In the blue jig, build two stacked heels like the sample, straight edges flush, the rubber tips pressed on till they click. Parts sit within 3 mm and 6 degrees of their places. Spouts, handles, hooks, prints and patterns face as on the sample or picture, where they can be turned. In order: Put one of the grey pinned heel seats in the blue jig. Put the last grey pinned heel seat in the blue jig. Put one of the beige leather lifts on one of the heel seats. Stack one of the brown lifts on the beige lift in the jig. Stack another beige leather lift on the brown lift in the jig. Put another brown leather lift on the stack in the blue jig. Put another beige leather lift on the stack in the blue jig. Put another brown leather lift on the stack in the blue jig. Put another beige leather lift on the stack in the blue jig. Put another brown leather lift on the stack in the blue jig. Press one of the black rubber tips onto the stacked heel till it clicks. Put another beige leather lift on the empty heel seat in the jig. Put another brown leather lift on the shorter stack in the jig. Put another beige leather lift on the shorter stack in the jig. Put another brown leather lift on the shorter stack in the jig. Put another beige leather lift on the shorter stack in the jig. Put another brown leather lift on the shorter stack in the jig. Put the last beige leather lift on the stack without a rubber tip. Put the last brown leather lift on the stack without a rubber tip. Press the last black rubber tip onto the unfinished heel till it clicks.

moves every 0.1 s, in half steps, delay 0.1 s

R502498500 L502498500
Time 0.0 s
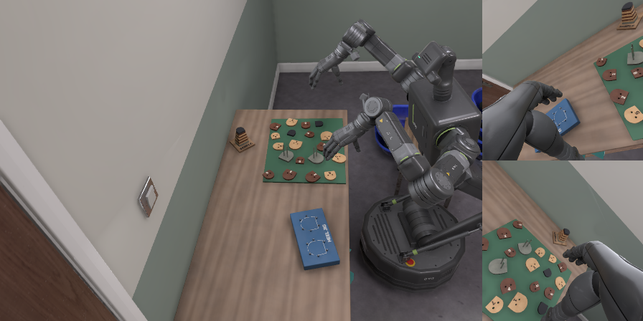C545 R560743594500600500400500496096t515488623i521606624m504606625r487607622l472604602e609726663 L561757506500600500600500504096t515512623i521394624m504394625r487393622l472396602e613737438

R504490500e490506497 L504490500e490510505
R506474500500500502500e477510491 L506472502500500502500e477518512
R506456500e471504486 L506456502e469520518
R504450500e475494484 L504450500e471512524
R502458502e481490485 L502458500e475510524
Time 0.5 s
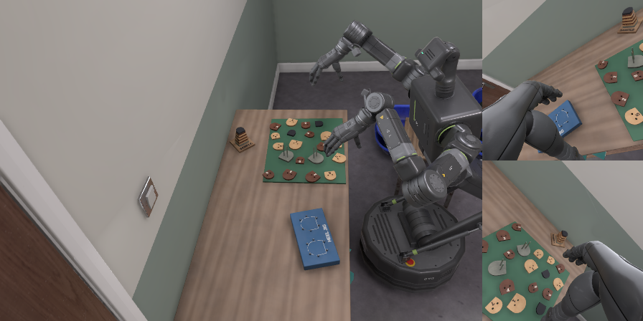C545 R560737594499600500400499496096t515488623i521606624m504606625r487607622l472604602e606727662 L561751507499600500600501504096t515512623i521394624m504394625r487393622l472396602e609739440

R498476500e483498487 L498476500500500498500e475520524
R496492500500500498500e485508491 L496492500e477530522
Re490508493
hold
hold
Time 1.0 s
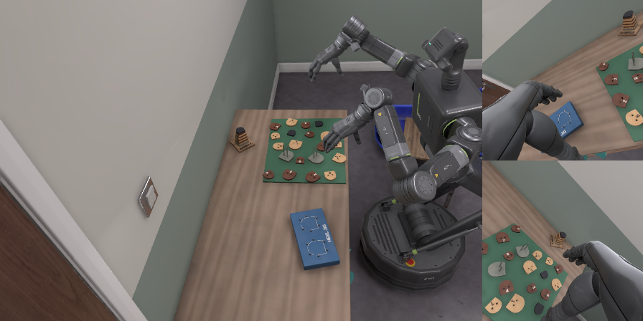C545 R559734594501600500400501496096t515488623i521606624m504606625r487607622l472604602e602727659 L560748506500600500600500504096t515512623i521394624m504394625r487393622l472396602e604744445

L506496500
hold
B501504500
B503512500
B506523501
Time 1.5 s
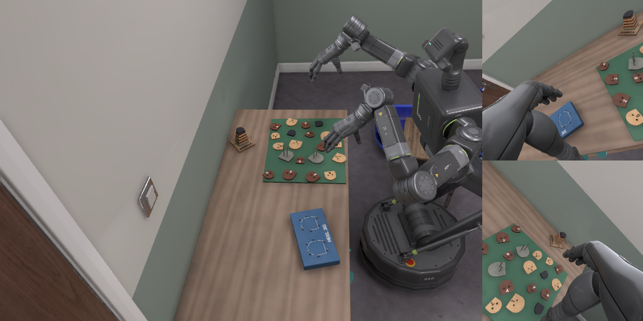C545 R560734593500600499400500496096t515488623i521606624m504606625r487607622l472604602e602727658 L561747506500600500600500504096t515512623i521394624m504394625r487393622l472396602e604744443

B509533502
B511543502
B513550502
B515557502
B516562503
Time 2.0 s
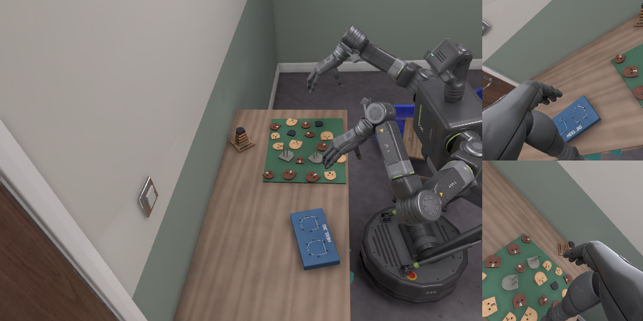C545 R555733572500600500400500495096t515488623i521606624m504606625r487607622l472604602e597727640 L557748484500600500600500505096t515512623i521394624m504394625r487393622l472396602e601744426

B517564502
B517567503
B517567503
B517566503
B517563502
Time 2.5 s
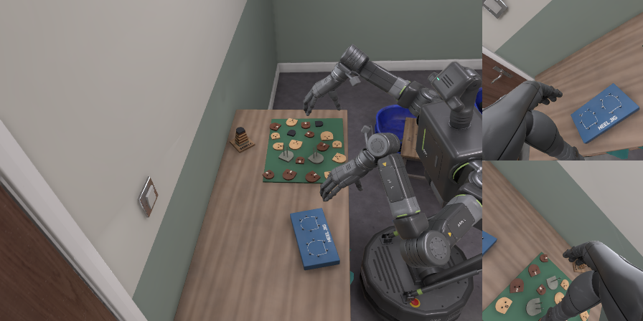C545 R547734536500600500400500494096t515488623i521606624m504606625r487607622l472604602e590727606 L550748449500600500600500506096t515512623i521394624m504394625r487393622l472396602e595744392

B515557502
B513551502
B511543502
B509535501
B507525501
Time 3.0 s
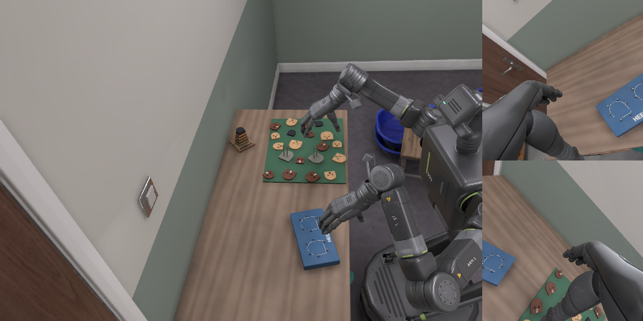C545 R542733507500600500400500494096t515488623i521606624m504606625r487607622l472604602e583727577 L545748420500600500600500506096t515512623i521394624m504394625r487393622l472396602e590743362

B504515501
hold
hold
hold
hold
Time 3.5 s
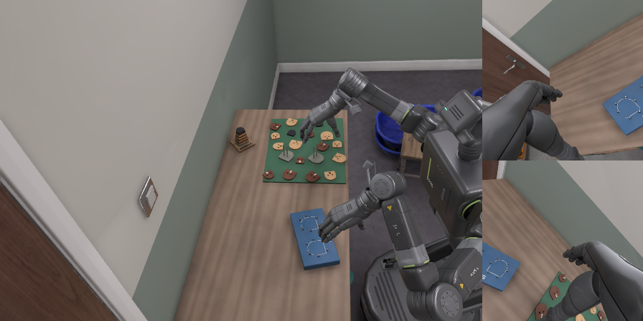C545 R541733503500600500400500493096t515488623i521606624m504606625r487607622l472604602e582727569 L544747415500600500600500507096t515512623i521394624m504394625r487393622l472396602e589743355

hold
hold
hold
hold
hold
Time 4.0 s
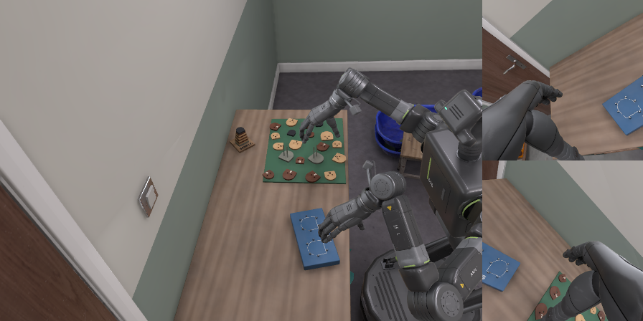C545 R541733502500600500400500493096t515488623i521606624m504606625r487607622l472604602e581727569 L544748415500600500600500507096t515512623i521394624m504394625r487393622l472396602e589744355

hold
Ri501500500r500495501
Rm501500500r500472499l501485506
Ri502500500m502500500r501440477l505454502
Rr502441452l507437478
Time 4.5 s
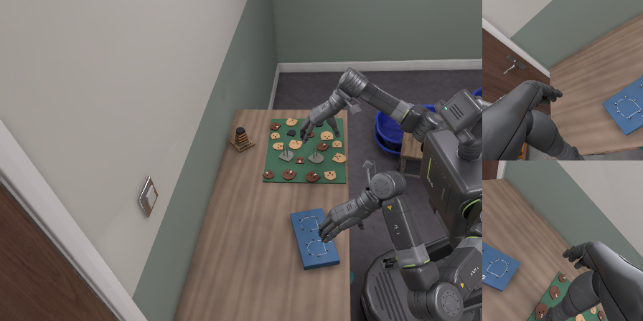C545 R541733502500600500400500493096t515488623i522605624m504606625r487589622l472596606e581727569 L544747415500600500600500507096t515512623i521394624m504394625r487393622l472396602e589744355

Rr505465447l506452454
Rr503492467l505480457
R502498500r500499491l501498477
Rr500500498l501500496
Rt500504501i501493501m500496500r499500498l500501497 L507498490
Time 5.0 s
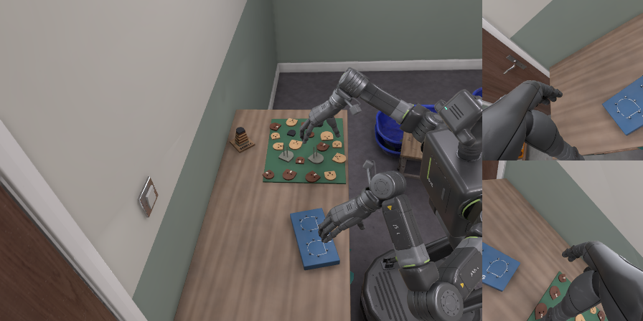C545 R541733503500600500400500493096t515488623i523606624m506606625r491540569l479538562e581727569 L544747415500600500600500507096t515512623i521394624m504394625r487393622l472396602e589743355

Rt500510501i501492501m500490500l500501498 L521498461500498500500e541488459
Rt500511501i500493501m500488500 L536498430500494500500e576474433
Rt500506500i500495500m500495500 L550496409500492500500e603468419
Rt500502500i500498500 L558498404500492500500e613476423
Rt500506501i500496500m500498500r500500499l500500499 L564498406500492500500e616494432
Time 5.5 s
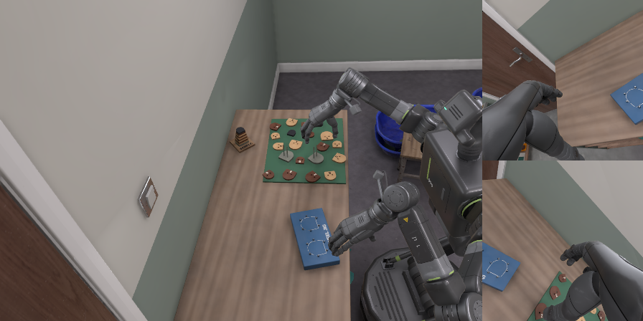C545 R541734502500600500400500493082t515498624i524596626m506596625r490540566l479539560e581727569 L551748402500600500599500510096t515512623i521394624m504394625r487393622l472396602e601740344

Rt500502500i500499500m500499500 L566498412500492500500e605510445
Rt500503500 L568498411500492500500e599522455
Rt500499500i500499500m501498500 L571496413500492500500e602526461
Rr500500501l501500501 L575496415500492500500e604526469
L575498423500492498500e601524477
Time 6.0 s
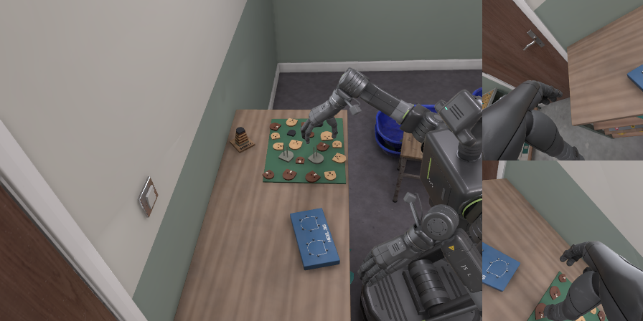C545 R541733502500600500400500493077t515501625i524593625m506594625r490540565l478539559e581727569 L567748379499600500599500517096t515512623i521394624m504394625r487393622l472396602e627742331

L566496438498494498500
L551498453498496500500
L534498470
L521498481500498500500
hold
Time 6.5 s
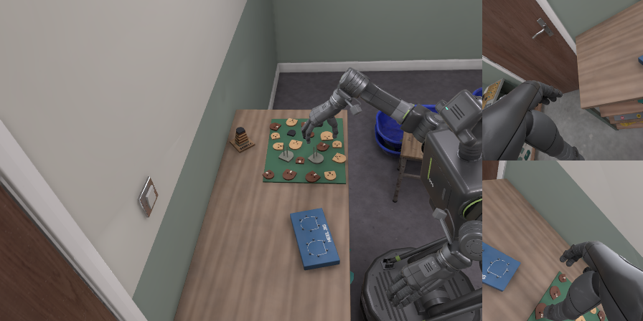C545 R541733502500600500400500493077t515501625i524593625m507593625r490540566l479539560e581727569 L580747366499600500598501521096t515512623i521394624m504394625r487393622l472396602e648747327

hold
L500498502
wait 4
R502498504 L502496504
hold
hold
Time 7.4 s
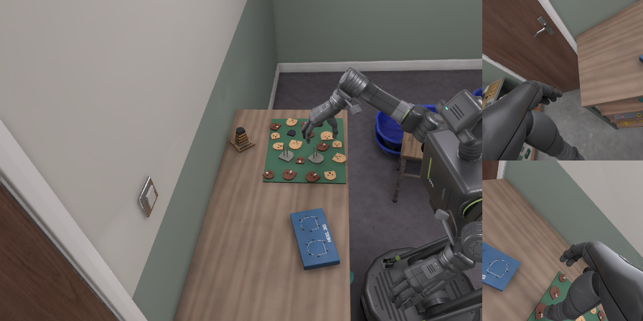C545 R541733502500600500400500493077t515501625i524593625m507593625r490540566l479539560e581727569 L581747366500600500598500522096t515512623i521394624m504394625r487393622l472396602e649747327

L500498502
R500498502
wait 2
R502502498496500498500
R505506492492498495500
R511512485487498491500e502506506
R515514479483498487500e505504508
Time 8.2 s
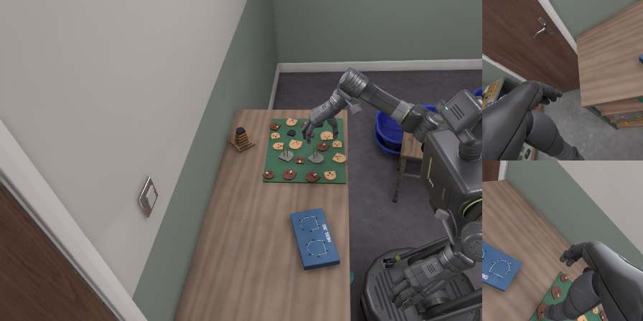C545 R541734502502600498400501493077t515501625i524593625m507593625r490540566l479539560e581728569 L581747366500600500598500521096t515512623i521394624m504394625r487393622l472396602e648747327

R518516473479498483500e505504508
R524516466473498478500e503512510
R530518462466498472500e505512512
R535516458462500466500e505514512
R541512453457502461500e507514514
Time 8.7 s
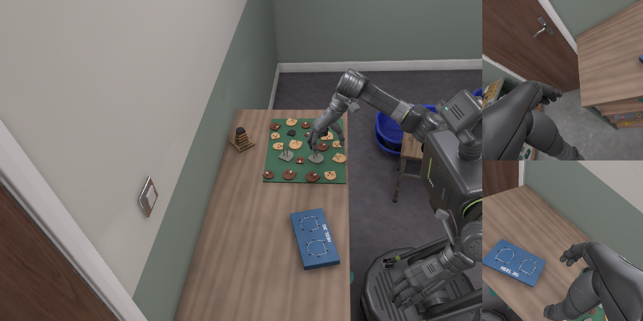C545 R547738493517596479402515489077t515501625i524593625m507593625r490540566l479539560e582729571 L581747366500600500598500521096t515512623i521394624m504394625r487393622l472396602e648747327

R547508451455504455500e505520514
R551494451453508449500e509518517
R553482450448510441500e509518515
R551472453448514433500e509522517
R547458457445518425500e509522519
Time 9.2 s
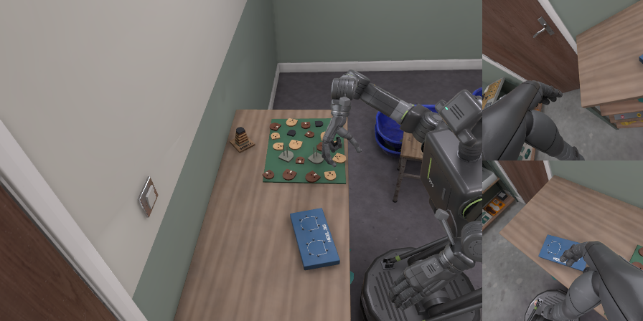C545 R560737479548568445413547482077t515501625i524593625m507593625r490540566l479539560e584733575 L581747366500600500598500521096t515512623i521394624m504394625r487393622l472396602e648747327

R540442463445520419500e513522521
R526430472446524411500e516524523
R511416479446526403500e513524519
R491408493443526395500e518528523
R470398508439528390500e520534525
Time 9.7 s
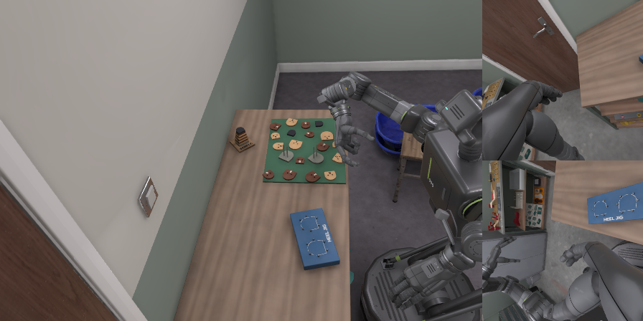C545 R568720469558496419456582464077t515501625i524593625m507593625r490540566l479539560e587738579 L581747366500600500598500521096t515512623i521394624m504394625r487393622l472396602e648747327

R446392528434530384500
R425398549434530384500
R408414568434530384500
R399438585436528384500
R396470593438524386500
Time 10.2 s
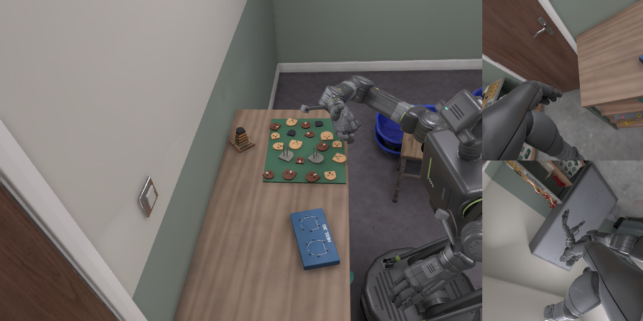C545 R552694477495424435518564425077t515501625i524593625m507593625r490540566l479539560e592747585 L581747366500600500598500521096t515512623i521394624m504394625r487393622l472396602e648747327

R394500597440522386500
R394532597442522385500
R398562593446520385500
R403592582450520385500
R413614574455520387500
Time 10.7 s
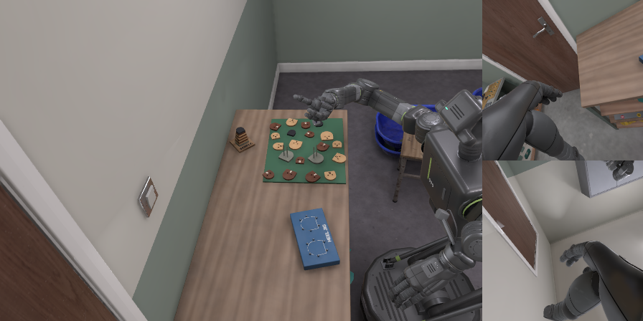C545 R523697501417449478529492405077t515501625i524593625m507593625r490540566l479539560e599755590 L581747366500600500598500521096t515512623i521394624m504394625r487393622l472396602e648747327

R422632565459524386500
R438644560465524388500
R459648555469526392500e506480504
R483644551471526398500e508478505
R505634546476526405500e506478504
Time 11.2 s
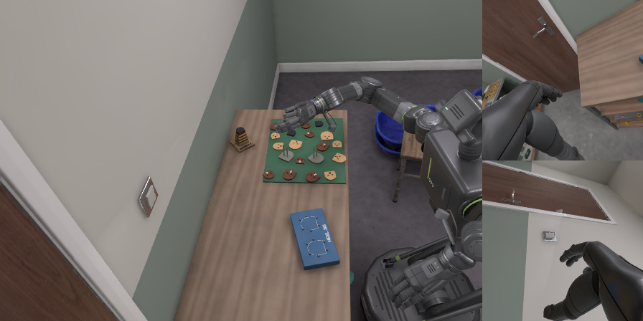C545 R506732518406535500482453414077t515501625i524593625m507593625r490540566l479539560e603754592 L581747366500600500598500521096t515512623i521394624m504394625r487393622l472396602e648747327

R523622541480526413500e506482504
R534604536483524421500e504484502
R544590531485524427500e504484502
R548574527488520435500e504486502
R548558523490518443500e504486502
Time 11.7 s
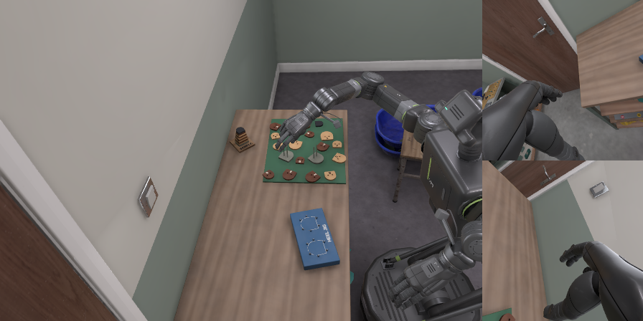C545 R514765528459591504432473432077t515501625i524593625m507593625r490540566l479539560e605749594 L581747366500600500598500521096t515512623i521394624m504394625r487393622l472396602e648747327

R545546519491516450500e504490502
R541536513493514458500e504490502
R535526510494510466500
R527518508496508476500
R518512507499504484500
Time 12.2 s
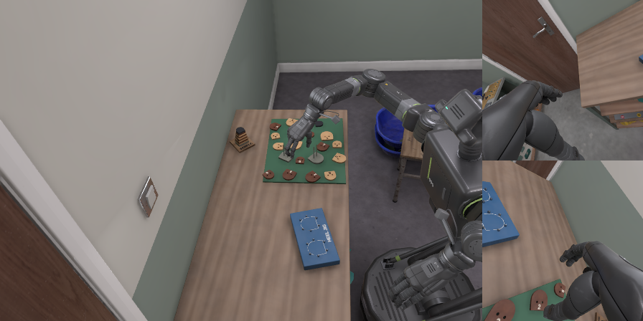C545 R525775532493600501419494441077t515501625i524593625m507593625r490540566l479539560e606747594 L581747366500600500598500521096t515512623i521394624m504394625r487393622l472396602e649747327

R508506503499502492500
hold
R500498500
hold
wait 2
R511508517500492500500
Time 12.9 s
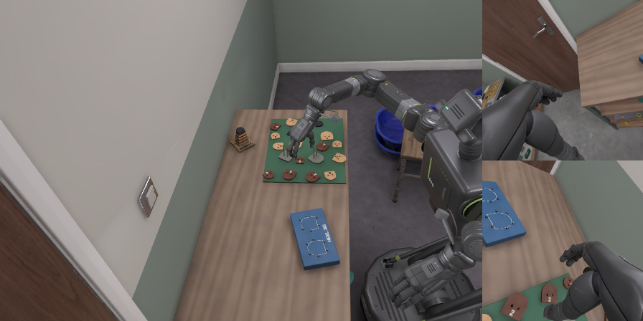C545 R528777532500600500418500443077t515501625i524593625m507593625r490540566l479539560e606747594 L581747366500600500598500521096t515512623i521394624m504394625r487393622l472396602e649747327

R522520537500482500500
R531530552500462500500
R534530556500442500500
R534530556500428500500
R531530552500426500500
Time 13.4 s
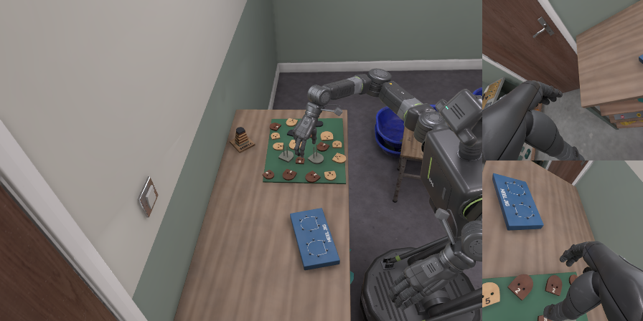C545 R534782542500600500437500422077t515501625i524593625m507593625r490540566l479539560e613750597 L581747366500600500598500521096t515512623i521394624m504394625r487393622l472396602e649747327

R529528548500426500500
R527528548500426500500
R527528546500424500500e477504491
R527528546500426500500e473502490
R527532544502426500500e469500488
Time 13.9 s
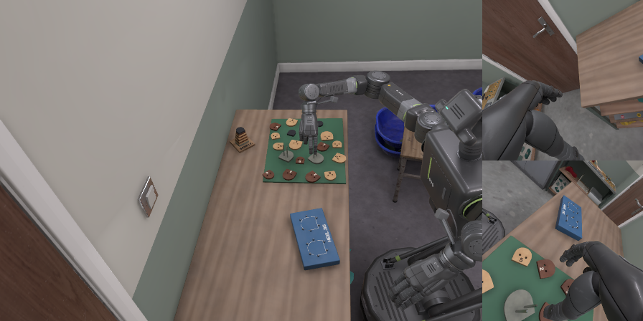C545 R541790554500600500495500400077t515501625i524593625m507593625r490540566l479539560e612752597 L581747366500600500598500521096t515512623i521394624m504394625r487393622l472396602e649747327

R525538540502426500500
R520548533502426500500
R514556523500428500500
R507560512500440500500
R502556504500456500500
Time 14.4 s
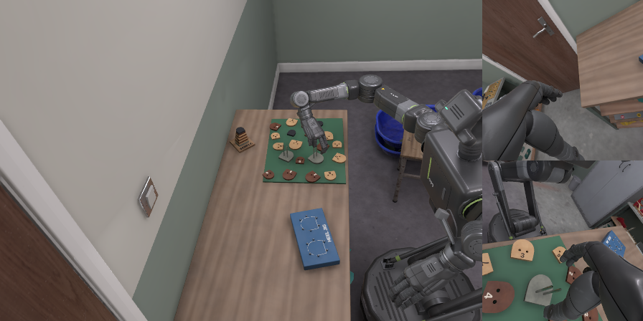C545 R546801562500600500553500415077t515501625i524593625m507593625r490540566l479539560e605754593 L581747366500600500598500521096t515512623i521394624m504394625r487393622l472396602e648747327

R502548500502476500500
R500536500
R502520500
R500506500
hold
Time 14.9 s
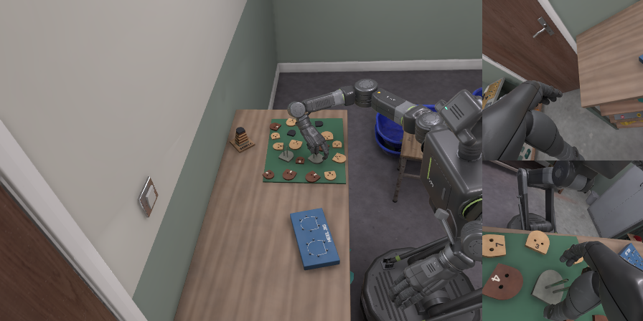C545 R546810563500600500565500424077t515501625i524593625m507593625r490540566l479539560e601757591 L581747366500600500598500521096t515512623i521394624m504394625r487393622l472396602e648747327

hold
hold
hold
R500498498
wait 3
R500514498
R500530498
R500534498
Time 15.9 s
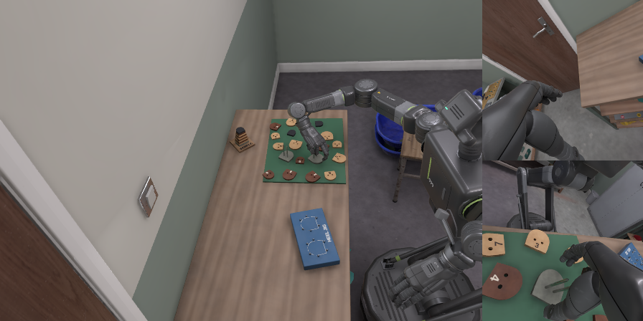C545 R546812562500600500565500424077t515501625i524593625m507593625r490540566l479539560e601758591 L581747366500600500598500521096t515512623i521394624m504394625r487393622l472396602e648747327

R500526500
R500520500
R500516500
R500514500
R502512500
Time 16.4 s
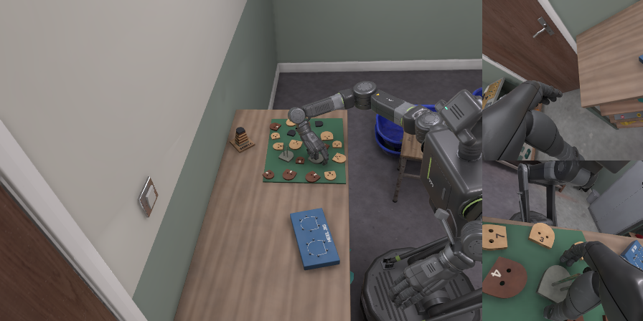C545 R546818562500600500565500424077t515501625i524593625m507593625r490540566l479539560e600760590 L581747366500600500598500521096t515512623i521394624m504394625r487393622l472396602e648747327

hold
Rm499501501
R500506502
hold
Rm500502501
R500504500t500503500i500495500m500495501
R500500500
R500498502
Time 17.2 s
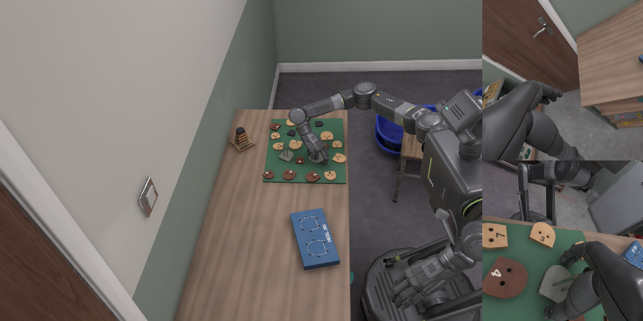C545 R546819562500600499565499424074t515502625i524590626m506592625r490540566l479539560e600760590 L581747366500600500598500521096t515512623i521394624m504394625r487393622l472396602e648747327

Rt500503500i500495500m500495500e498492500
Rt500503500m500495500
R500500500t500503500i500495500m500495500
Rt500503500i500495500m500495500
Rt500503500i500495500m500495500
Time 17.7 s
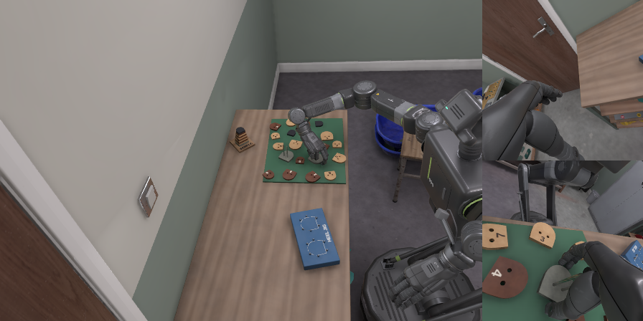C545 R546818562500600500565500424064t515505625i524584625m506586625r490540566l479539560e600759590 L581747366500600500598500521096t515512623i521394624m504394625r487393622l472396602e649747327

Rt500503500i500495500m500495500
Rt500504500i500499500m500495500
Rt500499500m500495500
Ri500501500m500498500
Rt500504500i500497500r500500499l500500499
R500496500t500511499i500495499m500497499r500500497l500500497
R500476494500504500500t501515499i499493499m500495499
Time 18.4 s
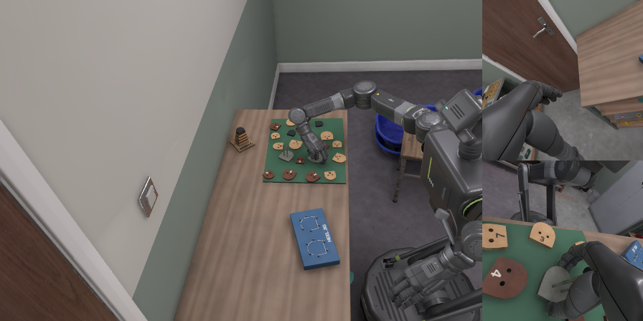C545 R546818562500600500565500424058t515507625i524580626m506580625r490540566l479539560e600759590 L581747366500600500598500521096t515512623i521394624m504394625r487393622l472396602e649747327

R497456482500510500500m500494499r500500497l501500497
R492448444500528500500t501514499i499492499m500492498r500500497l501501497
R488458407500544500500r500500497
R484472381500556500500r500500497l500500498
R482484373498562500500m500493499r500500497l500500498e502494502
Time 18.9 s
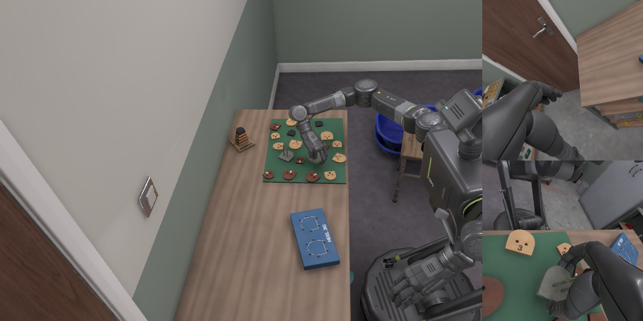C545 R544811553500600501552500414056t515509624i524579625m506580625r490540561l479540555e601758591 L581747366500600500598500521096t515512623i521394624m504394625r487393622l472396602e649747327

R482492371498566500500e496494498
R482492373498570500500r500501497l500501498e494496496
R482492373498570502500e485496491
R484494379500570502500e479494487
R484494381500570502500t500514499r500501499l500501499e467490478
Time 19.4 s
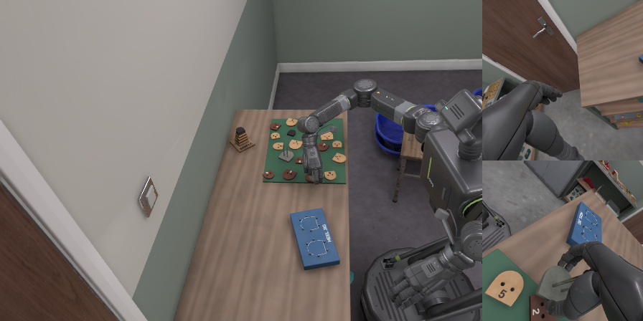C545 R540808522501600501499501400056t515509624i524579625m506580625r490540558l478540552e599757590 L580747366500600500598500521096t515512623i521394624m504394625r487393622l472396602e648747327

R484494379498570502500e454488467
R482494381498568502500
R484496383498568502500r500502499
R484496383498568502500
R484496379498568502500
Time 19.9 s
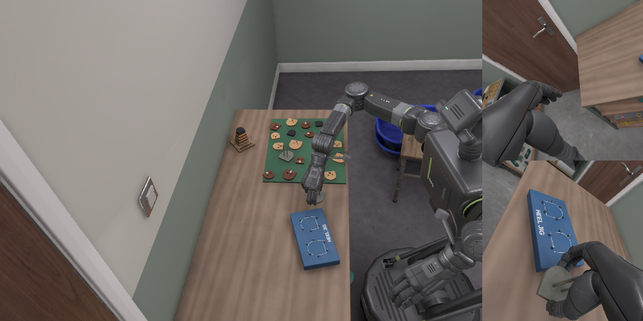C545 R536807494501600501445501416056t515509624i524579625m506580625r490542557l478541551e587754581 L581747366500600500598500521096t515512623i521394624m504394625r487393622l472396602e648747327

R482496377498568502500e410498384
R482496371500570502500e411498361
R482496373500566502500e422500347
R482494373500564502500e435502336
R485498391498554502500e456502353
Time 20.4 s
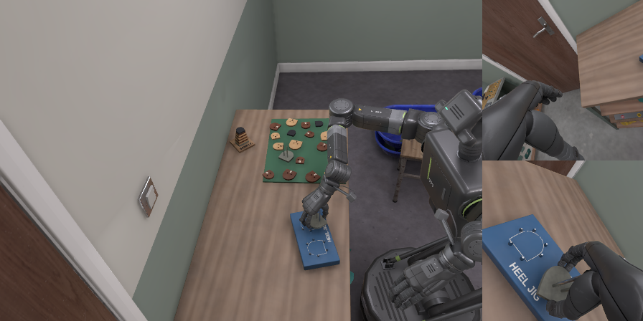C545 R531807464500600501409501458056t515509624i524579625m506580625r490543556l478541551e567754553 L580747366500600500598500521096t515512623i521394624m504394625r487393622l472396602e648747327

R490498410498540502500
R494502442500524500500
R498508464500512500500
R497508486
R500504496
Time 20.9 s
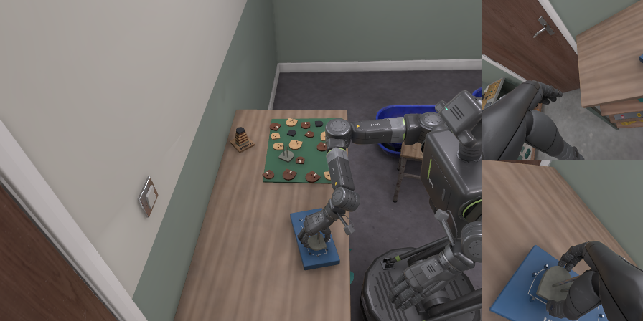C545 R529808443500600500401500488056t515509624i524579625m506580625r490543556l478541551e561755526 L580747366500600500598500521096t515512623i521394624m504394625r487393622l472396602e648747327

hold
hold
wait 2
R504496504
hold
hold
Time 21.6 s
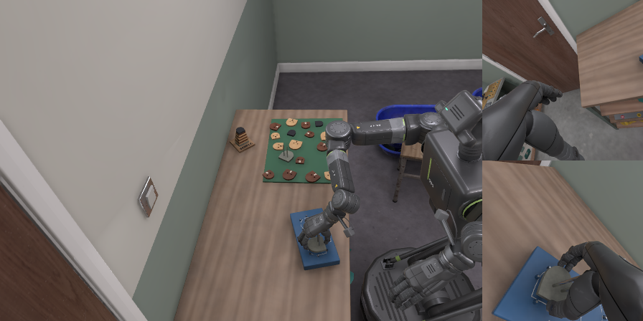C545 R528808443500600500401500488056t515509624i524579625m506580625r490543556l478541551e561755526 L580747366500600500598500521096t515512623i521394624m504394625r487393622l472396602e648747327

hold
R500504502
R500510502
R500514502500502500500
R502512502
R502514502
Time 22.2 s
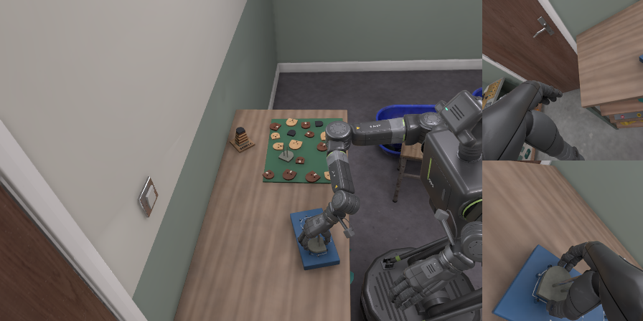C545 R528810443500600500401500488056t515509624i524579625m506580625r490543556l478541551e561756526 L580747366500600500598500521096t515512623i521394624m504394625r487393622l472396602e648747327

R502516502
R502512502
hold
hold
Rt501507500i500496500m500496500
R502500502t500499500i500499500m500499500
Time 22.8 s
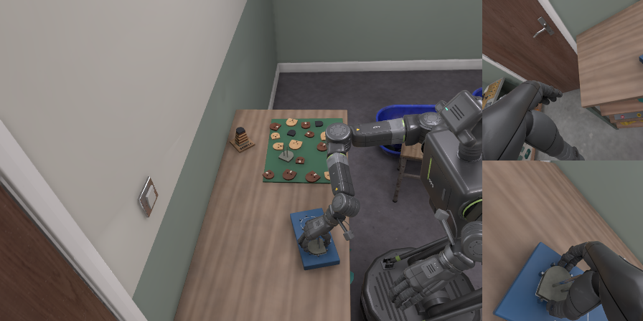C545 R529813443500600500401500489057t515508624i524580625m506580625r490543556l478541551e561758526 L580747366500600500598500521096t515512623i521394624m504394625r487393622l472396602e648747327

Ri500501500m500501500
R502494502t500499500i500502500m500502500
R502472502t500499500i500503500m500503500
R500440502t500498500i500503500m500503500e498464500
R500404504500502500500t500495500i500508500m500508500r500500503l500499501e500444500
R499386514500506500500t500497500r500499504l501497503e502436504
R495400548500512500500t500499500r500498507l501498505e504450532
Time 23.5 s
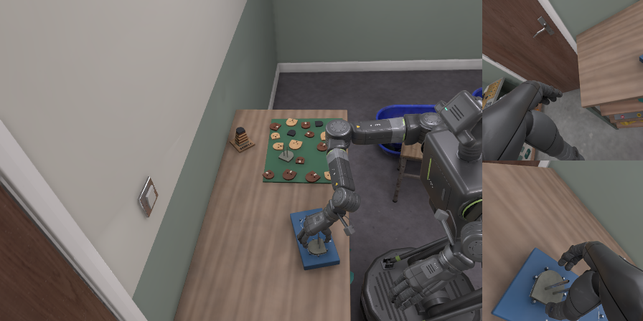C545 R528804443500600500401500489064t515505624i524584625m506584625r490543556l478541552e560753526 L580747366500600500598500521096t515512623i521394624m504394625r487393622l472396602e648747327

R488434589500516500500e508470566
R482470621500520500500t500501500r499500503l500500502e516486597
R480490632498520500500r500500502l500500502e525494605
R483504635500522500500r500500502
R483506633500522498500r500500502l500500502
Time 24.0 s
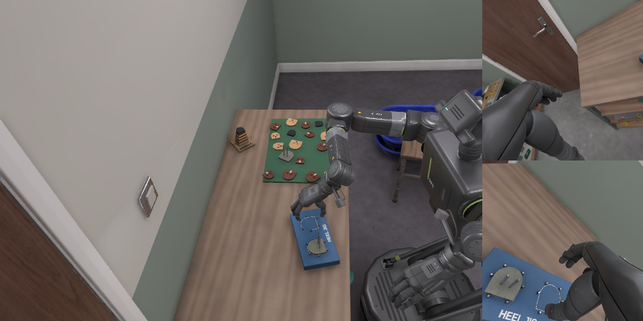C545 R525789464500600500400500502070t515504624i524589625m506589625r490541563l479539557e564745543 L580747366500600500598500521096t515512623i521394624m504394625r487393622l472396602e648747327

R482504631500522500500r500500502l500500502
R481504634500522500500r500499501e546506591
R483506633502524500500r500499501e550502585
R481506634502524500500e551502577
R481504634500524500500e555506573
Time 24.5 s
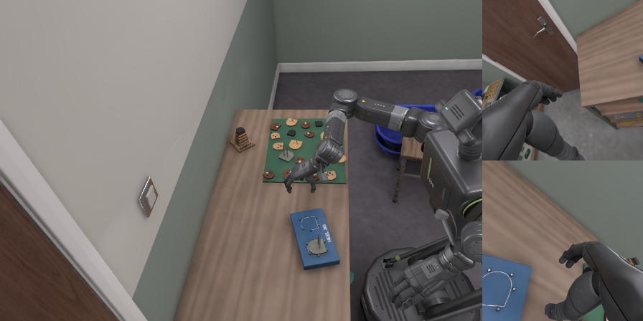C545 R521791496500600500402500521070t515504624i524589625m506589625r490540566l478539559e574747566 L580747366500600500598500521096t515512623i521394624m504394625r487393622l472396602e648747327

R481506634500524500500e554508565
R483504633500524500500e558508562
R483506633500524500500e556506555
R481504634500522500500
R481506634502522500500
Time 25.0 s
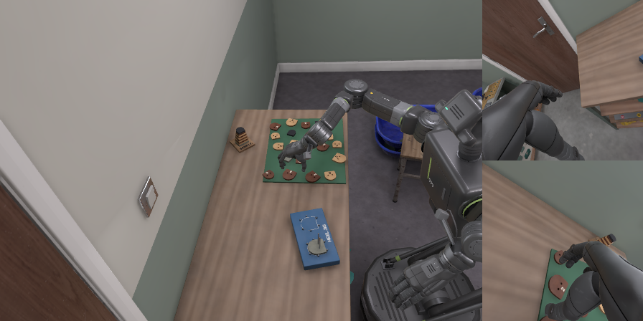C545 R516792528500600500409500540070t515504624i524589625m506589625r490540566l478539559e588749582 L580747366500600500598500521096t515512623i521394624m504394625r487393622l472396602e648747327

R481506634502522500500
R482508629500522500500
R482522623500520500500e536506524
R485542609500518500500e529508518
R490562569502514500500
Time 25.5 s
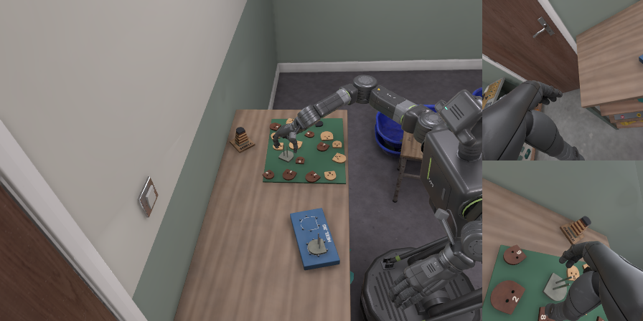C545 R511795560500600499417501556070t515504624i524589625m506589625r490540566l478539559e599751590 L581747366500600500598500521096t515512623i521394624m504394625r487393622l472396602e648747327

R496570530502510502500
R498562502
R500542498
R500520498
hold
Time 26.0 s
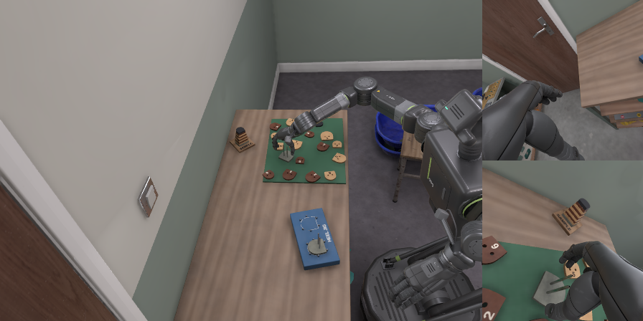C545 R510810569500600500422500562070t515504624i524589625m506590625r490540566l478539559e600755591 L580747366500600500598500521096t515512623i521394624m504394625r487393622l472396602e649747327

hold
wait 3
R500498498
hold
hold
hold
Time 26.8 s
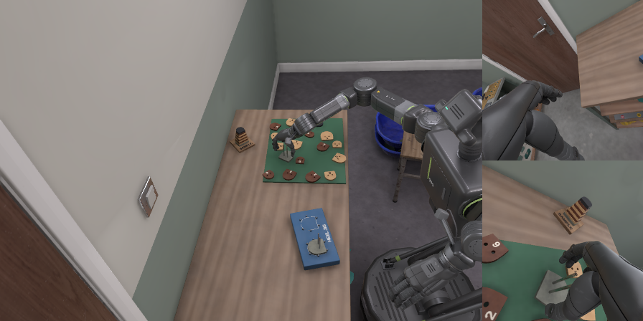C545 R510810569500600500422500562070t515504624i524589625m506590625r490540566l478539559e600755590 L581747366500600500598500521096t515512623i521394624m504394625r487393622l472396602e649747327

R502502496
R501508492
R501518492
R502524498
R502528500
R500528502
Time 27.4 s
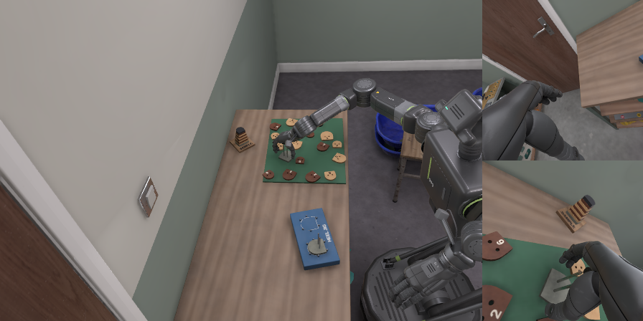C545 R510814568500600500422500562070t515504624i524589625m506590625r490540566l478539559e599756590 L580747366500600500598500521096t515512623i521394624m504394625r487393622l472396602e649747327

R500524500
R500518500
hold
R500502500
hold
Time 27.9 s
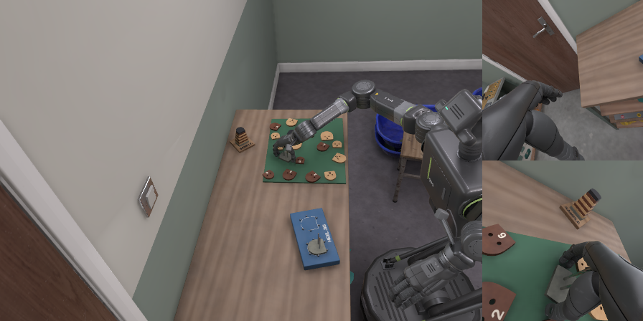C545 R510819568500600500422499562070t515504624i524589625m506589625r490540566l478539559e599758590 L581747366500600500598500521096t515512623i521394624m504394625r487393622l472396602e649747327

hold
R502500500t500505500i500494500m500495500
R502498500
Rt500505500i500494500
Rt500505500i500494500m500495500
Rt500505500i500495500m500495500
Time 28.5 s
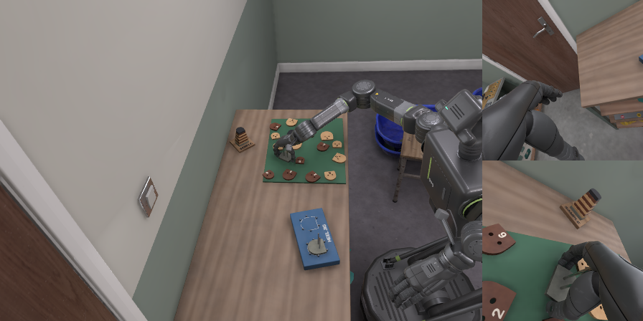C545 R510819568500600500422500562061t515508624i524583625m506585625r490540566l478539559e599758590 L581747366500600500598500521096t515512623i521394624m504394625r487393622l472396602e649747327

R500498500t500505500i500495500m500495500
Rt501500500i499500500m500499500
Rt500505500i499498500m500499500r500500499
Rt501511500i499496500m500497500r500500497l501501498
Rt500515499i500493499m500495499
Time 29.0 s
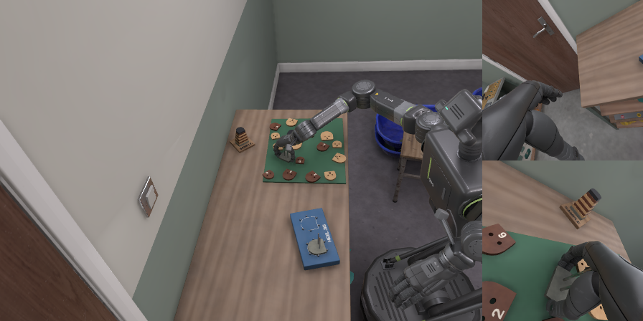C545 R510818568500600500422500562056t515510624i523580625m506582625r490540566l478539559e599758590 L581747366500600500598500521096t515512623i521394624m504394625r487393622l472396602e649747327

R500498500m500494499r500500497l501501497
Ri500492500m500493499r500500497
Ri499492500r500500497l500500498
R502486498500496500500t501513499m500493499r500500497l500500498
R503464490500490500500i499493499r500500497l500500498
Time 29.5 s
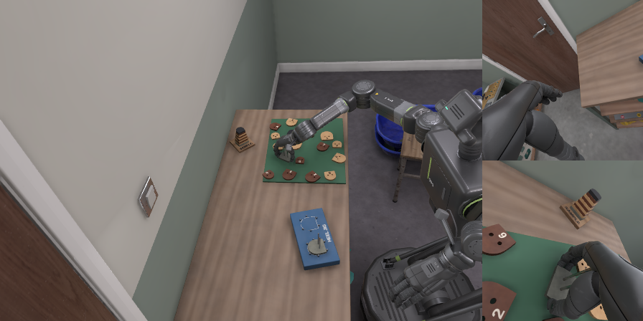C545 R510818568500600500422500562054t515511624i524579626m506581625r490540561l479540556e599758590 L580747366500600500598500521096t515512623i521394624m504394625r487393622l472396602e649747327

R508448467500476500500e513478509
R516452431500454500500t501514499r500501497l500501498
R522468404500438500500
R521482394500430500500
R521490398500428500500r499501499l500501498
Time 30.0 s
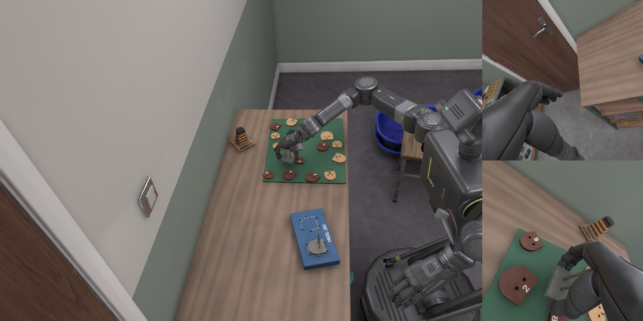C545 R513809554500600501406499533054t515511625i524579626m506581625r490541557l478541553e601755591 L581747366500600500598500521096t515512623i521394624m504394625r487393622l472396602e648747327

R520494405498428498500
R520496407498430498500e494494496
R520496407498430500500r500502499
R520494409500430500500
R520496411500428500500
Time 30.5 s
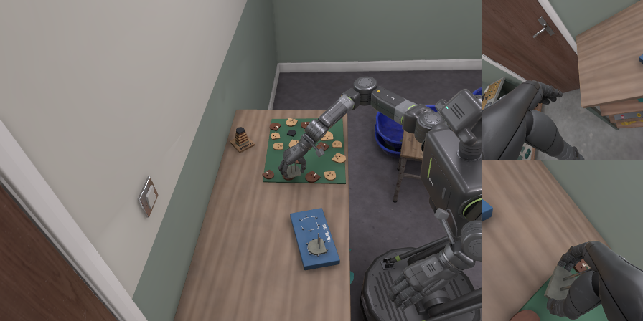C545 R518808530500600500403500474054t515511625i524579625m506581625r490542556l478542551e600754590 L581747366500600500598500521096t515512623i521394624m504394625r487393622l472396602e649747327

R518494411500428500500
R518496411498428500500
R518494411498430500500
R518494411500430500500e451502461
R520496409500430500500e447504453
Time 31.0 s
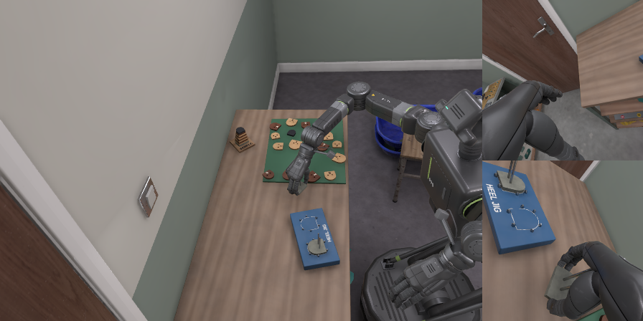C545 R523807506500600500439500421054t515511625i524579625m507581625r490543556l478542551e589756583 L580747366500600500598500521096t515512623i521394624m504394625r487393622l472396602e649747327

R520496407500428500500e442508444
R522496402500428500500e440514434
R523496396500428500500e437514422
R524498400500436500500e441516418
R520498411498444500500e451512423
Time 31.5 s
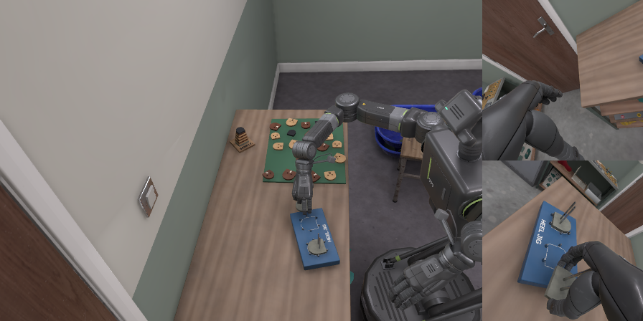C545 R528807482501600500494500400054t515511625i524579625m507581625r490543556l478542551e574758566 L580747366500600500598500521096t515512623i521394624m504394625r487393622l472396602e649747327

R516502433498462502500
R511506457498480502500
R507508478500492500500
R504504494500498500500
hold
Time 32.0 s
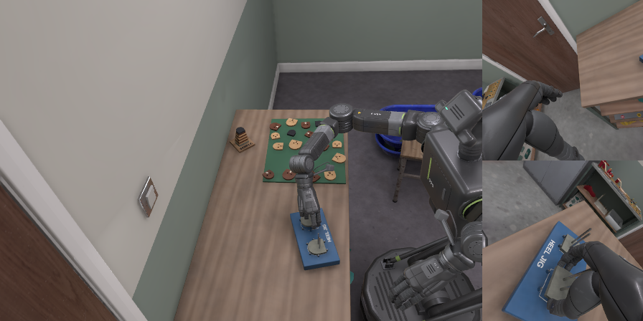C545 R530808471500600500513500401054t515511625i524579625m506581625r490543556l478542551e569760557 L580747366500600500598500521096t515512623i521394624m504394625r487393622l472396602e648747327

hold
hold
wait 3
R502498504
hold
hold
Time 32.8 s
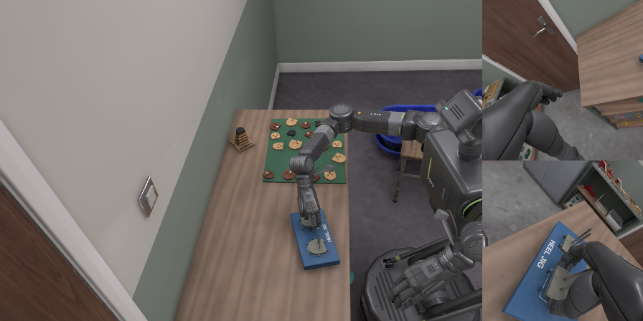C545 R530808471500600500512500401054t515511625i524579625m506581625r490543556l478542551e569760557 L580747366500600500598500521096t515512623i521394624m504394625r487393622l472396602e649747327

hold
R500504502500502500500
R500510500500504500500
R500512500
R502510502
R502512502
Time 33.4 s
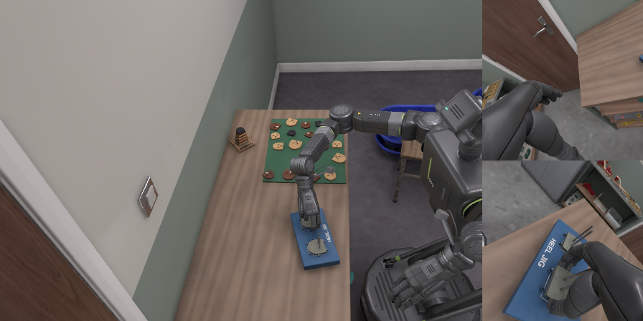C545 R530810471500600500511500401054t515511625i524579625m506581625r490543556l478542551e569761557 L580747366500600500598500521096t515512623i521394624m504394625r487393622l472396602e649747327

R502516504
R500512502
hold
hold
hold
R500500502t501511499i500495499m499495499
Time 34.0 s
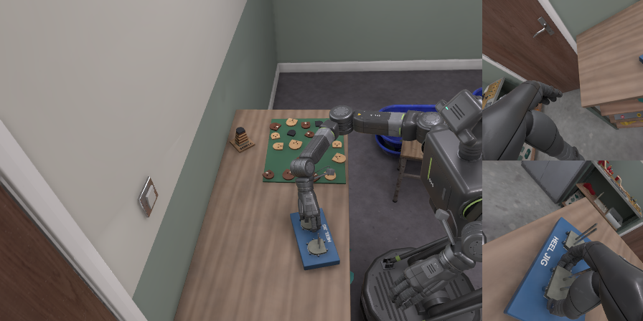C545 R530813471500600500511500401054t515511625i524579625m507581625r490543556l478542551e570763557 L581747366500600500598500521096t515512623i521394624m504394625r487393622l472396602e649747327

R500498502t500504500i500498500m500498500
Rt500499500i500501500m500501500
R500494502t500499500
R500472502t500498500i500502500m500502500
R500442502t500498500i500503500m500503500
R502406504500502500500t500495500i500507500m500506500r500499501l500499501e498450506
R503390512500506500500i500509500m500507500r500499502e501442510
R501404546500510500500r500498506l501498505e516450533
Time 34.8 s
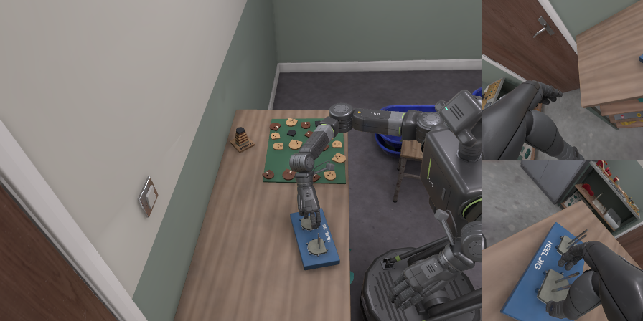C545 R530804471500600500510500401062t515507625i524583625m507585625r490543556l478542551e569758557 L580747366500600500598500521096t515512623i521394624m504394625r487393622l472396602e649747327

R497434584500512500500r500499504l501499503
R494472619500514500500r500497504l501499506
R494498629500516500500m499500500r500499505
R496516631500516498500l500499504e561508576
R496518629500516500500l500500502e563506570
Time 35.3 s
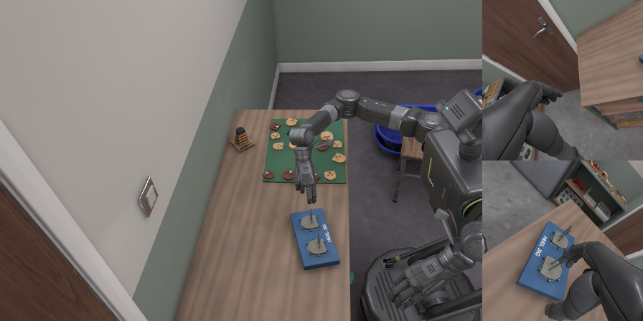C545 R529790491500600500500500400071t515504625i524590625m507590625r490539563l479540557e578752571 L580747366500600500598500521096t515512623i521394624m504394625r487393622l472396602e649747327

R494520629500516500500l500500501e564506564
R494522629500518500500r500500501
R494522629500518500500
R494520629502518500500
R494520629502518500500
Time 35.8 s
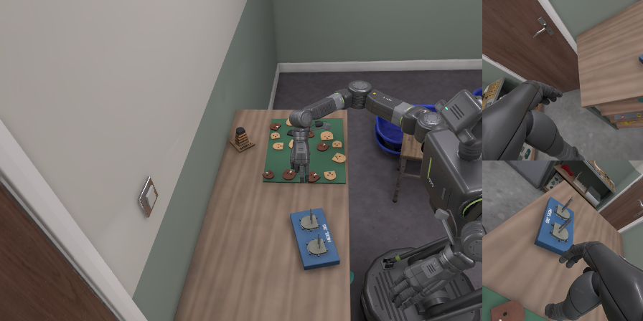C545 R527795522500600499485499401071t515503625i524590625m506590625r490540566l478539559e593754586 L580747366500600500598500521096t515512623i521394624m504394625r487393622l472396602e649747327

R494520627500518500500
R494522627500518498500e540498523
R494520627500516500500
R494520629502516500500
R494520629502516500500
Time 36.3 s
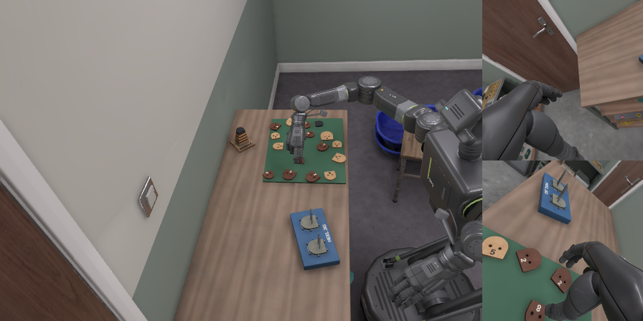C545 R526801553500600499471499404071t515503625i524590625m506590625r490540566l478539559e604755593 L581747366500600500598500521096t515512623i521394624m504394625r487393622l472396602e649747327

R494522627500516500500
R494524623500514500500
R494530601502512500500
R497536574502508500500
R497536540502506500500e490504495
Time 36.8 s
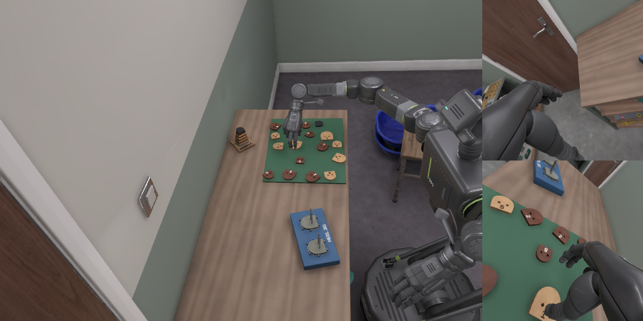C545 R525807583500600499459499409071t515503625i524590625m506590625r490540566l478539559e606757594 L581747366500600500598500521096t515512623i521394624m504394625r487393622l472396602e648747327

R499530518
R500516502
R500506500
hold
hold
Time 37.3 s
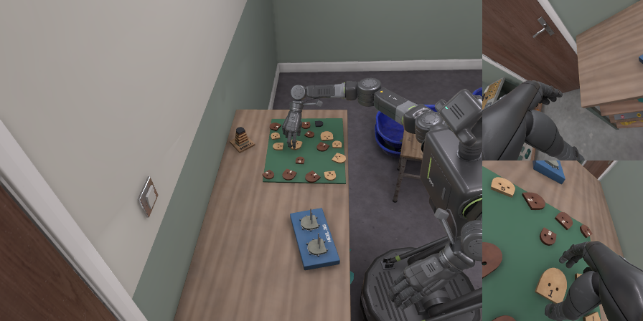C545 R524813589500600500457500410071t515503625i524590625m506590625r490540566l478539559e605758593 L581747366500600500598500521096t515512623i521394624m504394625r487393622l472396602e649747327

hold
hold
hold
R500498496
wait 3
R498514498500498500500
R496530498
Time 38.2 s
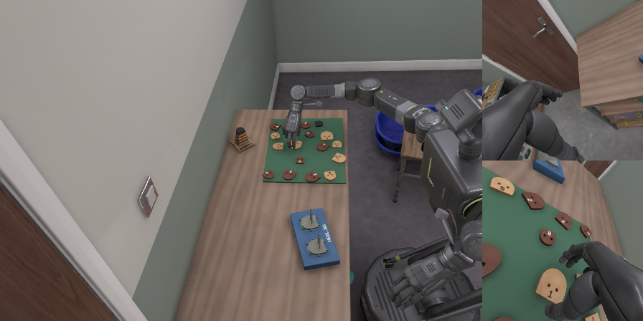C545 R524813589500600500457500410071t515503625i524590625m506590625r490540566l478539559e604759593 L581747366500600500598500521096t515512623i521394624m504394625r487393622l472396602e649747327

R496534498
R498522500
hold
R502502500
hold
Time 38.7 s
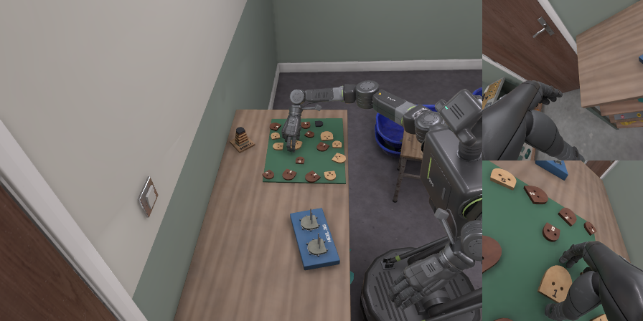C545 R523819588500600500457500409071t515503625i524590625m506590625r490540566l478539559e603761592 L581747366500600500598500521096t515512623i521394624m504394625r487393622l472396602e649747327

hold
R500504500t500504500i500495500m500495501
hold
R500502500
R502500502t500504500i500495500m500495500
Rt500504500i500495500m500495500
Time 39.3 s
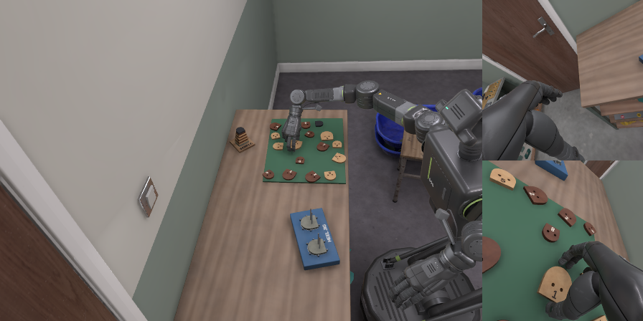C545 R523818588499600500458499409065t515506624i524586625m506587625r490540566l478539559e603761592 L581747366500600500598500521096t515512623i521394624m504394625r487393622l472396602e649747327

Rt500504500i500495500m500495500
Rt500504500i500495500m500495500
Rt500504500i500495500m500495500
Rt500499500i499500500m500495500
Rm500495500
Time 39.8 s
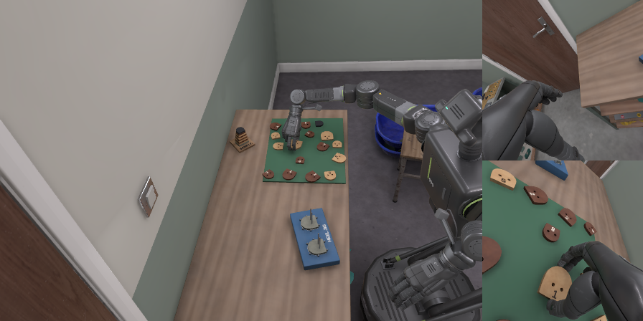C545 R523818588500600500457500410055t514509625i524580626m506580625r490540566l478539559e603760592 L581747366500600500598500521096t515512623i521394624m504394625r487393622l472396602e649747327

Rt501504500i499498500m500499500r500500499
Rt501509500i500496500r500500497l500500498
Rl501500497
R500496500m500498500r500500497
R500488500r500500497l501501498
R501470488500502500500t500506499i500495499m500497499r500500497l500500498
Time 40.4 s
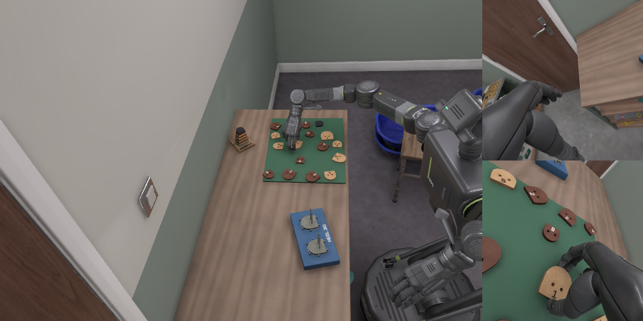C545 R524818588500600500457500410054t515511625i524580626m506580625r490540563l479539557e603760592 L581747366500600500598500521096t515512623i521394624m504394625r487393622l472396602e649747327

R502448470500506500500l500500498
R502440438500512500500
R504446404500518500500t500507500i499497500r500501499l500501498
R506460377500522500500
R507466365500524500500e521482511
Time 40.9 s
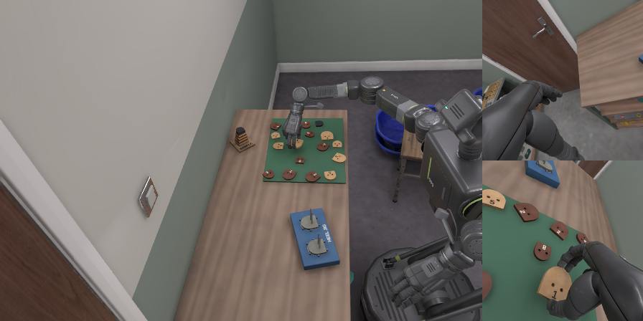C545 R524808575500600500449500414054t515510624i524579625m506580625r490540560l479540554e610757596 L581747366500600500598500521096t515512623i521394624m504394625r487393622l472396602e649747327

R505470367498526500500r500501499
R505472367498528500500
R505472367498528500500
R507470363500528500500
R505472365500530500500
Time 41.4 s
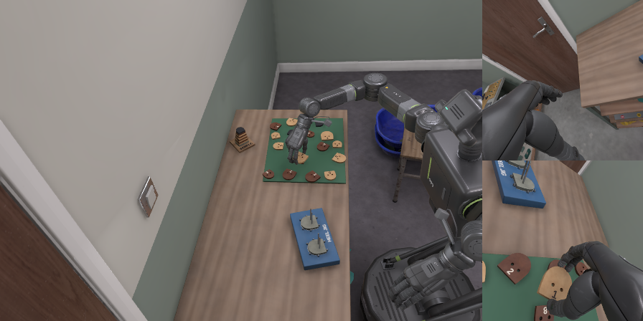C545 R525801543500600500432500427054t515510624i524580625m506580625r490541559l479541553e608754595 L581747366500600500598500521096t515512623i521394624m504394625r487393622l472396602e648747327

R505472365498530500500e444486472
R505472365498530500500
R505472367498530500500
R505472367498532500500
R505472367498532500500
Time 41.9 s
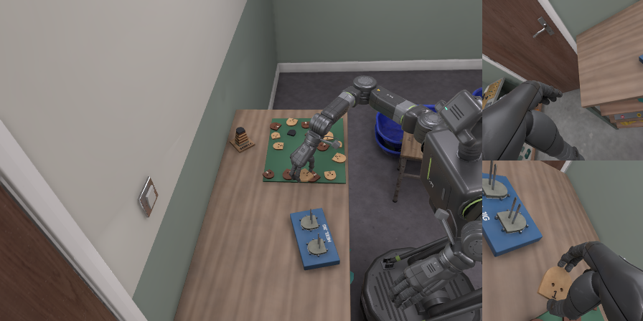C545 R526795513500600500418500443054t515510624i524580625m506580625r490541559l479541553e596752588 L581747366500600500598500521096t515512623i521394624m504394625r487393622l472396602e648747327

R505474365498530500500e408476408
R507480367500528500500e411472396
R507484365500528500500
R507492367500528500500
R505494365498528500500
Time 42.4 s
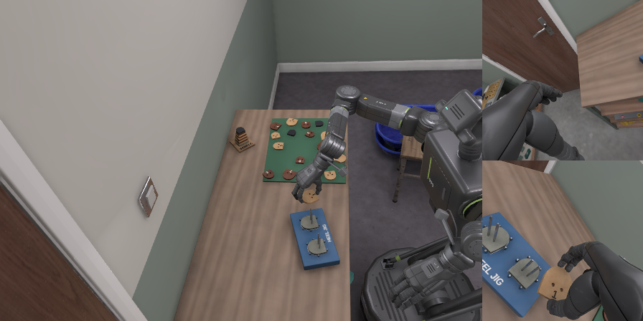C545 R528790481500600500406500465054t515510624i524580625m506580625r490541559l479541553e574747565 L580747366500600500598500521096t515512623i521394624m504394625r487393622l472396602e649747327

R505496365498526500500e447482359
R508498377500522500500e461484364
R507498397500516502500e474492383
R505504428500512502500e487500417
R503510456
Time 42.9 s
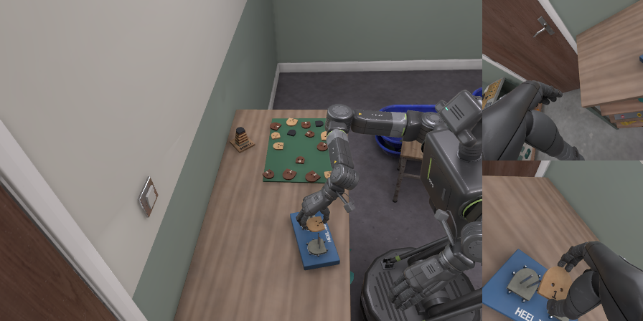C545 R529789450500600501401500485054t515510624i524580625m506580625r490541559l479541553e562744533 L580747365500600500598500522096t515512623i521394624m504394625r487393622l472396602e648747327

R503510480
R504508494
hold
hold
hold
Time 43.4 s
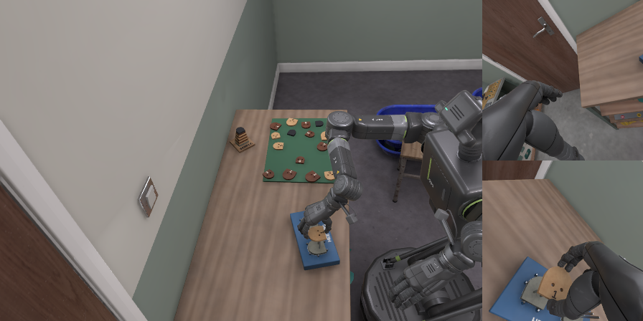C545 R529791443500600500401500487054t515510624i524580625m506580625r490541559l479541553e561744526 L580747366500600500598500521096t515512623i521394624m504394625r487393622l472396602e648747327

hold
hold
R502498504
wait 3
R502500504
R502504504500502498500
R502508504
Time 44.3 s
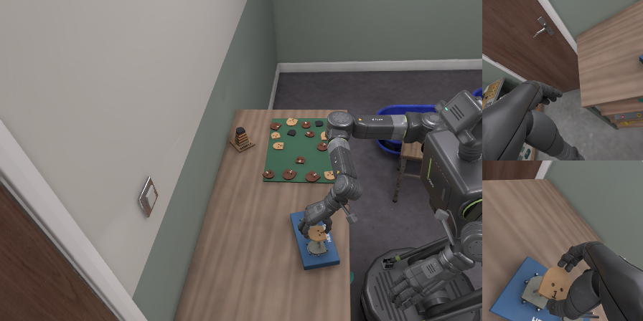C545 R529792444500600500401500488054t515510624i524580625m506580625r490541559l479541553e561745527 L580747366500600500598500521096t515512623i521394624m504394625r487393622l472396602e648747327

R500510502
R500510502
R502512502
hold
hold
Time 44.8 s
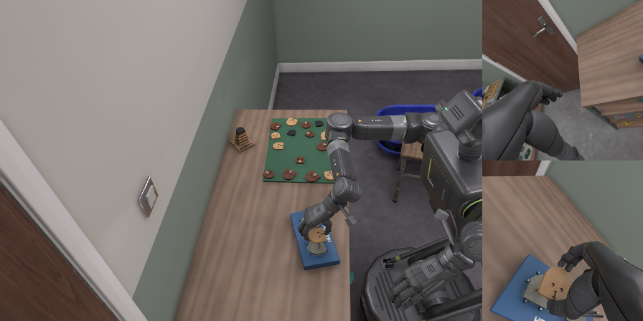C545 R529795443500600500401500488054t515510624i524580625m506580625r490541559l479541553e561746526 L580747366500600500598500521096t515512623i521394624m504394625r487393622l472396602e648747327

hold
R500514502
R500534502
R502552502
R502558502
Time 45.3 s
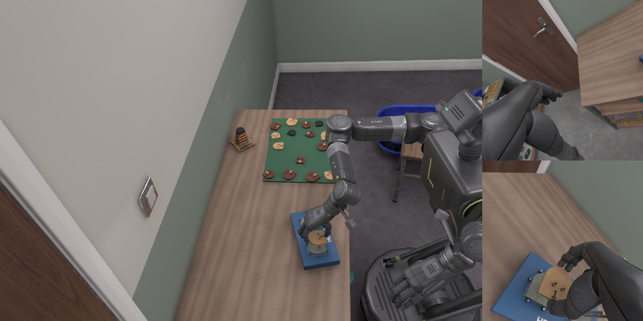C545 R529799444500600500401501488054t515510624i524580625m506580625r490541559l479541553e561748526 L580747366500600500598500521096t515512623i521394624m504394625r487393622l472396602e648747327

R502552502e500524498
R502542502
R500526502
R502518502
hold
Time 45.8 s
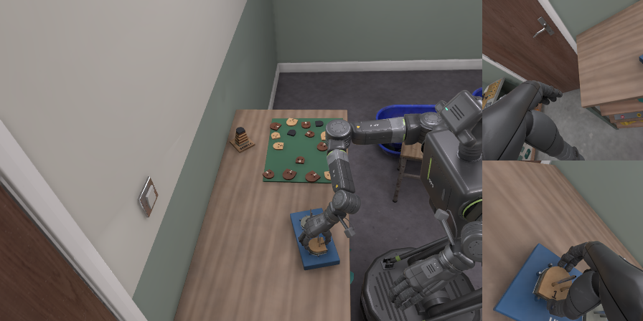C545 R529810444501600500401501488054t515510624i524580625m506580625r490541559l479541553e561755526 L580747366500600500598500521096t515512623i521394624m504394625r487393622l472396602e648747327

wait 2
Rt500503500i500498500m500499500
R500496502t500499500i500499500m500499500
Ri500501500m500501500
R500492502t500499500i500502500m500502500
R502472502t500498500i500503500m500503500
R502442504t500497500i500503500m500503500
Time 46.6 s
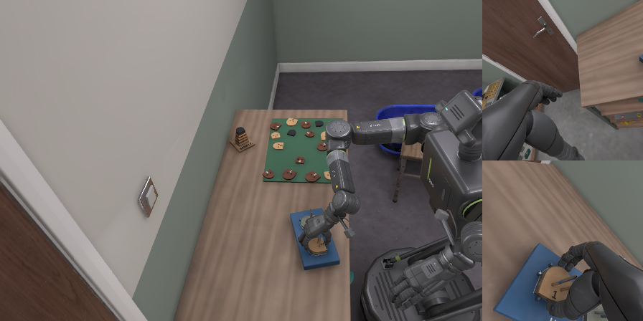C545 R529810443501600500401501488057t514509624i524581626m506581625r490541559l479541553e561755526 L580747366500600500598500521096t515512623i521394624m504394625r487393622l472396602e648747327

R503410510500496502500t500496500i500507500m500507500r500500502l500500502
R503394522500492500500l501498503e506440526
R506414558500488500500l501498503
R508446596500484500500r500500502l500498503
R512480623500482500500l500500502
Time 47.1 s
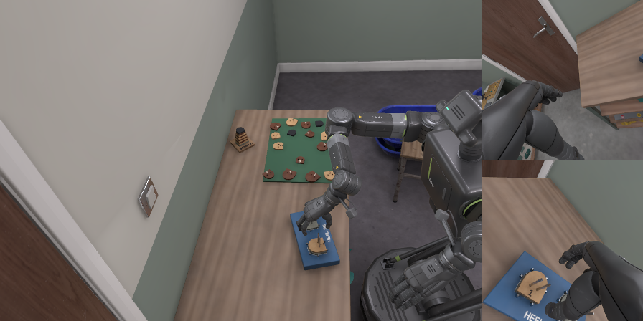C545 R530791450500600500402500482068t514505624i524588626m506588625r490541561l479539556e562745532 L580747365500600500598500521096t515512623i521394624m504394625r487393622l472396602e648747327

R511492632500482500500r500500502l500500502e543504636
R512502629500482498500r500500502e555508633
R510506628500482498500l500500502e566512626
R512512625500480500500r499500502e578518621
R512520627500480500500e587520613
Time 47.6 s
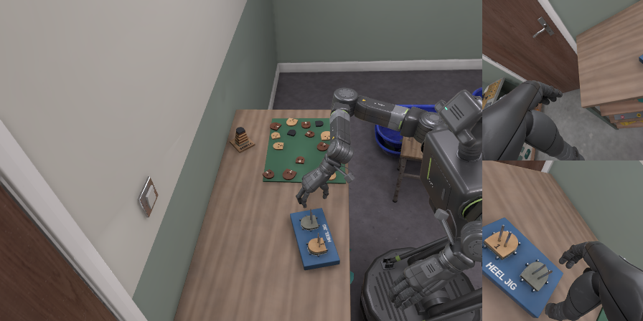C545 R532790481500600500405500467069t514504624i524588626m506589625r490541564l479539559e573746564 L580747366500600500598500521096t515512623i521394624m504394625r487393622l472396602e648747327

R512530627500480500500
R510534626500482498500r500499501
R510538622500482500500
R510540622500482500500
R510544620500482500500
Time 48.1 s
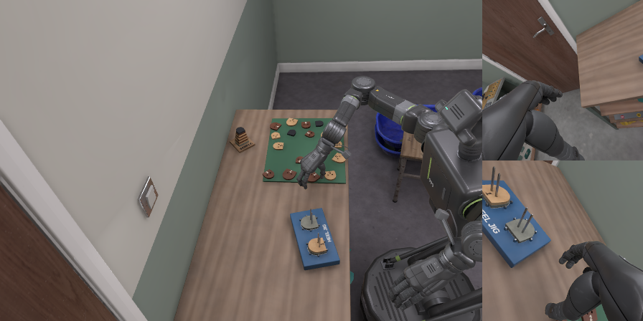C545 R535798511500600500412500453069t514504624i524588626m506589625r490540566l478539560e596752588 L581747366500600500598500521096t515512623i521394624m504394625r487393622l472396602e649747327

R510546618500484500500
R506548596500486500500
R505548570502490500500
R502544538
R501534516
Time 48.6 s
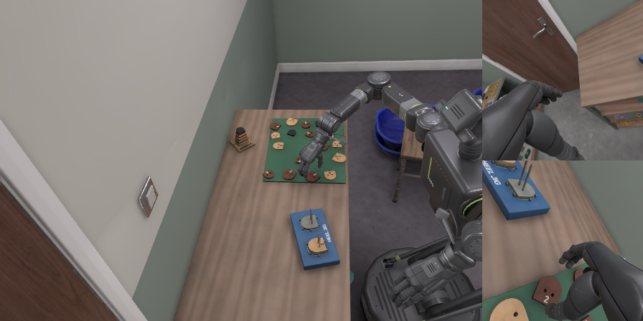C545 R537809534500600500418500443069t514504624i524588626m506589625r490540566l478539560e615755598 L581747366500600500598500521096t515512623i521394624m504394625r487393622l472396602e649747327

R500520504
hold
hold
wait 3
R498500496
hold
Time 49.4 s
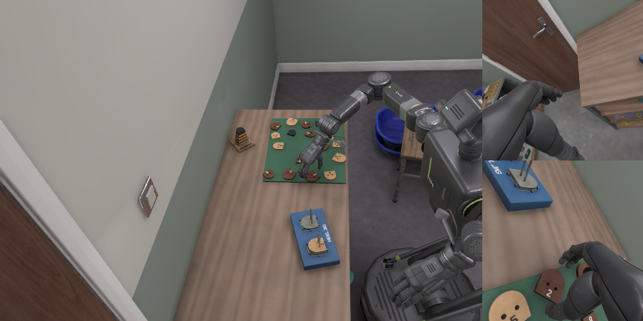C545 R537813535500600500418500443069t514504624i524588626m506589625r490540566l478539560e616755598 L581747366500600500598500521096t515512623i521394624m504394625r487393622l472396602e648747327

hold
hold
R500516502
R500530502500502500500
R500534502
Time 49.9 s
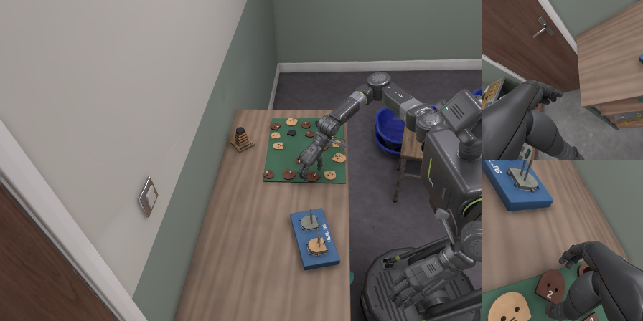C545 R537815535500600500418500443069t514504624i524588626m506589625r490540566l478539560e616756598 L581747366500600500598500521096t515512623i521394624m504394625r487393622l472396602e648747327

R500522502
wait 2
R500502500t501501500
Rm501500501
hold
R500504500t500505500i500496500m500495501
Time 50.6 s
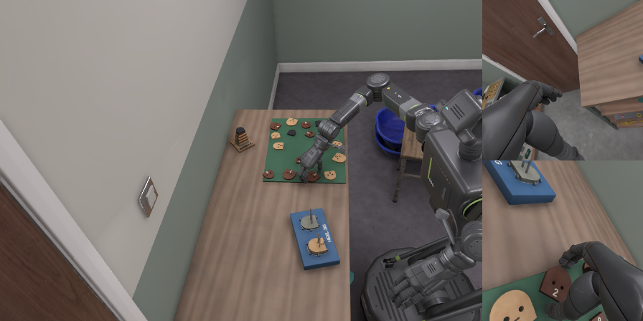C545 R537819535500600500418500443068t515505624i524588626m506588625r490540566l478539560e616757598 L581747366500600500598500521096t515512623i521394624m504394625r487393622l472396602e648747327

Rt500505500m500495500
Rt500505500i500496500m500495500
R500502502500500498500t500505500i500495500m500495500
R500500502m500495500
Rt500505500i500495500m500495500
Rt500504500i500495500m500495500
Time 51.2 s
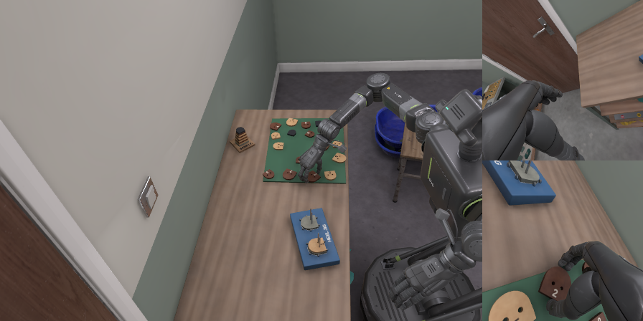C545 R537818535500600500418500443055t515511624i524581626m506581625r490540566l478539560e616757598 L581747366500600500598500521096t515512623i521394624m504394625r487393622l472396602e648747327

Rt500504500i500495500m500495500
Rt500499500i500500499m500499500
Rt500505500i500499500m500499500
Rt501507500i500498500r500500497l501500498
Rt501508500m500499500
Ri499496500m500497500r500500497l501500497
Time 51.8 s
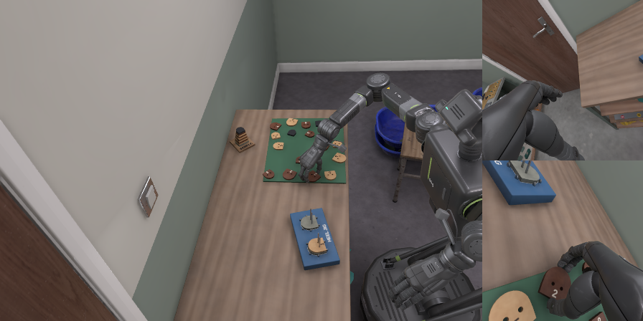C545 R537818535500600500418500443052t515512625i524579626m506579625r490540564l479539559e616757598 L581747366500600500598500521096t515512623i521394624m504394625r487393622l472396602e648747327

R500500500r500500497l501500497
R500492500
R500480498
R497456482500504500500t500507499r500501498l500501498e492486499
R496436462500506500500
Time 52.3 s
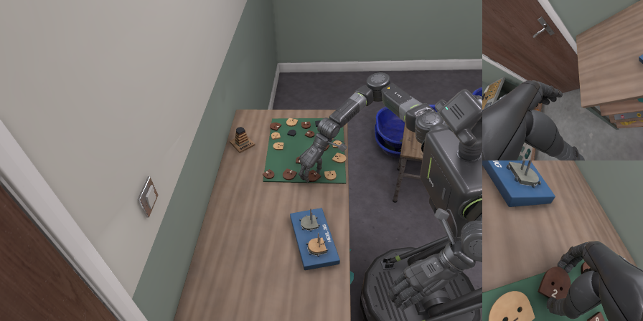C545 R537816535500600500417500444051t515512625i523579626m506579626r490540561l479539555e616756598 L581747366500600500598500521096t515512623i521394624m504394625r487393622l472396602e648747327

R493428426500512500500
R491432396500516500500
R490438374500518500500
R490442370500520500500e392480435
R490446370500522500500e391472425
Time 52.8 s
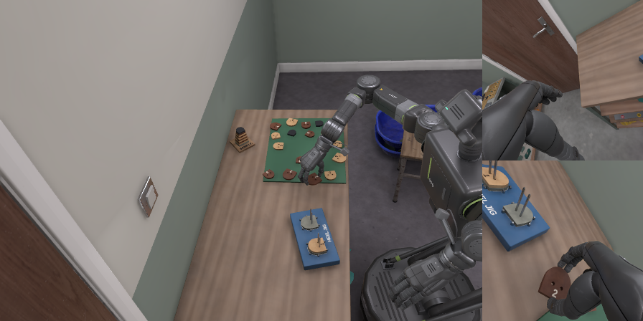C545 R535801513500600500412500453051t515512624i523579626m506579626r490541559l479540554e603754592 L581747366500600500598500522096t515512623i521394624m504394625r487393622l472396602e648747327

R492448370500522500500
R491456368500522500500i500496499m500497499r500501499l500501499
R489464366498522500500
R489476364498522500500e411478371
R489486364500520500500e425476365
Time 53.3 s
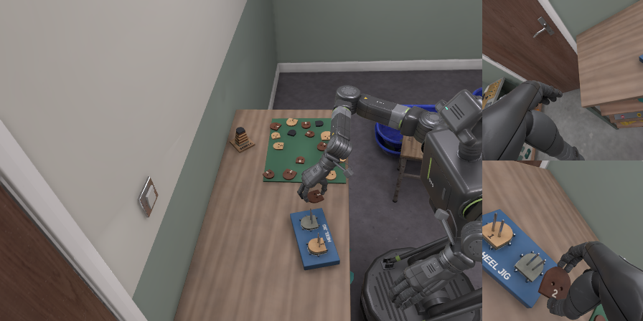C545 R532790481500600500404500471051t515512624i524579625m506579625r490542559l478541553e577748569 L580747366500600500598500521096t515512623i521394624m504394625r487393622l472396602e648747327

R491494364500520502500
R491496368500518502500
R495500386500514500500
R494502408500510500500
R498508440498506500500
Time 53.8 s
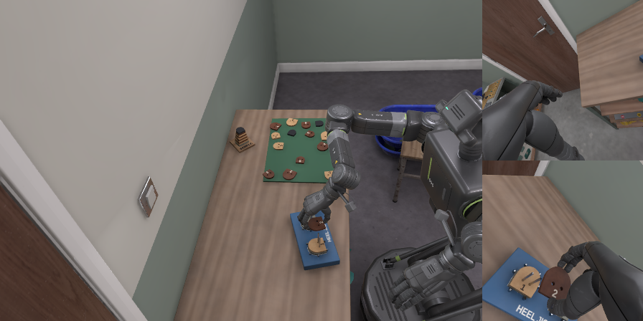C545 R530789450501600501401501485051t515512624i524579625m506579625r490542559l478541553e562744536 L580747365500600500598500522096t515512623i521394624m504394625r487393622l472396602e649747327

R500512464498504502500e495502458
R501508486
hold
R500498502
hold
hold
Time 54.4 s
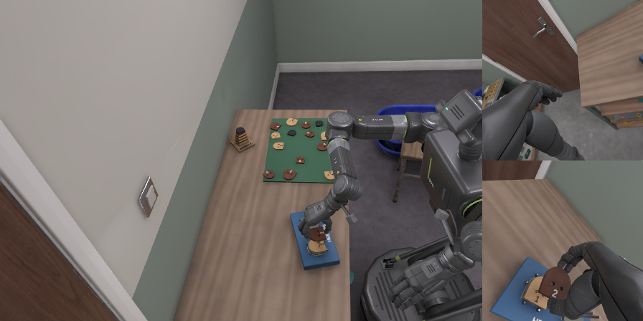C545 R529791443500600500401500488051t515512624i524579625m506579625r490542559l478541553e561745526 L580747366500600500598500521096t515512623i521394624m504394625r487393622l472396602e648747327

hold
R502498504
R504498506
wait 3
R502500502
R502504502
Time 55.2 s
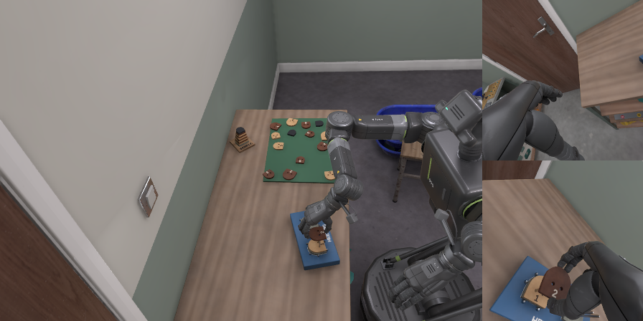C545 R529791443500600500401500487051t515512624i524579625m506579625r490542559l478541553e561745527 L580747366500600500598500521096t515512623i521394624m504394625r487393622l472396602e648747327

R502508504
R502510504
R502510502
R502512502
hold
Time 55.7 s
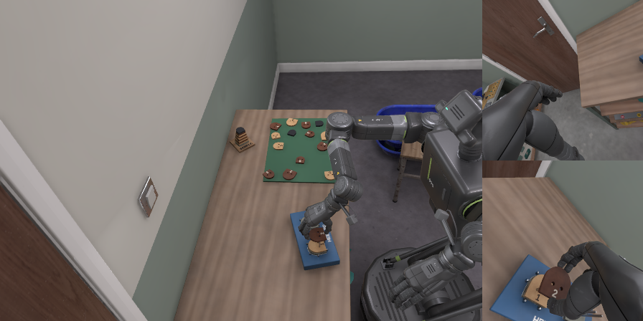C545 R529794444500600500401500487051t515512624i524579625m506579625r490542559l478541553e561746527 L580747366500600500598500521096t515512623i521394624m504394625r487393622l472396602e648747327

hold
hold
R502514502
R502530502
R502546502
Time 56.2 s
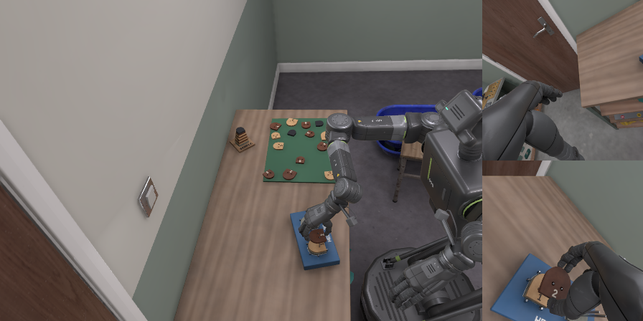C545 R530797444500600500401500487051t515512624i524579625m506579625r490542559l478541553e561747527 L580747366500600500598500521096t515512623i521394624m504394625r487393622l472396602e648747327

R500548502
R500544502e500520496
R500536502e500514496
R502524502
R502516502
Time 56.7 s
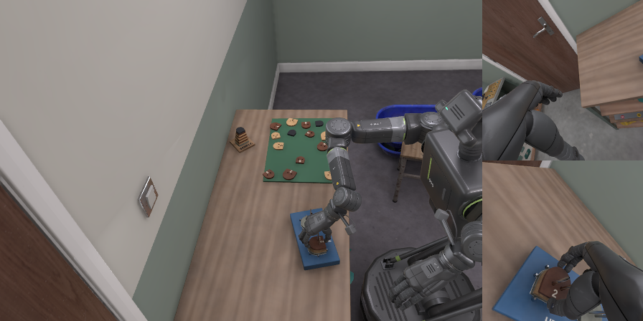C545 R529807444500600500401500487051t515512624i524579625m506578625r490542559l478541553e561753527 L580747366500600500598500521096t515512623i521394624m504394625r487393622l472396602e648747327

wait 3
Rt500503500i500498500m500498500
R502496502t500499500i500499500m500499500
Ri500501500m500501500
R502492502t500499500i500502500m500502500
R500470502t500498500i500503500m500503500
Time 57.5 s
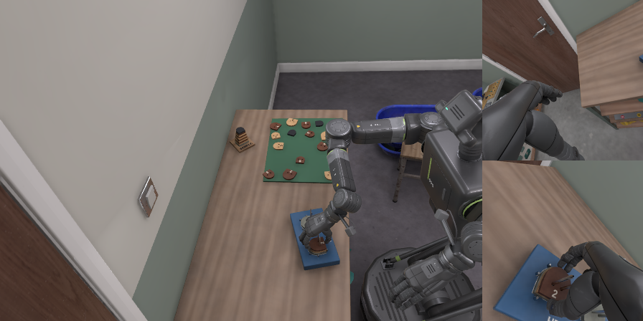C545 R530808444500600500401500488054t515510624i524579625m506579625r490542559l478541553e561754526 L580747366500600500598500521096t515512623i521394624m504394625r487393622l472396602e648747327

R502440504500498500500t500497500i500503500m500503500
R507410518500482500500t500495500i500507500m500507500r500500502l500500502
R514402537500462500500t500497500r500498503l500500503e510450565
R525424575500446500500r500497504l500499503e523462615
R537460606500440498500r500498503l500500503
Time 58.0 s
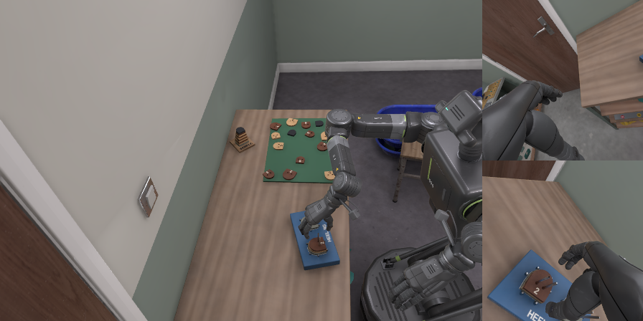C545 R531792448500600500404500472065t515506624i524587625m506587625r490541561l478541555e561747532 L580747365500600500598500521096t515512623i521394624m504394625r487393622l472396602e648747327

R544488625500436498500r500500502l500500502
R546500629500432498500r500500502l500500502
R546506627500428500500r500500502
R546510623500428498500r500500502
R546514619500428498500r500501502l501499502
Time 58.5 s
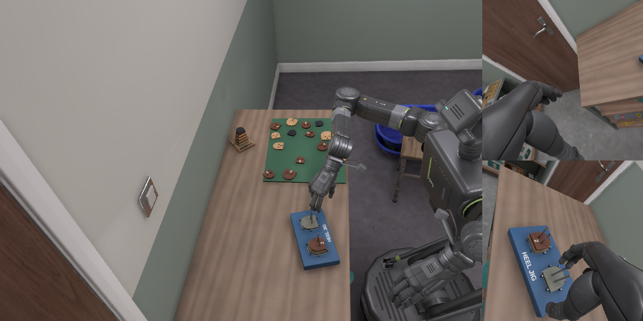C545 R541790477499600501434500425066t515506624i524587625m506587625r490539565l478540558e576748568 L580747366500600500598500521096t515512623i521394624m504394625r487393622l472396602e648747327

R544518617500428498500
R542522618500428498500l501499501
R540526620500428498500
R540526618500428498500e569510546
R542528620500428498500
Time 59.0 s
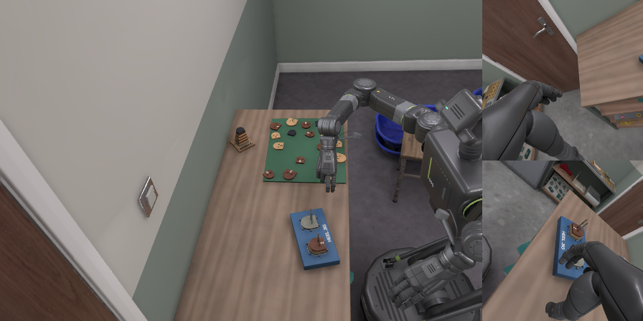C545 R552794505499600500487500401066t515506624i524587625m506587625r490540566l479539560e597754589 L581747366500600500598500521096t515512623i521394624m504394625r487393622l472396602e649747327

R542528620500428498500
R544528621502428498500
R544526623502428498500
R544528625502430498500
R544530625502434498500
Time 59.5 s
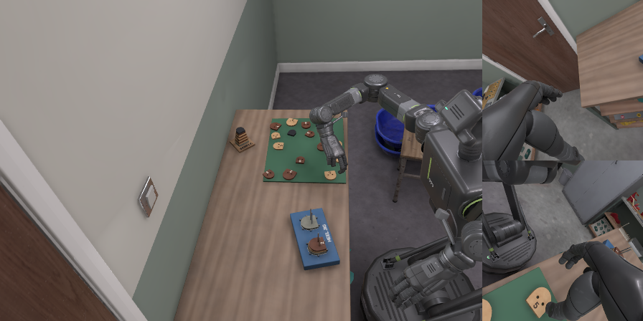C545 R562801534499600499545500411066t515506624i524587625m506587625r490540566l479539560e611756596 L581747366500600500598500521096t515512623i521394624m504394625r487393622l472396602e648747327

R542532622502438498500
R537536602504448498500
R527542576504460496500
R515542545504476496500
R505536522
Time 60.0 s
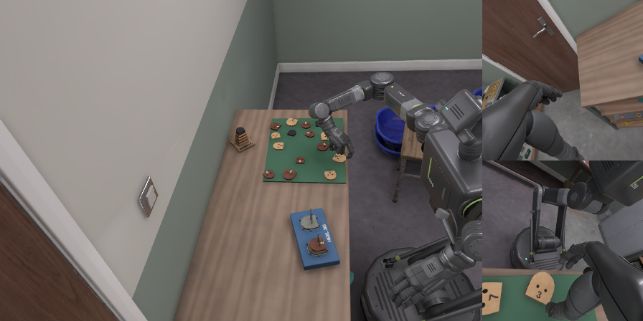C545 R571809558499600499578500438066t515506624i524587625m506587625r490540566l479539560e619756599 L581747366500600500598500521096t515512623i521394624m504394625r487393622l472396602e648747327

R500520506
R500508500
hold
hold
R500498500
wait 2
R498498498
hold
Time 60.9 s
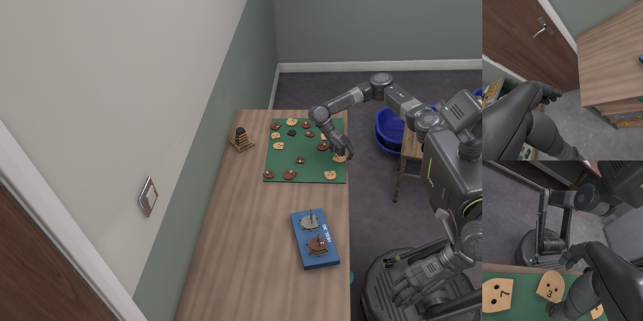C545 R571813560500600500580500440066t515506624i524587625m506587625r490540566l479539560e619757599 L581747366500600500598500521096t515512623i521394624m504394625r487393622l472396602e648747327

hold
hold
R500516500
R500532502
R500536502e500500500
R498524502
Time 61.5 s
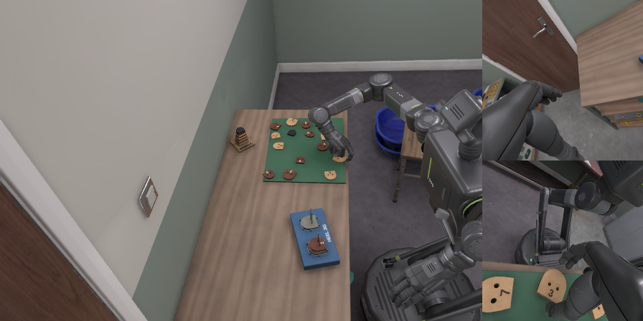C545 R571816560500600500580500440066t515506624i524587625m506587625r490540566l479539560e618758599 L581747366500600500598500521096t515512623i521394624m504394625r487393622l472396602e648747327

R498510500
hold
hold
hold
R500504500t500504500i500497500m500497500
Rt500506500i500494500m500495500
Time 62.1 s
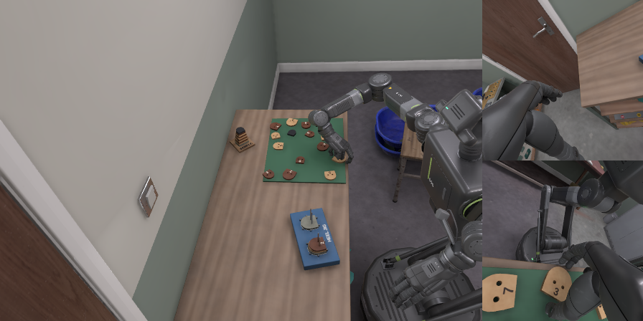C545 R571819560500600501580500439066t515506624i524587625m506587625r490540566l479539560e618757599 L581747366500600500598500521096t515512623i521394624m504394625r487393622l472396602e649747327

Rm500495500
R502500500t500506500i500495500m500495500
Rt500506500i500495500m500495500
Rt500506500i500495500m500495500
Rt500506500i500495500m500501500
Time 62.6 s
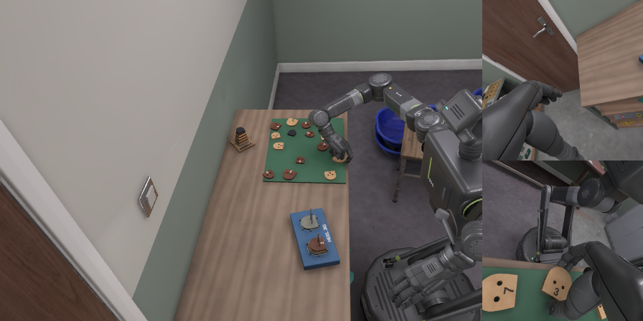C545 R571819560500600501580501440055t515510624i524579625m506581625r490540566l479539560e618757599 L581747366500600500598500521096t515512623i521394624m504394625r487393622l472396602e649747327

Ri500495500m500501500
Rt500505500i500495500
Rt501503500i499499500m500497499
Rt501507500i499498499m500495499r500500497l500500498
Rl500500497
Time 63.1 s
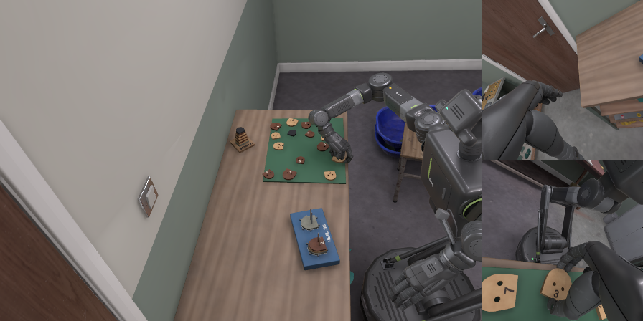C545 R571819560500600501580500439052t514511624i524576626m506581625r490540566l479539560e618757599 L581747366500600500598500521096t515512623i521394624m504394625r487393622l472396602e648747327

Ri500497500r500500497
R498496500r500500497l500500497
R498488500i500496500r500500497
R495470490498506500500
R490450473500518500500t500506500i499494499r500501498l500501498
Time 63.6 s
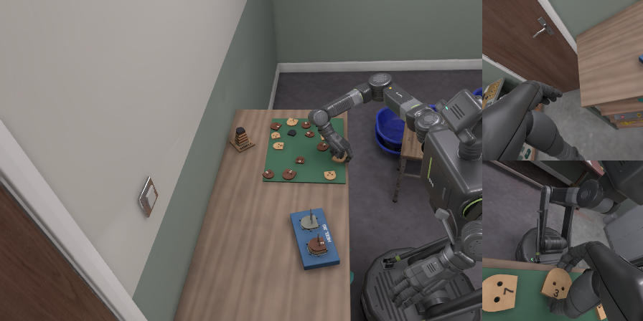C545 R571817560500600500580500439049t515513624i524576626m507578625r490540561l479539555e618757599 L581747366500600500598500521096t515512623i521394624m504394625r487393622l472396602e648747327

R480440443500534500500
R470446412500548500500
R461456388500560500500t501507499i500496499r499501499l500501499
R458464380500568500500
R456468379498572500500e469494488
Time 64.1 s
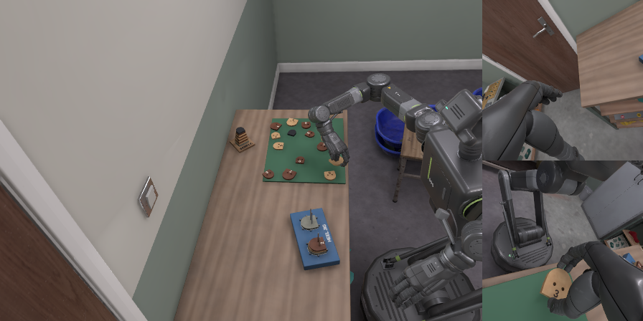C545 R565805541500600501553501415049t515513624i524576625m506578625r490541559l478541553e615757598 L581747366500600500598500521096t515512623i521394624m504394625r487393622l472396602e648747327

R458470382498572502500
R458470384498572502500
R461470386498574502500
R459470388498574502500
R461472390498572502500e442486468
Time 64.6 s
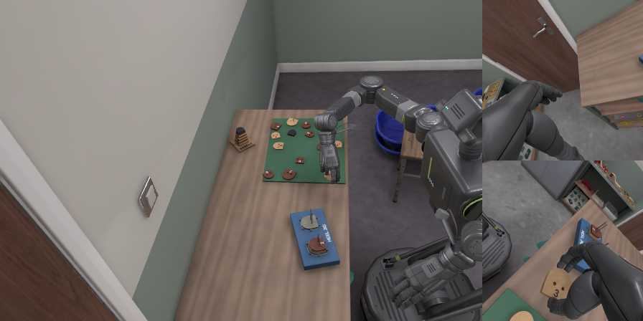C545 R555798513500600501496501400049t515513624i524576625m506578625r490541559l478541553e606756594 L581747366500600500598500521096t515512623i521394624m504394625r487393622l472396602e649747327

R461472390498572502500e431480458
R461470390500572502500
R461472388500574500500
R458474384500574502500
R458482384498572502500
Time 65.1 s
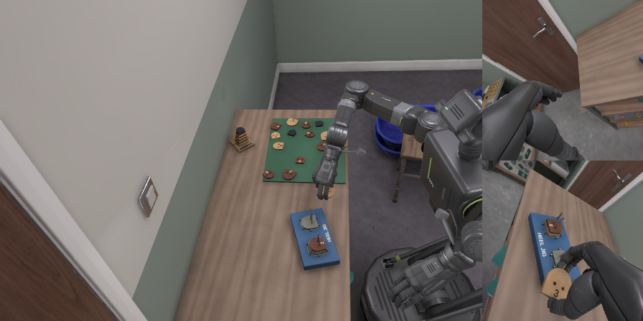C545 R545792487501600501440501420049t515513624i524576625m506578625r490541559l478541553e588751582 L581747366500600500598500521096t515512623i521394624m504394625r487393622l472396602e648747327

R456484381500572502500
R456490379500572502500e412470345
R456492375500570502500e425472329
R458496384500562502500e447476339
R466500402500550502500
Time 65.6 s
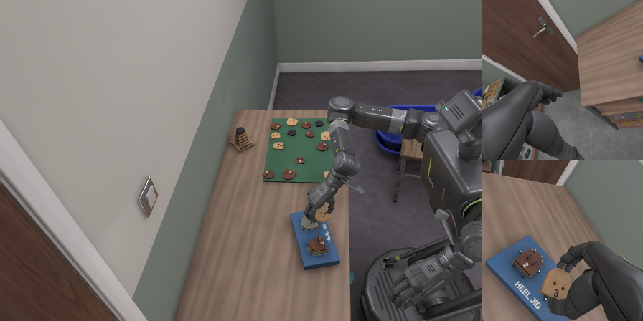C545 R535789457501600500406501467049t515513624i524576625m506578625r490541559l478541553e566745549 L580747366500600500598500521096t515512623i521394624m504394625r487393622l472396602e648747327

R473504430500534502500
R485512459500518502500
R493512482500508502500
R498508494
hold
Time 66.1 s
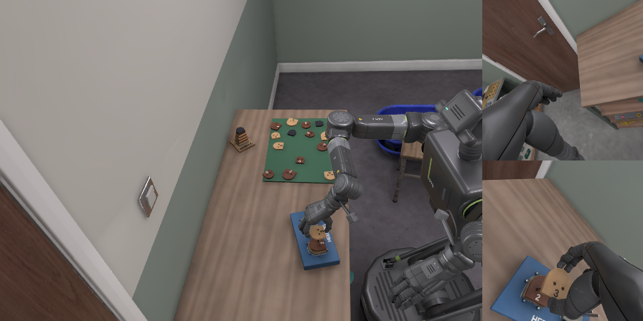C545 R530791443500600500401500488049t515513624i524576625m506578625r490541559l478541553e561744527 L580747366500600500598500521096t515512623i521394624m504394625r487393622l472396602e648747327

hold
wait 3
R502498504
R504496506
Rt499507500m500499501
hold
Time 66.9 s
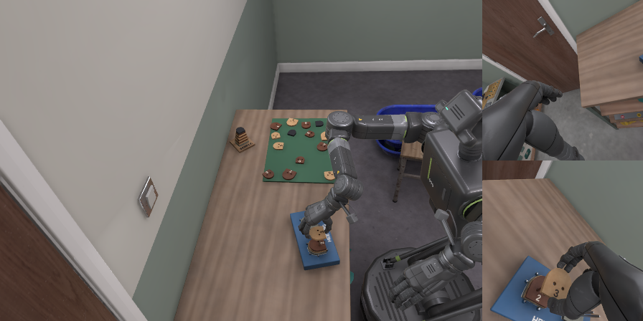C545 R530791443500600500401500487049t515513624i524576625m506578625r490541559l478541553e561745526 L580747366500600500598500521096t515512623i521394624m504394625r487393622l472396602e648747327

hold
hold
R502500500500502500500
R502502498500504500500t502506499i499495500m500498499
R502504498
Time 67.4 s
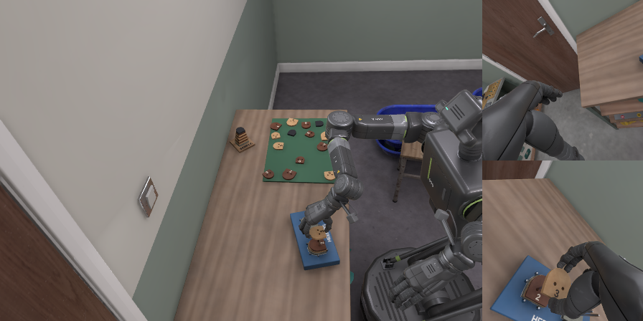C545 R530791444500600500401500488049t513513624i524576625m507579626r490541559l478541553e561744527 L580747366500600500598500521096t515512623i521394624m504394625r487393622l472396602e648747327

R502504500
R502506502
R502508502
R500512502
R500512502
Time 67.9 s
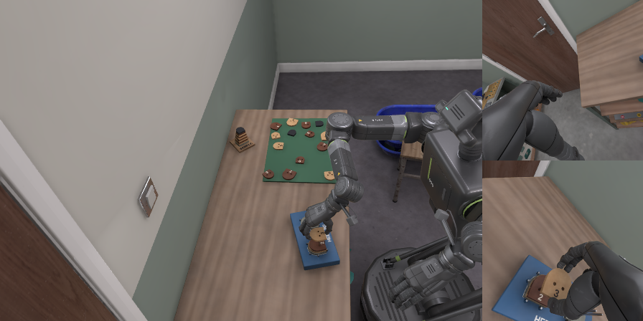C545 R530793443500600500401500489049t515513624i524576626m506578625r490541559l478541553e561745526 L580747366500600500598500521096t515512623i521394624m504394625r487393622l472396602e648747327

R502508502
R502502502
hold
hold
R502520502
R502540502
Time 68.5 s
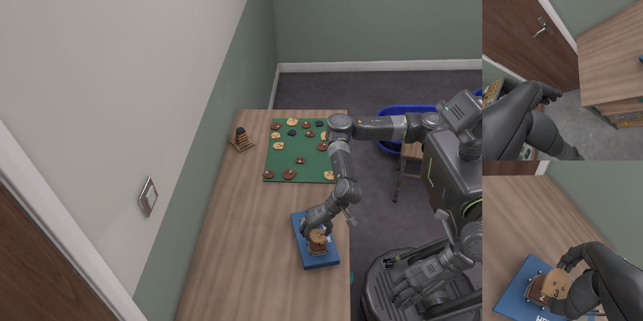C545 R530795443500600500401500489049t515513624i524576626m506578625r490541559l478541553e561747526 L580747366500600500598500521096t515512623i521394624m504394625r487393622l472396602e648747327

R502552502
R500544502e500520498
R500534502e500514498
R502520502e500508498
R502510502
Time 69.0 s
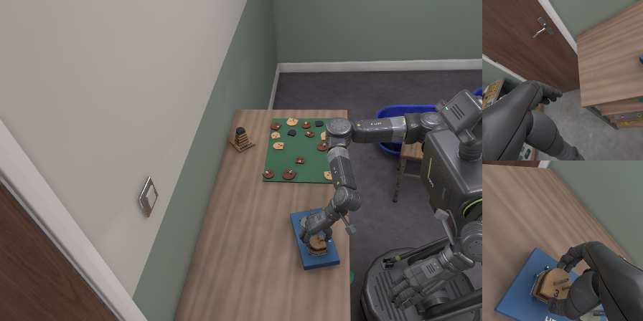C545 R530805443500600500401500489049t515513624i524576626m506578625r490541559l478541553e561752525 L580747366500600500598500521096t515512623i521394624m504394625r487393622l472396602e648747327

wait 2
R502498502t500505500i500497500m500499500
R502496502t500502500i500499500
Rt500499500i500501500m500501500
R500492502t500499500i500501500m500501500
R500470502t500498500i500502500m500502500
R502442506t500497500i500503500m500503500
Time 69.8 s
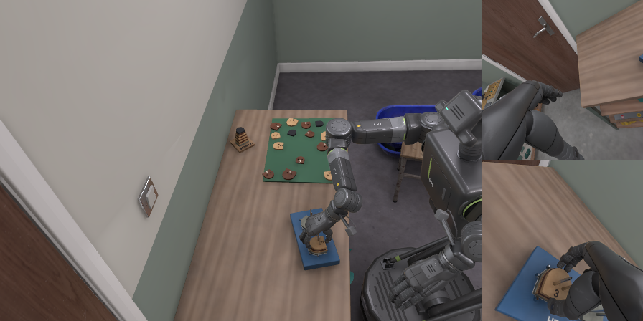C545 R530806443500600500401500489051t514512624i524577626m507579625r490541559l478541553e561752525 L580747366500600500598500521096t515512623i521394624m504394625r487393622l472396602e648747327

R506416524500494500500t500494500i500507500m500506500r500500501l500500501
R509410550500488500500t500497500i500508500m500506500r500499503l501498503e508454556
R516434587500484500500r501498503e516466593
R521466615500482500500t501500500r500498503l500500502e528484624
R525492633500480500500r500499503l500500502e543500641
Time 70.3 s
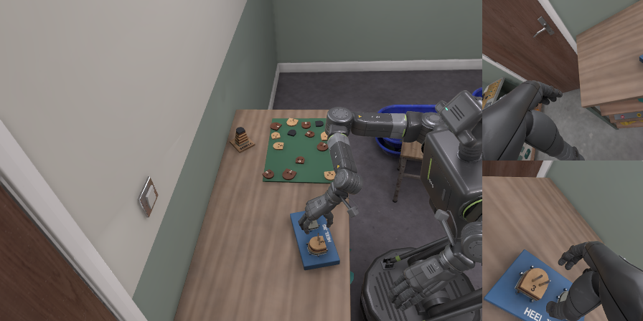C545 R531790451500600500401500483063t514507624i524586626m507586625r490540561l479539555e562744535 L580747365500600500598500521096t515512623i521394624m504394625r487393622l472396602e648747327

R525498635500480500500
R525504633500480498500l501499503
R525508631500480498500r500501502l500500502
R522512629500478498500
R525516631500478500500l500500501e610516619
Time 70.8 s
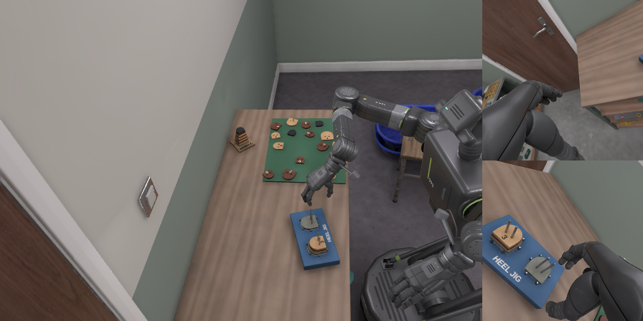C545 R537790483500600500406500467064t515507624i524586626m507586625r490539565l479539559e576747569 L580747366500600500598500521096t515512623i521394624m504394625r487393622l472396602e648747327

R523518631500478500500
R525520631500478500500
R523522631500478498500
R522522629500478500500
R523522631502478500500
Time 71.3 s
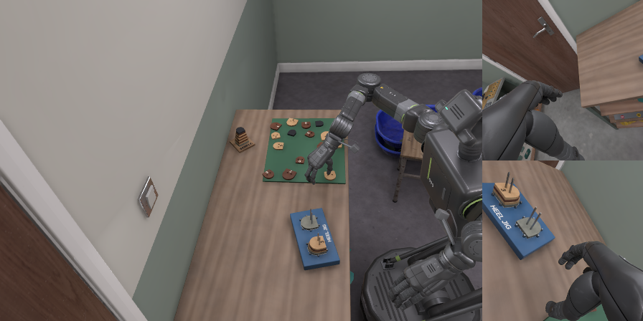C545 R543794514500600500414500450064t515507624i524586626m507586625r490540566l478539560e605751594 L581747366500600500598500521096t515512623i521394624m504394625r487393622l472396602e648747327

R523522631502478500500
R523522631500478500500
R520522629500478500500
R520522629500478500500
R522522627502480500500
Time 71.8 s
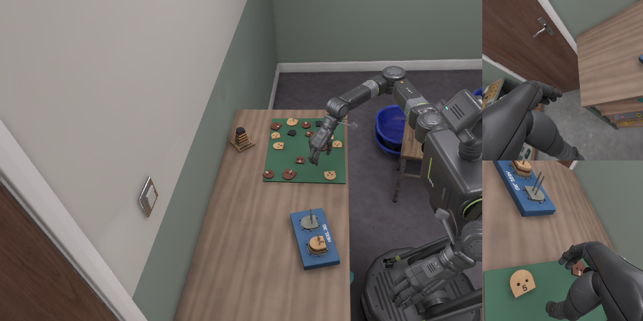C545 R548800546500600499424499435064t515507624i524586626m507586625r490540566l478539560e632752602 L581747366500600500598500521096t515512623i521394624m504394625r487393622l472396602e648747327

R522524627502480500500
R522526625502482500500e534502502
R517532603500484500500e516504501
R513538577500488500500e506506502
R507538542502492500500
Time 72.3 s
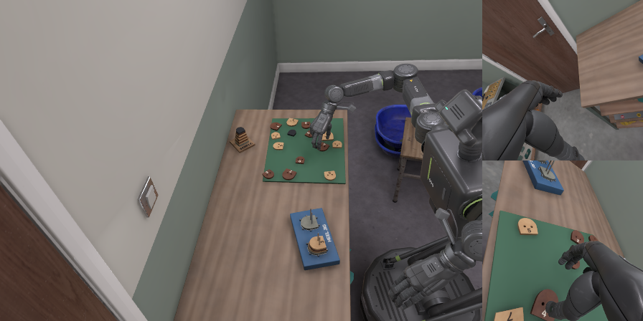C545 R554806575500600499434499424064t515507624i524586626m507586625r490540566l478539560e643752602 L581747366500600500598500521096t515512623i521394624m504394625r487393622l472396602e648747327

R501532518
R498520502
hold
hold
hold
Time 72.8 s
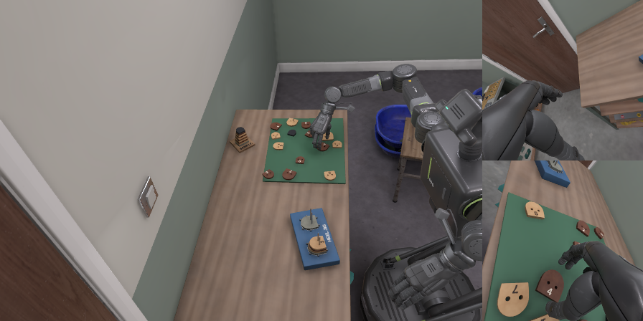C545 R555813581500600500437500422064t515507624i524586626m507586625r490540566l478539560e643752603 L581747366500600500598500521096t515512623i521394624m504394625r487393622l472396602e648747327

hold
hold
R498498498
R498498496
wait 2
R498500498
hold
R498502500
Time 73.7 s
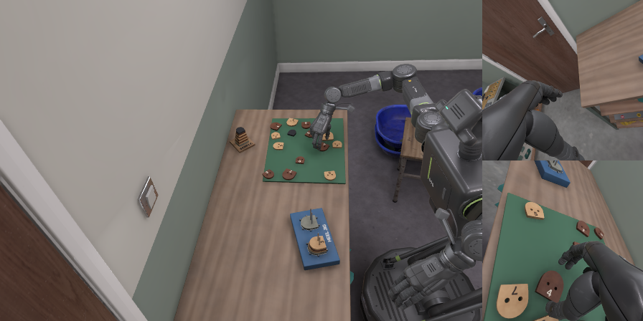C545 R554813581500600500437500422064t515507624i524586626m507586625r490540566l478539560e643752603 L581747366500600500598500521096t515512623i521394624m504394625r487393622l472396602e648747327

R500514500
R500530500
R500534500
R500524500
R500510498
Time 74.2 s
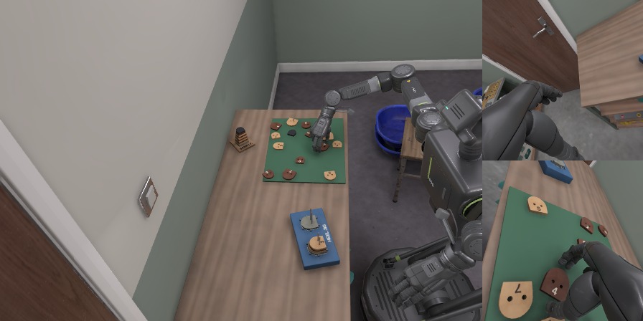C545 R554818581500600500437500422064t515507624i524586626m507586625r490540566l478539560e642752603 L581747366500600500598500521096t515512623i521394624m504394625r487393622l472396602e648747327

R500504498
R500504500500500498500
hold
hold
R500502500t500506500i500496499m500495500
hold
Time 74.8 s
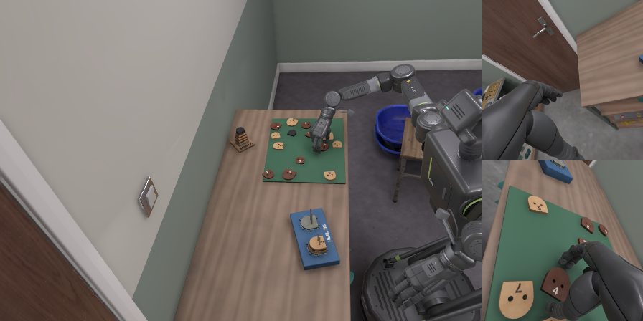C545 R554818581500600500437499422064t515507624i524586626m506586625r490540566l478539560e642752603 L581747366500600500598500521096t515512623i521394624m504394625r487393622l472396602e649747327

Rt500506500i500495500
Rt500505500i500494500m500495500
Rt500505500m500495500
Ri500495500
Rt500504500i500495500m500495500
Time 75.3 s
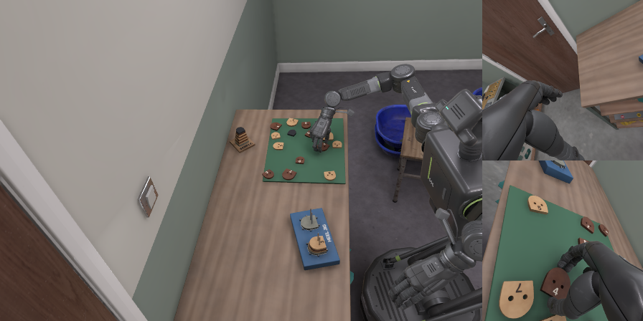C545 R554818581500600500437500422050t515513624i524578625m506579625r490540566l478539560e642752603 L581747366500600500598500521096t515512623i521394624m504394625r487393622l472396602e649747327

Rt500505500m500495500
Rt500500501i500501500
Rt500504500i499500500m499500500
Rt500507500i499498500m500499500r500500497l501500498
hold
Ri500496500m500497499r500500497l501500497
R500498498t500507499r500500497l501500497
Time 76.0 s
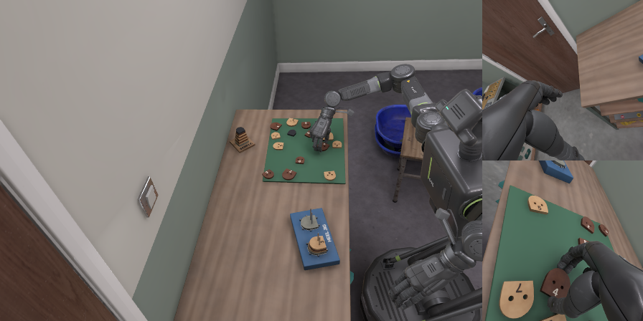C545 R554818581500600500437500422047t515514625i523576625m506576625r490540564l479539558e642752603 L581747366500600500598500521096t515512623i521394624m504394625r487393622l472396602e648747327

R500490498m500496499r500500497
R497472490500502500500
R494450474500506500500r500501498l500501498
R488440443500510500500
R482446409500514500500
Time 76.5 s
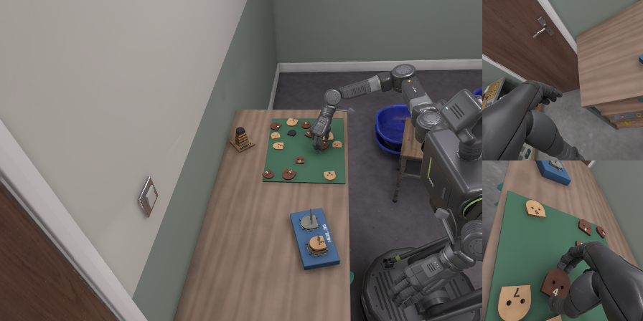C545 R554814579500600500436500423046t515515624i524576626m506576625r490540560l479539555e643752603 L581747366500600500598500521096t515512623i521394624m504394625r487393622l472396602e648747327

R479460385500516500500
R476468373500518500500m500497500r499501499l500501499
R476472371500520500500
R478472371498520500500
R478472373498522500500
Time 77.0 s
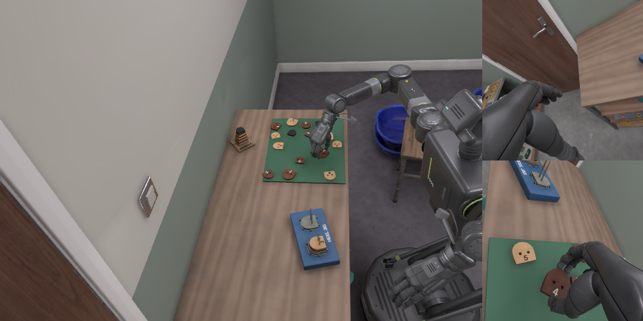C545 R549804553500600501426501433046t515515624i524576626m506576625r490541559l478541553e636752602 L581747366500600500598500521096t515512623i521394624m504394625r487393622l472396602e648747327

R478472373498522500500
R476472373500522500500e394496473
R476472375500522500500e385488461
R478472375500524500500e376484446
R478474375498524500500e375490434
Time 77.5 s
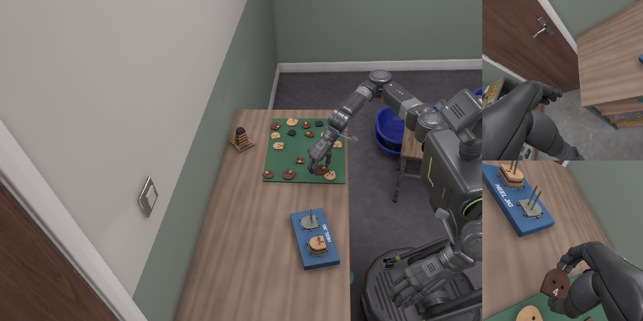C545 R544797522500600501416500446046t515515624i524576626m506576626r490541559l478541553e612752597 L581747366500600500598500521096t515512623i521394624m504394625r487393622l472396602e649747327

R478472373498524500500e374482418
R478472373498524500500
R478474375500522500500
R480480373500522500500
R478484373500522502500
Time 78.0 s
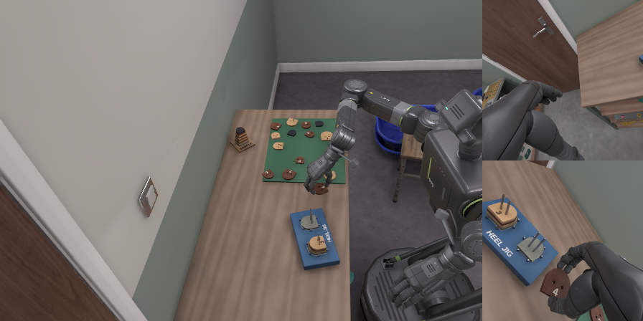C545 R538791491500600500407500464046t515515624i524576626m506576626r490541559l478541553e583748577 L581747366500600500598500521096t515512623i521394624m504394625r487393622l472396602e648747327

R478490373498520502500e423482369
R478494371498520500500t501507499e435482362
R480496373498518500500e449486359
R483498385500516500500e464492370
R486498403500512502500
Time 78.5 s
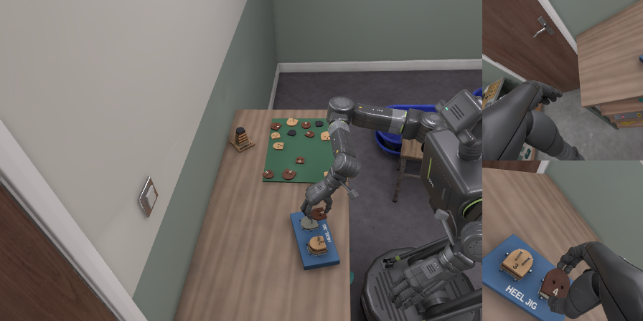C545 R533789460501600500402501481046t515515624i524576626m506576626r490541559l478541553e564744544 L580747365500600500598500522096t515512623i521394624m504394625r487393622l472396602e648747327

R489504431500508502500
R493512456
R497512480498502500500
hold
hold
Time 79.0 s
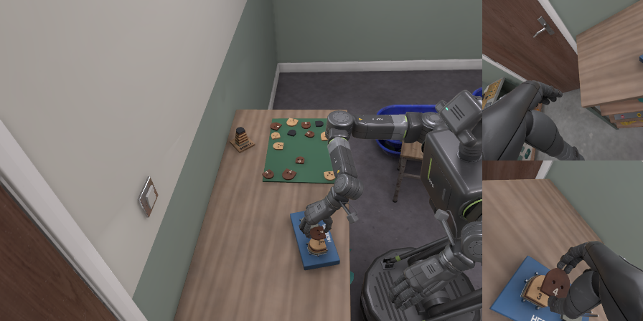C545 R530791443500600500401500487046t515515624i524576626m506576626r490541559l478541553e561744526 L580747366500600500598500521096t515512623i521394624m504394625r487393622l472396602e648747327

R502498502
hold
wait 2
R502498504
R504496506
hold
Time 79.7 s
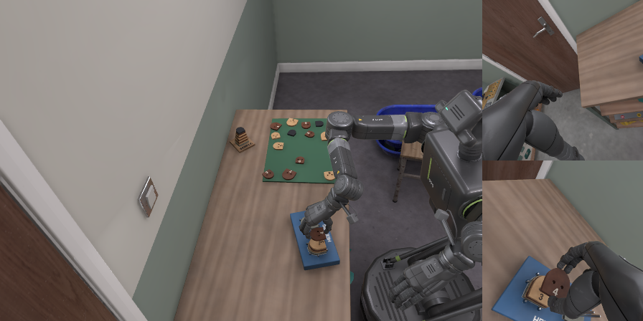C545 R530791443500600500401500487046t515515624i524576626m506576626r490541559l478541553e561745526 L580747366500600500598500521096t515512623i521394624m504394625r487393622l472396602e648747327

hold
hold
R502502502
R502506504500498500500
R502510504
R500510504
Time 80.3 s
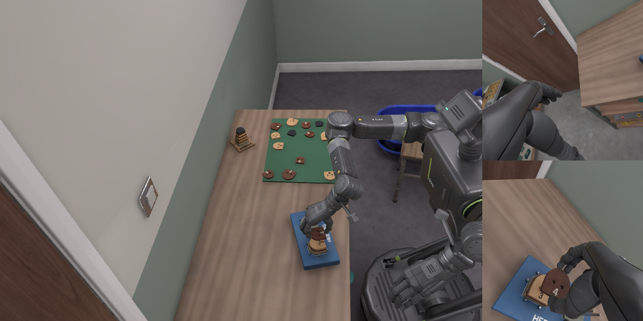C545 R530792443500600500401500487046t515515624i524576626m506576626r490541559l478541553e561745527 L580747366500600500598500521096t515512623i521394624m504394625r487393622l472396602e648747327

R502512502
R502512502
R502508502
hold
hold
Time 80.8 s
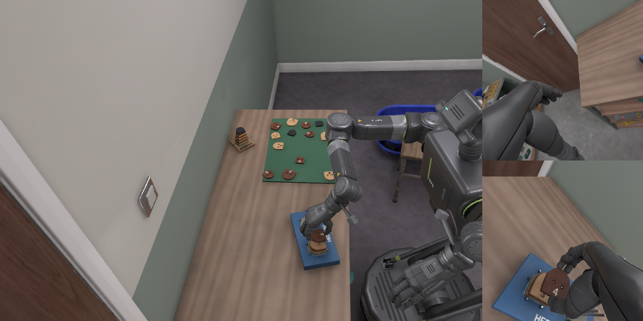C545 R530795444500600500401500486046t515515624i524576626m506576626r490541559l478541553e561747527 L580747366500600500598500521096t515512623i521394624m504394625r487393622l472396602e648747327

hold
R502510502
R502524502
R502540502
R500542502
R500534502e500512496
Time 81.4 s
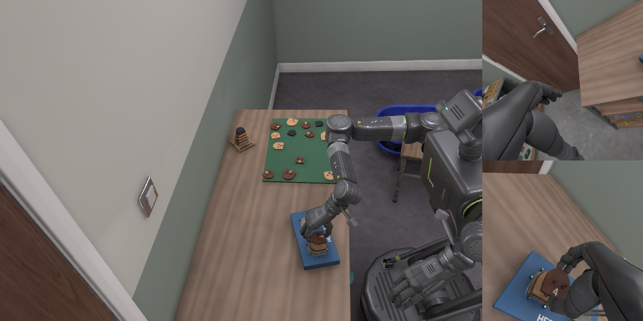C545 R530799444500600500401500486046t515515624i524576626m506576626r490541559l478541553e561750527 L580747366500600500598500521096t515512623i521394624m504394625r487393622l472396602e648747327

R500520502
R502508502
hold
hold
hold
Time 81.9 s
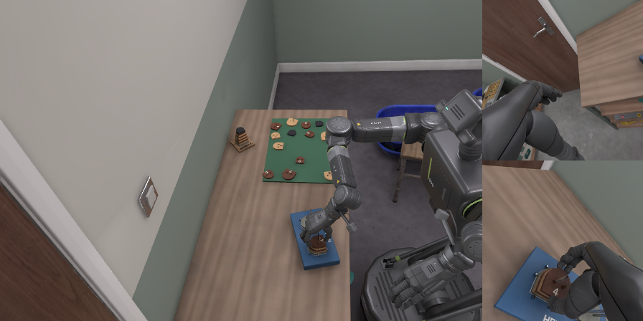C545 R530805444500600500401500486046t515515624i524576626m506576626r490541559l478541553e561751527 L580747366500600500598500521096t515512623i521394624m504394625r487393622l472396602e648747327

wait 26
R500498502t500505500
R500496502t500502500i500499500m500499500
Rt500499500i500501500m500501500
R502492502t500499500i500502500m500502500
R502472502500498500500t500498500i500502500m500502500
R502446506500492500500t500498500i500503500m500503500
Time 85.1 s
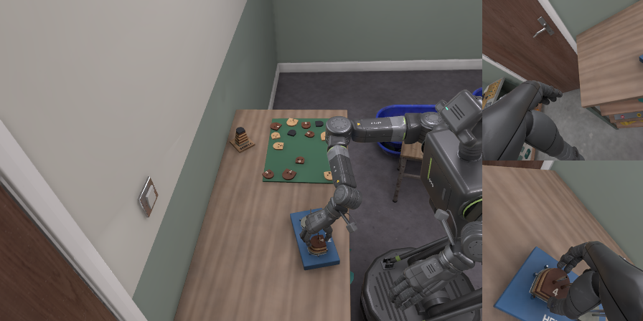C545 R530803444500600500401500486050t515513624i524578626m506578626r490541559l478541553e561751527 L580747366500600500598500521096t515512623i521394624m504394625r487393622l472396602e648747327

R508426526500480500500t500495500i500507500m500507500r500500502l500499501
R515422553500466500500t500496500r500500503l501498503
R526444587500458500500r500500504e526474617
R531472610500452500500r500500503l500500502
R536496620500450500500l500500502
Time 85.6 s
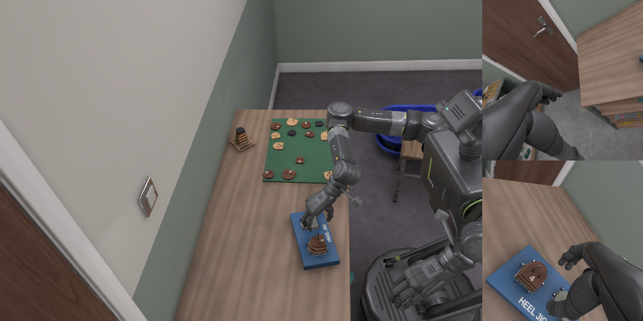C545 R533789455500600500407500463061t515509624i524584626m506585626r490541562l479539556e563745540 L580747366500600500598500521096t515512623i521394624m504394625r487393622l472396602e648747327

R536502620500448500500r500500502
R536508620500448500500r500500502l500500502
R534512620500446498500r500500502
R534522618500446498500l501500502
R534526618500444500500r500499501l501500501
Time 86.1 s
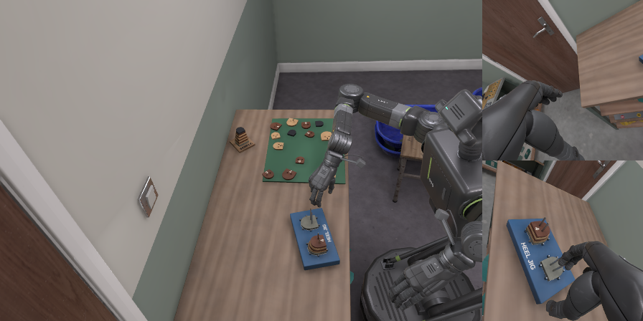C545 R543791487500600500435500424061t515508624i524585626m506585626r490541565l478540559e585751579 L581747366500600500598500521096t515512623i521394624m504394625r487393622l472396602e649747327

R534532618500444500500r500499501e597516578
R534534616500444500500
R532536616500446500500
R531536614502448500500
R531538614502450500500
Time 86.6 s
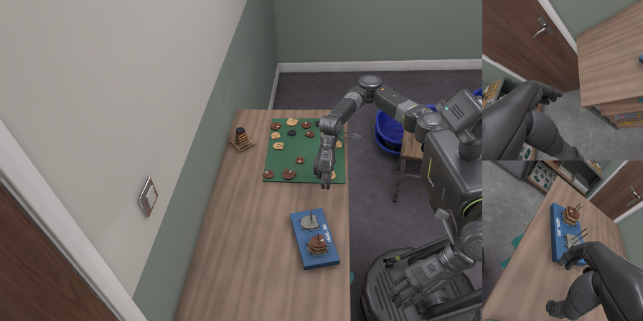C545 R550799512499600499470499405061t515508624i524585626m506585626r490540566l479539559e604754593 L581747366500600500598500521096t515512623i521394624m504394625r487393622l472396602e648747327

R531540610502454498500
R526544591500462498500
R518546565500470500500
R510542535
R503534516502492500500
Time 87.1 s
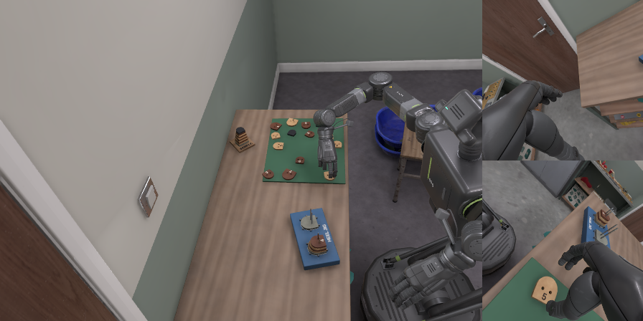C545 R556809534500600499502499400061t515508624i524585626m506585626r490540566l479539559e617756598 L581747366500600500598500521096t515512623i521394624m504394625r487393622l472396602e648747327

R500520504
hold
hold
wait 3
R498498496
hold
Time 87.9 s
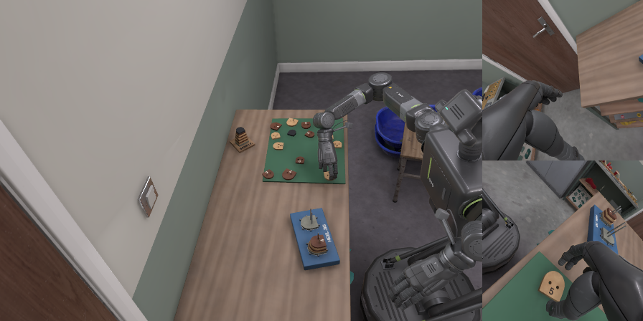C545 R557813535500600500504500400061t515508624i524585626m506585626r490540566l479539559e617757598 L581747366500600500598500521096t515512623i521394624m504394625r487393622l472396602e648747327

hold
hold
R498518500500502500500
R498534500
R498536500
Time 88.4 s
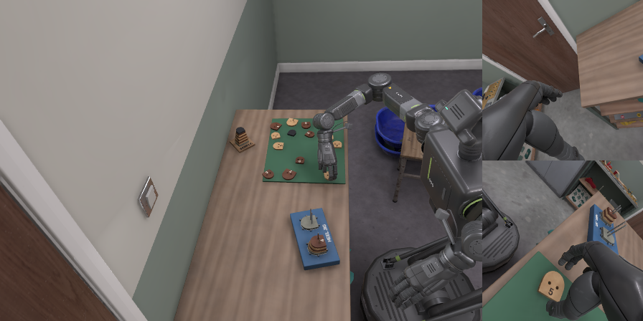C545 R556816534500600500503500400061t515508624i524585626m506585626r490540566l479539559e617757598 L581747366500600500598500521096t515512623i521394624m504394625r487393622l472396602e648747327

R500522502
R500510502
hold
Rt500501500
hold
hold
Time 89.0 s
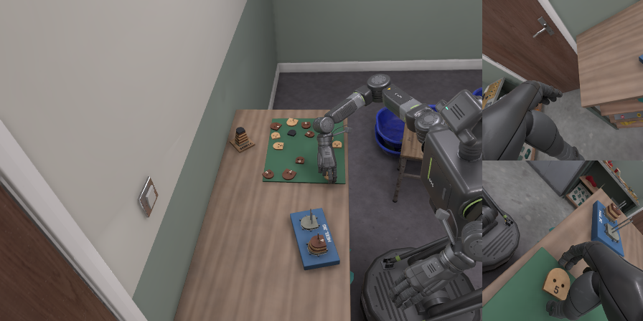C545 R556819535500600500503500400061t515509624i524585626m506585626r490540566l479539559e616758598 L581747366500600500598500521096t515512623i521394624m504394625r487393622l472396602e648747327

R500504500t500506500i500495500m500495500
R500506500
R500504500i500501500m500499500
R500502502
Rt500505500
Rt500505500i500501500
Rt500505500
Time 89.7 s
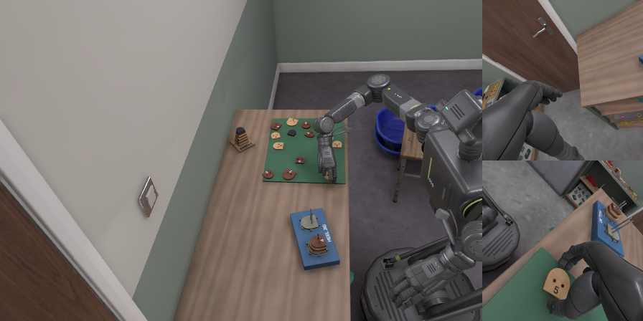C545 R556819534500600500503500400058t515511624i524585626m506585626r490540566l479539559e616758598 L581747366500600500598500521096t515512623i521394624m504394625r487393622l472396602e648747327

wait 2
R500494500t500504500
R500482498498502500500t500504500
R497460486498508500500t500504500
R492442468500518500500t500503500e496482500
R482434437500530500500t500503500
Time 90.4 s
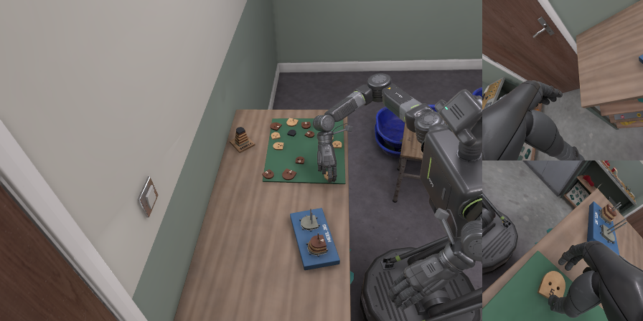C545 R556814533500600500499500400052t515517624i524585626m506584626r490540566l479539559e617758598 L581747366500600500598500521096t515512623i521394624m504394625r487393622l472396602e648747327

R474438409500542500500t500503500
R469448394500550500500t500503500
R469452388500554500500t500503500
R469454386498556500500t500503500
R469454386498558500500
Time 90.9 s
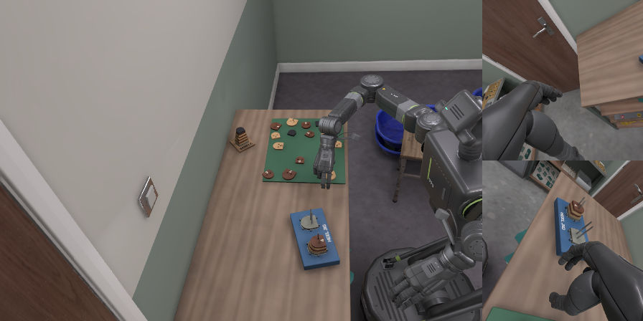C545 R548799507500600501458501409048t515522624i524585626m506584626r490540566l479539559e602754592 L581747366500600500598500521096t515512623i521394624m504394625r487393622l472396602e648747327

R469456388498560500500t500502500
R469460386498560500500t500502500e398470416
R468466384498560500500t500502500
R466472384500560500500t500502500
R466480384500560500500t500503500
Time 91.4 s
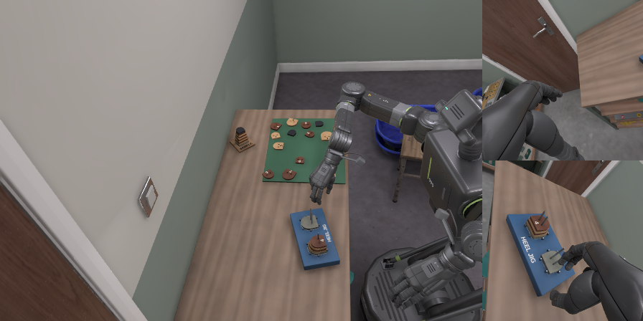C545 R541791482500600500424500436045t515524624i524585626m506584626r490540566l479539559e583749577 L581747366500600500598500521096t515512623i521394624m504394625r487393622l472396602e648747327

R466486380500558502500
R468492382498554502500t500502500e432478350
R468496384498550502500t500502500e448478347
R474500402500542500500t500502500
R481504419500532500500t500502500
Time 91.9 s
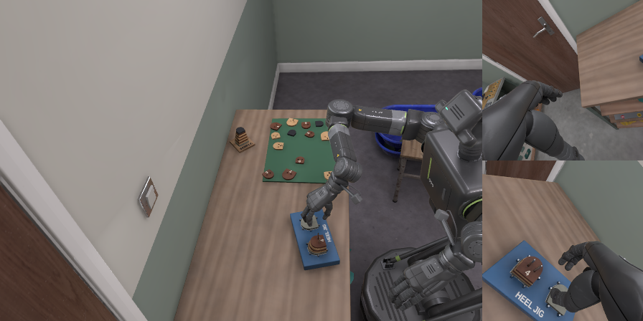C545 R533789453500600500403500476042t515527624i524585626m506584626r490540566l479539559e564744543 L580747365500600500598500522096t515512623i521394624m504394625r487393622l472396602e648747327

R487508449500518500500t500502500
R492512470498508502500t500502500
Rt499502500
Rt499502500
R502498502t500502500
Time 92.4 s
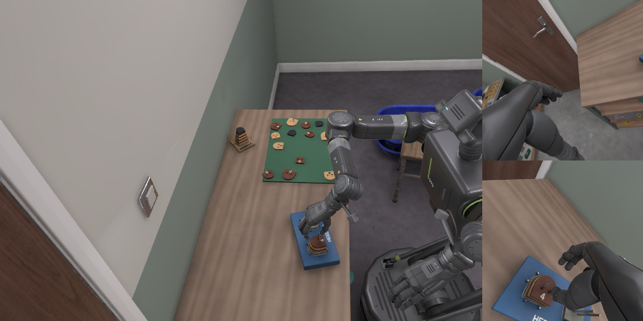C545 R530791443500600500401500487039t515530624i524585626m506584626r490540566l479539559e561744526 L580747366500600500598500521096t515512623i521394624m504394625r487393622l472396602e648747327

Rt500502500
hold
Rt500502500
hold
R502498506t500502500
Rt500502500
Rt500502500
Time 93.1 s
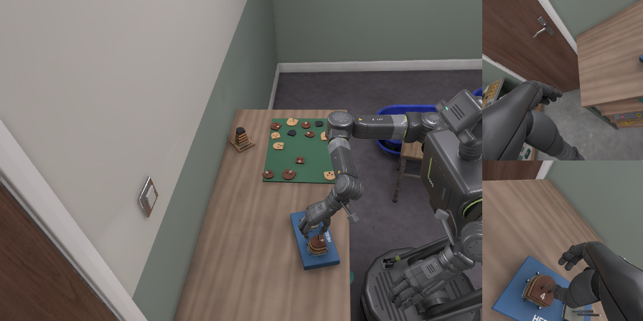C545 R530791443500600500401500487035t515534624i524585626m506584626r490540566l479539559e561745527 L580747366500600500598500521096t515512623i521394624m504394625r487393622l472396602e648747327

Rt500502500
Rt500502500
Rt500502500
Rt500502500
Rt500502500
Rt499502500
Rt499502500
Rt500502500
Rt500502500
Rt500502500
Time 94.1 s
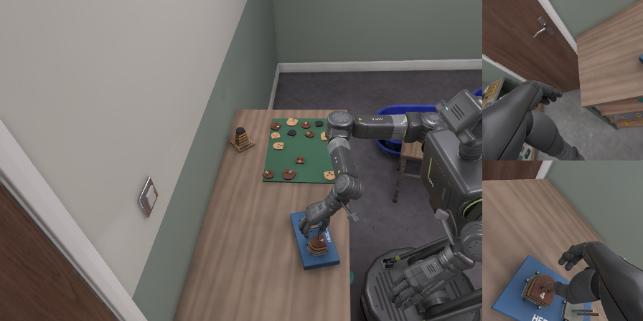C545 R530791444500600500401500487030t515540624i524585626m506584626r490540566l479539559e561745527 L580747366500600500598500521096t515512623i521394624m504394625r487393622l472396602e648747327

Rt500493501i500487500m500489500
R502496502t500475500i500493500m500494500
Rt500473500i500501500m500502500
Rt500476499m500508499
R502496502
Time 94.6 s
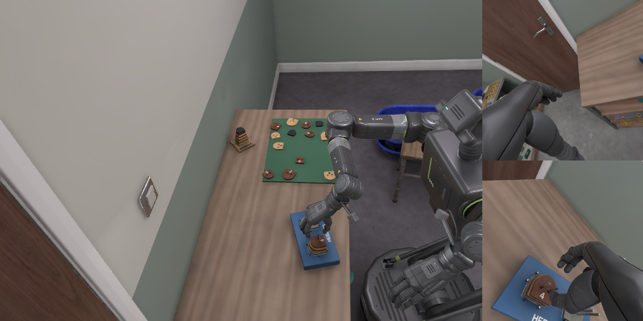C545 R530791443500600500401500487047t515518625i524581626m506580626r490540566l479539559e561744527 L580747366500600500598500521096t515512623i521394624m504394625r487393622l472396602e648747327

Rm500503500
hold
hold
R496492526
R492486555500502500500
R484486591500504500500e513490581
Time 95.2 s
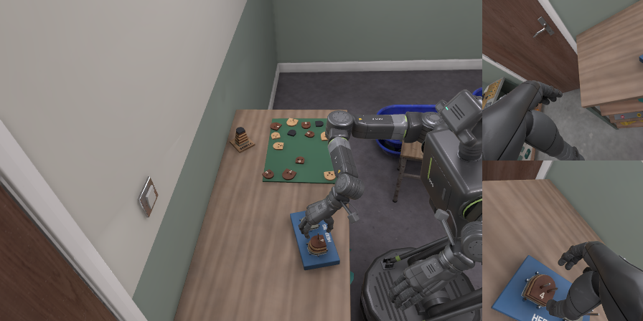C545 R530791444500600500401500487060t515509624i524584626m506585626r490540566l479539559e561744528 L580747365500600500598500521096t515512623i521394624m504394625r487393622l472396602e648747327

R481492613500506500500
R478496628500506500500
R480500628500506498500
R478502628500508498500
R478506626500508500500e549506599
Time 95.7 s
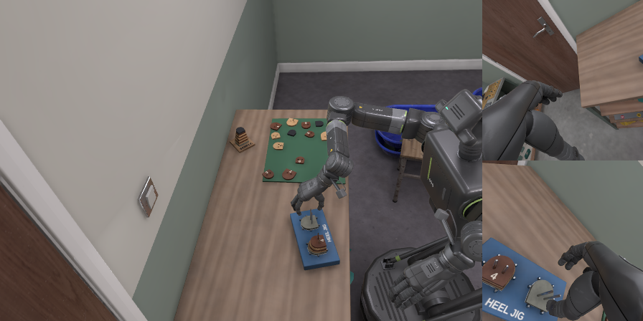C545 R525789474500600500400500492060t515509624i524584626m506585626r490540566l479539559e569745556 L580747366500600500598500521096t515512623i521394624m504394625r487393622l472396602e649747327

R478508624500508500500
R478510624500508500500
R480514624500508500500
R478518628502508500500
R478518626500508500500e562510566
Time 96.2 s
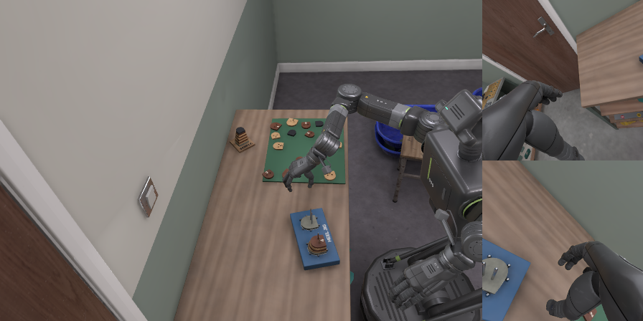C545 R519792504500600500400500499060t515509624i524584626m506585626r490540566l479539559e583749577 L580747366500600500598500521096t515512623i521394624m504394625r487393622l472396602e649747327

R478520626500508500500e562508558
R478518626500508500500e559508550
R478520626500508500500e557510544
R478520624500508500500
R478520624500510500500
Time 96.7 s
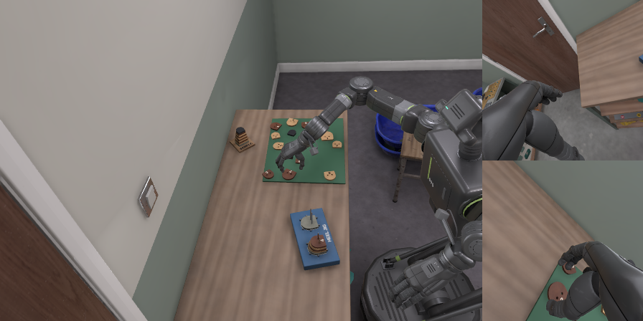C545 R514796531500600500400500505060t515509624i524584626m506585626r490540566l479539559e595750587 L581747366500600500598500521096t515512623i521394624m504394625r487393622l472396602e649747327

R478518624500510502500
R478518624500508502500
R478520624502506500500
R478520624502508500500
R478522624500508500500e512500507
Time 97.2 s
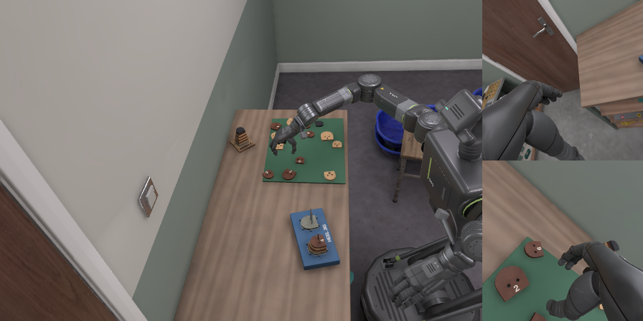C545 R508802564501600500401501512060t515509624i524584626m506585626r490540566l479539559e605753594 L581747366500600500598500521096t515512623i521394624m504394625r487393622l472396602e649747327

R478524620500506502500
R480528599500506502500
R487534571
R493536541
R497530518
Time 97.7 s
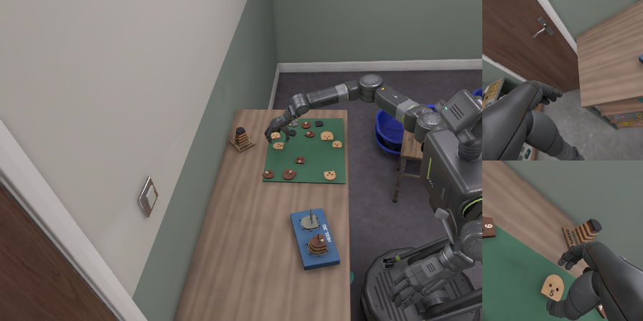C545 R504809587500600499401500516060t515509624i524584626m506585626r490540566l479539559e606754594 L581747366500600500598500521096t515512623i521394624m504394625r487393622l472396602e648747327

R500518504
hold
hold
hold
hold
hold
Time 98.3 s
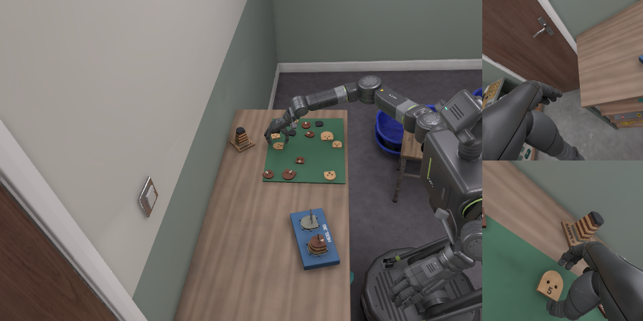C545 R504813590500600500401500517060t515509624i524584626m506585626r490540566l479539559e605756594 L581747366500600500598500521096t515512623i521394624m504394625r487393622l472396602e648747327

R500498496
hold
hold
R500498498
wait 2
R500514500500502500500
R498530502
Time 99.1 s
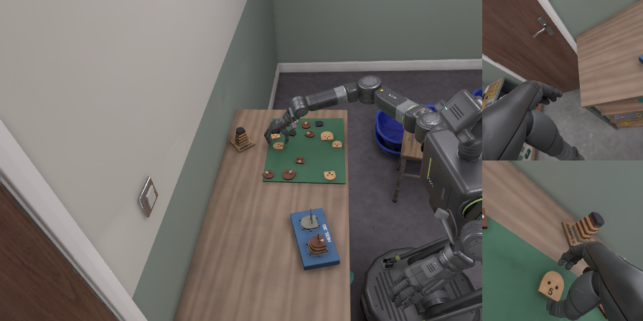C545 R504813589500600500401500517060t515509624i524584626m506585626r490540566l479539559e605756594 L581747366500600500598500521096t515512623i521394624m504394625r487393622l472396602e648747327

R498534502
R500522502
hold
R502502500
hold
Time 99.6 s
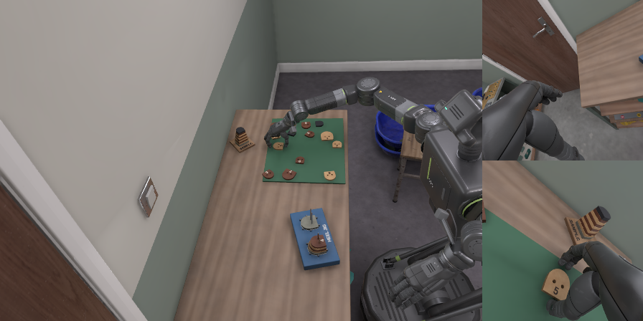C545 R503818589500600500402500517060t515509624i524584626m506585625r490540566l479539559e604757593 L581747366500600500598500521096t515512623i521394624m504394625r487393622l472396602e648747327

hold
Rt500504500i500498500m500497500
R500498500t500506500i500496500m500495500
Rt500506500
Rt500505500i500495500m500495500
Rt500504500i500495500m500495500
Ri500494500m500495500
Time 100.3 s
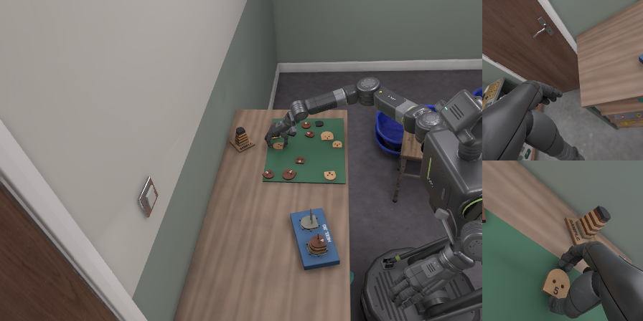C545 R503818589500600500402500517050t515515624i524580626m506580625r490540566l479539559e604757593 L581747366500600500598500521096t515512623i521394624m504394625r487393622l472396602e648747327

Rt500503500i500494500m500495500
Rt500499500i500493500m500500499
R502500500t500502500i499498500m500499500
Rt500507499i499498499m500498499r500500498l500500498
Rr500500497
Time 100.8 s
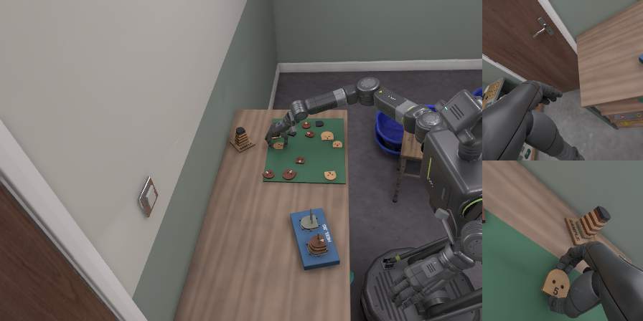C545 R503818589500600500402500518045t515515624i524574626m506576625r490540566l479539559e604757593 L581747366500600500598500521096t515512623i521394624m504394625r487393622l472396602e648747327

Rt501508499i500497499m500497499l501500497
Rr500500497
R500494500t501506500i500496500r500500497l501501498
R500486500m500497500l500500498
R501468488
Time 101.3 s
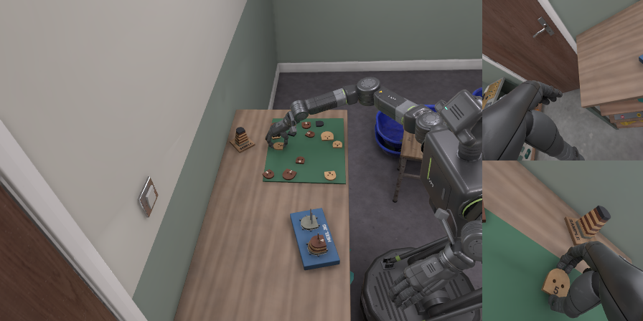C545 R503818589500600500402500518043t515517624i524575626m506576625r490540561l479540555e605757593 L581747366500600500598500521096t515512623i521394624m504394625r487393622l472396602e648747327

R506448470500498500500r500501498l500501498
R512440437500496500500
R520448403500494500500e502480502
R524460376500494500500
R525468366500492500500
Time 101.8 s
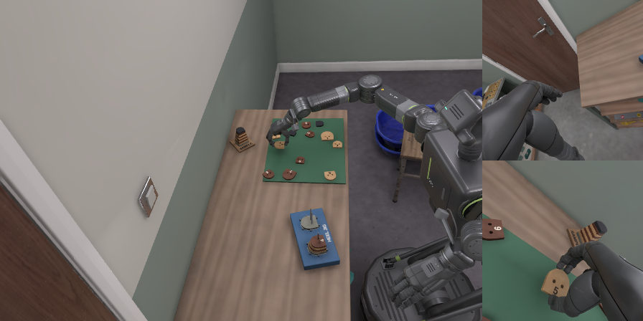C545 R505808579500600500401500515043t515517625i524575626m506576625r490541559l479541553e606754594 L581747366500600500598500521096t515512623i521394624m504394625r487393622l472396602e648747327

R525472364500492500500
R523472366500492498500
R523472366500492498500e456488475
R525472366500490500500e454486471
R525472366500490500500e448486463
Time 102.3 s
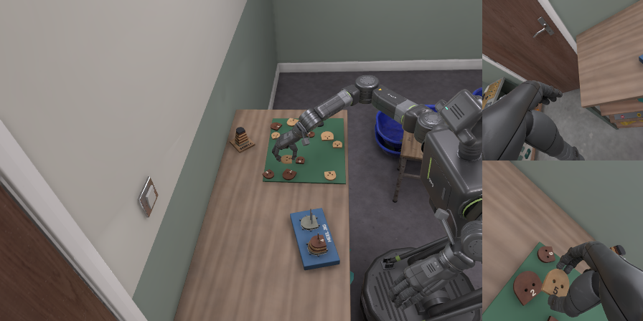C545 R512801543500600500400500509043t515517625i524575626m506576625r490541559l479541553e598752589 L581747366500600500598500521096t515512623i521394624m504394625r487393622l472396602e648747327

R525470366500490500500e441488456
R525472366500492498500e437486450
R526472368498492498500e436488444
R525472366498490500500e433484432
R526474368500490500500e435482426
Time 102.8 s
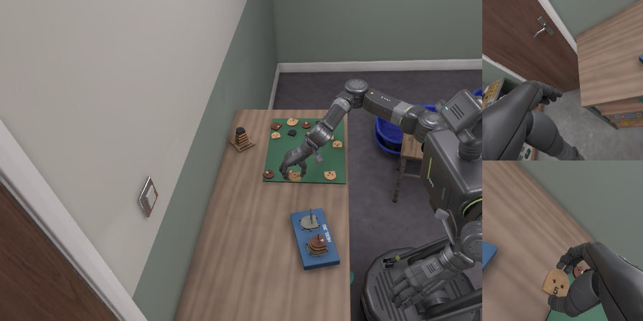C545 R517795513500600500400500502043t515517625i524575626m506576625r490541559l479541553e586749580 L580747366500600500598500521096t515512623i521394624m504394625r487393622l472396602e648747327

R527476366500490500500e434480414
R527478366500492500500e438482408
R525484366498492500500e441486398
R525490366498492500500e449488397
R526494368500492500500
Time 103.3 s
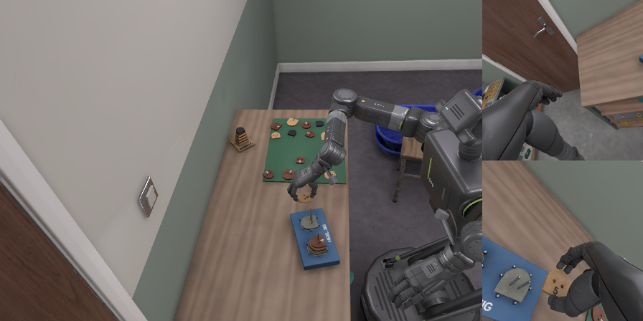C545 R523789480500600500400500494043t515517625i524575626m506576625r490541559l479541553e570745559 L580747366500600500598500521096t515512623i521394624m504394625r487393622l472396602e649747327

R528496368500492500500
R526498378498492500500
R521500398498494500500e482496405
R515504425
R511510453
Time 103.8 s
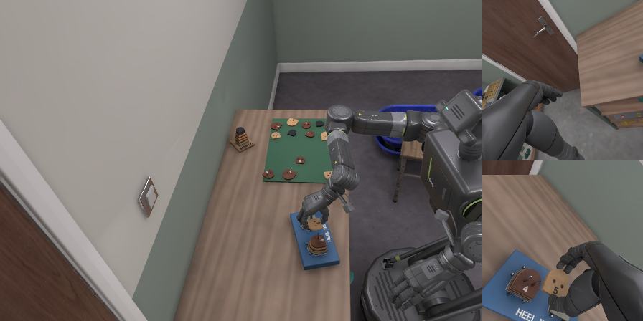C545 R529789448500600500401500488043t515517625i524575626m506576625r490541559l479541553e561743529 L580747365500600500598500521096t515512623i521394624m504394625r487393622l472396602e648747327

R507512478
hold
hold
R502498502
hold
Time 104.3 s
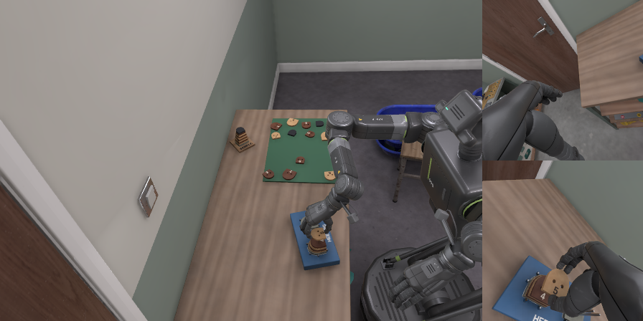C545 R530791443500600500401500488043t515517625i524575626m506576625r490541559l479541553e561744526 L580747366500600500598500521096t515512623i521394624m504394625r487393622l472396602e648747327

hold
hold
R502498504
R502498506
hold
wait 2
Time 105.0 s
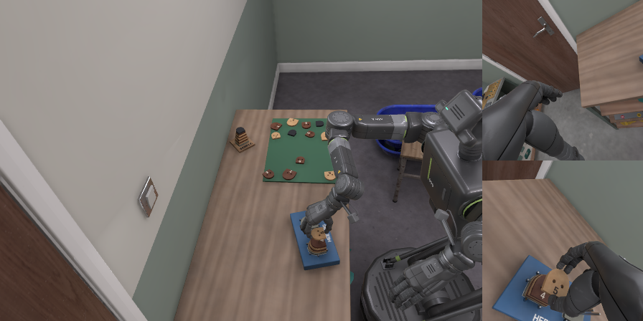C545 R530791443500600500401500487043t515517625i524575626m506576625r490541559l479541553e561744527 L580747366500600500598500521096t515512623i521394624m504394625r487393622l472396602e648747327

R500502502500496500500
R500506504
R502508504500496500500t500507499r500501499
R502508504
R502510502
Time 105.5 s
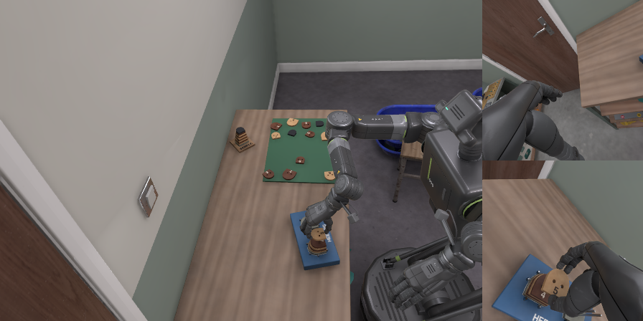C545 R530793444500600500401500485043t515517625i524575626m506576625r490541559l479541553e561745527 L580747366500600500598500521096t515512623i521394624m504394625r487393622l472396602e648747327

R500512502
R502508502
R502504502
hold
hold
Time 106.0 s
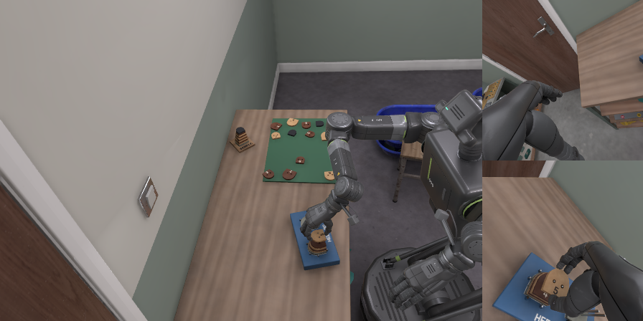C545 R531795444500600500401500485043t515517625i524575626m506576625r490542558l479541553e561747528 L580747366500600500598500521096t515512623i521394624m504394625r487393622l472396602e648747327

hold
R500518502
R500536502
R502542502
R502528502
R502514502
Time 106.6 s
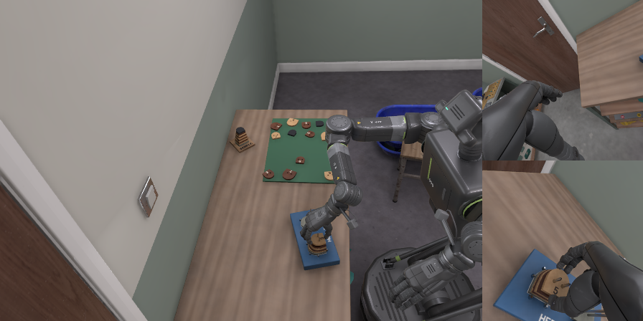C545 R530801444500600500401500485043t515517625i524575626m506576625r490542558l479541553e561750528 L580747366500600500598500521096t515512623i521394624m504394625r487393622l472396602e648747327

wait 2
Rt500503500i500498500m500498500
R500498502t500499500i500499500m500499500
Ri500501500m500501500
R500492502t500499500i500502500m500502500e500488498
R502470502500498500500t500498500i500503500m500503500
R499442508500496500500t500497500i500503500m500503500
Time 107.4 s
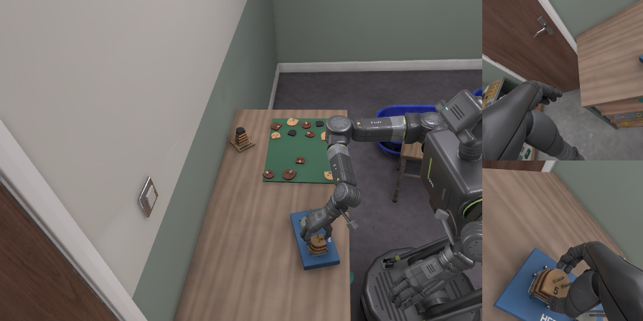C545 R530802444500600500401500485047t515515625i524577626m506577625r490542558l479541553e561751527 L580747366500600500598500521096t515512623i521394624m504394625r487393622l472396602e648747327

R487430541500492500500t500495500i500507500m500505500r500500502l500500502
R471434578500490500500i499505500r500499505l500500503
R459460609500486500500t500498500m500503500l500498505e523484607
R452482623500484500500r500499505l501498503
R450500627500482500500r500500502l501499503
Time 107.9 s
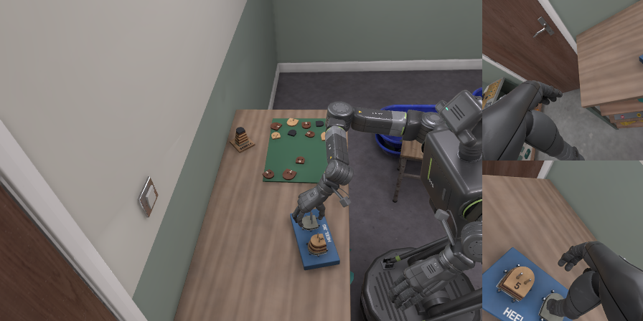C545 R524789459500600500403500477057t515510625i524583626m506582625r490541563l478540557e563744540 L580747366500600500598500521096t515512623i521394624m504394625r487393622l472396602e648747327

R450506627500484500500r500500502l500500502
R450510627500482500500
R452516625500482500500e547516583
R452524627500482500500e549516575
R452528623500482500500e546518563
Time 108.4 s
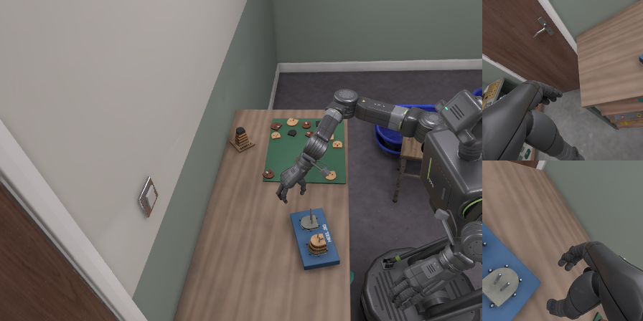C545 R512792489501600500407501463057t515510625i523583626m506583625r490540566l478539559e574749565 L580747366500600500598500521096t515512623i521394624m504394625r487393622l472396602e648747327

R452530625500482500500e542522553
R452532623500482502500e535522542
R452532623500482502500e530522532
R450532624500482502500e521520521
R450532625500484500500
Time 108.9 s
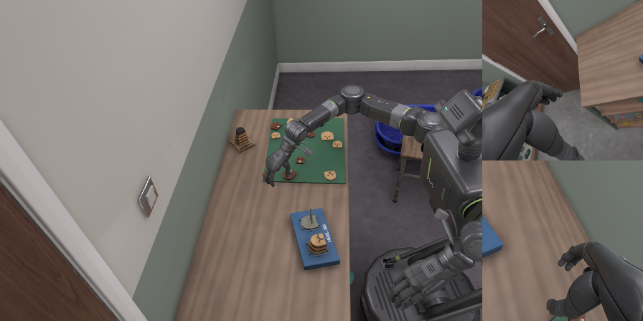C545 R500799519500600500414500449057t515510625i523583626m506583625r490540566l478539559e583753577 L580747366500600500598500521096t515512623i521394624m504394625r487393622l472396602e648747327

R454536621500484500500
R462540599502486500500
R473544572502490502500
R485540541
R493532520
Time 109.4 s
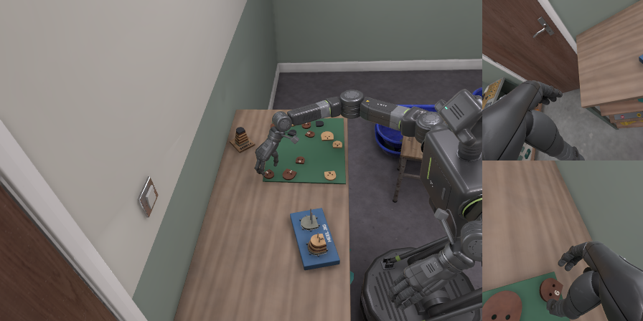C545 R490809543500600500420500440057t515510625i523583626m506583625r490540566l478539559e584759577 L580747366500600500598500521096t515512623i521394624m504394625r487393622l472396602e649747327

R498518504
hold
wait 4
R502498500
hold
hold
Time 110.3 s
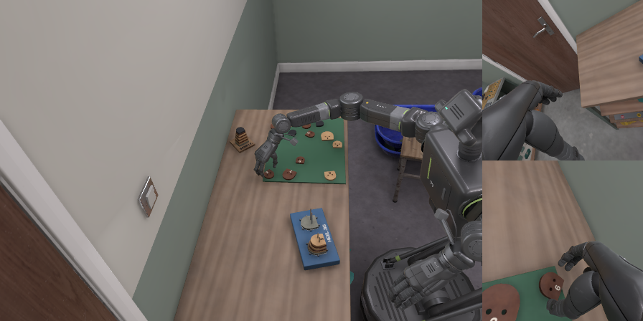C545 R490813544500600500420500440057t515510625i523583626m506583625r490540566l478539559e583762577 L580747366500600500598500521096t515512623i521394624m504394625r487393622l472396602e649747327

R504516500
R504532502
R504534502500502500500
R500520502
R502508500
hold
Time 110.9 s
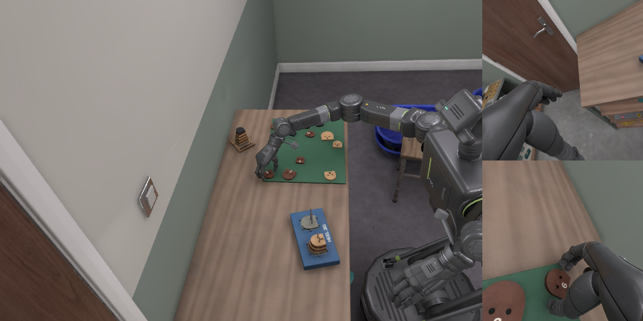C545 R490818545500600500419500441057t515510625i524583626m506583625r490540566l478539559e584764576 L580747366500600500598500521096t515512623i521394624m504394625r487393622l472396602e649747327

hold
Ri500500499
hold
R500502502t500505500i500496500m500495500
R500500502i500495500
Ri500495500m500495500
Rt500504500i500495500m500499500
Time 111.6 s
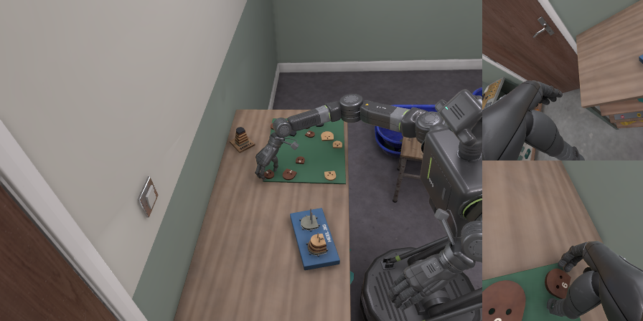C545 R490818544500600500419500441052t515513625i523580625m506580626r490540566l478539559e584764576 L581747366500600500598500521096t515512623i521394624m504394625r487393622l472396602e649747327

Rt500504500i500495500
Rt500504500
Rt500505500i500495500
Rt500505500i500495500
Rt500501500i500501500
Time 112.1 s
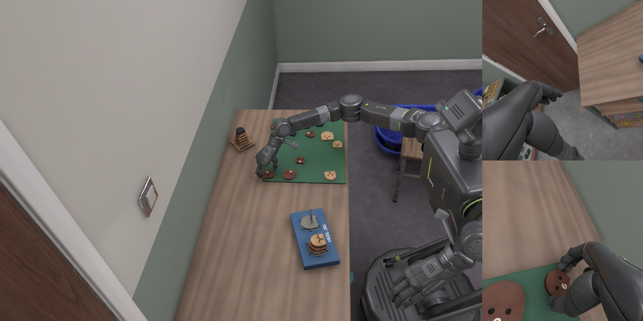C545 R490818545500600500419500441045t515516625i524573625m506579626r490540566l478539559e584764576 L580747366500600500598500521096t515512623i521394624m504394625r487393622l472396602e649747327

Rt500505499i500499500m500497499l501500499
Rt501507499i500498499m500496499r500500497l501500497
Ri500496499
Rm500497500
R502498500i499495500r500500497l500500498
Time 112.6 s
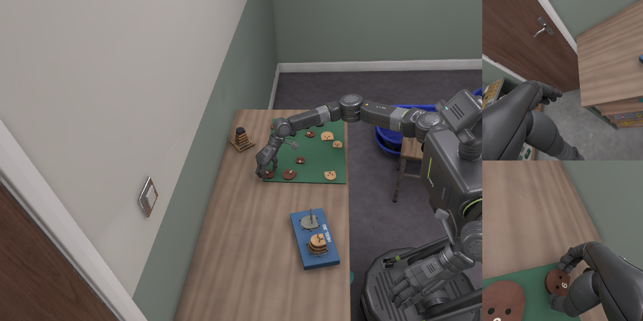C545 R490818545500600500419500441042t515518624i524574625m506576625r490540563l479539557e584764576 L580747366500600500598500521096t515512623i521394624m504394625r487393622l472396602e649747327

R502490500l500500498
R502480498
R507458486500510500500r499501498l500501498e507472512
R516440467500524500500
R528436440500538500500
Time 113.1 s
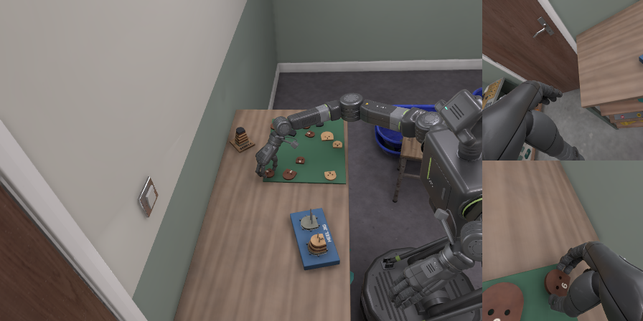C545 R490815544500600500418500442041t515518624i524573626m506575625r490540560l479540555e584762577 L580747366500600500598500521096t515512623i521394624m504394625r487393622l472396602e648747327

R537446415500548500500
R544456399500558500500e496486496
R545460389498566500500
R547462387498570500500
R545462391498572500500
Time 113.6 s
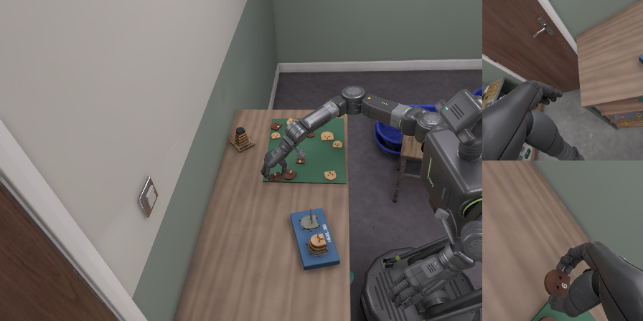C545 R499803524500600501402500480041t515518624i524573626m506575625r490541559l478541554e584756578 L581747366500600500598500521096t515512623i521394624m504394625r487393622l472396602e648747327

R543462393500572500500
R543462395500572500500e431468400
R545464393500572500500e432462384
R545466397500572500500e440466374
R545472395500570498500e449464361
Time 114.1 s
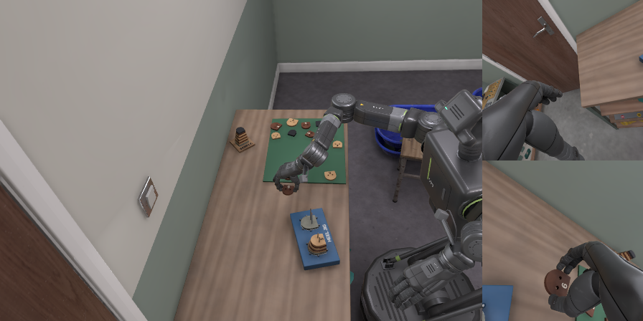C545 R511794495499600500410499544041t515518624i524573626m506575625r490541559l478541554e567749553 L580747366500600500598500521096t515512623i521394624m504394625r487393622l472396602e648747327

R547476391500570498500e462448354
R549482387500570498500e478434343
R549486385500572500500e496432338
R549490385500570500500e511446337
R551494384498568500500e521472336
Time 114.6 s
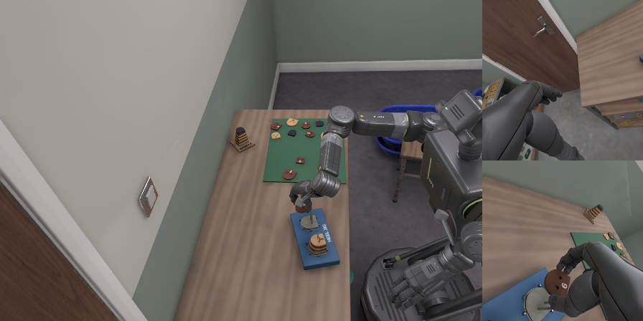C545 R521789470500600500445500583041t515518624i524573626m506575625r490541559l478541554e562737523 L580747365500600500598500522096t515512623i521394624m504394625r487393622l472396602e648747327

R547498395498556500500e531486356
R540500411498544500500e534494376
R528504440500528500500e531500416
R518512463498514500500e518506445
R509510483e508506475
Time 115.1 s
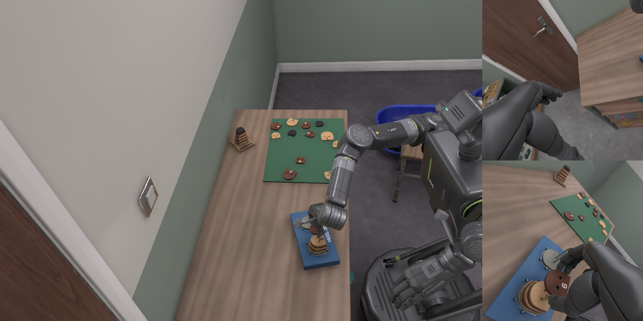C545 R531790446500600501485500599041t515518624i524573626m506575625r490541559l478541554e568733491 L580747365500600500598500521096t515512623i521394624m504394625r487393622l472396602e648747327

Re501508490
R502498502500500500500
hold
R502500502
hold
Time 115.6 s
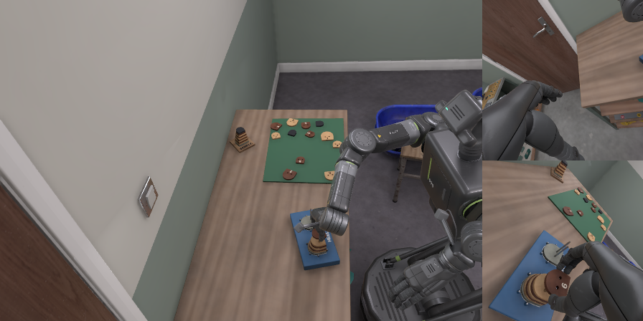C545 R532791444500600500487500599041t515518624i524573626m506575625r490541559l478541554e569734488 L580747366500600500598500521096t515512623i521394624m504394625r487393622l472396602e648747327

R500504502500504500500
R500508502500508500500
R502512502
R502510502
R502512504
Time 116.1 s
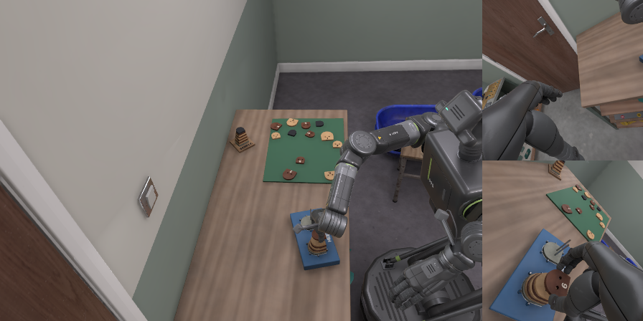C545 R531793444500600500491500600041t515518624i524573626m506575625r490541559l478541554e569736487 L580747366500600500598500521096t515512623i521394624m504394625r487393622l472396602e648747327

R502512504
hold
hold
hold
hold
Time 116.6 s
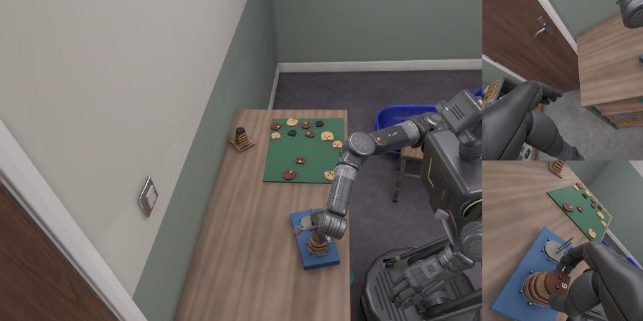C545 R531795444500600500491500600041t515518624i524573626m506575625r490541559l478541554e569737487 L580747366500600500598500521096t515512623i521394624m504394625r487393622l472396602e648747327

hold
hold
R500498504
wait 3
R502512502
R502526502e496526498
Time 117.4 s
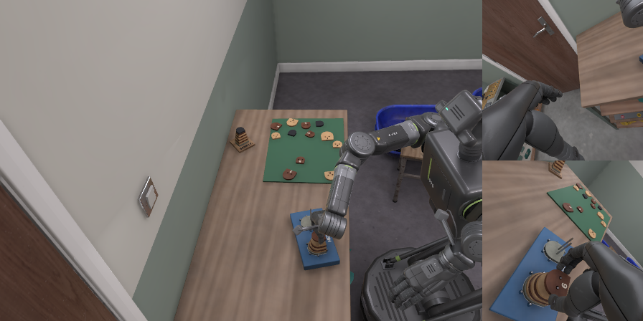C545 R531795444500600500491500600041t515518624i524573626m506575625r490541559l478541554e569737488 L580747366500600500598500521096t515512623i521394624m504394625r487393622l472396602e648747327

R502530502e496530498
R502522502
hold
hold
hold
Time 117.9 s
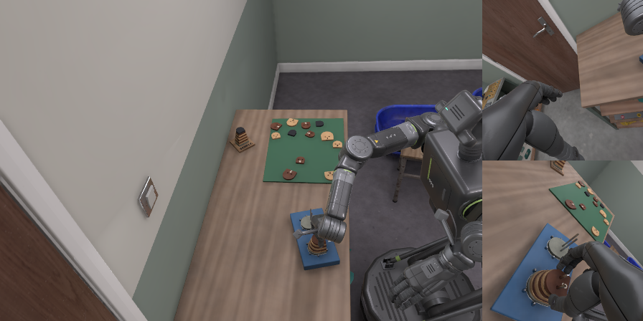C545 R531801444500600500491500600041t515518624i524573626m506575625r490541559l478541554e568742488 L580747366500600500598500521096t515512623i521394624m504394625r487393622l472396602e648747327

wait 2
Rt500503500i500497500
R502498504t500501500i500499500m500499500
Rt500499500i500501500m500501500
R502492502t500499500i500502500m500502500
R500470504500498500500t500498500i500503500m500503500
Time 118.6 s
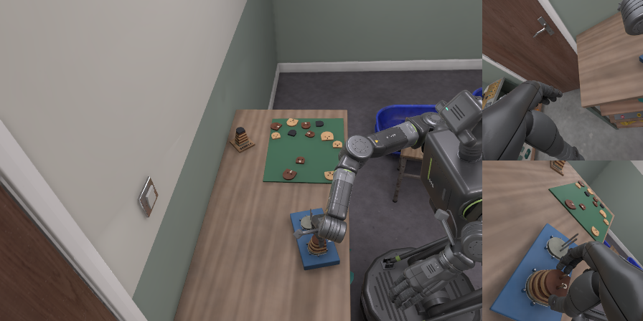C545 R532800444500600500491500600043t515516625i524574626m506575625r490541559l478541554e568741488 L580747366500600500598500521096t515512623i521394624m504394625r487393622l472396602e648747327

R501446512500494500500t500497500i500503500m500503500e505456512
R501438550500486500500t500495500i500507500m500505500r500500502l500500502e490442555
R500446590500478500500t500497500r500500503l501498503e479444608
R500468624498472500500r500500504e479444638 Le502500500
R501486634498470500500l501499504e501422632
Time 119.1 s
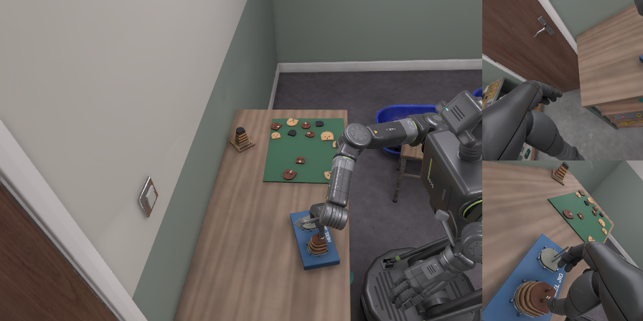C545 R531790452500600501482499598053t515512625i524581626m506581625r490541561l478540555e566732498 L580747365500600500598500521096t515512623i521394624m504394625r487393622l472396602e648747327

R507498636500468500500r500500502l500500503e516422629
R513500633502468500500r500500502l500500502e523444631
R519506633502466498500r500500502l500500501e525470637
R521508633502464498500
R523512633500464500500r500499501
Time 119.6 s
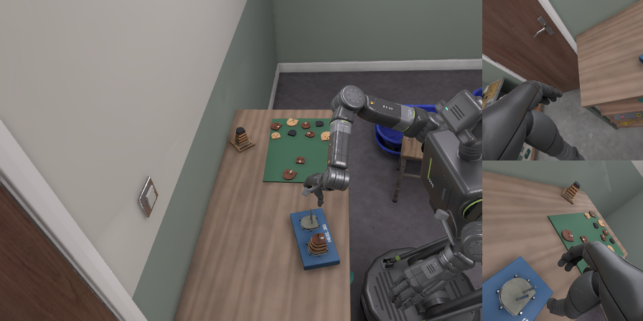C545 R533790484500600500457500590055t515512625i524582626m506582625r490541565l479539559e569718532 L580747365500600500598500521096t515512623i521394624m504394625r487393622l472396602e648747327

R527518631500464500500
R530520628500464500500
R534520628502462500500
R538520628502464500500
R542522628500464500500e619568643
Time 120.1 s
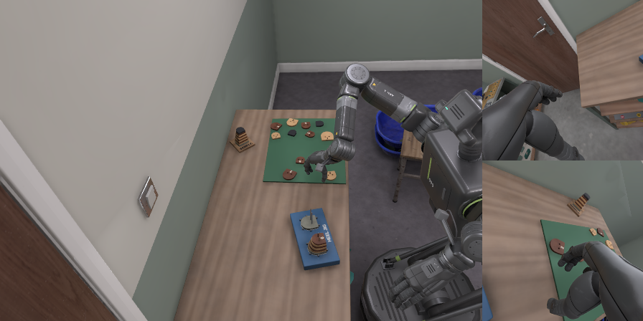C545 R539794516500600500431500573055t515512625i524582626m506582625r490540566l478539559e583721568 L580747366500600500598500521096t515512623i521394624m504394625r487393622l472396602e648747327

R546522627500464500500e643592639
R550522625500464500500
R554520623500466500500
R556522619500466500500
R560522620502466500500e695626533
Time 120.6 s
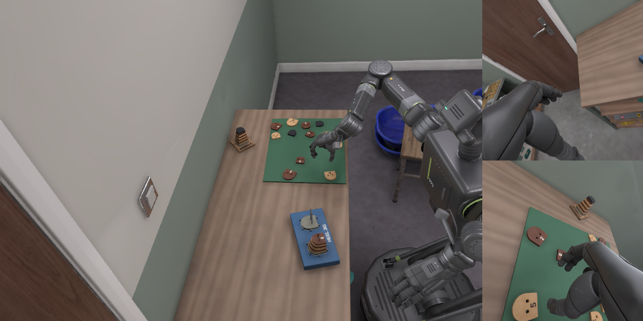C545 R550799545500600499413500549055t515512625i524582626m506582625r490540566l478539559e618743598 L581747366500600500598500521096t515512623i521394624m504394625r487393622l472396602e648747327

R562522618502468498500
R566522618502470498500
R565526610500472500500e650576462
R556532591502476500500e620556462
R542538565502480500500e578536467
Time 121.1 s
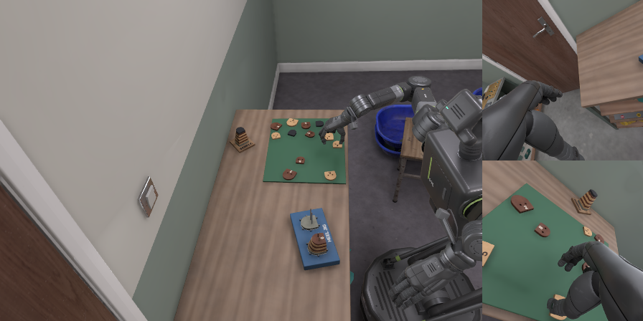C545 R566805574500600499403500524055t515512625i524582626m506582625r490540566l478539559e661768599 L581747366500600500598500521096t515512623i521394624m504394625r487393622l472396602e648747327

R524538536
R509532517
R502520504
hold
hold
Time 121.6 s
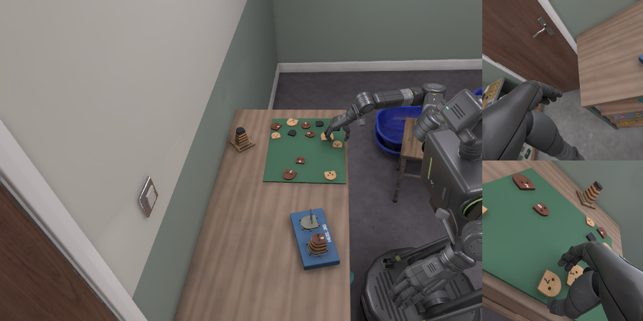C545 R572813583500600500401500515055t515512625i524582626m506582625r490540566l478539559e673773594 L581747366500600500598500521096t515512623i521394624m504394625r487393622l472396602e648747327

hold
hold
R496500498
R494502496
hold
R496500498
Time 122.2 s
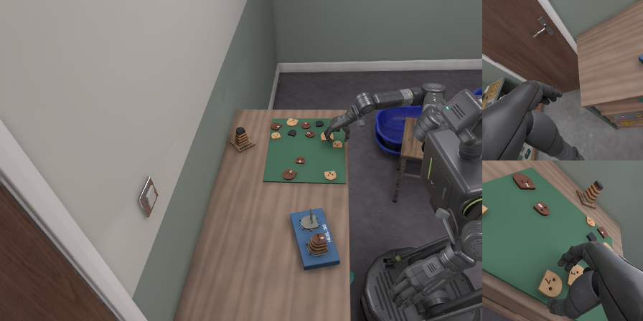C545 R572813583500600500401500515055t515512625i524582626m506582625r490540566l478539559e672773594 L581747366500600500598501521096t515512623i521394624m504394625r487393622l472396602e648747327

hold
hold
R500516498
R500532498
R500534498
R498522500
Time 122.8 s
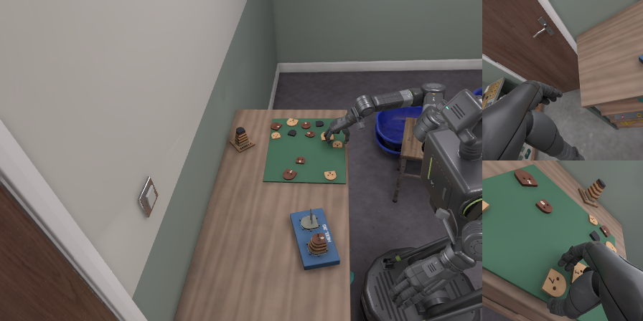C545 R572817582500600500401500515055t515512625i524582626m506582625r490540566l478539559e673772594 L581747366499600500598501521096t515512623i521394624m504394625r487393622l472396602e648747327

R498510500500498500500e504506498
Re502506498
Ri500500499
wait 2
Rt500505500i500495500m500495500
R500500500
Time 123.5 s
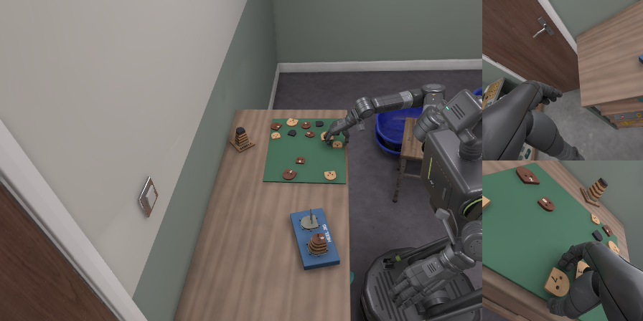C545 R572819582499600500401499514054t515512625i524582625m506581625r490540566l478539559e673773594 L581747366500600500598500521096t515512623i521394624m504394625r487393622l472396602e648747327

Ri500495501
Rt500504500i500495501m500496501
Rt500499500i500495500m500496500
Ri500494500m500495500
Ri500494500m500495500
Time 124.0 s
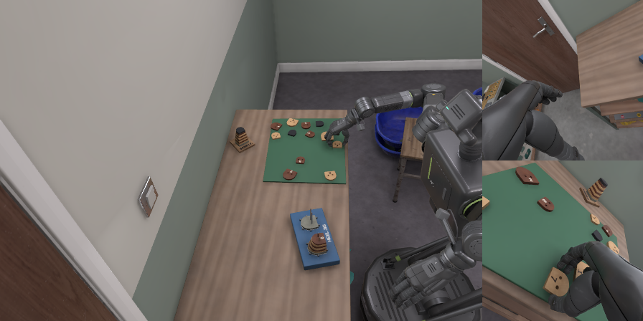C545 R572818582500600500401500514042t515517625i524575626m506574625r490540566l478539559e673773594 L581747366500600500598501521096t515512623i521394624m504394625r487393622l472396602e648747327

Ri500494500m500495500
Ri500493500m500495500
Ri500493500m500495500
Ri500493500m500500499
Rt501507499i499498499m500499499
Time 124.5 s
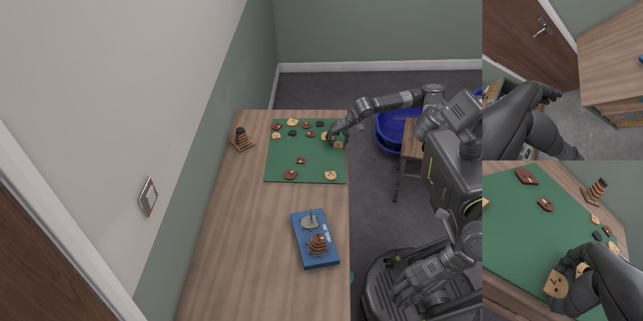C545 R572818582499600500401499514040t515513625i524569626m506568626r490540566l478539559e673773594 L581747366500600500598500521096t515512623i521394624m504394625r487393622l472396602e648747327

R500502500t501511499i499498499m500499499r500500497l501501498
R500498500m500498500
R500488500i500496499m500497500r500500497l501500497
R495470488500496500500t501508499m500496499r500500497l500500498
R490450471500488500500i499494499l500500498
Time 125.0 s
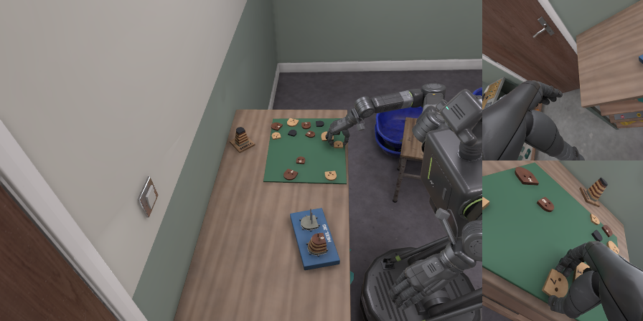C545 R572818582500600500401500515038t515516624i524569626m506569625r490540563l479540557e673773594 L581747366500600500598500521096t515512623i521394624m504394625r487393622l472396602e648747327

R480444441500478500500e465486516
R470450408500468500500i499495499r500501498l500501498e443482524
R464462384500460500500e426470529
R462470374500454498500e408460530
R462474370500452498500e394450527
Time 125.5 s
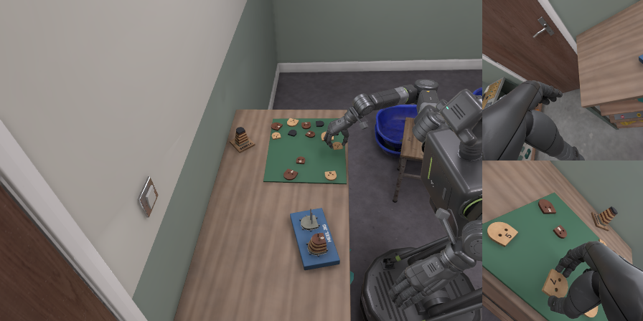C545 R567807566499600500400500495038t515515624i524568626m506568625r490540560l478540554e663769598 L581747366500600500598501521096t515512623i521394624m504394625r487393622l472396602e648747327

R462474370500450500500r500501499e385442519
R462474370498448500500e380434510
R462474372498448500500e374426498
R460474372498448500500e367420487
R462474372498446500500
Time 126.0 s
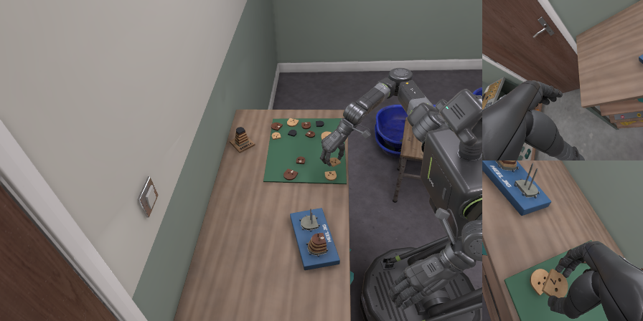C545 R558800535500600501411501454038t515515624i524568626m506568625r490541559l478541554e635754602 L581747366500600500598500521096t515512623i521394624m504394625r487393622l472396602e648747327

R460472372498444500500
R462472372498446500500
R462472372498446502500
R462474372498446502500
R462476374498448500500e390466409
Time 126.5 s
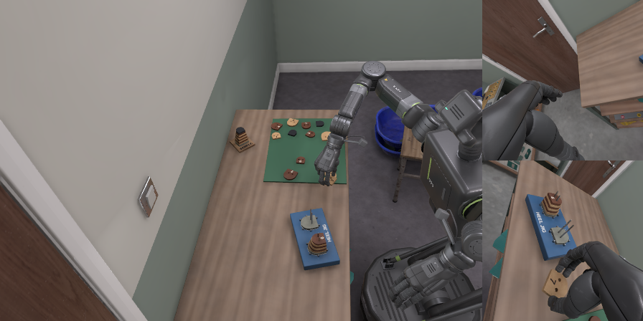C545 R549794504501600501441501419038t515515624i524568626m506568625r490541559l478541554e602736590 L581747366500600500598500521096t515512623i521394624m504394625r487393622l472396602e648747327

R462476374498448500500e395478401
R462480374498450500500e403494396
R462486372498450502500e407508388
R464492374498454500500e416522379
R464492370498454502500e426528373
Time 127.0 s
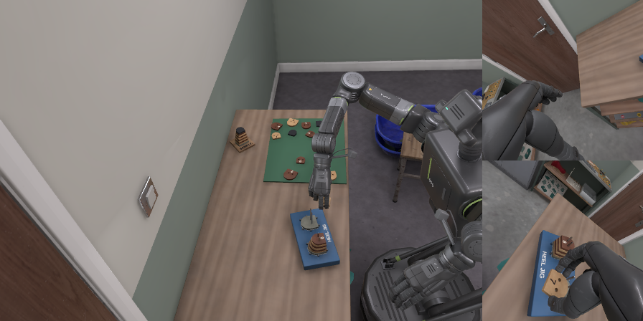C545 R540790473501600501480501402038t515515624i524568626m506568625r490541559l478541554e577732566 L581747366500600500598500522096t515512623i521394624m504394625r487393622l472396602e648747327

R466496384498460502500e442526377
R474500403498468502500e459522392
R480504431498480500500
R489510457500490500500
R495512480
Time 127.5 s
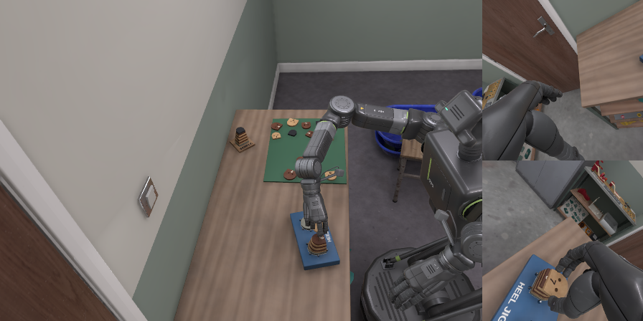C545 R532790446501600500511500401038t515515624i524568626m506568625r490541559l478541554e564738538 L580747365500600500598500522096t515512623i521394624m504394625r487393622l472396602e648747327

R498506494
R500500500498500502500
hold
hold
hold
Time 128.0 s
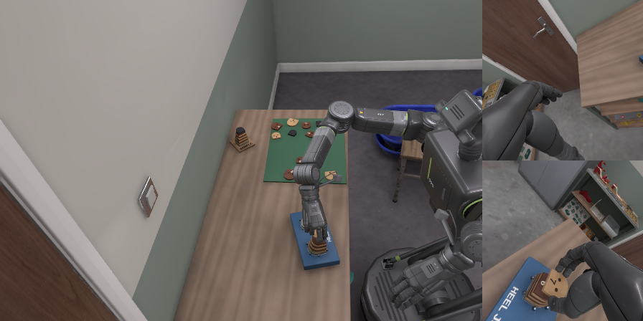C545 R531791443500600500513500401038t515515624i524568626m506568625r490541559l478541554e563739535 L580747366500600500598500521096t515512623i521394624m504394625r487393622l472396602e648747327

hold
R502498504
R504496506
R504496506
hold
hold
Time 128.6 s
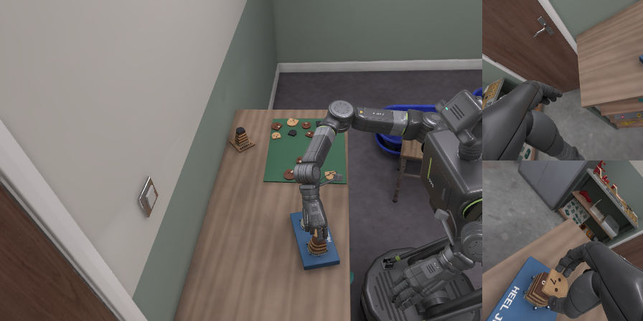C545 R532791444500600500513500401038t515515624i524568626m506568625r490541559l478541554e563739535 L580747366500600500598500521096t515512623i521394624m504394625r487393622l472396602e648747327

R502500498
R502500494t500508500m500496499
R502502494
R500504498
R500508502
R502510504
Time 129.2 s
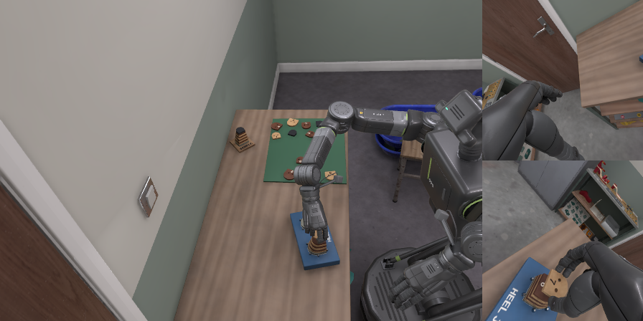C545 R531792442500600500513500401038t514515625i524568626m506568625r490541559l478541554e562740534 L580747366500600500598500521096t515512623i521394624m504394625r487393622l472396602e648747327

R502510504
R502512502
hold
hold
hold
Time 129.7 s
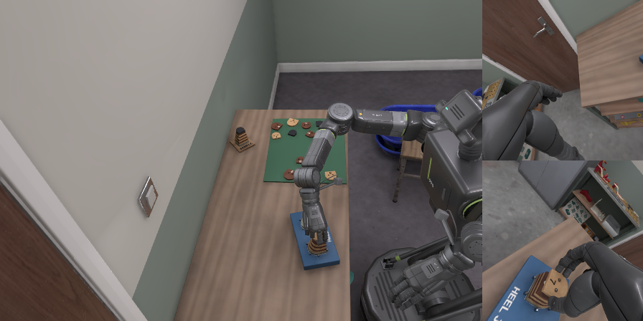C545 R532795443500600500513500401038t514515625i524568626m506568625r490541559l478541554e562742534 L580747366500600500598500521096t515512623i521394624m504394625r487393622l472396602e648747327

hold
hold
R502508502
R502516502
R502520502
R502512502
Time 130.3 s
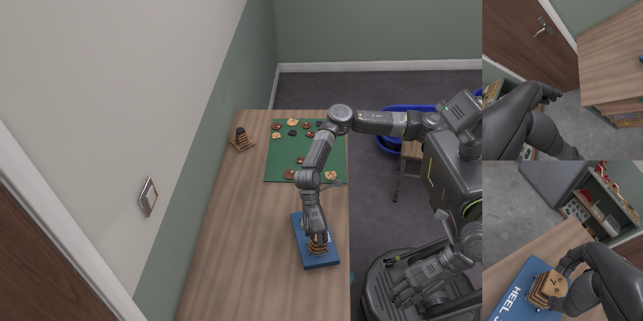C545 R532797442500600500513500401038t514515625i524568626m506568625r490541559l478541554e562742534 L580747366500600500598500521096t515512623i521394624m504394625r487393622l472396602e648747327

R502506504
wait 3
R500498502t501505499i500498499m500498499
Rt500501500i500499500m500499500
Rt500499500i500501500m500501500
R502492502500502500500t500499500i500502500m500502500
R503472508500506500500t500498500i500502500m500503500e505476508
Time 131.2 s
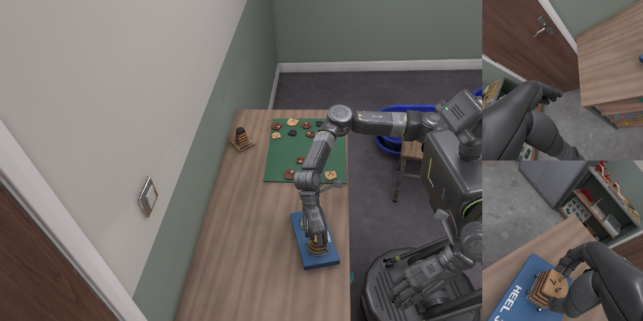C545 R532798443500600500513500401040t514514625i524569626m506568625r490541559l478541554e562743534 L580747366500600500598500521096t515512623i521394624m504394625r487393622l472396602e648747327

R501450520500510500500t500497500i500503500m500503500e509462519
R498446558500524500500t500494500i500510500m500510500r500500502l500500502e522454561
R498460598500540500500t501497500i500510500m500510500r500500503l500499504e534458596
R496480627500552500500t501501500r500500504e550462621
R497492632500556500500t501504499l501499503e562462616
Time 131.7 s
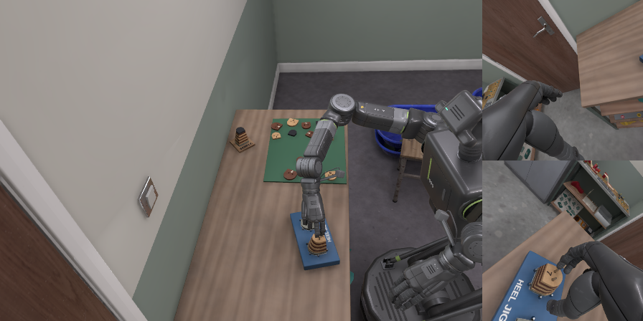C545 R531789455500600500493500400055t515509625i524579626m506579625r490541561l478540556e568734551 L580747365500600500598500521096t515512623i521394624m504394625r487393622l472396602e648747327

R497500632500558500500r500500502e565468606
R496504631500558500500t500502500r500500502e571476600
R496508629500560500500l500500501e572480588
R494510631500564498500r500500502
R494516631500566498500r500499501l500500501
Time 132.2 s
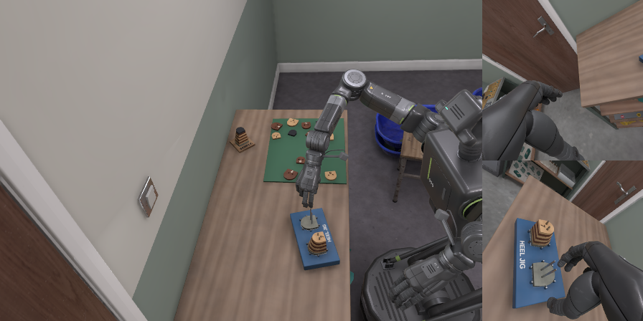C545 R530790484499600500451500413053t515513624i524580626m506581625r490541564l479539559e582729571 L581747366500600500598500522096t515512623i521394624m504394625r487393622l472396602e648747327

R496522631500566500500r500499501
R496526629500564500500
R496526627502564500500e564538558
R494528627502564498500e559542550
R494530627502564500500
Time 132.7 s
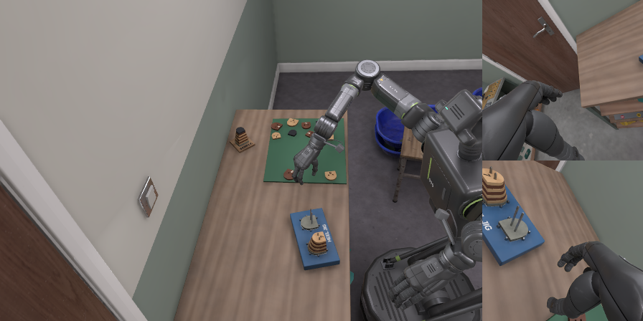C545 R529795515500600499413500451052t515513625i524580626m506581625r490540566l479539560e599733587 L581747366500600500598500521096t515512623i521394624m504394625r487393622l472396602e648747327

R494528627500560500500
R494530629500560500500
R494530627502556500500
R494532621502552500500
R495536603502544500500
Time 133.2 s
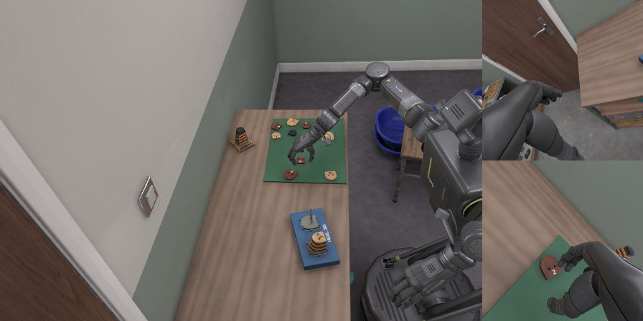C545 R528803546500600499400500501052t515513625i524580626m506581625r490540566l479539560e613742596 L581747366500600500598500521096t515512623i521394624m504394625r487393622l472396602e648747327

R497540576500534500500
R499538542500518500500
R499534518
R498520504502502500500
hold
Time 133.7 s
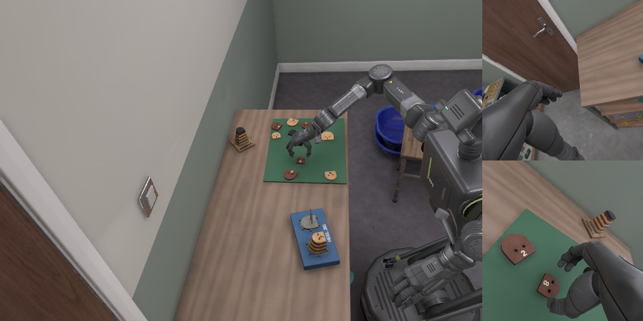C545 R527812563500600499403500525052t515513625i524580626m506581625r490540566l479539560e617747598 L581747366500600500598500521096t515512623i521394624m504394625r487393622l472396602e648747327

hold
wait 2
R500498498
R500500496
hold
hold
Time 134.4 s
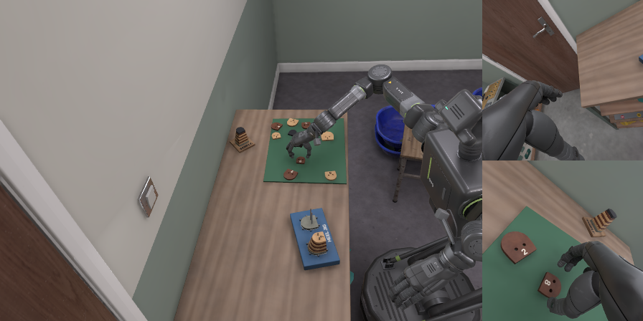C545 R527813562500600500403500525052t515513625i524580626m506581625r490540566l479539560e616747598 L581747366500600500598500521096t515512623i521394624m504394625r487393622l472396602e648747327

R500498498
hold
hold
R502516500
R504530500
R504534500
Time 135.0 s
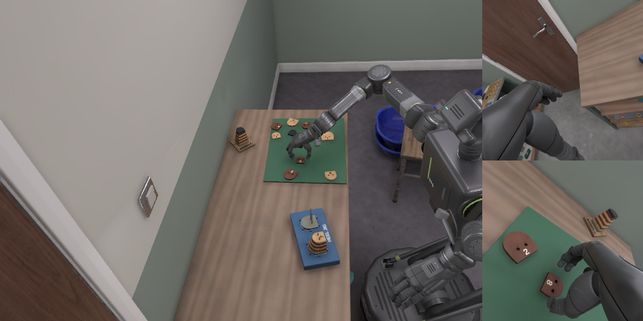C545 R527815562500600500403500525052t515513625i524580626m506581625r490540566l479539560e616747598 L581747366500600500598500521096t515512623i521394624m504394625r487393622l472396602e648747327

R502522500
R500512500
hold
hold
Rt500501500
hold
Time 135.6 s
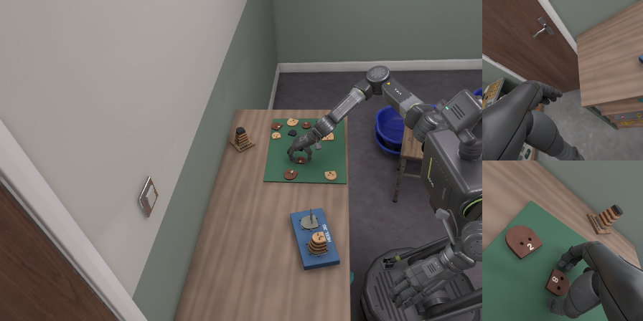C545 R527818562500600500403500525053t515513625i524581626m506581625r490540566l479539560e615748598 L581747366500600500598500521096t515512623i521394624m504394625r487393622l472396602e648747327

R502502502t500505500i500494500m500495500
R502500502
Rm500495500
Rt500505500i500493500m500495500
Rt500505500i500493500m500495500
Ri500493500m500495500
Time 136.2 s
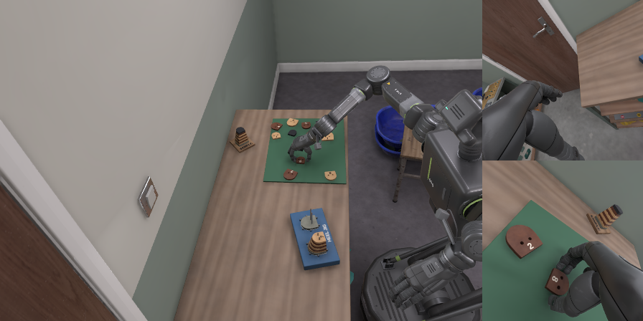C545 R527818562500600500403500525041t515517625i524573626m506574625r490540566l479539560e615748598 L581747366500600500598500521096t515512623i521394624m504394625r487393622l472396602e648747327

Rt500505499i499493499m500495500
Rt500500499i499498499m500495500
Rt500503499i499497499m500499500
Rt501508499i499496499m500499499r500500499l500500498
Rt501510499r500500497
Rt501509499l501500497
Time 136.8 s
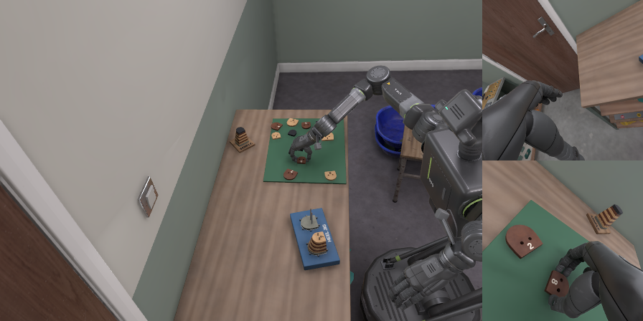C545 R527818562500600500403500525036t515517624i524569625m506570625r490540566l479539559e615748598 L581747366500600500598500521096t515512623i521394624m504394625r487393622l472396602e648747327

Rt500507499i500495499r500500497
R498498500m500498499r500500497l501501498
R498490500l500500498
R500478496500498500500
R501458480500490500500t501507499r500501498l500501498
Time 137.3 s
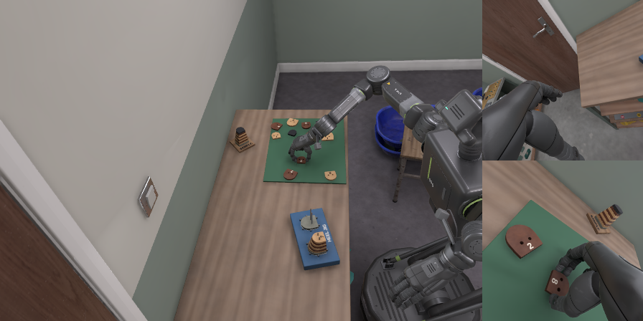C545 R527818562500600500403500525036t514519624i524569626m506570625r490540561l479540556e615748598 L581747366500600500598500521096t515512623i521394624m504394625r487393622l472396602e648747327

R501440458500478500500
R503438424500464500500
R503446392500452500500
R504458373500442500500
R503460368500438500500e450470473
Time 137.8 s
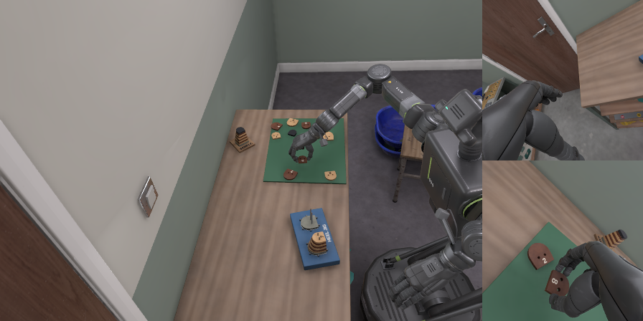C545 R528806549500600500400500504036t514519624i524569626m506570625r491541559l479541554e613745597 L581747366500600500598500521096t515512623i521394624m504394625r487393622l472396602e648747327

R505462367500434498500e444462468
R505462367500434500500e437462460
R506464371498432500500e439468458
R506464369498430500500
R506464369498430498500
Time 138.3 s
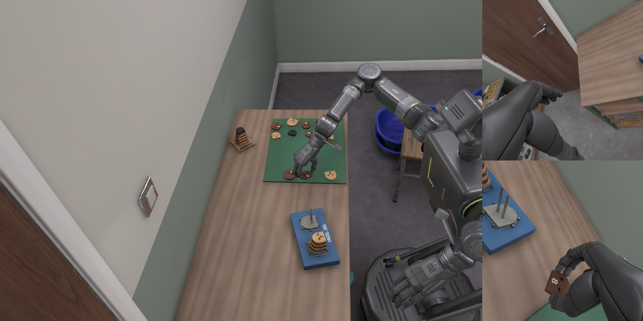C545 R529797516500600501413500451036t514519624i524569626m506570625r491541559l479541554e599737589 L581747366500600500598500521096t515512623i521394624m504394625r487393622l472396602e648747327

R506466369498430500500
R505472367498430500500e423488423
R505478367500432500500
R505486365500434500500
R507492365498436500500
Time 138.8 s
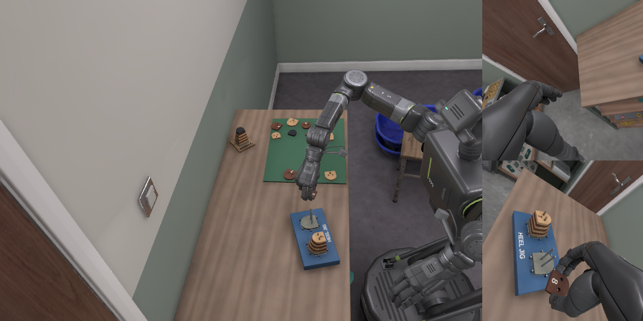C545 R530790484500600501455501411036t514519624i524569626m506570625r491541559l479541554e581733571 L580747366500600500598500521096t515512623i521394624m504394625r487393622l472396602e648747327

R507496367498438500500t502507499r499501499e430524384
R508498369498442500500e440522378
R507498387500454502500e455518387
R506502411500466502500e470520410
R504506442498478502500e482516437
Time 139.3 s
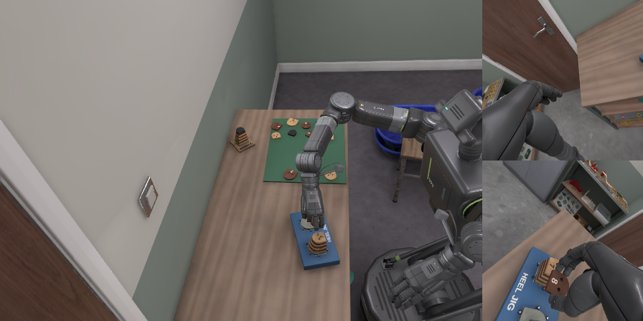C545 R532789449500600501505501400036t515519624i524569626m506570625r490542559l479541554e564739539 L580747365500600500598500522096t515512623i521394624m504394625r487393622l472396602e648747327

R502512468498490500500
R501510490
hold
hold
hold
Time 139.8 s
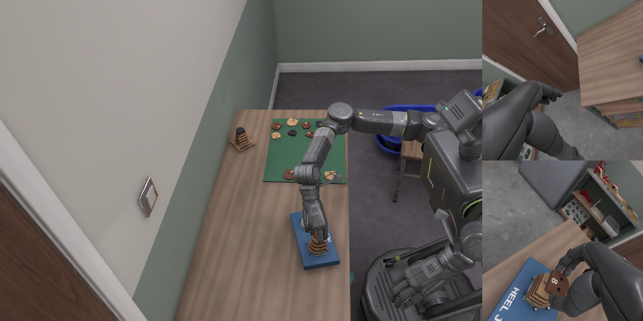C545 R532791443500600500513500401036t515519624i524569626m506570625r490542559l479541554e562741535 L580747366500600500598500521096t515512623i521394624m504394625r487393622l472396602e648747327

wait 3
R502496504
hold
R502496504
hold
hold
R504500502500504500500
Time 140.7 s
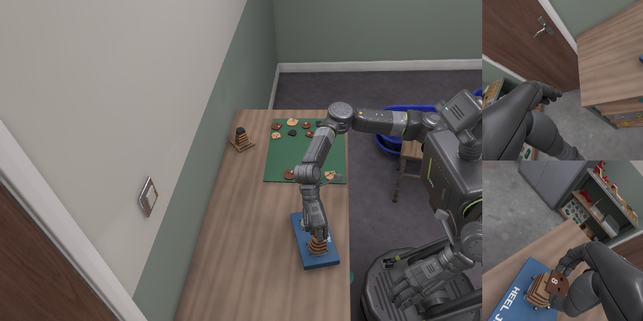C545 R532791443500600500512500401036t515519624i524569626m506570625r490542559l479541554e562741535 L580747366500600500598500521096t515512623i521394624m504394625r487393622l472396602e648747327

R506502502500508500500
R504502502
R504502502
R502506502
R502510502
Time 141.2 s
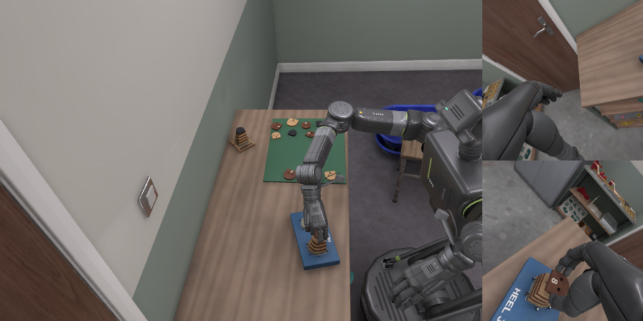C545 R532792443500600500509500400036t515519624i524569626m506570625r490542559l479541554e563741536 L580747366500600500598500521096t515512623i521394624m504394625r487393622l472396602e648747327

R500512502
R500512502
hold
R502502502
hold
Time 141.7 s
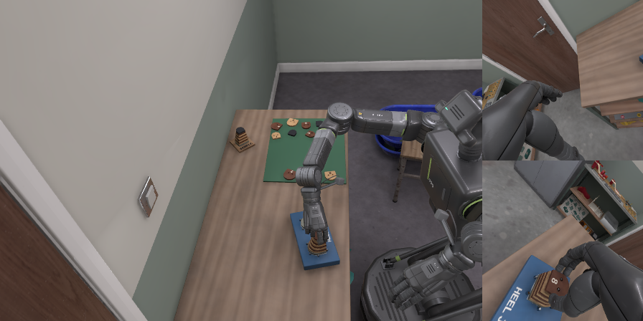C545 R532795443500600500509500400036t515519624i524569626m506570625r490542559l479541554e562742536 L580747366500600500598500521096t515512623i521394624m504394625r487393622l472396602e648747327

hold
Rt500507499
R502498502
R502502502
R502506502
R502506502
R502504502
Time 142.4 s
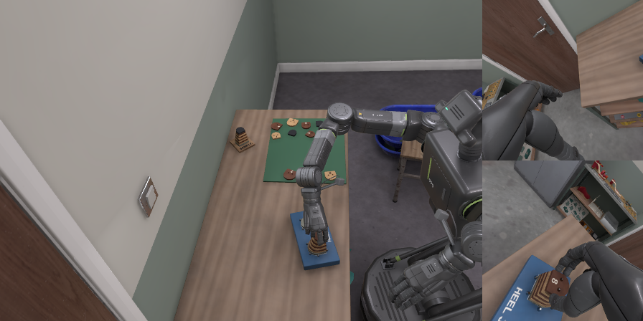C545 R532796443500600500509500400035t515519624i524569626m506570625r490542559l479541554e562743536 L580747366500600500598500521096t515512623i521394624m504394625r487393622l472396602e648747327

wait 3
R502496502t500503500i500498500m500499500
Rt501500500i500499500m500499500
Rt500499500i500501500m500501500
R500492504500502500500t500499500i500502500m500502500
R501474516500506500500t500498500i500503500m500503500
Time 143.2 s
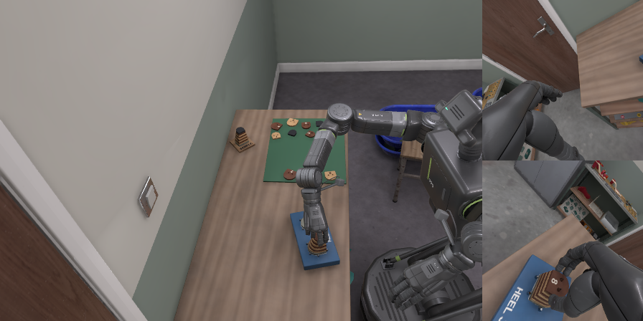C545 R532796443500600500509500400037t515517624i524569626m507570625r490542559l479541554e562743536 L580747366500600500598500521096t515512623i521394624m504394625r487393622l472396602e648747327

R500456534500516500500t500497500i500503500m500503500e512464533
R497456572500536502500t500495500i500509500m500507500r500500502l500500502e527452572
R495472605500556502500t500497500i499508500r500499505l500498503e543448601
R494488625498566500500t500499500m500505500e556452615
R496496625498570500500r500499505l501498503
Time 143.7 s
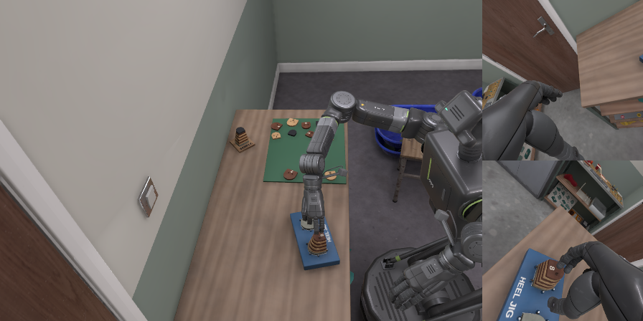C545 R531789455500600501487501401050t515513624i524578626m507578625r490541561l478540555e567735549 L580747365500600500598500521096t515512623i521394624m504394625r487393622l472396602e648747327

R496500621500570500500r500500502l501500502
R495502615500570500500r500500502
R495502611500570498500l500500501e560474566
R495504609500572498500l500500501e556482557
R495508607500572498500l500500501e551488549
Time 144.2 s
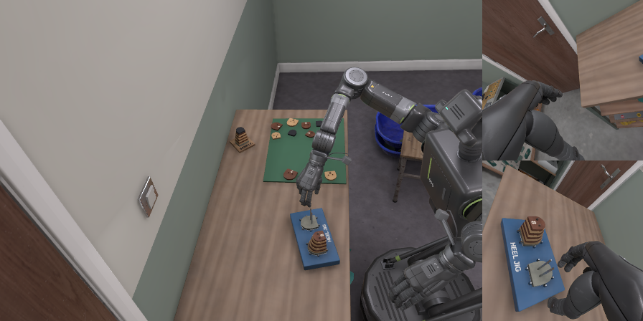C545 R530790484500600500434500425051t515513624i524580626m507580625r490541565l479539558e583727571 L580747366500600500598500521096t515512623i521394624m504394625r487393622l472396602e649747327

R493510605500570500500
R493512603502570500500
R494512601502572500500
R494512599502572500500
R494514599500572500500
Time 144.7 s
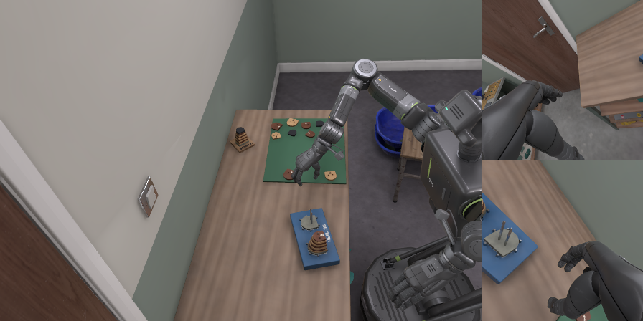C545 R529793511500600500402500480051t515513624i524580626m507580625r490541566l479539559e595728583 L581747366500600500598500521096t515512623i521394624m504394625r487393622l472396602e648747327

R494512599500570500500e520526523
R494514599500570498500e515524519
R494514599500570498500e511514511
R494512599502570500500
R494512599502570500500
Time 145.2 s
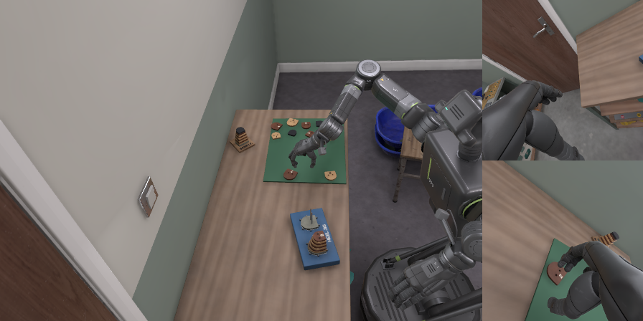C545 R527796533500600499406500533051t515513624i524580626m507580625r490541566l479539559e599732587 L581747366500600500598500521096t515512623i521394624m504394625r487393622l472396602e648747327

R494512599502570500500e500522506
R494514599500570498500e498522504
R494514601500570500500
R495514603500572500500
R495512603502570500500
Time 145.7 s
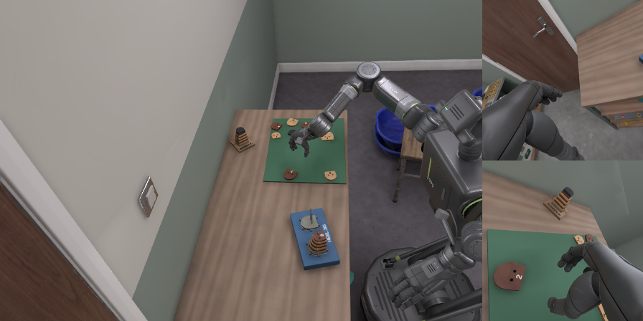C545 R526799557500600499441500580051t515513624i524580626m507580625r490541566l479539559e600736589 L581747366500600500598500521096t515512623i521394624m504394625r487393622l472396602e648748327

R495512605502570498500
R493512607502570500500e486508493
R493514611500570500500e481506489
R493516615500570500500e477506485
R494518621500570500500e471512480
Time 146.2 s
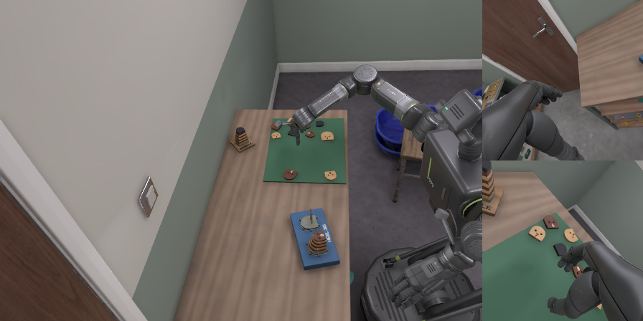C545 R524802583500600500496500600051t515513624i524580626m507580625r490541566l479539559e597738588 L581747366500600500598500521096t515512623i521394624m504394625r487393622l472396602e648747327

R494520619502568500500
R495524603502558500500
R497534578502544500500
R497534546502526502500
R499530522
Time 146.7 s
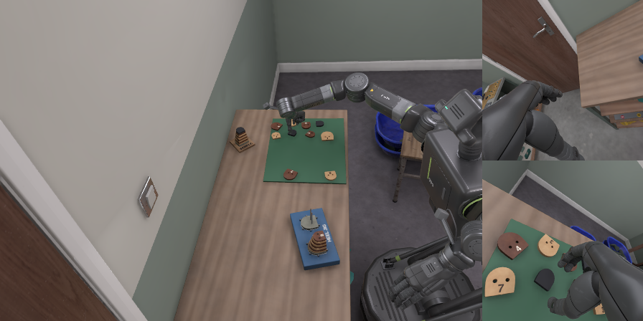C545 R523809608501600499546500589051t515513624i524580626m507580625r490541566l479539559e588744582 L580747366500600500598500521096t515512623i521394624m504394625r487393622l472396602e649747327

R500516506
hold
R500498498500500500500
hold
hold
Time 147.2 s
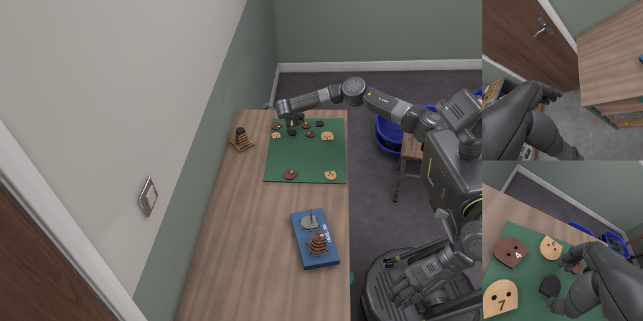C545 R523813611500600500550500586051t515513624i524580626m507580625r490541566l479539559e587746580 L580747366500600500598500521096t515512623i521394624m504394625r487393622l472396602e648747327

R502498500
R502508500
R500524502500502500500
R500532500500504500500
R498526500
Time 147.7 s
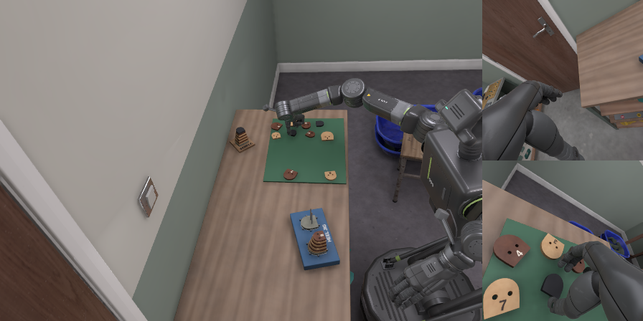C545 R523817611500600500552500586051t515513624i524580626m507580625r490541566l479539559e585749579 L580747366500600500598500521096t515512623i521394624m504394625r487393622l472396602e648747327

R500514500
hold
hold
hold
Rt500503500i500497499m500498500
R500500500t500505500i500495499m500496500
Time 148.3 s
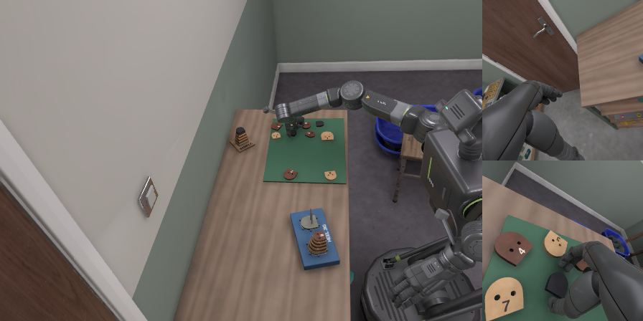C545 R523818611500600500552500585051t515513624i524580626m507579625r490541566l479539559e585749579 L581747366500600500598500521096t515512623i521394624m504394625r487393622l472396602e648747327

Ri500495500m500496500
R502500500t500505500i500496500m500496500
Rt500505500i500496500m500496500
Ri500495500m500496500
Rt500504500m500496500
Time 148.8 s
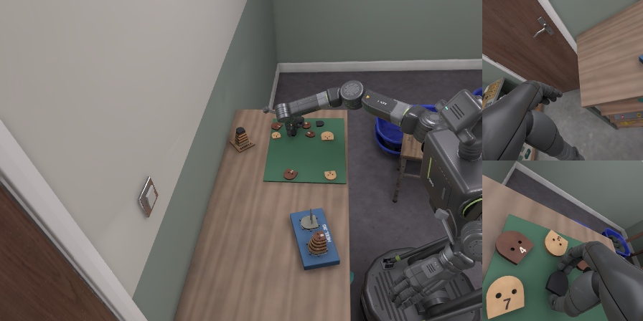C545 R522818611500600500552500585039t515518624i524572625m507573625r490541566l479539559e585749579 L580747366500600500598500521096t515512623i521394624m504394625r487393622l472396602e649747327

Rt500505500i500496500m500496500
Ri500496500m500496500
Rt500501500i500496500m500499500
Rt501504499i500499500
Rt501508498i500498499m500498499r500500497l500501498
Ri500499499l501500497
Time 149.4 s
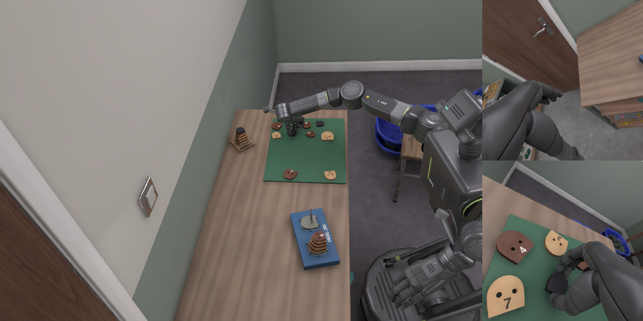C545 R523818611500600500552500585035t515519625i524569625m507570625r490541566l479539559e585749579 L581747366500600500598500521096t515512623i521394624m504394625r487393622l472396602e648747327

R502496500t501508499i500497499m500496499r500500497l501501497
R502486500r500500497l501501498
R501470490500496500500l500500498
R502448472500488500500t500507499i499496500r500500497l500500498e517462513
R504442440500476500500
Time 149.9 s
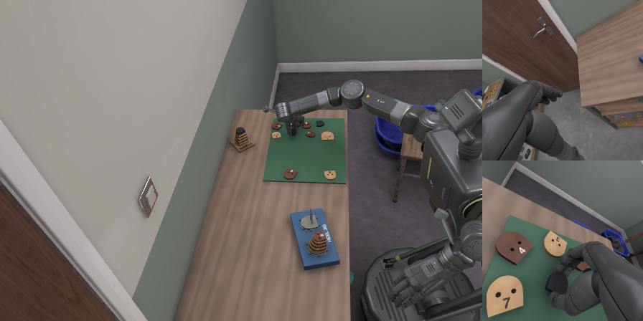C545 R523816611500600500551500586033t515521624i524569625m507570625r490541561l479540555e586748580 L580747366500600500598500521096t515512623i521394624m504394625r487393622l472396602e648747327

R506450407500466500500r500501498l500501498
R508466381500458500500
R508474371500456500500
R507476367500454500500r500501499e506478502
R507476367500450500500e499474490
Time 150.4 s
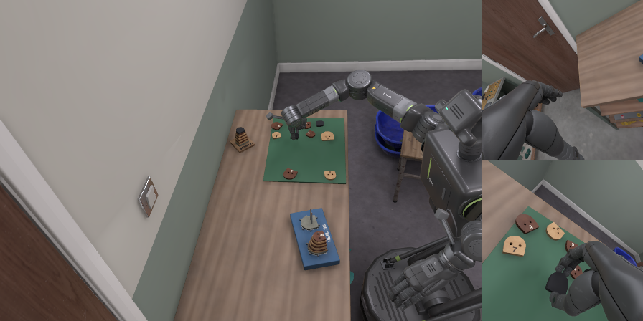C545 R524806589500600500526500597033t515521624i524569626m507570625r490541559l478541553e592740584 L581747366500600500598500521096t515512623i521394624m504394625r487393622l472396602e648747327

R507476367498448498500e491476487
R508478369498448498500e485478481
R508478371498446498500
R508478371498446500500
R508476369498444500500
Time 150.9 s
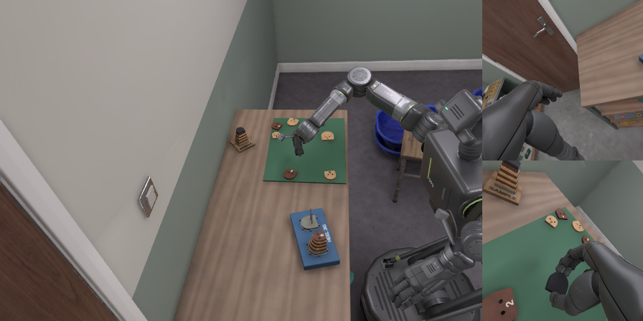C545 R525801557500600500483500599033t515521624i524569626m507570625r490542558l478541553e589735580 L581747366500600500598500521096t515512623i521394624m504394625r487393622l472396602e648747327

R508476371500444500500e472476464
R508478371500444500500e469470456
R508478371500444500500
R508478371498444498500
R508476373498446500500
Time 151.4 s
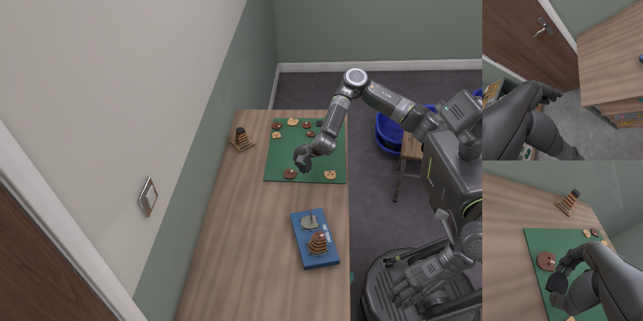C545 R527796525500600501439499580033t515521624i524569626m507570625r490542558l478541553e582729571 L580747366500600500598500521096t515512623i521394624m504394625r487393622l472396602e648747327

R508478371498446500500e468480444
R508480373500446500500e470476438
R508480371500446500500e470482434
R510484371498448500500e469492430
R508486369498448500500e471494430
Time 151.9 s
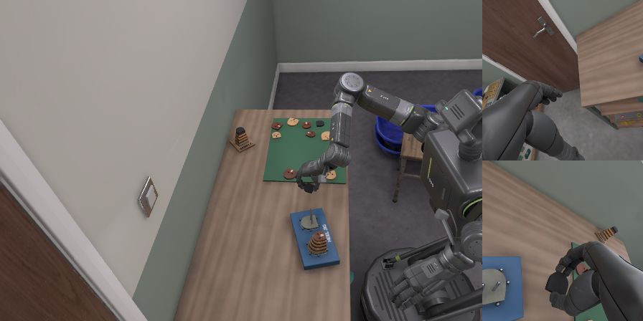C545 R529791493500600501410500544033t515521624i524569626m507570625r490542558l478541553e574725556 L581747366500600500598500521096t515512623i521394624m504394625r487393622l472396602e648747327

R508492371498450500500e473496426
R508496371498452500500e475500421
R508496371498456500500e477506419
R508498381498460500500e481508421
R508500401498468500500e485510431
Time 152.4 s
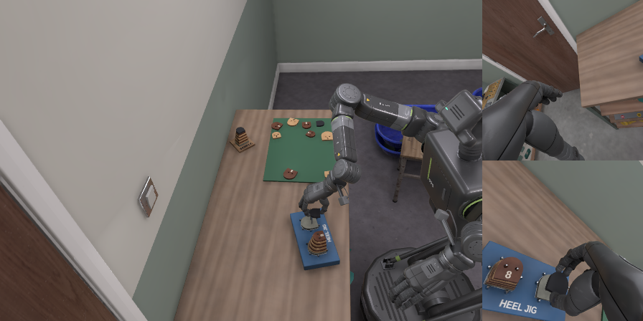C545 R531789458500600500400500501033t515521624i524569626m507570625r490542558l478541553e566725533 L580747366500600500598500521096t515512623i521394624m504394625r487393622l472396602e648747327

R505504429498478500500e491508450
R503510456
R503512480500496502500
hold
R500500500
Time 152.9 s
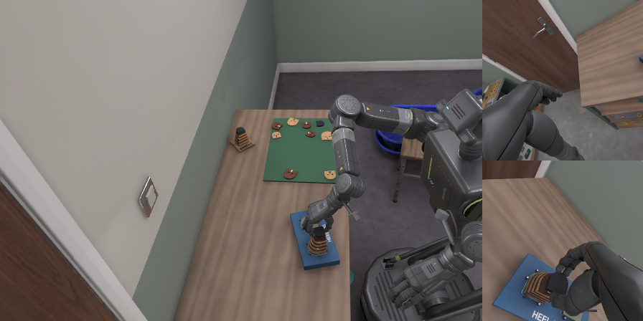C545 R532791444500600500401500488033t515521624i524569626m507570625r490542558l478541553e565726525 L580747366500600500598500521096t515512623i521394624m504394625r487393622l472396602e649747327

R500498502498500500500
hold
hold
R504500502
R504504502
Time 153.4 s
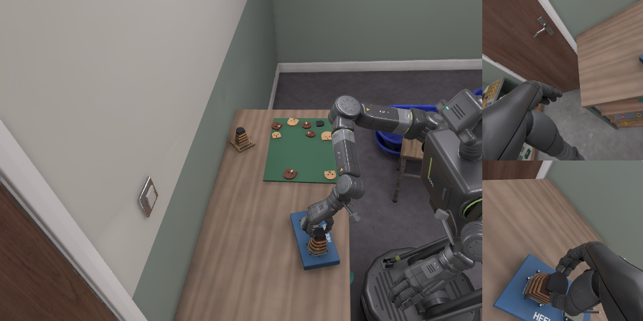C545 R531791444500600500401500487033t515521624i524569626m507570625r490542558l478541553e564727525 L580747366500600500598500521096t515512623i521394624m504394625r487393622l472396602e649747327

R504508502
R502510502
R502508502
R500506504
R500502504500498500500
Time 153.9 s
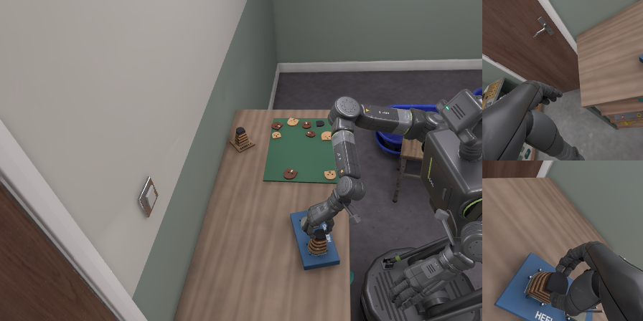C545 R532793444500600500401500487033t515521624i524569626m507570625r490542558l478541553e564728525 L580747366500600500598500521096t515512623i521394624m504394625r487393622l472396602e649747327

R502500502
hold
hold
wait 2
R500502502t501509499i499495499m500495499
R500504502t502517496i499491497m499491497
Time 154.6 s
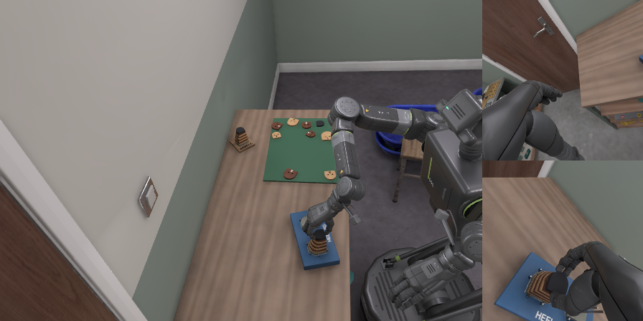C545 R532794444500600500401500486033t515521624i524569626m507570625r490542558l478541553e564728525 L580747366500600500598500521096t515512623i521394624m504394625r487393622l472396602e649747327

R502508502t503526493i498487496m499488496
R502512502r500501499l500501499
R502516502t503527493i498487497m500488496r500501498
R502520504l500501499
R502526504l500500499
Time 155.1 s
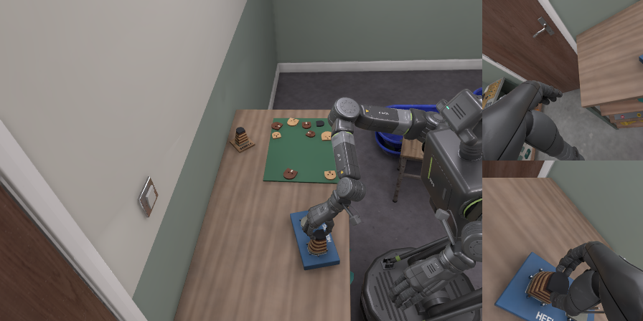C545 R532795443499600500401499487031t515522624i523568625m506569624r490543557l478542552e564729525 L581747366500600500598500521096t515512623i521394624m504394625r487393622l472396602e649747327

R502530504
R502534502
R502536504
R502536504
hold
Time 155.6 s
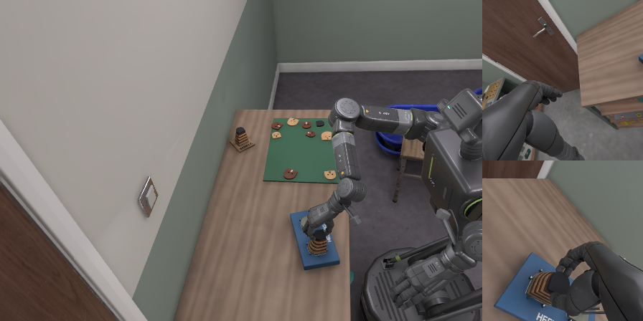C545 R532795443498600499401498487031t514521624i523567625m506568623r490543556l478542551e564730525 L581747366499600500598501521096t515512623i521394624m504394625r487393622l472396602e649747327

hold
R502520504
R502506504
R502498504e502490498
R502492504
R502490504
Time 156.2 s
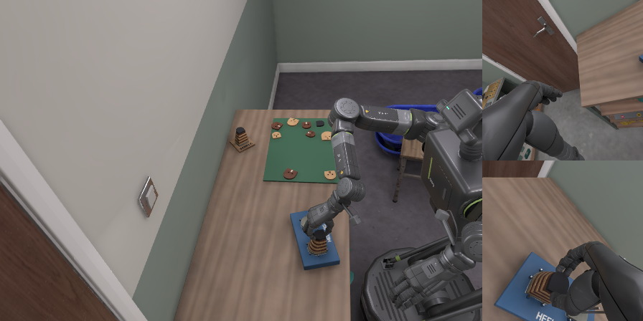C545 R532795444499600500401499487031t514522624i523568625m506569624r490543556l478542551e564729525 L581747366500600500598500521096t515512623i521394624m504394625r487393622l472396602e649747327

R502488502
hold
R502492502
hold
hold
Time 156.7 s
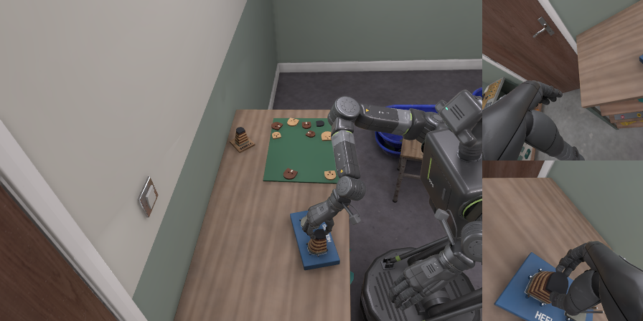C545 R532793444500600500401500486031t515522624i523568626m506569625r490543556l478542551e564728525 L580747366500600500598500521096t515512623i521394624m504394625r487393622l472396602e648747327

R500500502500502500500
R502502502500504500500
R502504502
R502504502500502500500
hold
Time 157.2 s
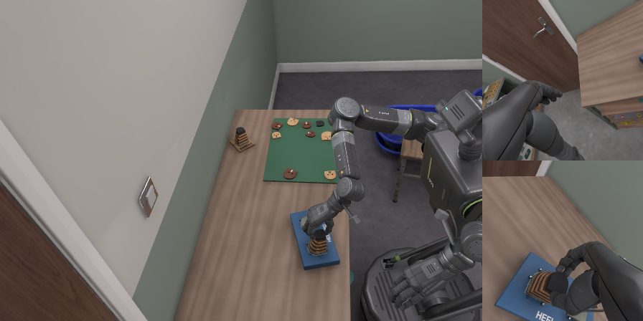C545 R532794444500600500401500488031t515522624i523568626m506569625r490543556l478542551e564728525 L580747366500600500598500521096t515512623i521394624m504394625r487393622l472396602e648747327

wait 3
R502500502t501526492i499488496
R502502502
hold
hold
R500500502t501520495i499491498m500490497
R500498502t500507499i499497499m500496499
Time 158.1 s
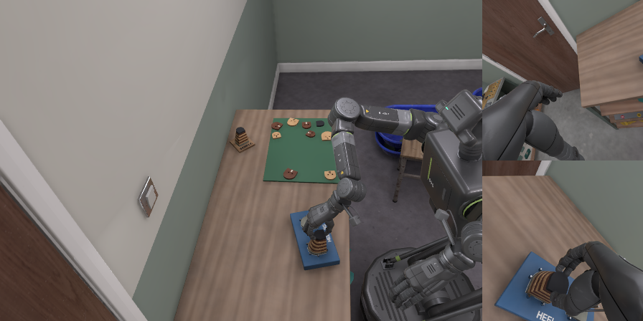C545 R532795444500600500401500489031t514522624i524568625m506569625r490543556l478542551e564728524 L580747366500600500598500521096t515512623i521394624m504394625r487393622l472396602e648747327

Rt500499500i500501500m500501500
R502494504t500499500i500501500
R505476516t500499500i500502500m500502500
R508458536t500498500i500502500m500502500
R515460577500502500500t500495500i500506500m500505500r500499501l500499501e519470573
R523478613500504500500t500491500i500511500m500511500r500498504l500500503
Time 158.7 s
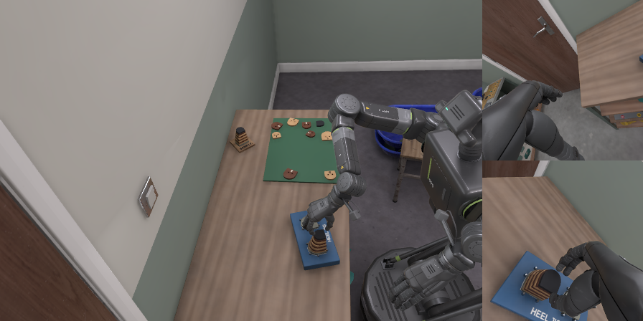C545 R533790447500600500401500489037t514519624i524571625m506572625r490543556l478542551e565726527 L580747365500600500598500521096t515512623i521394624m504394625r487393622l472396602e648747327

R527494637t500487500i500515500m500515500l500499503
R529502638500504500500t501489500i500513500m500513500r500497504l501497504
R529508638500504500500r500499505l501498505e552508627
R529510636500504498500l500500503e564510624
R527512635500504498500t500499500r500501503l500501503
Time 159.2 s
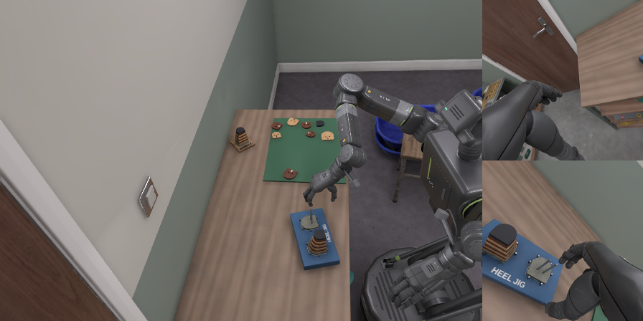C545 R539789480499600500400499492068t515505625i524588625m506589625r490540563l478539557e574725556 L580747366500600500598500521096t515512623i521394624m504394625r487393622l472396602e648747327

R527516635502504500500r500500502l501500502
R527520637502506500500l501500501
R527520637l501500501
R527520639500506498500e625550600
R527518635
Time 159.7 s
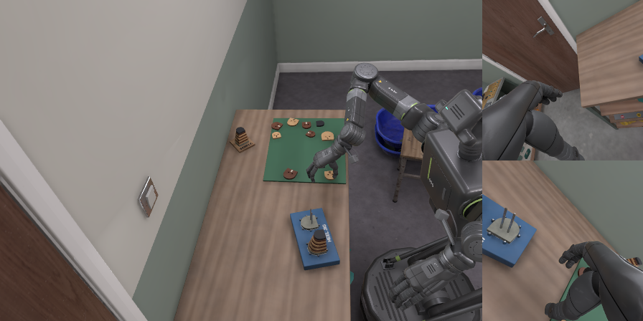C545 R546794512500600500400500496069t515504625i524589625m506589625r490540565l479539559e595734585 L581747366500600500598500521096t515512623i521394624m504394625r487393622l472396602e649747327

R527518637500506500500
R527520635
R527520637502506500500
R527520635
R527520635502506500500e627570506
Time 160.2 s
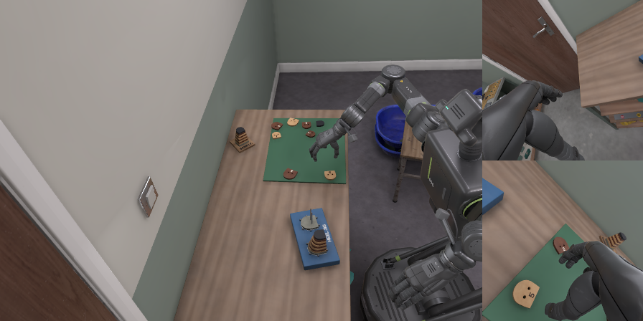C545 R553799548500600500400500500069t515504625i524589625m506589625r490540566l479539560e636754602 L581747366500600500598500521096t515512623i521394624m504394625r487393622l472396602e649747327

R527520637e614564495
R525520635500504500500e599556488
R525520635500504498500e583542485
R525520633e567534484
R525522631502504500500e555524484
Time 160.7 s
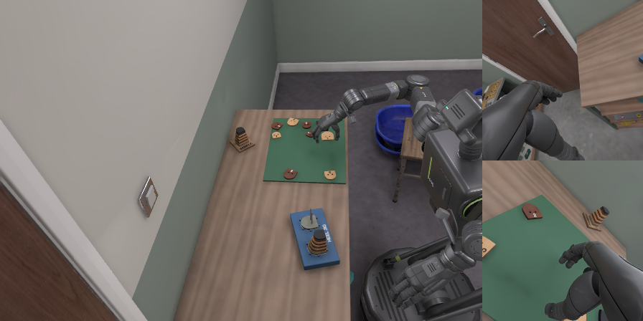C545 R560804581500600499400500504069t515504625i524589625m506589625r490540566l479539560e659766600 L581747366499600500598501521096t515512623i521394624m504394625r487393622l472396602e648747327

R521530611502504500500e539518487
R515534581e523514490
R507538546
R501532520
R498522506
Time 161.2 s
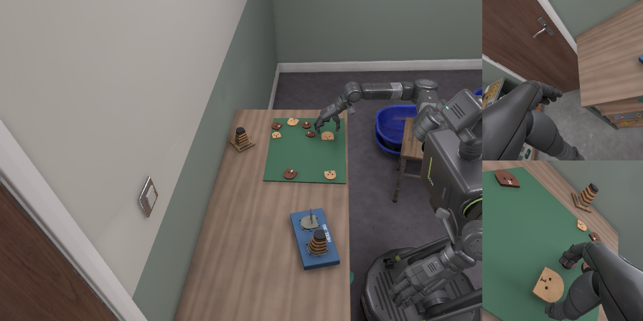C545 R563812599500600500400500505069t515504625i524589625m506589625r490540566l479539560e665769598 L581747366499600500598501521096t515512623i521394624m504394625r487393622l472396602e648747327

R498508500
hold
hold
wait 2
R496498496
hold
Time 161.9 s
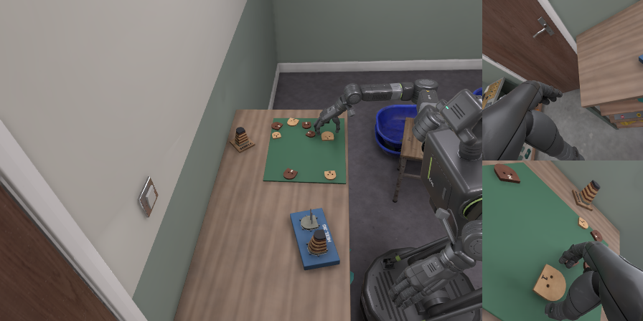C545 R563813599500600500400500505069t515504625i524589625m506589625r490540566l479539560e665769598 L581747366500600500598500521096t515512623i521394624m504394625r487393622l472396602e648747327

hold
hold
R498516498
R498532498
R498534500
R498522500
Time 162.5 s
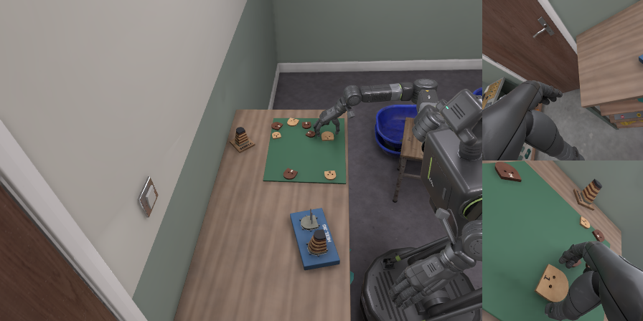C545 R563816598500600500400500505069t515504625i524589625m506589625r490540566l479539560e665769598 L581747366500600500598501521096t515512623i521394624m504394625r487393622l472396602e648747327

R498510500
hold
hold
hold
Rt500504500i499495500m500495500
R498500500
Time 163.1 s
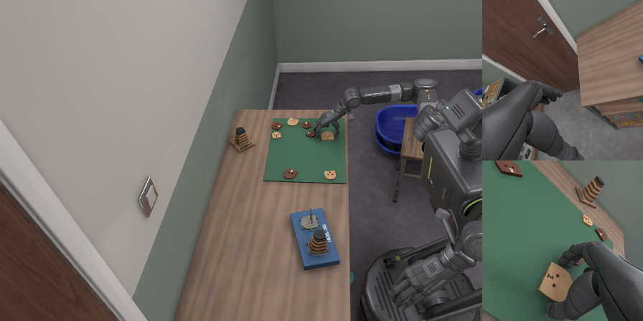C545 R563818599500600500400500505069t515504625i524589625m506589625r490540566l479539560e665769598 L581747366500600500598501521096t515512623i521394624m504394625r487393622l472396602e648747327

Ri500495500
Rt500504500i500495500m500495500
Rt500504500i500495500m500495500
Rt500504500i500495500
Rt500504500i500495500m500495500
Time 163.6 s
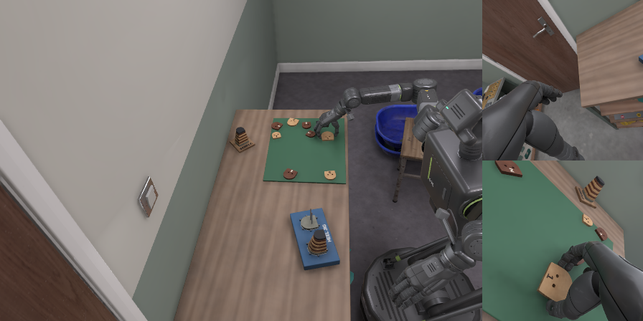C545 R563818599500600500400500505057t515509625i524581625m506581625r490540566l479539560e664769598 L581747366500600500598500521096t515512623i521394624m504394625r487393622l472396602e648747327

Rt500499500i500499500m500495500
Rm500499500
Rt500505500i500498500l500500499
Rt500509500r500500498l500500497
Rm500499500r500500497
Ri500496500m500497500
R498496498r500500497l500500498
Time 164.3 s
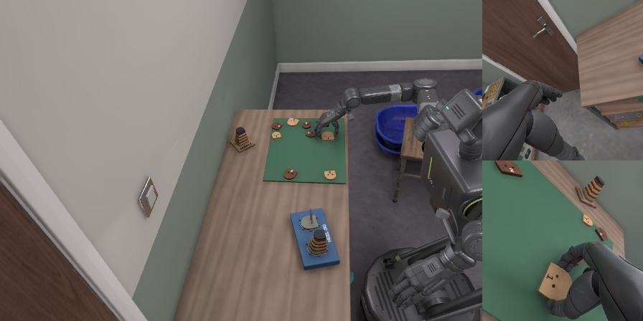C545 R563818599500600500400500505054t515510625i524579626m506580625r490540563l479539557e665769598 L581747366499600500598501521096t515512623i521394624m504394625r487393622l472396602e648747327

R498488498r500500497l500500498
R495470488500496500500l500500498
R490450471500488500500e490502503
R480444439500476500500r499501499l500501498
R470450406500466500500
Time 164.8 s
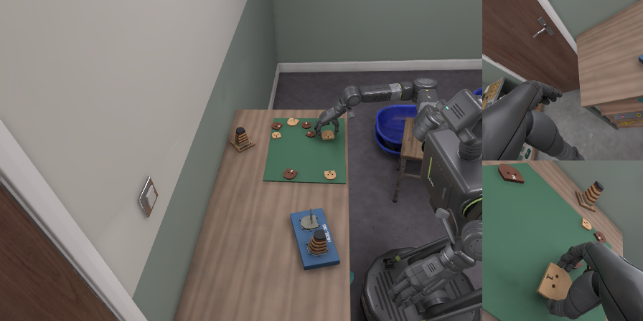C545 R562814596500600500400500502053t515510625i524579626m506579625r491540560l479540555e664768598 L581747366500600500598501521096t515512623i521394624m504394625r487393622l472396602e648747327

R464462380500458500500
R462472370500452500500t501506499r500501499e435470516
R461474368500448500500e423466515
R462474372500448500500e413456512
R462476370500446498500e402448506
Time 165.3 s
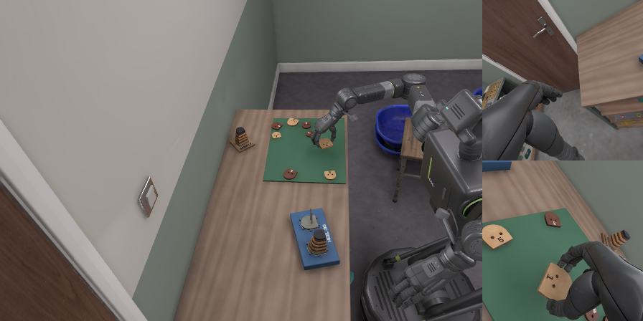C545 R554804569500600500405500467054t515510624i524579626m506579625r490541559l478541553e651762601 L581747366500600500598501521096t515512623i521394624m504394625r487393622l472396602e648747327

R462476370498446500500e394442499
R462474370498444500500
R462474372498444500500
R462476372500444500500
R462474370498444500500e377442452
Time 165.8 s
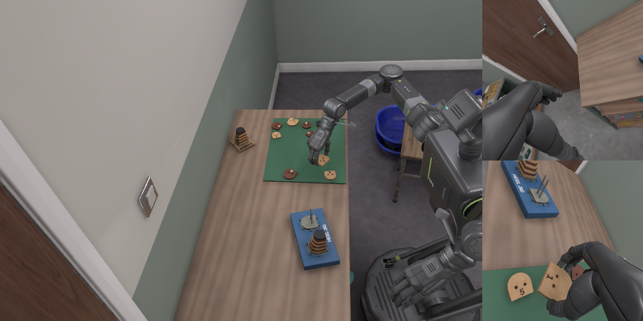C545 R545799538500600500430501428053t515510624i524579626m506579625r490541559l478541553e624748600 L581747366500600500598500521096t515512623i521394624m504394625r487393622l472396602e648747327

R464474370498444500500e378446440
R462472370498446502500e381452428
R464476372500446502500
R464476372500448500500
R464478370498450500500
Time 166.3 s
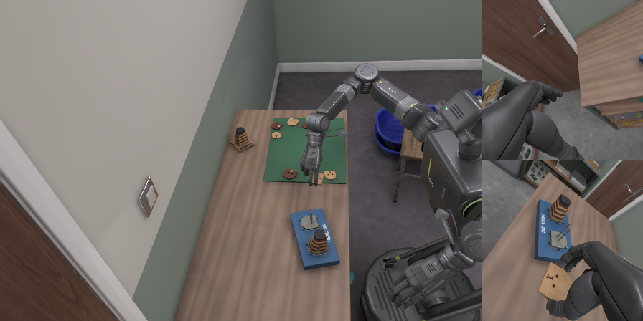C545 R536793506500600501470501405053t515510624i524579626m506579625r490541559l478541553e594736585 L580747366500600500598500521096t515512623i521394624m504394625r487393622l472396602e648747327

R464480370498454500500e403496388
R468488380498458500500e417496387
R473494400500466502500
R481502429500478502500
R489508457498488502500
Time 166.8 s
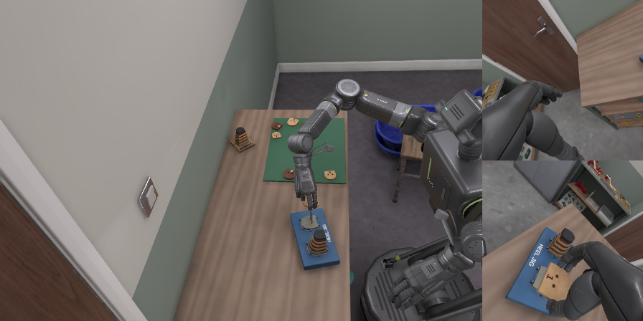C545 R527789474500600501510501400053t515510624i524579626m506579625r490541559l478541553e570735556 L580747365500600500598500522096t515512623i521394624m504394625r487393622l472396602e648747327

R495512480498496500500
hold
hold
hold
hold
hold
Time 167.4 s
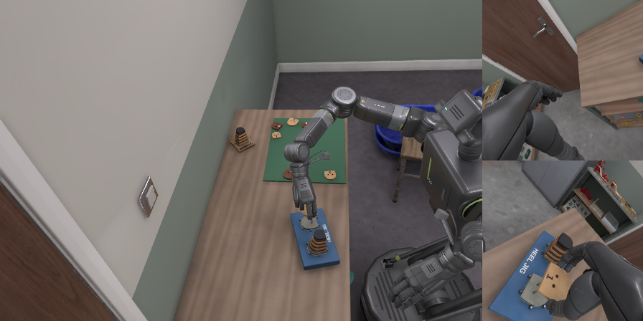C545 R526791470500600500513500401053t515510624i524579626m506579625r490541559l478541553e569737553 L580747366500600500598500521096t515512623i521394624m504394625r487393622l472396602e648747327

hold
R504496506
hold
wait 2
R502502502500502500500
R502506502500504500500
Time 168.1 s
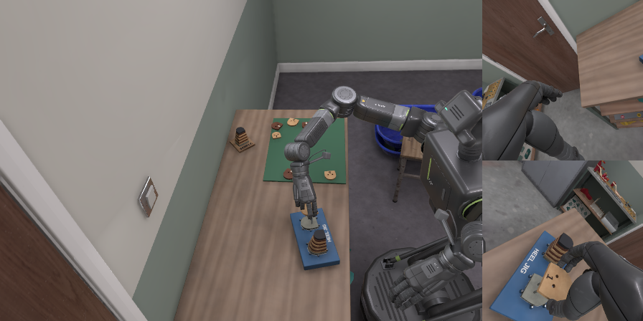C545 R526791470500600500512500401053t515510624i524579626m506579625r490541559l478541553e569737554 L580747366500600500598500521096t515512623i521394624m504394625r487393622l472396602e648747327

R502510502
R500510502
R500512502
R502512502
R502508502
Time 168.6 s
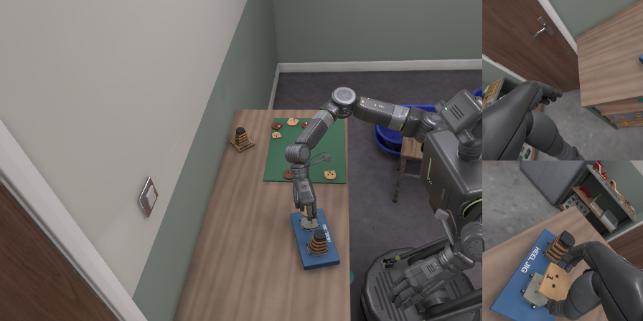C545 R526794470500600500511500401053t515510624i524579626m506579625r490541559l478541553e569738554 L580747366500600500598500521096t515512623i521394624m504394625r487393622l472396602e648747327

hold
hold
hold
R502514502
R502534502
R502552502e496522498
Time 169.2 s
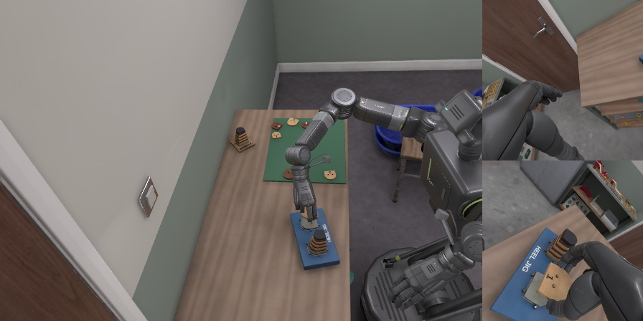C545 R526797470500600500511500401053t515510624i524579626m506579625r490541559l478541553e569739554 L580747366500600500598500521096t515512623i521394624m504394625r487393622l472396602e648747327

R500558502e496522496
R500552502
R502542502
R502528502
R502518502
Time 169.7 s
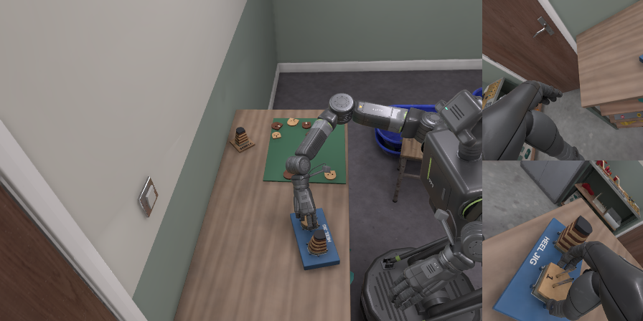C545 R526809470500600500511500401054t515510624i524579626m506579625r490541559l478541553e568745553 L580747366500600500598500521096t515512623i521394624m504394625r487393622l472396602e648747327

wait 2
Rt500505500i499497499
R502498502t500502500i500499500m500499500
Rt500499500i500501500m500501500
R502492504t500499500i500502500m500502500
R500470504t500498500i500502500m500503500
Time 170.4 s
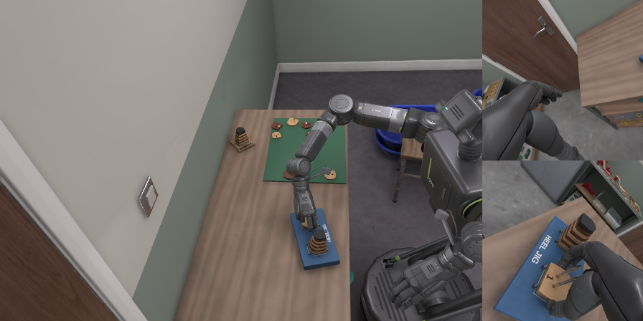C545 R526811470500600500511500401055t515509624i524579626m506579625r490541559l478541553e567746553 L580747366500600500598500521096t515512623i521394624m504394625r487393622l472396602e648747327

R500440502500504500500t500497500i500503500m500503500
R500410506500520500500t500495500i500507500m500507500r500500501l500500501e515442515
R501398514500540500500t500497500i500507500r500500503e528420528
R495416542500558502500t500499500m500505500r500500504l500500502
R490444569500568500500r500500504
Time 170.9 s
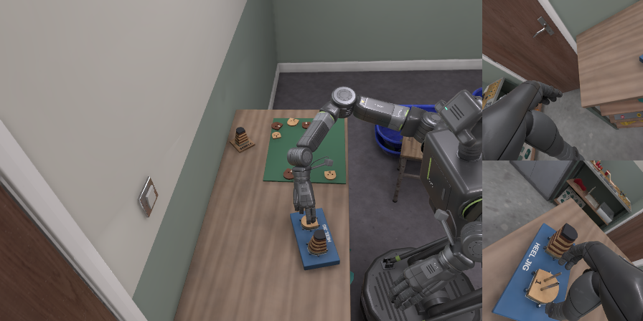C545 R526796471500600500499500400066t515505624i524586626m506586625r490541560l478541554e570736556 L580747365500600500598500521096t515512623i521394624m504394625r487393622l472396602e648747327

R486480587500570500500l501498503
R486498589498570500500r500500502l501498503e553454551
R485514585500572500500r500500502l501499504e547464541
R487516583500572500500l500500502e541486541
R489522579500572498500r500499501e531516542
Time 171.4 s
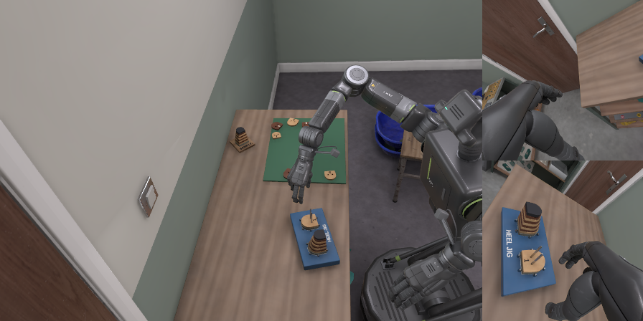C545 R523790490500600500444500417068t515505624i524588625m506588625r490541565l479539558e583724570 L580747366500600500598500521096t515512623i521394624m504394625r487393622l472396602e648747327

R485520581500574500500r500499501l500500501e529524542
R485522579500574500500e522528535
R485522579500572502500e518528529
R485524579500572500500
R485524581500572500500
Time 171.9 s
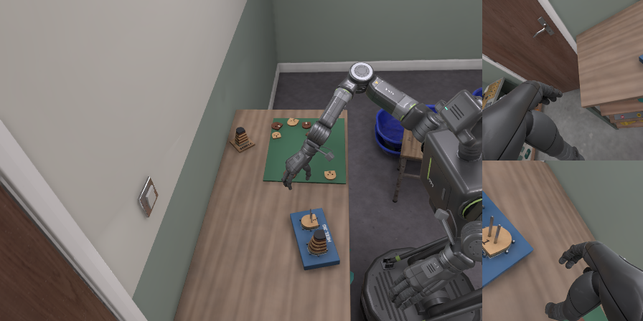C545 R519796509500600500407500464068t515505624i524588625m506588625r490540566l479539560e590729579 L580747366500600500598500521096t515512623i521394624m504394625r487393622l472396602e648747327

R485524583500572500500
R485526585502574500500
R484528587502572500500
R483532585500570500500e492524501
R487538577500562500500
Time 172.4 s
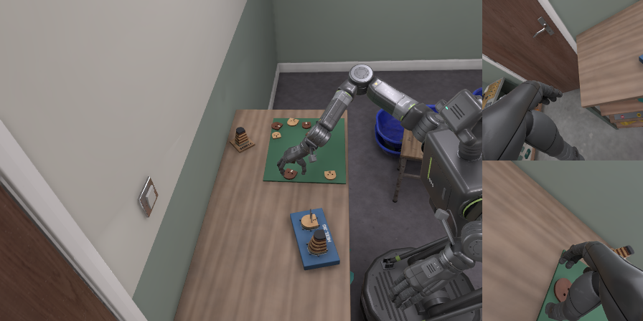C545 R515803531500600500404500529068t515505624i524588625m506588625r490540566l479539560e590734581 L581747366500600500598500521096t515512623i521394624m504394625r487393622l472396602e649747327

R490542559500550500500
R494538534502528500500
R499532516502512500500
R500520504
hold
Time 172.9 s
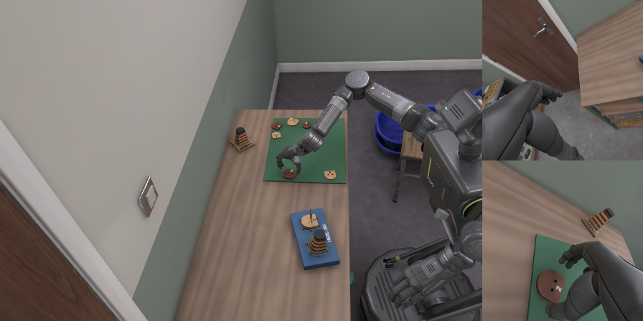C545 R513812542500600500417500556068t515505624i524588625m506588625r490540566l479539560e588738581 L580747366500600500598500521096t515512623i521394624m504394625r487393622l472396602e648747327

hold
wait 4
R500498498
hold
hold
hold
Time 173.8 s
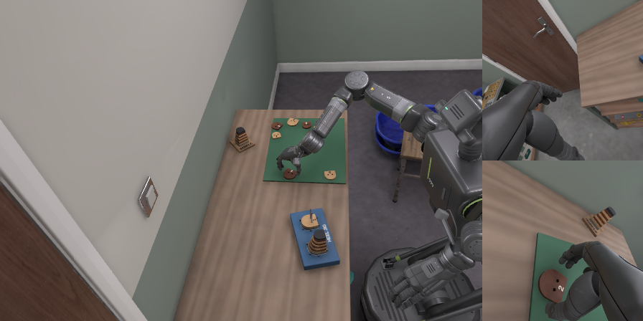C545 R513813541500600500417500556068t515505624i524588625m506588625r490540566l479539560e588739580 L580747366500600500598500521096t515512623i521394624m504394625r487393622l472396602e648747327

R500504506498502500500
R501510508
R501520508500504500500
R500524504
R500524502
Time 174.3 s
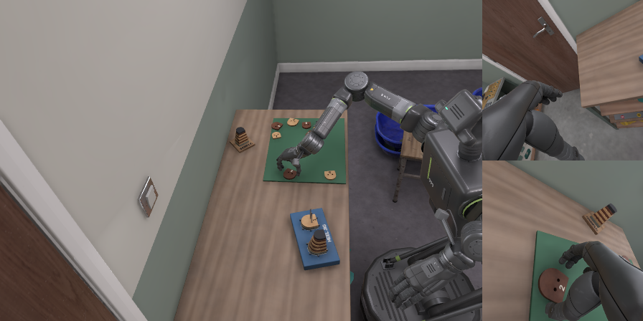C545 R513816542500600500418500557068t515505624i524588625m506588625r490540566l479539560e588740581 L581747366500600500598500521096t515512623i521394624m504394625r487393622l472396602e648747327

R500520500
hold
R502504500
hold
hold
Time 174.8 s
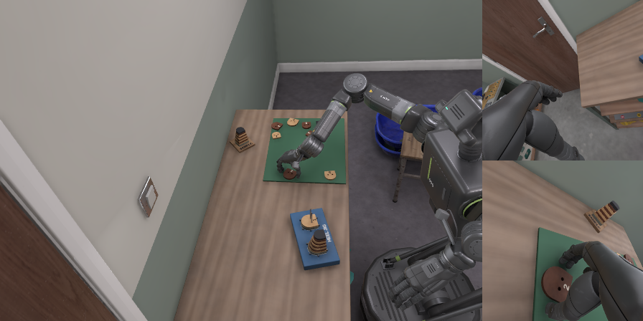C545 R513819542500600500418499558068t515505624i524588625m506588625r490540566l479539560e587742580 L581747366500600500598500521096t515512623i521394624m504394625r487393622l472396602e648747327

R502504502t500506500i500495500m500495500
hold
R502502502t500506500
R502500502t500506500i500495500m500495500
Rt500505500m500495500
Rt500505500i500495500m500495500
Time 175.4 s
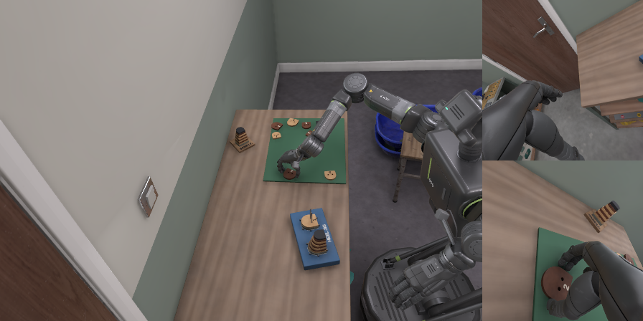C545 R513819542500600500418500557054t515512624i524582625m506581625r490540566l479539560e587742580 L581747366500600500598500521096t515512623i521394624m504394625r487393622l472396602e648747327

Rt500504500i500495500m500495500
Rt500499500i500495500m500501500
Rt500500501i499500500m501500500
Rt500505500i499499500m500498500r500500499l500500499
Rt501508500i499498500m500497500r500500497l501500497
hold
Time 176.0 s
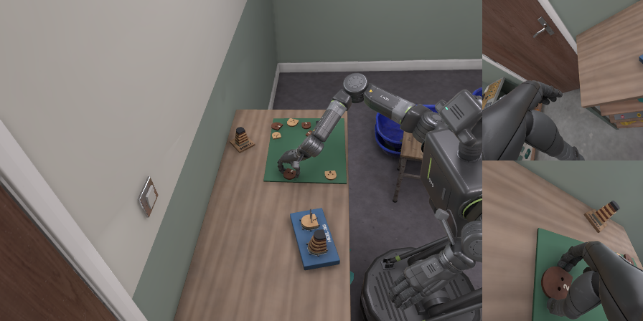C545 R513818542500600500418500557053t515512625i524580626m507580625r490540566l479539560e587742580 L581747366500600500598500521096t515512623i521394624m504394625r487393622l472396602e648747327

Ri500497499m500497499r500500497
R500496502t500506499m500496499r500500497l500500498
R500488502l500500498
R501470492500502500500
R505448478500508500500m500497500r500501498l500501498e493474488
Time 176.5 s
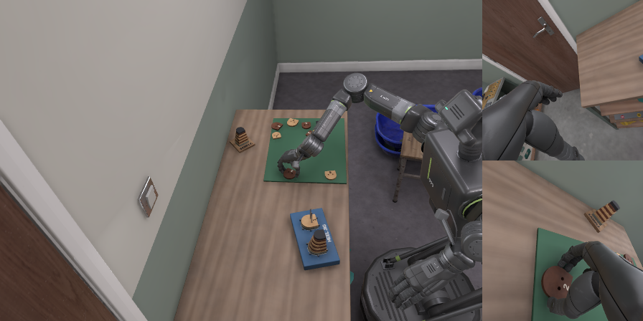C545 R513818543500600500418500557051t515513624i524579625m506579625r490540561l479539556e587741580 L580747366500600500598500521096t515512623i521394624m504394625r487393622l472396602e648747327

R511434449500518502500e476462467
R517436419500530502500e456460445
R521444392500536500500e441464418
R520450382500542498500i500497500r500501499l500501499e436468404
R520452380500542498500e437474392
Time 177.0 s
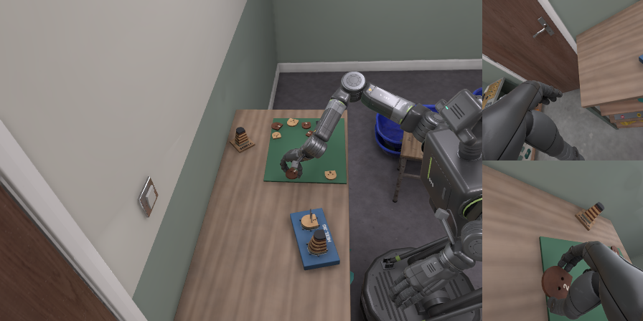C545 R516805528499600500429500571051t515513624i524579625m506580625r490541560l479540554e580734571 L581747366500600500598500521096t515512623i521394624m504394625r487393622l472396602e649747327

R522454382500544500500e445476387
R524456382500544500500e452482385
R526456382500544500500e464468370
R526462380500542498500e477458361
R524464380500540500500e489460360
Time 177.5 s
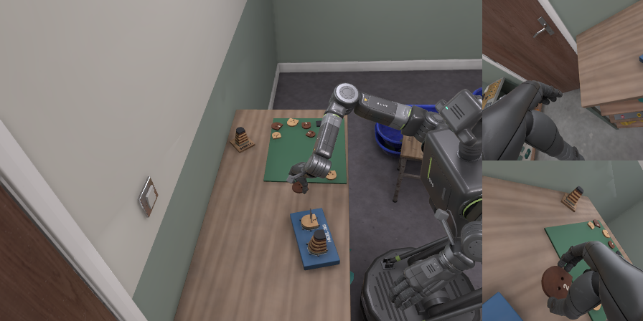C545 R521794499500600500460500592051t515513624i524579625m507580625r490542559l478541553e567728543 L580747366500600500598500521096t515512623i521394624m504394625r487393622l472396602e649747327

R521474390498536500500e494482378
R520486407498528500500e495502398
R514500435498518500500
R509510459
R505512482500504500500
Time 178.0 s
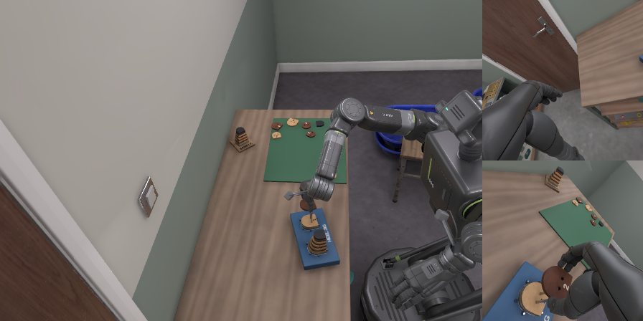C545 R526789474500600500486500599051t515513624i524579625m507579625r490542559l478541553e566724516 L580747365500600500598500521096t515512623i521394624m504394625r487393622l472396602e648747327

R504508494
hold
R502498502
hold
hold
hold
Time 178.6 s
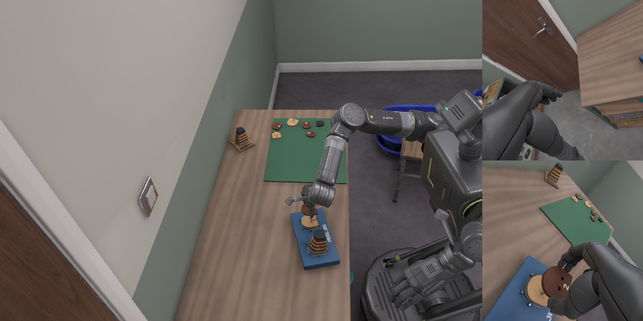C545 R526791471500600500487500599051t515513624i524579625m507579625r490542559l478541553e565725513 L580747366500600500598500521096t515512623i521394624m504394625r487393622l472396602e648747327

hold
R502498504
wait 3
R502500502
R504504500
R504508500
R502510502
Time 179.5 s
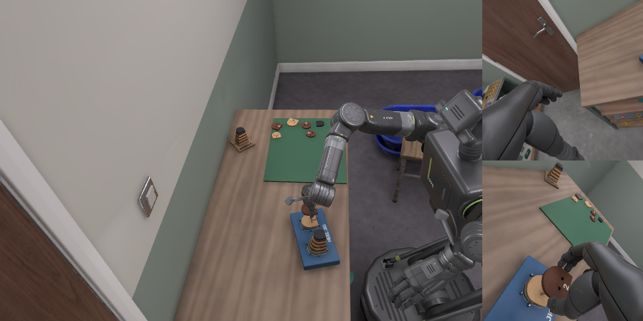C545 R527792471500600500487500599051t515513624i524579625m507579625r490542559l478541553e565725513 L580747366500600500598500521096t515512623i521394624m504394625r487393622l472396602e648747327

R502512502
R502512502
R502508502
hold
Rt499506500m500496499
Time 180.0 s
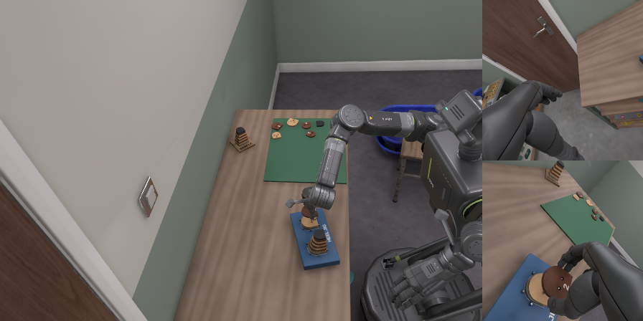C545 R527795471500600500487500599051t515513624i524579625m507580625r490542559l478541553e565727513 L580747366500600500598500521096t515512623i521394624m504394625r487393622l472396602e648747327

hold
hold
R502512502
R502528502
R502546502
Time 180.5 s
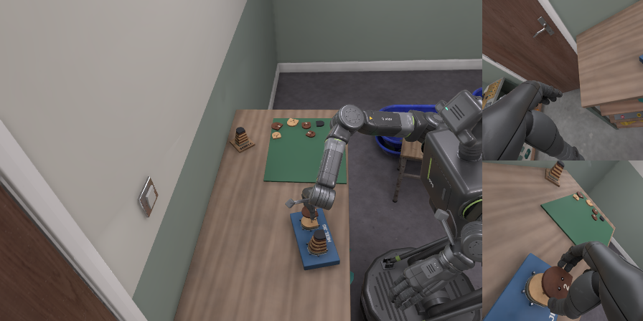C545 R527795471500600500487500599051t514513624i524579625m507579625r490542559l478541553e564727513 L580747366500600500598500521096t515512623i521394624m504394625r487393622l472396602e648747327

R500550502
R502546502
R502536502
R502524502
R502514502e499504492
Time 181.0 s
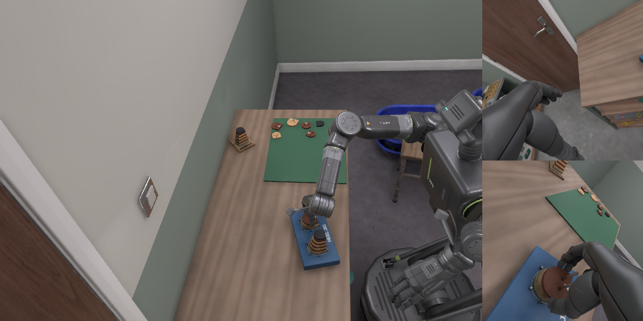C545 R527806471500600500487500599051t514513624i524579625m507579625r490542559l478541553e563734512 L580747366500600500598500521096t515512623i521394624m504394625r487393622l472396602e648747327

R500504502
Rt501507499
hold
hold
Rt500503500i500499500m500498500
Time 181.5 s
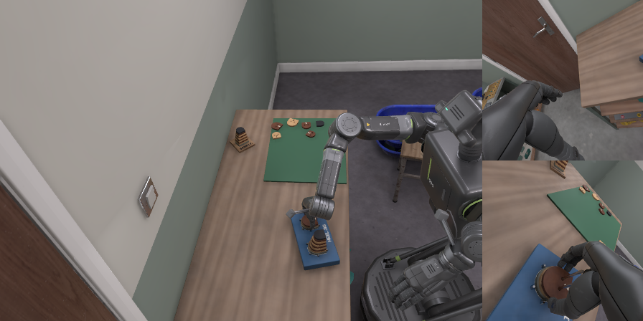C545 R527808471500600500487500599051t514513624i524579625m507579625r490542559l478541553e563734511 L580747366500600500598500521096t515512623i521394624m504394625r487393622l472396602e648747327

R502496502t499500500i500499500m500500501
Rt500499500i500501500m500501500
R502492502t500498500i500502500m500502500
R502470502t500498500i500503500m500502499
R502442504t500497500i500503500m500503500
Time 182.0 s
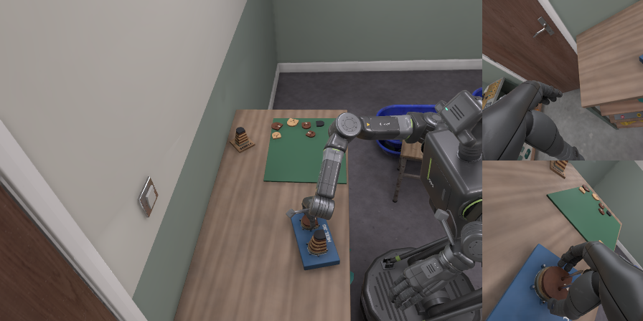C545 R527808471500600500487500599054t514511624i524580625m507581626r490542559l478541553e563734512 L580747366500600500598500521096t515512623i521394624m504394625r487393622l472396602e648747327

R501412516500494500500t500496500i500505500m500505500r500500502l500500502
R500402534500488500500l500500503
R501426572500484500500t501498500i500503500m500503500e517444573
R501464606500482500500r500500502l500500503e518456599
R498494628500482500500i500501500
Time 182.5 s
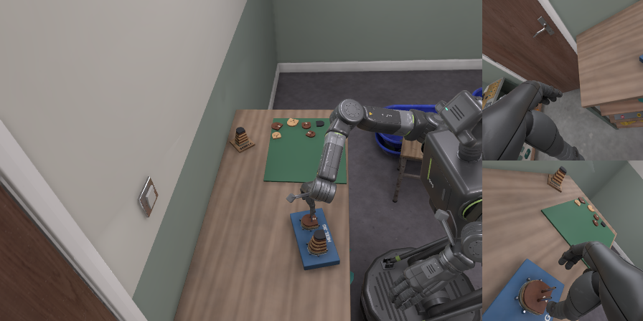C545 R527790477500600500481500598063t514507624i524586625m507586625r490542561l478541555e565723520 L580747365500600500598500521096t515512623i521394624m504394625r487393622l472396602e648747327

R498504630500480500500r500500502
R498512630500480500500r500500502l500500501
R500512628500480500500e540502616
R498514630500480500500r499500502l500499501e550504617
R498514630500478500500e555508609
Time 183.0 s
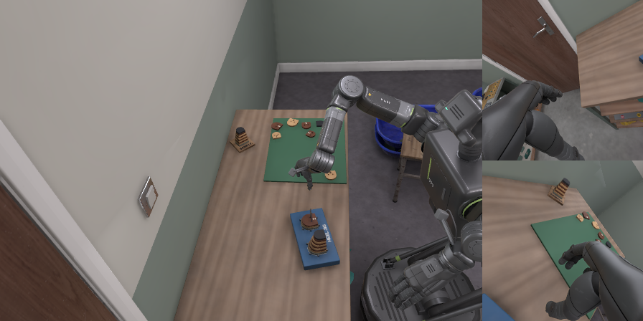C545 R526792511500600500463500593064t515507624i524586625m507586625r490541564l478541558e575721555 L580747366500600500598500521096t515512623i521394624m504394625r487393622l472396602e648747327

R498514630500478500500
R498514628500478500500r500499501l501499501
R498514628500478500500e575548607
R498514628500476500500e581564603
R498516630500476500500r500500501e586566593
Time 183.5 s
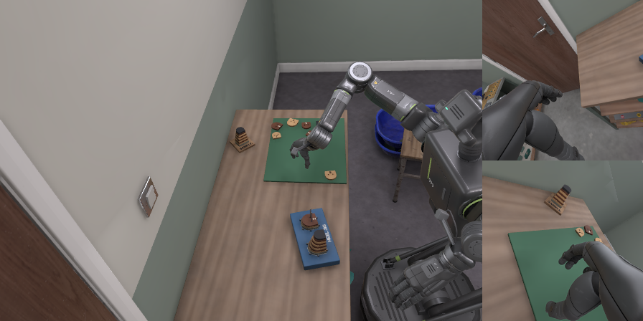C545 R525795539500600499448501585064t515507624i524586625m507586625r490541565l478539559e588726576 L581747366500600500598500521096t515512623i521394624m504394625r487393622l472396602e648747327

R498514630502478502500
R498514630502478502500
R498514626502478500500
R498514628500478500500
R498514628500478500500
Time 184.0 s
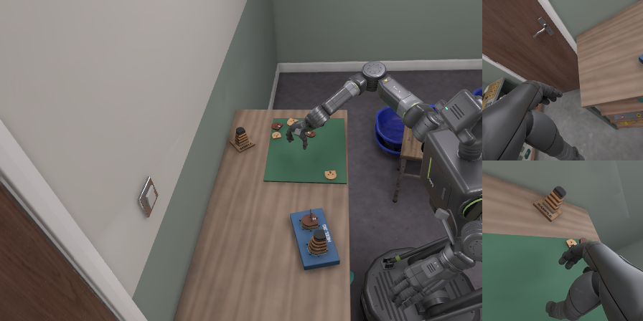C545 R525799571500600500432500574064t515507624i524586625m507586625r490541566l479539559e609740594 L581747366500600500598500521096t515512623i521394624m504394625r487393622l472396602e648747327

R498514628500478502500
R498514628500478502500
R498514626502480500500
R498516628502480500500
R496516629502480500500
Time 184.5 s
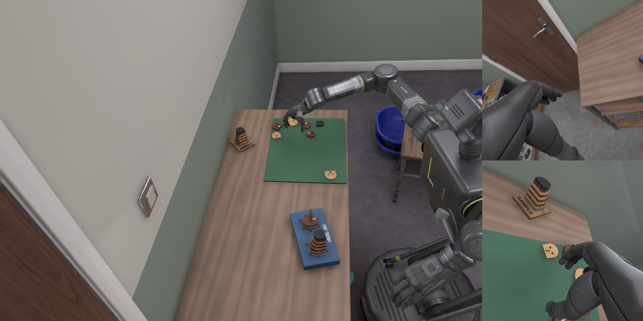C545 R525803602500600499420501560064t515507624i524586625m507586625r490541566l479539559e622748600 L581747366500600500598500521096t515512623i521394624m504394625r487393622l472396602e648747327

R498518622500482502500
R497524602500486502500
R499530574502488502500
R499534542
R499530518
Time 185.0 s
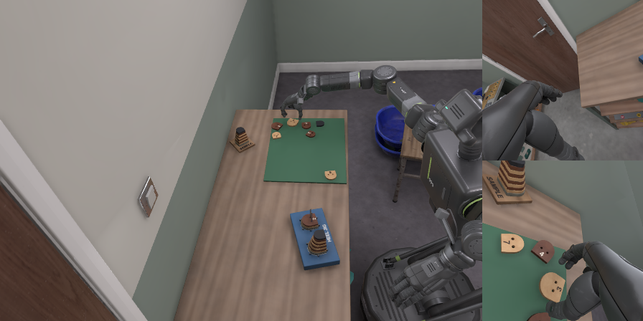C545 R524809629500600499413500549064t515507624i524587625m507586625r490541566l479539559e621749600 L581747366500600500598500521096t515512623i521394624m504394625r487393622l472396602e648747327

R498518504
hold
hold
hold
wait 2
R500498494
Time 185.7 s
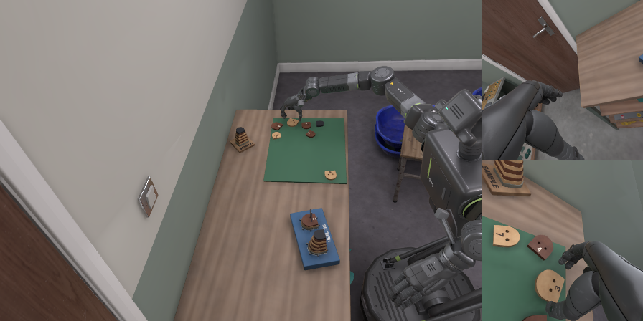C545 R524813632500600500412500548064t515507624i524587625m507586625r490541566l479539559e620750599 L581747366500600500598500521096t515512623i521394624m504394625r487393622l472396602e648747327

hold
hold
hold
R500514496
R500530496500498500500
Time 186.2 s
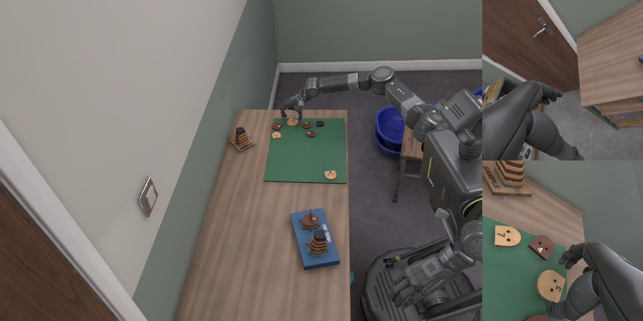C545 R524813631500600500412500548064t515507624i524587625m507586625r490541566l479539559e620750599 L581747366500600500598500521096t515512623i521394624m504394625r487393622l472396602e648747327

R500534496
R500522498
hold
hold
hold
R500502500
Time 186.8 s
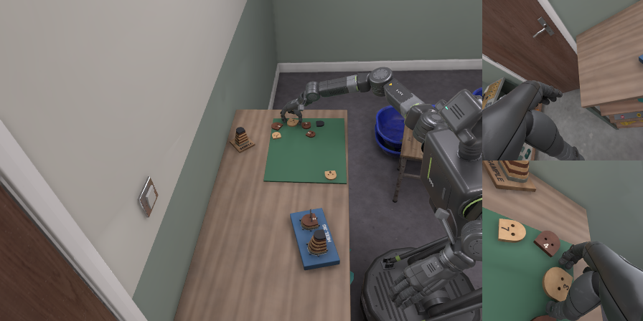C545 R524819630499600500412499547064t515507624i524587625m507586625r490541566l479539559e619751599 L581747366500600500598500521096t515512623i521394624m504394625r487393622l472396602e648747327

Rm499501500
R500500500t500506500i500494500m500495500
hold
R500498500i500494500
Rt500505500i500495500m500495500
Rt500505500i500495500m500495500
Ri500495500m500495500
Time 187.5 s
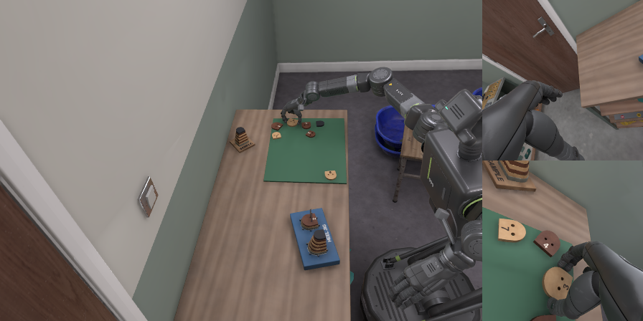C545 R524818630500600500412500547051t515513624i524578625m507579625r490541566l479539559e619751599 L581747366500600500598500521096t515512623i521394624m504394625r487393622l472396602e648747327

Rt500499500i499500500m500495500
Rt500502500i500499500m500499500
Rt501507500i499498500m500499500r500500498l500500498
Ri500497500r500500497l501500497
Rt500508500m500498500
Ri500496499m500497499r500500497l501501497
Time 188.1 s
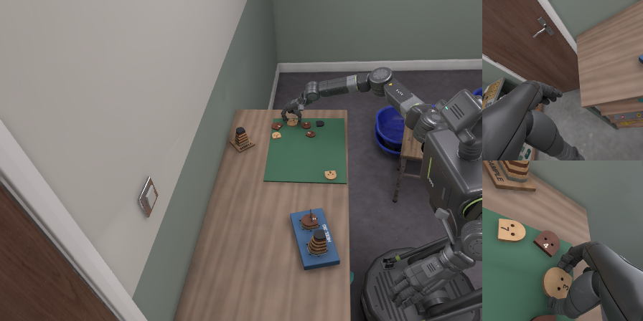C545 R524818630500600500412500547049t515514624i524578625m507578625r490540564l479539558e619751599 L581747366500600500598500521096t515512623i521394624m504394625r487393622l472396602e648747327

Rr500500497
R500498500t500506499l500500498
R500490500r500501497l500501498
R500480496
R501458478500504500500
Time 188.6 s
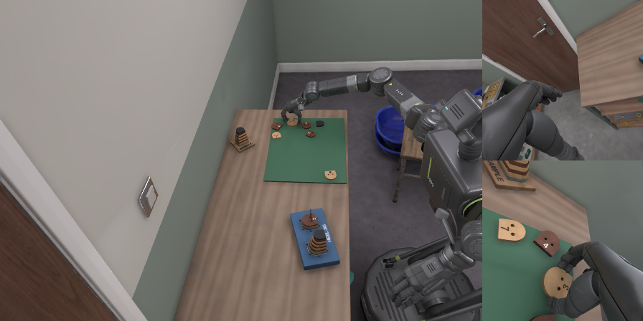C545 R524818631500600500412500547048t515514624i524577625m507578625r490541560l479540554e619751599 L581747366500600500598500521096t515512623i521394624m504394625r487393622l472396602e648747327

R501444454500508500500
R501446416500514500500
R503460386500518500500
R501472368500520500500
R501476364500522498500
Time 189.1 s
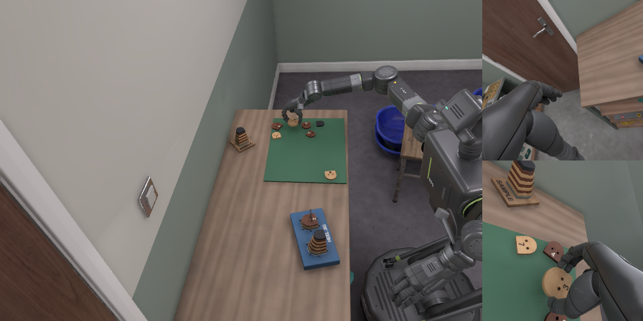C545 R524808617500600500416500554048t515514624i524577625m507578625r490541559l479541553e623750600 L581747366500600500598500521096t515512623i521394624m504394625r487393622l472396602e648747327

R501480364500522498500e467484492
R501480364498524498500e455478487
R501480364498524500500e441472482
R503480364498524500500e430470474
R503480364500524500500e421466463
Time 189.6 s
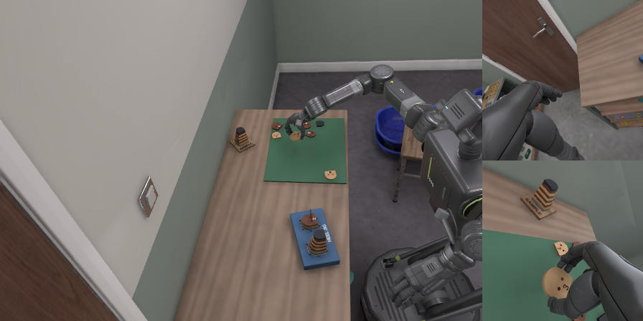C545 R525803584500600500428500569048t515514624i524577625m507578625r490541559l479541553e616746598 L581747366500600500598500521096t515512623i521394624m504394625r487393622l472396602e648747327

R503478366500526498500e413462452
R501478364500526498500
R501480366498526498500
R503482366498526500500
R503480366498526500500e406474410
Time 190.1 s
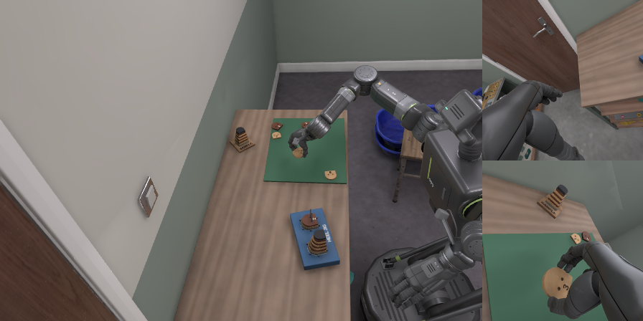C545 R525798551500600500444500583048t515514624i524577625m507578625r490541559l479541553e595738586 L581747366500600500598500521096t515512623i521394624m504394625r487393622l472396602e648747327

R503478366500526500500e411472400
R503478366500526498500e423456387
R503480366500524498500e434442374
R501478368498524500500e449434367
R503476368498522500500e459448364
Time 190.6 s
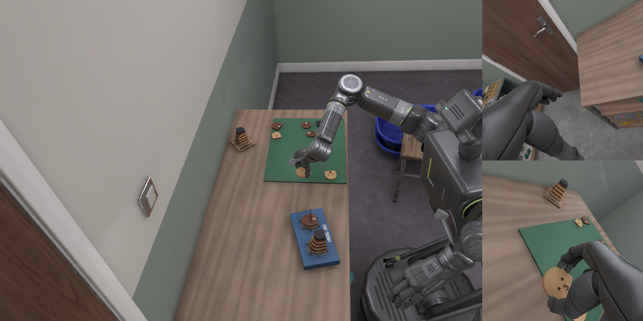C545 R526794518500600501463500593048t515514624i524577625m507578625r490541559l479541553e574729560 L580747366500600500598500521096t515512623i521394624m504394625r487393622l472396602e648747327

R505482367500522500500e471456360
R503482368500522500500e477474357
R504486369500520500500e485490365
R505492387498516500500
R504498412498512500500
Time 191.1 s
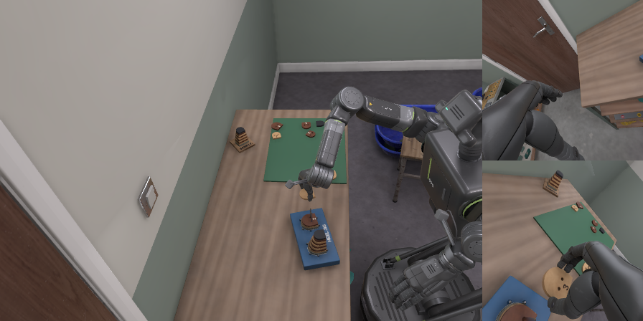C545 R527789482500600501483499599048t515514624i524577625m507578625r490541559l479541553e566721521 L580747365500600500598500522096t515512623i521394624m504394625r487393622l472396602e648747327

R502506444
R502514466
R503510486
hold
hold
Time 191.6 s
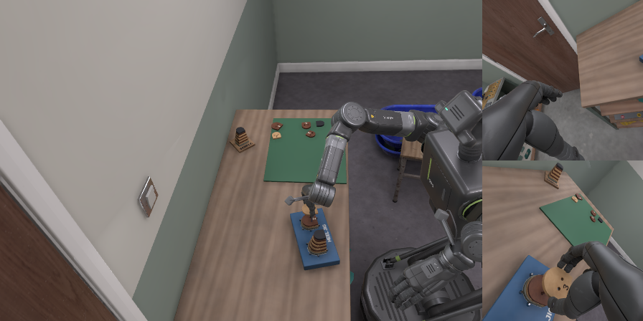C545 R527791471500600500487500599048t515514624i524577625m507578625r490541559l479541553e566724512 L580747366500600500598500521096t515512623i521394624m504394625r487393622l472396602e648747327

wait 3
R500498504
R502498506
R502498506t501507500r500501499
hold
hold
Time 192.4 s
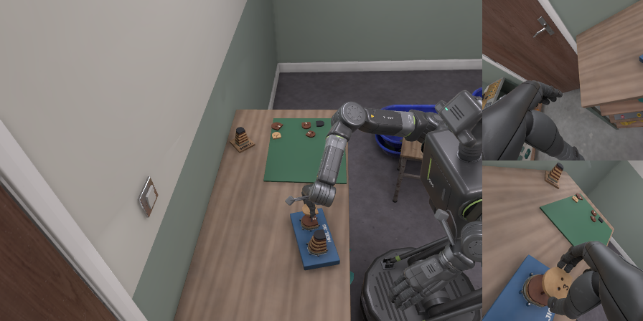C545 R527791471500600500487500599048t515514624i524577625m507578625r490541559l479541553e566724513 L580747366500600500598500521096t515512623i521394624m504394625r487393622l472396602e648747327

R502502502
R500504502
R500508502
R500510502
R502512502
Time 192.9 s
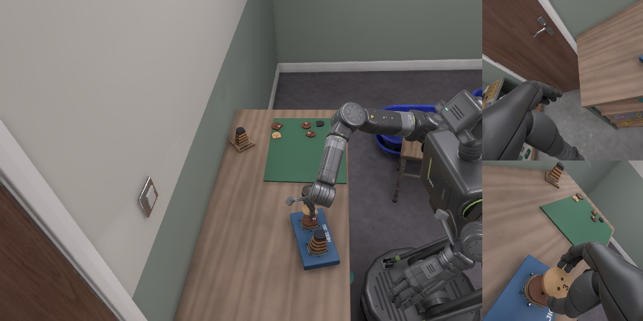C545 R527793471500600500487500599048t515514625i524577625m507578625r490542558l479541553e565725513 L580747366500600500598500521096t515512623i521394624m504394625r487393622l472396602e648747327

R502512502
R502508502
hold
hold
hold
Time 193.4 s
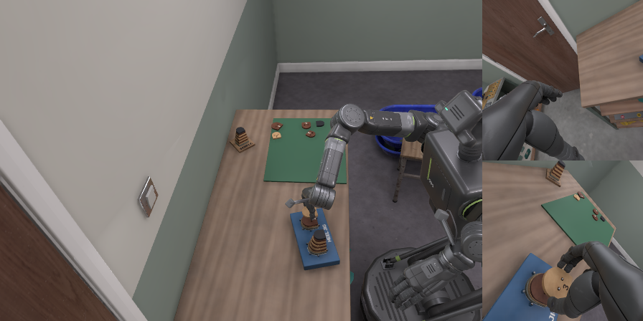C545 R527795471500600500487500599048t515514625i524577625m507577625r490542558l479541553e565726513 L580747366500600500598500521096t515512623i521394624m504394625r487393622l472396602e648747327

R502518504
R502540504
R502552502
R500546502
R500534502e497514492
R502522502
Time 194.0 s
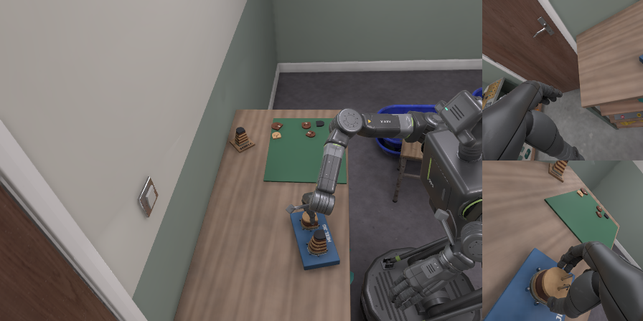C545 R527804471500600500487500599048t515514625i524577625m507577625r490542558l479541553e563731512 L580747366500600500598500521096t515512623i521394624m504394625r487393622l472396602e648747327

hold
hold
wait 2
Rt500503500i500498500m500499500
R502496502t501500500i500500501m500499500
Rt500499500i500501500m500501500
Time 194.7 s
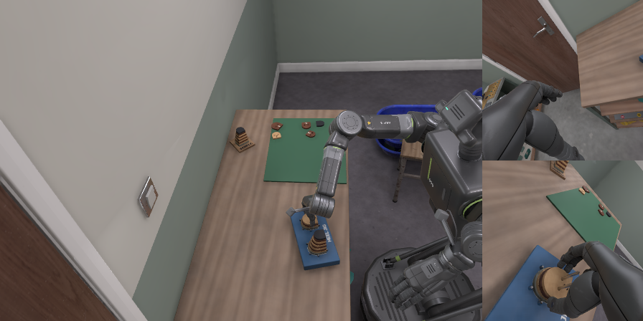C545 R527806471500600500487500599049t515513625i524577625m507578625r490542558l479541553e563732512 L580747366500600500598500521096t515512623i521394624m504394625r487393622l472396602e648747327

R502492502t500498500i500502500m500502500
R500470502t500498500i500502500m500503500
R500442506t500497500i500503500m500503500
R498416526500494500500t500495500i500506500m500506500r500500502l500500502
R495410552500488500500t500496500r500500503l500499504
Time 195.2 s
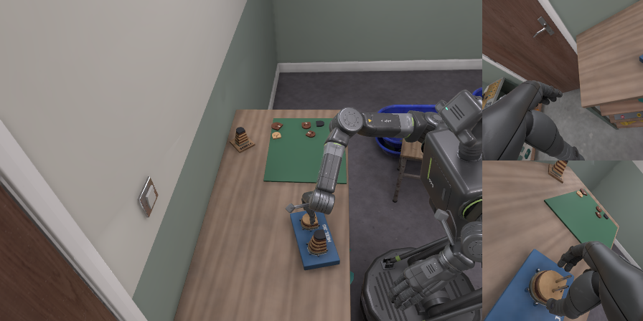C545 R527800472500600500487500599055t515510625i524581625m507581625r490542559l479541553e564729512 L580747366500600500598500521096t515512623i521394624m504394625r487393622l472396602e648747327

R488436591500484500500i500504500r500501504e518450587
R484474619500484500500r500500502l501498503e517470607
R481504636500484500500r500500502l501499503e519484613
R479510636500482500500l500500502
R481514636500480500500r500500502
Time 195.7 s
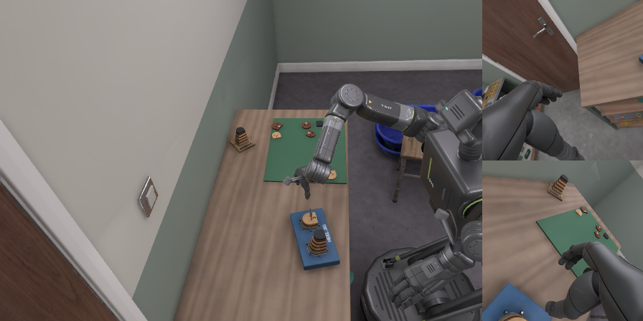C545 R523790496500600500474500596063t515507625i524585625m507585625r490542563l479539559e568720534 L580747366500600500598500521096t515512623i521394624m504394625r487393622l472396602e648747327

R481514636500480500500t500501500r500499501
R483514635500480502500r500499501e543510605
R481516636502480502500r500499501e548508597
R481516634500478500500e551532601
R481514634500478500500r500499501e555542599
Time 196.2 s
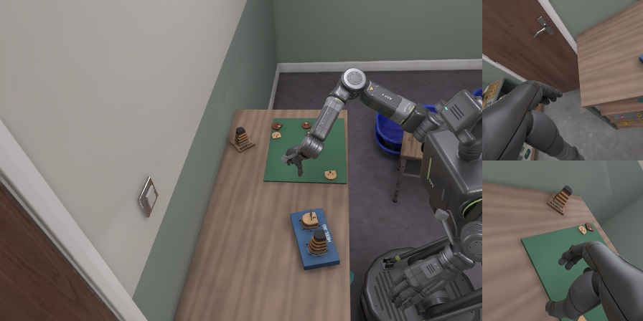C545 R518794529500600500457500590063t515508625i524585625m507585625r490541565l478539559e577722560 L580747366500600500598500521096t515512623i521394624m504394625r487393622l472396602e648747327

R481516636500480500500r500499501e558556596
R481514636502480502500e562552584
R481516636500480500500e561542570
R481516636500478500500
R481514634500480502500
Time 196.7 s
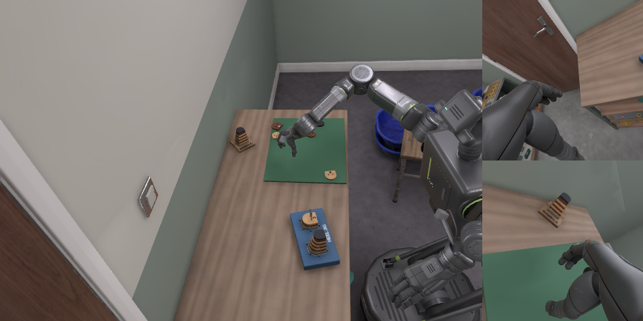C545 R513798561501600499442501582063t515508625i524585625m507585625r490540566l478539559e591733582 L580747366500600500598500521096t515512623i521394624m504394625r487393622l472396602e648748327

R481516634502480502500
R481516634500480502500
R481514634500480500500
R481514634500480500500
R478514630502482502500
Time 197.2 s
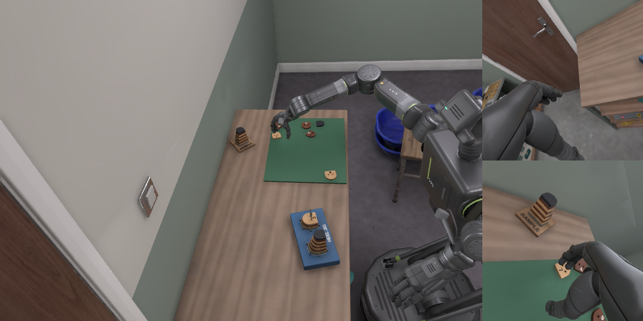C545 R508802594501600499429501570063t515508625i524585625m507585625r490540566l478539559e602741591 L581747366500600500598500521096t515512623i521394624m504394625r487393622l472396602e648747327

R479516634502482502500
R480518628500484502500
R483526607500486502500
R485532577500490502500
R491534545
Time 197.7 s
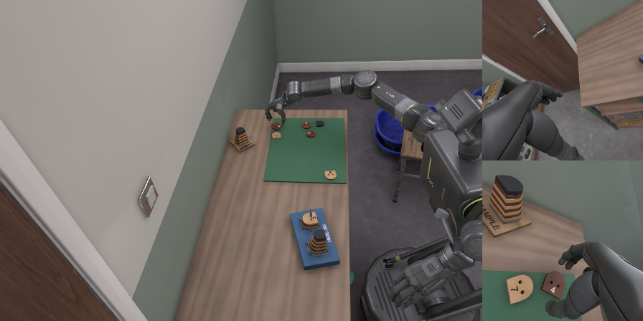C545 R504808623500600500420500560063t515508625i524585625m507585625r490540566l478539559e600747591 L581747366500600500598500521096t515512623i521394624m504394625r487393622l472396602e648747327

R493530518
R498518502
hold
R500498498
hold
R500498498500498500500
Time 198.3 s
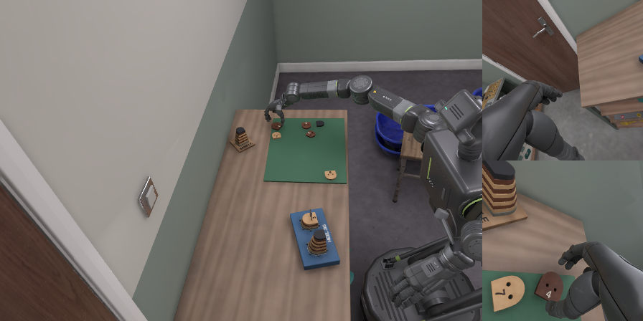C545 R503813628500600500419500559063t515508625i524585625m507585625r490540566l478539559e596751588 L581747366500600500598500521096t515512623i521394624m504394625r487393622l472396602e648747327

hold
R502498500
hold
R502506500
R504522498500502500500
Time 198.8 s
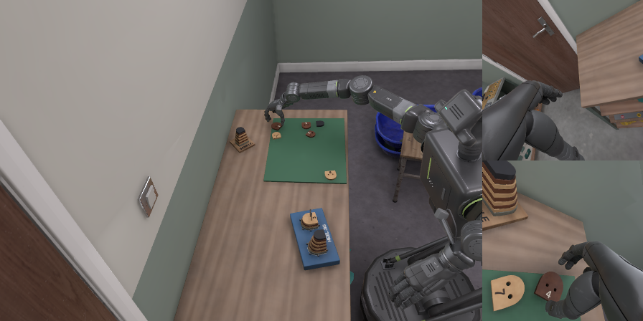C545 R503813628500600500419500558063t515508625i524585625m507585625r490540566l478539559e596751588 L580747366500600500598500521096t515512623i521394624m504394625r487393622l472396602e648747327

R504530496
R504528498e496506498
R502514500e496498496
Re498498498
hold
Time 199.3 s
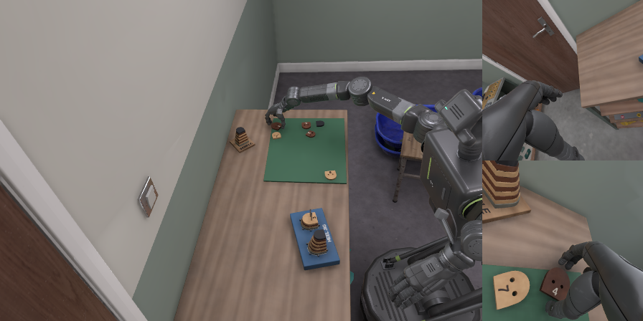C545 R503819627500600500419500559063t515507625i524585625m507585625r490540566l478539559e595752588 L581747366500600500598500521096t515512623i521394624m504394625r487393622l472396602e648747327

R500502500
hold
Rt499500499
Rt500502499i500497500m500497500
Rt500505500i500495500m500495500
R502502500t500506500i500495500
R502500500t500507500i500495500m500495500
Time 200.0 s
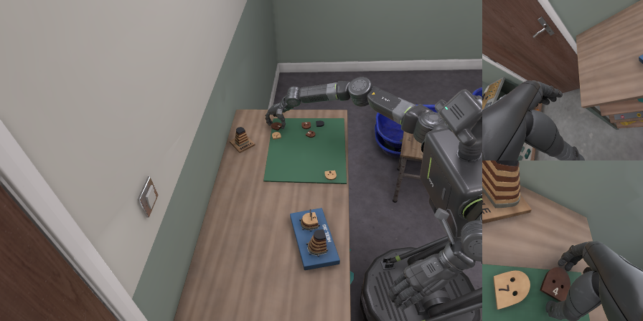C545 R503819627500600499419500559059t515508624i524582625m507582625r490540566l478539559e595752587 L581747366500600500598500521096t515512623i521394624m504394625r487393622l472396602e648747327

R500498500t500506500i500495500m499500500
R500498502t500506500i500495500
Rt500505500i500495500
Rt500505500i500495500
Rt500503500i499499500m500498500
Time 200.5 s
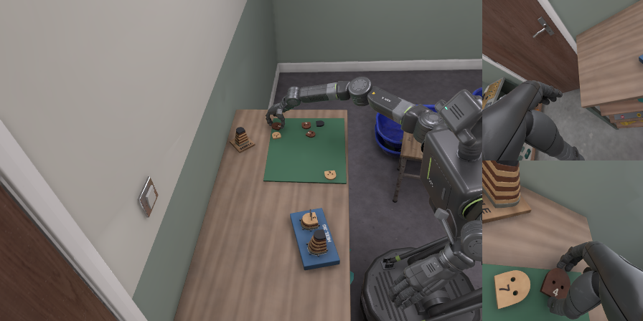C545 R503819627500600500419500559050t515514624i524576625m506582625r490540566l478539559e595752588 L580747366500600500598500521096t515512623i521394624m504394625r487393622l472396602e648747327

Rt500506500i499498500m500497500r500500498l501500498
Rr500500497
Ri500496499m500496499l501500497
Rt501506499i500495499r500500497
Rr500500497l500500498
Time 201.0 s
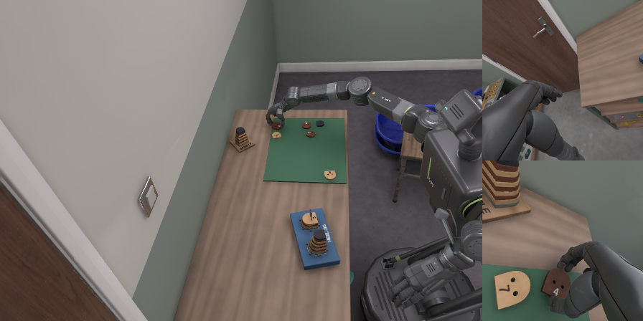C545 R503819627500600500419500559048t514515624i524576625m506580625r490540563l479540557e595752588 L580747366500600500598500521096t515512623i521394624m504394625r487393622l472396602e648747327

R500494500
R500486498t501506500r500501498l500500498
R501468488500498500500
R506450470500496500500
R510444437500492500500r499501499l500501499
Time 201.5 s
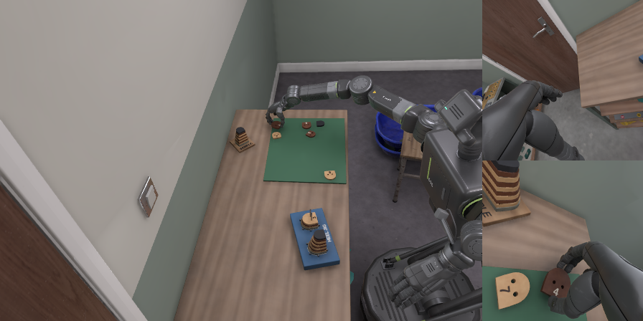C545 R504815626500600500419500558046t515515624i524576625m506578625r491541560l479540554e596751588 L580747366500600500598500521096t515512623i521394624m504394625r487393622l472396602e648747327

R516452403500488500500
R518466379500484500500e544474523
R520474368500482500500
R519478366500482500500
R521480364500482500500
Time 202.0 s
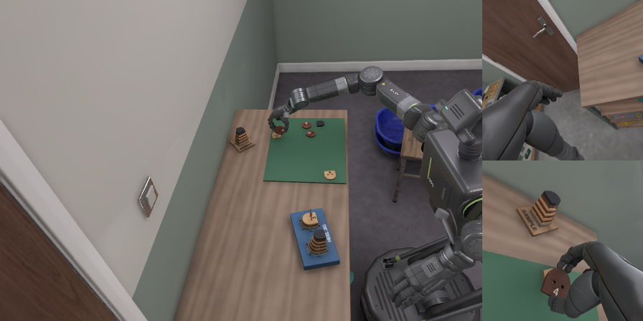C545 R507806601500600500413500549046t515515624i524576625m506578625r490541559l478541553e606745594 L581747366500600500598500521096t515512623i521394624m504394625r487393622l472396602e648747327

R521480366500480500500
R519478366498480498500e496490498
R519478366498480498500e486484493
R519478366498480498500e481480485
R521480366500480500500e473482484
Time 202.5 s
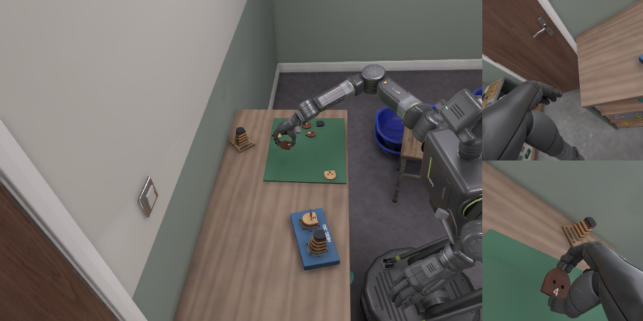C545 R512801569500600500406500534046t515515624i524576625m506578625r490541559l478541553e607743594 L581747366500600500598500521096t515512623i521394624m504394625r487393622l472396602e648747327

R519480366500478500500e467478478
R520478368500478500500
R520478370498480498500
R522480368498480498500
R520480370500480500500e447474455
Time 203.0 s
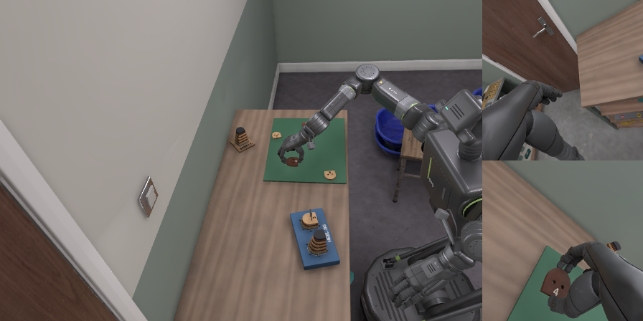C545 R517796537500600500402500518046t515515624i524576625m506578625r490541559l478541553e599738589 L581747366500600500598500521096t515512623i521394624m504394625r487393622l472396602e648747327

R520480368500480500500e444466447
R520478368500480500500e442468440
R520478368498480498500e441470432
R522480370500480500500
R520480368498482500500
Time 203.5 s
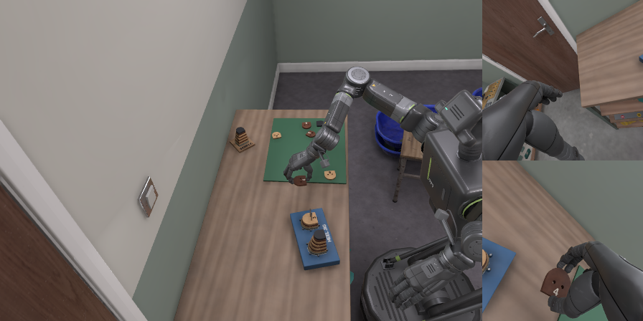C545 R522792504500600500400500501046t515515624i524576625m506578625r490541559l478541553e585731575 L580747366500600500598500521096t515512623i521394624m504394625r487393622l472396602e648747327

R522484368498484500500e446476413
R518490381498486500500
R516494401500488500500
R513504429500492500500t502506499r500501499
R509510455
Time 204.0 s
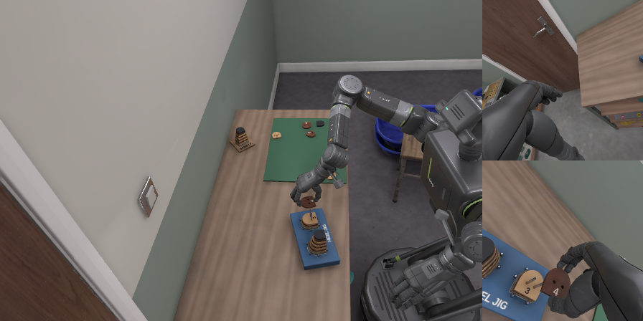C545 R526789475500600500401500489046t515515624i524576625m506578625r490541559l478541553e573726556 L580747365500600500598500521096t515512623i521394624m504394625r487393622l472396602e648747327

R505512480498498500500
R502506494
hold
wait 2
R504502502
R504506502
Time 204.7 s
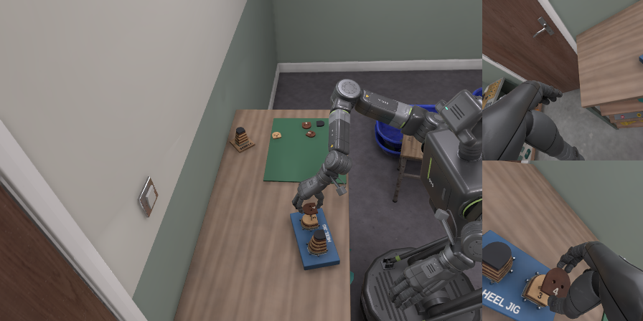C545 R527791471500600500401500487046t516515624i524576625m506578625r490542559l478541553e570727551 L580747366500600500598500521096t515512623i521394624m504394625r487393622l472396602e648747327

R504510502
R502510502
R502512502
R502512502
R502508502
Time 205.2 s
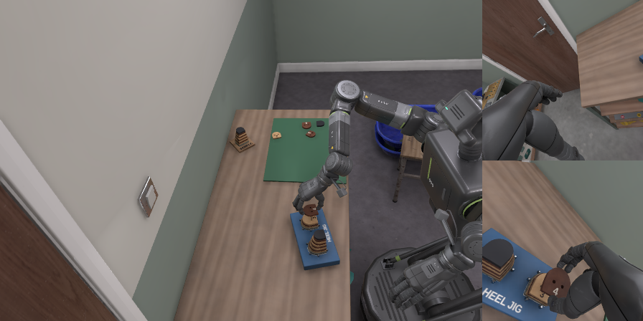C545 R527793471500600500401500487046t516515624i524576625m506578625r490542559l478541553e570728551 L580747366500600500598500521096t515512623i521394624m504394625r487393622l472396602e648747327

hold
R500500502
hold
hold
R502510502e500496496
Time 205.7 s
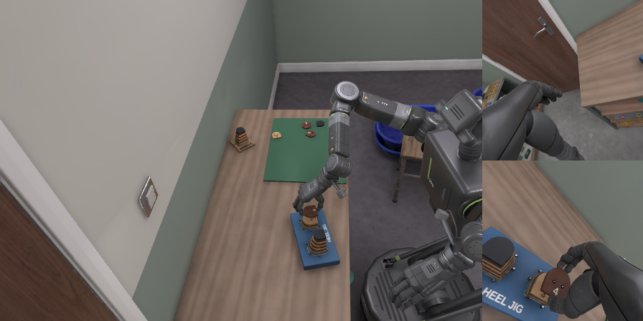C545 R527795471500600500401500487046t516515624i524576625m506578625r490542559l478541553e569729550 L580747366500600500598500521096t515512623i521394624m504394625r487393622l472396602e648747327

R502524502t500505500e496506494
R502538502e494516494
R502542502
R500534504
R502522502
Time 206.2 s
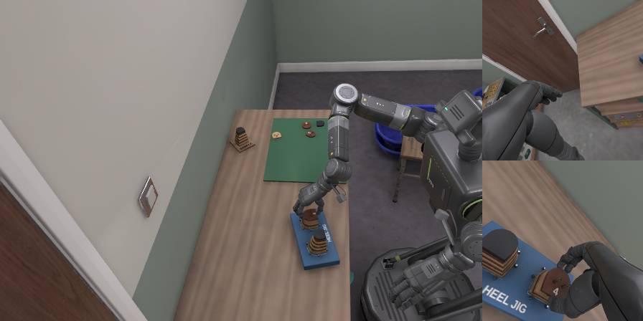C545 R527803471500600500401500487047t515515624i524576625m506578625r490542559l478541553e568733549 L580747366500600500598500521096t515512623i521394624m504394625r487393622l472396602e648747327

R500508502
hold
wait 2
R502498502t500503500i499497500
R502496502t501500500i500499500
Rt500499500i500501500m500501500
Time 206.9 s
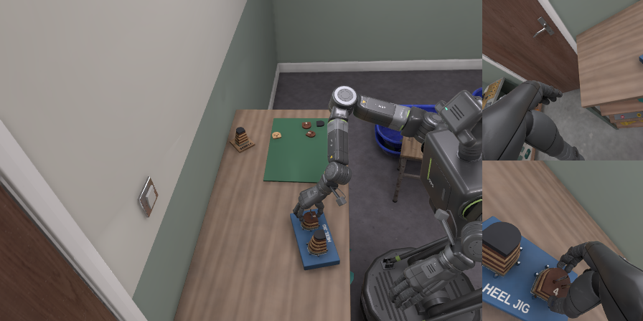C545 R527805471500600500401500487047t515515624i524576625m506578625r490542559l478541553e568733549 L580747366500600500598500521096t515512623i521394624m504394625r487393622l472396602e648747327

R500492502t500498500i500502500m500502500
R500474502500494500500t500498500i500503500m500503500
R502450504500486500500t500497500i500503500m500504500
R505434510500466500500t500496500i500506500m500504500r500500502l500500502
R509432519500446500500r500500503l500499504e534476554
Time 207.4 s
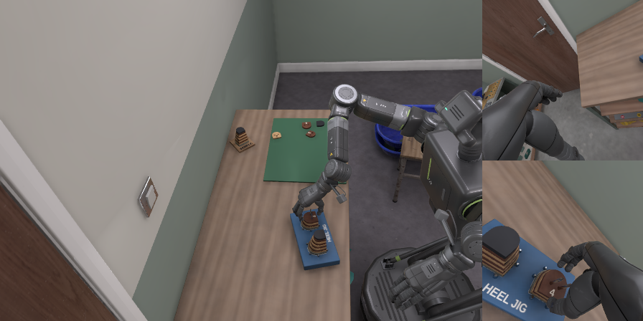C545 R527800471500600500401500483052t515512624i524580626m506581625r490542559l478541553e569732551 L580747366500600500598500521096t515512623i521394624m504394625r487393622l472396602e648747327

R516446535500432500500m500502501r500498506e545486577
R523464551500430500500l501499503
R528486560500430500500l501499503
R528496560498428500500r500500502l501500502
R528506558500428500500
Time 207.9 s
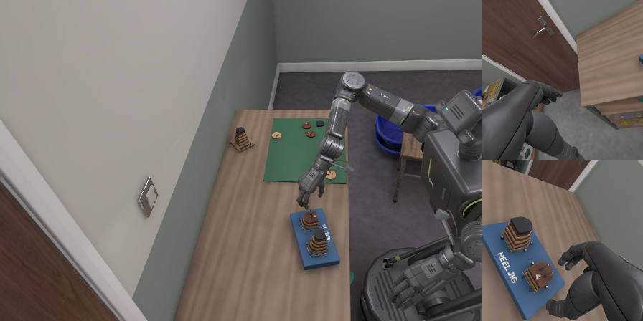C545 R531789480500600500423500437060t515509624i524584626m506584625r490540565l479539558e579730568 L581747366500600500598500521096t515512623i521394624m504394625r487393622l472396602e648747327

R526510556500430500500
R526514556500430500500
R526516554500428500500
R526516554500428500500e513534519
R523516553500428500500e507522510
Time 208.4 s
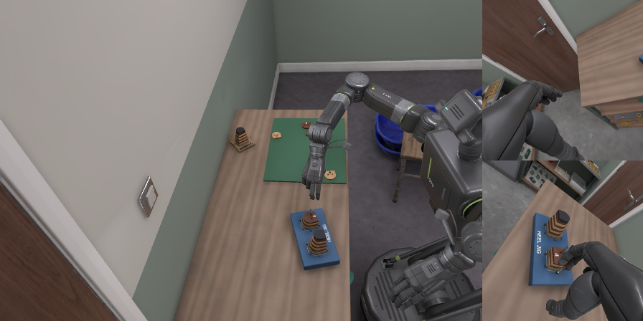C545 R538792493500600500471500404060t515509624i524584626m506584625r490540566l479539559e587741580 L581747366500600500598500521096t515512623i521394624m504394625r487393622l472396602e648747327

R523516553500428500500
R525516550500428500500
R525518552500430500500
R523518553500430500500
R523518553502430500500
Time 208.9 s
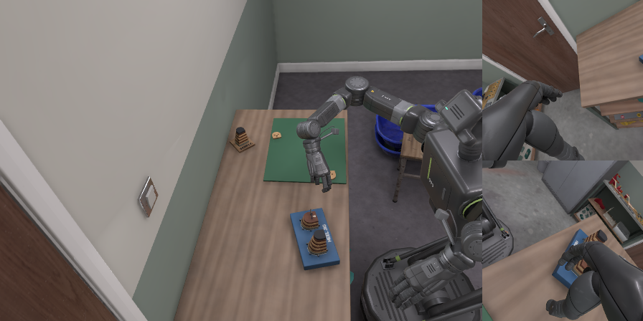C545 R543796506500600499530499405060t515509624i524584626m506584625r490540566l479539559e588747581 L580747366500600500598500521096t515512623i521394624m504394625r487393622l472396602e648747327

R525516552502428500500e487504489
R526518554502428500500e489502491
R526518556500428500500e491504493
R526518556500430500500e496508496
R528520558502430500500e500504500
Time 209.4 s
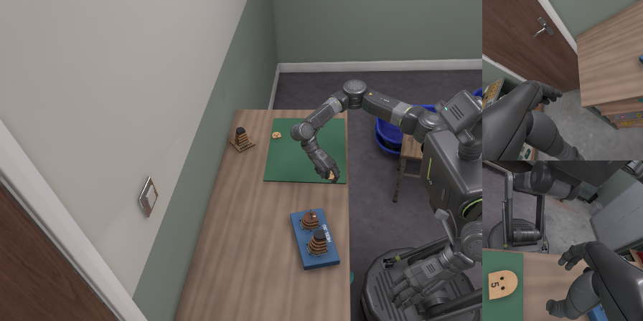C545 R549801519500600499578500438060t515509624i524584626m506584625r490540566l479539559e586749580 L580747366500600500598500521096t515512623i521394624m504394625r487393622l472396602e648748327

R530524560502430500500e502504502
R528528560502430500500e506506506
R523532551500440500500e506508506
R518534537500452500500
R511534521500472500500
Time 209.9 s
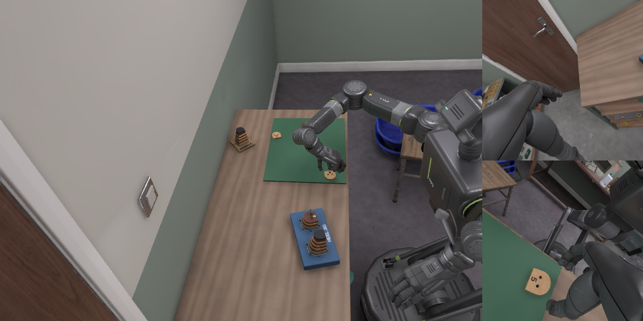C545 R556808533500600499600500494060t515509624i524584626m506584625r490540566l479539559e587751581 L581747366500600500598500521096t515512623i521394624m504394625r487393622l472396602e648747327

R507530512
R502520506
hold
R500500500
hold
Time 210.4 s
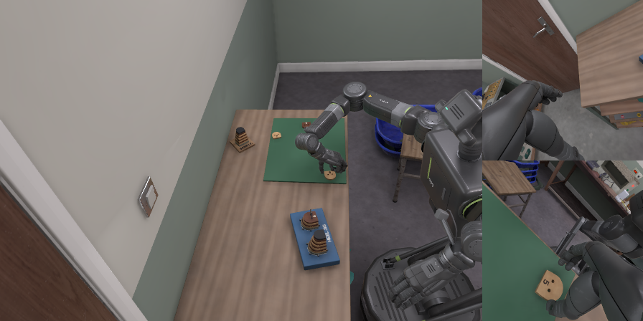C545 R557813535500600500600500503060t515509624i524584626m506584625r490540566l479539559e587753581 L580747366500600500598500521096t515512623i521394624m504394625r487393622l472396602e648747327

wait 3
R500500500
hold
hold
R500498500
hold
hold
R498504504500502500500
R496510506500504500500
R496520504500504500500
R498524502
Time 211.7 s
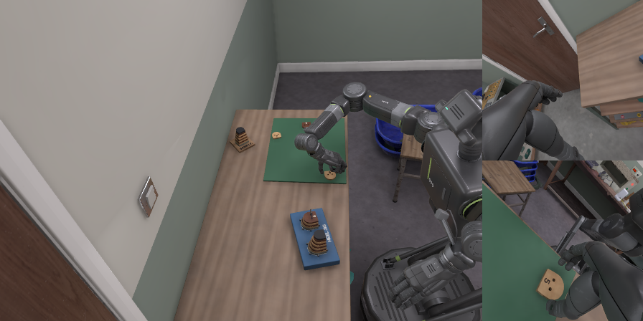C545 R557814536500600500600500501060t515509624i524584626m506584625r490540566l479539559e587754581 L581747366500600500598500521096t515512623i521394624m504394625r487393622l472396602e648747327

R500524500
R500518502
R500510502
hold
hold
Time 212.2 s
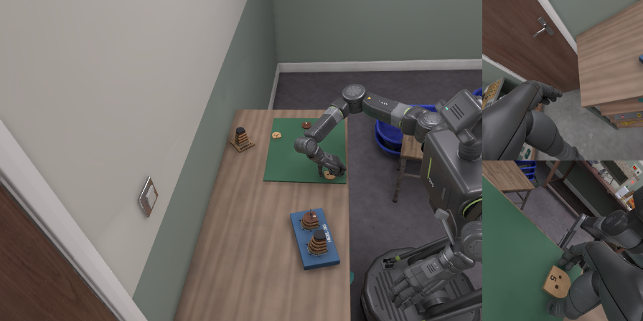C545 R556818536500600500600500500060t515509624i524584626m506584625r490540566l479539559e587755581 L581747366500600500598500521096t515512623i521394624m504394625r487393622l472396602e648747327

hold
R500500500t500505500i500495500m500495500
hold
hold
Rt500504500i500495500m500495500
Rt500504500i500495500m500495500
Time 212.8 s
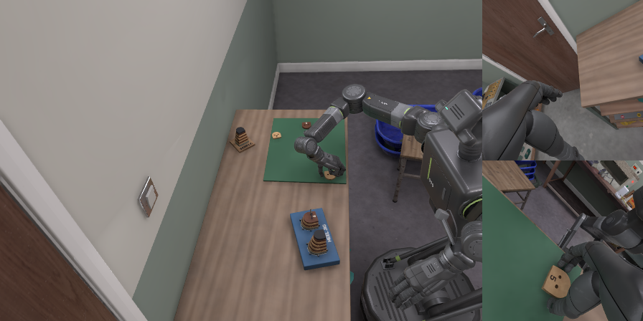C545 R556818536500600500600500500052t515512624i524580626m506579625r490540566l479539559e587756581 L581747366500600500598500521096t515512623i521394624m504394625r487393622l472396602e648747327

Rt500504500i499495500m500495500
Rt500504500i499494500m501495500
Rt500505500i500494500m501498500
Rt499500500i500494500m500501500
Rt500504499i500499499m500498499
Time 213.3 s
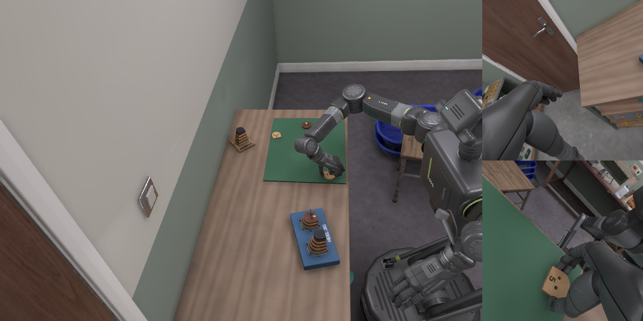C545 R557818536500600500600500500044t515514625i524574626m507574625r490540566l479539559e587755581 L581747366500600500598500521096t515512623i521394624m504394625r487393622l472396602e648747327

R500500502t500507499i499498499m500496499r500500498l500500498
Rt501508499r500500497
Ri500497500l500500497
R502494500i500497500r500500497
R502486500r500500497l501501498
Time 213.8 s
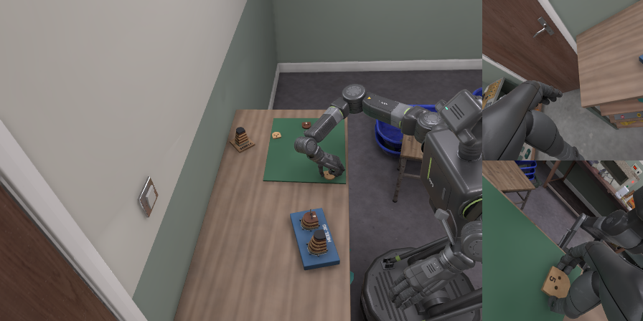C545 R557818536500600500600500500043t515515624i524574625m507574625r490540563l479539556e587755581 L581747366500600500598500521096t515512623i521394624m504394625r487393622l472396602e648747327

R497468492500508500500l501501498
R491448479500518500500
R477434451500536500500r500501498l500501498e483474483
R465436422500552500500e470472470
R455444401500564500500
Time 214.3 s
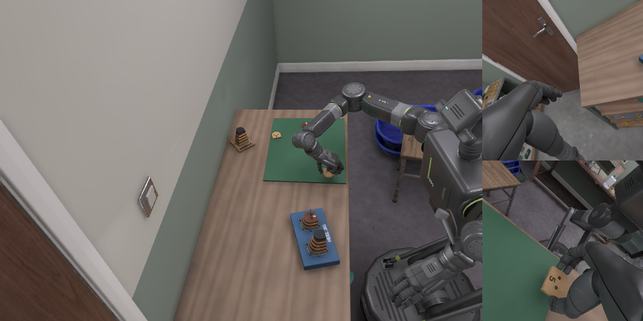C545 R554808530500600500599500484043t515515624i524574626m507574625r490541560l479541554e586753580 L581747366500600500598500521096t515512623i521394624m504394625r487393622l472396602e648747327

R453452395500570500500
R455454397500572500500
R457456401500572502500e476482469
R457456399498572502500e478476469
R455458399498572502500
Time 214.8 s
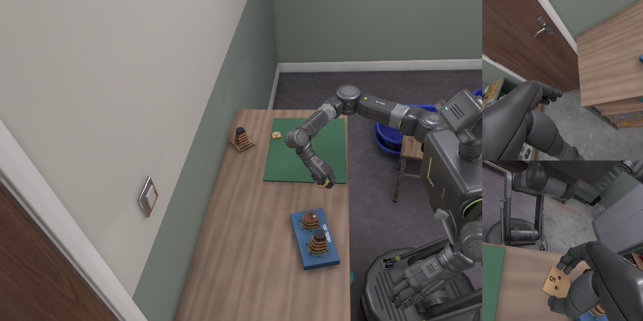C545 R542797504500600501573500432043t515515624i524574626m507574625r490541559l479541553e578748571 L580747366500600500598500521096t515512623i521394624m504394625r487393622l472396602e648747327

R453462397498572502500
R451468391500572502500
R453476393498566502500t502507499r500501499e473474452
R460488406498552502500e475476452
R472502432498536502500e484486465
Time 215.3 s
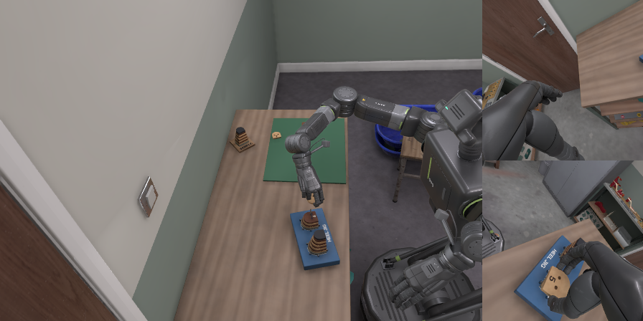C545 R531789479501600501525500403043t516515624i524574626m507574625r490542559l479541553e572743561 L580747366500600500598500521096t515512623i521394624m504394625r487393622l472396602e649747327

R481510459498518502500
R491512481498508502500
R498508494
hold
hold
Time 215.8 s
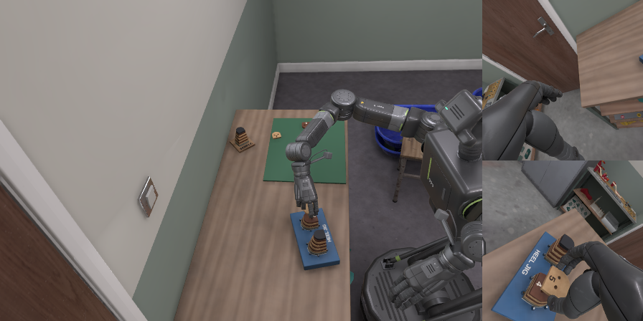C545 R527791470500600500513500401043t516515624i524574626m507574625r490542558l479541553e569742555 L580747366500600500598500521096t515512623i521394624m504394625r487393622l472396602e648747327

Rt500506500i499496499
hold
hold
R502498504
R502498506
hold
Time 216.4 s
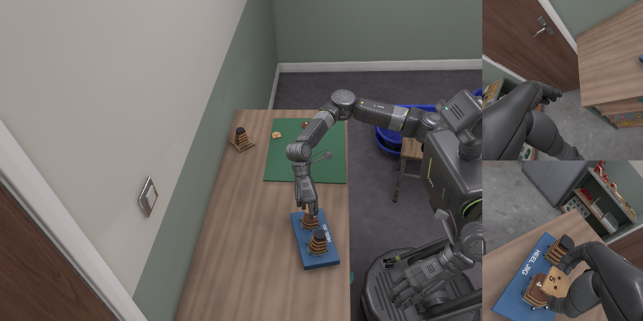C545 R528791471500600500513500401043t516515624i523574625m507573625r490542558l479541553e569742555 L580747366500600500598500521096t515512623i521394624m504394625r487393622l472396602e648747327

hold
Rt499507499i500497500
hold
hold
R502502500500498500500
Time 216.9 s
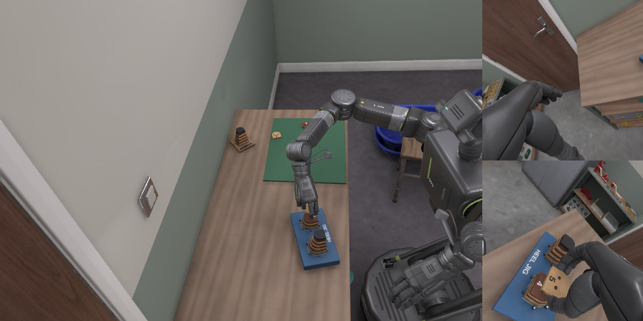C545 R528791471500600500513500401043t515515624i524574626m507573625r490542558l479541553e569742555 L580747366500600500598500521096t515512623i521394624m504394625r487393622l472396602e648747327

R502506500500496500500
R502510500500496500500
R500510500
R500512502
R502512502
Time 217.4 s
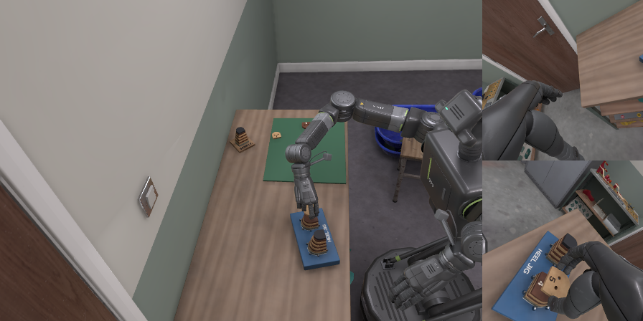C545 R528793470500600500515500401043t515515624i524574626m507573625r490542558l479541553e568743555 L580747366500600500598500521096t515512623i521394624m504394625r487393622l472396602e648747327

R502508504
hold
hold
hold
R502518502
R502538502
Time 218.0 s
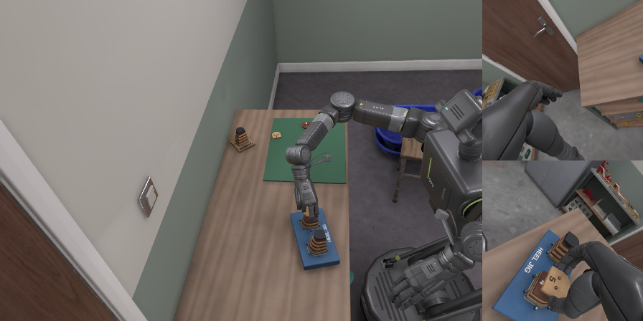C545 R528795470500600500515500401043t515515624i524574626m507573625r490542558l479541553e568744555 L580747366500600500598500521096t515512623i521394624m504394625r487393622l472396602e648747327

R502544502
R500528502e498508498
R500512502
hold
hold
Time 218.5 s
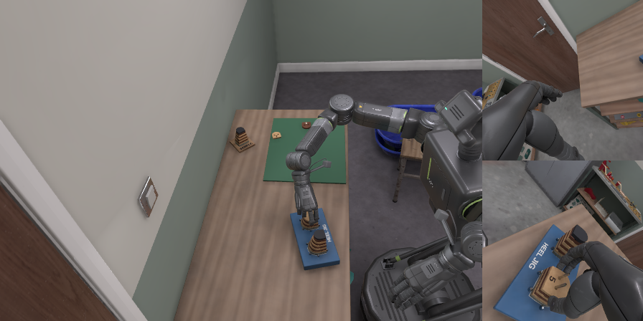C545 R527802470500600500515500401043t515515624i524574626m507573625r490542558l479541553e568747555 L580747366500600500598500521096t515512623i521394624m504394625r487393622l472396602e648747327

R502500502
hold
Rt501507499
Rt501505500i500498500
R502498502t500502500i500499500m500499500
R502496502t500499500i500501500m500501500
Rt500499500m500502500
R500492502t500498500i500502500m500502500
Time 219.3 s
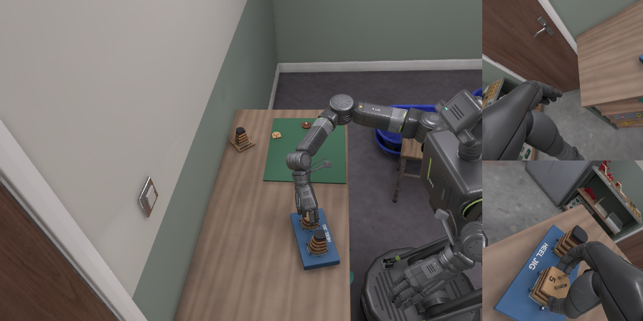C545 R528802470500600500515500401045t515514624i524575626m507574625r490542558l479541553e568747555 L580747366500600500598500521096t515512623i521394624m504394625r487393622l472396602e648747327

R500470502500502500500t500498500i500503500m500503500
R501446508500506500500t500495500i500507500m500507500r500500501l500500501
R504430538500516500500t500497500i500507500m500507500r500499504l500498503
R509436574500526500500t500499500r500499505l500499504e542460567
R511458608500534500500r500499505l500500503e562472594
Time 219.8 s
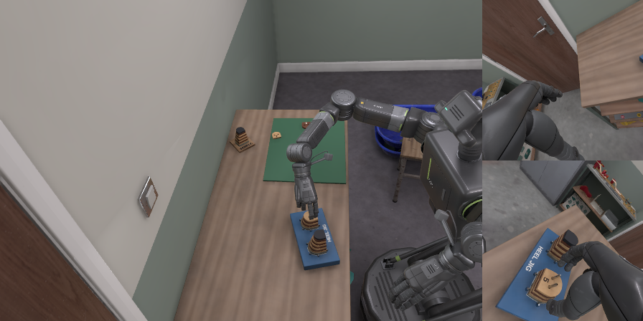C545 R528793474500600500508500400057t515510624i524582626m507582625r490541561l478540555e569743557 L580747365500600500598500522096t515512623i521394624m504394625r487393622l472396602e648747327

R512486623500536500500r500499503l500500502e570490598
R512506629500538500500r500500502e578506597
R510512628500540500500r500500502l500500501e582510589
R512512627500542500500l500500501e585510581 Le502498500
R512516627500542498500e591516574
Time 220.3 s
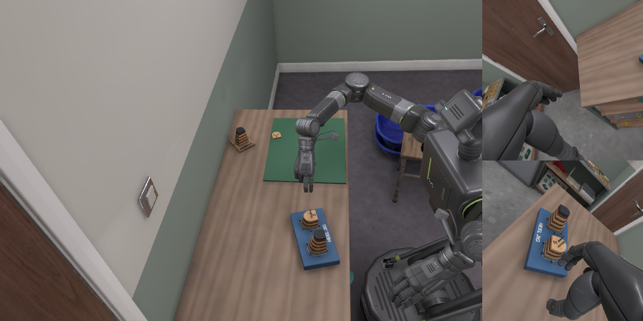C545 R531792507500600500472500404057t515510624i524583626m507583625r490541566l478540558e591741584 L580747366500600500598500521096t515512623i521394624m504394625r487393622l472396602e648748327

R510512628500542500500l501499501e588516562
R510518630500542500500l501499501e590518556
R510516628500542500500
R512516627502544498500
R510516628502546498500
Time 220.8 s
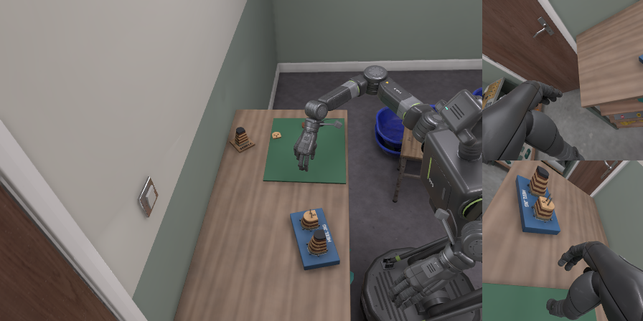C545 R533795535500600499443499418057t515510624i524583626m507583625r490541566l479539559e609745595 L581747366500600500598500521096t515512623i521394624m504394625r487393622l472396602e648747327

R510514626502544500500
R510516628500544500500
R510516630500544500500
R510516628500544500500
R510516628502542500500
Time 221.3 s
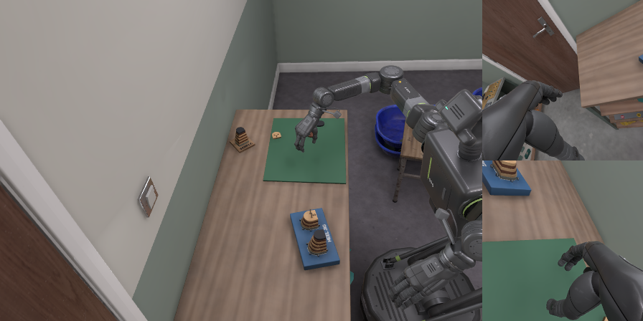C545 R536799566500600499417500444057t515510624i524583626m507583625r490541566l479539560e628751601 L581747366500600500598500521096t515512623i521394624m504394625r487393622l472396602e648747327

R510514626502542500500
R510516628502542500500
R510516626500540500500
R508516626500538500500
R508516624502536500500
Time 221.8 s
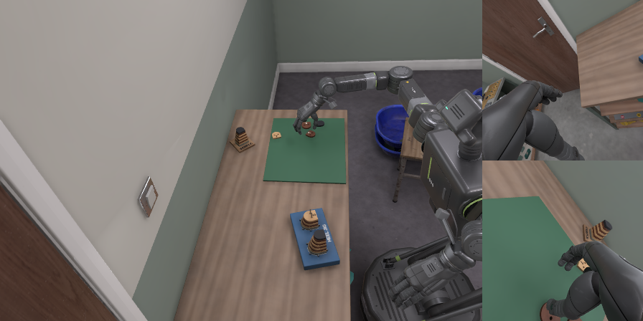C545 R539803597500600499403500476057t515510624i524583626m507583625r490541566l479539560e638754602 L581747366500600500598500521096t515512623i521394624m504394625r487393622l472396602e648747327

R508518622502534500500
R509526602502528500500
R505532576502522500500
R503536542502512500500
R501530518
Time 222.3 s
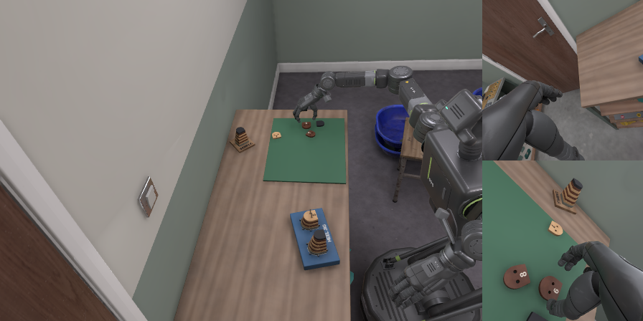C545 R540809622500600500400500500057t515510624i524583626m507583625r490541566l479539560e639753602 L581747366500600500598500521096t515512623i521394624m504394625r487393622l472396602e648747327

R500518504
hold
hold
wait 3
R498500494
R495500492
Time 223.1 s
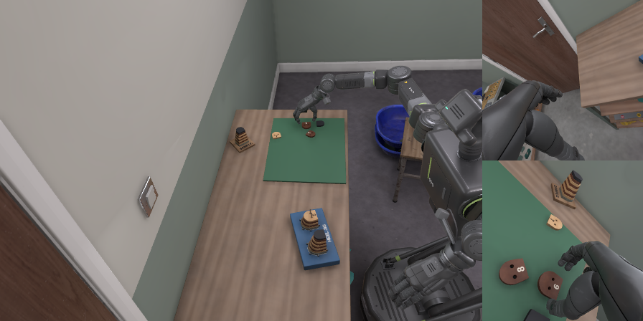C545 R541813623500600500400500501057t515510624i524583626m507583625r490541566l479539560e638754602 L581747366500600500598500521096t515512623i521394624m504394625r487393622l472396602e648747327

hold
hold
hold
R500514500
R502530500
R502534502
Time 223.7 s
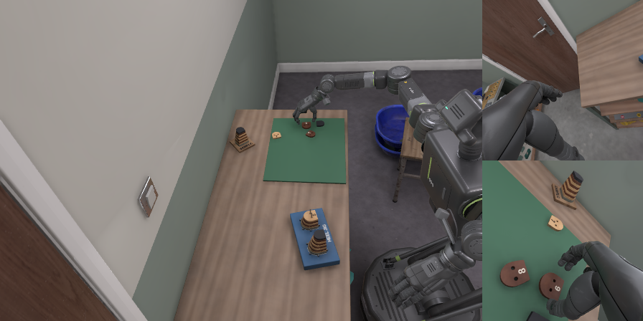C545 R540814623500600500400500501057t515510624i524583626m507583625r490541566l479539560e637753602 L581747366500600500598500521096t515512623i521394624m504394625r487393622l472396602e648747327

R500522500
hold
R500502498
hold
hold
Rt500505500i500495500m500495500
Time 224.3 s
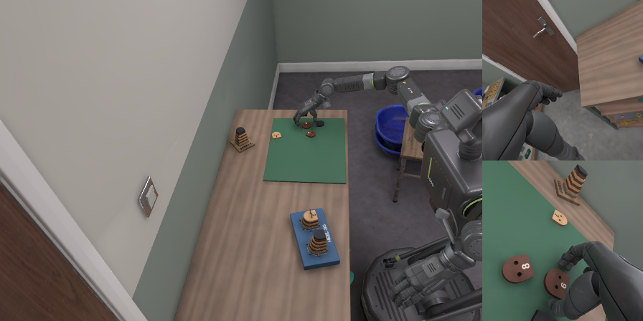C545 R540818623500600500400500501057t515510624i524583626m507583625r490541566l479539560e637754602 L581747366500600500598500521096t515512623i521394624m504394625r487393622l472396602e648747327

R500498500
Rt500505500m500495500
Rt500505500i500495500m500495500
Rt500504500i500494500m500495500
Rt500504500m500495500
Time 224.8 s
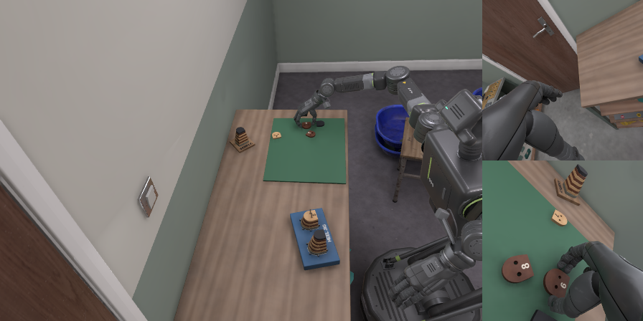C545 R541818623500600500400500501045t515516624i524577626m507576625r490541566l479539560e637754602 L581747366500600500598500521096t515512623i521394624m504394625r487393622l472396602e648747327

Rt500504500i500494500m500498500
Rt500501500i500498500
Rt500506499i499497499m500498499r500500498l500500499
Rr500500497l500500497
Rt500508499i499496499m500496499
Rr500500497l501500497
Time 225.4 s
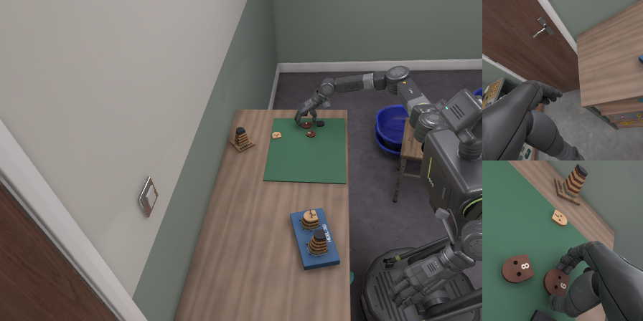C545 R541818623500600500400500501041t515517624i524574625m507574625r490541565l479539558e637754602 L581747366500600500598500521096t515512623i521394624m504394625r487393622l472396602e648747327

Rr500500497l501501498
R498494498l500501498
R498486498t501507499r499500497l500501498
R497470488500504500500
R498452472500508500500
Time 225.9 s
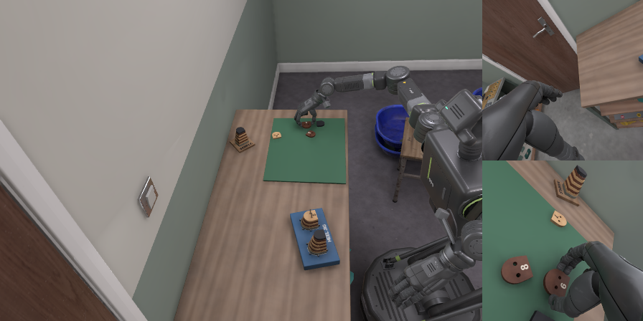C545 R540817623500600500400500501041t515517624i523573625m507573625r490540560l479540554e637754602 L581747366500600500598500521096t515512623i521394624m504394625r487393622l472396602e648747327

R496446440500516500500r500501499
R492452406500524500500
R488464381500528500500
R488474371500532500500
R488478371498534500500
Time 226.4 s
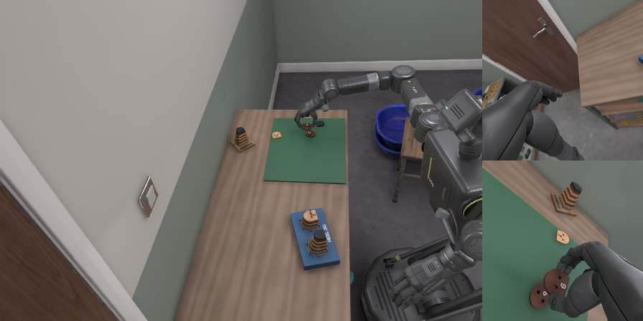C545 R539807604500600501402500518041t515517624i523573625m507573625r490541559l479540554e641753602 L581747366500600500598500521096t515512623i521394624m504394625r487393622l472396602e648747327

R488480371498536500500
R487478369498536500500
R488480371500538498500
R488478371500538498500e397488483
R488480371500538500500e384482469
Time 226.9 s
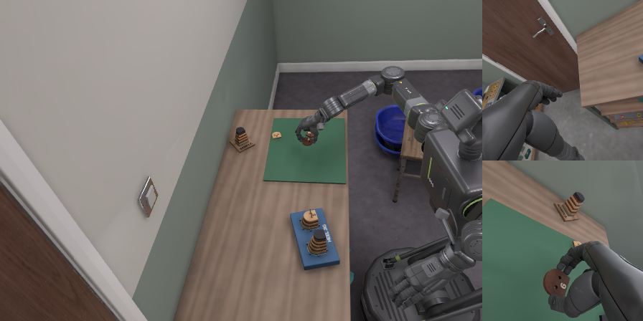C545 R536802572500600500411500546041t515517624i523573625m507573625r490541559l479540554e629752601 L581747366500600500598500521096t515512623i521394624m504394625r487393622l472396602e648747327

R488478373500538500500
R490480370498540500500
R490480372498540498500
R490478370500540500500e368476412
R490480372500538498500e377460398
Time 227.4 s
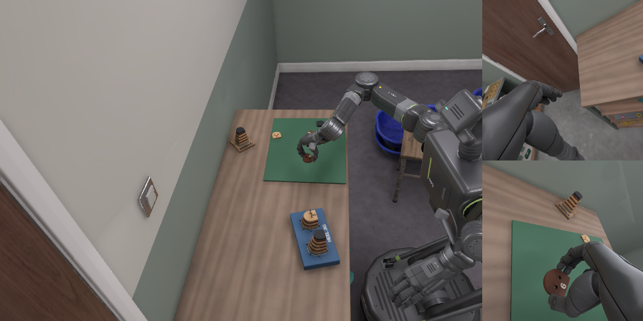C545 R534797541500600500431500572041t515517624i523573625m507573625r490541559l479540554e599748590 L581747366500600500598500521096t515512623i521394624m504394625r487393622l472396602e648747327

R490478370500538500500e388438381
R490478372500538500500e405422370
R490476370500538500500e425408359 Le502500500
R490478372498536500500e444406349
R490480372498534500500e461410338
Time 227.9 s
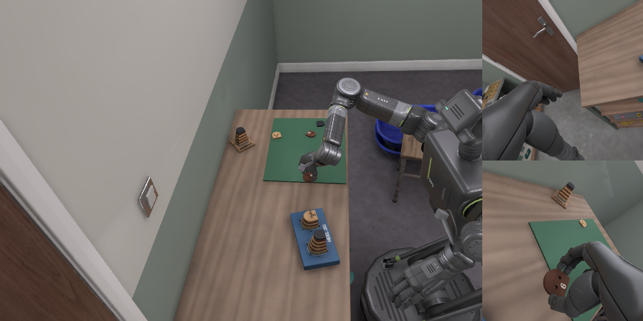C545 R531792510500600501457500590041t515517624i523573625m507573625r490541559l479540554e574733561 L580747366500600500598500521096t515512623i521394624m504394625r487393622l472396602e648747327

R490482372498532500500e477426337
R492484374500532500500e482466349
R492490384500528500500e483502367
R496498402498522500500e489516394
R495506430498514500500
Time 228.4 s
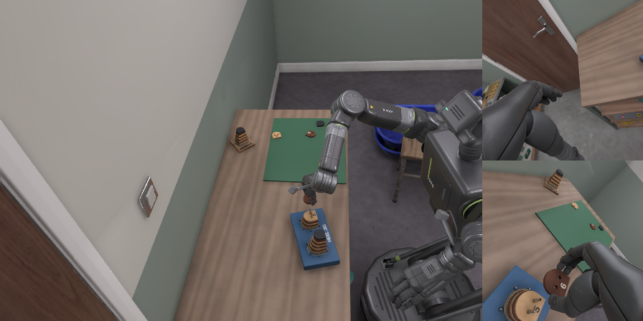C545 R528789479500600501482499598041t515517624i523573625m507573625r490541559l479540554e567720524 L580747365500600500598500522096t515512623i521394624m504394625r487393622l472396602e648747327

R497510456
R501510480
R502506494
hold
hold
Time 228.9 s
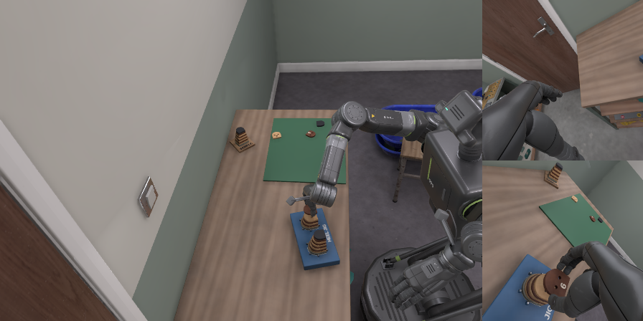C545 R528791471500600500487500599041t515517624i523573625m507573625r490541559l479540554e566723513 L580747366500600500598500521096t515512623i521394624m504394625r487393622l472396602e648747327

hold
hold
hold
R502498506
Rt499507500i501497500m499497500r500501499
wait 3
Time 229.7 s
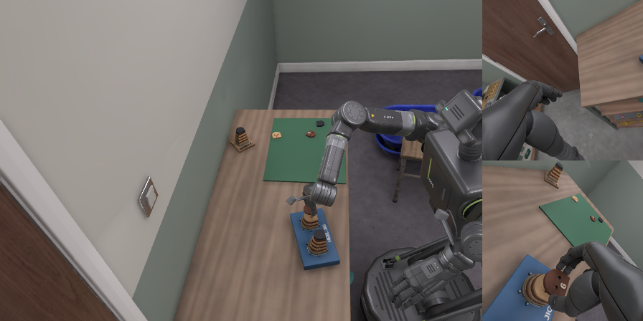C545 R528791471500600500487500599041t514517625i524573626m506573626r490542559l479540554e566723513 L580747366500600500598500521096t515512623i521394624m504394625r487393622l472396602e648747327

R506498504500502500500
hold
R506500504t501507499m500496499
R504504502
R502508502
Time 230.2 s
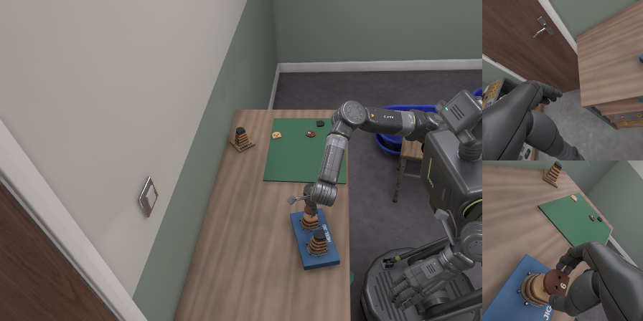C545 R528791472500600500488500599041t514518625i525573626m506573626r490542558l479540554e566723513 L580747366500600500598500521096t515512623i521394624m504394625r487393622l472396602e648747327

R502510502
R502512502
R502512502
R500508504
hold
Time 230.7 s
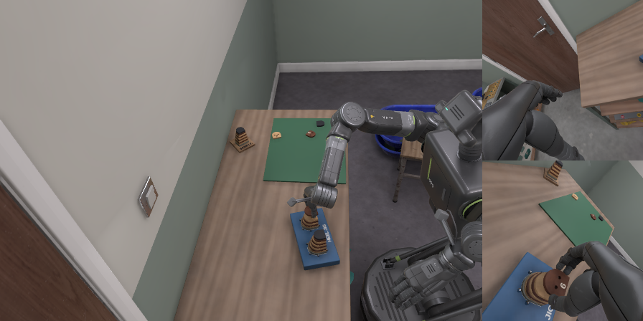C545 R529794471500600500488500599041t515518625i525573626m506573626r490542558l479540554e565725513 L580747366500600500598500521096t515512623i521394624m504394625r487393622l472396602e648747327

hold
R502498502
hold
R502506502t502507499i499496500
R502520502
R502528502
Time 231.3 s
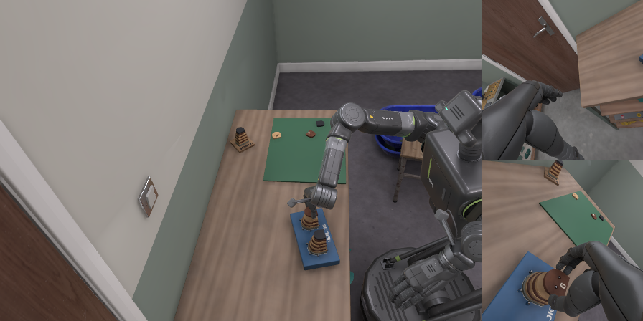C545 R528796472500600500488500599041t515518625i524573626m506573626r490542558l479540554e565726513 L580747366500600500598500521096t515512623i521394624m504394625r487393622l472396602e648747327

R502526502
R502514502
R502504502
hold
hold
Rt500503499i500498499m500499499
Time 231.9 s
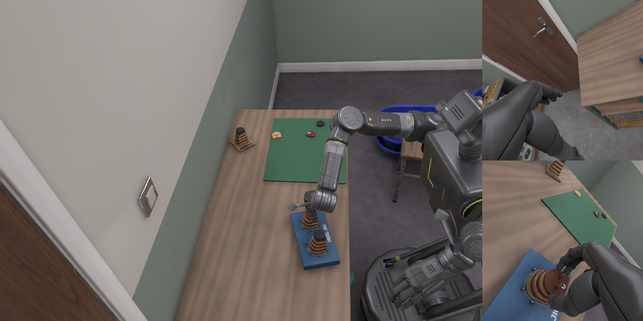C545 R529800472500600500488500599041t516517625i524573626m506573626r490542558l479540554e564728513 L580747366500600500598500521096t515512623i521394624m504394625r487393622l472396602e648747327

R500496502t499500500i500499500m500499500
Rt500499500i500501500m500501500
R502492502t500499500i500502500m500502500
R502470504t501498500i500503500m500503500
R499444514t500497500i500503500m500503500
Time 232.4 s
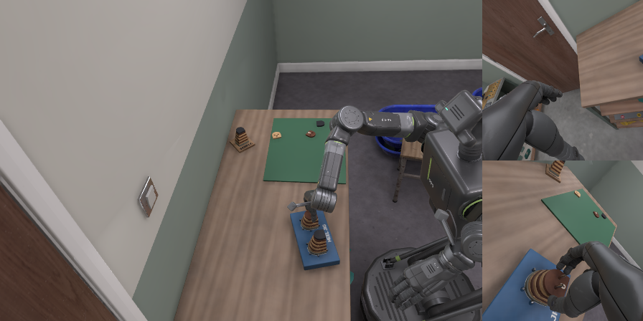C545 R529799472500600500488500599044t516515625i524575626m506575626r490542558l479540554e564728513 L580747366500600500598500521096t515512623i521394624m504394625r487393622l472396602e648747327

R491438553t500494500i500509500m500508500r500500502l500500502e513458547
R484454595t499497500i500507500l500500503e513462577
R478478628m500505500l500500503e513476601
R475500636i500500499r500500502e513494605
R475512636500498500500l500500502e517500601
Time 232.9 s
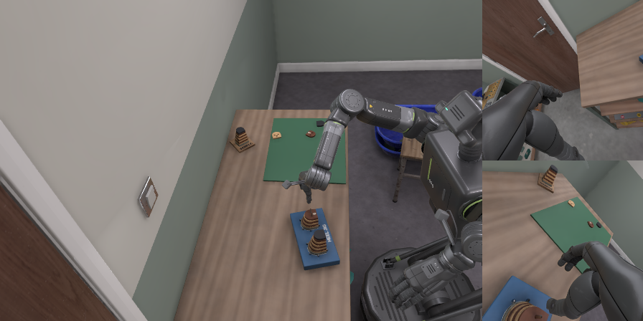C545 R525789490500600500488500599056t515511625i524583626m506583626r490542561l478540556e567721527 L580747366500600500598500521096t515512623i521394624m504394625r487393622l472396602e648747327

R475516634r500500502e522504599
R477516634r500500502e524508591
R475518636l500500501e528512588
R475518636r500500502e531512582
R475518638l500499501
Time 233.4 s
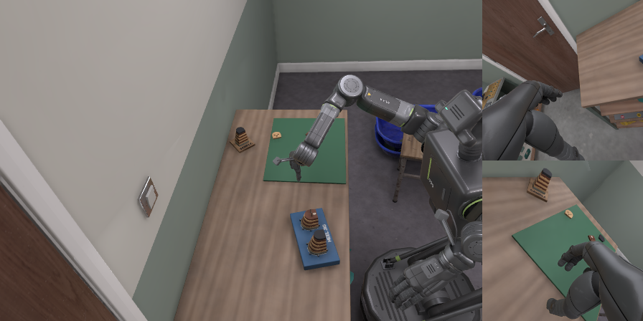C545 R519794522500600500486500599056t515511625i524582625m506583626r490542563l478540558e572722551 L580747366500600500598500521096t515512623i521394624m504394625r487393622l472396602e648747327

R477518636r500499501
R477518634r500499501l501499501e531536570
R475518636e532542568
R475518634500498502500r500499501e530548562
R475518636e529540552
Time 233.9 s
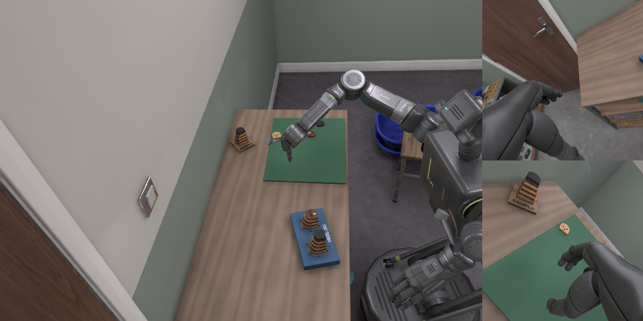C545 R512799555501600500486500599056t515511625i524582625m506583626r490541565l479539560e580729569 L580747366500600500598500521096t515512623i521394624m504394625r487393622l472396602e648747327

R477520636
R475516634
R475516634
R475518634
R474520630
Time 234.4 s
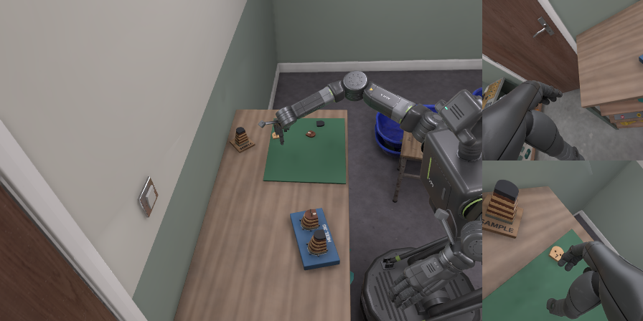C545 R506803588500600499486501599056t515511625i524582625m506583626r490540566l479539560e586738578 L580747366500600500598500521096t515512623i521394624m504394625r487393622l472396602e648747327

R479528608502498500500
R483534579
R489536545
R495530518
R498518502
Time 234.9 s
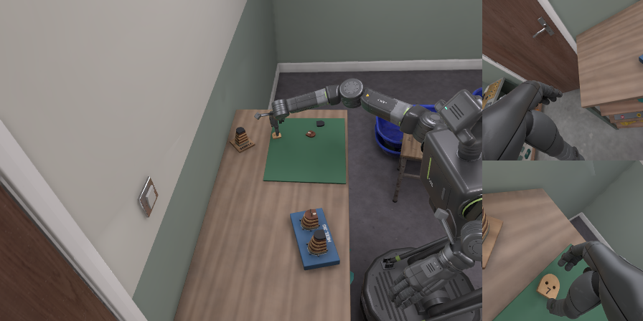C545 R502811609501600500485500599056t515511625i524582625m506583626r490540566l479539560e583746577 L580747366500600500598500521096t515512623i521394624m504394625r487393622l472396602e648747327

R500506498
hold
hold
hold
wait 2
R502498496
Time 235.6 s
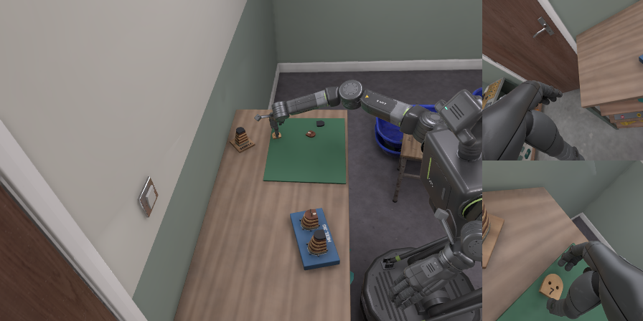C545 R502813609500600500485500599056t515511625i524582625m506583626r490540566l479539560e583747577 L580747366500600500598500521096t515512623i521394624m504394625r487393622l472396602e648747327

hold
hold
hold
R502502502
R504508504500502500500
R504518504
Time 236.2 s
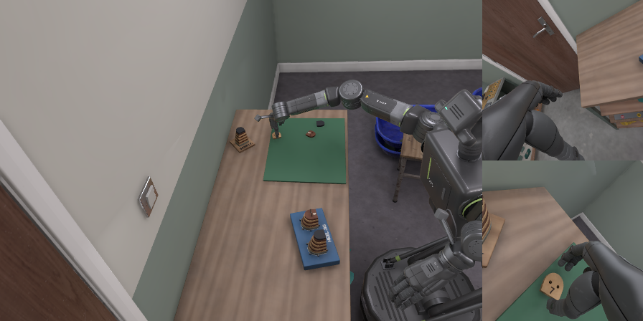C545 R502813609500600500485500599056t515511625i524582625m506583626r490540566l479539560e583747577 L580747366500600500598500521096t515512623i521394624m504394625r487393622l472396602e648747327

R504524502
R502524500
R500518500
R500508500
hold
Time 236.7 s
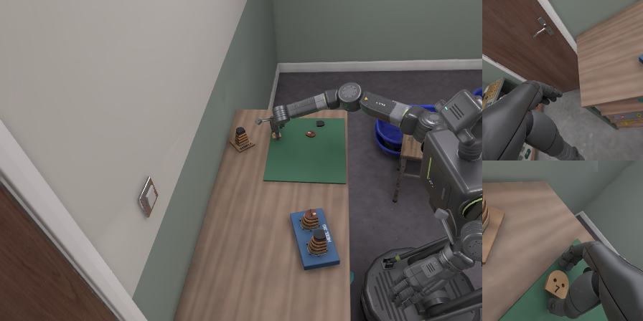C545 R502818609500600500486500599056t515511625i524582625m506582625r490540566l479539560e582750576 L580747366500600500598500521096t515512623i521394624m504394625r487393622l472396602e648747327

hold
Rt500502500i500497500m500497500
R502498500t500505500i500495500m500495500
hold
Ri500495500m500495500
Rt500504500i500495500m500495500
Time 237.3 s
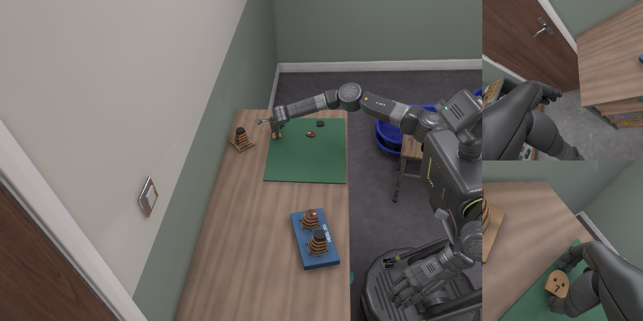C545 R502818609500600500486500599048t515514625i524577625m506578625r490540566l479539560e582750576 L580747366500600500598500521096t515512623i521394624m504394625r487393622l472396602e648747327

Rt500504500i500495500m500495500
Rt500504500i500495500m500495500
Rt500505500i500496500m500495500
Rt500500499i500495500m500495500
Rt500504499i499499500m500499499
Rt501508499i499499500m500498499r500500497l500500498
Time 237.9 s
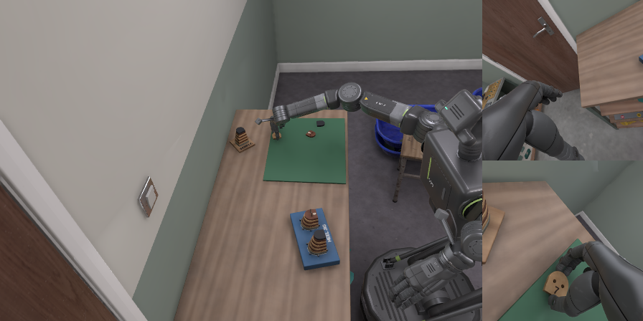C545 R502818609500600500486500599039t515516625i524570625m506571626r490540566l479539560e582750576 L580747366500600500598500521096t515512623i521394624m504394625r487393622l472396602e648747327

Rm500499499
Rt501508499i500498499m500497499r500500497l501500497
R502494500t500507499i500497499r500500497l501500497
R502486500r500500497
R503468492500496502500
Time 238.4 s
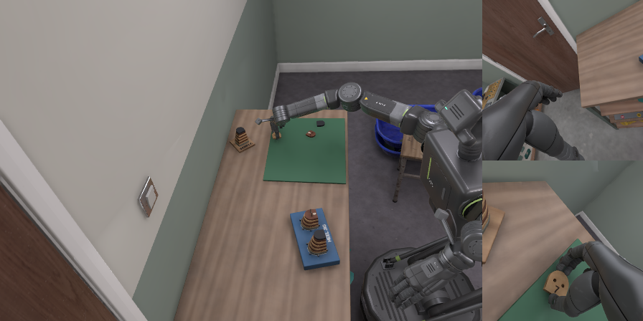C545 R502818609500600500486500599038t515518624i524571625m506572625r490540561l479539556e583749577 L580747366500600500598500521096t515512623i521394624m504394625r487393622l472396602e648747327

R506450474500490502500r500501498l500501498
R512444441500482500500
R518452407500472500500e534462528
R522464382498466500500r499501499l500501499e534468526
R524472374498462500500e525474518
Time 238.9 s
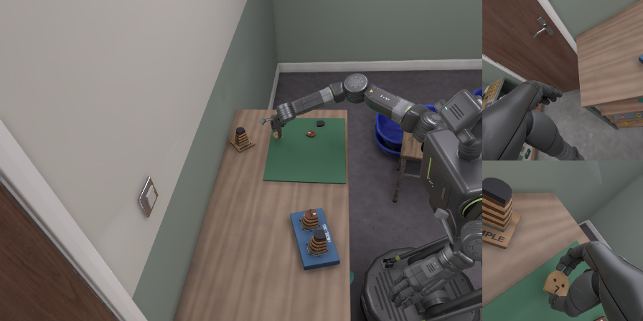C545 R505808596500600501472499596038t515518624i524571625m506572625r491541559l479540554e588743581 L580747366500600500598500521096t515512623i521394624m504394625r487393622l472396602e648747327

R524474374500460498500e517480511
R526476372500458498500e510482507
R526478372500458498500e508484501
R524478372498456500500e500484496
R524478370498454500500e495484492
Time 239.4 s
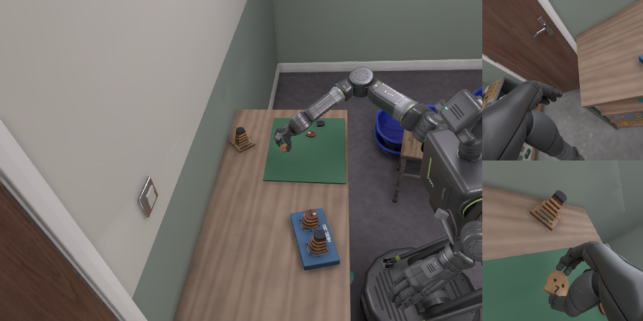C545 R510802566500600501441499581038t515518624i524571625m506572625r490541559l478541553e593738584 L580747366500600500598500521096t515512623i521394624m504394625r487393622l472396602e648747327

R524476370498454500500e489482487
R524476372500454498500e481484479
R524476374500454498500e478484477
R524478374498454498500e476482473
R524476374498454500500e472480466
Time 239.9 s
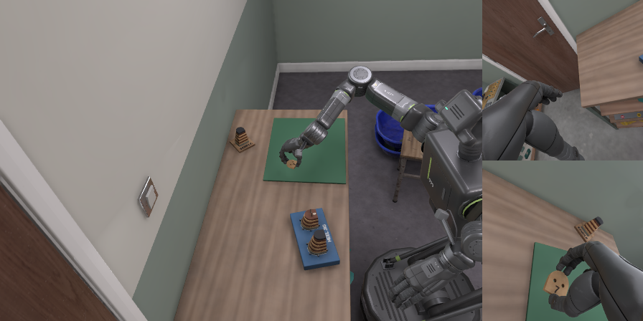C545 R516797534500600501415500553038t515518624i524571625m506572625r490541559l478541553e589734580 L580747366500600500598500521096t515512623i521394624m504394625r487393622l472396602e648747327

R524476372498454500500e467478458
R526478372500456500500e465480454
R524478372498458500500e465478450
R524478376498460500500e464478444
R524478374498460500500
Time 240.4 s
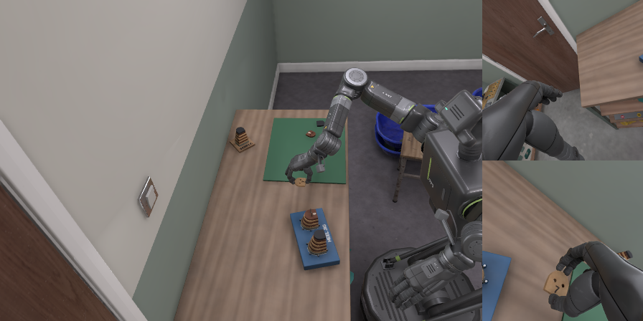C545 R522792503500600500402500518038t515518624i524571625m506572625r490541559l478541553e582729570 L580747366500600500598500521096t515512623i521394624m504394625r487393622l472396602e648747327

R526484374500462500500
R522490382500466500500
R520496403500472500500e470494440
R514502431498482500500e479496453
R509510457498490500500e486500469
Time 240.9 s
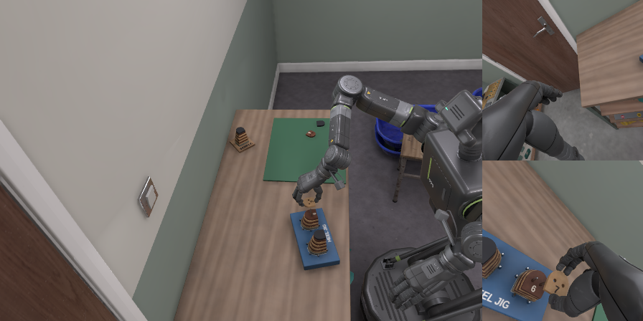C545 R527789475500600501401500490038t515518624i524571625m506572625r490541559l478541553e573726555 L580747365500600500598500522096t515512623i521394624m504394625r487393622l472396602e648747327

R505512480
hold
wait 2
R502498502
hold
hold
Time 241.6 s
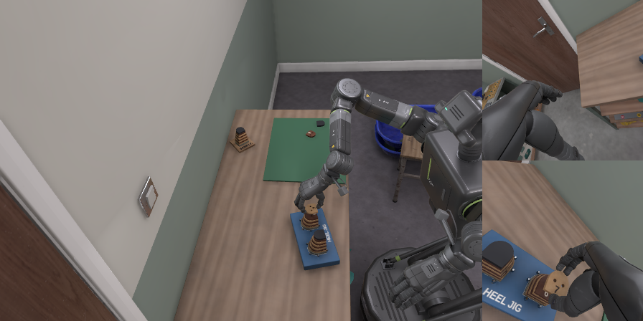C545 R528791471500600500401500487038t515518624i524571625m506572625r490541559l478541553e570726550 L580747366500600500598500521096t515512623i521394624m504394625r487393622l472396602e648747327

R502498504
R502498506
hold
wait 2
R500504500500498500500
R500508500500496500500
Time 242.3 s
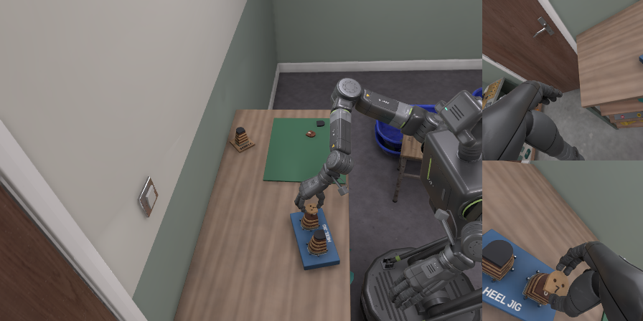C545 R528791471500600500401500487038t515518624i524571625m506572625r490541559l478541553e571726551 L580747366500600500598500521096t515512623i521394624m504394625r487393622l472396602e648747327

R500512502500496500500
R500512502
R502512502
R502512502
R502508502
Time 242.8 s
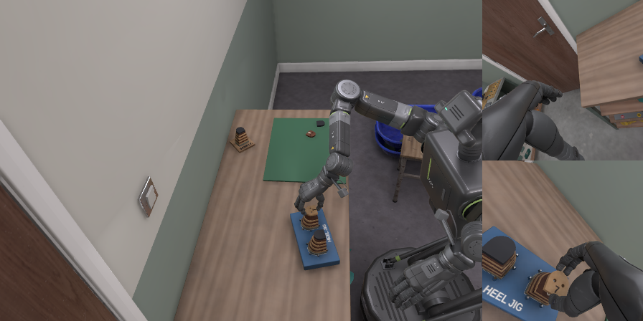C545 R528794471500600500401500485038t515518624i524571625m506572625r490541559l478541553e570728551 L580747366500600500598500521096t515512623i521394624m504394625r487393622l472396602e648747327

hold
hold
hold
R500508502
R500516502
R502518502
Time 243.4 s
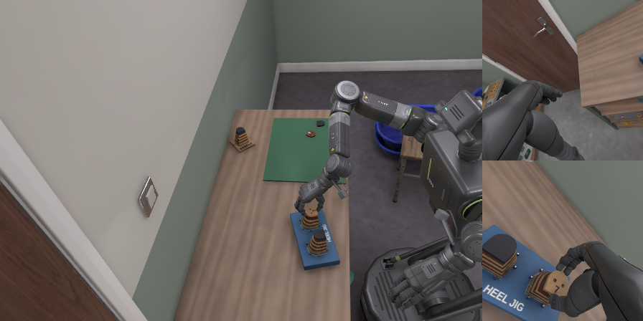C545 R528796471500600500401500485038t515518624i524571625m506572625r490541559l478541553e570729551 L580747366500600500598500521096t515512623i521394624m504394625r487393622l472396602e648747327

R502512502
Rt499506499
hold
hold
Rt500503500i500498500m500498500
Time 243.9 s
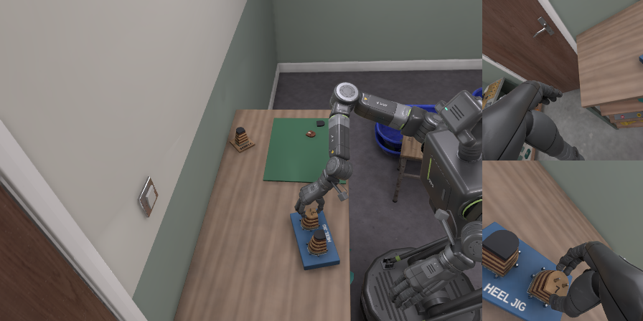C545 R528798471500600500401500485038t514518624i524571625m506572625r490541559l478541553e569730550 L580747366500600500598500521096t515512623i521394624m504394625r487393622l472396602e648747327

R500498502t501500500i500501500m500499500
Rt501499500m500501500
R500494504t501499500i500502500m500502500
R503472508500498500500t500498500i500503500m500503500
R503450520500496500500t500497500i500503500m500503500e520470525
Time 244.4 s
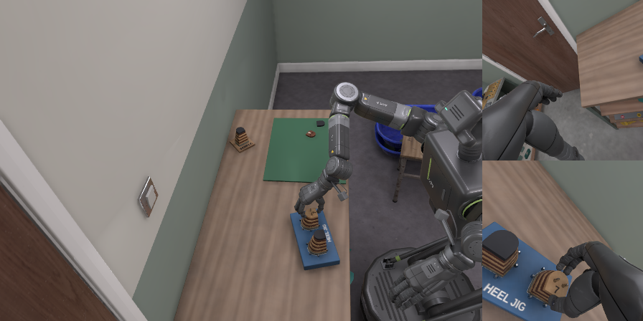C545 R528798471500600500401500485041t515516624i524573625m506574625r490541559l478541553e569730550 L580747366500600500598500521096t515512623i521394624m504394625r487393622l472396602e648747327

R508446558500492500500t500496500i500507500m500506500r500500502l500500502
R512462597500488500500r500498503l500500503
R516484627500484500500t500499500m500504500r500498504l500498505
R517500633498482500500r500498503l501498503e584524619
R517512633500480500500r500500502l501499503
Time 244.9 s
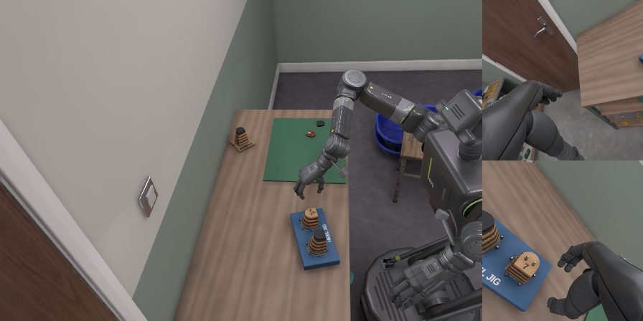C545 R530789490500600500403500476052t515513624i524580625m506580625r490540562l478540557e579728567 L580747366500600500598500521096t515512623i521394624m504394625r487393622l472396602e648747327

R517516631500480500500r500500502
R516516629500480500500
R517520631500480498500r500500502l500500501
R517520631502478498500r500501501
R515520633502478500500r500501501
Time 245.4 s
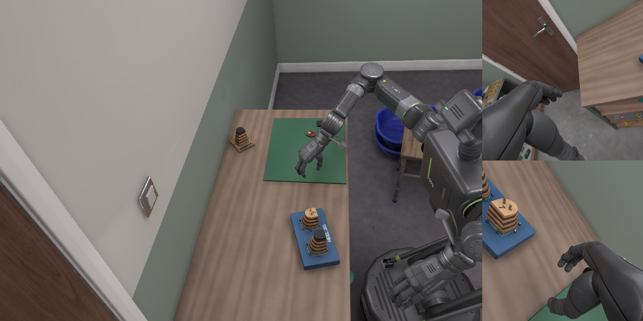C545 R534794522500600500408500460052t515513624i524580625m506580625r490539565l479539559e603739591 L581747366500600500598500521096t515512623i521394624m504394625r487393622l472396602e648747327

R515518631500478500500
R515518631500478500500
R514518629502478500500
R514520629502478500500
R514520629502478500500
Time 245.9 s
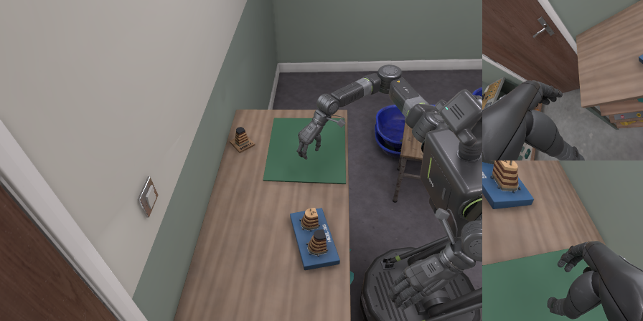C545 R538798554500600500417500445052t515513624i524580625m506580625r490540566l479539560e626750601 L581747366500600500598500521096t515512623i521394624m504394625r487393622l472396602e648747327

R515520631500478500500
R514518629502478500500
R514518629502480500500
R514520627502482500500
R514524625500482500500
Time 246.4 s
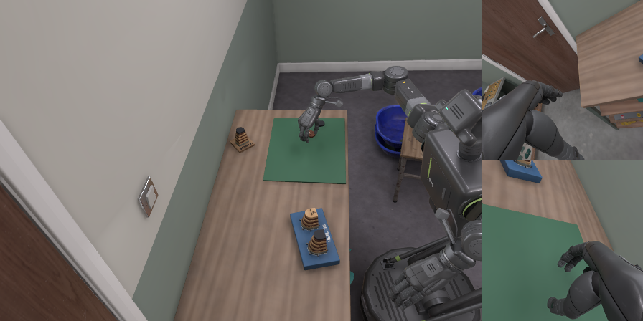C545 R542803585500600500427500431052t515513624i524580625m506580625r490540566l479539560e633753602 L581747366500600500598500521096t515512623i521394624m504394625r487393622l472396602e648747327

R511530604502484500500
R509534578502488500500
R505536542
R501532520
R498518504
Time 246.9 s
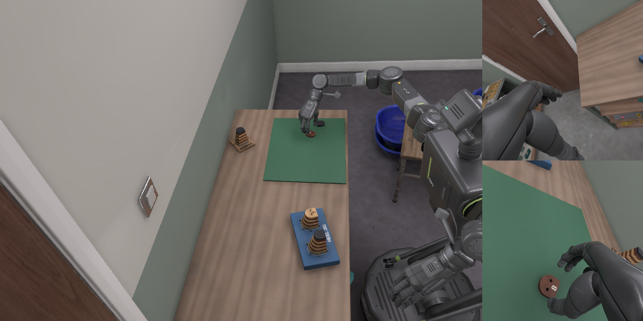C545 R544811605500600499434500424052t515513624i524580625m506580625r490540566l479539560e629752601 L581747366500600500598500521096t515512623i521394624m504394625r487393622l472396602e648747327

hold
hold
R500498498
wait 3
R498498496
hold
R498498496
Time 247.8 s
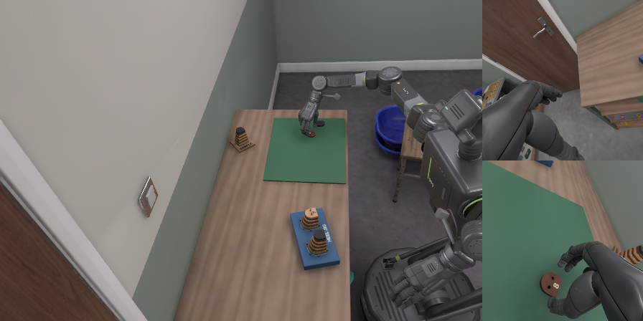C545 R544813606500600500434500425052t515513624i524580625m506580625r490540566l479539560e628753601 L581747366500600500598500521096t515512623i521394624m504394625r487393622l472396602e648747327

hold
hold
R502516498
R504530500
R504534500
R500522500
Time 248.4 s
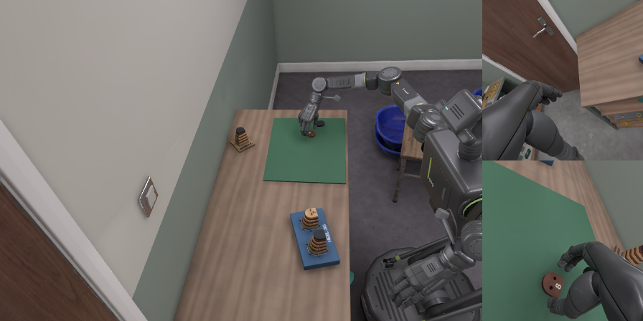C545 R544817605500600500434500425052t515513624i524580625m506580625r490540566l479539560e628753601 L581747366500600500598500521096t515512623i521394624m504394625r487393622l472396602e648747327

hold
hold
hold
hold
Rt500505500i500495500m500495500
R500500500
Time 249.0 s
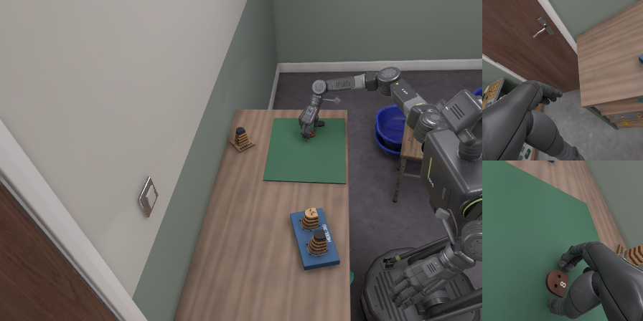C545 R544818605500600500434500425052t515513624i524580625m506580625r490540566l479539560e627753601 L581747366500600500598500521096t515512623i521394624m504394625r487393622l472396602e648747327

Ri500495500
Rt500505500i499495500m500495500
Ri500495500m500495500
Rt500505500i500495500
Rt500505500i500496500m500495500
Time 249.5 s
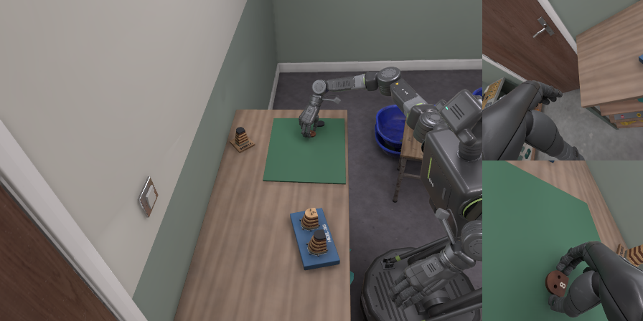C545 R544818605500600500434500425039t515517625i524572625m506572625r490540566l479539560e628753601 L581747366500600500598500521096t515512623i521394624m504394625r487393622l472396602e648747327

R498500498t500505500i500496500m500495500
Rt500501500i499500500m501500500
Rt501506499i499499499m500499499r500500499l500500499
Rt501508498i499498499r500500497l501500497
Rt501509499i500497500m500497499
Rt500507499i500496500r500500497
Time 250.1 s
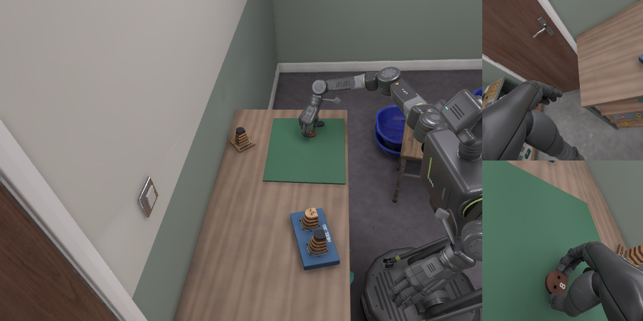C545 R544818605500600500434500425036t515519624i523570625m506570625r490540564l479539558e627753601 L581747366500600500598500521096t515512623i521394624m504394625r487393622l472396602e648747327

R500494498r500500497l500500498
R500486498l500500498
R497468488500506500500r500501498l500500498
R496450468500516500500
R494442436500530500500r500501498l500501498
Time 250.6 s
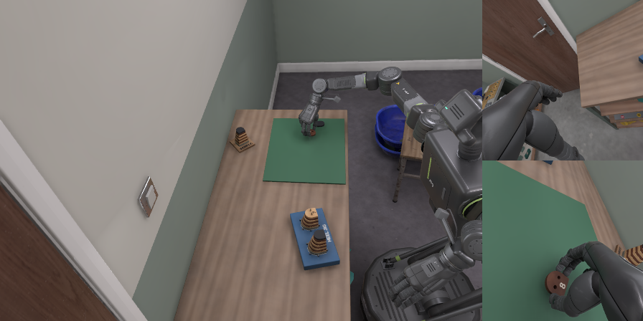C545 R544815604500600500433500426036t515519624i524570626m507570625r490540560l479539555e628753601 L581747366500600500598500521096t515512623i521394624m504394625r487393622l472396602e648747327

R490450400500546500500
R486462377500556500500
R484472373500558500500
R484476377498558500500
R487478385498558500500
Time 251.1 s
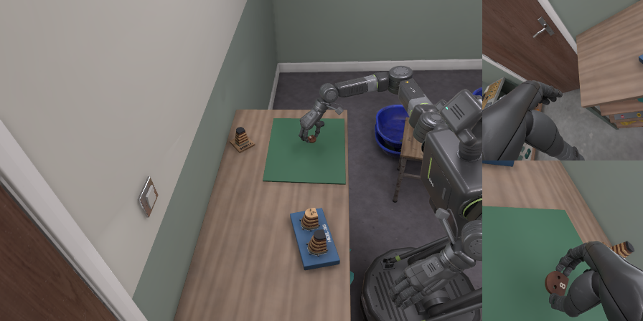C545 R541805579500600501409501458036t515519624i524570626m507570625r490541559l478540553e638754602 L581747366500600500598500521096t515512623i521394624m504394625r487393622l472396602e648747327

R487480389498558500500
R487480387500560500500
R485480387500562500500
R484478381500566500500e378472472
R482476375498572500500e350460450
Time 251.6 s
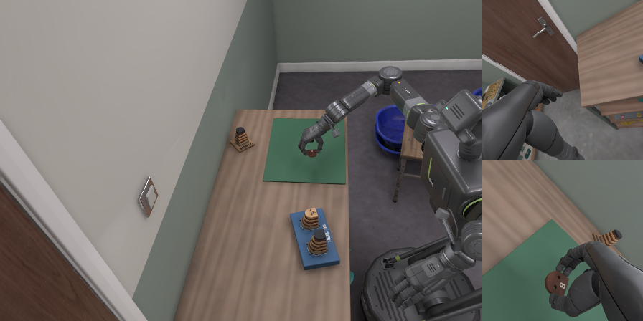C545 R538800552501600500400500506036t515519624i524570626m507570625r490541559l478540553e627752601 L581747366500600500598500521096t515512623i521394624m504394625r487393622l472396602e648747327

R481474369500574502500e331452423
R483474365500576500500e323456393
R483474363500576500500e329460363
R485474365498574500500e352460345
R487476363500572500500e379438331
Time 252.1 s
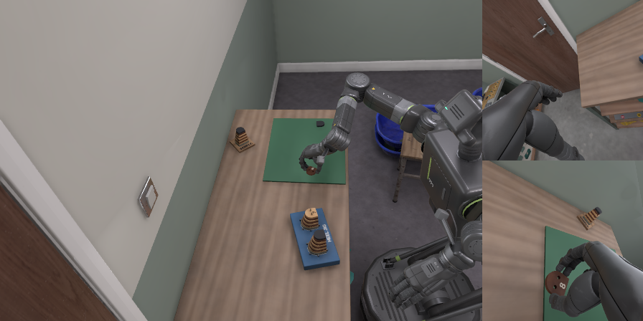C545 R534795520500600500422500563036t515519624i524570626m507570625r490541559l478540553e588742581 L580747366500600500598500521096t515512623i521394624m504394625r487393622l472396602e648747327

R487476363500570498500e410418317 Le504500500
R485476363500566500500e439406306
R485480363500564500500e465420304
R488484373500556502500e485448325
R489490394498544500500e493482358
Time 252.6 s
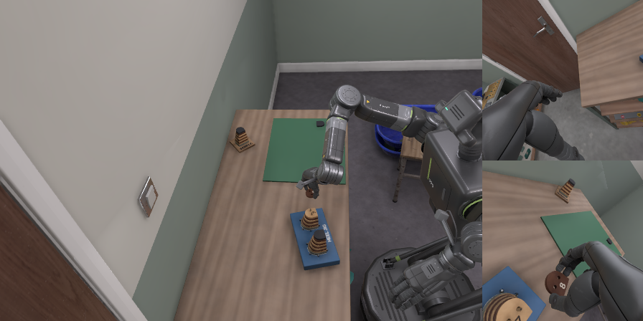C545 R530790486500600501468499595036t515519624i524570626m507570625r490541559l478540553e567724537 L580747365500600500598500522096t515512623i521394624m504394625r487393622l472396602e648747327

R493500422498532500500
R497512452498518500500
R498514474
hold
hold
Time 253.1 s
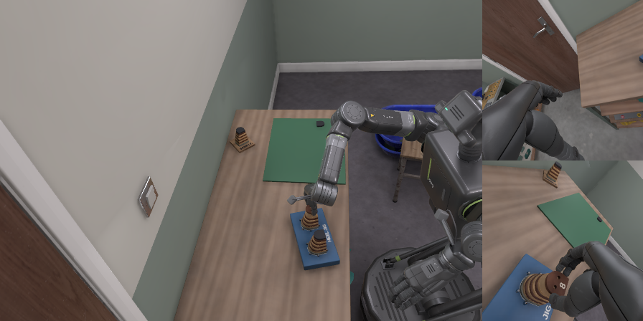C545 R528791471500600500487500599036t515519624i524570626m507570625r490541559l478540553e566724514 L580747366500600500598500521096t515512623i521394624m504394625r487393622l472396602e648747327

hold
hold
R502498502
R502498504
R504498506
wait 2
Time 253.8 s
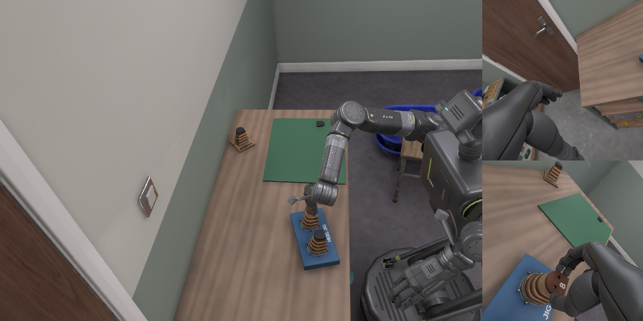C545 R529791471500600500487500599036t515519624i524570626m507570625r490541559l478540553e565724514 L580747366500600500598500521096t515512623i521394624m504394625r487393622l472396602e648747327

hold
R500502504500498500500
R500506504500496500500
R500508504
R502510502
R502512502
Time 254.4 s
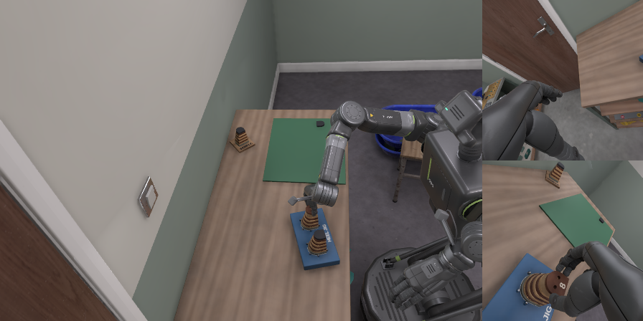C545 R529793472500600500485500599036t515519624i524570626m507570625r490541559l478540553e565725515 L580747366500600500598500521096t515512623i521394624m504394625r487393622l472396602e648747327

R502512502
R502508502
R502502502
hold
Rt501506499m499496499r500501500
hold
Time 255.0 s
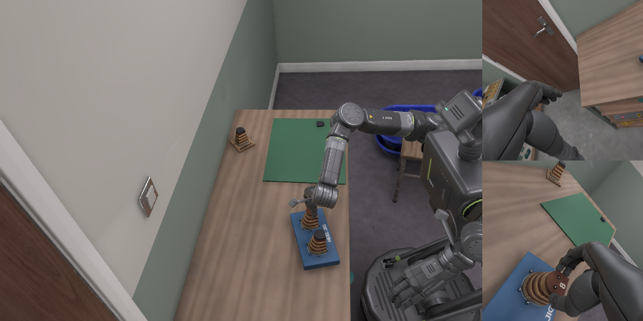C545 R529795472500600500485500599036t515519624i524570626m507570625r490541559l478540553e565726515 L580747366500600500598500521096t515512623i521394624m504394625r487393622l472396602e648747327

R502500502
R502504502
R502506502
R500506502
hold
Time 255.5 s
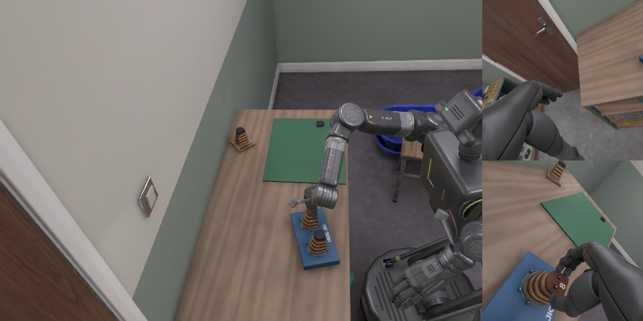C545 R529796472500600500485500599036t515519624i524570626m506569625r490542559l478540553e565726514 L580747366500600500598500521096t515512623i521394624m504394625r487393622l472396602e648747327

hold
R502498502
hold
hold
Rt500503500i500498500m500499500
R502496502t500499500i500499500m500499500
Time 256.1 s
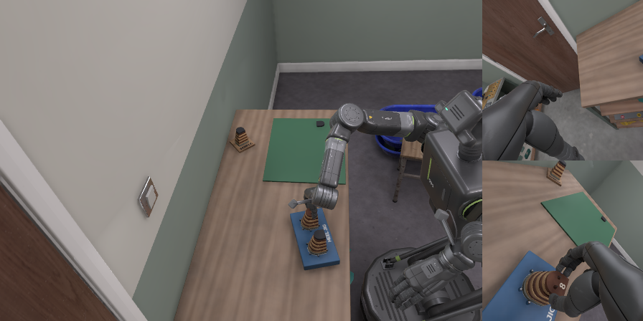C545 R529796472500600500485500599036t515519624i524570626m506569625r490542559l478540553e565727514 L580747366500600500598500521096t515512623i521394624m504394625r487393622l472396602e648747327

Ri500501500m500501500
R502492504t500498500i500502500m500502500
R503474514t500498500i500503500m500503500
R506454532t500497500i500503500m500503500
R515458571500502500500t500496500i500508500m500507500r500500502l500500502
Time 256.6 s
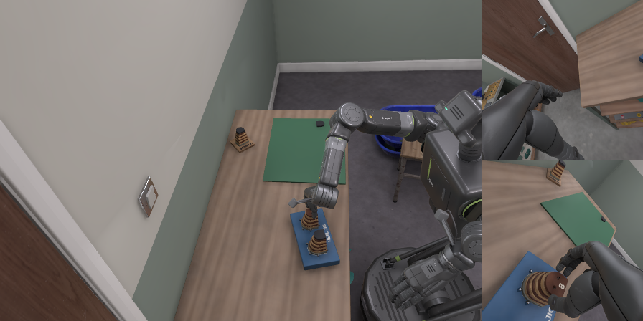C545 R529795472500600500485500599040t515516624i524572626m506572625r490542559l478540553e565726515 L580747366500600500598500521096t515512623i521394624m504394625r487393622l472396602e648747327

R521476609500504500500t500498500m500507500r500499505l501498503e520458595
R525498633500504500500l501498503e529456606
R527508635500504500500t500501500r500499505l501499503e533468608
R529514632500504500500r500500502l500500502e535484610
R527514633500506500500r500500502
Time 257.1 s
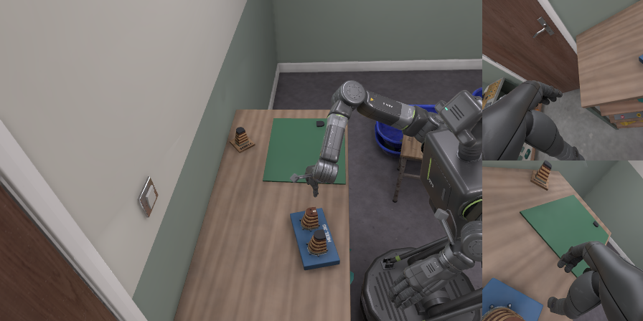C545 R533790497500600500487500599051t515514624i524579626m506579625r490541564l479538557e570717537 L580747366500600500598500521096t515512623i521394624m504394625r487393622l472396602e648747327

R525514635l500500502
R525516635502506498500
R527516635502506498500
R527516635502506500500
R527516633500506500500
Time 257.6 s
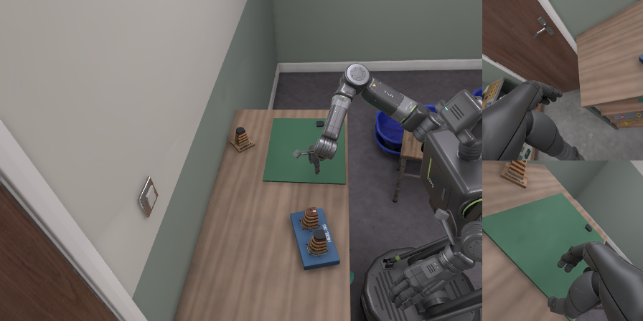C545 R539794529500600500492500600050t515514624i524580626m506580625r490541566l479539559e582719565 L580747366500600500598500521096t515512623i521394624m504394625r487393622l472396602e648747327

R525516633500506500500
R525516633500506500500
R525516631e588564585
R527516631502506500500e591572576
R525516633502506500500e590578564
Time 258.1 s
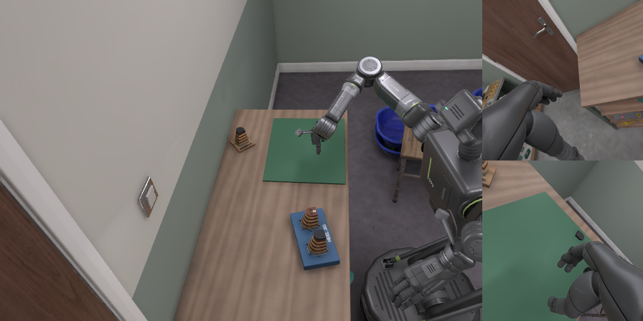C545 R546799564500600499496501600050t515514624i524580626m506580625r490541566l479539559e606733592 L581747366500600500598500521096t515512623i521394624m504394625r487393622l472396602e648747327

R525516633502506500500e590576552
R525514633502506500500e587566540
R527516633502506500500
R525516631
R523516631500504502500
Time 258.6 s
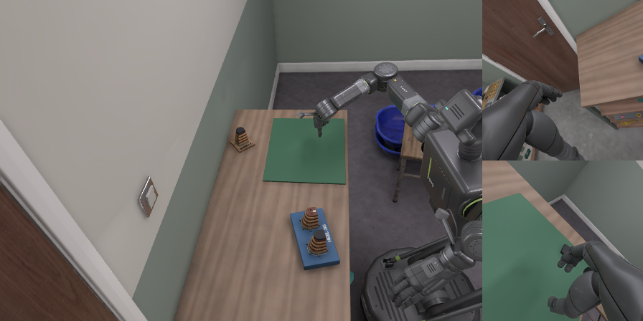C545 R552802593501600500501500600050t515514624i524580626m506580625r490541566l479539559e623747600 L581747366500600500598500521096t515512623i521394624m504394625r487393622l472396602e648747327

R522520627500504502500
R519526607502504500500
R513532579502502500500
R505534546
R501532518
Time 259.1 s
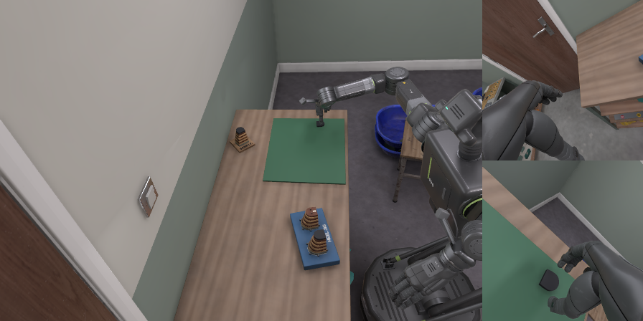C545 R557808621501600499503501600050t515514624i524580626m506580625r490541566l479539559e635754602 L581747366500600500598500521096t515512623i521394624m504394625r487393622l472396602e648747327

R498518502
R498506498
hold
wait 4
R498498496
R496498496
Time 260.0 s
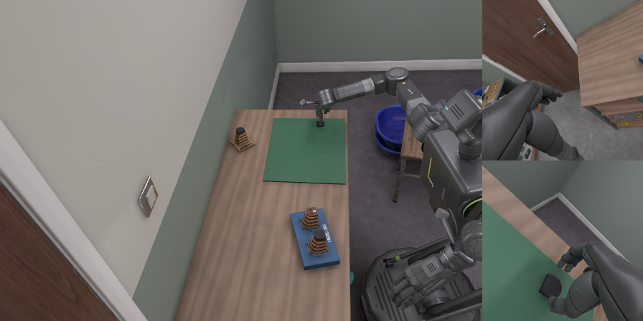C545 R558813624500600500504500600050t515514624i524580626m506580625r490541566l479539559e635755602 L581747366500600500598500521096t515512623i521394624m504394625r487393622l472396602e648747327

hold
hold
hold
R502516498500502500500
R504532496500504500500
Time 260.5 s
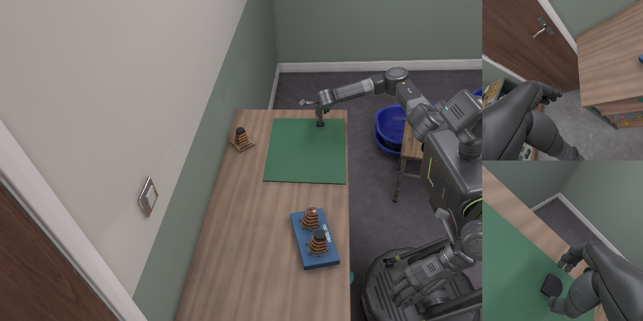C545 R557813623500600500504500600050t515514624i524580626m506580625r490541566l479539559e635754602 L581747366500600500598500521096t515512623i521394624m504394625r487393622l472396602e648747327

R504536496
R500524498
hold
Rm501500500
hold
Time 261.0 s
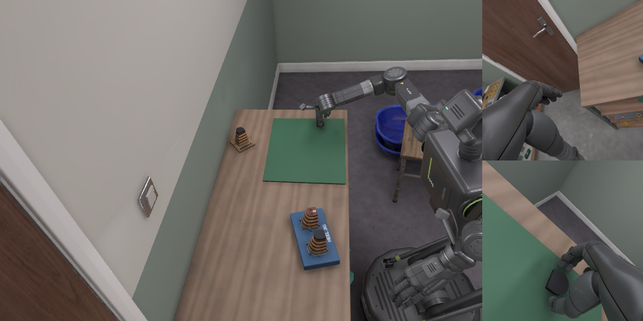C545 R558818623500600500505500600050t515514624i524579626m506579625r490541566l479539559e634754602 L581747366500600500598500521096t515512623i521394624m504394625r487393622l472396602e648747327

R500504500
hold
Rt500505500i500495500m500495500
R500502500
R500500500m500495500
Rt500504500i500494500m500495500
Rt500504500i500494500m500495500
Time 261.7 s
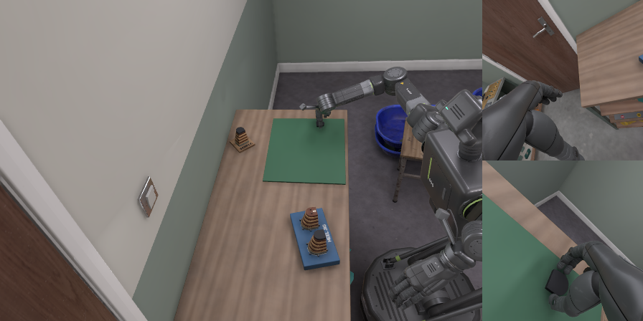C545 R557818623500600500505500600041t515519624i524576626m507574625r490541566l479539559e634754602 L581747366500600500598500521096t515512623i521394624m504394625r487393622l472396602e648747327

Rt500504500i500494500m500495500
Rt500504500i500493500m500495500
Rt500499500i500493500m500501500
Rt500503499i500498499m500499499
Rt501508499i499497499m500497499r500500498l500501499
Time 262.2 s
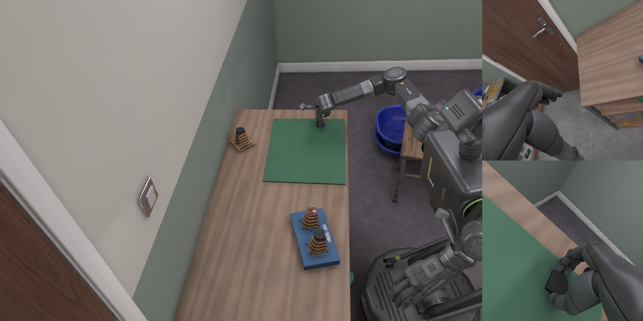C545 R557818623500600500505500600035t515519625i524569626m507570625r490541566l479539559e634754602 L581747366500600500598500521096t515512623i521394624m504394625r487393622l472396602e648747327

Rt501510498r500500497l501500497
Rt501509499
Ri499496499r499500497l501500497
Rt501507499m500496499r499500497
R500494500l500500498
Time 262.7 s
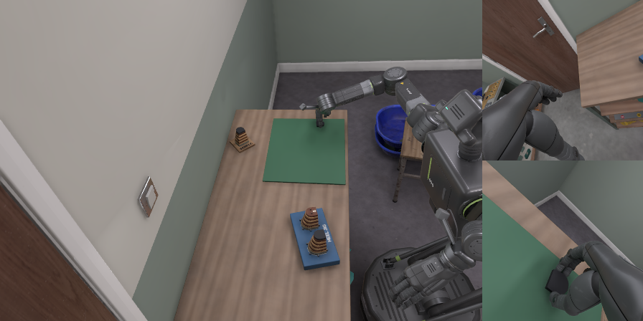C545 R557818623500600500505500600033t515521624i524570626m507570625r490541562l479539556e634754602 L581747366500600500598500521096t515512623i521394624m504394625r487393622l472396602e648747327

R500482496500498500500r500500497l500500498
R497462482500488500500
R491446460500474500500
R485446427500456500500r500501499l500501499
R479458397500442500500
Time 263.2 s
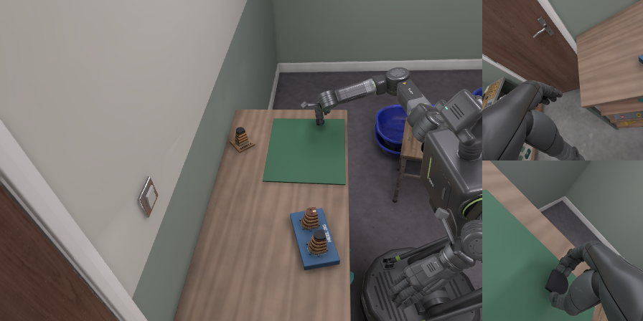C545 R557811618500600500494500600033t515521624i524569625m507569625r490540559l479539554e636755602 L581747366500600500598500521096t515512623i521394624m504394625r487393622l472396602e648747327

R476470381500434500500
R476476379500430500500t500507499r500501499l500501499
R477480385500430500500
R479482387500428500500
R479484389498430500500
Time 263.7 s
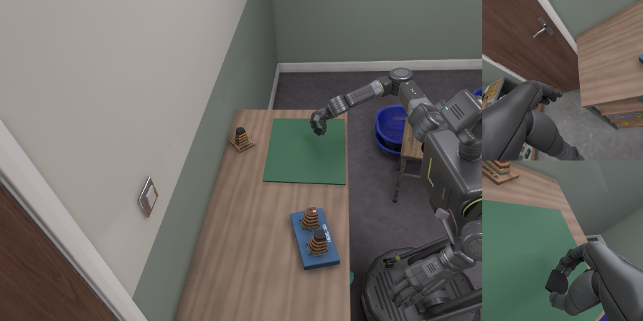C545 R551805591500600501442499581033t515521624i524569625m507569625r490542558l478541552e639756602 L581747366500600500598500521096t515512623i521394624m504394625r487393622l472396602e648747327

R479484391498430500500
R479482395498430500500
R479482399500430500500
R479482399500430500500
R480484401498432500500
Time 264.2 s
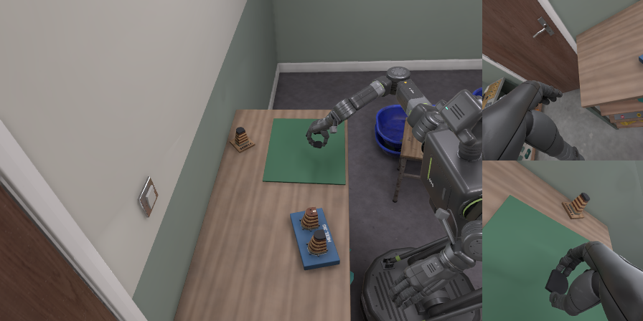C545 R547801565500600501406500535033t515521624i524569625m507569625r490542558l478541552e635754602 L581747366500600500598500521096t515512623i521394624m504394625r487393622l472396602e648747327

R479484399498430500500
R479484399498430500500
R480482401500430500500
R480484401500430500500e441466484 Le498500500
R480484401498430500500
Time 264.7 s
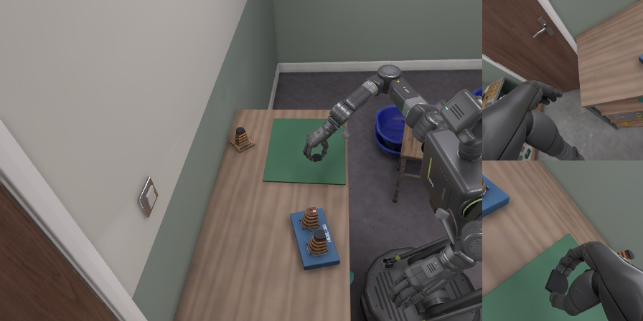C545 R542797541500600501403500477033t515521624i524569625m507569625r490542558l478541552e625749601 L581747366500600500598500521096t515512623i521394624m504394625r487393622l472396602e648747327

R479482399498430500500
R479484399498430500500
R479482397500430500500
R479482397500430500500
R481482391500430500500e408476440
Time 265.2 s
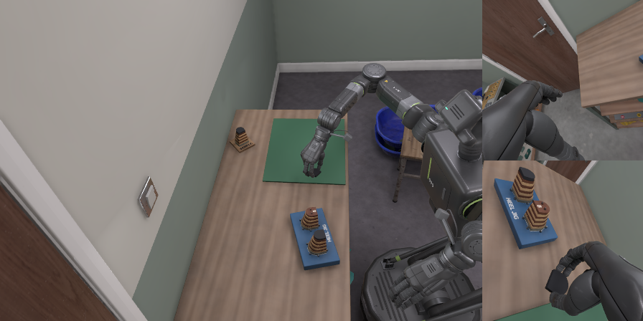C545 R537793516500600500432500427033t515521624i524569625m507569625r490542558l478541552e606741593 L581747366500600500598500521096t515512623i521394624m504394625r487393622l472396602e648747327

R479484389498430500500e405480428
R479484385498430500500
R478486381500430500500
R478488379500432500500
R481494391498440502500e419512395
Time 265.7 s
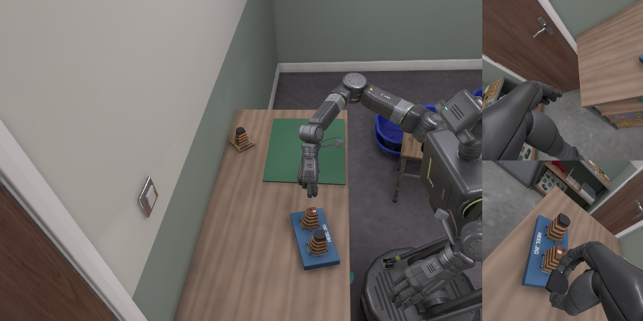C545 R532789488501600501484501401033t515521624i524569625m507569625r490542558l478541552e583737575 L580747366500600500598500521096t515512623i521394624m504394625r487393622l472396602e648747327

R484500411498454502500e442510412
R490506443498472502500
R496510466500486500500
R499510488
hold
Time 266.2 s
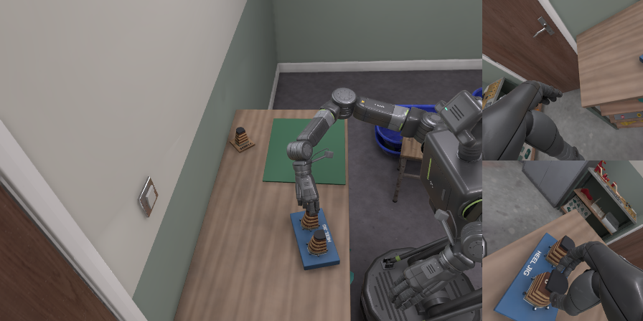C545 R529791470500600500513500401033t515521624i524569625m507569625r490542558l478541552e569740556 L580747366500600500598500522096t515512623i521394624m504394625r487393622l472396602e648747327

Ri500497500
hold
hold
hold
hold
R502498506
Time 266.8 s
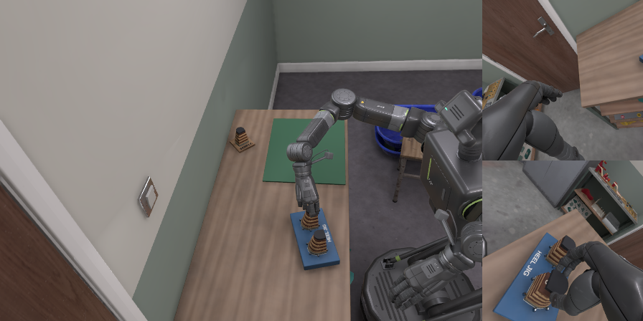C545 R528791470500600500513500401033t515521624i524570626m507569625r490542558l478541552e569741555 L580747366500600500598500521096t515512623i521394624m504394625r487393622l472396602e648747327

R504498506
hold
hold
hold
R502500502500504500500
R502504504500508500500
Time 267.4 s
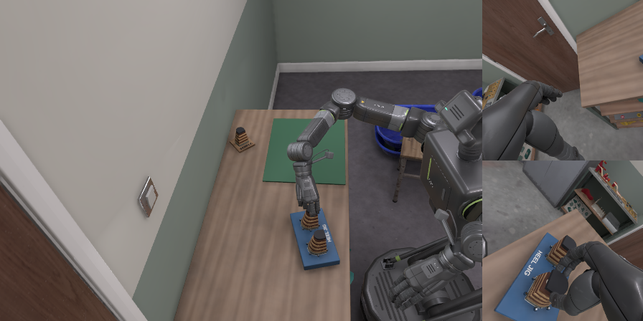C545 R529791471500600500513500401033t515521624i524570626m507569625r490542558l478541552e569741556 L580747366500600500598500521096t515512623i521394624m504394625r487393622l472396602e648747327

R502508504
R500508504
R500508502
R500506502
R502504502
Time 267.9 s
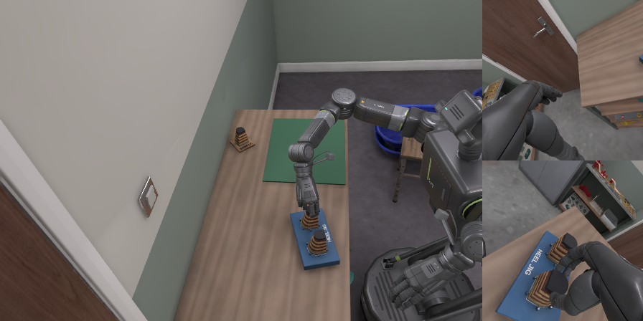C545 R529793471500600500510500400033t515521624i524570626m507569625r490542558l478541552e569742556 L580747366500600500598500521096t515512623i521394624m504394625r487393622l472396602e648747327

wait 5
R502500502
hold
hold
R500502502t502514497i499493498m499493497l501500501
R500506502t503523494i499489497m499489495
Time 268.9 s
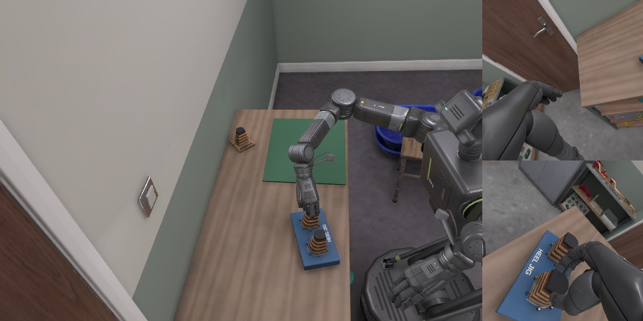C545 R529794471500600500509500400033t515521624i524569626m507569625r490542558l478541552e569742556 L580747366500600500598500521096t515512623i521394624m504394625r487393622l472396602e648747327

R500510502t503527493i499487497m499487495l500500499
R502512504t502527492r500501499l500501499
R502518504i498488497
R502522502500500500500r499501498l500501499
R500526502
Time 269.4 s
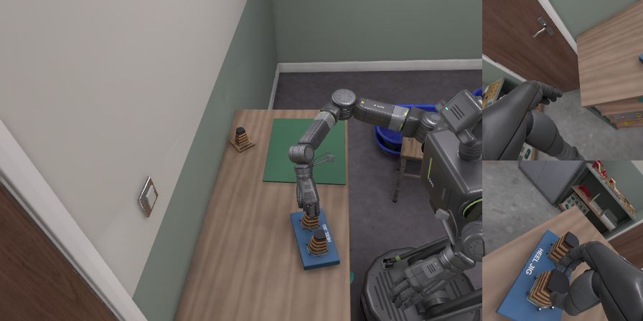C545 R529795471500600500509500400031t515522624i524569626m506568624r490543557l478542552e569742557 L581747366500600500598500521096t515512623i521394624m504394625r487393622l472396602e648747327

R500530504
R500534504i498487496m500489497
R500536504
hold
hold
hold
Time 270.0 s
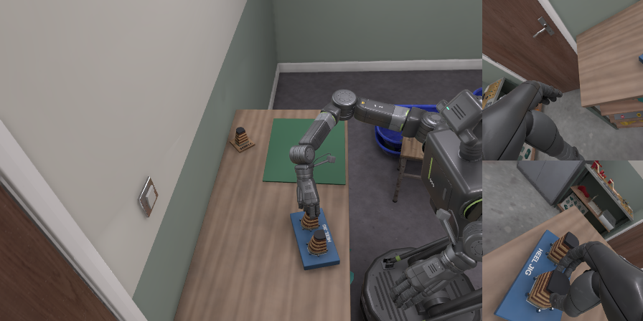C545 R529795470499600499509499400031t514520624i524567625m506566622r489543556l478542551e569743557 L581747366499600500598501521096t515512623i521394624m504394625r487393622l472396602e648747327

R500520506e500502500
R500508506e500492498
R498498506
R500492506
R500490504
R500490504
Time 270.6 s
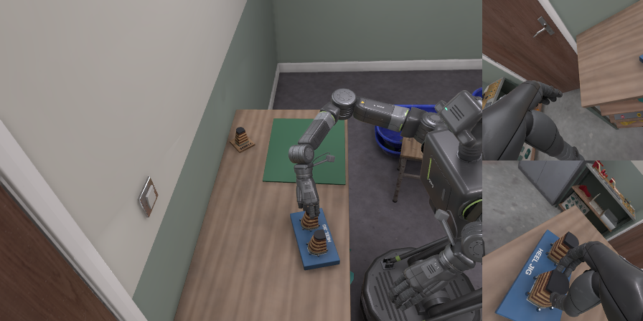C545 R529795471500600500509500400031t514521624i524568625m506568624r489543556l478542551e569742557 L580747365500600500598500522096t515512623i521394624m504394625r487393622l472396602e648748327

R502490502
R502492502
hold
hold
hold
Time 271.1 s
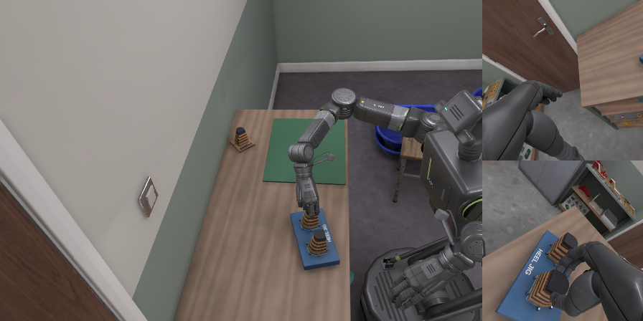C545 R529794471500600500509500400031t514521624i524568625m506568624r489543556l478542551e569741557 L580747366500600500598500522096t515512623i521394624m504394625r487393622l472396602e648748327

R502500502500504500500
R502502502500506500500
R502504502500506500500
R502504502
R502504502m500487496
hold
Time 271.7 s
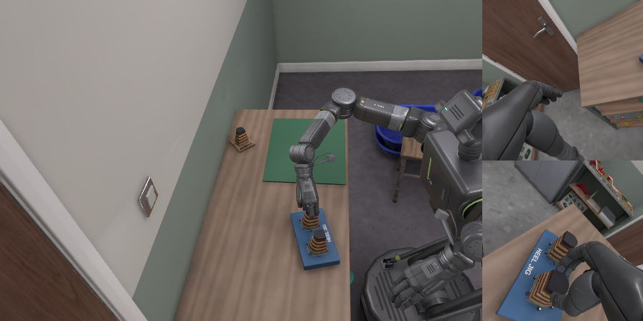C545 R529794471500600500506500400031t514521624i524568625m506568624r489543556l478542551e570741557 L580747366500600500598500521096t515512623i521394624m504394625r487393622l472396602e648747327

hold
R500500502t503520496i499490498m499490497
R500498502t501507499i500497499m500497499
Rt500499500i500501500m500501500
R502496502t500499500
R502478502t500499500i499502500m500502500
R502456504t500498500i500502500m500502500
R508426505t500495500i500506500m500506500r500499501l500499501e508466503
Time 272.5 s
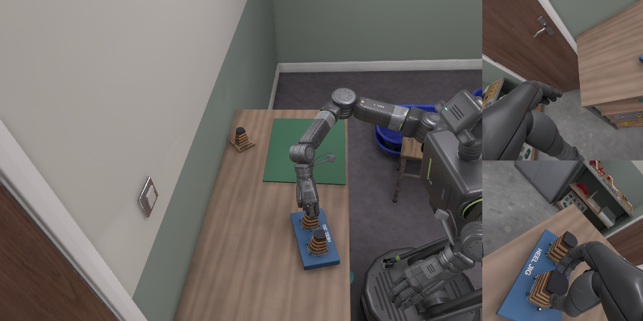C545 R529794471500600500506500400036t514518624i524570625m507570625r489543556l478542551e570741557 L580747366500600500598500522096t515512623i521394624m504394625r487393622l472396602e648748327

R521412511t500491500i500512500m500512500r500499502l500500503e517454513
R539408517t501487500i500516500m500516500r500498506l500499504
R554418525i500514500m500514500r500499504l501498506
R554434527i500508500r501497504l501498503
R546448523r501498503l501500502
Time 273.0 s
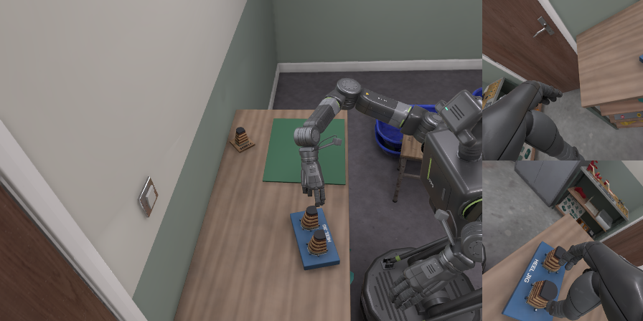C545 R535775473500600500506500400064t515506625i524586625m507586625r490541561l478541555e574732561 L580747365500600500598500521096t515512623i521394624m504394625r487393622l472396602e648747327

R533464518r500499503l500500502
R523474513r500500502l500500502
R512486507
Rr500501501
Rr500501501
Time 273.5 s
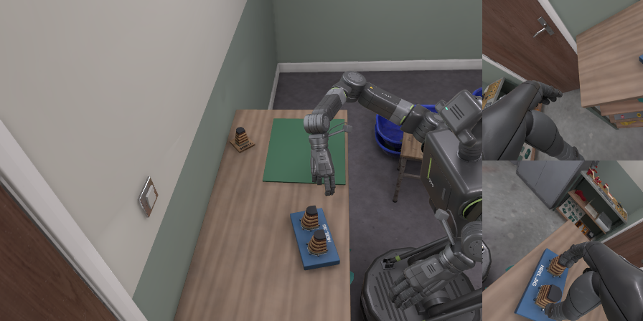C545 R543766477500600500506500400070t515504624i524589625m507589625r490539564l478540559e578729566 L580747366500600500598500521096t515512623i521394624m504394625r487393622l472396602e648747327

Rr500501501l501499501
Rr500500501
Rr500500501
hold
hold
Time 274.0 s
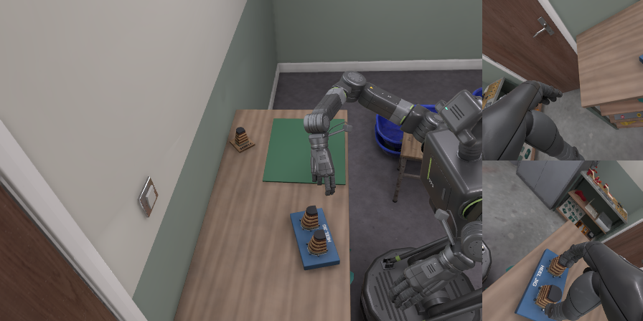C545 R543766477500600500506500400070t515504624i524589625m507589625r490540566l479539560e578729566 L580747366500600500598500521096t515512623i521394624m504394625r487393622l472396602e648747327

hold
hold
hold
hold
hold
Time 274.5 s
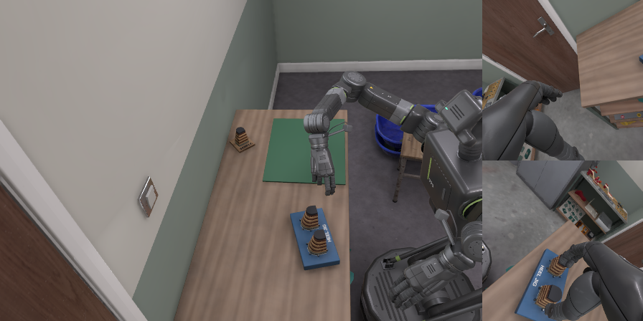C545 R543766477500600500506500400070t515504624i524589625m507589625r490540566l479539560e578729566 L580747366500600500598500521096t515512623i521394624m504394625r487393622l472396602e648747327

done
